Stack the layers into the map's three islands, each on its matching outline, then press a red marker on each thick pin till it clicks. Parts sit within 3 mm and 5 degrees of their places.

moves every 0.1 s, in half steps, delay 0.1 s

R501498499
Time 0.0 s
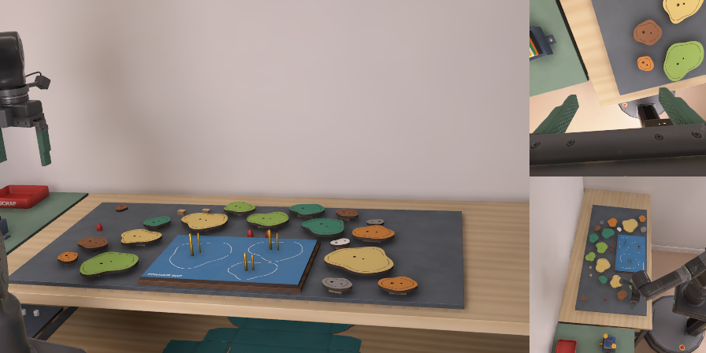C518 R366606617500600500591500459109e370510533

R511496495
R527492488500498500500
R556484478
R586474469500496500500
R607466462500494500500
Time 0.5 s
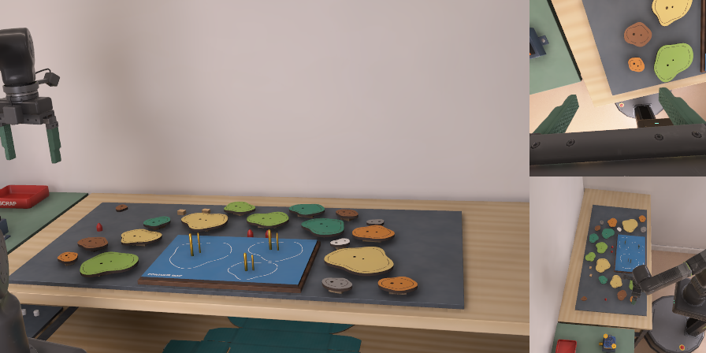C518 R375604614500600500592500460109e372509531

R616462460500494500500
R616460460500496500500
R616458460500496500500
R616456460500494497500
R616454460500494497500
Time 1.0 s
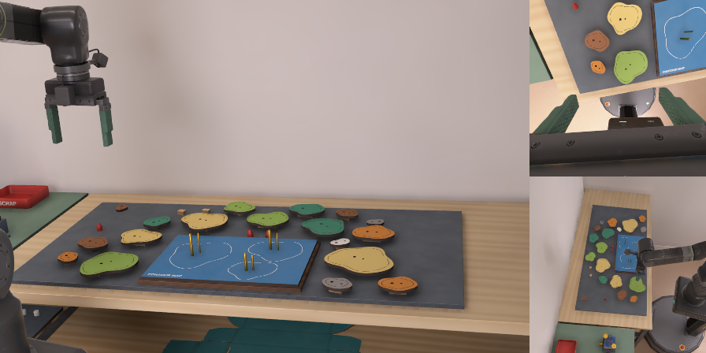C518 R408593603499600500594501465109e379507519

R614454458499494499500
R616454460499494499500
R614452461
R614450461499496499500
R614450461499494499500
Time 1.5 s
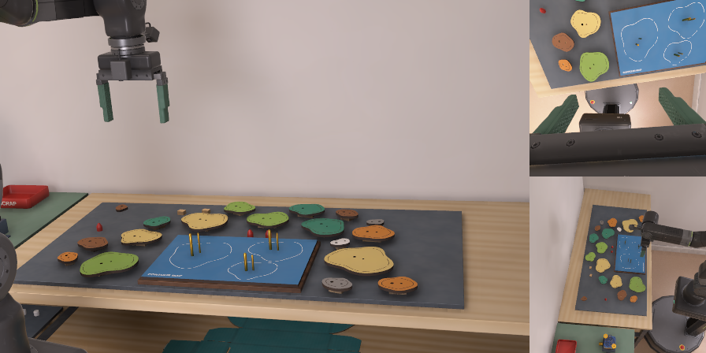C518 R439580592499600500595501470109e384507519

R614452461499494499500
R610454462500494497500
R607456462
R589464469500496500500
R560476479
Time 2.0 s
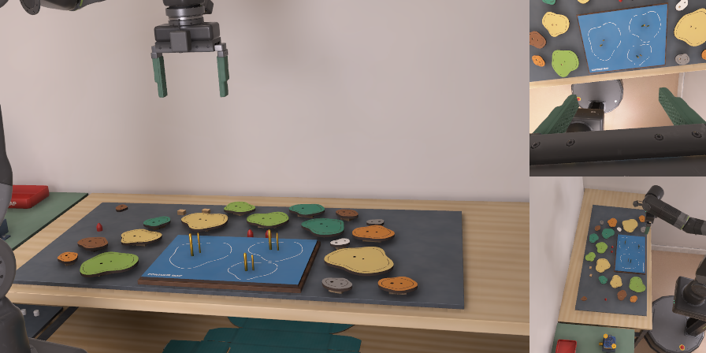C518 R465569583500600500597500474109e392508524

R530486488
R509494495
hold
hold
hold
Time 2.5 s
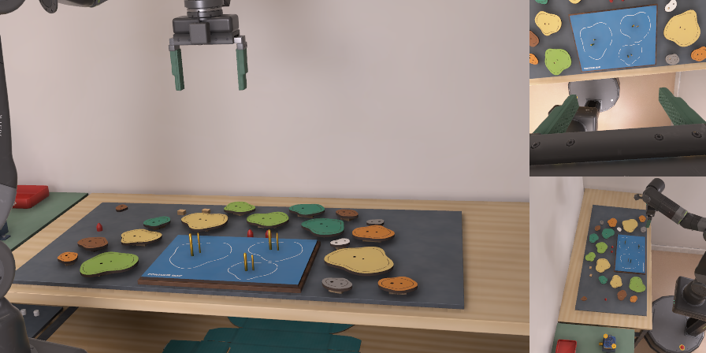C518 R471567581499600500597501475109e397510526

hold
R496498498
hold
R496498498
R497498500
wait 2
R497510500
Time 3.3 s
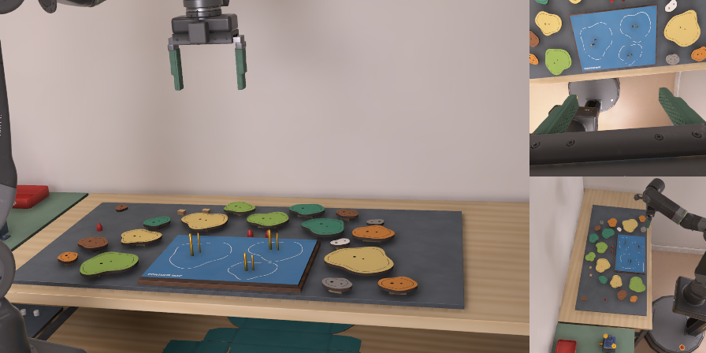C518 R471566581500600500597500475109e396510526

R497526500
R497556503
R498588507
R500610508499498499500
R498618507
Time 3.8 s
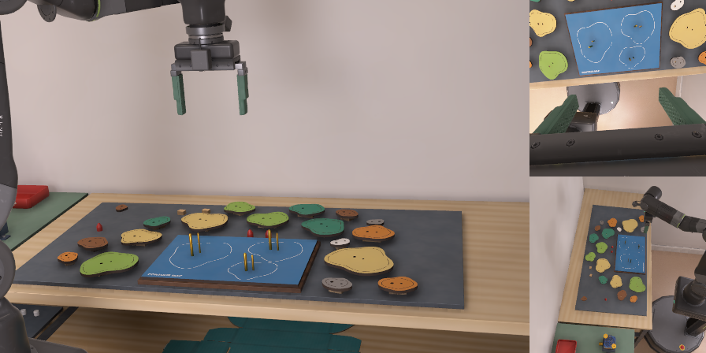C518 R471585582500600500597500475109e398510528

R498622507
R498622507
R498618507
R497614506
R497592506
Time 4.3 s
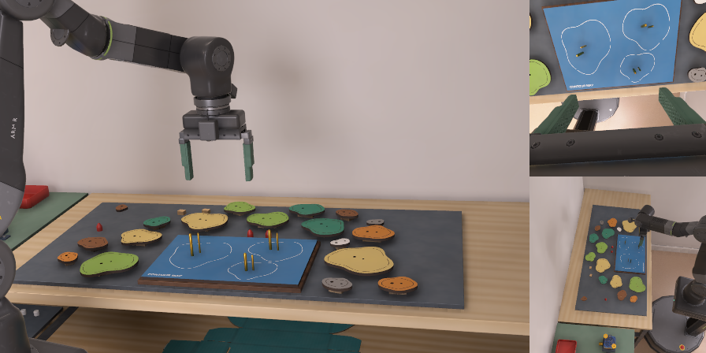C518 R471617584500600499597500476109e405514537

R497562503
R499532501
hold
hold
hold
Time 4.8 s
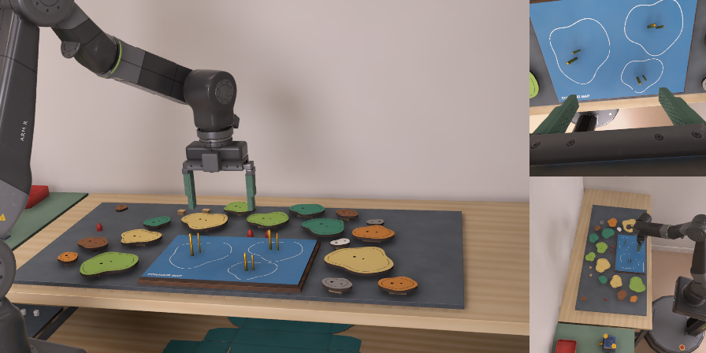C518 R471627585500600499597500476109e408516541

hold
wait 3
R507500496501508499500
R519502496501518499500
R535506497500536500500
R547510497500550500500
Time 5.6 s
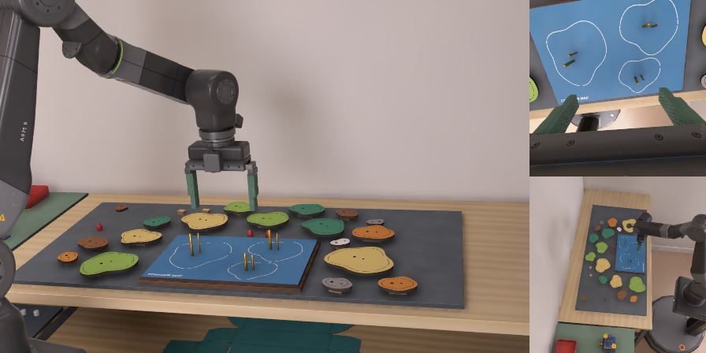C518 R473627585501600500595499470109e409517541

R555514495500558500500
R557514496500560500500
R558516495500562500500
R558516495500562500500
R558516495501562499500
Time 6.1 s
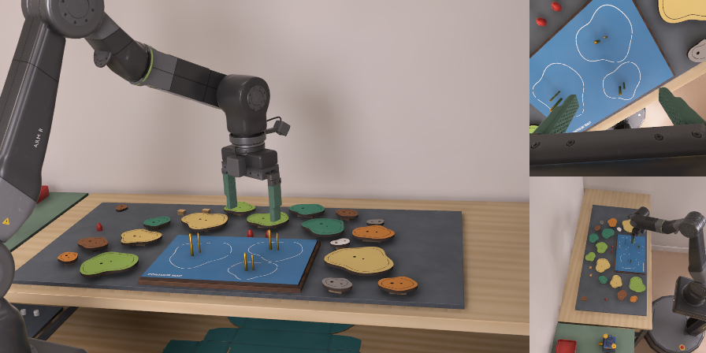C518 R488631584500600500567500426109e420523545

R558516495501562499500
R557518496500562500500
R558518495500562500500
R558518495500562497500
R558518495500562497500
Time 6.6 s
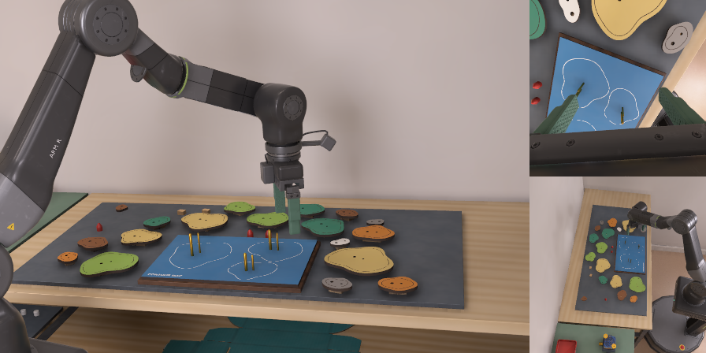C518 R504636583499600500515500401109e432531548

R557520496500560500500
R557520496500560500500
R557518496500562500500
R557518496500562497500
R558520495500562497500
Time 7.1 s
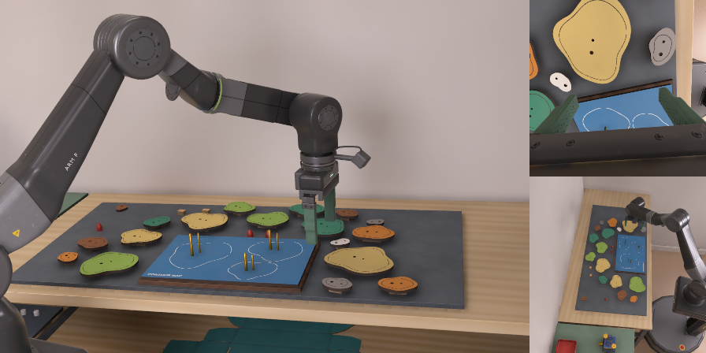C518 R522642582499600500453499412109e446544551

R557518496501562499500
R555518495500560500500
R551516496500554500500
R538512497501542499500
R523506498500526497500
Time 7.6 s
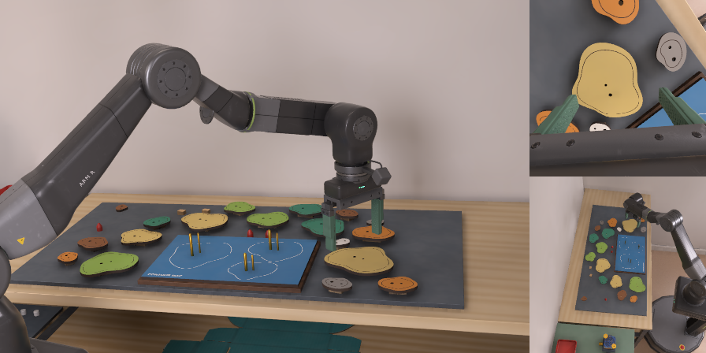C518 R536647581499600500416499445109e455555552

R509500497499512499500
hold
hold
hold
hold
R500498494
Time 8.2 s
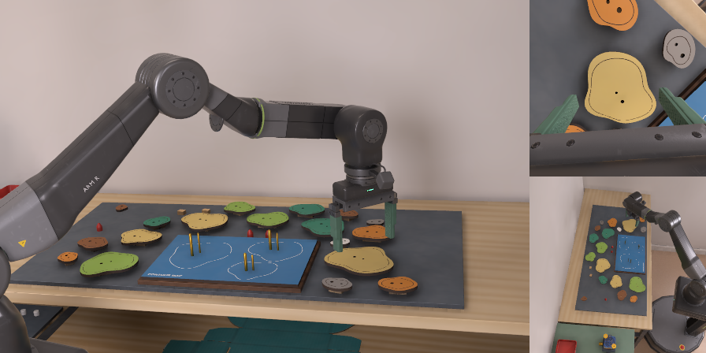C518 R540648580500600499410500456109e457558552

R503500486
R508512479501502499500
R508526479
R505538485
R500540492
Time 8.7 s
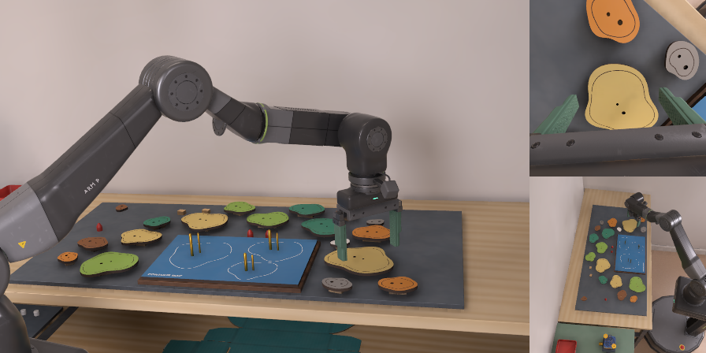C518 R542653576500600500410500457109e459560550

R497532497
R497518500500500500460
R497508500500500500460
R497500500500500500460
hold
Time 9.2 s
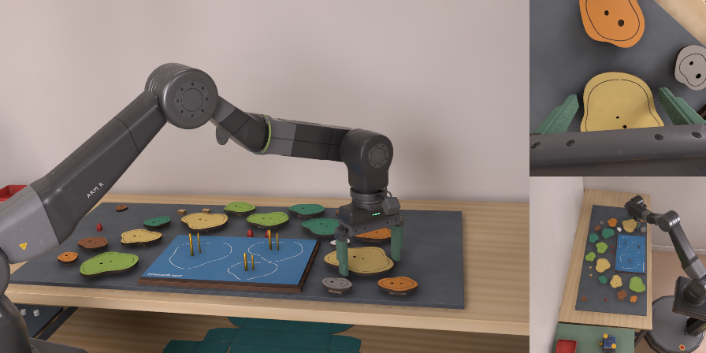C518 R542659576500600500410500457099e460562551

R497498500500500500460
R499498499500500500490
R496496498500500500490
R492482500500498500490
R481466504501490499500
R450454517501472499500
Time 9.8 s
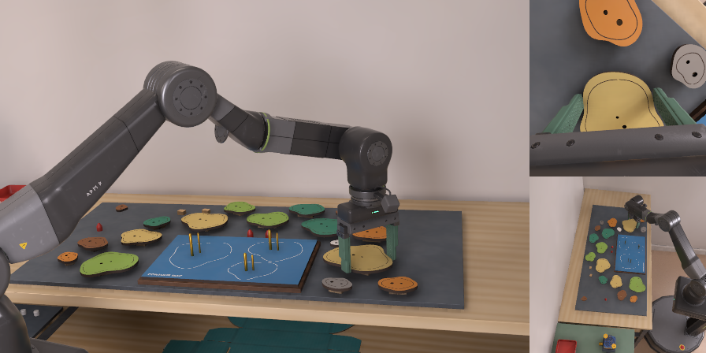C518 R541656576500600500410500455094e460561551

R417450529500454500500
R393454538500442500500
R384462537499438501500
R381470537499438501500
R381476540501438501500
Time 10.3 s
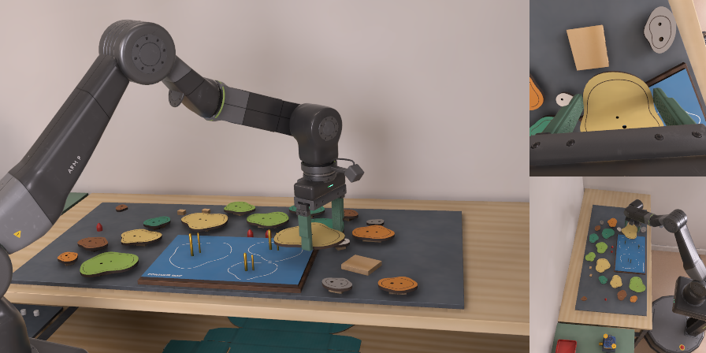C518 R517645585501600500441500419094e444543552

R381480540501440501500
R380484539499442501500
R379490540499444501500
R379494540501446501500
R383498539501448501500
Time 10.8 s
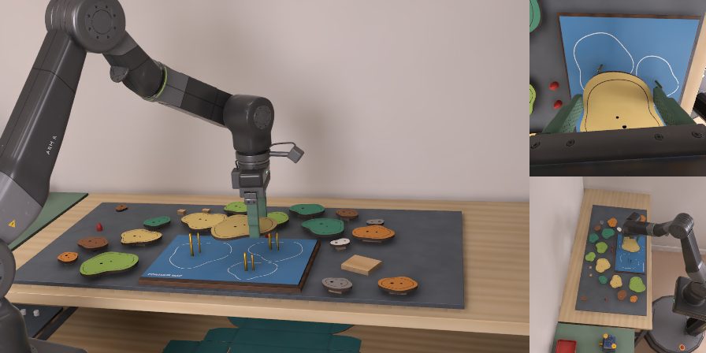C518 R482642597500600500497500400094e421528554

R393502535500454500500
R419504527500466500500
R447502517501478501500
R476500506
hold
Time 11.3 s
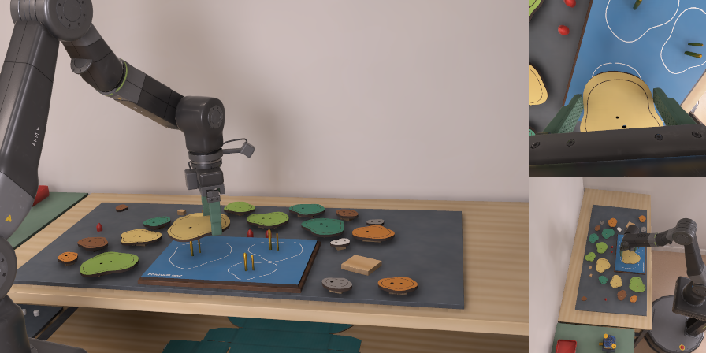C518 R463643604500600501525501403094e411524556

R499500499500500500500
hold
hold
R501502499
R501506499
R500506500
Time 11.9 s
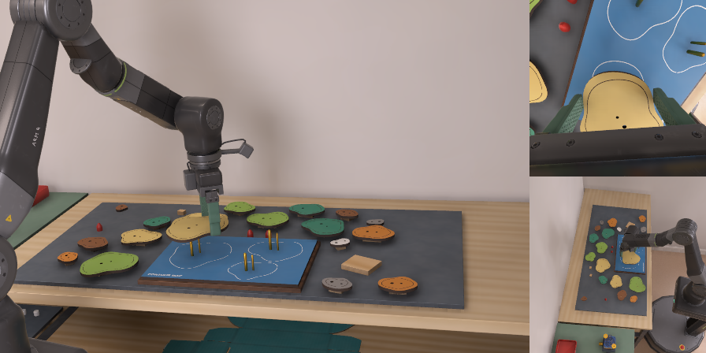C518 R463643604500600500525500403094e411525556

R499502499
R499500499
R499502499
hold
R499502499
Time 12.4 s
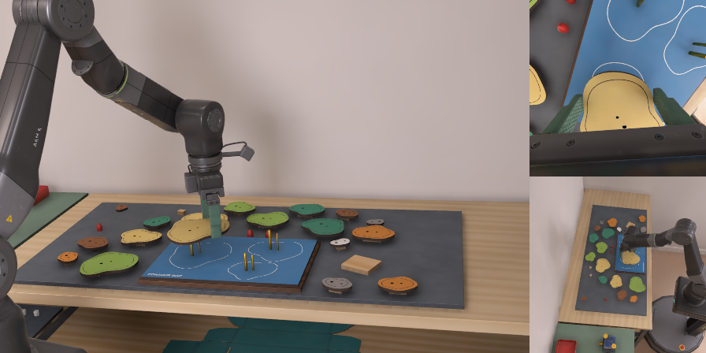C518 R463645604500600500525500403094e412525557

R499502499
hold
R499502499
hold
hold
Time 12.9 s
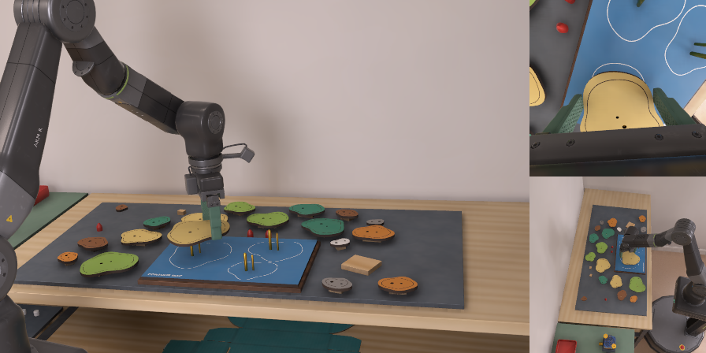C518 R463645604500600501525500403094e412525557

hold
R497500497
hold
R499502499
R499508499500498500500
R499510499
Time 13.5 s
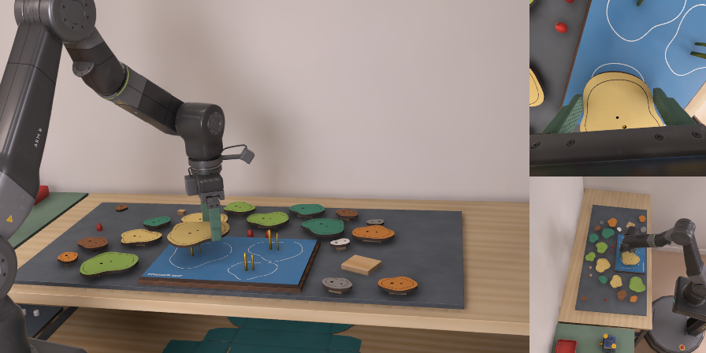C518 R463646604500600501525501403094e412526558

R499510499
R499510499
R499510499
R499510499
R499510499
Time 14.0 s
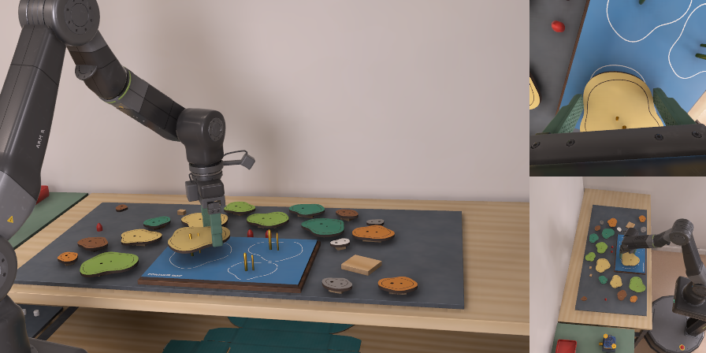C518 R463650604500600500526500403094e413527559

R499510499
R499510499
R499510499
R499510499
R497510497
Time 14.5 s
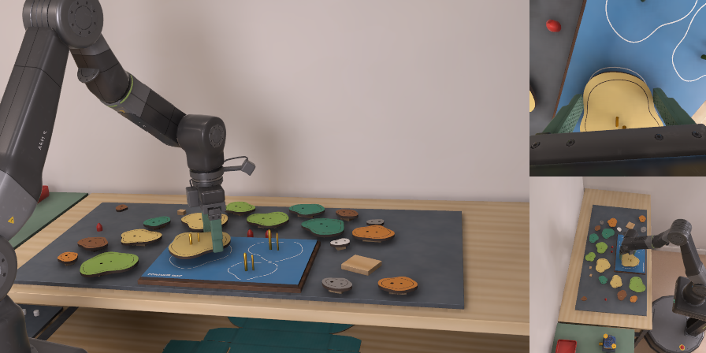C518 R463652604500600501526501403094e414528560

R499508499
R499508499
R499510499
R499510499
R499510499
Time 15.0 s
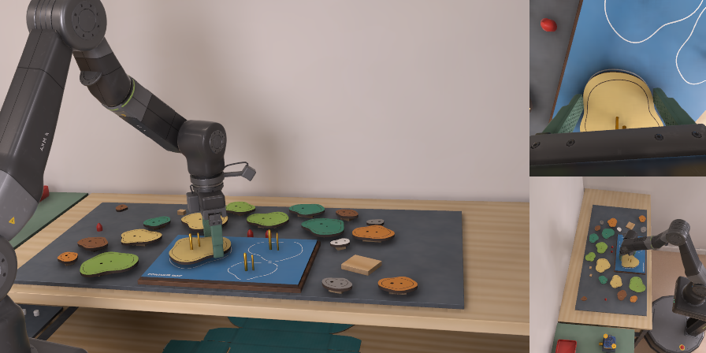C518 R463656604500600501526501403094e415530562

hold
R499502499500500500510
hold
hold
hold
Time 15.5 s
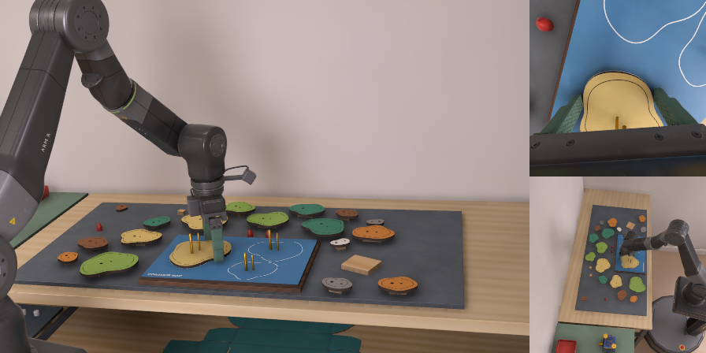C518 R463657604500600500526500403104e415530563

hold
hold
R497480500500502500500
R495462510500504500506
R487454548500516500500
R479458588500528500500
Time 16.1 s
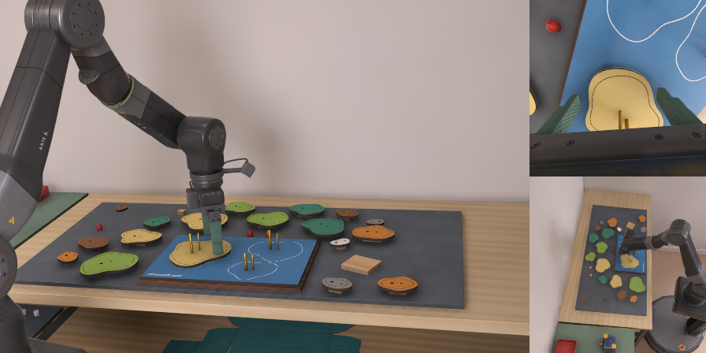C518 R462651608500600501520501402104e413529562

R472474614500536500500
R469490622500538500500
R471498624500536500500
R472500614500532500500
R479500586500524500500
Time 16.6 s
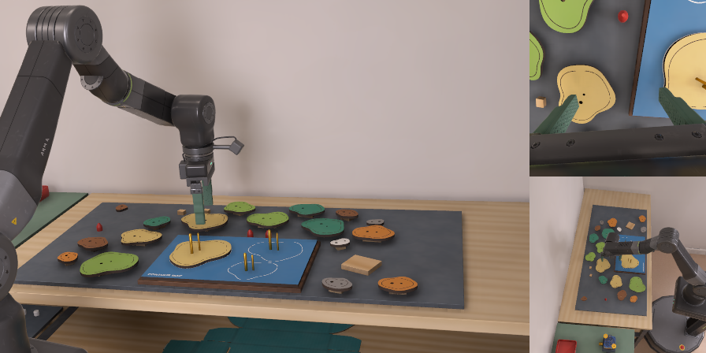C518 R455648640500600499487499401109e409539577

R487500553503514500500
R494498522503506500500
R497498506
hold
hold
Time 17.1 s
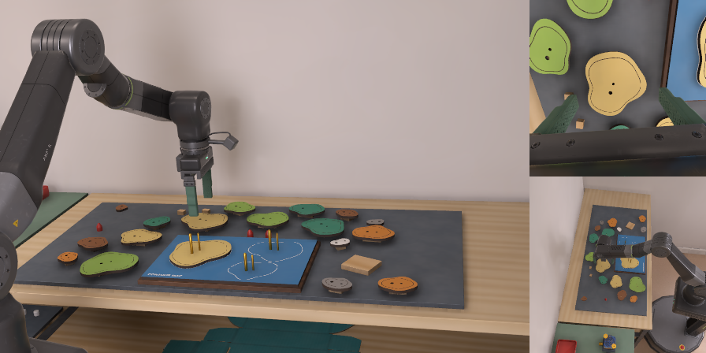C518 R454648648500600500481500402109e408543581

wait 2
R503506497500502500500
R506518497500504500500
R506534497500506500500
R503544497
R503540497
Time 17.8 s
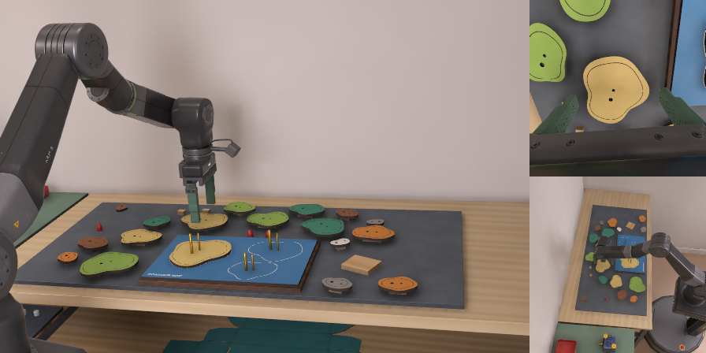C518 R455653648500600500478500402109e409545583

R501526499501500499460
R499512499501500499460
R499502499500500500460
hold
R499498499500500500460
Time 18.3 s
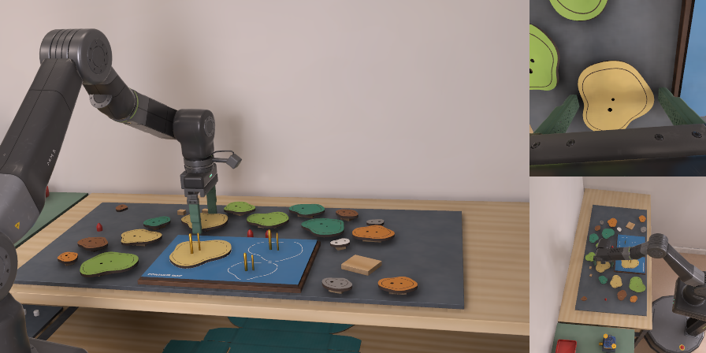C518 R455658648500600500478500403095e410548585

R499498499500500500490
R500496497500500500490
R503484494500500500490
R507468487501498499500
R528460463501496499500
R553460437500494500500
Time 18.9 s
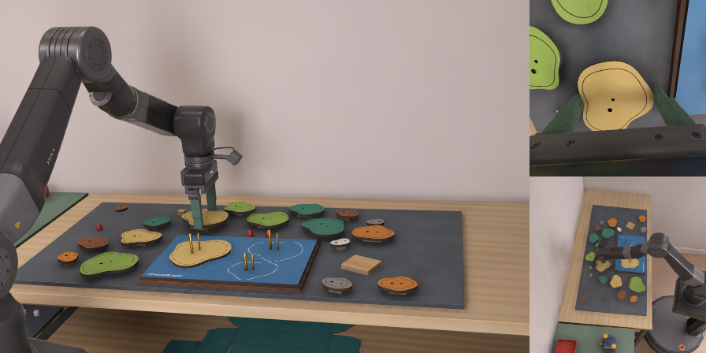C518 R456655647500600500478500402095e410546583

R569464421499492501500
R573470415499490501500
R573478412500490500500
R573482412500492500500
R573484412499492499500
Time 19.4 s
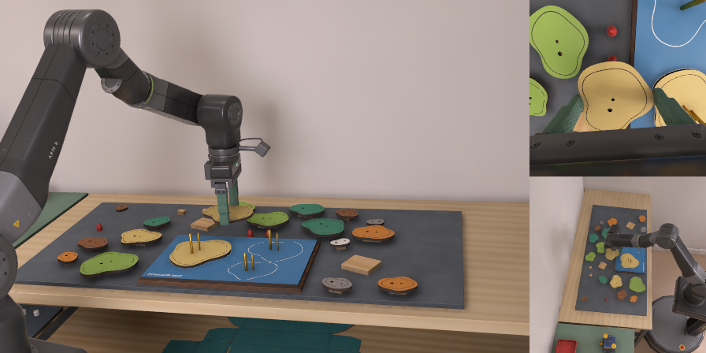C518 R475647624500600501487501401095e420537568

R573488412499492499500
R571492414500492500500
R566494421500492500500
R549494441
R531496463499498499500
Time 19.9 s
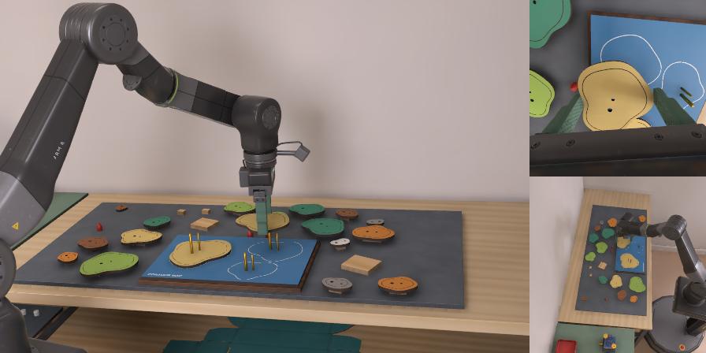C518 R494644602499600501494500400095e430535558

R513498482499498499500
hold
hold
hold
hold
hold
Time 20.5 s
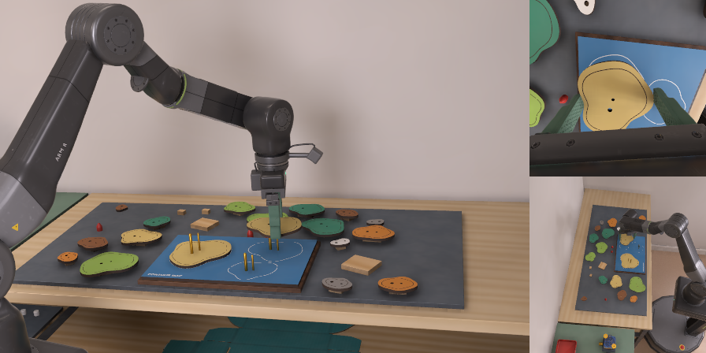C518 R497644599500600500495500400095e431536557

R497502500
R496506498
R496508498
R499508499
R499510499
R499510499
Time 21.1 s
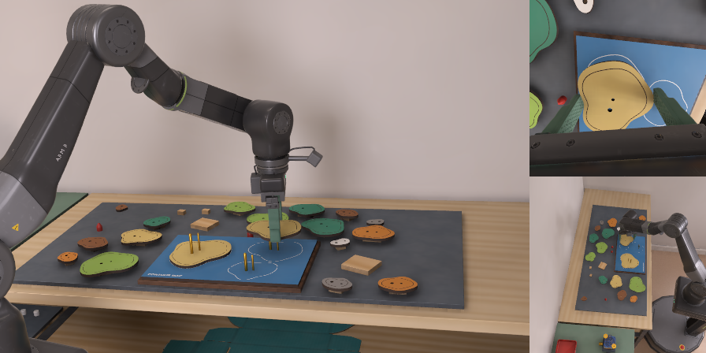C518 R497646599500600500495500400095e431536558

R499510499
R499510499
R497510500
R497510500
R499510499
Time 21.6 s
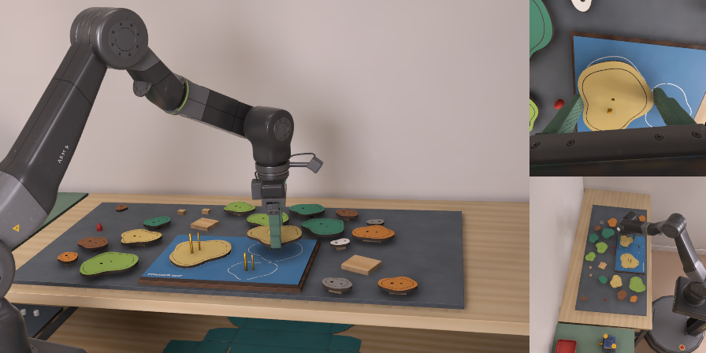C518 R497650599500600500495500400095e432538559

R499508499
R499508499
R499510499
R499510499
R499510499
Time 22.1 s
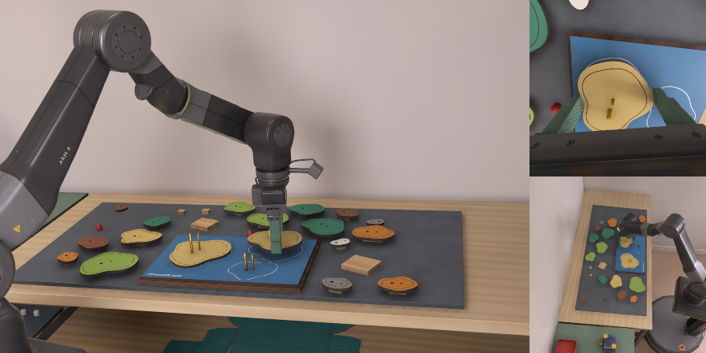C518 R497653599500600500495500400095e433539560

R499510499
R497510500
R497508500
R499508499
R497506497
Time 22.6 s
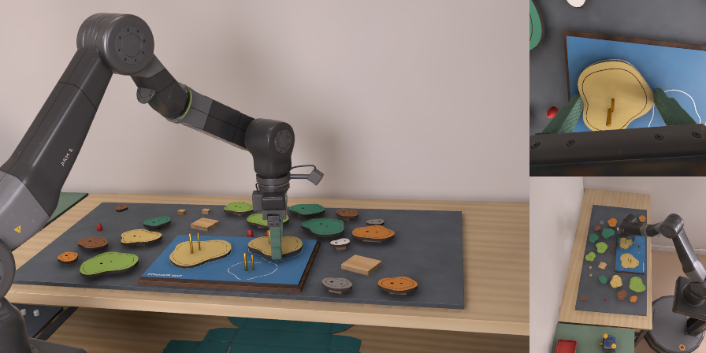C518 R497656599500600500495500400095e434541561

R499504499500500500510
hold
hold
hold
hold
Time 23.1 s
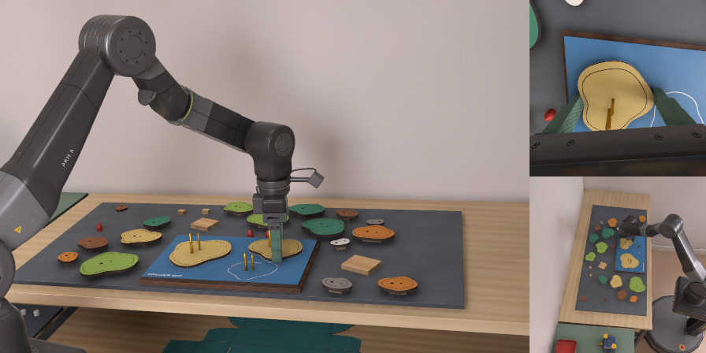C518 R497657599500600500495500400095e434541561

hold
hold
hold
R494482500
R486466502501500499489
R460452513501498499500
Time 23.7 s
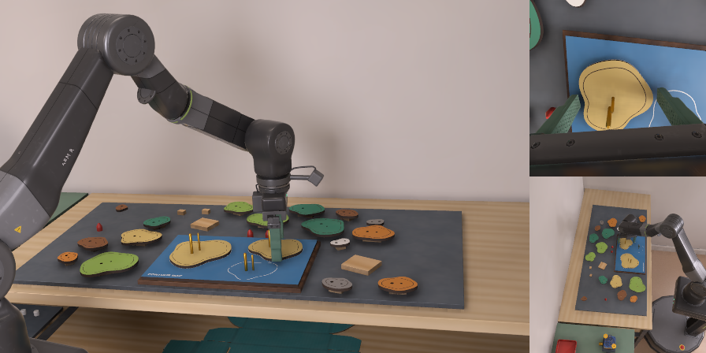C518 R496654599500600500495500400105e433539560

R431448526
R408452537500496500500
R397466539500494500500
R393478541
R391484542500496500500
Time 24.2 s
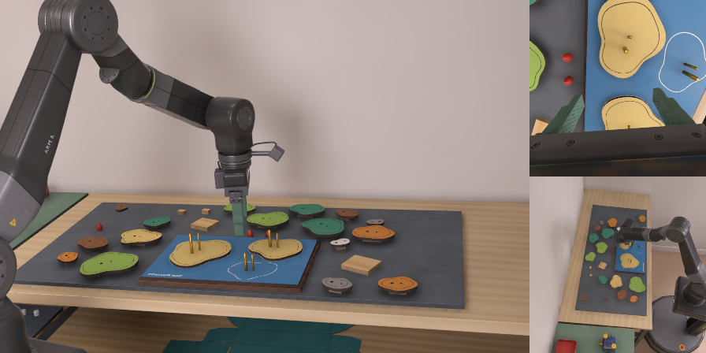C518 R473644609501600500498500400094e416529560

R391490542501494501500
R390496540
R391502539499496501500
R391504542499496501500
R391508542501496501500
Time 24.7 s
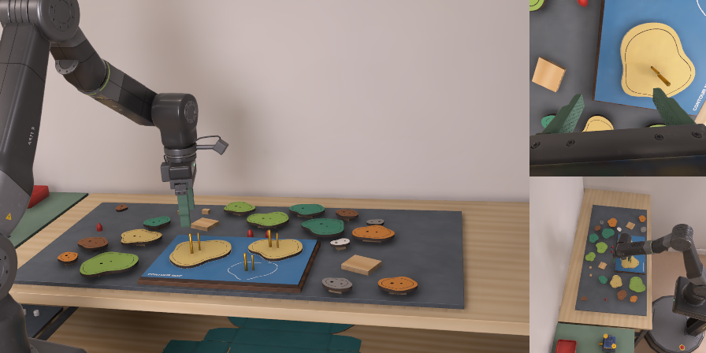C518 R447643619500600500502500400094e404526562

R393512541501496501500
R398516538500496500500
R406516537500496500500
R428512526
R454508516501498501500
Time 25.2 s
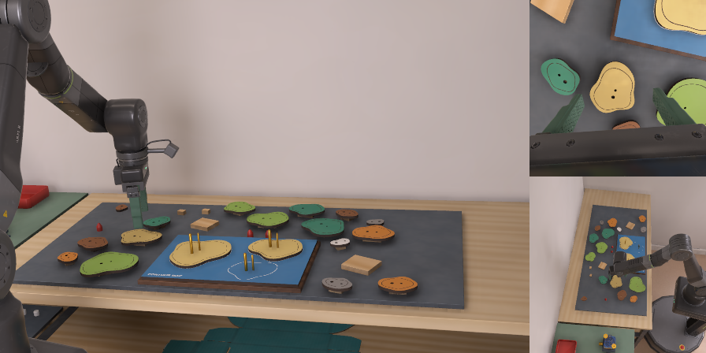C518 R418647631501600500506500400094e389526568

R480504505
hold
hold
R500498500
hold
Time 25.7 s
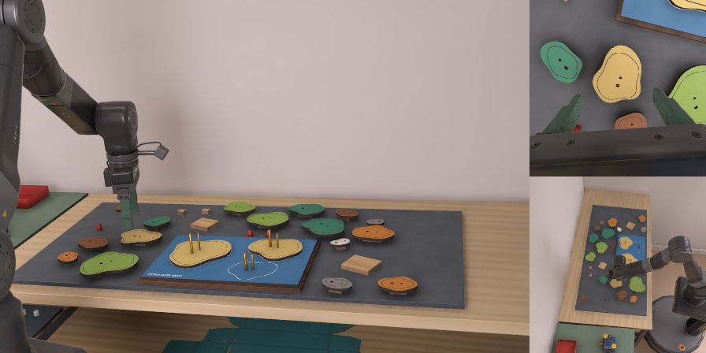C518 R416648632500600500506500400094e388527569

R501504499
R503512497
R503526500
R503540500
R501544499
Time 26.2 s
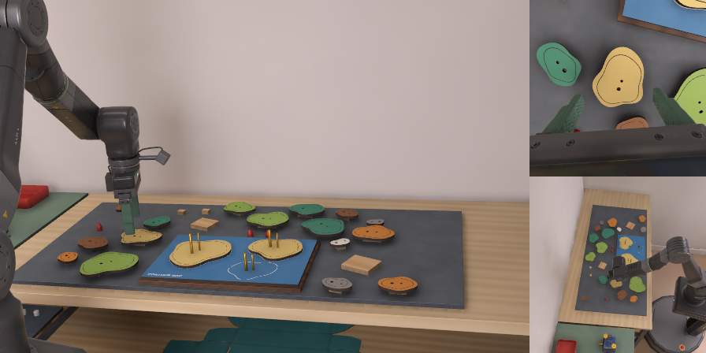C518 R416652632500600500506500400094e389528570

R500532497
R500518497500500500460
R500506497500500500460
R500500497500500500460
hold
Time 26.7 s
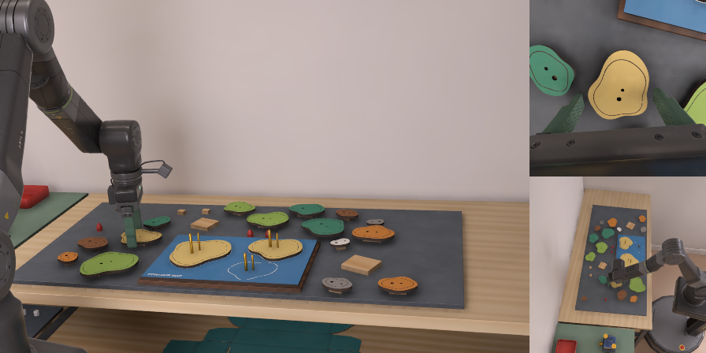C518 R416658632500600500506500400094e389532575

hold
R500498500500500500460
R500498500500500500490
R499498499501500499490
R503490494501498499490
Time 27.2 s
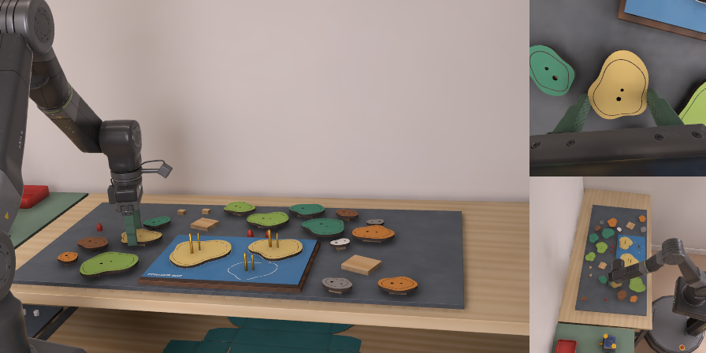C518 R416658632500600500506500400076e389532575

R507474490
R528458477500496500500
R554446455499490501500
R577444436500486500500
R589454425500484500500
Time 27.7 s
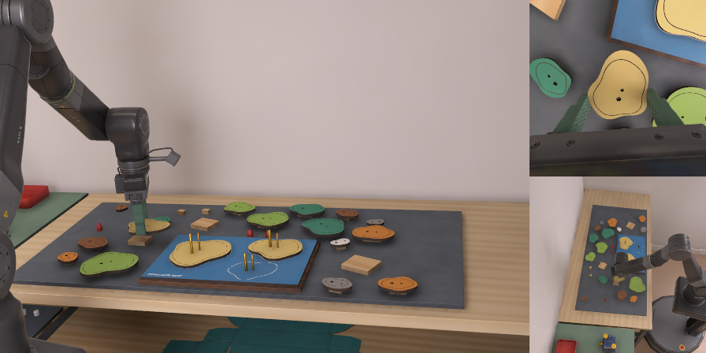C518 R427648623500600501513501401076e393525565

R593466421500482500500
R597476419500484500500
R597484419499484499500
R599490418499484499500
R597498417499484499500
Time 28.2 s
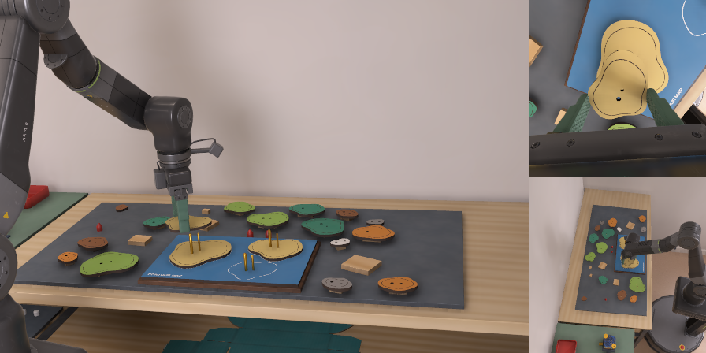C518 R453642602499600501529501404076e405521553

R597504417499484499500
R594510419499486499500
R590516424499486499500
R575516437499488499500
R552512456500492500500
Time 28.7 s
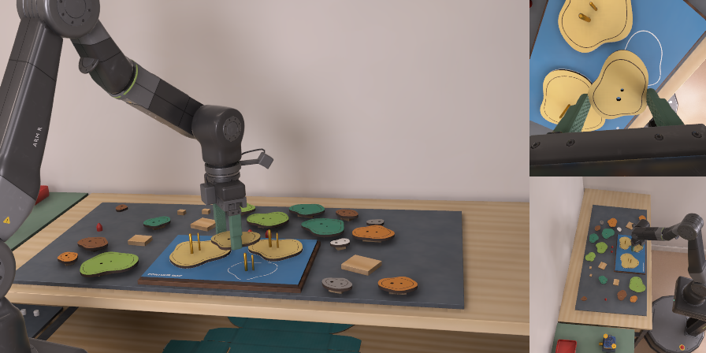C518 R477645581499600500541500409076e419523547

R528506474
hold
hold
R497498500
hold
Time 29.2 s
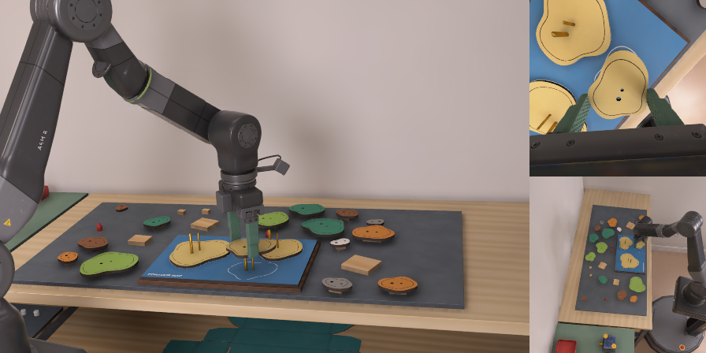C518 R481646578499600500543501410076e421524546

R499502499
R497506500500500497500
R497508500
R497508500
R499510499
R497510497
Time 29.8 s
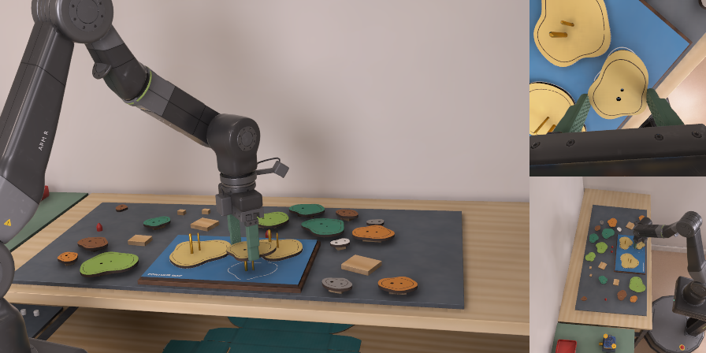C518 R481648578500600500543500410076e422524547

R499510499
R499510499
R499510499
R499510499
R499510499
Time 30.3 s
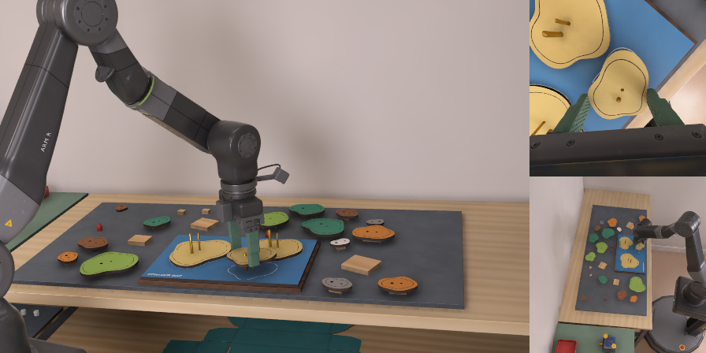C518 R481651578500600500543500410076e423526548

R499510499
R499510499
R497510500
R497510500
R499508499
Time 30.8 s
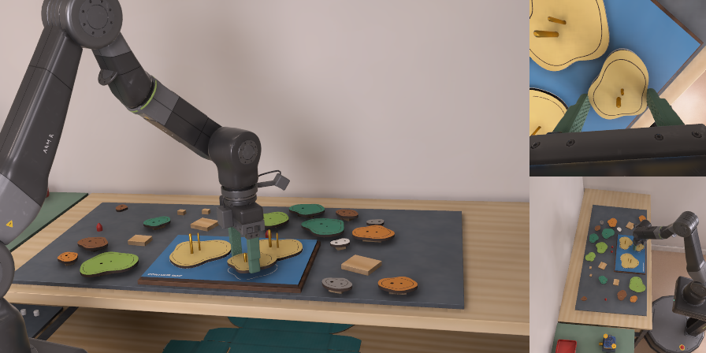C518 R481654578500600500543500410076e425527549

R499508499
R499510499
R499508499
R499504499
R499500499500500500510
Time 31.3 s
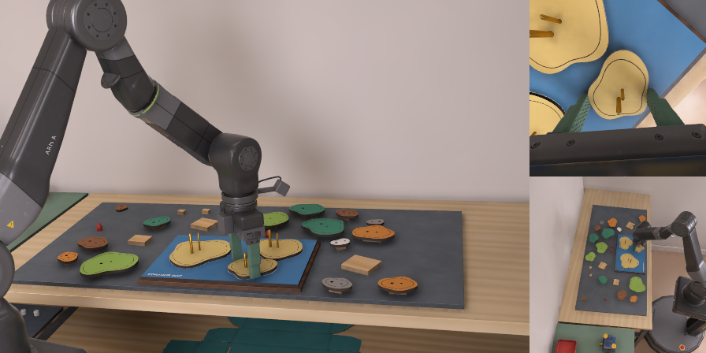C518 R481657578500600500543500410076e426529551

hold
hold
hold
hold
hold
R494484500
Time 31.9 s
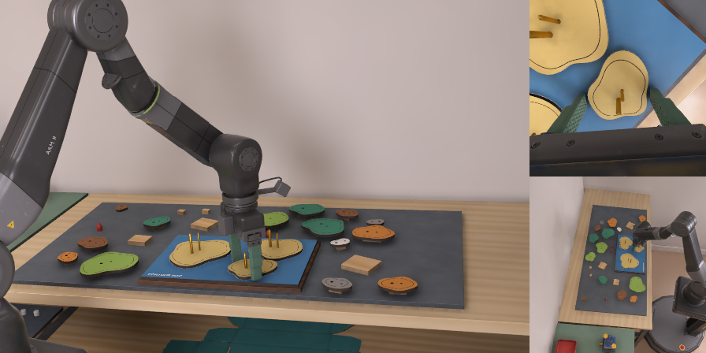C518 R481657578500600500543500410086e426529551

R489466502500502500500
R462450509500506500500
R429444518501510499500
R404452524500512500500
R394466528500512500500
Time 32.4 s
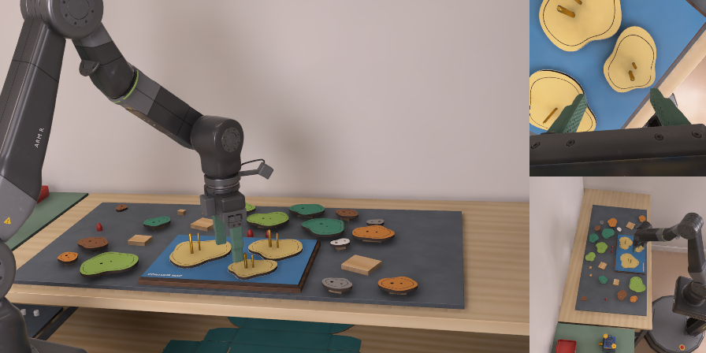C518 R471647581501600501538500407086e417523547

R389480531500512500500
R386486530501514501524
R386494530501514501500
R389502531501512501500
R389508531499512501500
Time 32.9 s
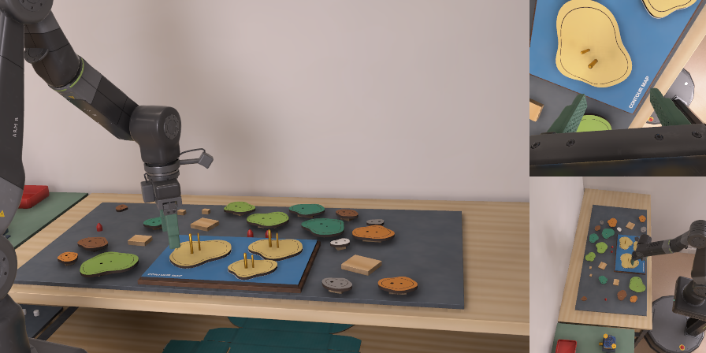C518 R438643591501600501525500403107e396515545

R389512531499512501500
R393516529501510501500
R400518525501508501500
R424516519501506501500
R452512513501504501500
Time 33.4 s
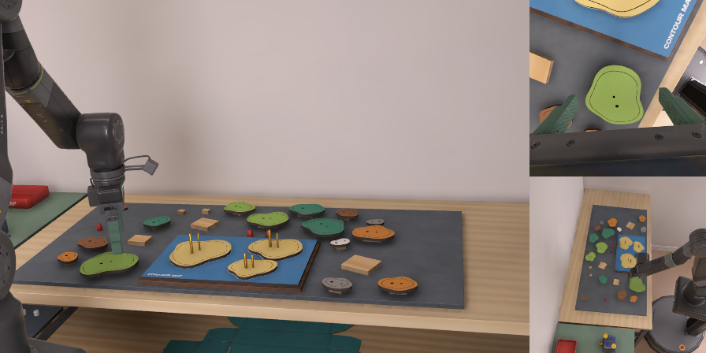C518 R411647598501600500517500401109e385515548

R479506506
hold
hold
hold
hold
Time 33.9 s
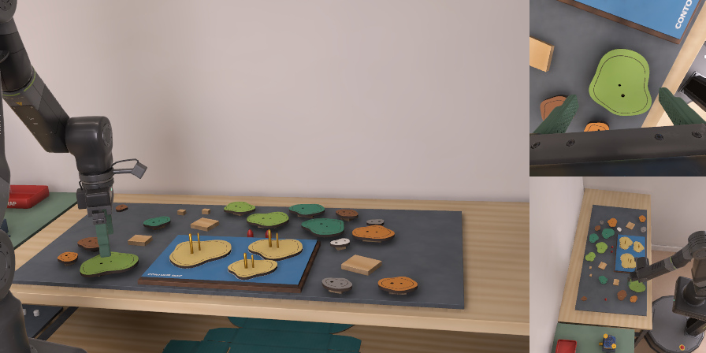C518 R409648599500600501516501401109e384515549

hold
R501500499
hold
R501500499
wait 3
R499508499500502500500
R500520497
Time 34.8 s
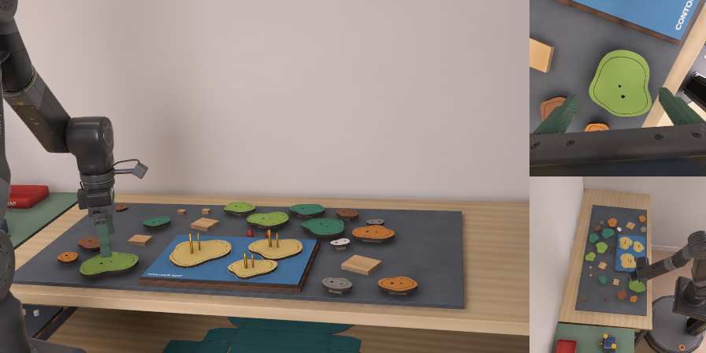C518 R409649599500600501515501401109e384515550

R500534497
R500544497
R499538499
R500526500
R501512499500500500500
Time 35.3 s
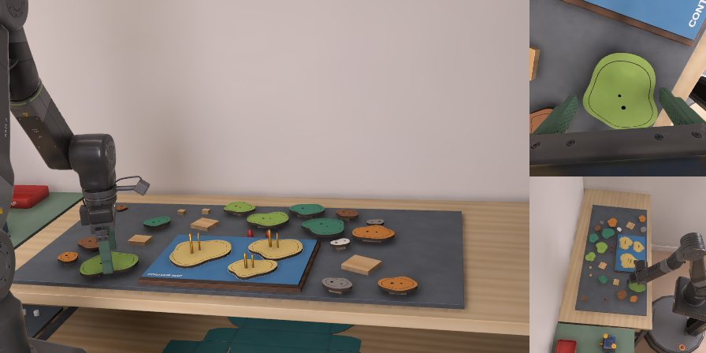C518 R409658599500600500515500401109e386520558

hold
R499498499
R499498499500500500460
R499498499500500500460
R500500497500500500460
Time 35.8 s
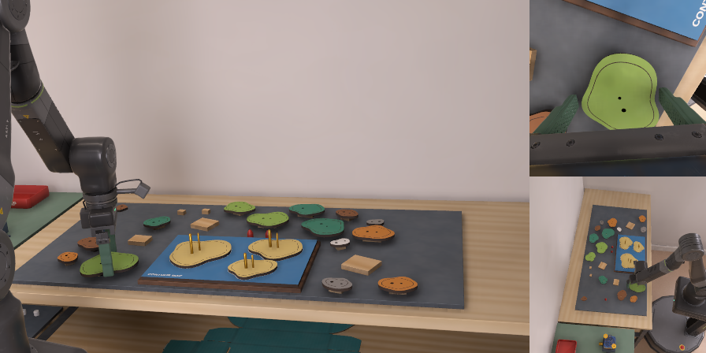C518 R409659599500600500515500401109e386520558

hold
R501498499500500500460
R500498500500500500490
R500496500500500500490
R506486500500498500490
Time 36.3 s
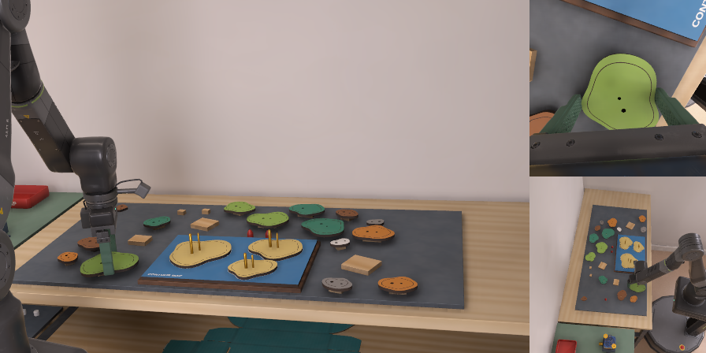C518 R409658599500600500515500401098e386520558

R517472501500496500500
R541456500500490500500
R566446503500484500500
R585448508500480500500
R593456508500478500500
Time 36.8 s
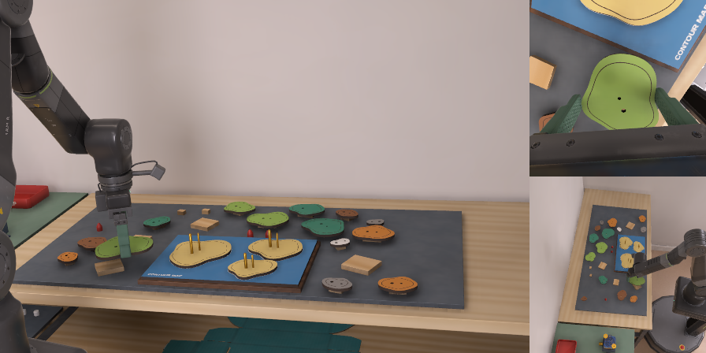C518 R422647600500600500526500403098e391517551

R600466510501476499500
R602476509501476499500
R600490507499478499500
R593498509499482499500
R571502508500486500500
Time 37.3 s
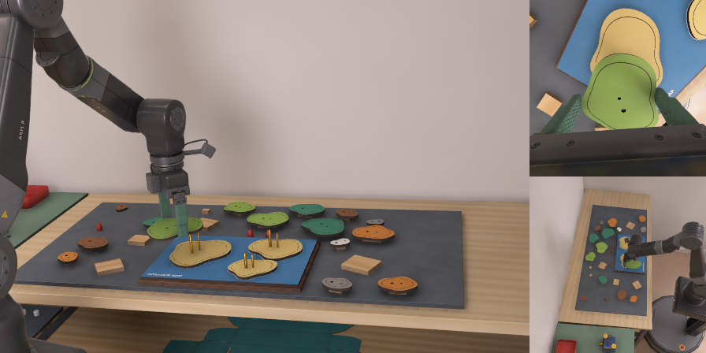C518 R449642603500600500545500411098e403520553

R544502503501492499500
R518502499500496497500
R504500499
hold
hold
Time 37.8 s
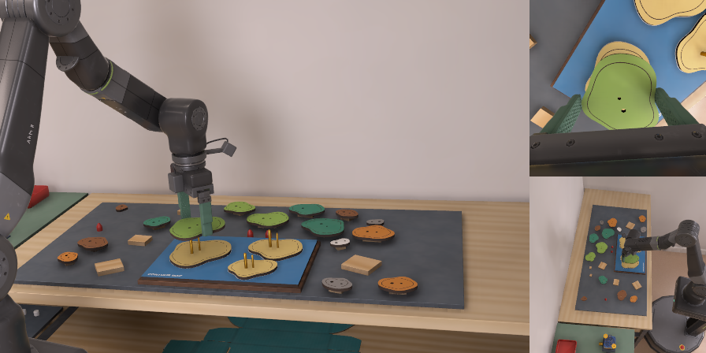C518 R455643603500600500549500413098e407522555

hold
hold
R497498497
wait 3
R499500499
R499502499501502501500
R499506499
R500508500
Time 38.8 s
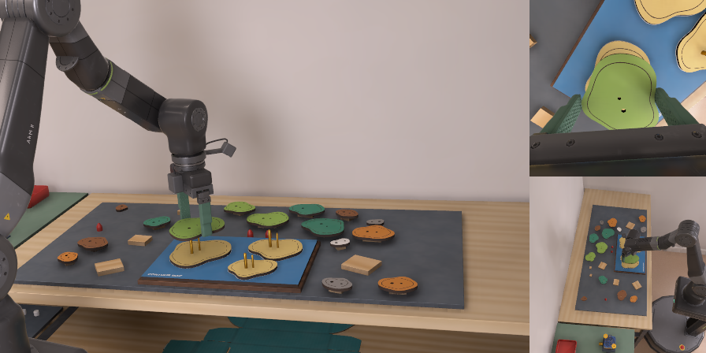C518 R455643603500600500548500412098e407522555

R499510499
R499510499
R499510499501500499500
R499510499
R499510499
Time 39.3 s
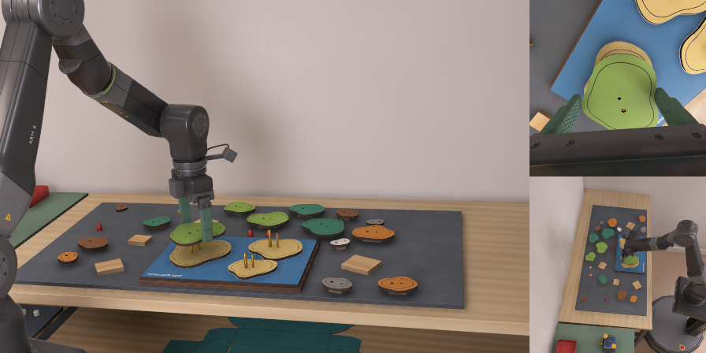C518 R455647603500600501548501412098e408523556

R499510499
R499510499
R499510499
R499510499
R499510499
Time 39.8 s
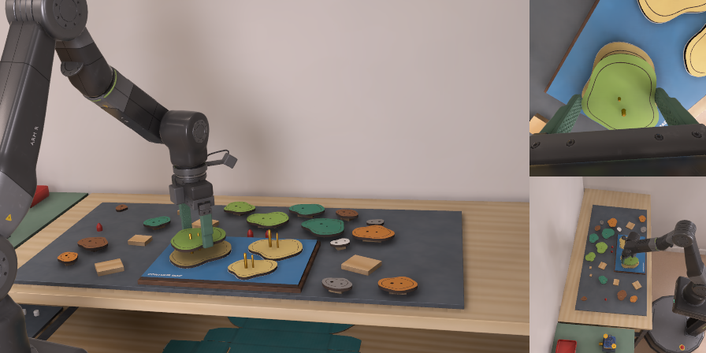C518 R455650603500600501548501412098e409525558

R499508499
R499508499
R499510499
R499510499
R499510499
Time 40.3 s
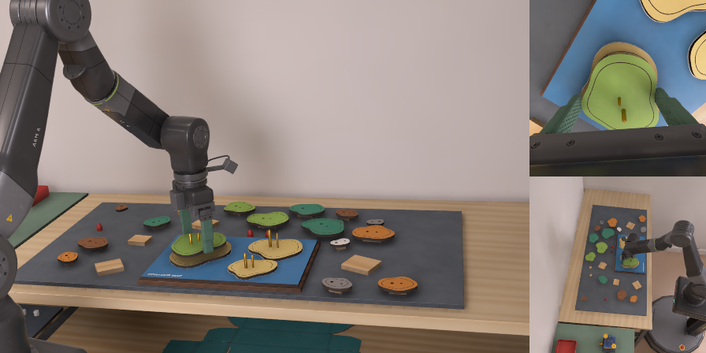C518 R455653603500600501548501412098e410526560

R499510499
R499510499
R499508499
R499504499
R499502499500500500510
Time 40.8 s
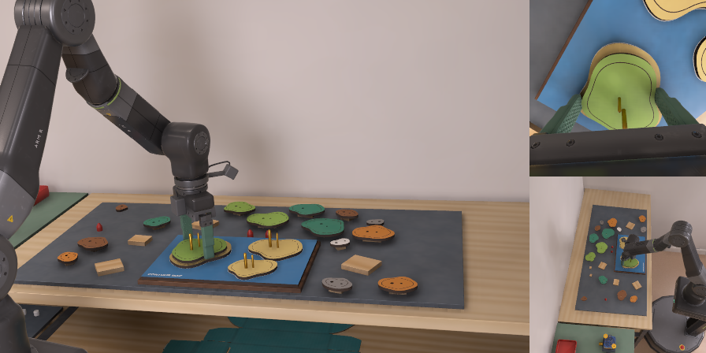C518 R455656603500600501548501412098e410527561

hold
hold
hold
hold
hold
R499482499
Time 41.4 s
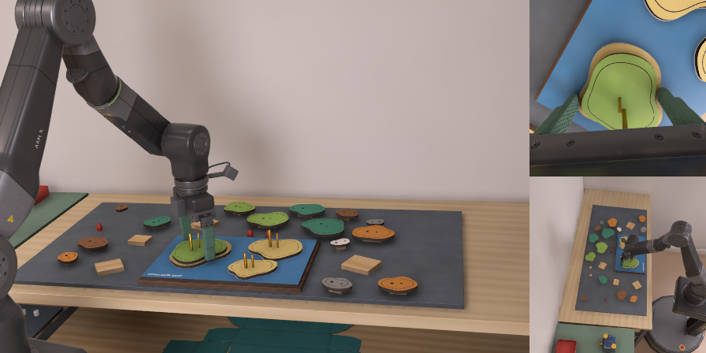C518 R455656603500600500548500412108e411527561

R504466504500496500500
R527460532500480500500
R553466565500462500500
R572480586500452500500
R579492593500450500500
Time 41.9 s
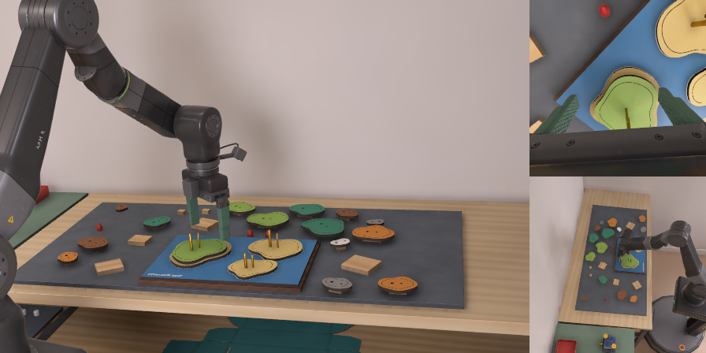C518 R463648613500600500564500423108e412528562

R581498594500450500500
R579500596501452499500
R576500593501456499500
R572500586501460499500
R555498564501472499500
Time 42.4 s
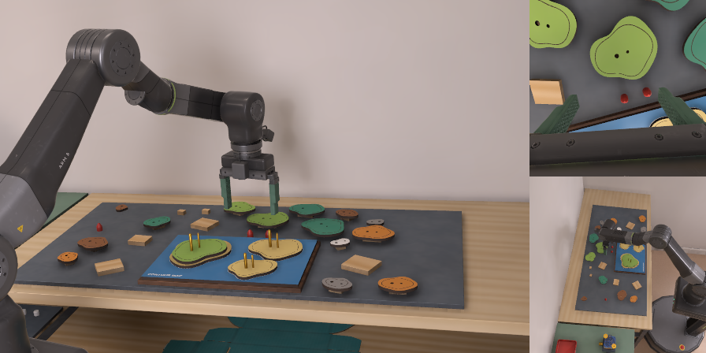C518 R487648641499600500592501461108e427553580

R533498541501482499500
R514496517
hold
hold
hold
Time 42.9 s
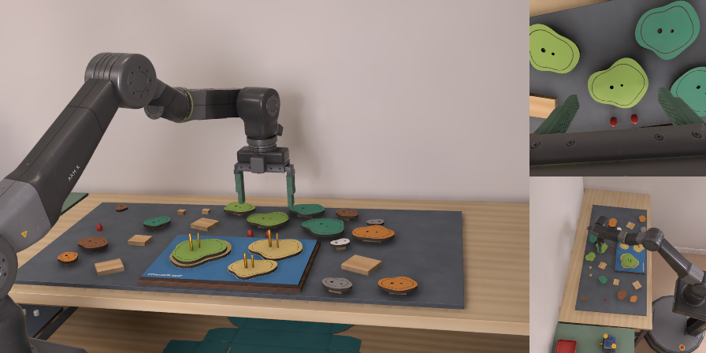C518 R491648646500600500595500469108e429560583

R499506501500498500500
R500518503
R500534500
R499544499
R499538499
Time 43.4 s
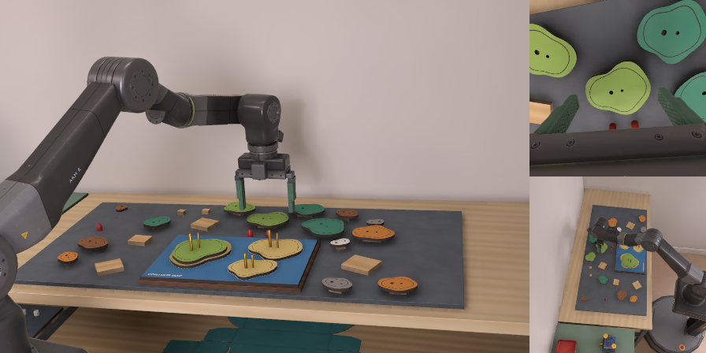C518 R492654646500600500595500470108e430562584

R499524499500500500460
R499512499500500500460
R499504499500500500460
hold
R499496499501500499490
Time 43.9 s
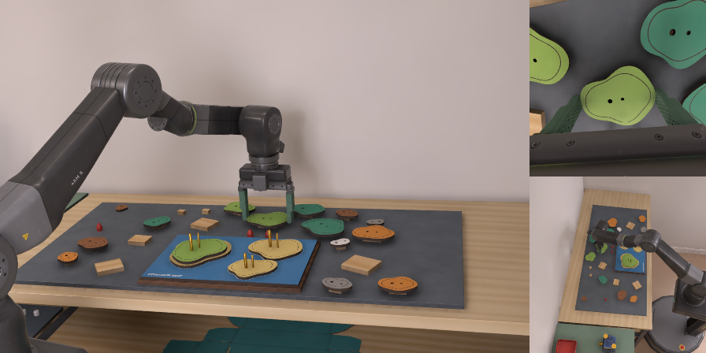C518 R492659646499600500595500470097e431565586

R499496499501500499490
R497494497500500500490
R498484489
R501468475500504500500
R503448442500510500500
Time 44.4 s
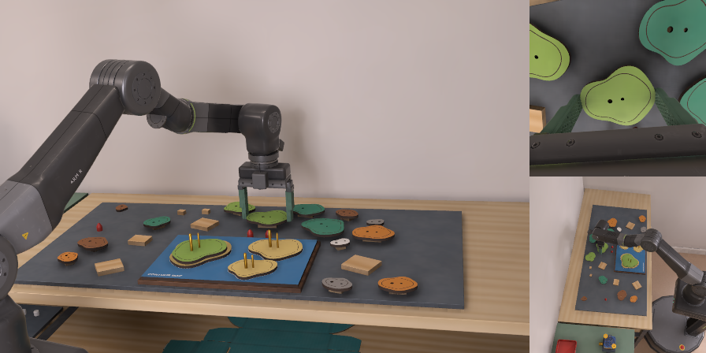C518 R492655644500600500595500469097e431561584

R506440410500514500500
R508444386500516500500
R509460376500516500500
R511478374499516501500
R509492381499516501500
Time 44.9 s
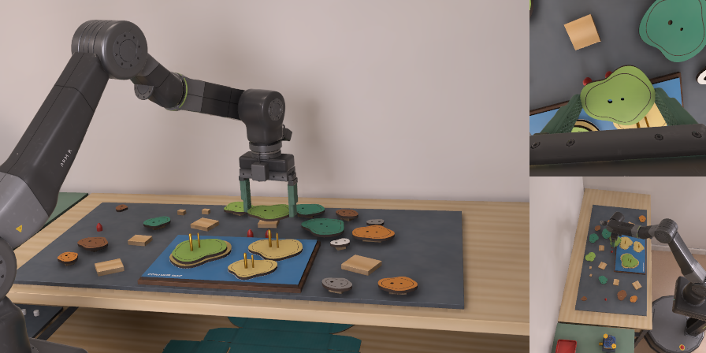C518 R494644618500600501590501457097e429544569

R506500410499512499500
R502502443499506499500
R499502473
hold
hold
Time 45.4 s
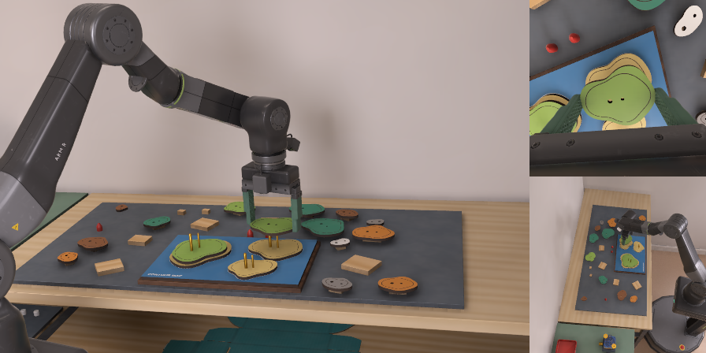C518 R496644601500600500587500450097e430536558

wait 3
R497500500500502500500
R497504500
R499508499
R499508499
R499510499
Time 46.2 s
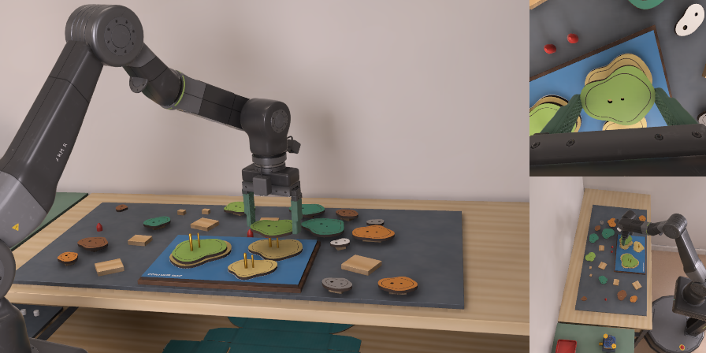C518 R496646601500600500586500450097e430536559

R497510500
R497510500
R499510499
R499510499
R499508499
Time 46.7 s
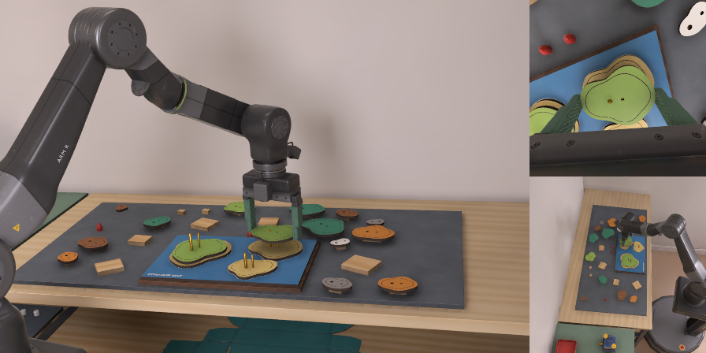C518 R496649601500600500586500450097e431538560

R497508500
R497510500
R499510499
R499508499
R499508499
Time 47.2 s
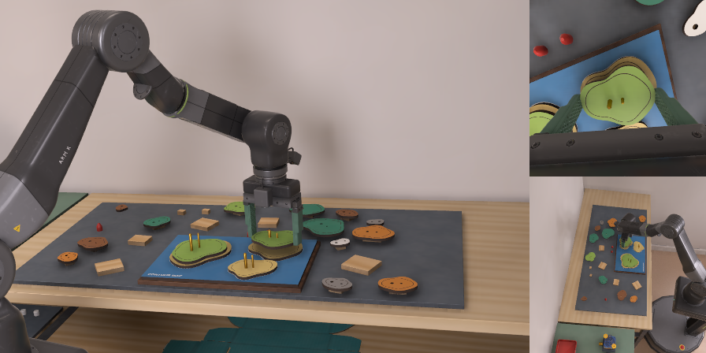C518 R496652601500600500586500450097e432539561

R497510500
R497510500
R497510497
R499508499
R499504499
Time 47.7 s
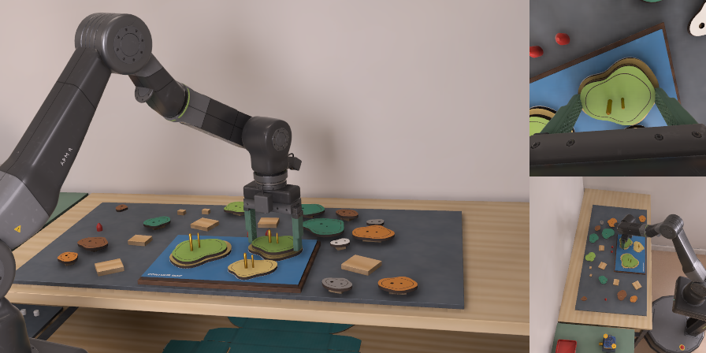C518 R496655601500600500586500450097e433540562

R497502500500500500510
hold
hold
hold
R499498499
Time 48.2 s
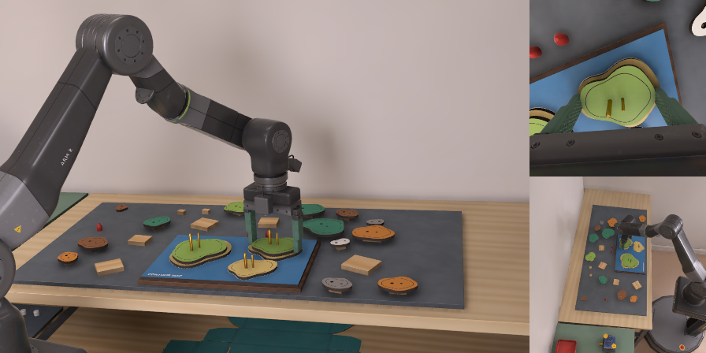C518 R495656601500600500586500450107e433541562

hold
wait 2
R497482500
R496464507500500500485
R483460541500496500500
R471468580500492500500
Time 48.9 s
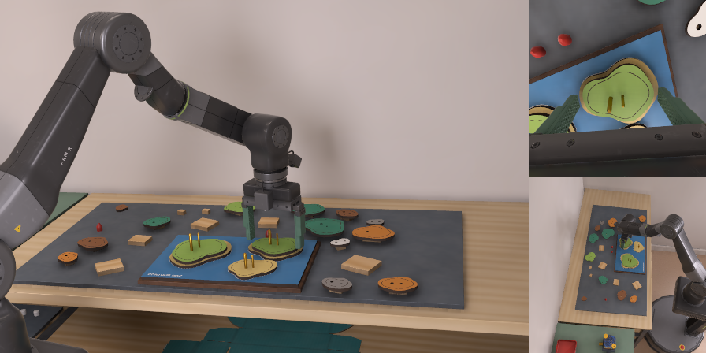C518 R496652602500600500586500450107e432539561

R461480605500490500500
R460490615500490500500
R458496616500490500500
R458498616500490500500
R458500616503490500500
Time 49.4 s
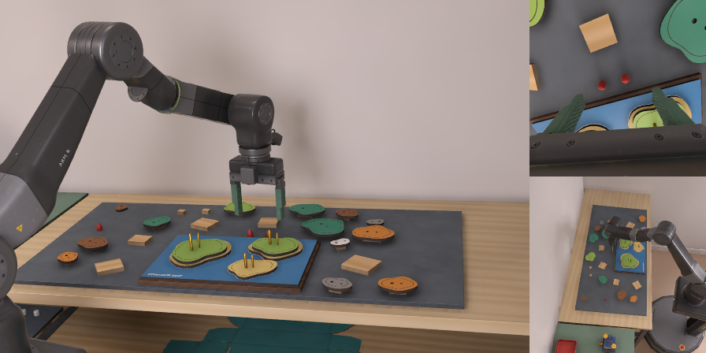C518 R486648632499600499591500458092e425548577

R460500618503490500500
R461500613501492499500
R463500604500492500500
R471498577
R482498548503496500500
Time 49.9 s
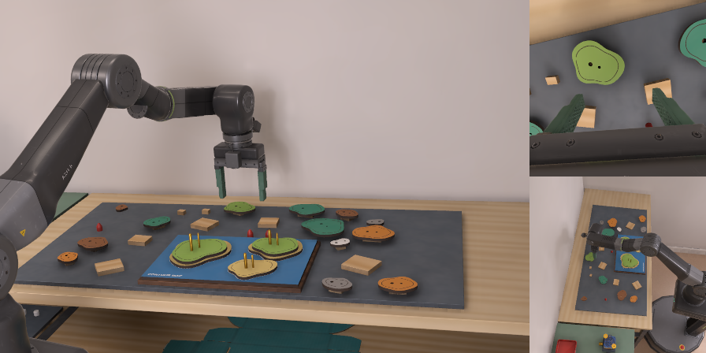C518 R476648662500600499594500465092e421566592

R492498521
hold
R499500499500500500500
R500498497
hold
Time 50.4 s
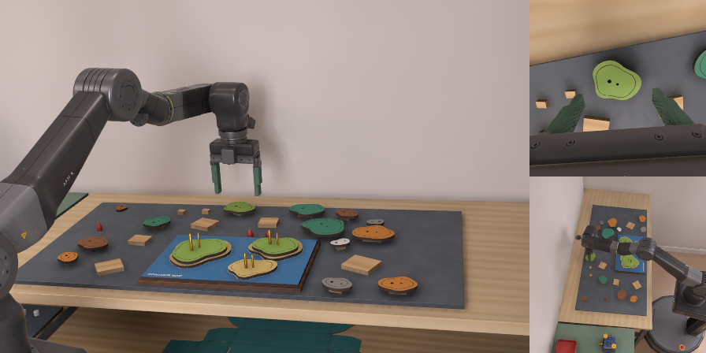C518 R474648666500600500594500467092e420568594

hold
hold
R499508499500502500500
R499518501500504500500
R499534501500504500500
R499544499500504500500
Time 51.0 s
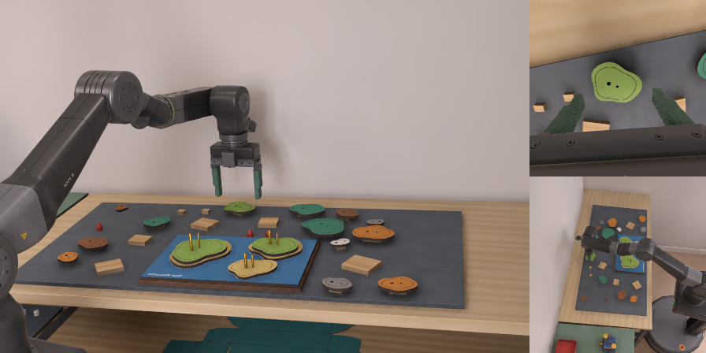C518 R475652667500600500594500465092e421570594

R499540499
R499526499500500500460
R499510499501500499460
R500502497501500499460
R499496499500500500460
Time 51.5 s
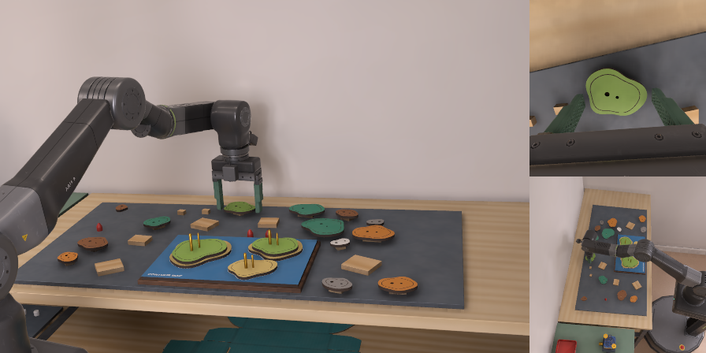C518 R475659667500600500593500464076e421572595

R499498499500500500490
R499498499500500500490
R499494496500500500490
R500484492500498500500
R501470480500494500500
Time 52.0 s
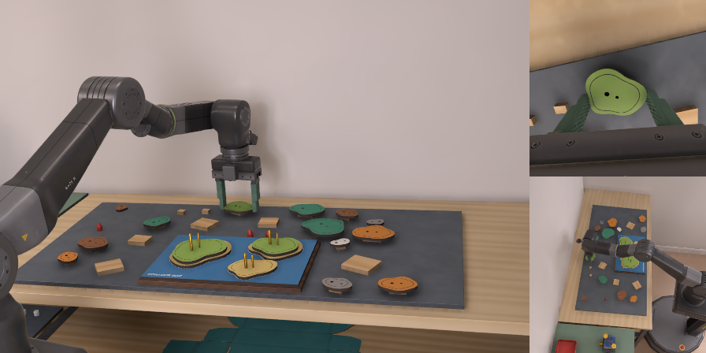C518 R475657666500600500593500464075e421572595

R504458449500486500500
R510454417500476500500
R513458397500470500500
R512468390500468500500
R513478386500468500500
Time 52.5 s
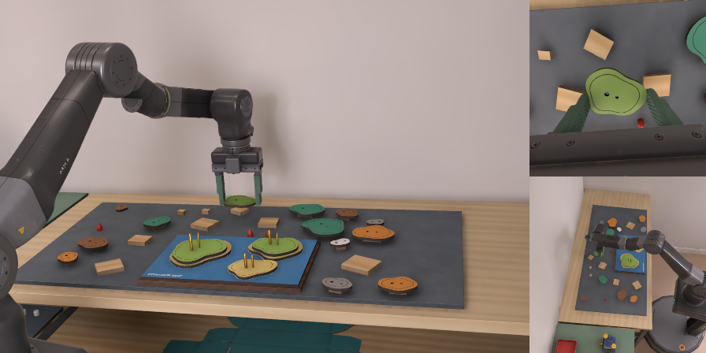C518 R477648648500600501598500483075e421555585

R512482384500468500500
R512486384497470500500
R513488383497470500500
R513492383500470500500
R512496384500472500500
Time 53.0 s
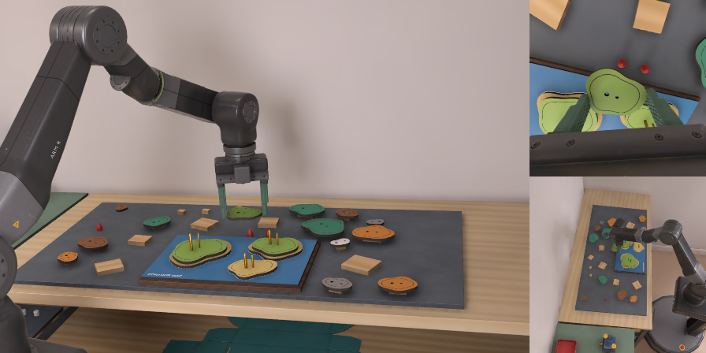C518 R481644614500600501599500515075e422534563

R512500384499472499500
R513502386499472499500
R512502387500474500500
R510504397499478501500
R507504422497484500500
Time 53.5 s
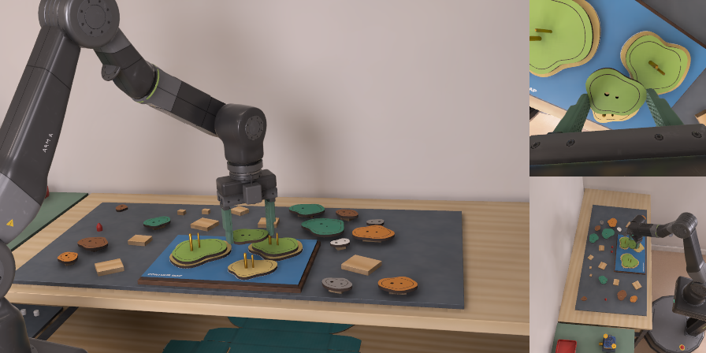C518 R484645584499600501592500538075e423526549

R504502452499490499500
R501500477
R499498490500498500500
hold
R497498500
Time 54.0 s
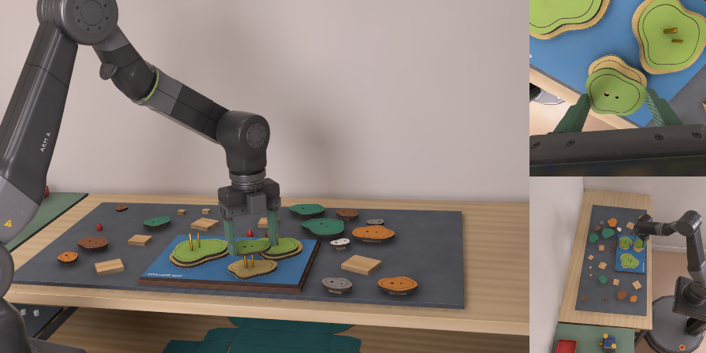C518 R485646577500600500590500543075e424525546

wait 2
R497500500
R497502500
R497504500
R497506500
R497510500
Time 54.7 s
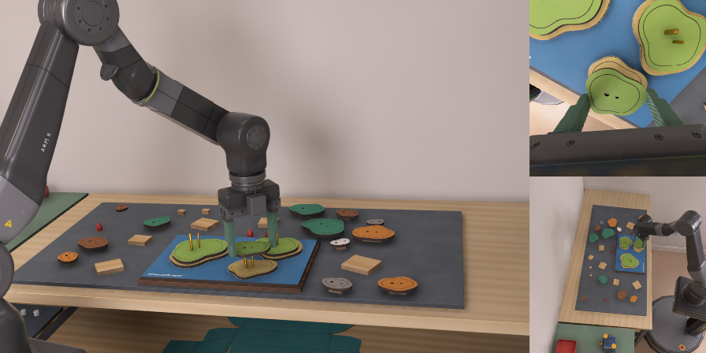C518 R485647577500600500590500543075e424525546

R499510499
R499510499
R499510499
R497510500
R497510500
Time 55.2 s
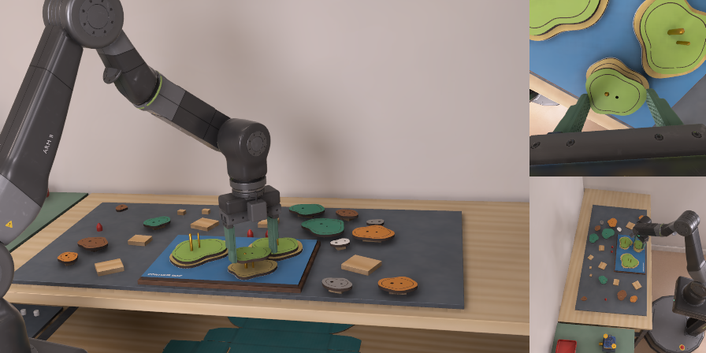C518 R485650577499600500590501543075e425527547

R499510499
R499510499
R499508499
R499510499
R497510500
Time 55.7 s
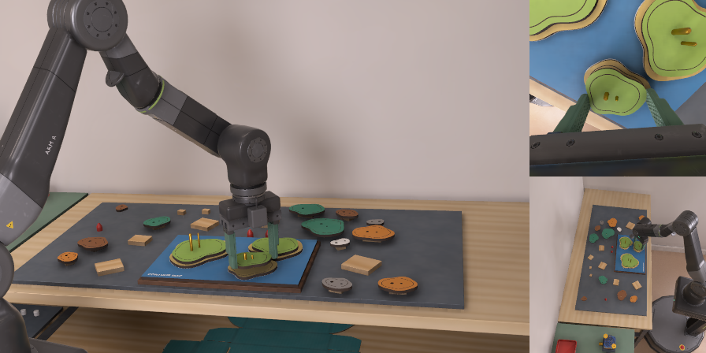C518 R485653577500600500590500543075e427528549

R497510500
R499508499
R499506499
R499504499501500499510
R499502499500500497509
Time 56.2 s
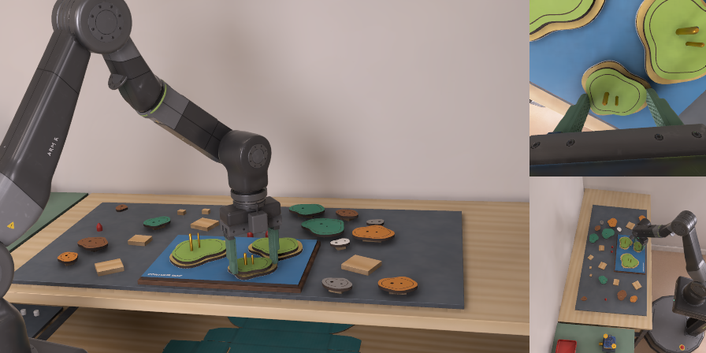C518 R485656577500600500590500543075e428529550

hold
R497498500500500500500
hold
hold
hold
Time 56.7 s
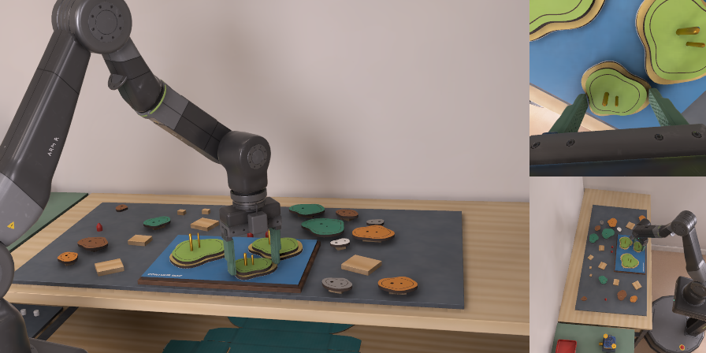C518 R485656577500600500590500543084e428529550

hold
R499482499
R503462506500502500525
R518440527500510500500
R535432555500520500500
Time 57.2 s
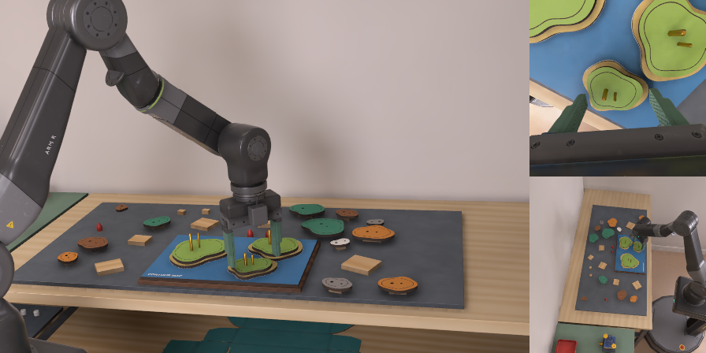C518 R486651579500600500591500541087e426528549

R553448579500528500500
R564476597500532500500
R569500605500532500500
R569510605500532500500
R569516603501530499500
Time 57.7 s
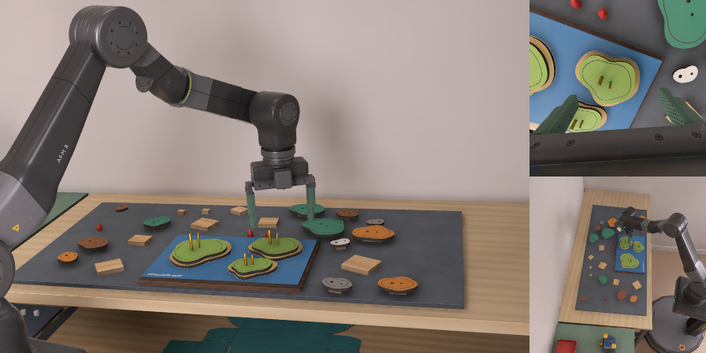C518 R504643605499600499599501512109e435541561

R566518602501530499500
R564518597501526499500
R558516588501524499500
R546510569501518499500
R531506548501512499500
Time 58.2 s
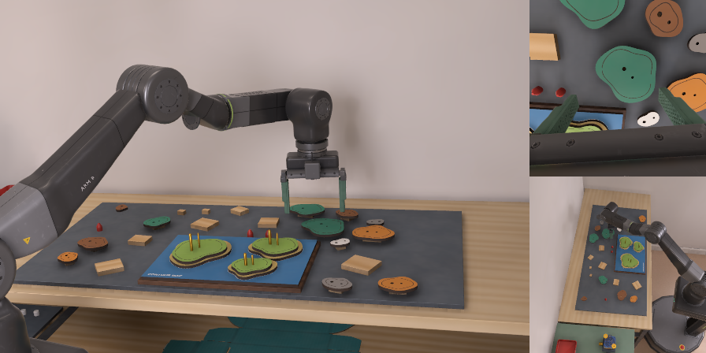C518 R520647628499600499600500490109e445565575

R515500525
hold
hold
hold
hold
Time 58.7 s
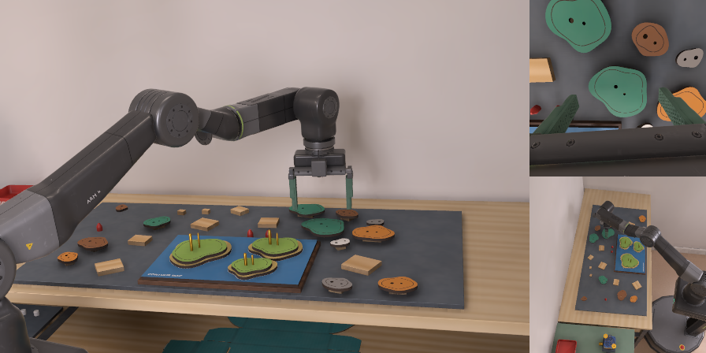C518 R523648633500600500599500487109e448578579

R497508500
R496520498
R497534497
R497542497
R499538499
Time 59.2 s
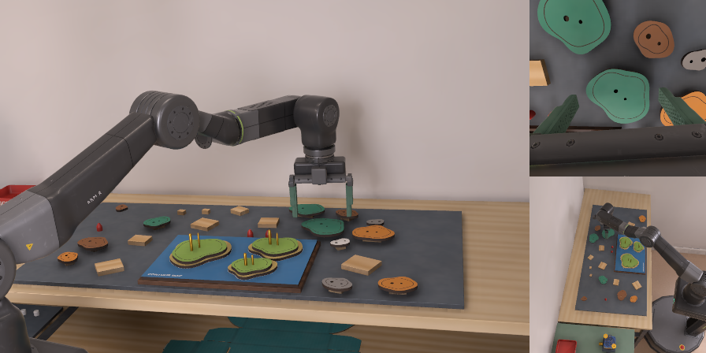C518 R523655633500600500599500487109e448580579

R496526498500500500460
R496512498500500500460
R497502500500500500460
R497496500
R497496497500500500460
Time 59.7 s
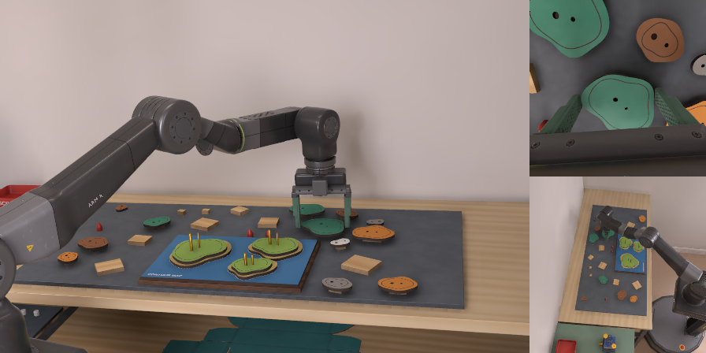C518 R523659633500600500599500487095e449581580

R497496497500500500490
R496496498500500500490
R492484497501494499490
R482468492501486499500
R460456480500470500500
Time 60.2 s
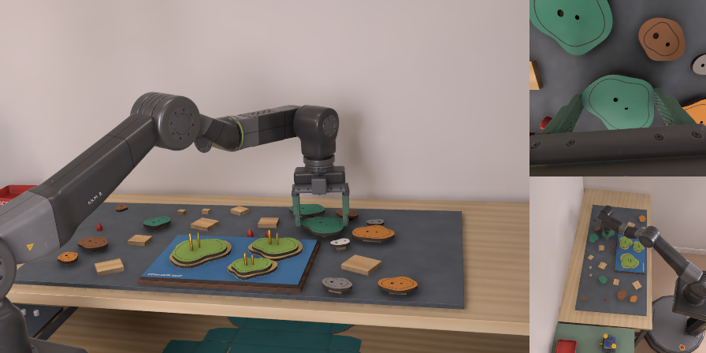C518 R521656632500600500600500492095e447576579

R437456471500454500500
R423462465500444500500
R419470461500440500500
R416478461499438501500
R415480459499438501500
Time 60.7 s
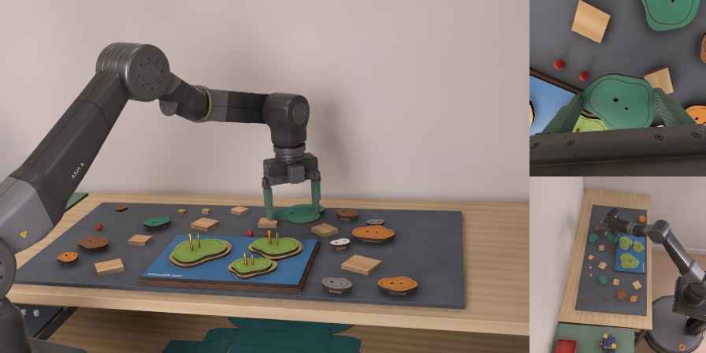C518 R504648624500600501593500536095e437555573

R413484461500440500500
R412486459500440500500
R411488458499440499500
R409488456500440500500
R404490456499438501500
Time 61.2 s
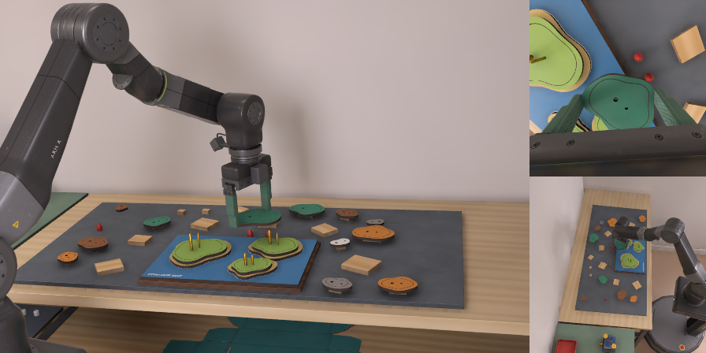C518 R481644613500600500559500581095e423536564

R402492455499440501500
R404494456500442500500
R411496458500446500500
R432498465499458501500
R454498477499474501500
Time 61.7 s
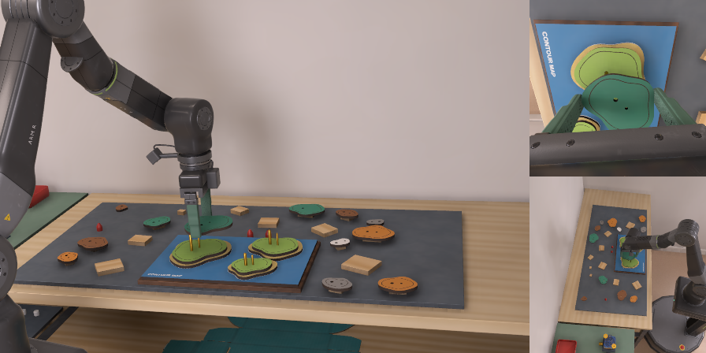C518 R456643602500600500509500600095e408523555

R478498491500488500500
R493498496
hold
hold
hold
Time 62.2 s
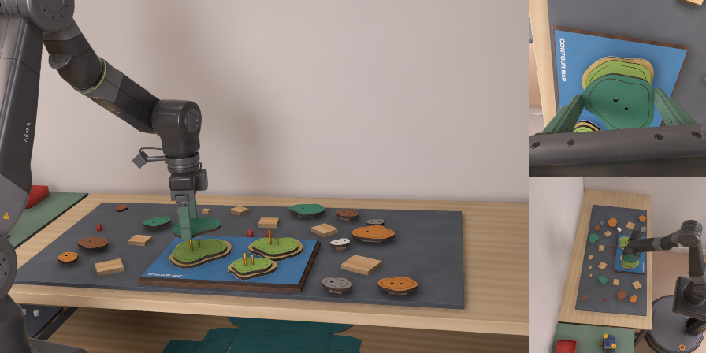C518 R452643600500600500501500600095e405520553

hold
R499500499
R497502500
R497504500
R499508499
R499510499
R499510499
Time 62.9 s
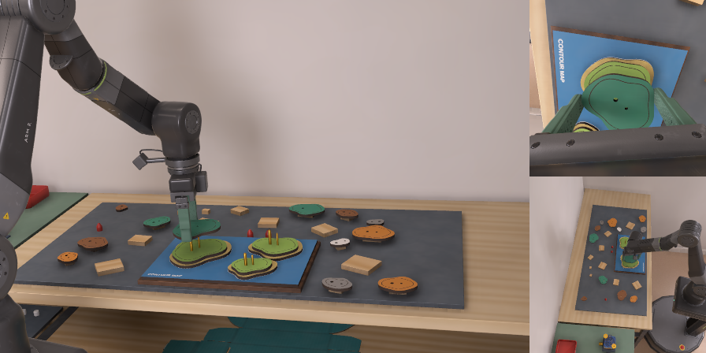C518 R452644600500600500501500600095e405521553

R497508497
R499510499
R499510499
R499510499
R497510497
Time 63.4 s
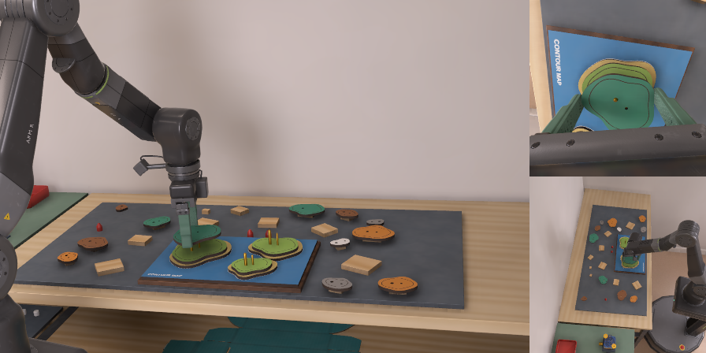C518 R452647601500600500501500600095e406522555

R499510499
R499510499
R499510499
R499510499
R499510499
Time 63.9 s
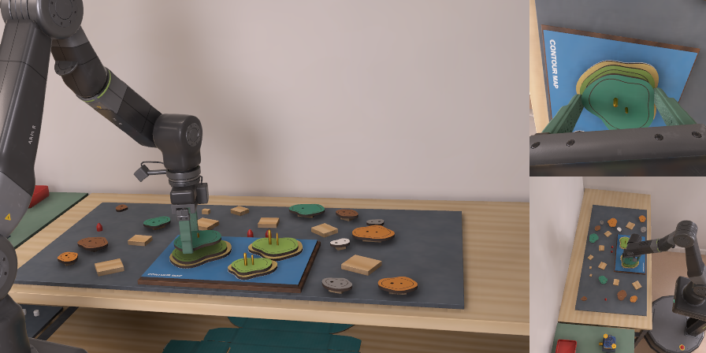C518 R452651600500600500501500600095e407524557

R499510499
R499510499
R499510499
R499508499
R499504499
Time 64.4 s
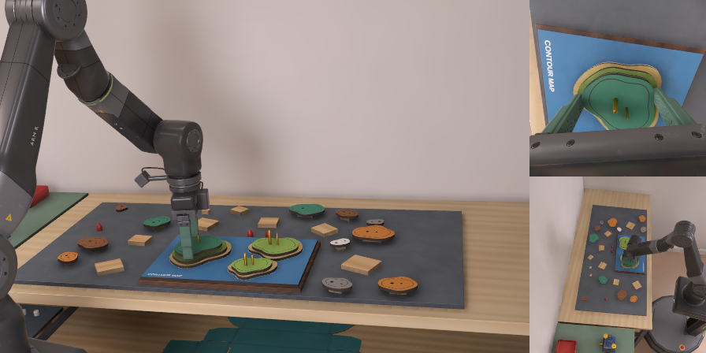C518 R452654600500600500501500600095e408525559

R499502499500500500510
R499500499500500500509
hold
hold
hold
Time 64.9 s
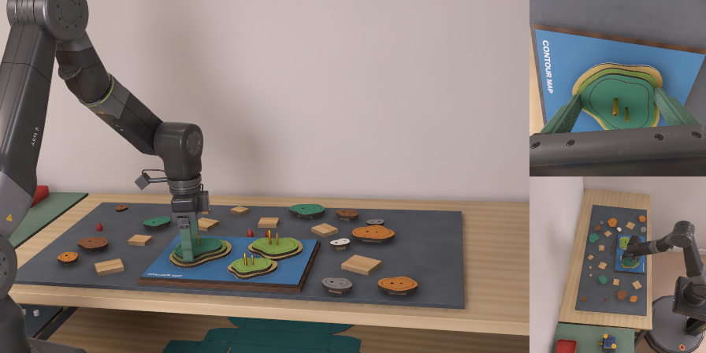C518 R452654600500600500501500600104e408525559

hold
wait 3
R499482499
R496464504500502500475
R478460540500514500500
R458472581500528500500
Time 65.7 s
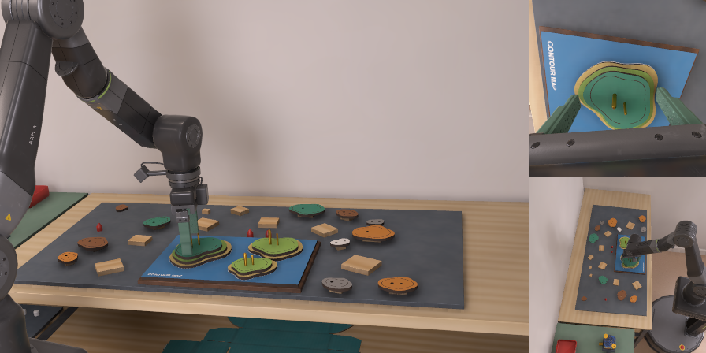C518 R450649604500600500506500600104e406523558

R444486607500534500500
R440496614500536500500
R438502616500536500500
R440504614501534501500
R441502610501532501500
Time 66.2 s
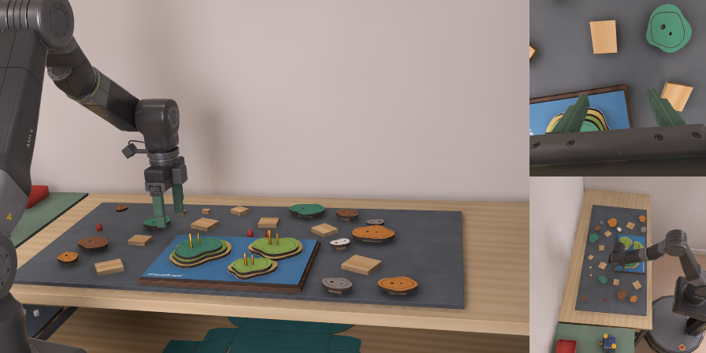C518 R437648631500600499535501594079e399529569

R447500602503528500500
R459500577503520500500
R473500547501512501500
R488498522500506500500
hold
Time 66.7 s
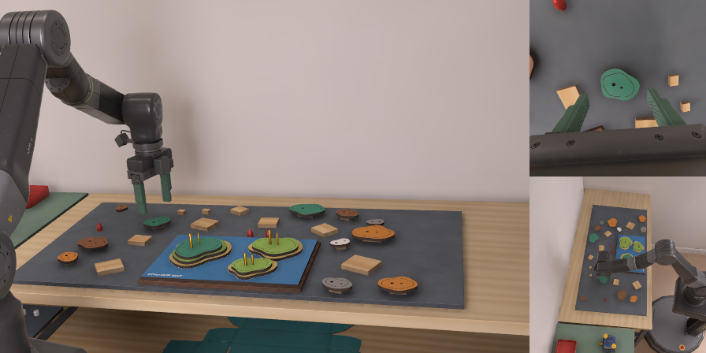C518 R426648653500600500552500585079e394539582

hold
hold
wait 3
R502498496
hold
hold
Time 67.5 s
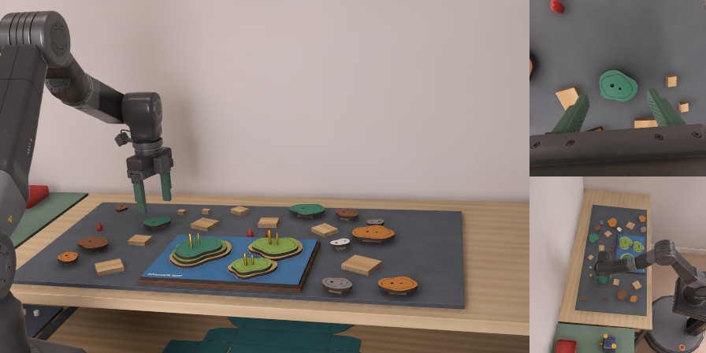C518 R426648653500600500552500585079e394539582

hold
R500508500
R501520501
R500534500501502501500
R500544500
R500538497
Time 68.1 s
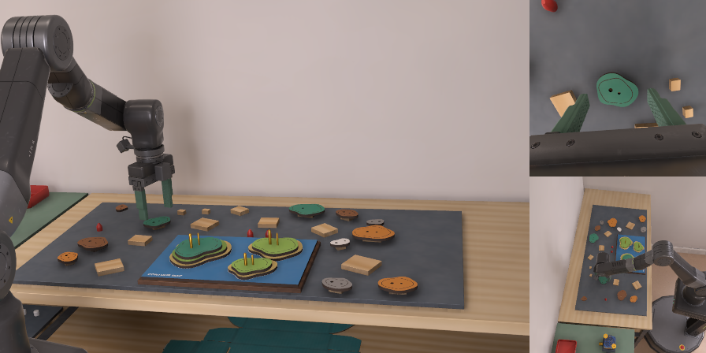C518 R426655653499600500553500585079e394542585

R500526497500500500460
R500510497500500500460
R500502500500500500460
hold
R500498497500500500460
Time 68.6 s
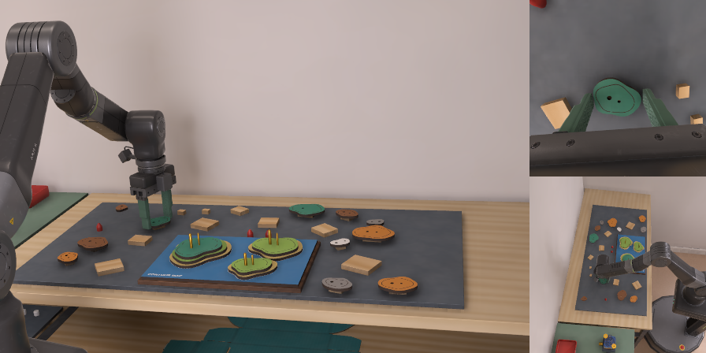C518 R426659653499600500553500585061e395544586

R500498497500500500490
R500496497501500499490
R503484494501500499490
R509468486500502500500
R531456460500510500500
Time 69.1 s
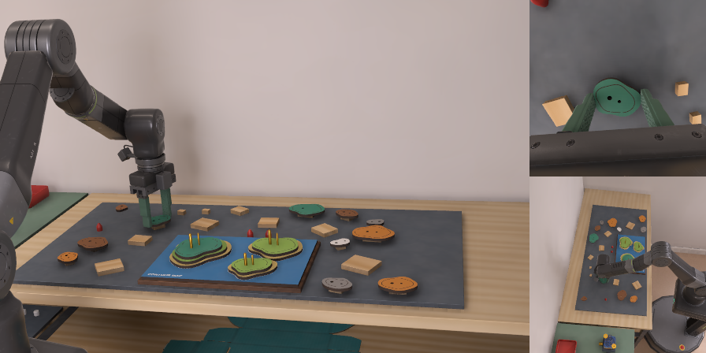C518 R427655652500600500553500585060e395542584

R553452431500516500500
R566454413500518500500
R571462406499520501500
R572472405499520501500
R572478405499520499500
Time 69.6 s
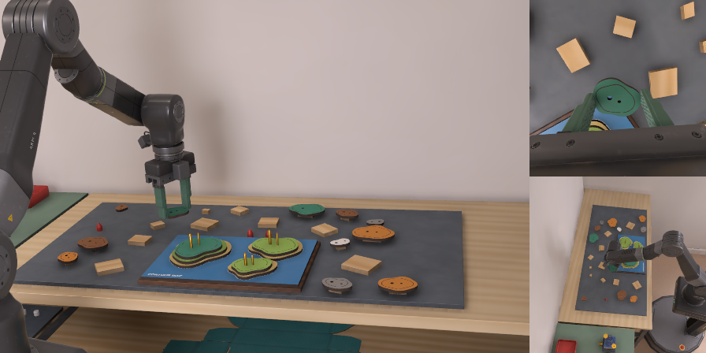C518 R444645630499600500567500574060e402530569

R574482403499520499500
R575486402499520499500
R575492402500520500500
R574496403500518500500
R574502403499518499500
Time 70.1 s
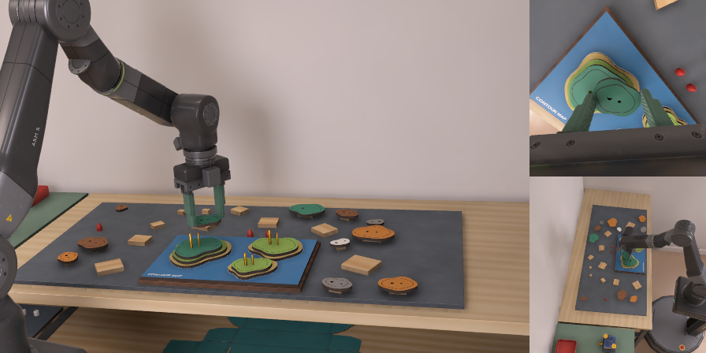C518 R464642604499600501579500561060e411524556

R574506403499518499500
R571512406499516499500
R565514414500514500500
R549512435500512500500
R530508458499508499500
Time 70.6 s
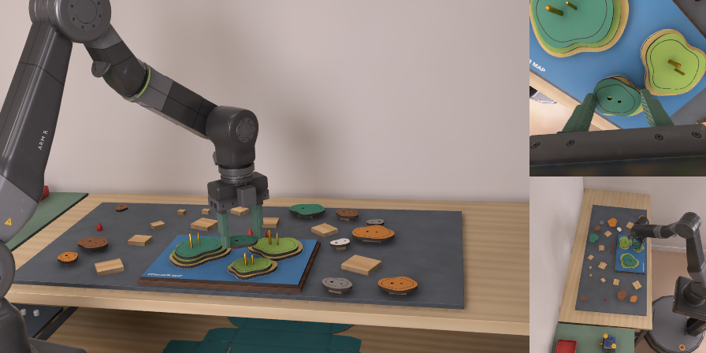C518 R481645582499600501587500549060e420524548

R512502481
hold
hold
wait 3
R494498500
hold
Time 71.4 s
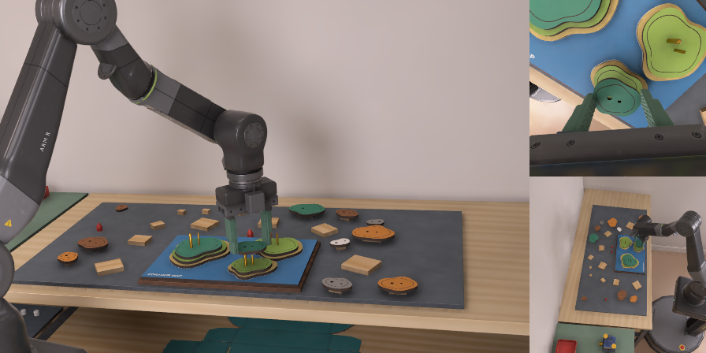C518 R484646579500600500588500547060e423525547

hold
hold
R499500499
R499502499501500501500
R499506499
R497508497
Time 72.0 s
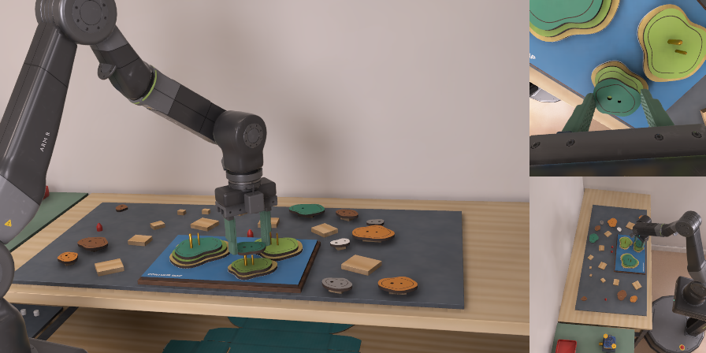C518 R484646579499600500588501547060e423525547

R497510497
R499510499
R499510499
R499510499
R497510500
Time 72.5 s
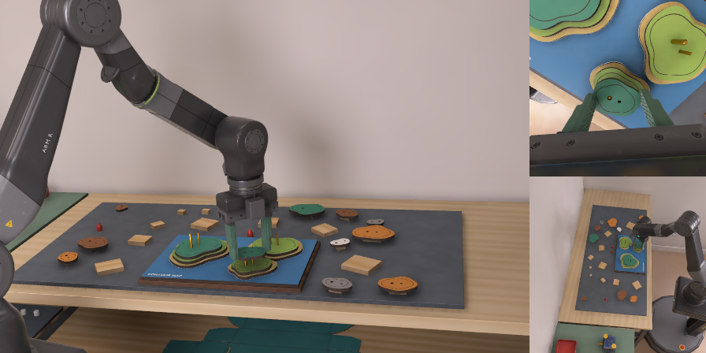C518 R484649579499600500588501547060e425526548

R497508500
R499508499
R499510499
R497510500
R497510500
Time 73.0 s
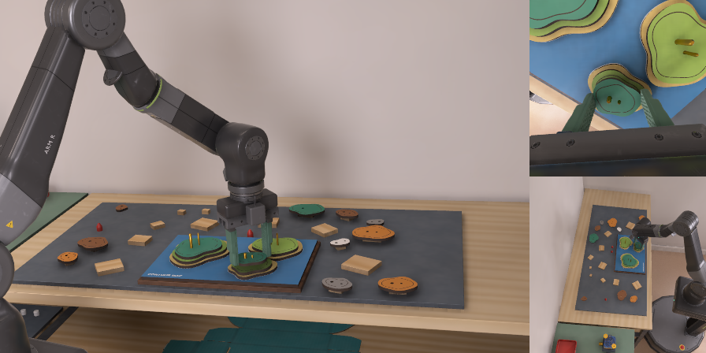C518 R484652579499600500588501547060e426528549

R497508500
R499504499500502500510
hold
hold
hold
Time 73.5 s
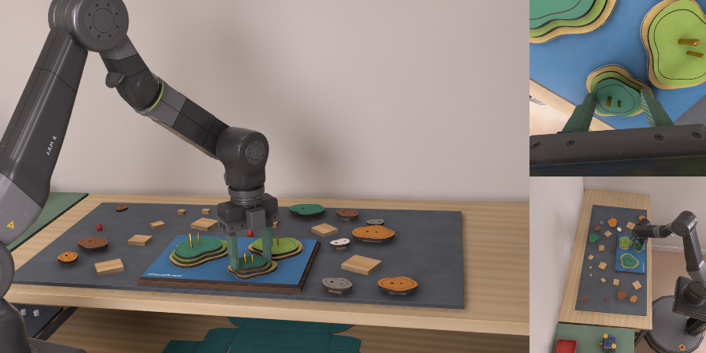C518 R484654579499600500588501547060e427529550

hold
hold
R496498498
hold
hold
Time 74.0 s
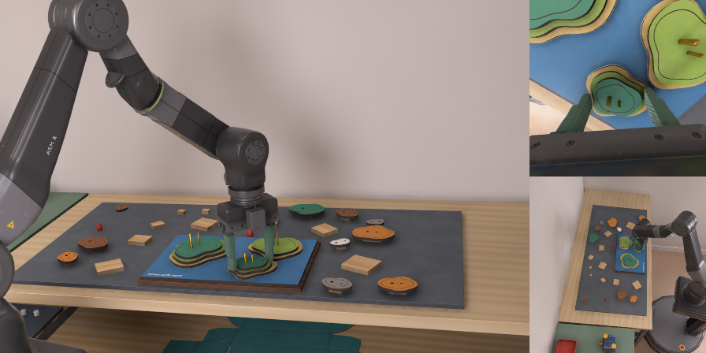C518 R483654579499600500588501547070e427528550

hold
R499484499
R497468506
R490460536500498500500
R482462572
R476474597500496500500
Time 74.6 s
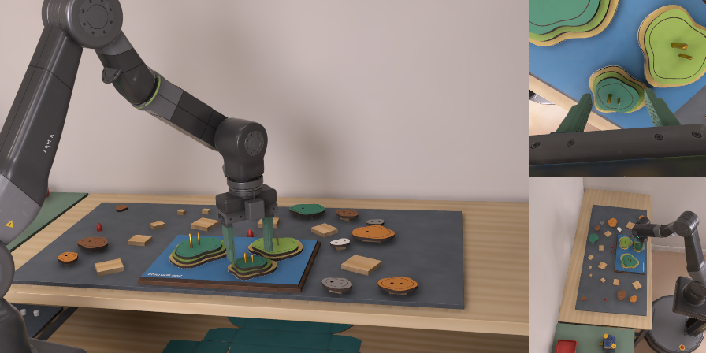C518 R483648584499600500588501547070e423527551

R474484607
R473492611501496499500
R474496610501496499516
R474498610
R475500611500498500500
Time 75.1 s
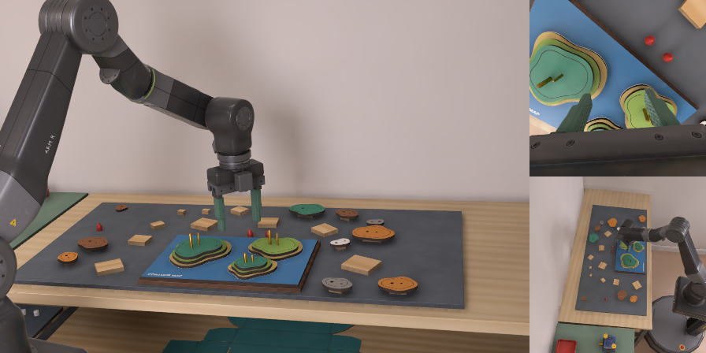C518 R477645610500600500587500550070e420532562

R475502611
R474504610500496500500
R474504610
R474506610503498500500
R476508605503498500500
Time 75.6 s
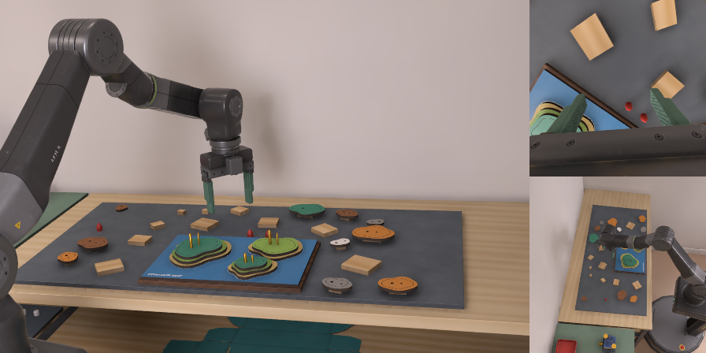C518 R471646641500600499585501552086e417545578

R479508597
R484504573501498499500
R489502546
R494500520
hold
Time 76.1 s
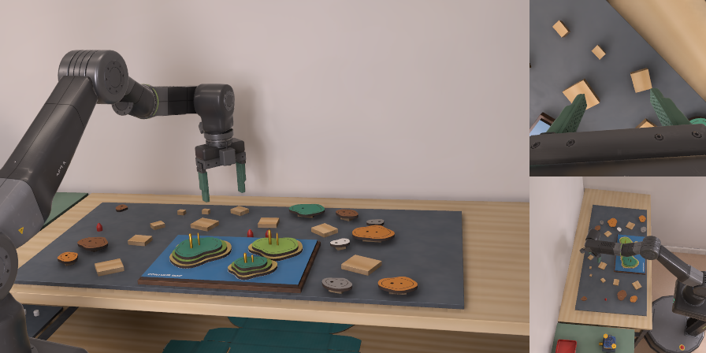C518 R466648664500600500584500553086e415560591

hold
hold
hold
hold
R503498497
hold
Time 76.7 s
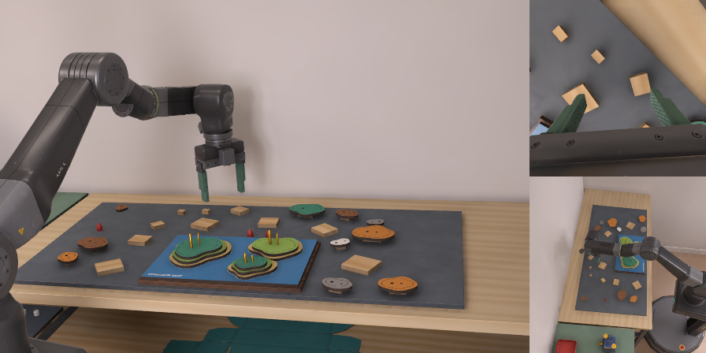C518 R466648664500600500585500553086e415560591

hold
hold
B500499500
B502493500
B506481500
B510467500
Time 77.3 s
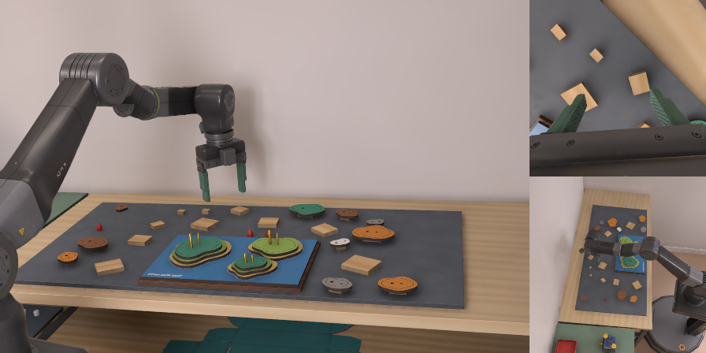C518 R468648664500600500584500553086e419560591

B514455500
B517447500
B518443500
B518443501
B517446501
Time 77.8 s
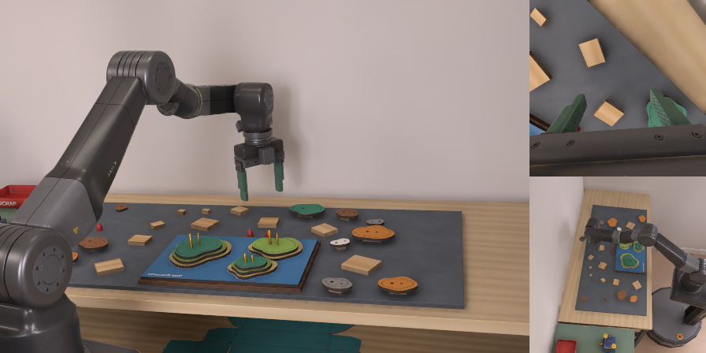C518 R496648660500600500585500553086e448560587

B515452500
B511461499
B508473500
B504487500
hold
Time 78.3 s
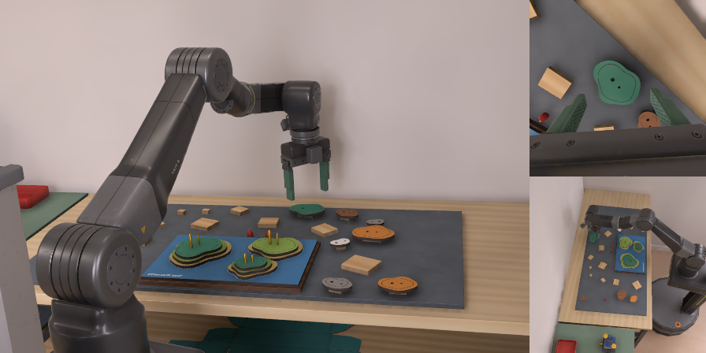C518 R518648657500600500584500554086e467560585

hold
hold
hold
hold
R499498499
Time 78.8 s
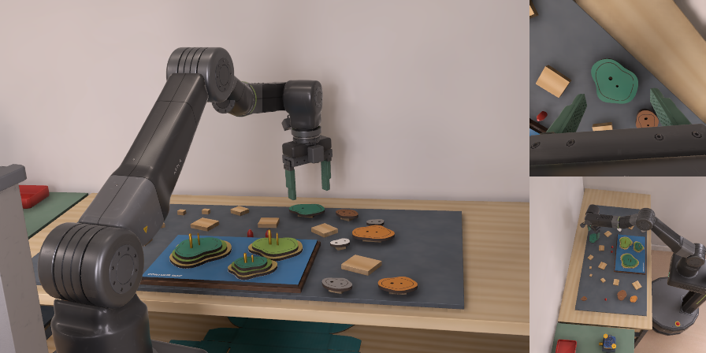C518 R517648658500600500584500554086e467560585

hold
hold
R497508497
R497518497
R496534498
R496544498
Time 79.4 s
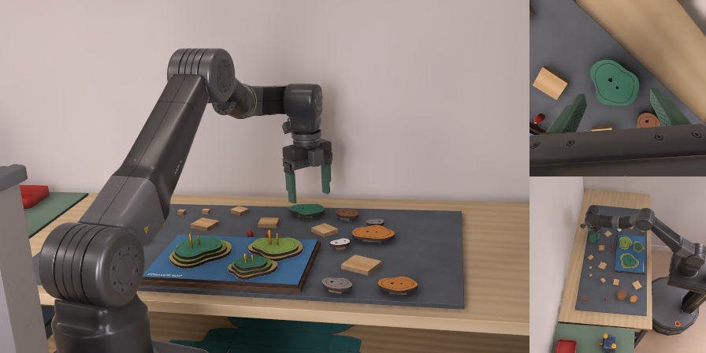C518 R517652658500600500584500554086e467561586

R497540497
R499524499
R499510499
hold
hold
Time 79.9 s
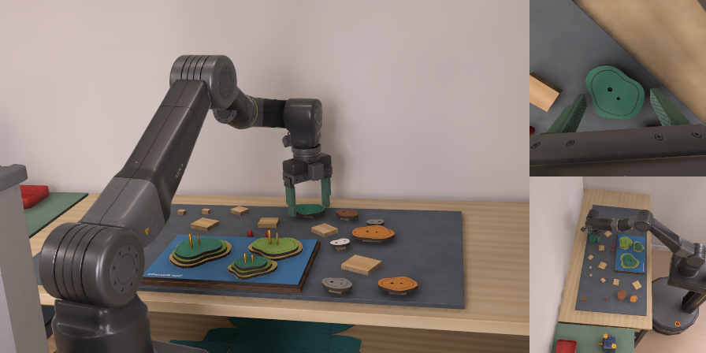C518 R517658658500600500584500554086e467564587

R500498497500500500460
R500498497500500500460
R500498500500500500460
hold
R499498499
R500498497500500500460
R499496496500500500490
R496486490500500500490
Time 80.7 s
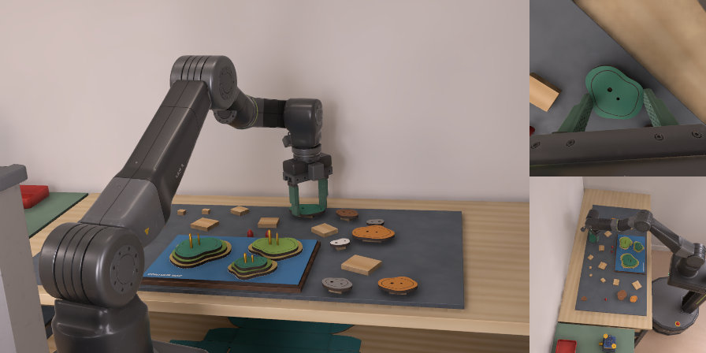C518 R517658658500600500584500554068e467564587

R491472478500500500490
R483460453
R475454427
R467454410
R465460404
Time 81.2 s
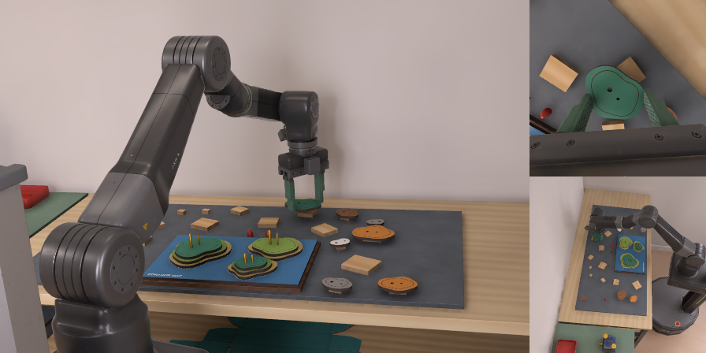C518 R514651648500600500584500553068e465552580

R465470401499498501500
R465476398
R465484396
R464488394
R464496400
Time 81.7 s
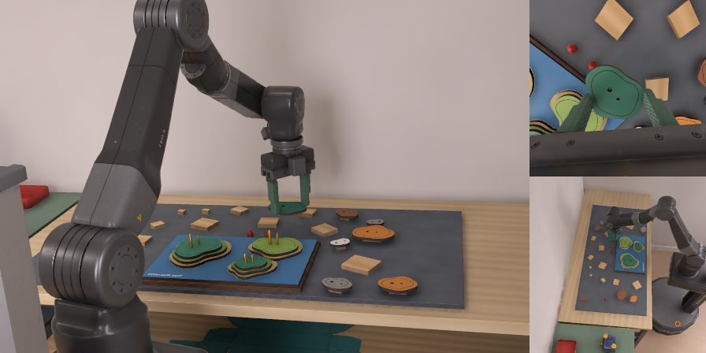C518 R503644619500600500584500554068e457528558

R466502408
R475504430
R484502454
R491502478
R496500493
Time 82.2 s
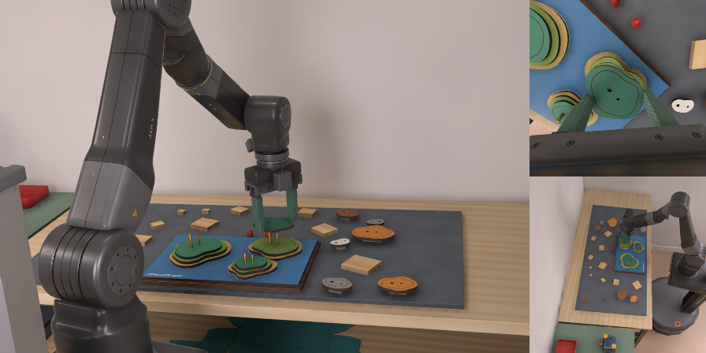C518 R496644600499600500584500554068e453521550

hold
hold
hold
R503500497501498499500
R506502497
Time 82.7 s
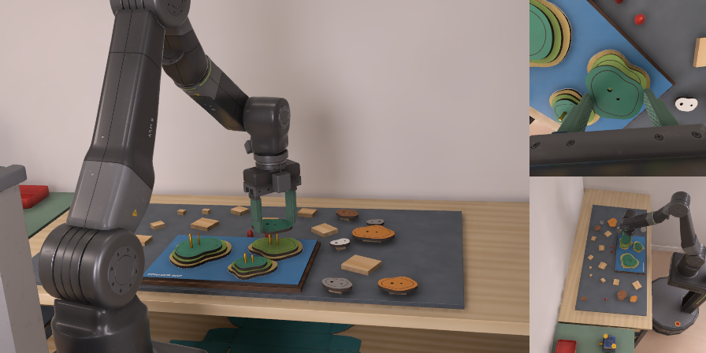C518 R497644600500600500584500555068e453521550

R504504499
R500508500
R499510499
R499510499
R499510499
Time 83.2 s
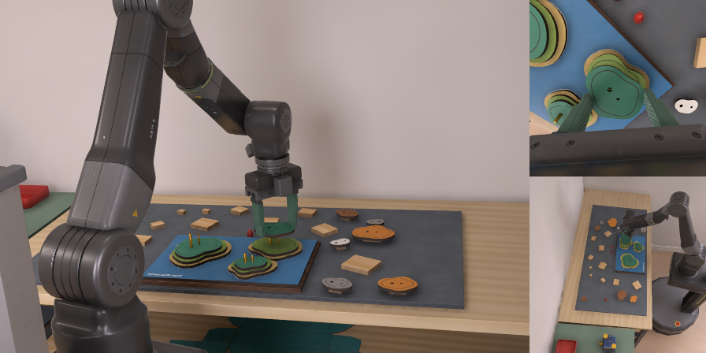C518 R497647600500600500584500555068e454522551

R500512497
R499512499
R499510499
R499510499
R500510497
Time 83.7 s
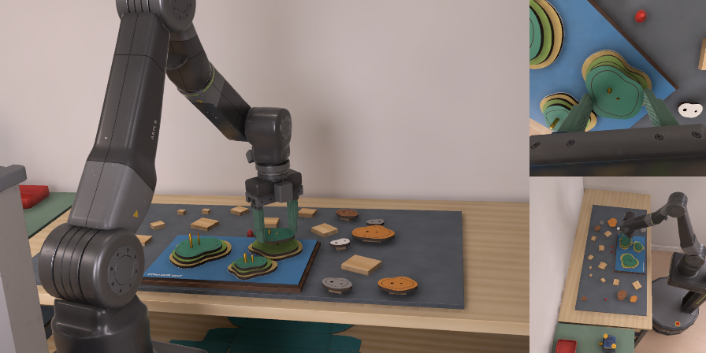C518 R497650600500600500584500555068e455524553

R500510497
R499510499
R500510500
R499510499
R500508497
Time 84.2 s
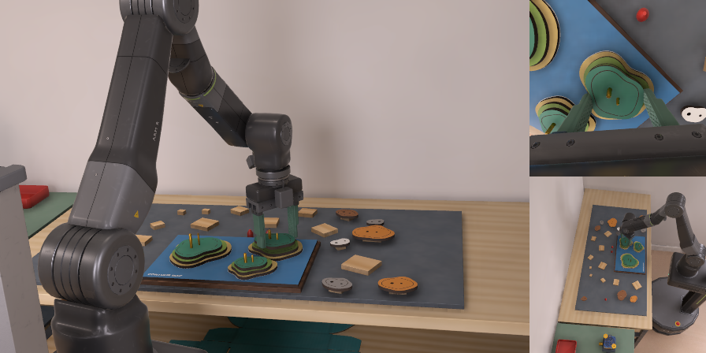C518 R497653600500600500584500555068e456525555

R500506497
R499502499501500499510
hold
hold
hold
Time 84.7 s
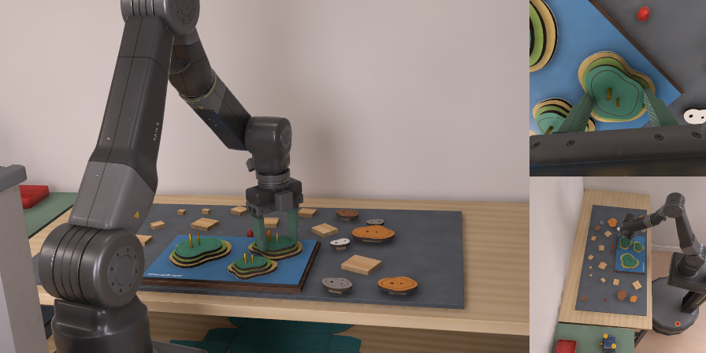C518 R497654600500600501584499555068e456525555

hold
hold
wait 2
R501480499500502500500
R508462500500506500528
R536446510500522500500
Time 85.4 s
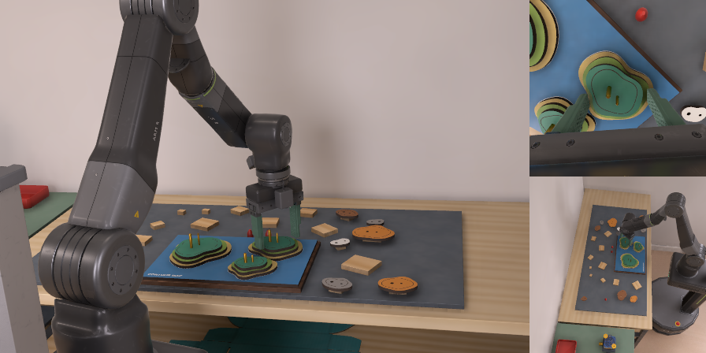C518 R498650600500600501585499553078e455524553

R566444520500540500500
R594466530500554500500
R611498533499560501500
R619518536499562501500
R622520536500562500500
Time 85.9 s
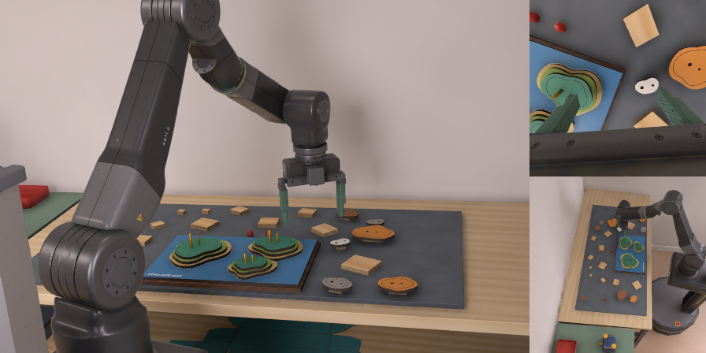C518 R523645608500600500600501508106e468532557

R618518535500558497500
R608514533500552497500
R581508525501538499500
R550502516501524499500
R522498506
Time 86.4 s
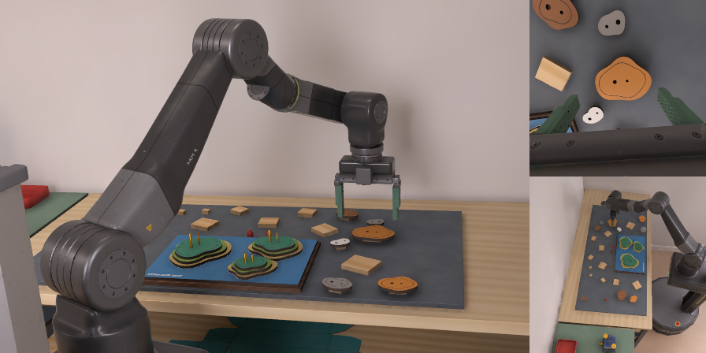C518 R548648616500600500594500467106e483547565

hold
R497496500500500500500
R497496500
hold
hold
hold
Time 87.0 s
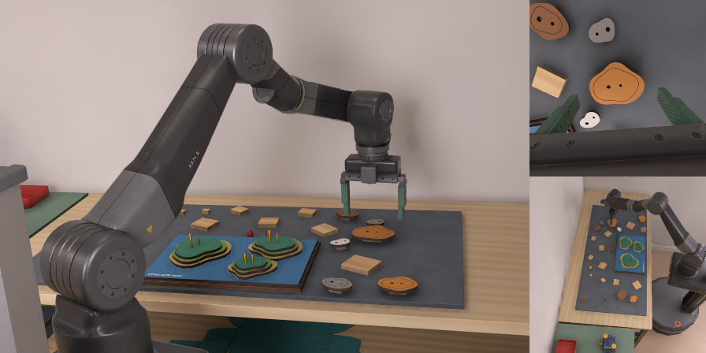C518 R549648616500600500594500466106e484548565

R494498500
hold
hold
hold
R499506499
R499518499
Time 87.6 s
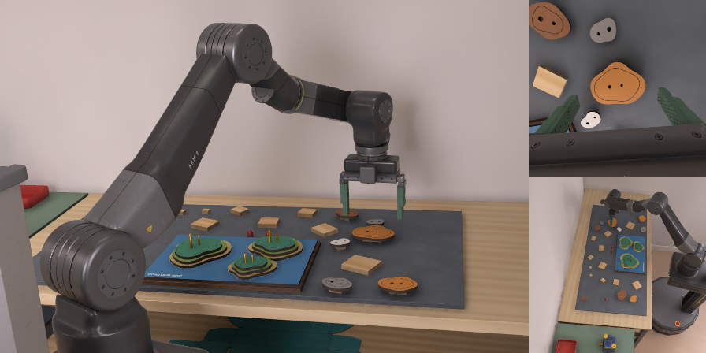C518 R549648616500600500594500466106e484548565

R497534497501502499500
R497544497
R497538497500500500500
R497526500500500500460
R499510501500500500460
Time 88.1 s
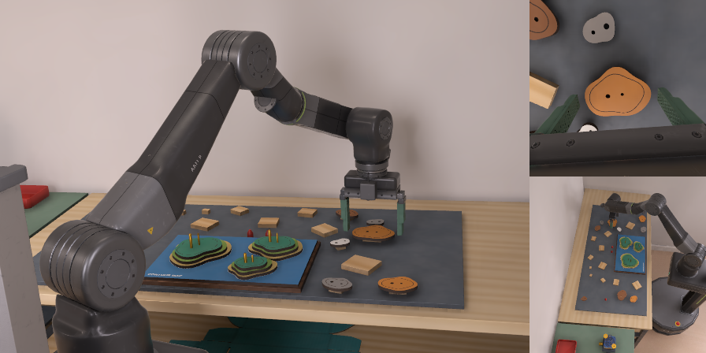C518 R549658616500600500594500465106e486552567

R499502499500500500460
hold
R497498497500500500460
R497498500500500500490
R496496498500500500490
R490484498500496500490
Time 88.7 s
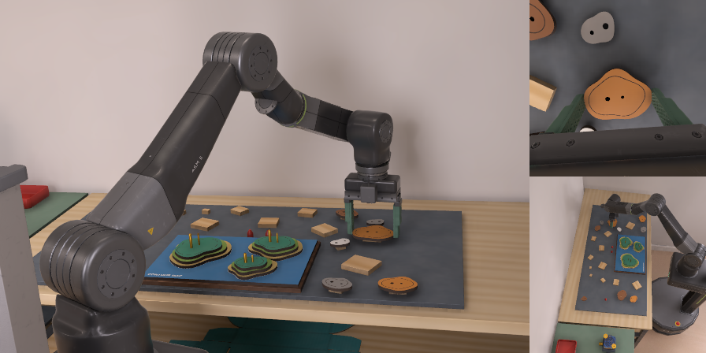C518 R549659616500600500594500465089e486552567

R477468496500492500500
R445458491501480499500
R411456484500470500500
R389460481500462500500
R383470481500460500500
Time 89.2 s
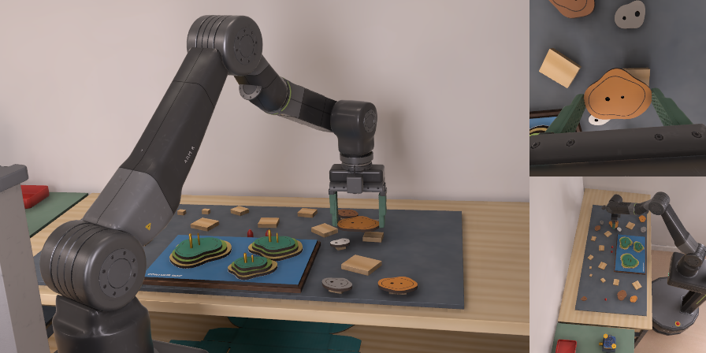C518 R535650614500600500598500482089e474539562

R380476481500460500500
R379480479499460501500
R379484479499462501500
R379488479500462500500
R379490479500462500500
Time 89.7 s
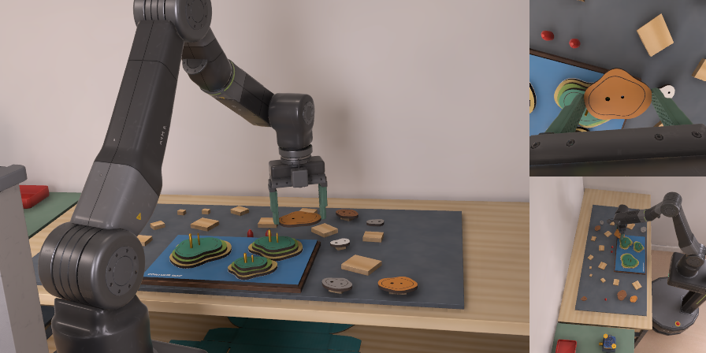C518 R506645610500600500599500515089e459527556

R379490479499464501500
R380492481499466501500
R382494479501466501500
R385496479501468501500
R392496481499470501500
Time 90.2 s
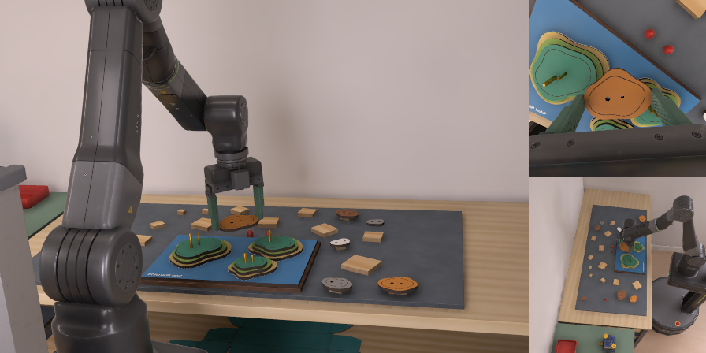C518 R474643605501600500588499547089e441518548

R418498486499478501500
R449498490501486501500
R478500494
hold
hold
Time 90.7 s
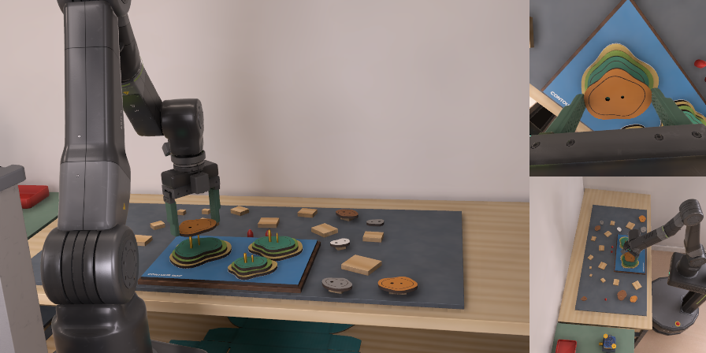C518 R455643602500600501578499562089e433515543

hold
hold
R499498499
R499500499
R499504499
R500506497
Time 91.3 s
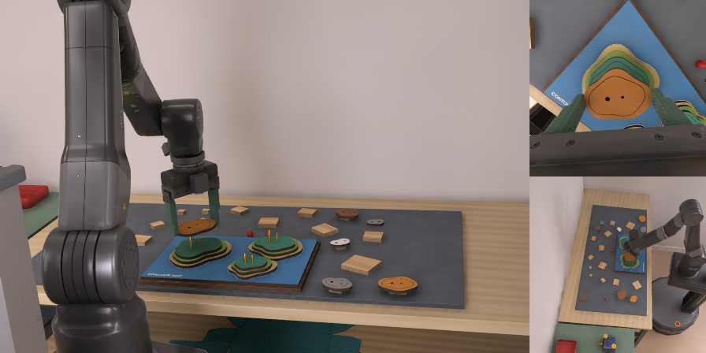C518 R455643602500600501578500562089e433515544

R500508497
R500510497
R499512499
R499512499
R499512499
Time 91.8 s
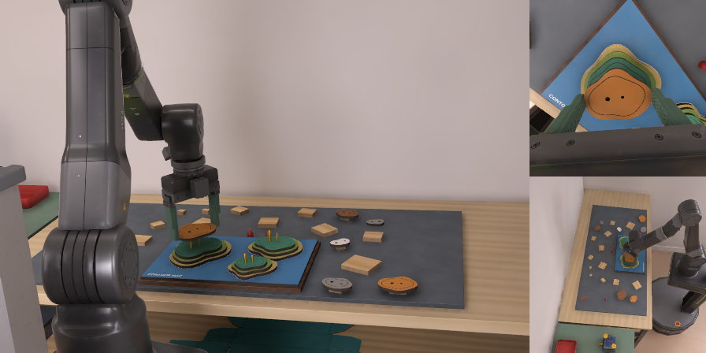C518 R455646602500600501578499562089e433516546

R499510499
R499510499
R499510499
R499510499
R499510499
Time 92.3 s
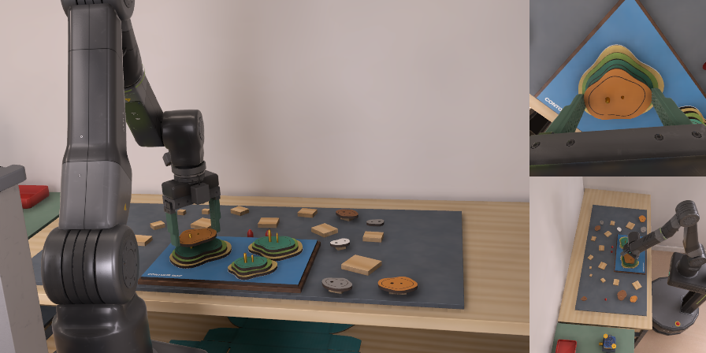C518 R455649602500600501578499562089e433517548

R499512499
R499512499
R499510499500500500500
R499508499
R499506499
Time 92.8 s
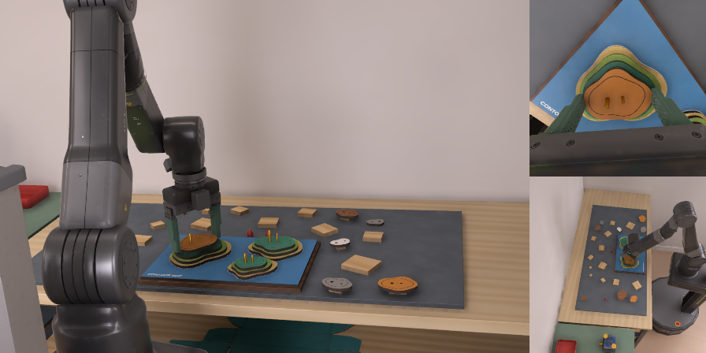C518 R455652602500600500578499562089e433519551

R499502499500500500510
hold
hold
hold
hold
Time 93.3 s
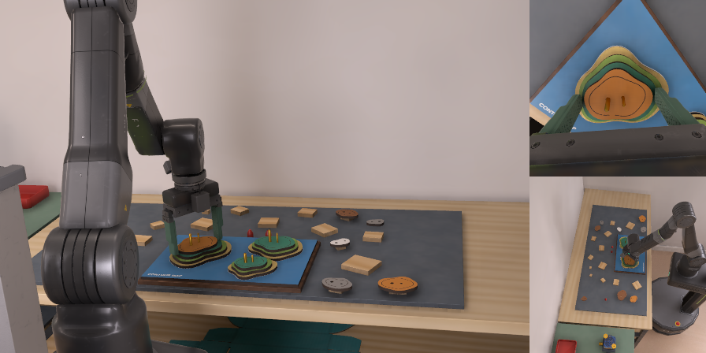C518 R455653602501600500579499562099e433519551

hold
hold
hold
R503500497
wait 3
R501482499
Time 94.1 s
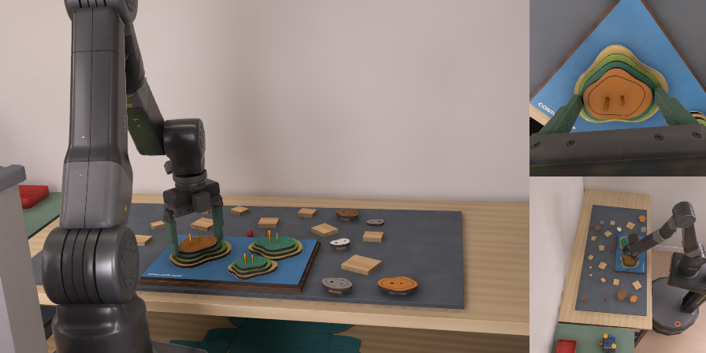C518 R455653601500600500578500562099e433519551

R507466496500504500472
R532466481500522500500
R560476468500542500500
R580486460500556500500
R588494459500560500500
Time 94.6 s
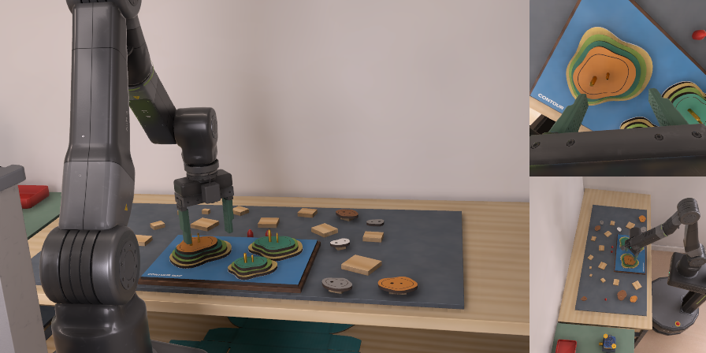C518 R464646597500600500590500544072e436516545

R591500456500560500500
R592500455499560499500
R593500453499560499500
R593502453500560500500
R596504453500560500500
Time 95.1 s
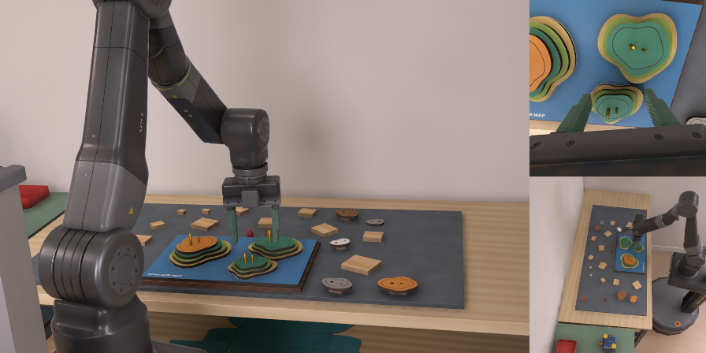C518 R489646585500600500599500488071e448516542

R598502452499560499500
R599502451499560499500
R601502449499560499500
R603502449499560499500
R606502450500560497500
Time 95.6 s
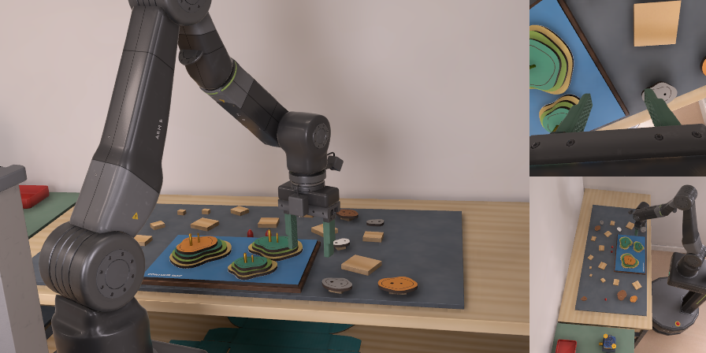C518 R516647572499600499577500437071e462519539

R608502448501560499500
R606502447500558500500
R602500448499556499500
R593500453499550499500
R570498464500538500500
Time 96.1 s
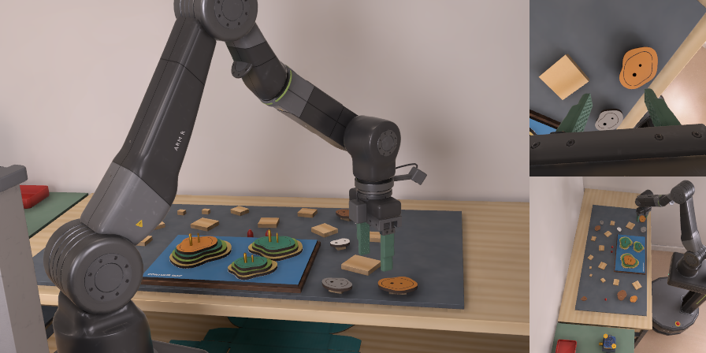C518 R547648557499600500529500404071e482527535

R545498477501524499500
R520498489500510497500
hold
hold
hold
hold
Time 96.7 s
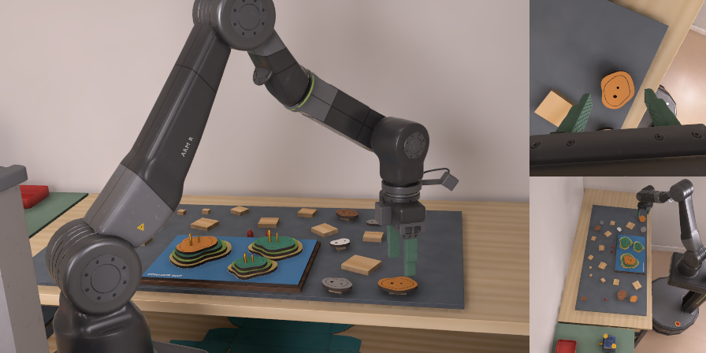C518 R553648554500600500519500402071e486529534

hold
R494496500
hold
R496498501
hold
hold
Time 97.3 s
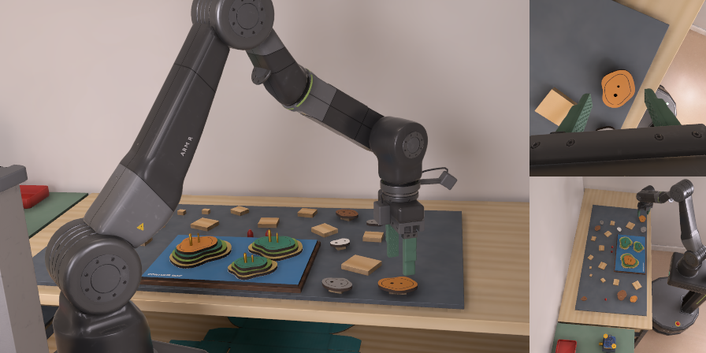C518 R553648555500600500519500402071e486529534

R499506499500502500500
R500518497
R500534497500502500500
R499544499
R497538500
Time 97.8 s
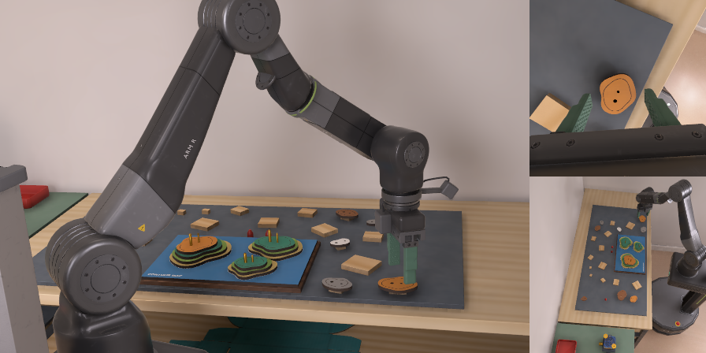C518 R553654554500600500517500402071e488531535

R496524498500500500460
R496510498501500499460
R497502497501500499460
R499498499500500500460
R499498499500500500490
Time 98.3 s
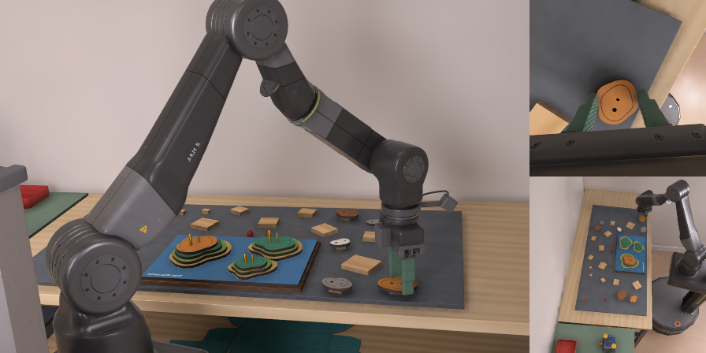C518 R553658554500600500517500402053e491534536

R497498500500500500490
R497496500500500500490
R493482504
R483468511500502500500
R454460533500506500500
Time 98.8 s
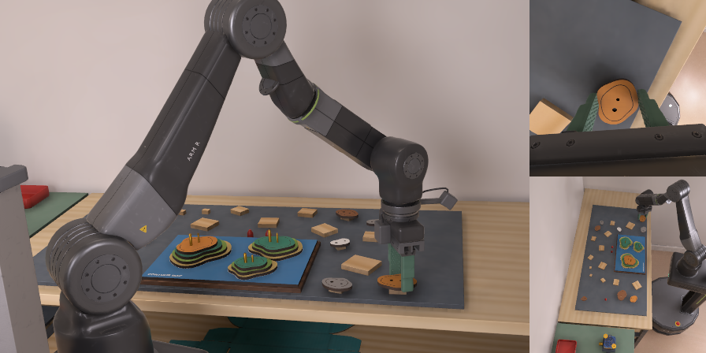C518 R552655555500600500517500401053e488532536

R426460559500510500500
R407464574500512500500
R401472579500512500500
R400478580500512500500
R398482579500512500500
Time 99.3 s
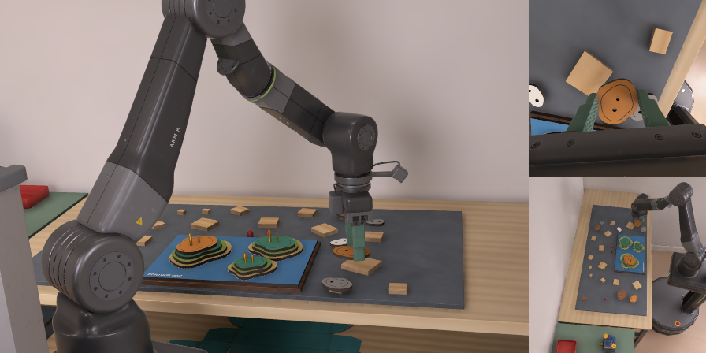C518 R529647575500600500506500400053e471524541

R398484579501510501500
R399486579501510501500
R400492578501510501500
R409496572501510501500
R432496553
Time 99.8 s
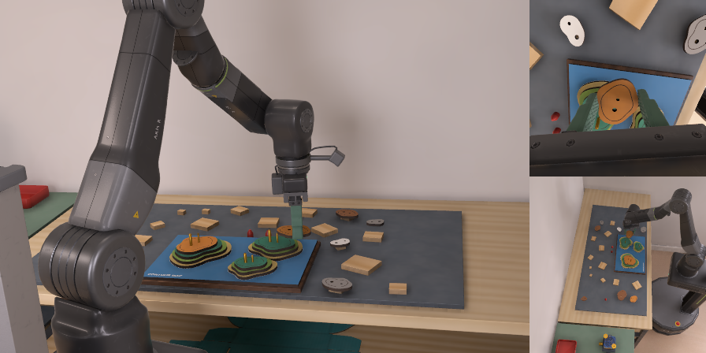C518 R503645596500600500497500400053e456521548

R457496533500504500500
R478498515
hold
hold
hold
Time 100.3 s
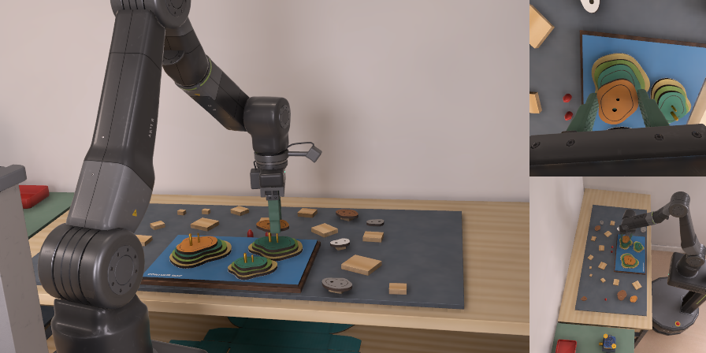C518 R497644601500600499495499400053e453522550

hold
hold
hold
R503500497
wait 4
R497500497503500500500
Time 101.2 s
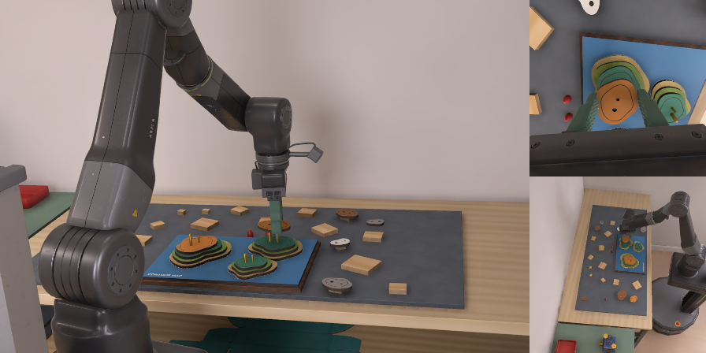C518 R497644600500600500495500400053e454522550

R496504498
R499506499
R499510499
R499510499
R499510499
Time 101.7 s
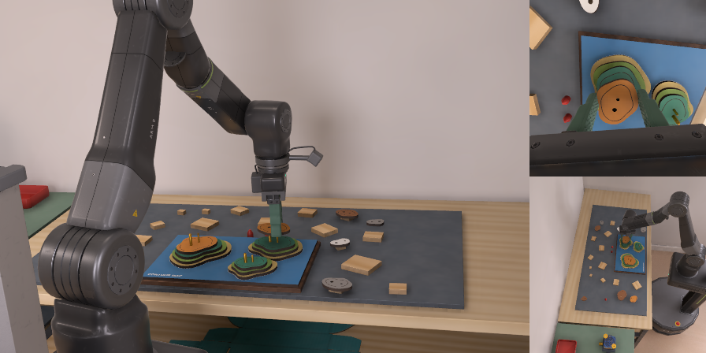C518 R497647600500600501495501400053e454522551

R499510499
R499510499
R499510499
R499510499
R499510499
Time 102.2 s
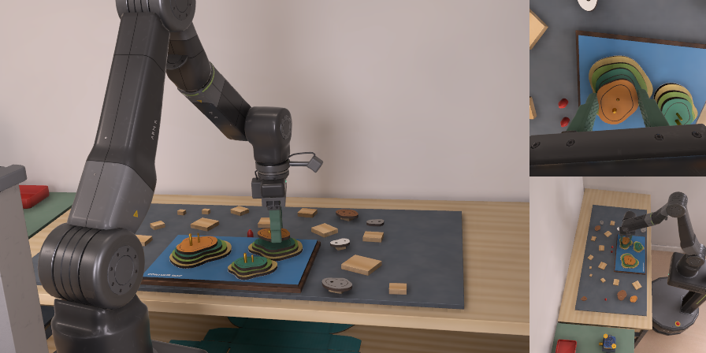C518 R497650600500600501495501400053e455524553

R500510497
R500510497
R499510499
R499506499
R499502499500500500510
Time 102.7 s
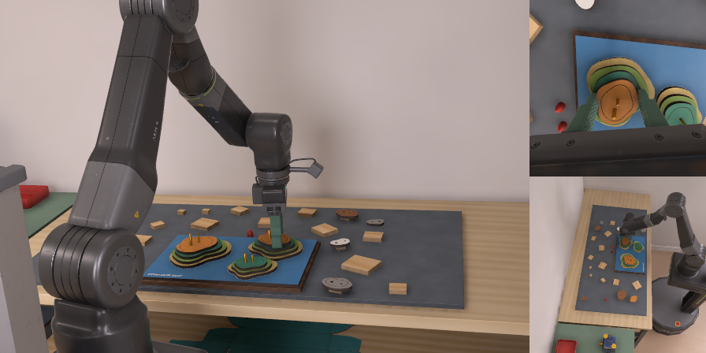C518 R497653600500600501495501400053e456525554

hold
hold
hold
hold
hold
R496482498
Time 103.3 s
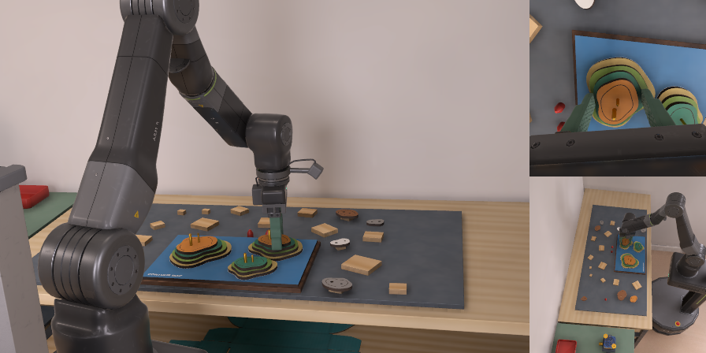C518 R497653600500600501495501400063e456525554

R489462500501494499495
R452452501501476499500
R412452503500456500500
R385466506500444500500
R375482507499440501500
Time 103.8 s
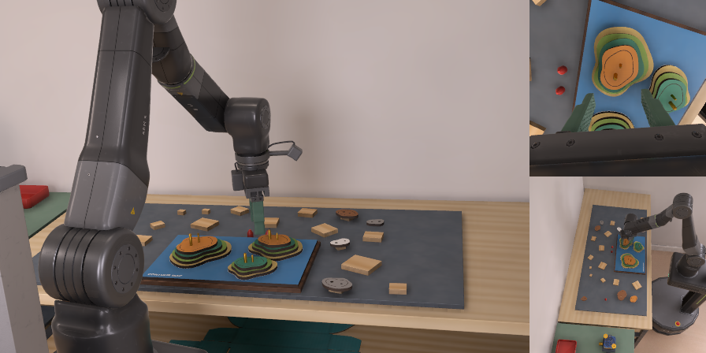C518 R481642601500600501523501403058e444518547

R370496507499438501500
R368500506500438500500
R368504506501440501500
R370506507500442503500
R370508507499442501500
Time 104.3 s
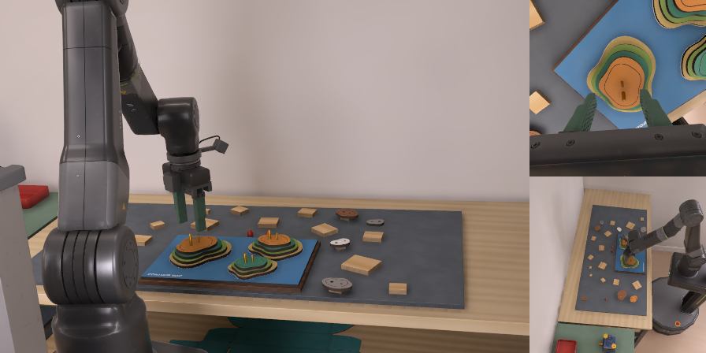C518 R446643604500600500572500430058e429515544

R370510507500444500500
R370510507501446501500
R371510506500446503500
R371512506499446501500
R370512507499448501500
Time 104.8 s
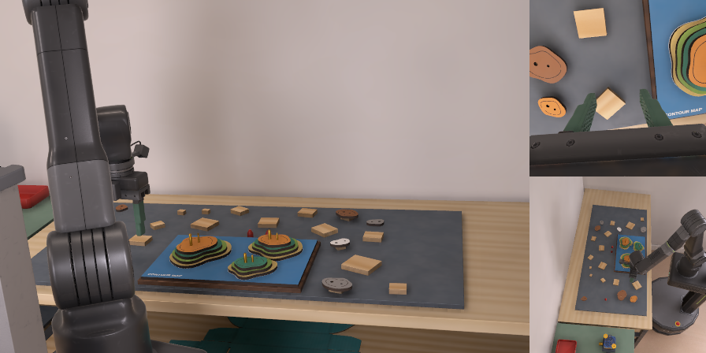C518 R411645606500600500597500474058e413517545

R372510507501452501500
R384510508501456501500
R414508504500468503500
R445504503500480503500
R476500501
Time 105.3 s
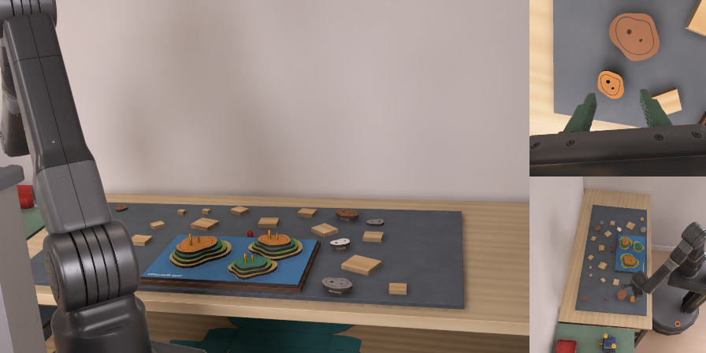C518 R385648608500600500600500509058e401521547

R493500498500498500500
R500500500
hold
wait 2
R503498500
hold
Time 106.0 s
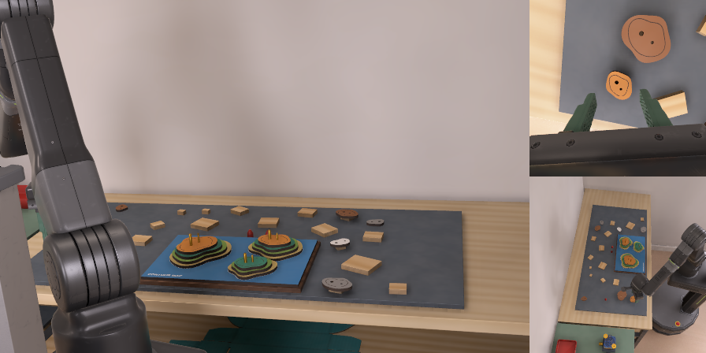C518 R384648608500600500600500510058e400521547

R504498499
hold
hold
hold
R501508499500498500500
R501520499
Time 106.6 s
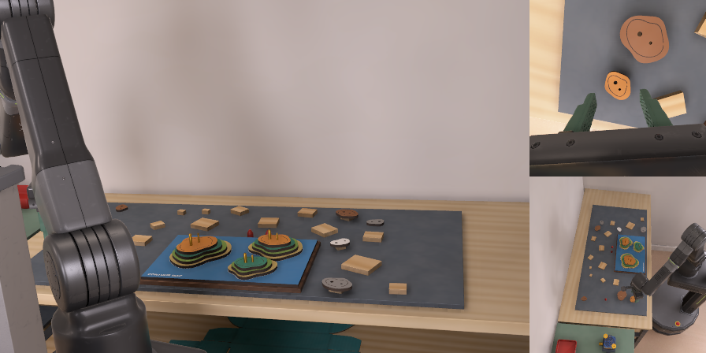C518 R384648608500600500600500510058e400521548

R501536499500498500500
R501544499
R501538499
R501526499501498501460
R502512496501498501460
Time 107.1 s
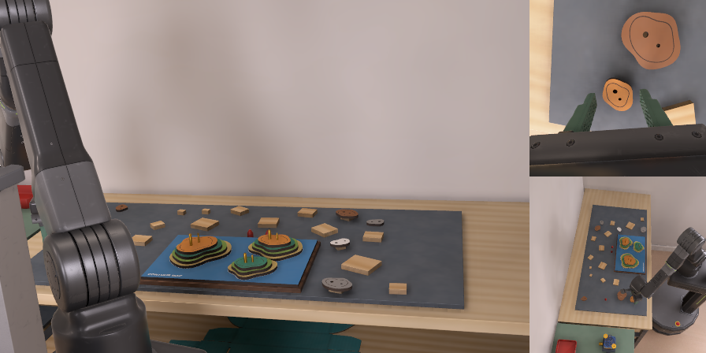C518 R384657608500600500599500511058e397525553

R501502499500500500460
R501498499
R501498499500500500460
R500498497500500500490
R503496497500500500490
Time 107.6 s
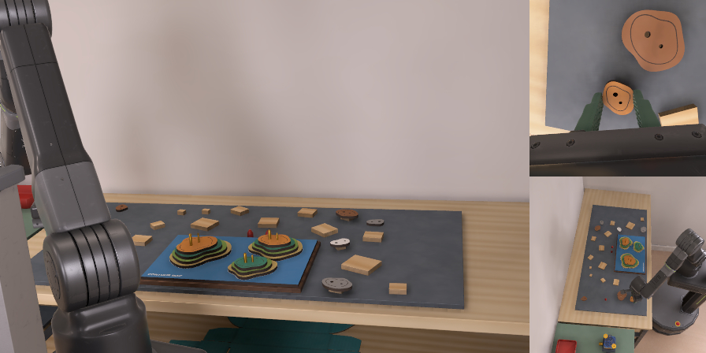C518 R384658608500600500599500512040e397526554

R510484496500496500490
R526472492500492500500
R560462482501480501500
R594462469500468500500
R616468463500460500500
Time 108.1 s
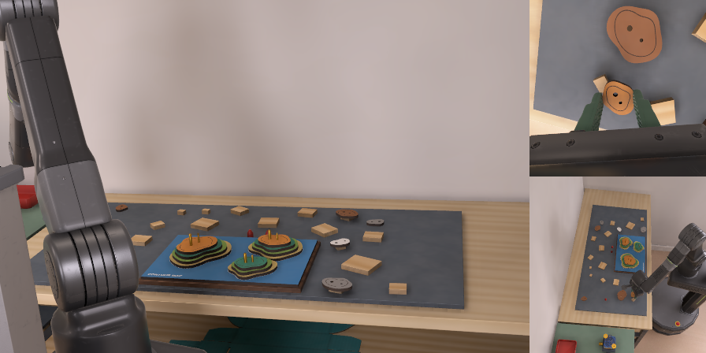C518 R393652605499600500597501522040e402522550

R623478461499458499500
R627484463499458499500
R627488463500460497500
R629490462501460499500
R627492460501460499500
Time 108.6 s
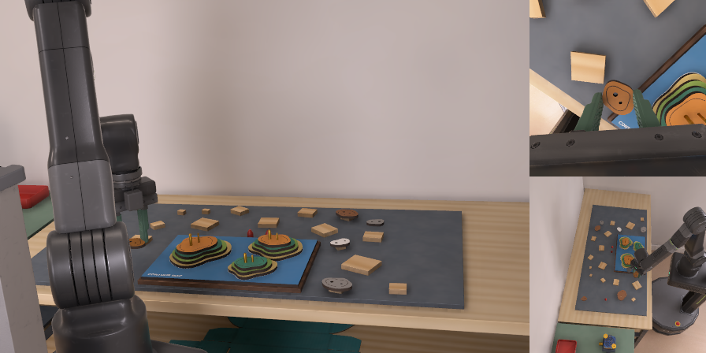C518 R426647595499600500582501557040e419515541

R627494460499462499500
R629494462499462499500
R629496462500464497500
R629498462500464497500
R624498463500466497500
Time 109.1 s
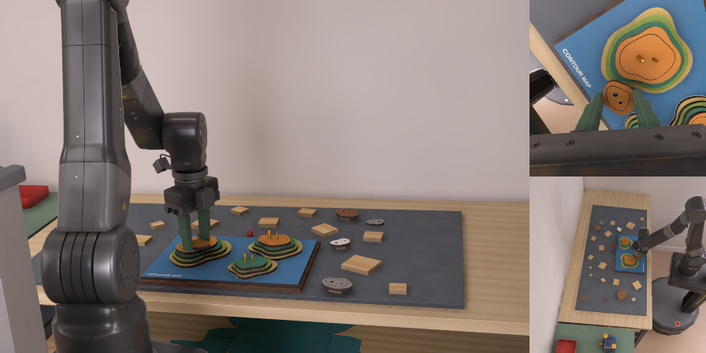C518 R463646584499600500554501584040e437513536

R616498465499470499500
R586498474499478499500
R556500483500486497500
R526500492
hold
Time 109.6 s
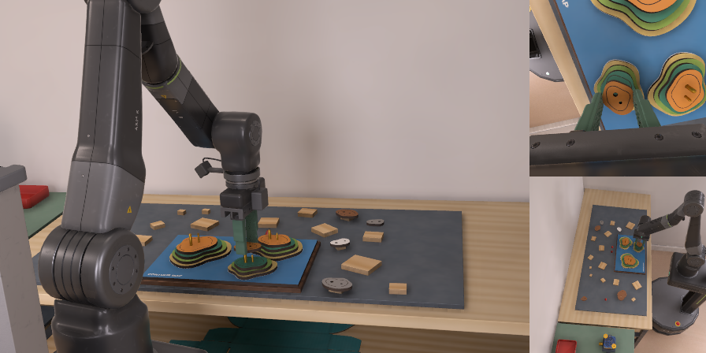C518 R483646578500600500539500592040e445514536

R500498500500500500500
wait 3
R499500499
hold
R496502498
hold
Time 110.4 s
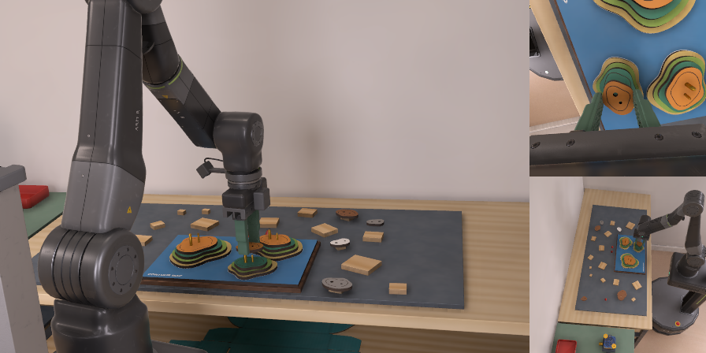C518 R483646578500600500539500592040e445514536

hold
hold
R500500500500498500500
R499502499
R499506499501498499500
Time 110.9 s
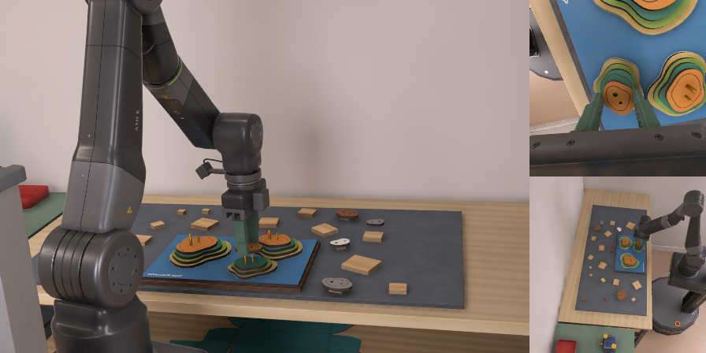C518 R483646578500600500538501593040e446514537

R499510499
R499510499
R499510499
R499510499
R499512499
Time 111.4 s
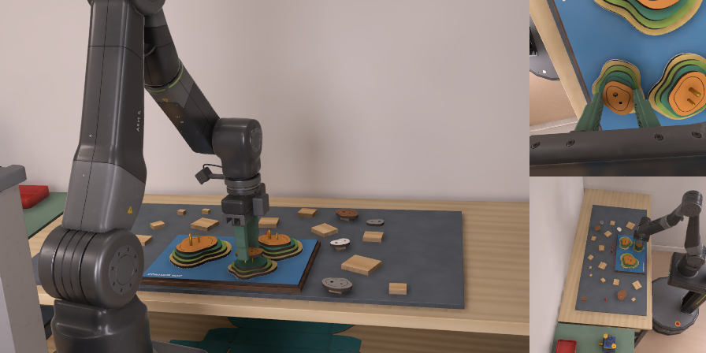C518 R483649578500600500537500593040e446515539

R499512499
R499510499
R499510499
R499508499
R499506499
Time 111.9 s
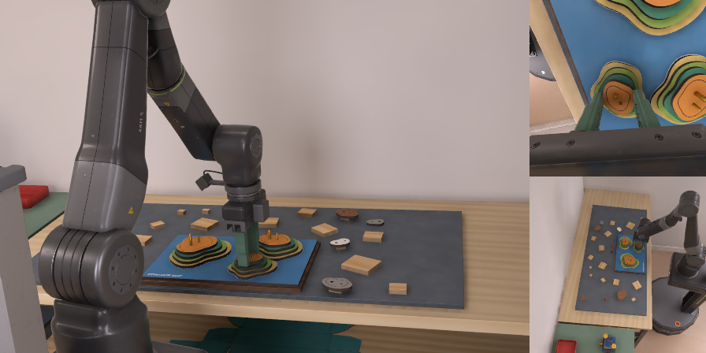C518 R483652578500600500537500593040e447516541

R499502499500500500510
hold
hold
hold
hold
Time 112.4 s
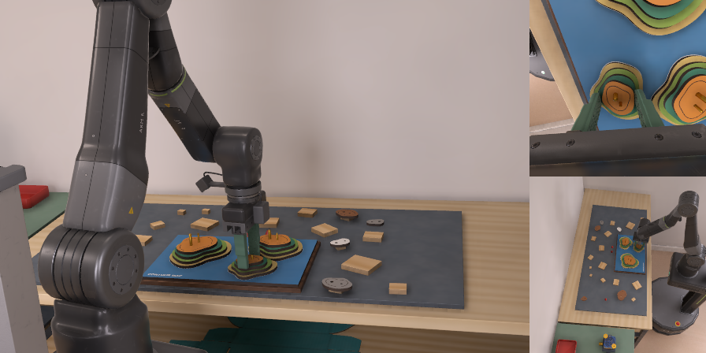C518 R483653578500600500537500593050e448516542

hold
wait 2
R501482499
R494466503500500500524
R464458517500506500500
R431460535500512500500
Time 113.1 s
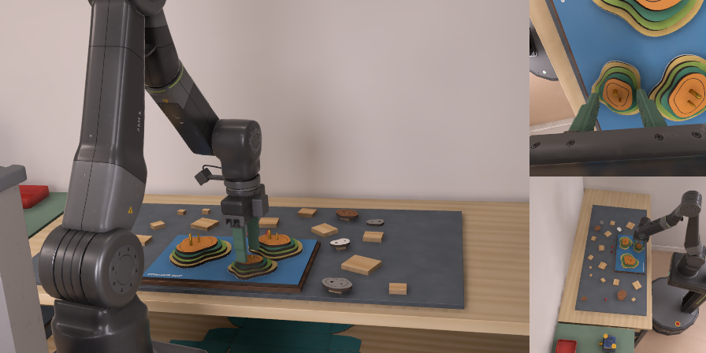C518 R482648578500600500538500593050e446515539

R409470547500514500500
R399480553500514500500
R396488556501516501500
R396492556501516501500
R395496555500516503500
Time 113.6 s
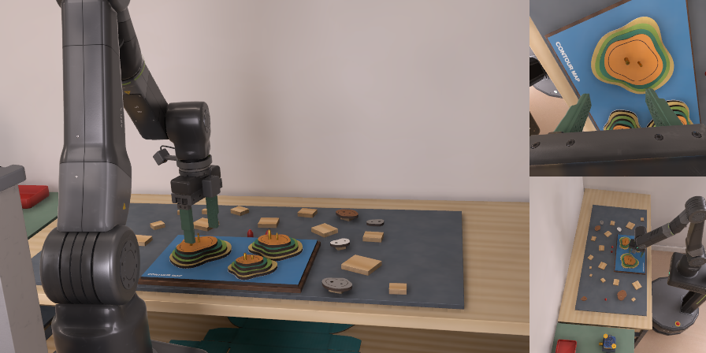C518 R454642594501600500552500586074e432513538

R394500556500516503500
R396504556500514500500
R396506556500514500500
R396508556501514501500
R396510556500514503500
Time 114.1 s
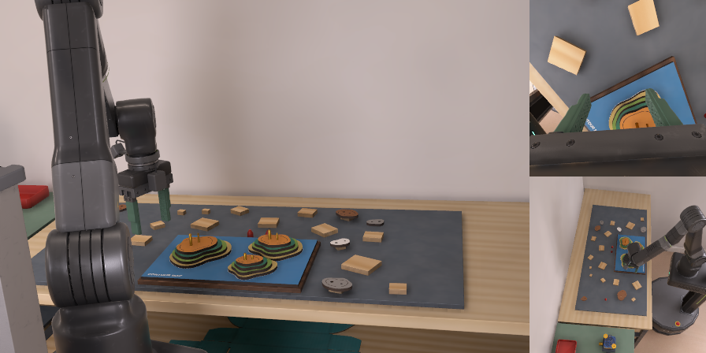C518 R429642608501600500562500579074e422516544

R398512555500514503500
R398514555501512501500
R401516552501512501500
R409516547501512501500
R434512535501508501500
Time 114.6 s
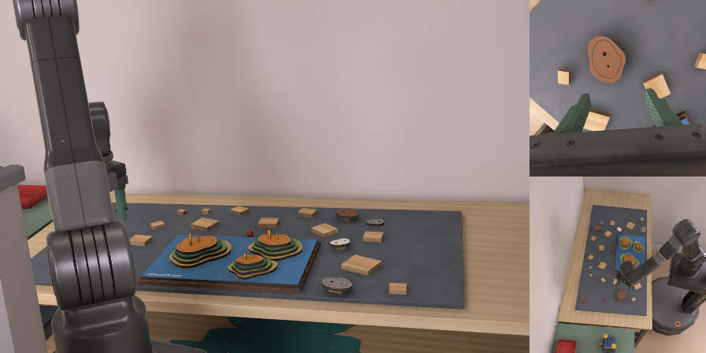C518 R401646623500600500571500571074e409523555

R460508521501504501500
R481502509
hold
hold
R501498499500500500500
hold
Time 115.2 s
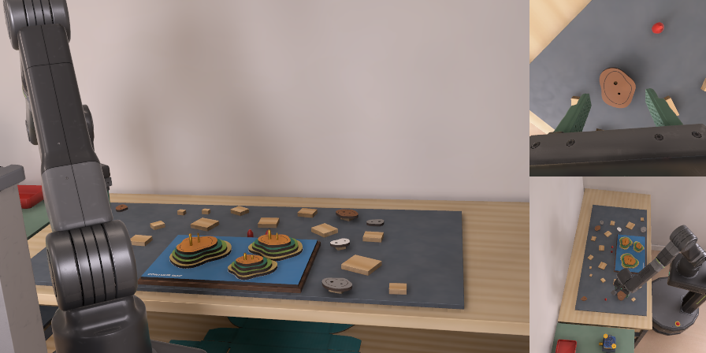C518 R393648627500600500573500568074e404527559

hold
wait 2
R503498497
R504496496
hold
hold
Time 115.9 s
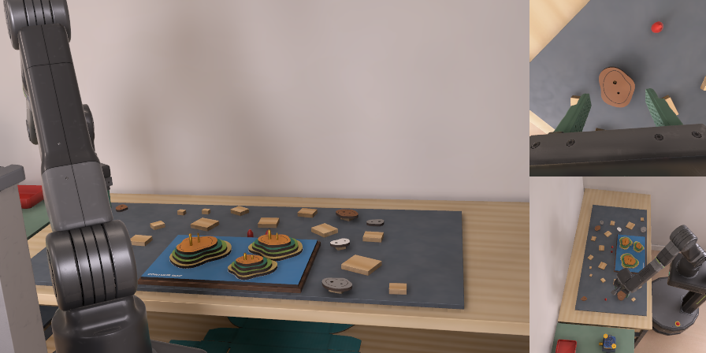C518 R394648627500600500573500568074e404527559

hold
R500508497
R500520497
R500536497
R501544499500502500500
R501540499
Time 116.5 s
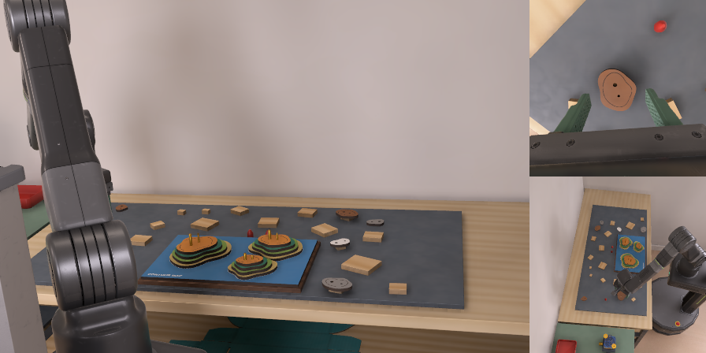C518 R394654627500600500573500568074e402530563

R500526497500500500460
R500512497501500501460
R502502496501500501460
R503498497
R501496499500500500460
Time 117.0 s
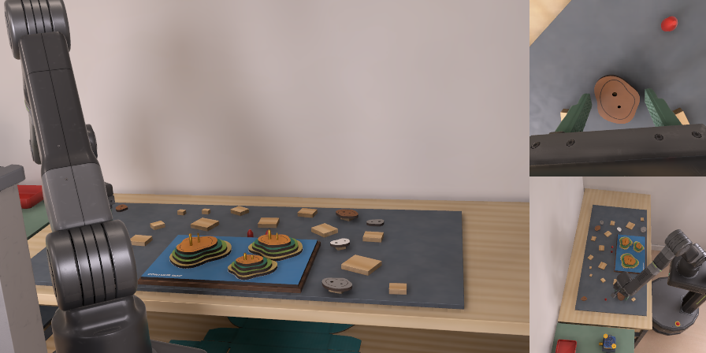C518 R394659627500600500573500568056e402532565

R500498500500500500490
R501496499500500500490
R504484496500498500490
R512470492500492500500
R536462483500474500500
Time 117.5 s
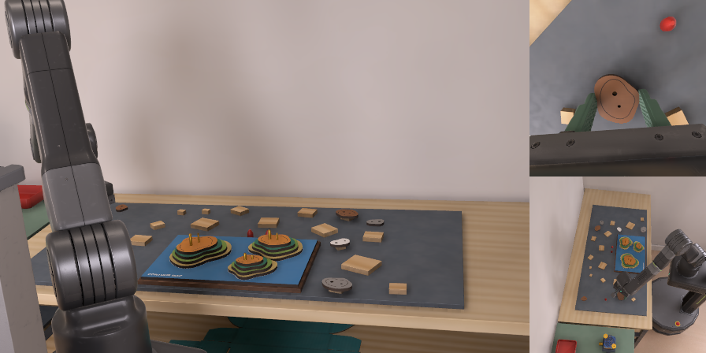C518 R394657627500600500573500569056e403530563

R560462474500456500500
R576464467500448500500
R579470464500444500500
R582476464500444500500
R586480463501444499500
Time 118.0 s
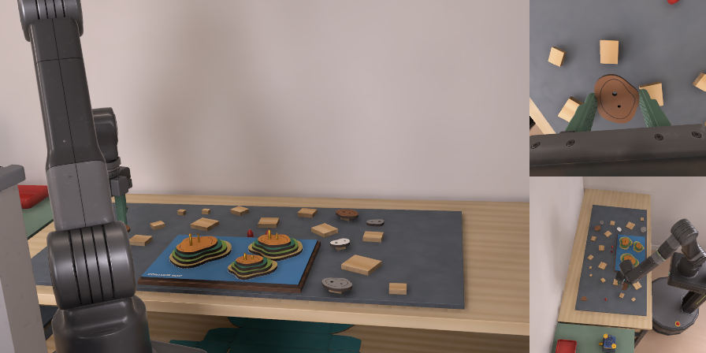C518 R409648620499600500542501591056e412523556

R589482460500442497500
R589484460499442499500
R592486460500444500500
R593488459500444500500
R595490458500444500500
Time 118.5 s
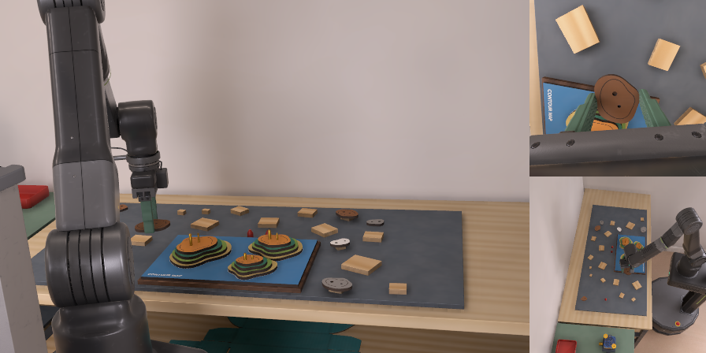C518 R433644610499600500490500600056e423517548

R589494460500448497500
R569496471500462497500
R544498480499476499500
R522500491500488500500
hold
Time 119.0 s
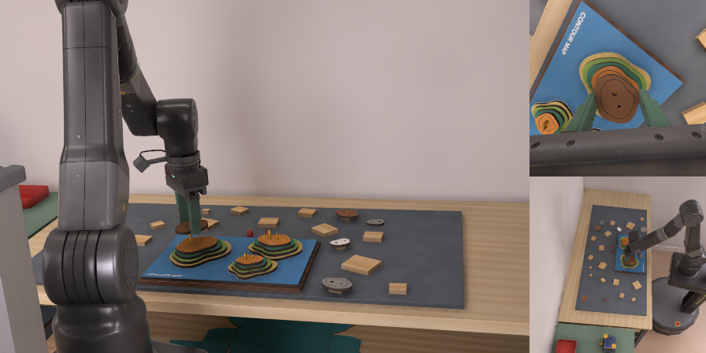C518 R454643601500600499452501588056e432515544

R499498499
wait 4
R499500499
hold
hold
hold
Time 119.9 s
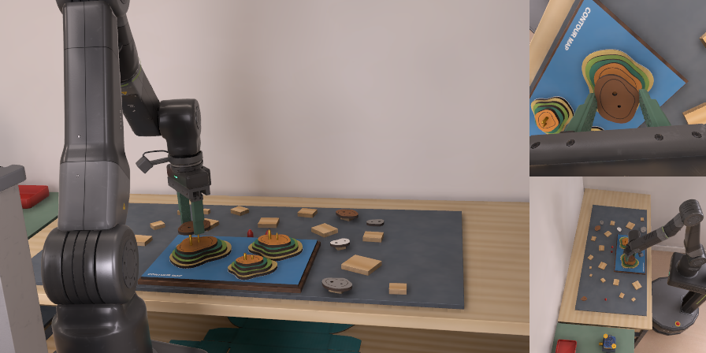C518 R454643601500600500451500587056e432515544

R500500500
R500504500
R501508499
R500510497
R500510497
R500510497
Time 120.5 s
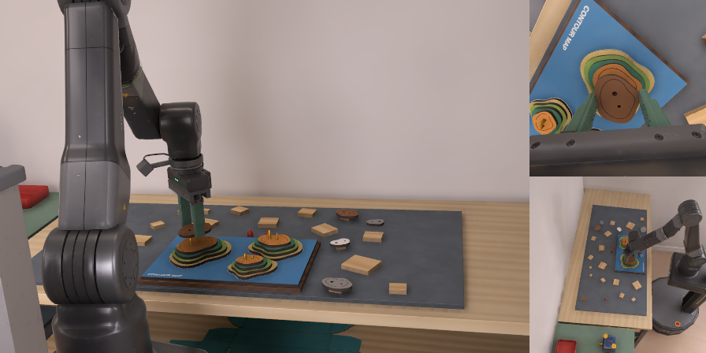C518 R454645602500600500451500587056e432516545

R500510497
R499510499
R499510499
R500510497
R501510499
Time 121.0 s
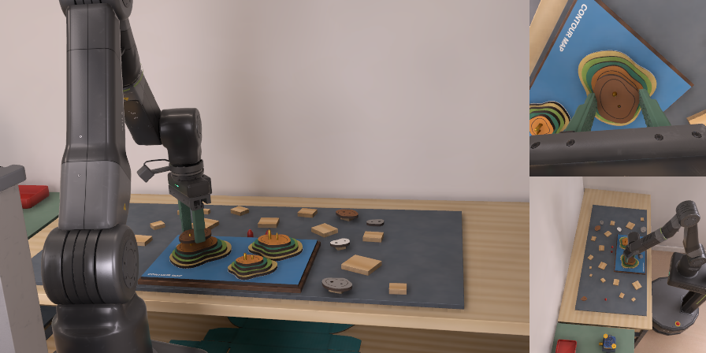C518 R454648602500600500451500587056e432517547

R501510499
R499510499
R499510499
R500508497
R501504499
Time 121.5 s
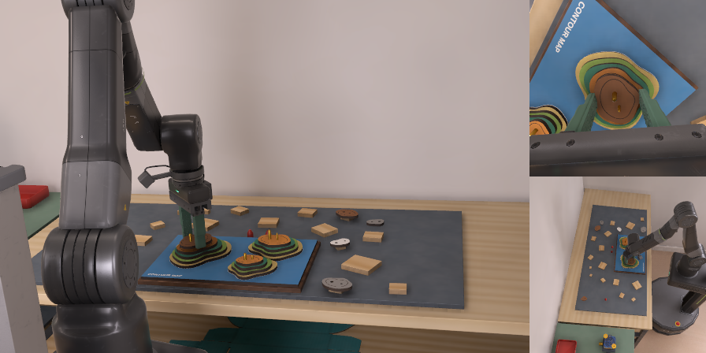C518 R454651601500600500451500587056e433518550

R500502500501500499510
hold
R499500499500500500500
hold
hold
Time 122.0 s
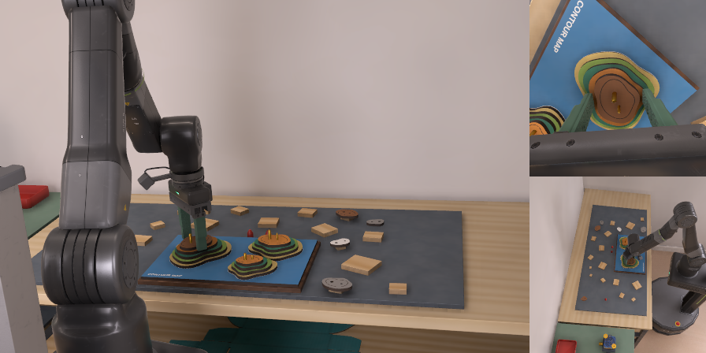C518 R454651602500600500451500587066e433519550

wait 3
R500482497
R507464502500504500493
R538464520500524500500
R571478538500546500500
R593492550500560500500
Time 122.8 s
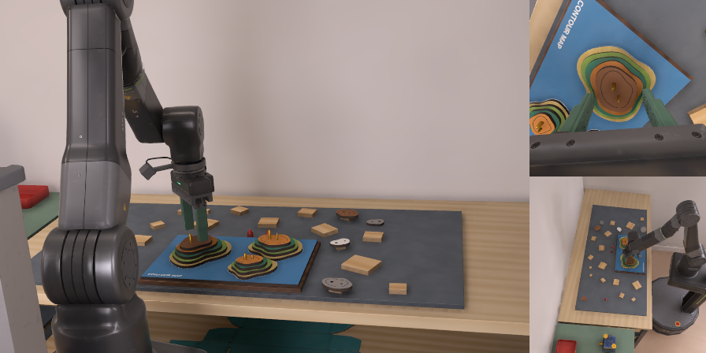C518 R459645604500600500462500593066e436518549

R602500556500564500500
R604504558501566499500
R606506557501566499500
R607506559501566499500
R611506560500564500500
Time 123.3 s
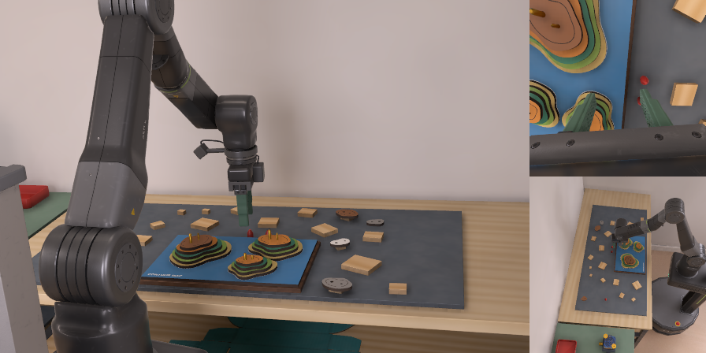C518 R484646618500600500516500599059e447526559

R611504560499564499500
R613504562500562497500
R611504563501560499500
R611504560501560499500
R608502560501556499500
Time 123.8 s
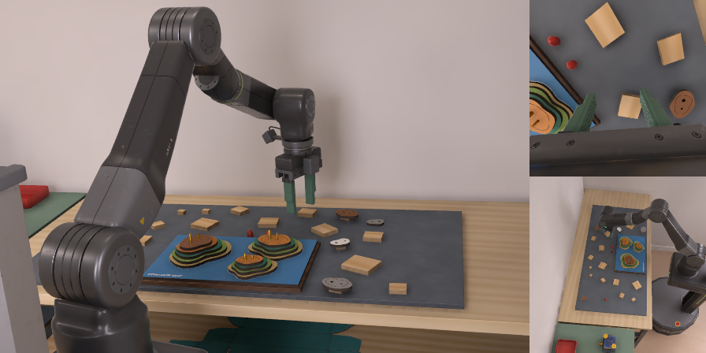C518 R517648637499600499572501569059e468547575

R600500557501550499500
R575498542501538499500
R546498525501524499500
R521496511501510499500
hold
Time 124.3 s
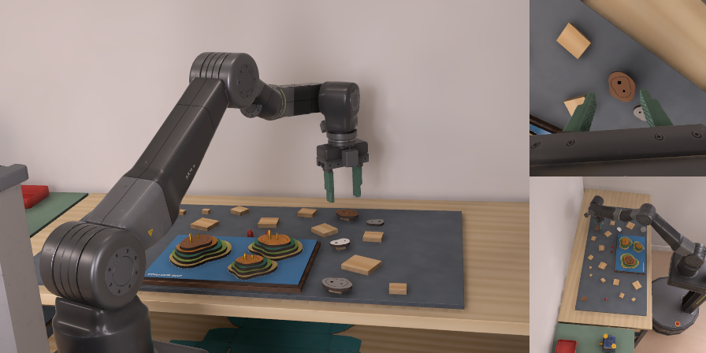C518 R538648648500600500592501539059e478564582

hold
R497498500
hold
R499506499
R499518499
R499534499
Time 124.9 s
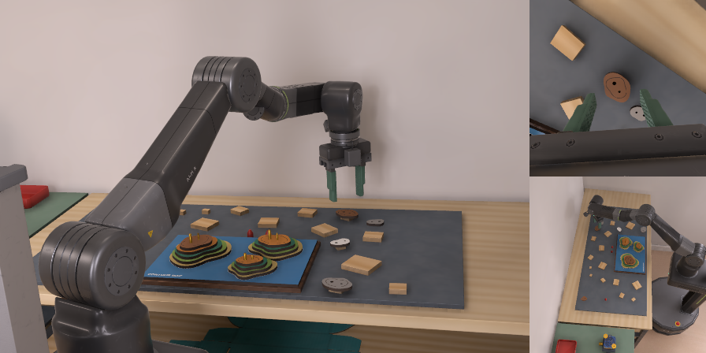C518 R538649648500600500592500539059e478565582

R499544499
R499538496
R499524499
R499510499
hold
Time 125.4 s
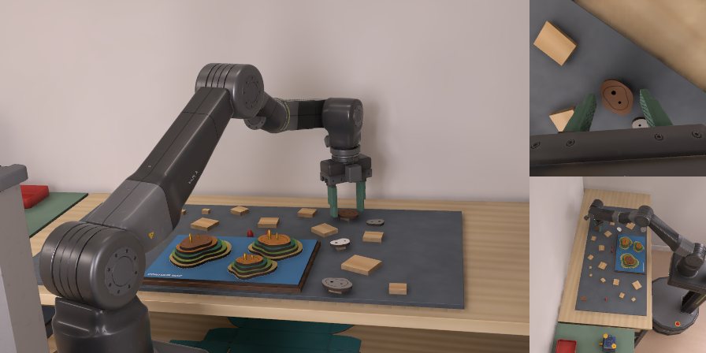C518 R538658648500600500592500539059e479569583

hold
R499496499500502500460
R499498499500502500460
R499498499500500500460
hold
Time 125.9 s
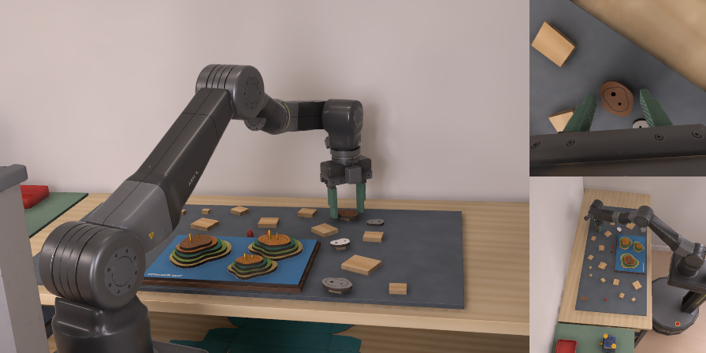C518 R538659648500600500592500539059e479569583

hold
R499498499501500499460
R499496499501500499490
R496484496500500500490
R489470488500498500490
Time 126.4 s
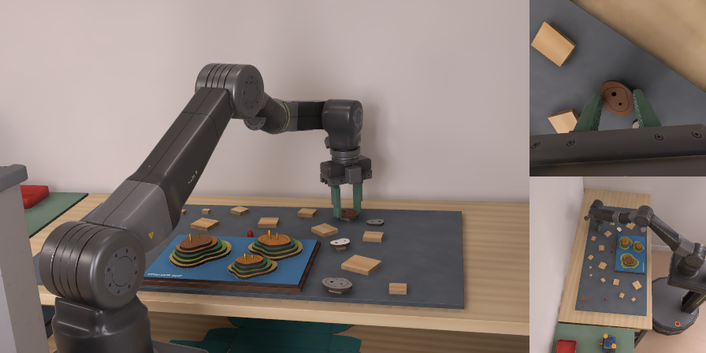C518 R538658648500600500592500539041e479567583

R467460465500492500500
R444458440500486500500
R430462423500482500500
R425470417499482501500
R423478416499482501500
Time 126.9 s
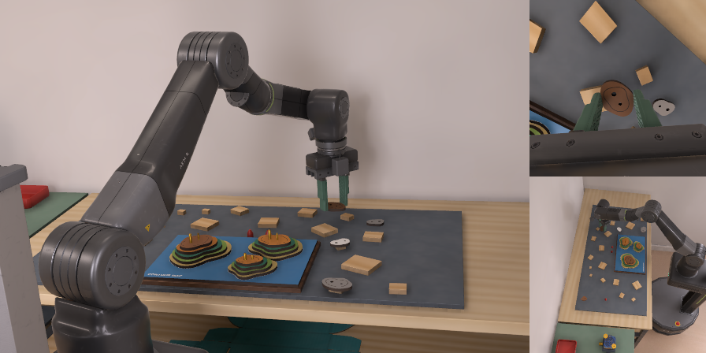C518 R526649635500600501587499549041e470545571

R423482416499482501500
R422486414500484500500
R422488414500484500500
R425490417499484501500
R430494423499486501500
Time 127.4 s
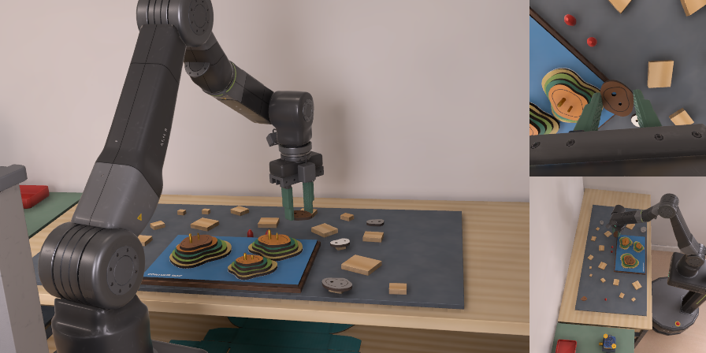C518 R505645612500600501579499562041e457526556

R448498442499490501500
R467498462
R484498483500498500500
hold
hold
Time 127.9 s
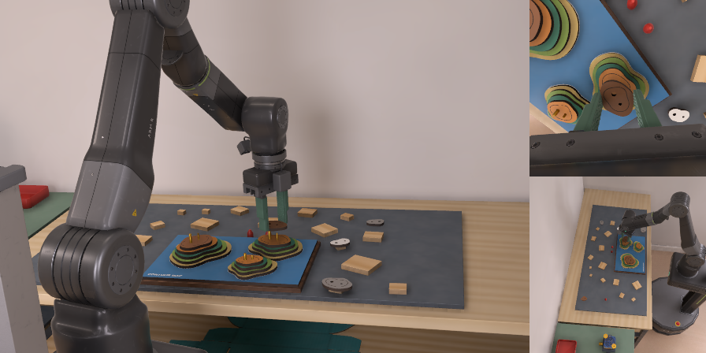C518 R495644601500600500574500567041e452521550

hold
R499502499
R499506499
R499508499499498499500
R499510499
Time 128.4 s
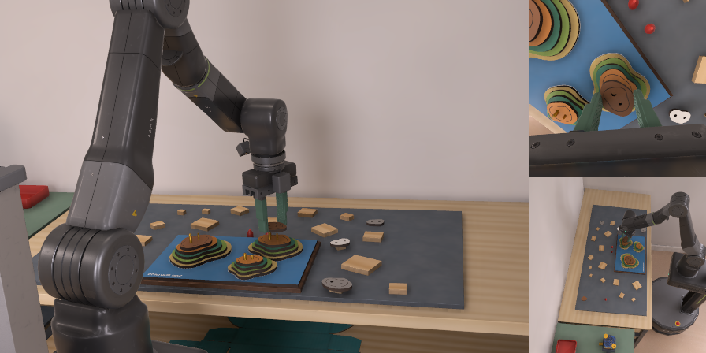C518 R495645601500600500574500567041e453522550

R499510499500500500500
R500510497
R500512497
R499510499
R499510499
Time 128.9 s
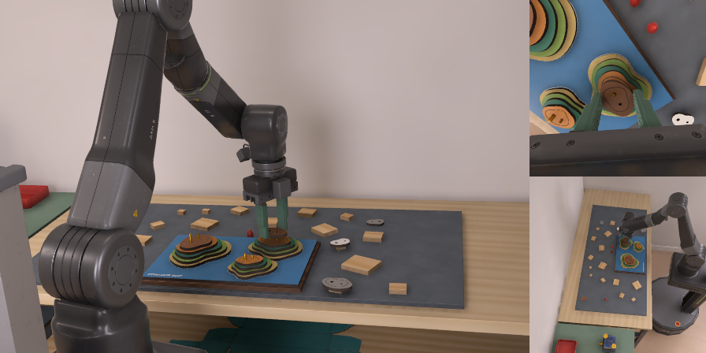C518 R495649601500600500574500567041e453523552

R499510499
R499510499
R499506499
R499504499500500500510
R499500499500500500509
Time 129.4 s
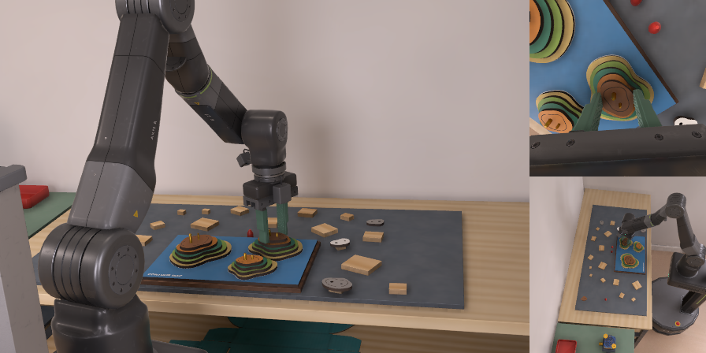C518 R495651601500600500574500567041e454524554

hold
hold
hold
R500500497
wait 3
R499482499
R493466504500502500496
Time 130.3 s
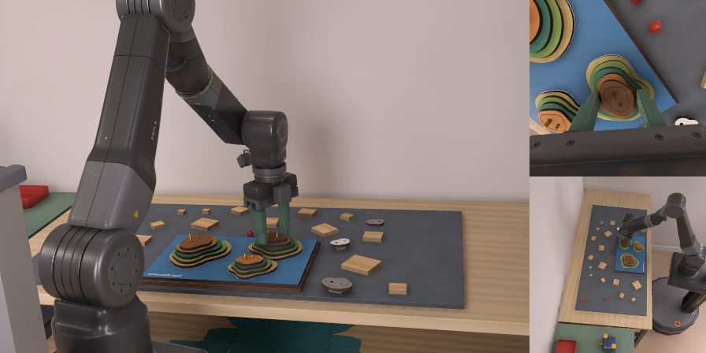C518 R495651601500600500574500567050e454524553

R467466529500512500500
R437478556500522500500
R417492570500528500500
R411502575500530500500
R410506576500530500500
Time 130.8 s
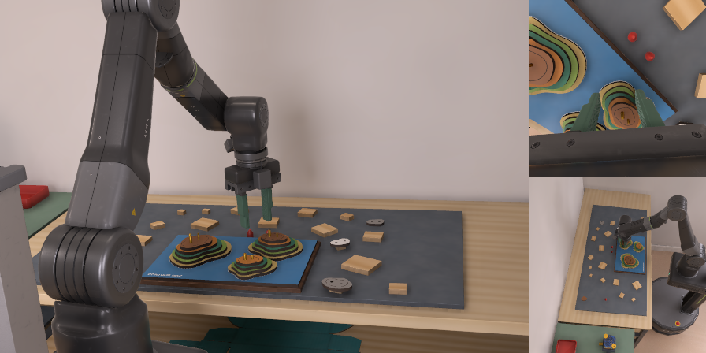C518 R482645614500600499584500554046e445524557

R410506576501530501500
R410506576501530501500
R410506576501528501500
R410506576501528501500
R410506576501528501500
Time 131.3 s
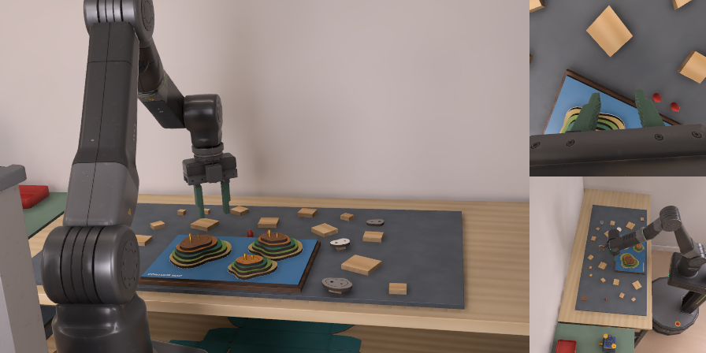C518 R457648635500600499596500529046e433531569

R411506578500528500500
R413504577500526500500
R411504575503526500500
R411504575503526500500
R411504575501526501500
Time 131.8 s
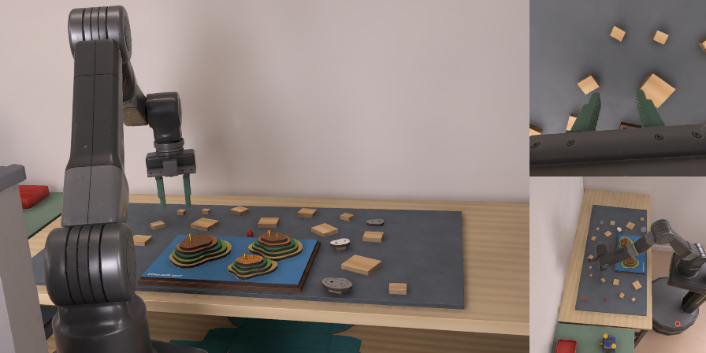C518 R433649656500600500600500504046e421542580

R411502578501524501500
R413502577501524501500
R411502575501524501500
R416500574501522501500
R421498568501520501500
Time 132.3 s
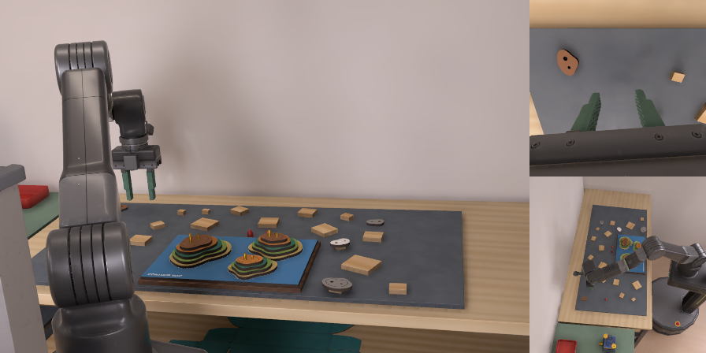C518 R409650678500600499598500481046e409562592

R442498549501516501500
R462498530501510501500
R484496512
hold
R501498499501500499500
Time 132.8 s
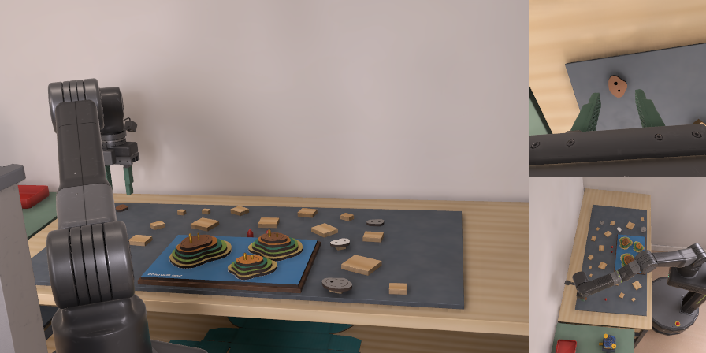C518 R398650688499600500596500471046e404574597

hold
R500498497500500500500
hold
R503500497
R501508499
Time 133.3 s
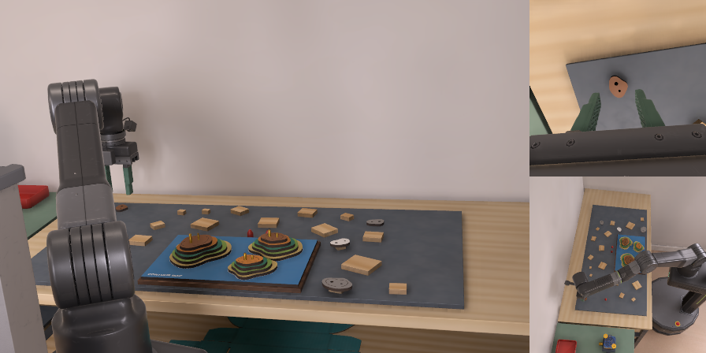C518 R398650688500600500596500471046e404574597

R501518499500502500500
R501532499
R501542499
R501538499
R501524499501500501460
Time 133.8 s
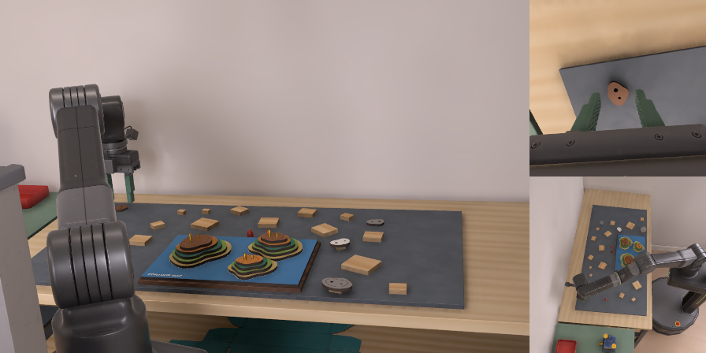C518 R398657688500600500595500470046e404577598

R502508496501500501460
R502500496500500500460
R500498497500500500460
hold
hold
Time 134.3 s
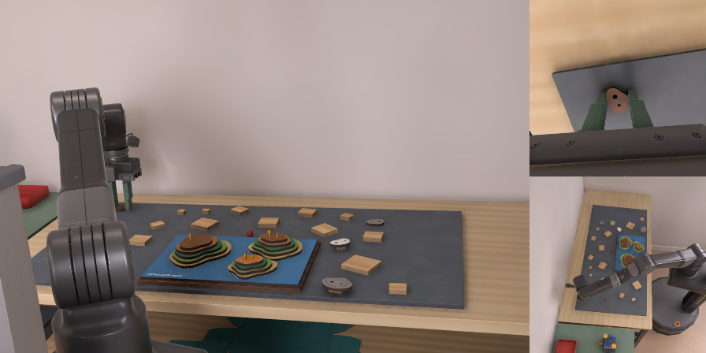C518 R398661688499600500595500470028e404578599

R501496499
R502480496
R509462489500496500500
R528446463500482500500
R550442434500468500500
R568448412500460500500
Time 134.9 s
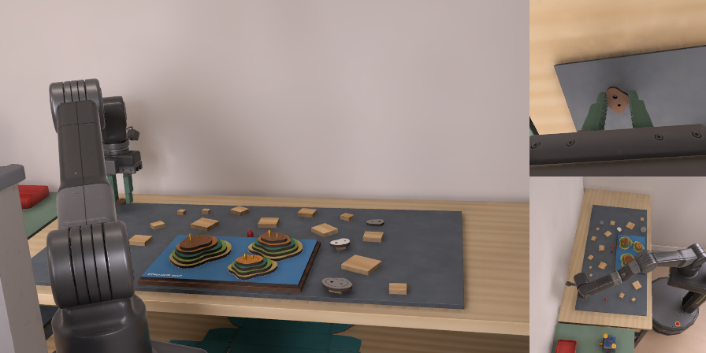C518 R400655685499600500597500475028e405570596

R575464402500456500500
R578476399500454500500
R578480396499454499500
R578486396499456499500
R580490398499456499500
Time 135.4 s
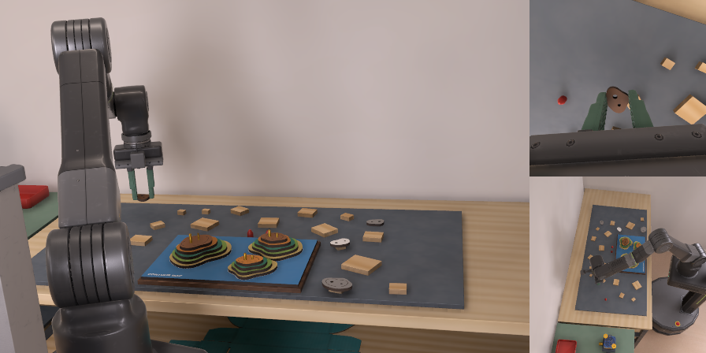C518 R420645660499600500599501516028e416541579

R580492398499456499500
R578492396500456500500
R578494396500458500500
R581496396499458499500
R580500398499458499500
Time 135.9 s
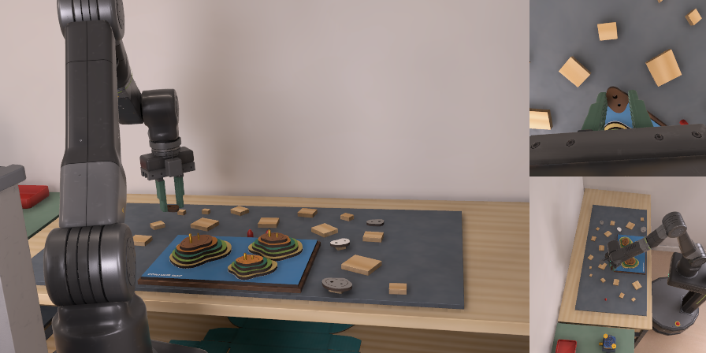C518 R443644630499600500582500557028e429524559

R580500398499460499500
R580502398499460499500
R578502396500460500500
R577502398500462500500
R577504398499464499500
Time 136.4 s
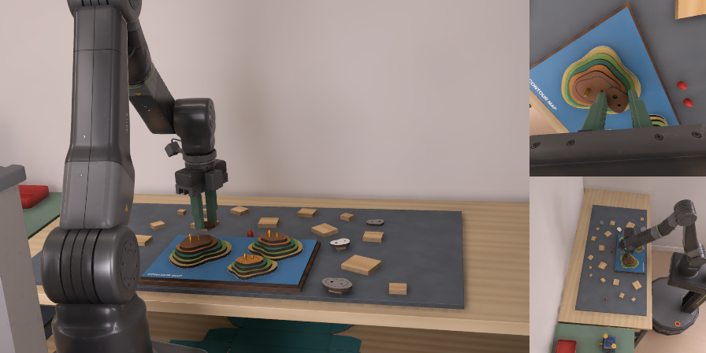C518 R464644602499600500556500583028e438516545

R575504402499464499500
R571504409499468499500
R553504431499476499500
R534504457499484499500
R515500481
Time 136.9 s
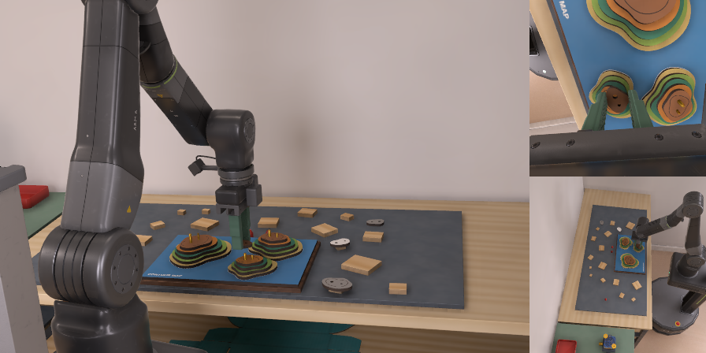C518 R481646580500600500531501595028e445514537

hold
hold
R500500500
hold
R499502499501500501500
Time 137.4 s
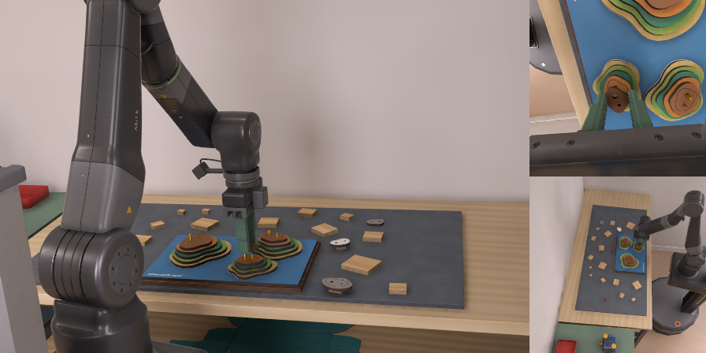C518 R482646578500600499529501596028e445514536

R497502500
R497506500
R500510500
R500510500
R499510499
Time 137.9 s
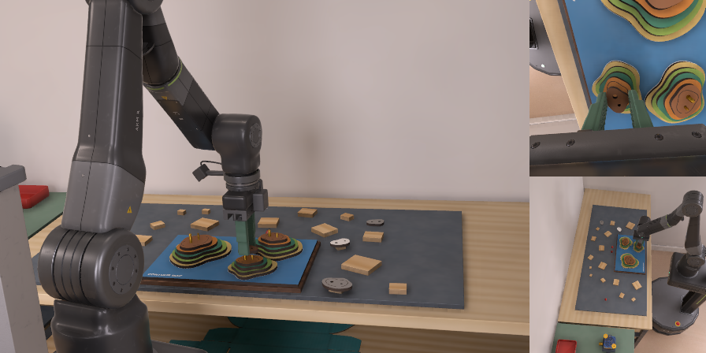C518 R482648578499600500529501596028e446514538

R499510499
R500512500
R500512500
R500508500
R500504500
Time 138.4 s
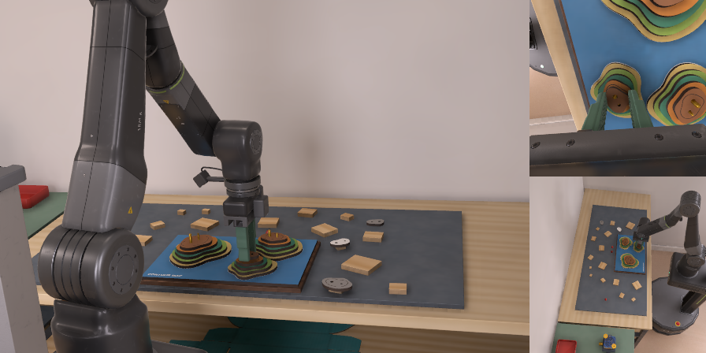C518 R482650578499600499529501596028e447515540

R500502500501500499510
hold
hold
hold
hold
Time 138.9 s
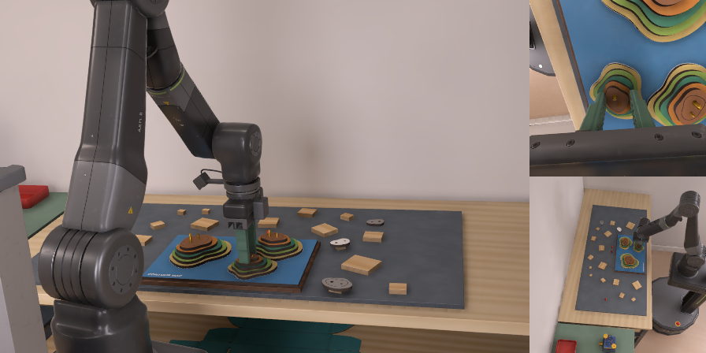C518 R482651579500600500529500596038e447516541

hold
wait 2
R499484499
R504470496500502500523
R530468483500512500500
R560478471500522500500
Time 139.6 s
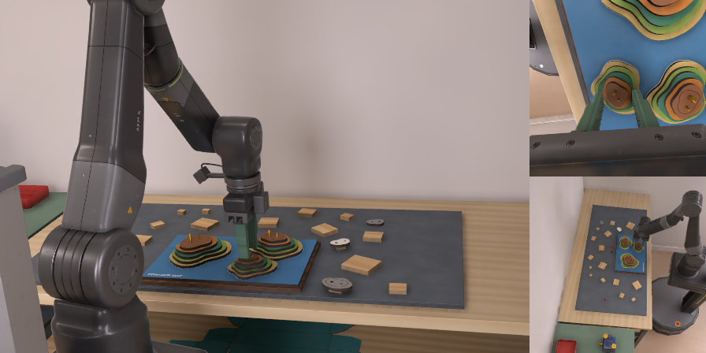C518 R483647578500600500530500595038e446514538

R582492462500528500500
R591504456500530500500
R595510455500530500500
R595510455499530499500
R592508458499528499500
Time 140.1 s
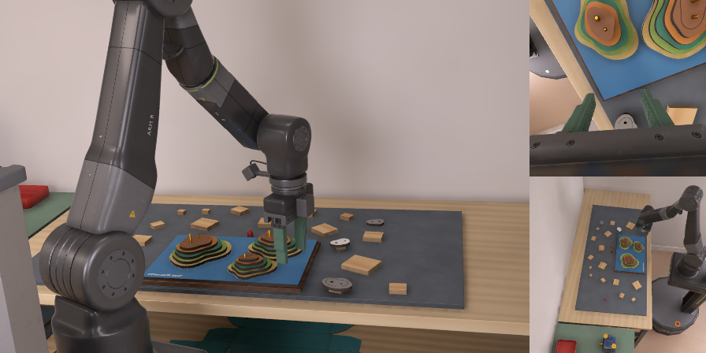C518 R509647566499600500557500582061e460517535

R585506462499524499500
R563502468499518499500
R539500480500510497500
R516498491
R503498497500502500500
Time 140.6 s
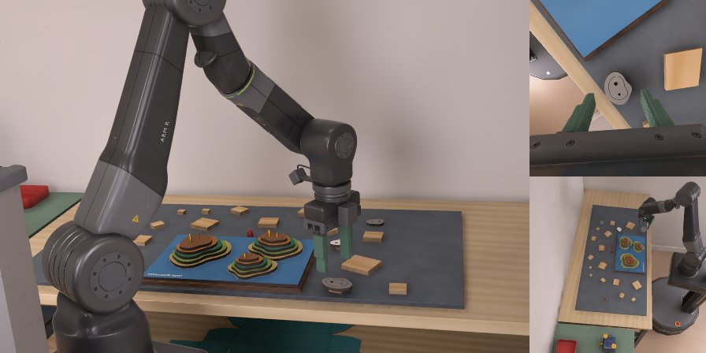C518 R524648559500600500568500574061e468520534

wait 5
R497498500
hold
hold
R499508499
R497518497
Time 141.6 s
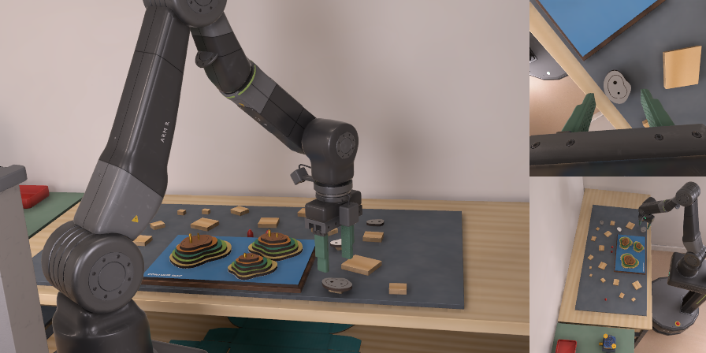C518 R524649559499600500568500573061e469520534

R499534496
R500544497
R499540499
R497526500499500499460
R497512500500500497460
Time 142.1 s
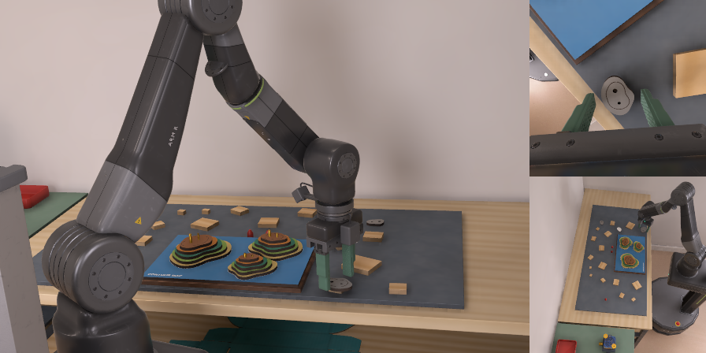C518 R524657559499600500568501573061e473523538

R499502499501500499460
R499498499
R499498499500500500460
R497498500500500500490
R497496500500500500490
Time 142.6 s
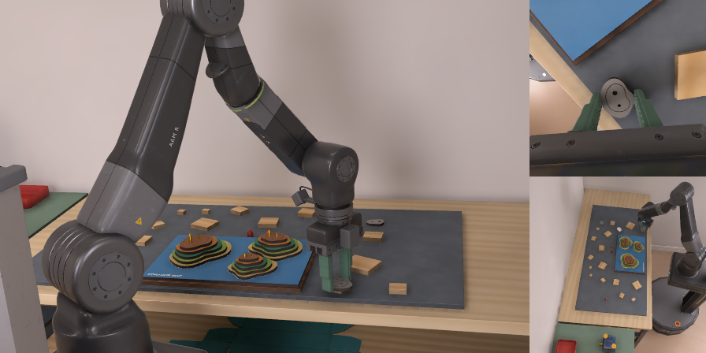C518 R524658559500600500568500573043e474524538

R491484503500496500490
R481470509500488500500
R453458525500472500500
R424454544500458500500
R405458556500448500500
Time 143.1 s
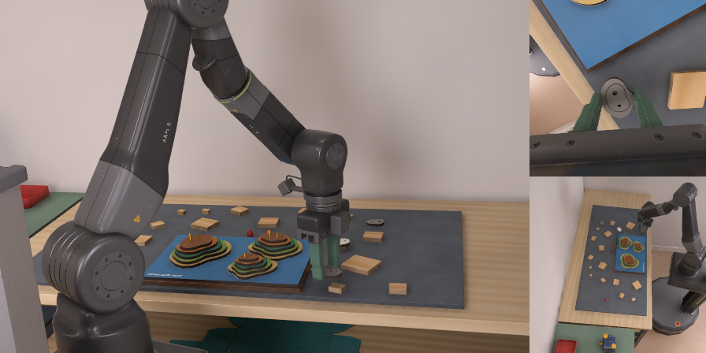C518 R517652563500600500557500582043e468521537

R398468558500444500500
R395476560500442500500
R393482562501444501500
R393486562500446503500
R395488563501446501500
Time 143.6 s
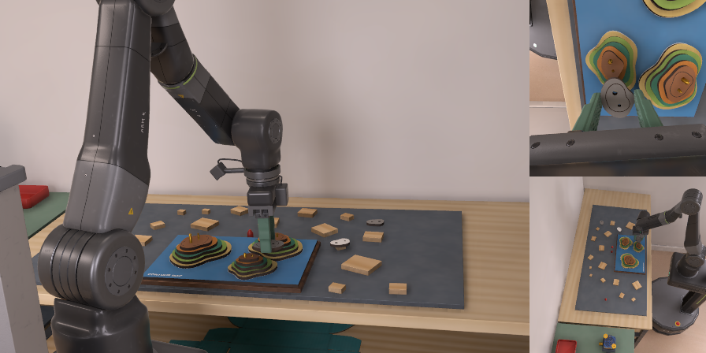C518 R487644581501600499504501600043e447514538

R395492563501448501500
R395494563501450501500
R398494560501452501500
R405496556501456501500
R428498543499468501500
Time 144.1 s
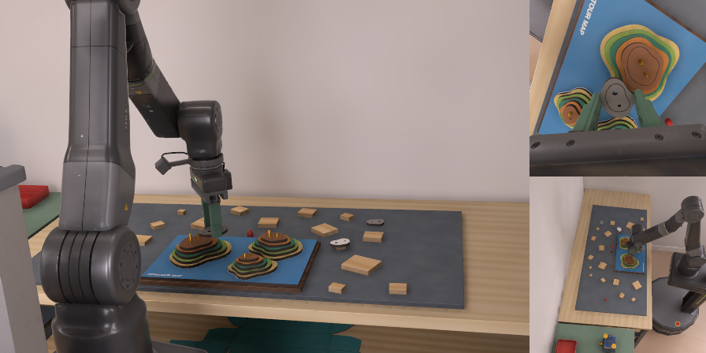C518 R462643596501600500462500593043e437514541

R455500528499480501500
R478500512501492501500
hold
hold
hold
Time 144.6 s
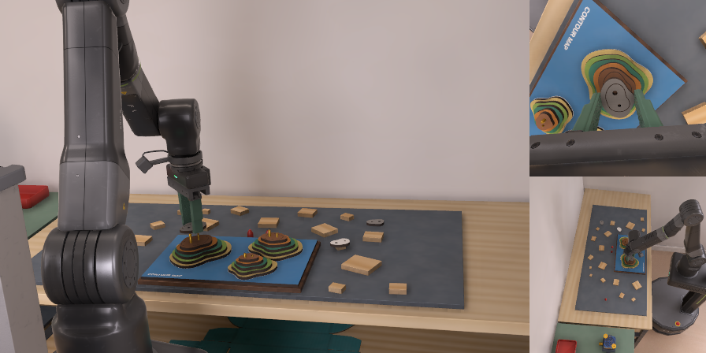C518 R454643602500600500451500587043e432515544

hold
R501500499
R504500499
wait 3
R500500497
R500502497
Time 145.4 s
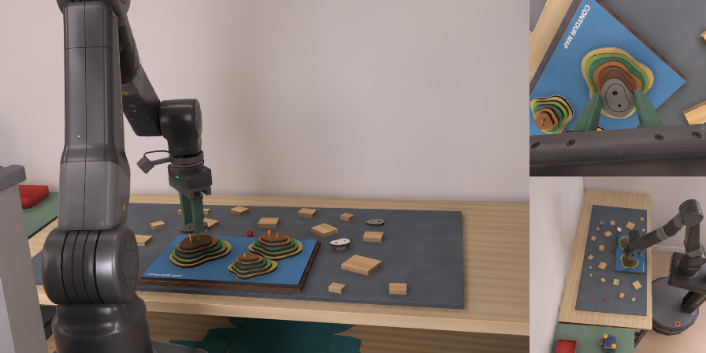C518 R454643602500600500451500587043e432515544

R499506499501498501500
R499508499
R500510497500500500500
R500510497
R500510497
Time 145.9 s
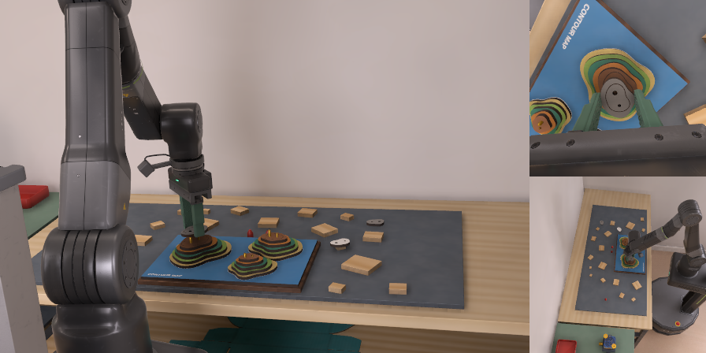C518 R454645602500600500451500587043e432516545

R500512497
R500512497
R500510497
R501510499
R501510499
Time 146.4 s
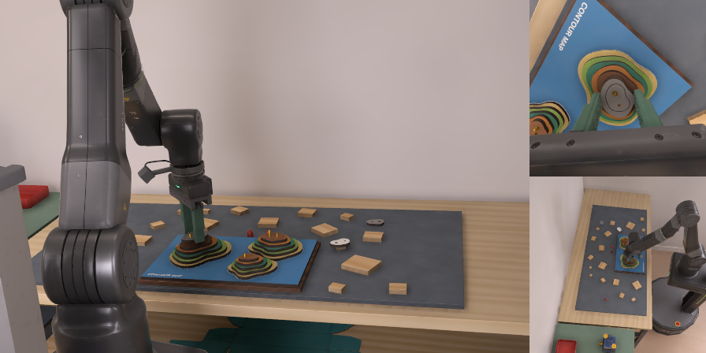C518 R454648602500600500451500587043e433517548

R500508497
R500502497500500500510
R501500499
hold
hold
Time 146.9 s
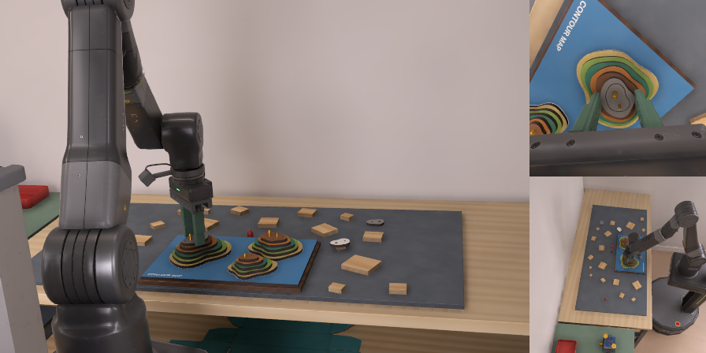C518 R454650602500600500451500587053e433518549

R499498499
hold
hold
R500496497
R500482497
R504468499500504500492
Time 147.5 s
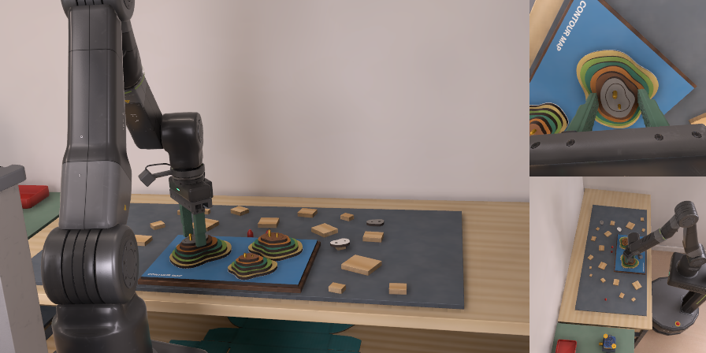C518 R454649602500600500451500587053e433518549

R520470506500524500500
R536480512500548500500
R549492517500560500500
R553500516500562500500
R553504519500564500500
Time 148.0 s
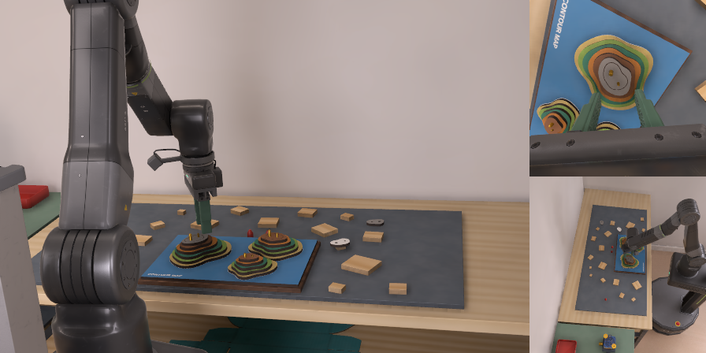C518 R461644604500600500478500598045e436517547

R553504519500564500500
R555504517501564499500
R555504517500564497500
R555504517499564499500
R556506519500564500500
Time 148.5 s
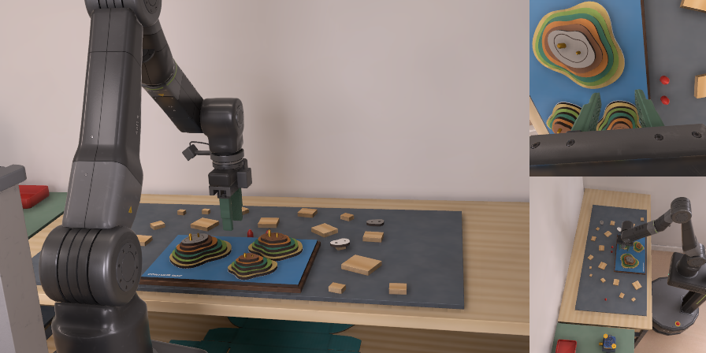C518 R477645610500600500543500590045e444522554

R556504519500564500500
R556504519500564500500
R556504519501564499500
R557506520501564499500
R559504519500564500500
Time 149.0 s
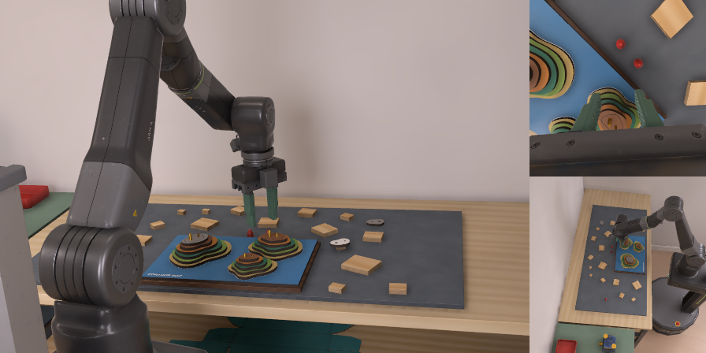C518 R491647615500600500583500555045e451526558

R559504519500564500500
R559504519500564500500
R559504522500564500500
R562504522500564500500
R560504520501564499500
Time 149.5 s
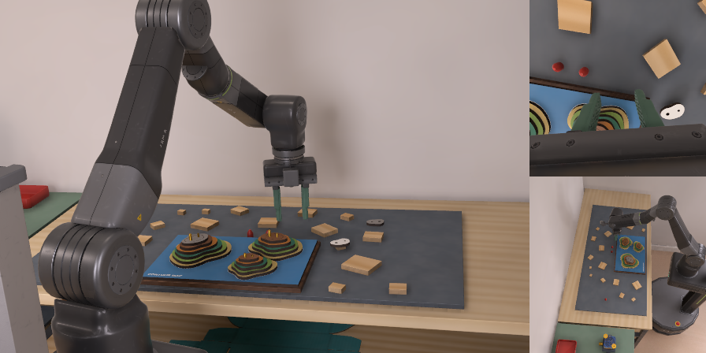C518 R509648621499600500600501492045e463535565

R562504519501564499500
R563502520500564500500
R564502522500564500500
R564502522500564500500
R564502522500564500500
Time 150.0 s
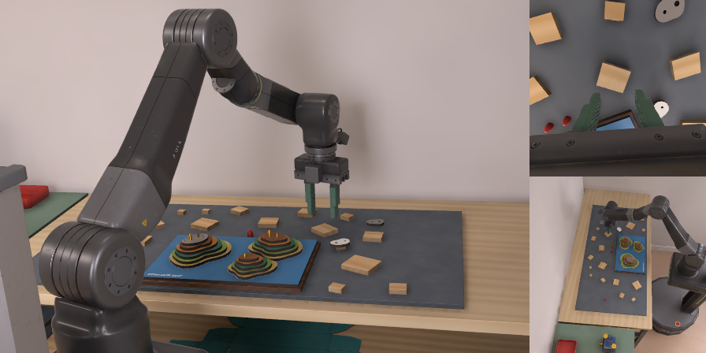C518 R526650627499600500578500437045e473545570

R566502523501564499500
R566502523500564497500
R567500525500564500500
R566500523500562500500
R563500520501558499500
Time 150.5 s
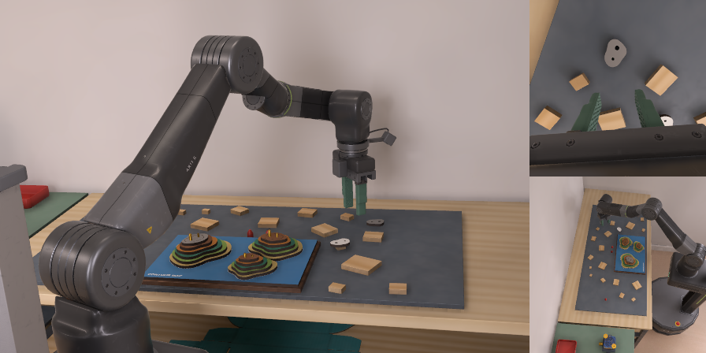C518 R545650634499600500528500404045e483559575

R548498516501544499500
R529498511501528499500
R511498503
R503498500500504500500
hold
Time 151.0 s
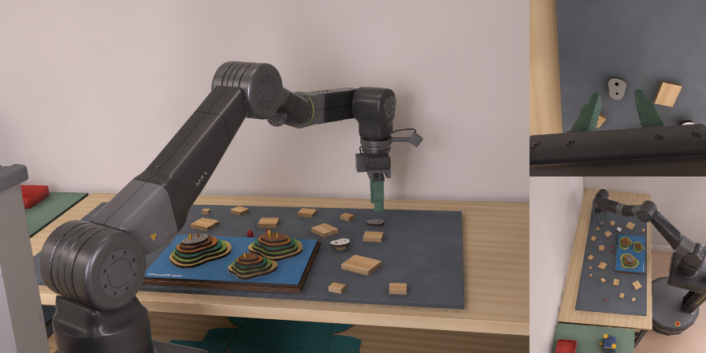C518 R554650637500600500499500400045e488567577

hold
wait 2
R496498498
R493496498
hold
hold
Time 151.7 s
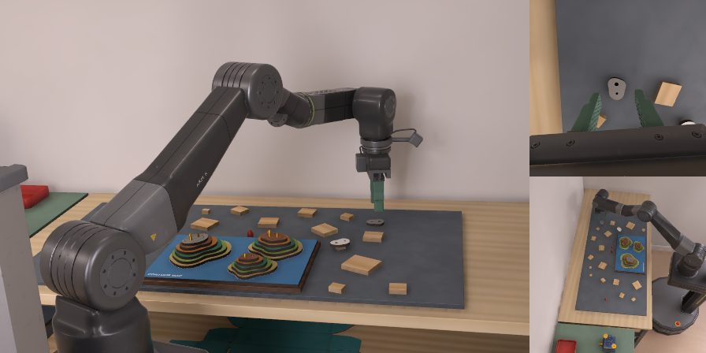C518 R554650637499600500499500400045e487567577

hold
R500508500
R500520500
R499534499
R497542500
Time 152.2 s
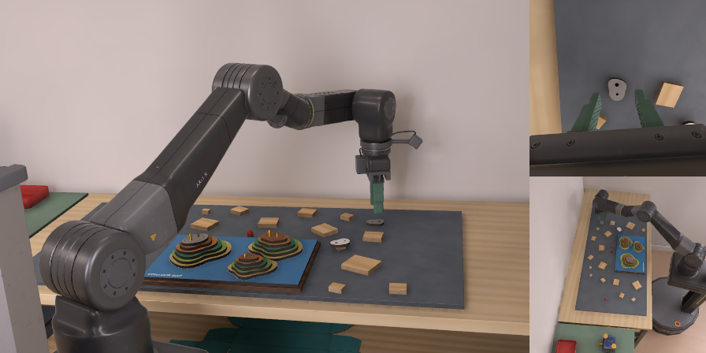C518 R554653637499600500499500400045e488569577

R497538500
R499526499501500499460
R499512499501500499460
R499500499500500500460
R497498500500500500460
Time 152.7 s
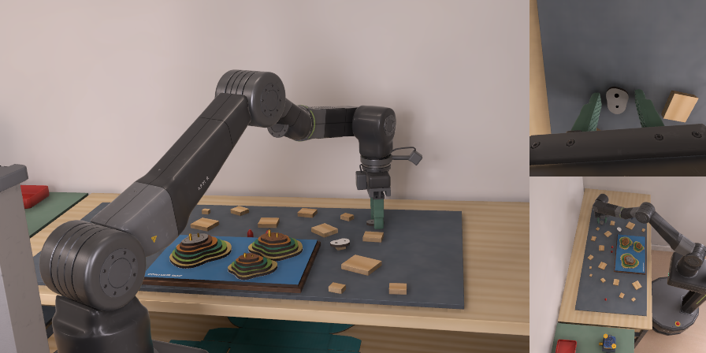C518 R554661637500600500499500400033e489571578

R497498500500500500490
R499498499499500499490
R499494499499500499490
R494480497500496500500
R490464495501490499500
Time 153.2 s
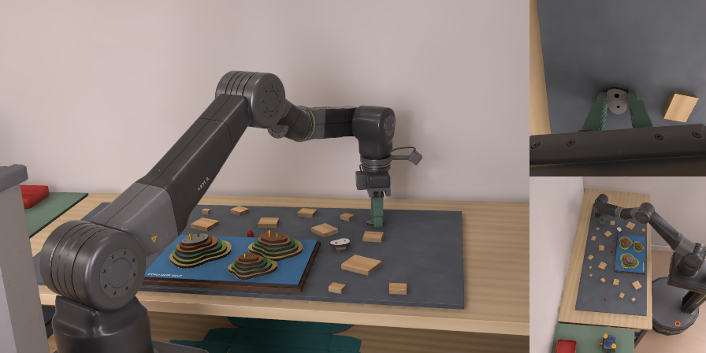C518 R554660637500600500499500400027e488571578

R479456487500470500500
R467456479500450500500
R458462476500440500500
R454468475500436500500
R454476472499434501500
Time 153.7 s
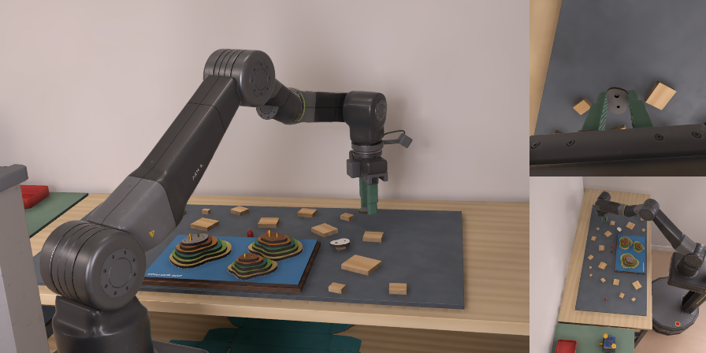C518 R547650633500600500537500407027e482556573

R454478472499434501500
R454482472500434500500
R454484472500434500500
R453486473500434500500
R451488472500434500500
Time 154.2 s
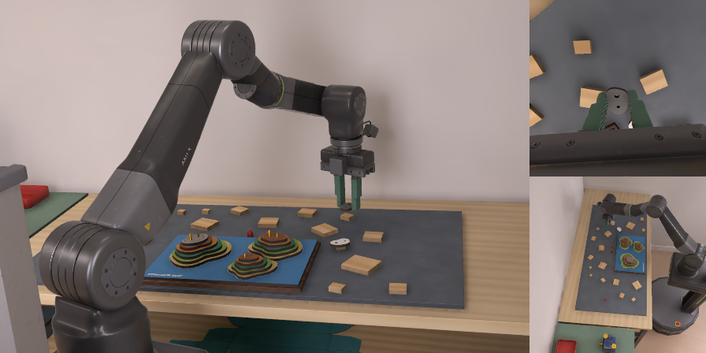C518 R536646626500600500581500441027e476546568

R451490469500436500500
R451490469500436500500
R450492470500434500500
R450492470500434500500
R449494469500434500500
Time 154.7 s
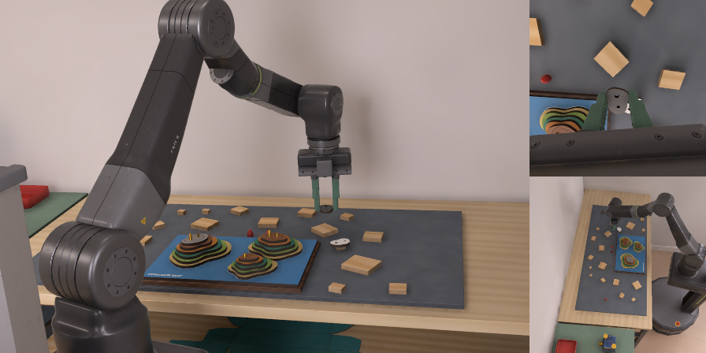C518 R522643618500600501600500505027e466534561

R447496467499434501500
R447498467499434501500
R449498469500434500500
R446500466500434500500
R443502466500436500500
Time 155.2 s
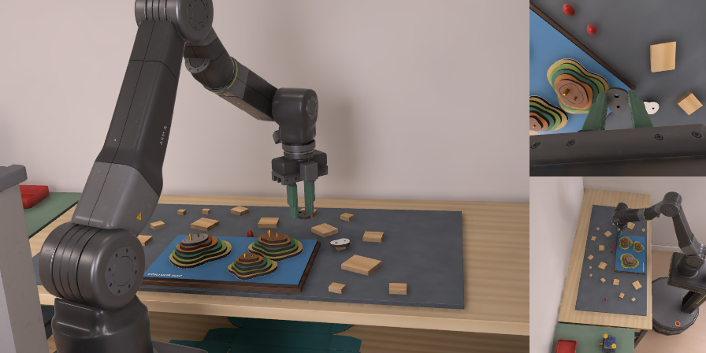C518 R509643611499600500582500557027e460527556

R446502466500438500500
R449504469500442500500
R461504476500456500500
R474502484500472500500
R489500491500486500500
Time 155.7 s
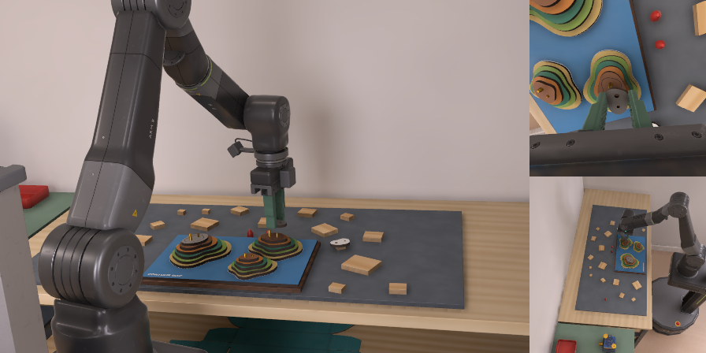C518 R495644602500600500539500592027e452522550

R496498496
hold
hold
R499500499500504500500
R499504499500514500500
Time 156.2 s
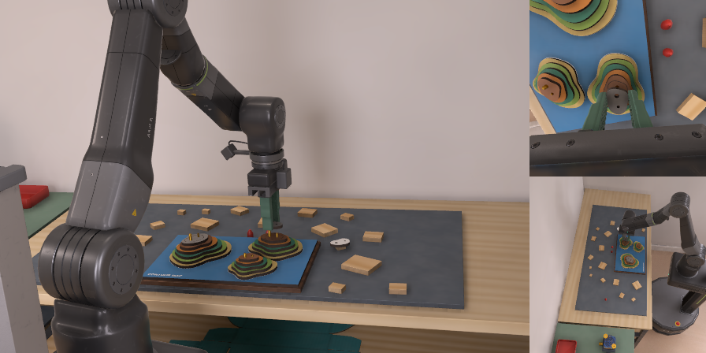C518 R494644602500600500537500593027e452521550

R499508499500514500500
R500510497501508501500
R500510497
R500510497500500500500
R499510499
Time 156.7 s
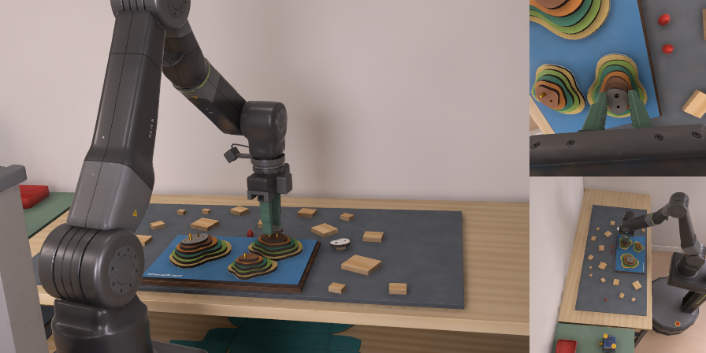C518 R494647602499600500543500590027e453522552

R499512499
R499510499
R499506499
R499502499500500500510
hold
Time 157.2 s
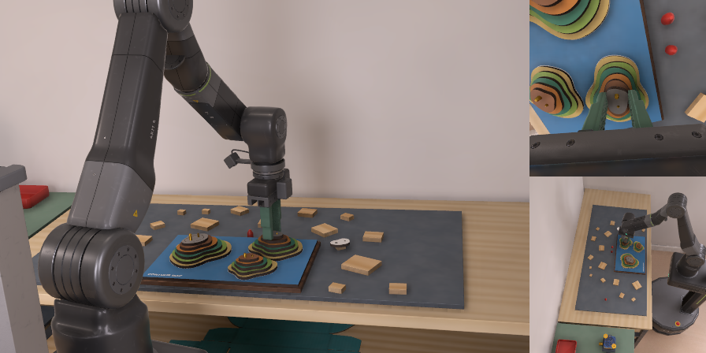C518 R494650602499600500543501590027e454523553

hold
hold
hold
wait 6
R501500499
hold
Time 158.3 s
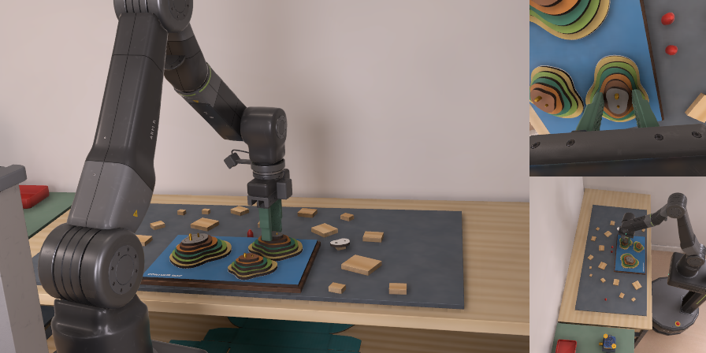C518 R495650602499600500543501590037e454524553

hold
hold
R499484499
R504470499500506500521
R525466501500522500500
R549476503500538500500
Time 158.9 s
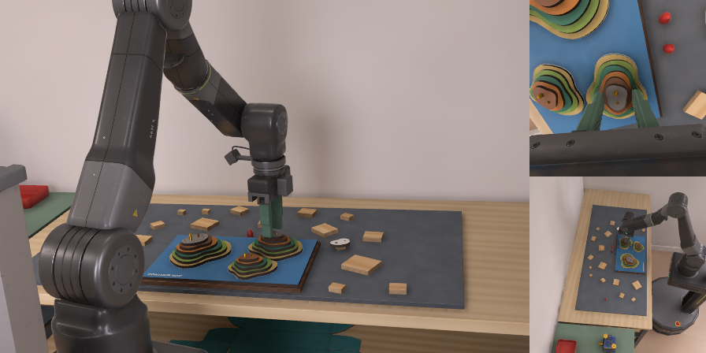C518 R496646602499600500546501589037e454522551

R565494505500548500500
R572508506500552500500
R576514508500554500500
R576514508500554497500
R578512507500550497500
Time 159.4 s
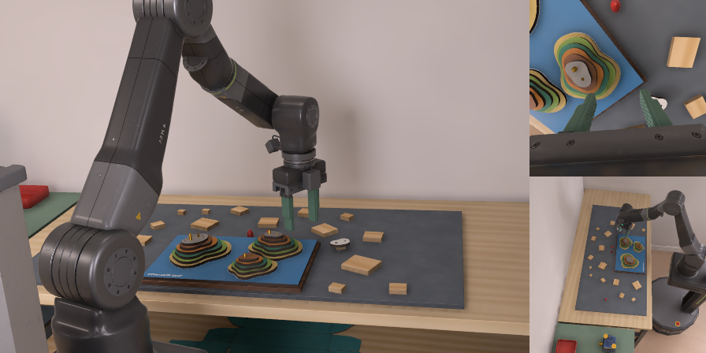C518 R512646604499600500578501563058e462527554

R575508507500546500500
R559504505500536500500
R538500503500524500500
R516498502
hold
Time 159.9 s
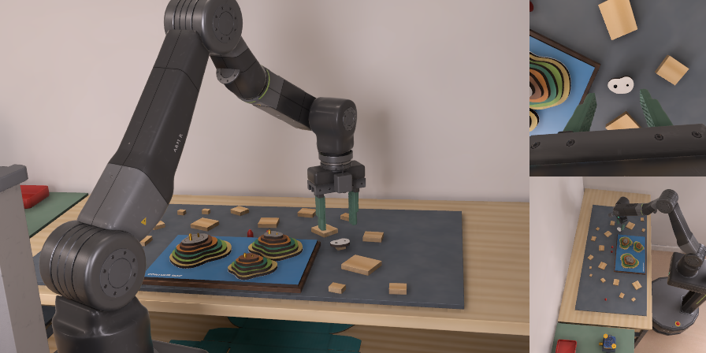C518 R530648605499600500596501529058e473534557

R499498499500500497500
R499498499
hold
R497500500
R499508499
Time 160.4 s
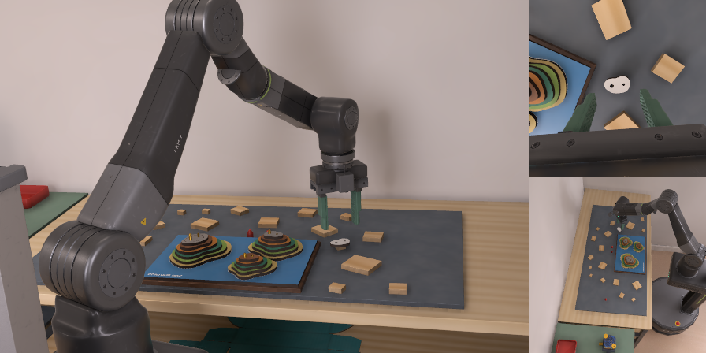C518 R530648605500600500596500529058e473534558

R499518499
R499534499
R497544500
R499538499
R499526499500500500460
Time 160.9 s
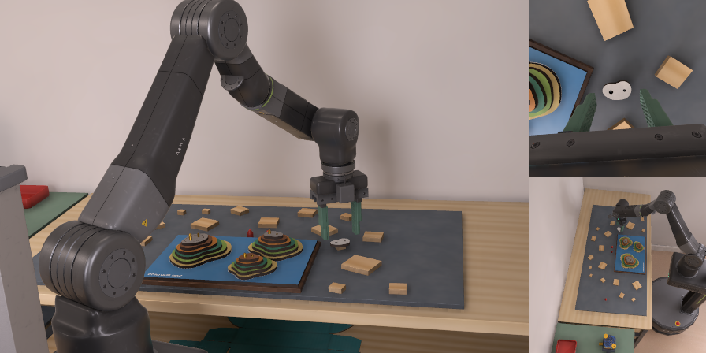C518 R530656606500600500596500529058e475538561

R497512497500500500460
R499502499500500500460
hold
R499498499500500500460
R497498500500500500490
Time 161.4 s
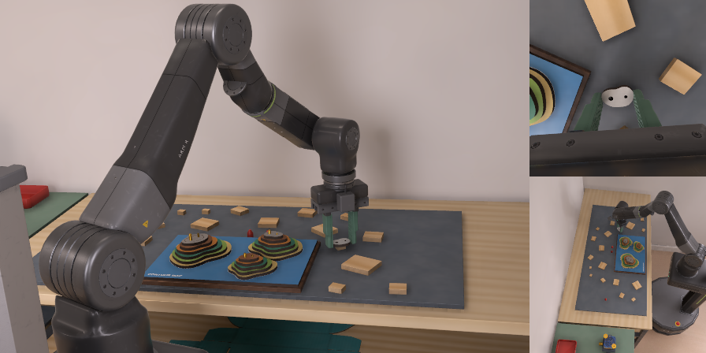C518 R530659605500600500596500529041e476539561

R496496498500500500490
R493484498501498499490
R482470498
R452454496500492500500
R422446493499488501500
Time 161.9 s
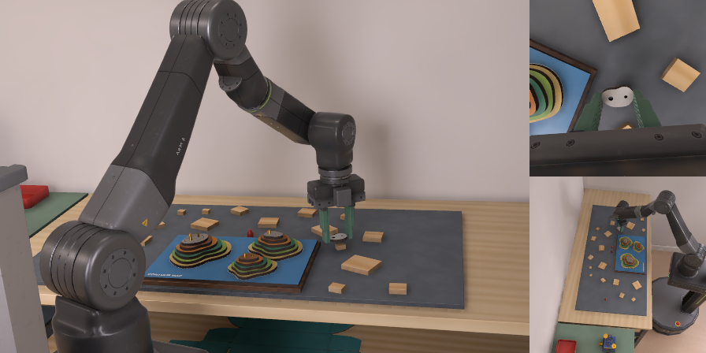C518 R526653605500600500595500531041e471534559

R401450494500484500500
R391460492500484500500
R386470492500482500500
R386476492500482503500
R384484491500484503500
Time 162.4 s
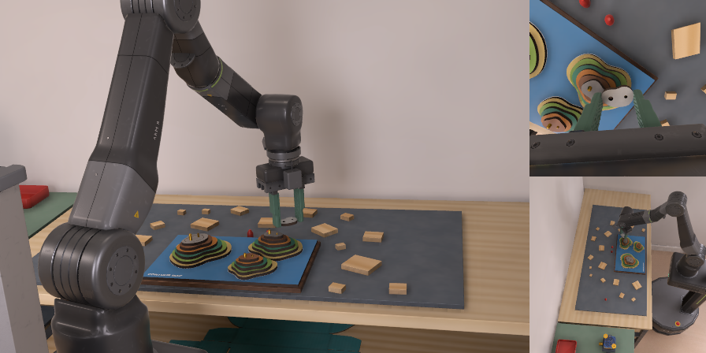C518 R500644604500600500590500544041e457524552

R384488491500484500500
R384494491500484500500
R384498491500484500500
R387502491500486503500
R396504491500488503500
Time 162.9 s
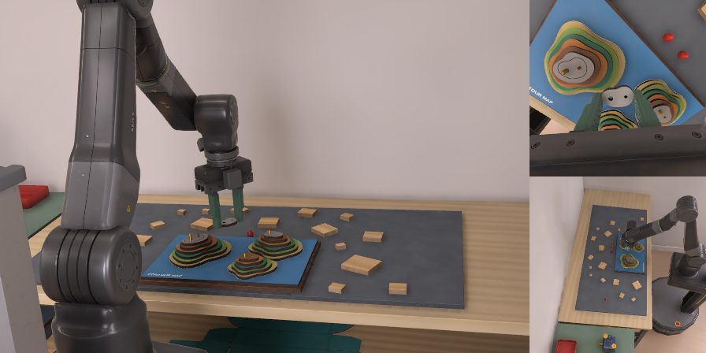C518 R466642602500600500581500558041e437516545

R422504493501490501500
R452504496500494500500
R479502498
hold
hold
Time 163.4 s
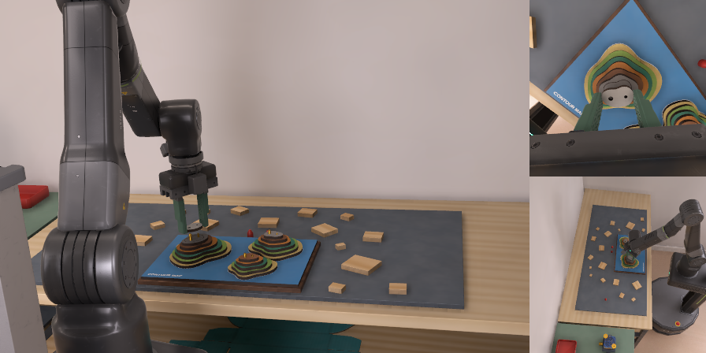C518 R454643601500600500579500562041e432515543

hold
R500498497
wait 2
R501502499501498501500
R501506499
R500508497
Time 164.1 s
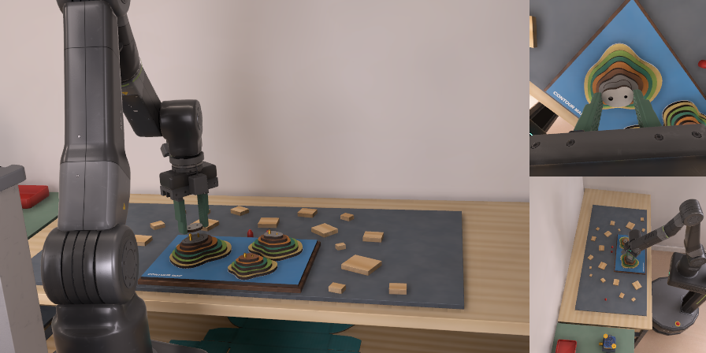C518 R454644601499600500578500562041e433515544

R500510497
R500510497
R500512497
R500512497
R501510499
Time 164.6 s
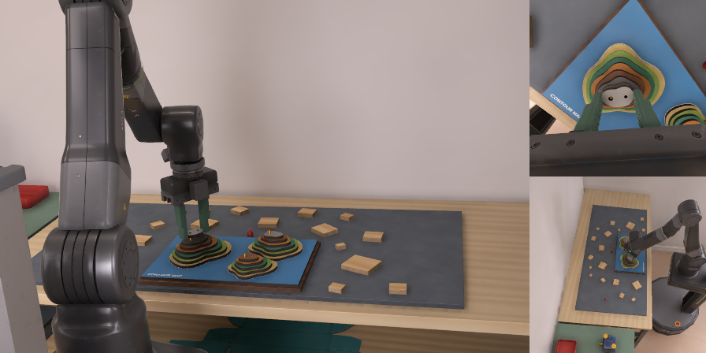C518 R454647601499600500578500562041e433516546

R501508499
R501506499
R500502497500500500510
hold
hold
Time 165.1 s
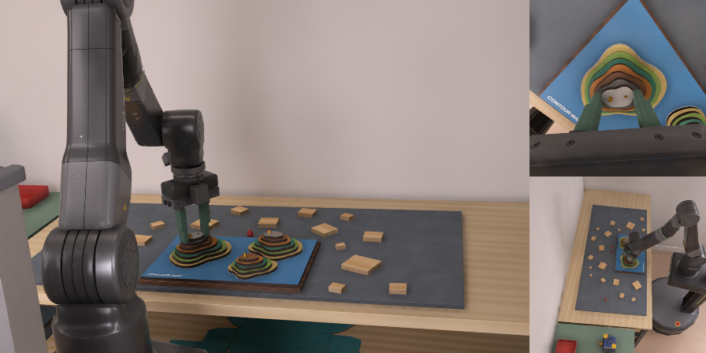C518 R454648601499600500578501562041e433517547

hold
hold
R500500500
hold
hold
hold
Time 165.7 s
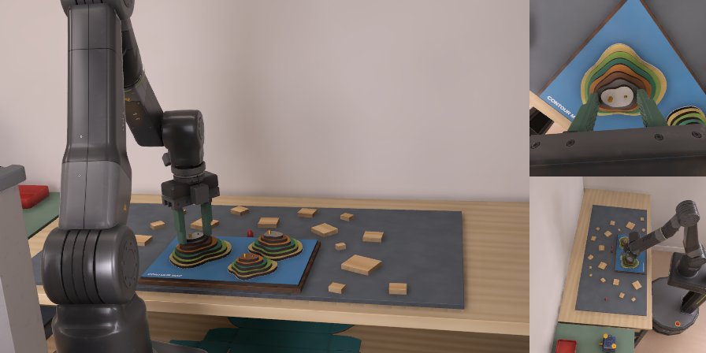C518 R454648601499600500578501562051e433517547

R500480497
R494466503
R465470527
R432488553500502500479
R410504571
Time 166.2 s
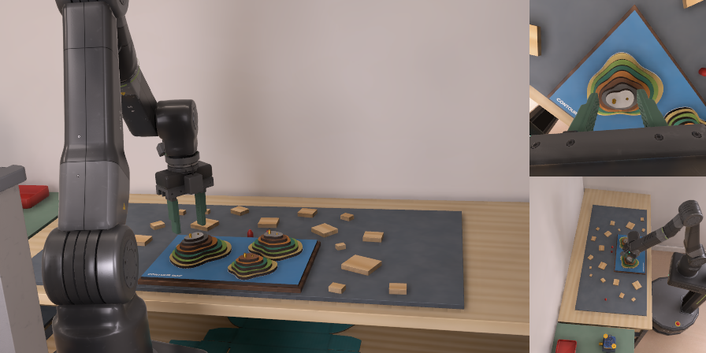C518 R449643605499600500578500562051e431516545

R404512576500502500500
R406516578500502500500
R406516578500502500500
R404514576501502501500
R404512576501502501500
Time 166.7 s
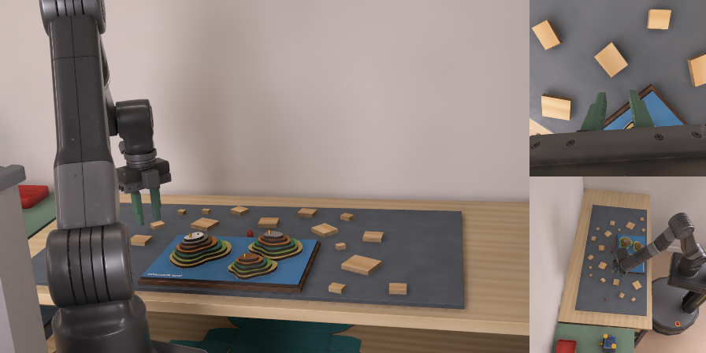C518 R424647626500600499579500561030e420523558

R404510576501502501500
R406508575501502501500
R409506572501502501500
R416504568
R438500550500502500500
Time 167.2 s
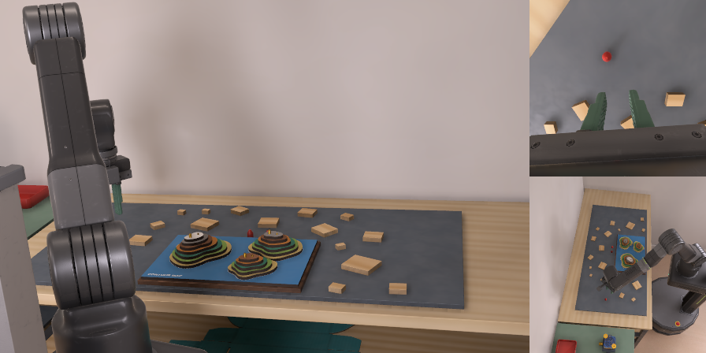C518 R397650649500600500580500559030e404538573

R461498531
R483498514
hold
R500498497501500501500
hold
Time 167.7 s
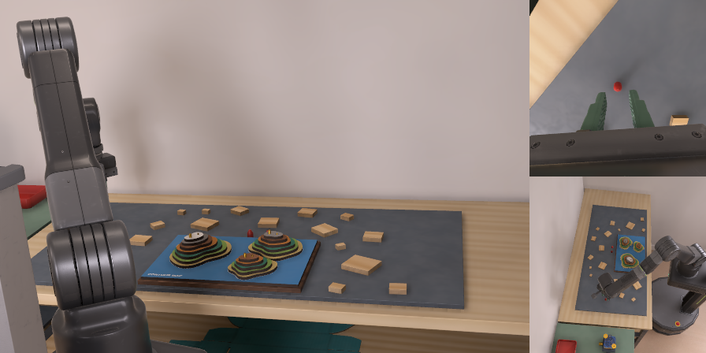C518 R391650654500600500581500559030e401542576

R503500497
R503508497
R502518496
R500532497
R500542497
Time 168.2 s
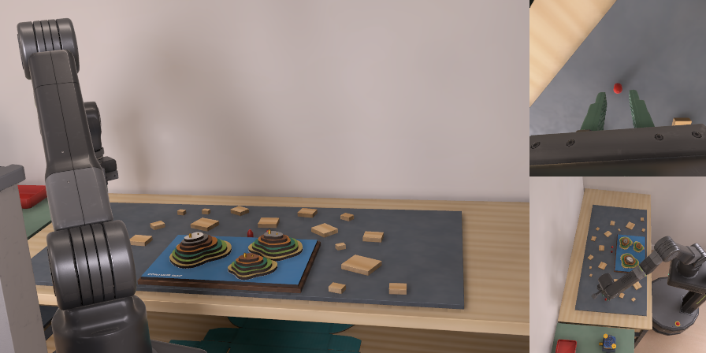C518 R391653653500600500581500559030e401542576

R500538497
R500524497500500500470
R501510499
hold
hold
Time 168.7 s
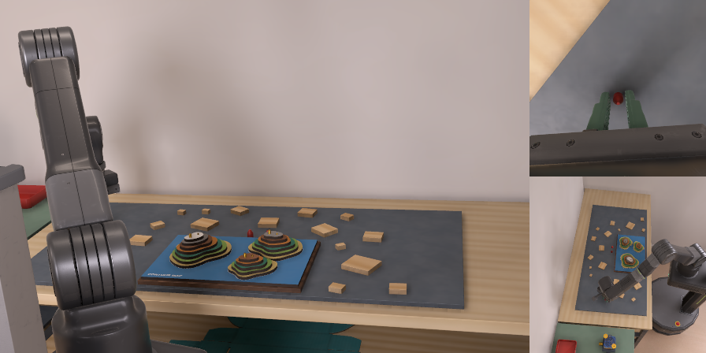C518 R391660653500600500581500559013e400546579

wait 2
R500494497
R503480494
R510464490501504501500
R533446471501514501500
R560440447500524500500
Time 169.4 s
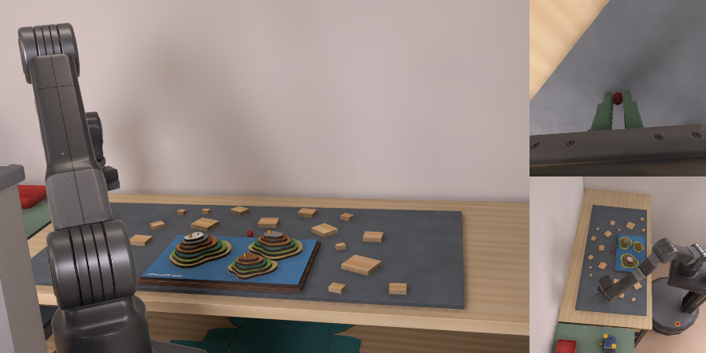C518 R392656653499600500582501558012e401544577

R579444429500532500500
R589456422499536499500
R592466419499536499500
R593474418499536499500
R595482417500536500500
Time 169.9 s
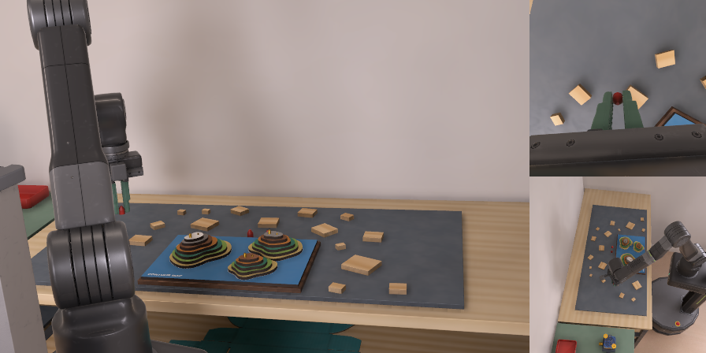C518 R412644635499600500595501532012e413527562

R596486415500534500500
R596492415499534499500
R596496418499532499500
R592500419499530499500
R586504425500528500500
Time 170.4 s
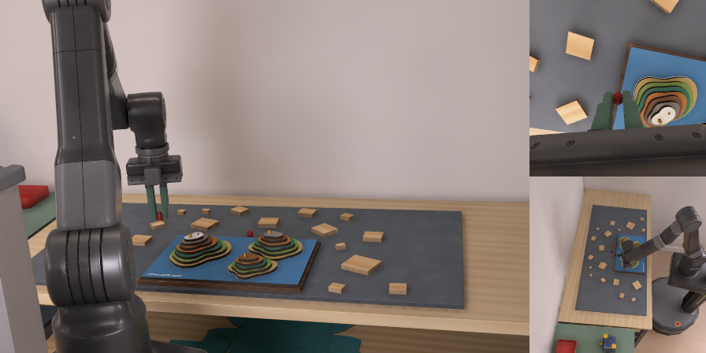C518 R440641611499600500600501498012e427516545

R564504443500520500500
R541504464499512499500
R519502482500506497500
hold
hold
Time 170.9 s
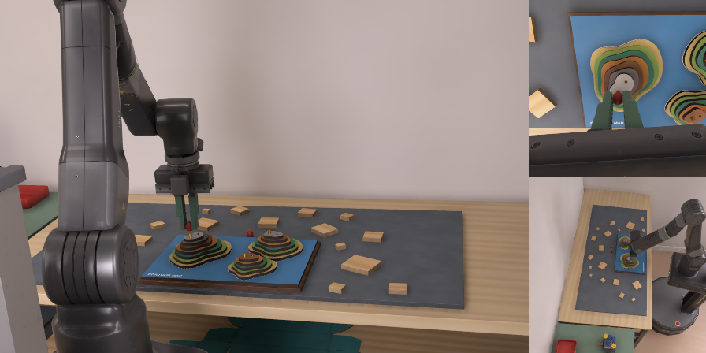C518 R452642600500600500599500484012e431514541

hold
hold
hold
R500502500
R500504500
R500508500499500501500
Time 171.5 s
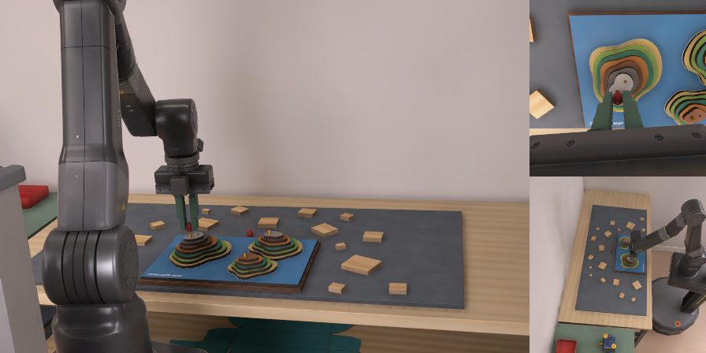C518 R452643600500600501599500484012e431514542

R500510500
R500510500
R500510497
R500510497
R501510499
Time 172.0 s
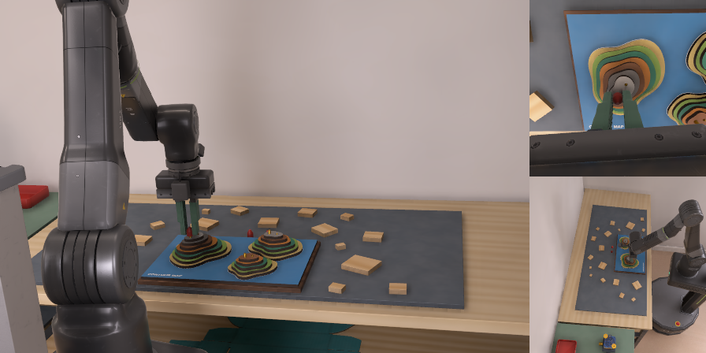C518 R452646600499600500599501484012e432516545

R500510497
R500498497
hold
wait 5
R500496500500500500517
hold
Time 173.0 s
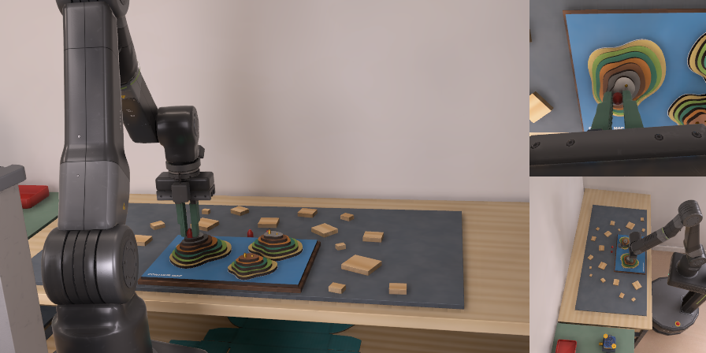C518 R452646600499600500599501484012e432516545

hold
hold
R500498497
hold
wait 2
R500482497
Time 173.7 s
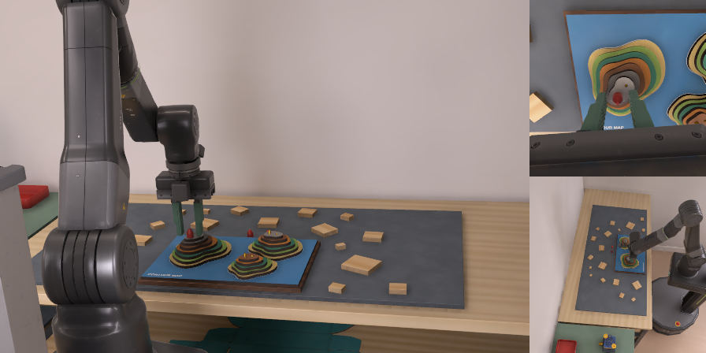C518 R452645600499600500599501484029e432516544

R503464500
R521448513
R546446528500502500500
R574476546
R592514559500504500500
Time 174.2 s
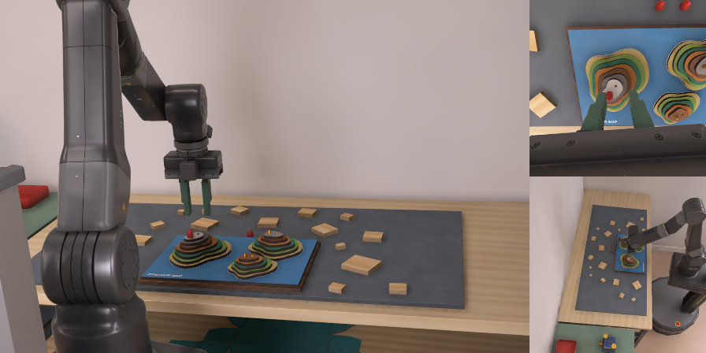C518 R459635604499600500599501483029e433514540

R597540565
R596546564500504497500
R592546559
R585542555501504499500
R564532542
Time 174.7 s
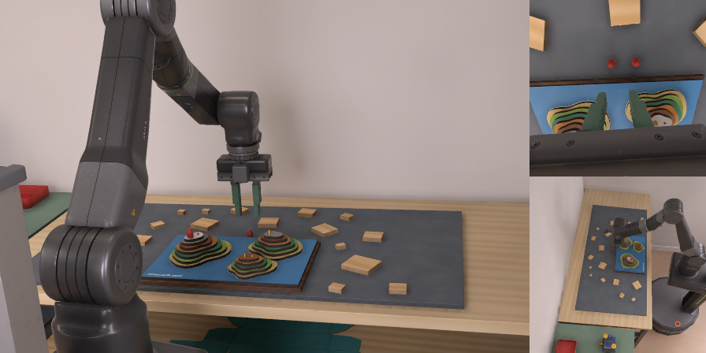C518 R484646621500600499598500480029e446526559

R540520525
R518508510
hold
hold
hold
R499508499
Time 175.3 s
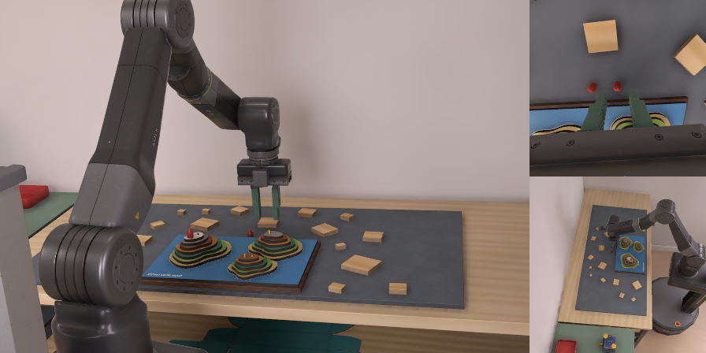C518 R492649626500600500598500479029e453532566

R499520499
R499536499
R499544499
R499538499
R499526499500500500470
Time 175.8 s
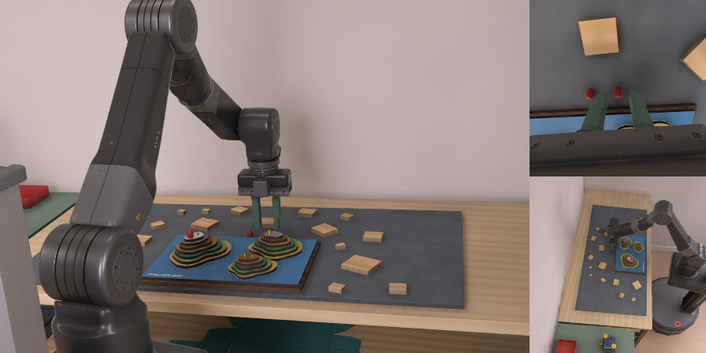C518 R492658626500600500598500479029e454536570

hold
R500502497
hold
hold
hold
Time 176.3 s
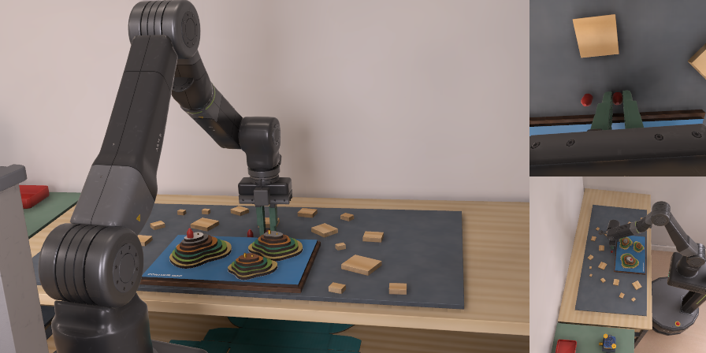C518 R492660626500600500598500479012e454537571

R499496499
R499484499501498499500
R499468493501494499500
R501456477500476500500
R503450462499458501500
R503454453500450500500
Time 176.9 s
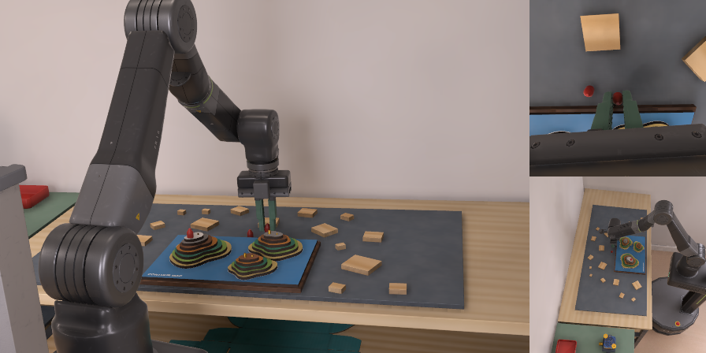C518 R492655624500600500599500487012e453533567

R500462450500446500500
R500470448500446500500
R503476445500446500500
R503482445500448500500
R502488449500452500500
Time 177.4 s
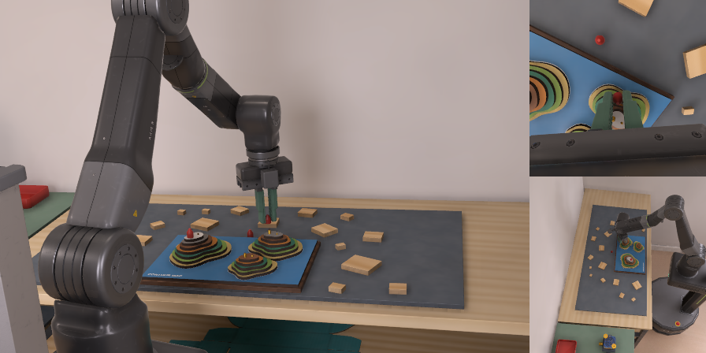C518 R493645610500600501591500540012e451523553

R503494459499462499500
R501498472497476500500
R498498486499488501500
hold
hold
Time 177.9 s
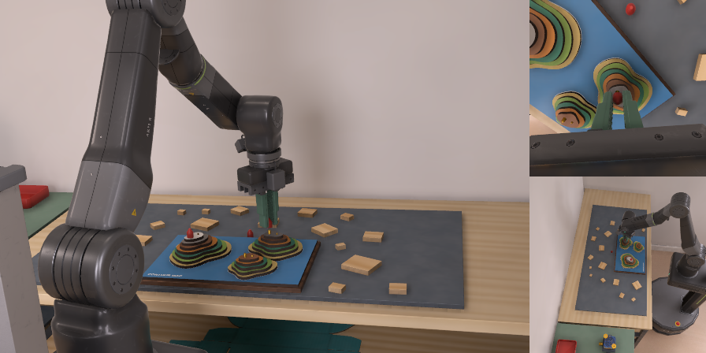C518 R493644602499600500579501562012e451521550

hold
R501500499
R501504499501500499500
R500508497
R499508499
R499510499
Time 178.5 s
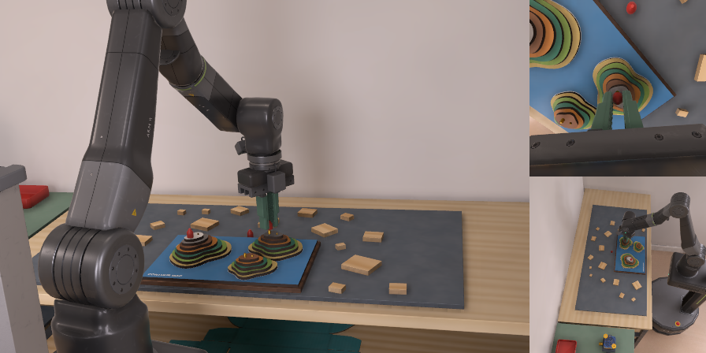C518 R493645602500600500579500562012e452521551

R499510499
R499510499
R499510499
R499510499
R499498499
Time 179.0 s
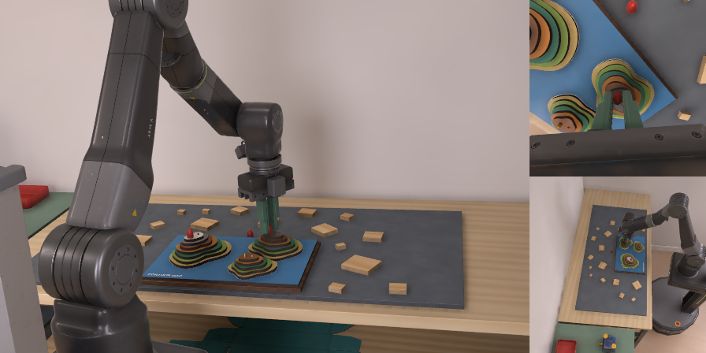C518 R493647602500600501579500562012e452522552

hold
hold
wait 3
R500506497
R500512497
R500518497
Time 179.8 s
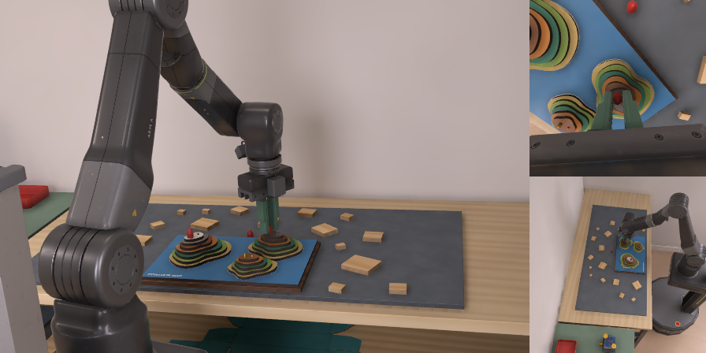C518 R493647602500600501579500562012e452522552

R499524499
R499524499
hold
hold
hold
R500508497
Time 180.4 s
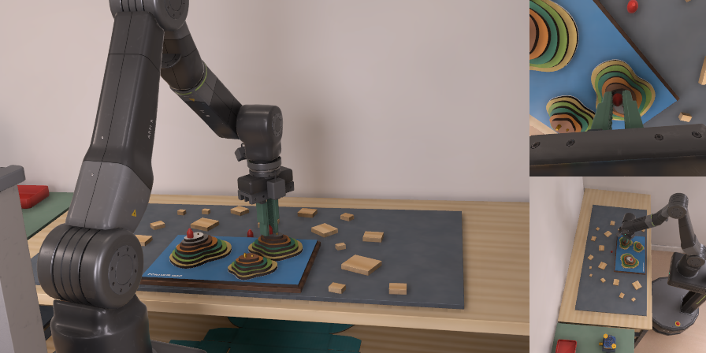C518 R493648602500600501579499562012e452523553

R500500497499502501517
R500498497
hold
hold
R499498499
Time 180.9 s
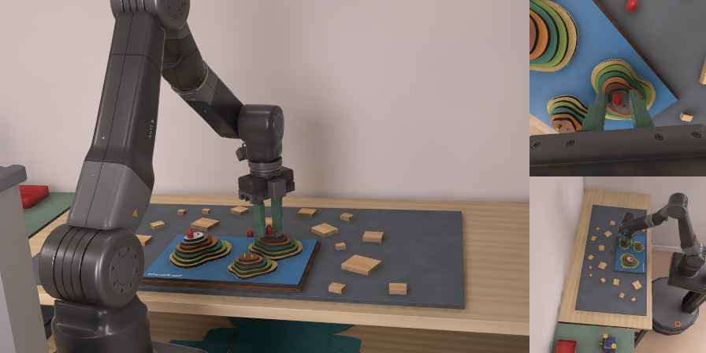C518 R493648602500600500579500561029e453523552

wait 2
R499482499
R499466501
R491456514501512499500
R483460532500526500500
R473496556500540500500
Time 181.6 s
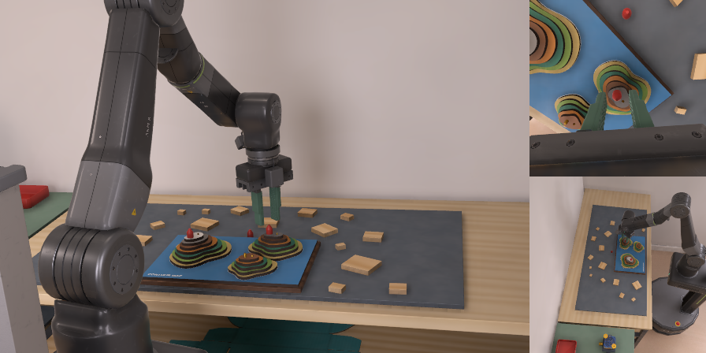C518 R491640606500600500584500554029e450520550

R467536575500550500500
R462548585500554500500
R462538582500552500500
R471522563500540500500
R480508540500524500500
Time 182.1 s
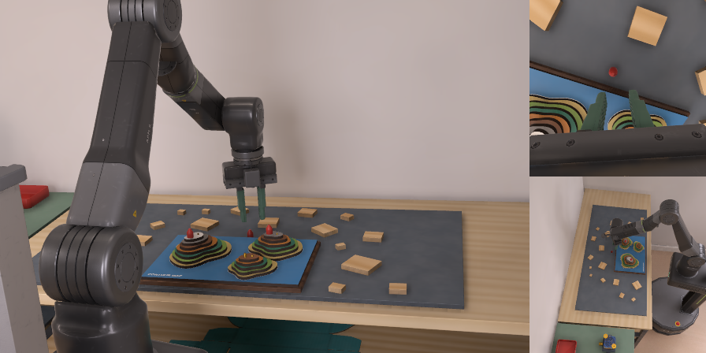C518 R483649625500600499599500515029e448529563

R490500518501512501500
hold
hold
hold
hold
R501508499
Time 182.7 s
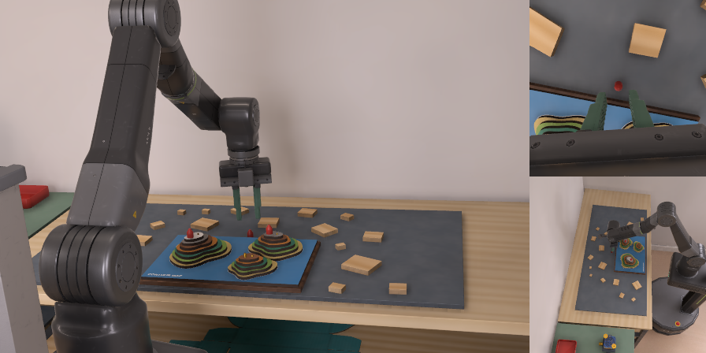C518 R481650629500600500600500507029e447531567

R501520499
R501536499
R500544497
R499538499
R499526499501500499470
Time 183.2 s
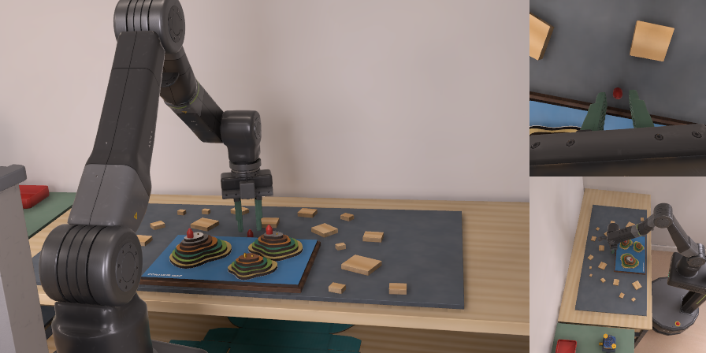C518 R482658629499600500600501507029e448535571

hold
hold
R501498499
hold
hold
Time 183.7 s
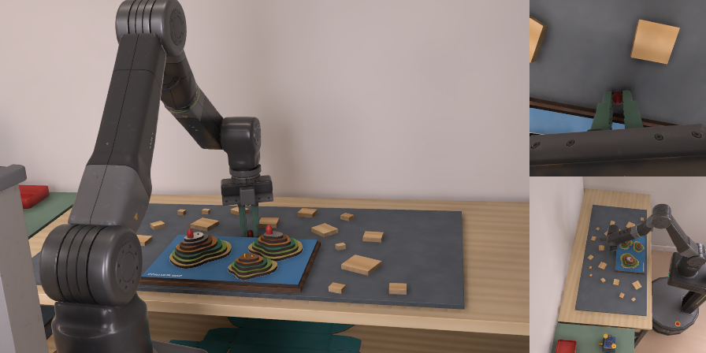C518 R482660629500600500600500507012e449536572

R499496499
R499482496500502500500
R499466490500506500500
R501454472500524500500
R500452450500544500500
R498460436500554500500
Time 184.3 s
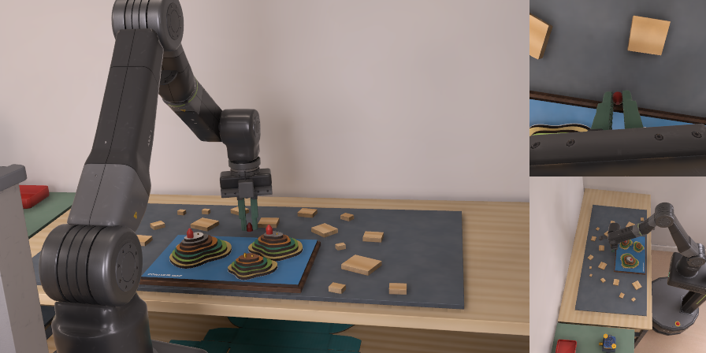C518 R482653625500600500600500494012e447529564

R498472431500558500500
R499482429499560501500
R499486426499560501500
R500488424500560500500
R500490424499560499500
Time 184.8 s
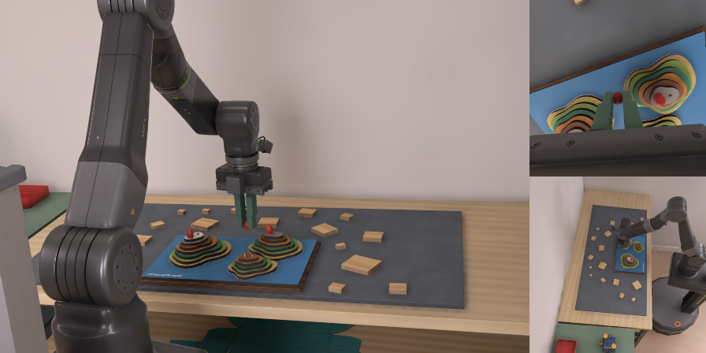C518 R481647606500600500582500443012e446520551

R500492421499560499500
R500494421500560500500
R500494418500558500500
R498496422500552500500
R498498439500540500500
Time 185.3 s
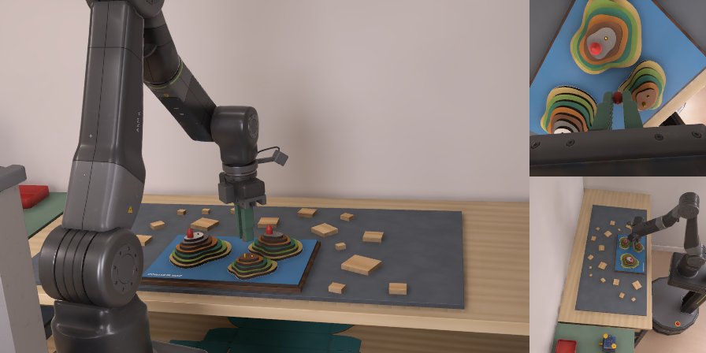C518 R481645587500600500544500410012e445515541

R498500460500526500500
R499500482
hold
hold
R499498499500500500500
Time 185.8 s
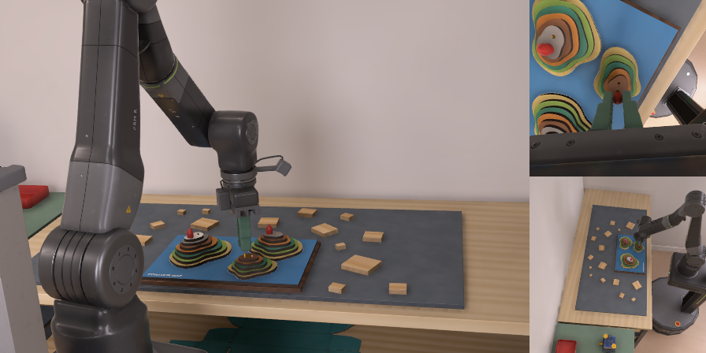C518 R481645578500600500525500403012e444513535

hold
R499502499
R499508499500502500500
R499510499
R500510500
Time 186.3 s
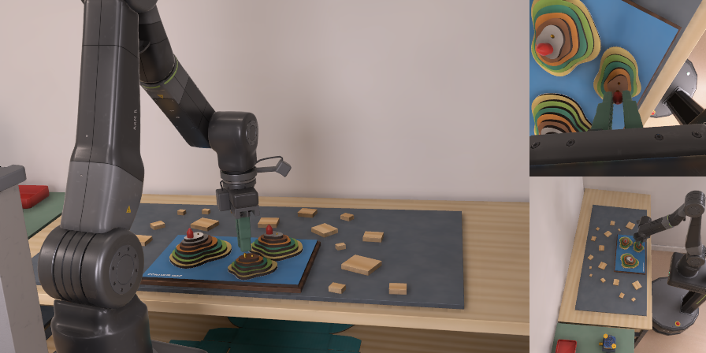C518 R481646578500600500524500403012e444514536

R500510500
R499510499
R499510499
R499512499
R499500499
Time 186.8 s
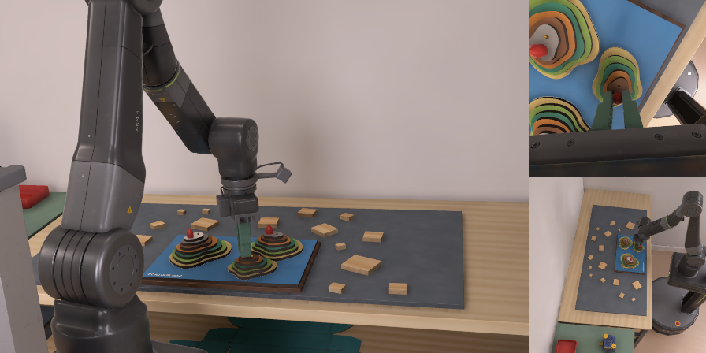C518 R481649578500600500524500403012e445514538

hold
R500500500
hold
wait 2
R499506499
R499514499
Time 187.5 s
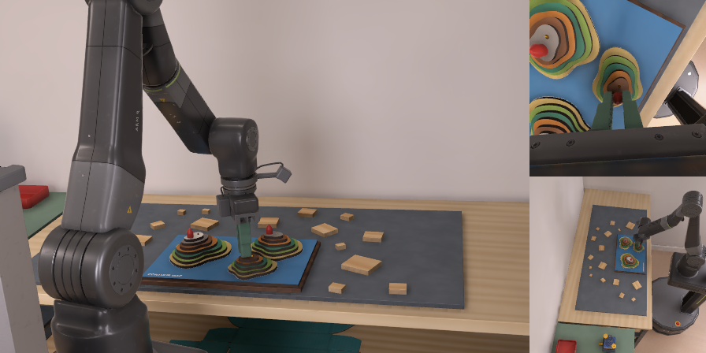C518 R481648578500600500524500403012e445514538

R499520499
R499526499
hold
R500518500499500501500
R500516500
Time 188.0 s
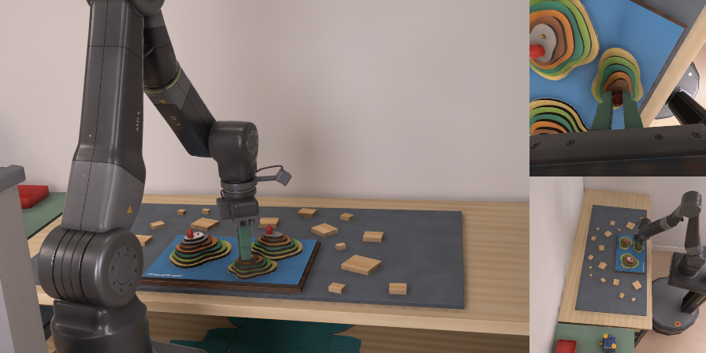C518 R481650578500600500524500403012e446515539

hold
hold
R500508500
R500500500500500500517
R500498500
hold
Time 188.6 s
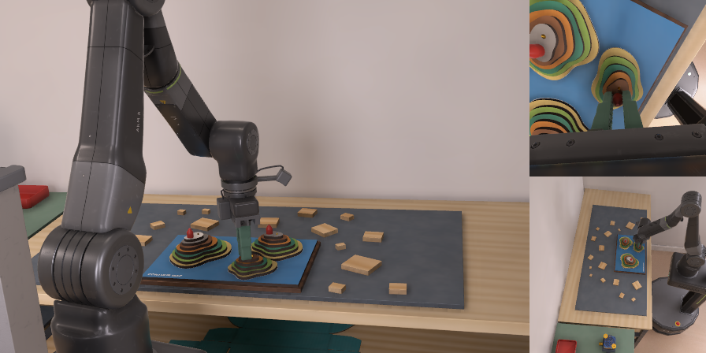C518 R481650578500600500524500403012e446515539

hold
hold
hold
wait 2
R499484499
R499464499500498500540
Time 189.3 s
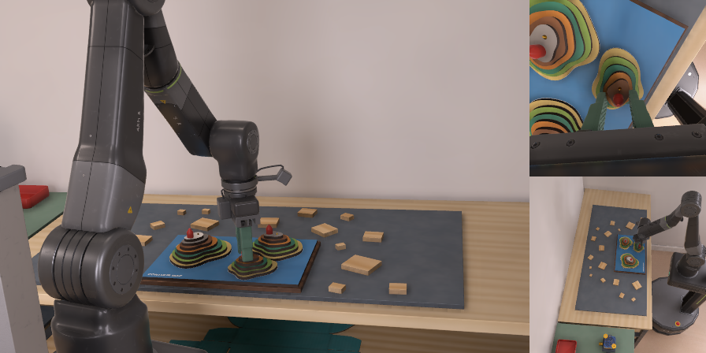C518 R481650578500600500524500403029e446515539

R493440501500488500540
R487424507500476500540
R480426514500460500540
R474440516500450500540
R471454522500446500530
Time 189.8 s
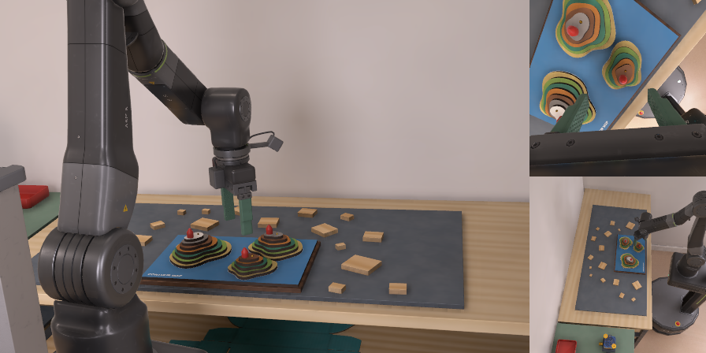C518 R477631581500600500550500413100e438509526

R471464522500446500500
R470474523500446500500
R470482520501450501500
R475490515500462503500
R484496509500476500500
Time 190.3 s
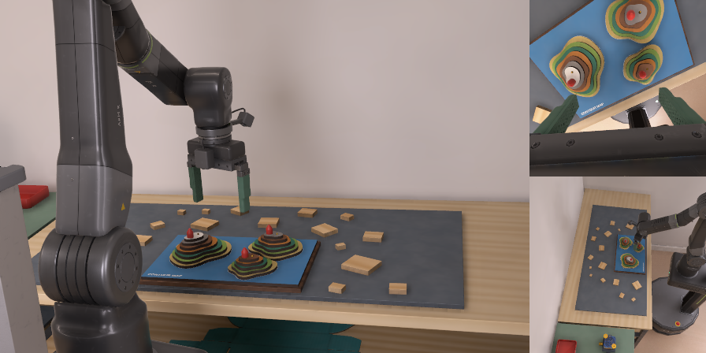C518 R470625586500600500583500444109e435509523

R494498505500490500500
hold
hold
R500500497500500500500
hold
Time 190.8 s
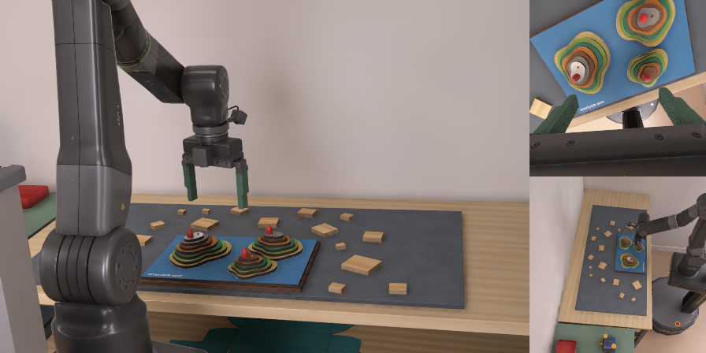C518 R469625587500600500586500448109e435509523

R499500499
hold
hold
hold
hold
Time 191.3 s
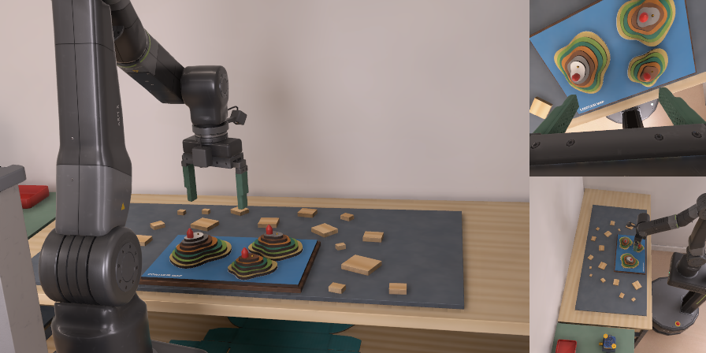C518 R469625587500600500586500448109e435509523

done
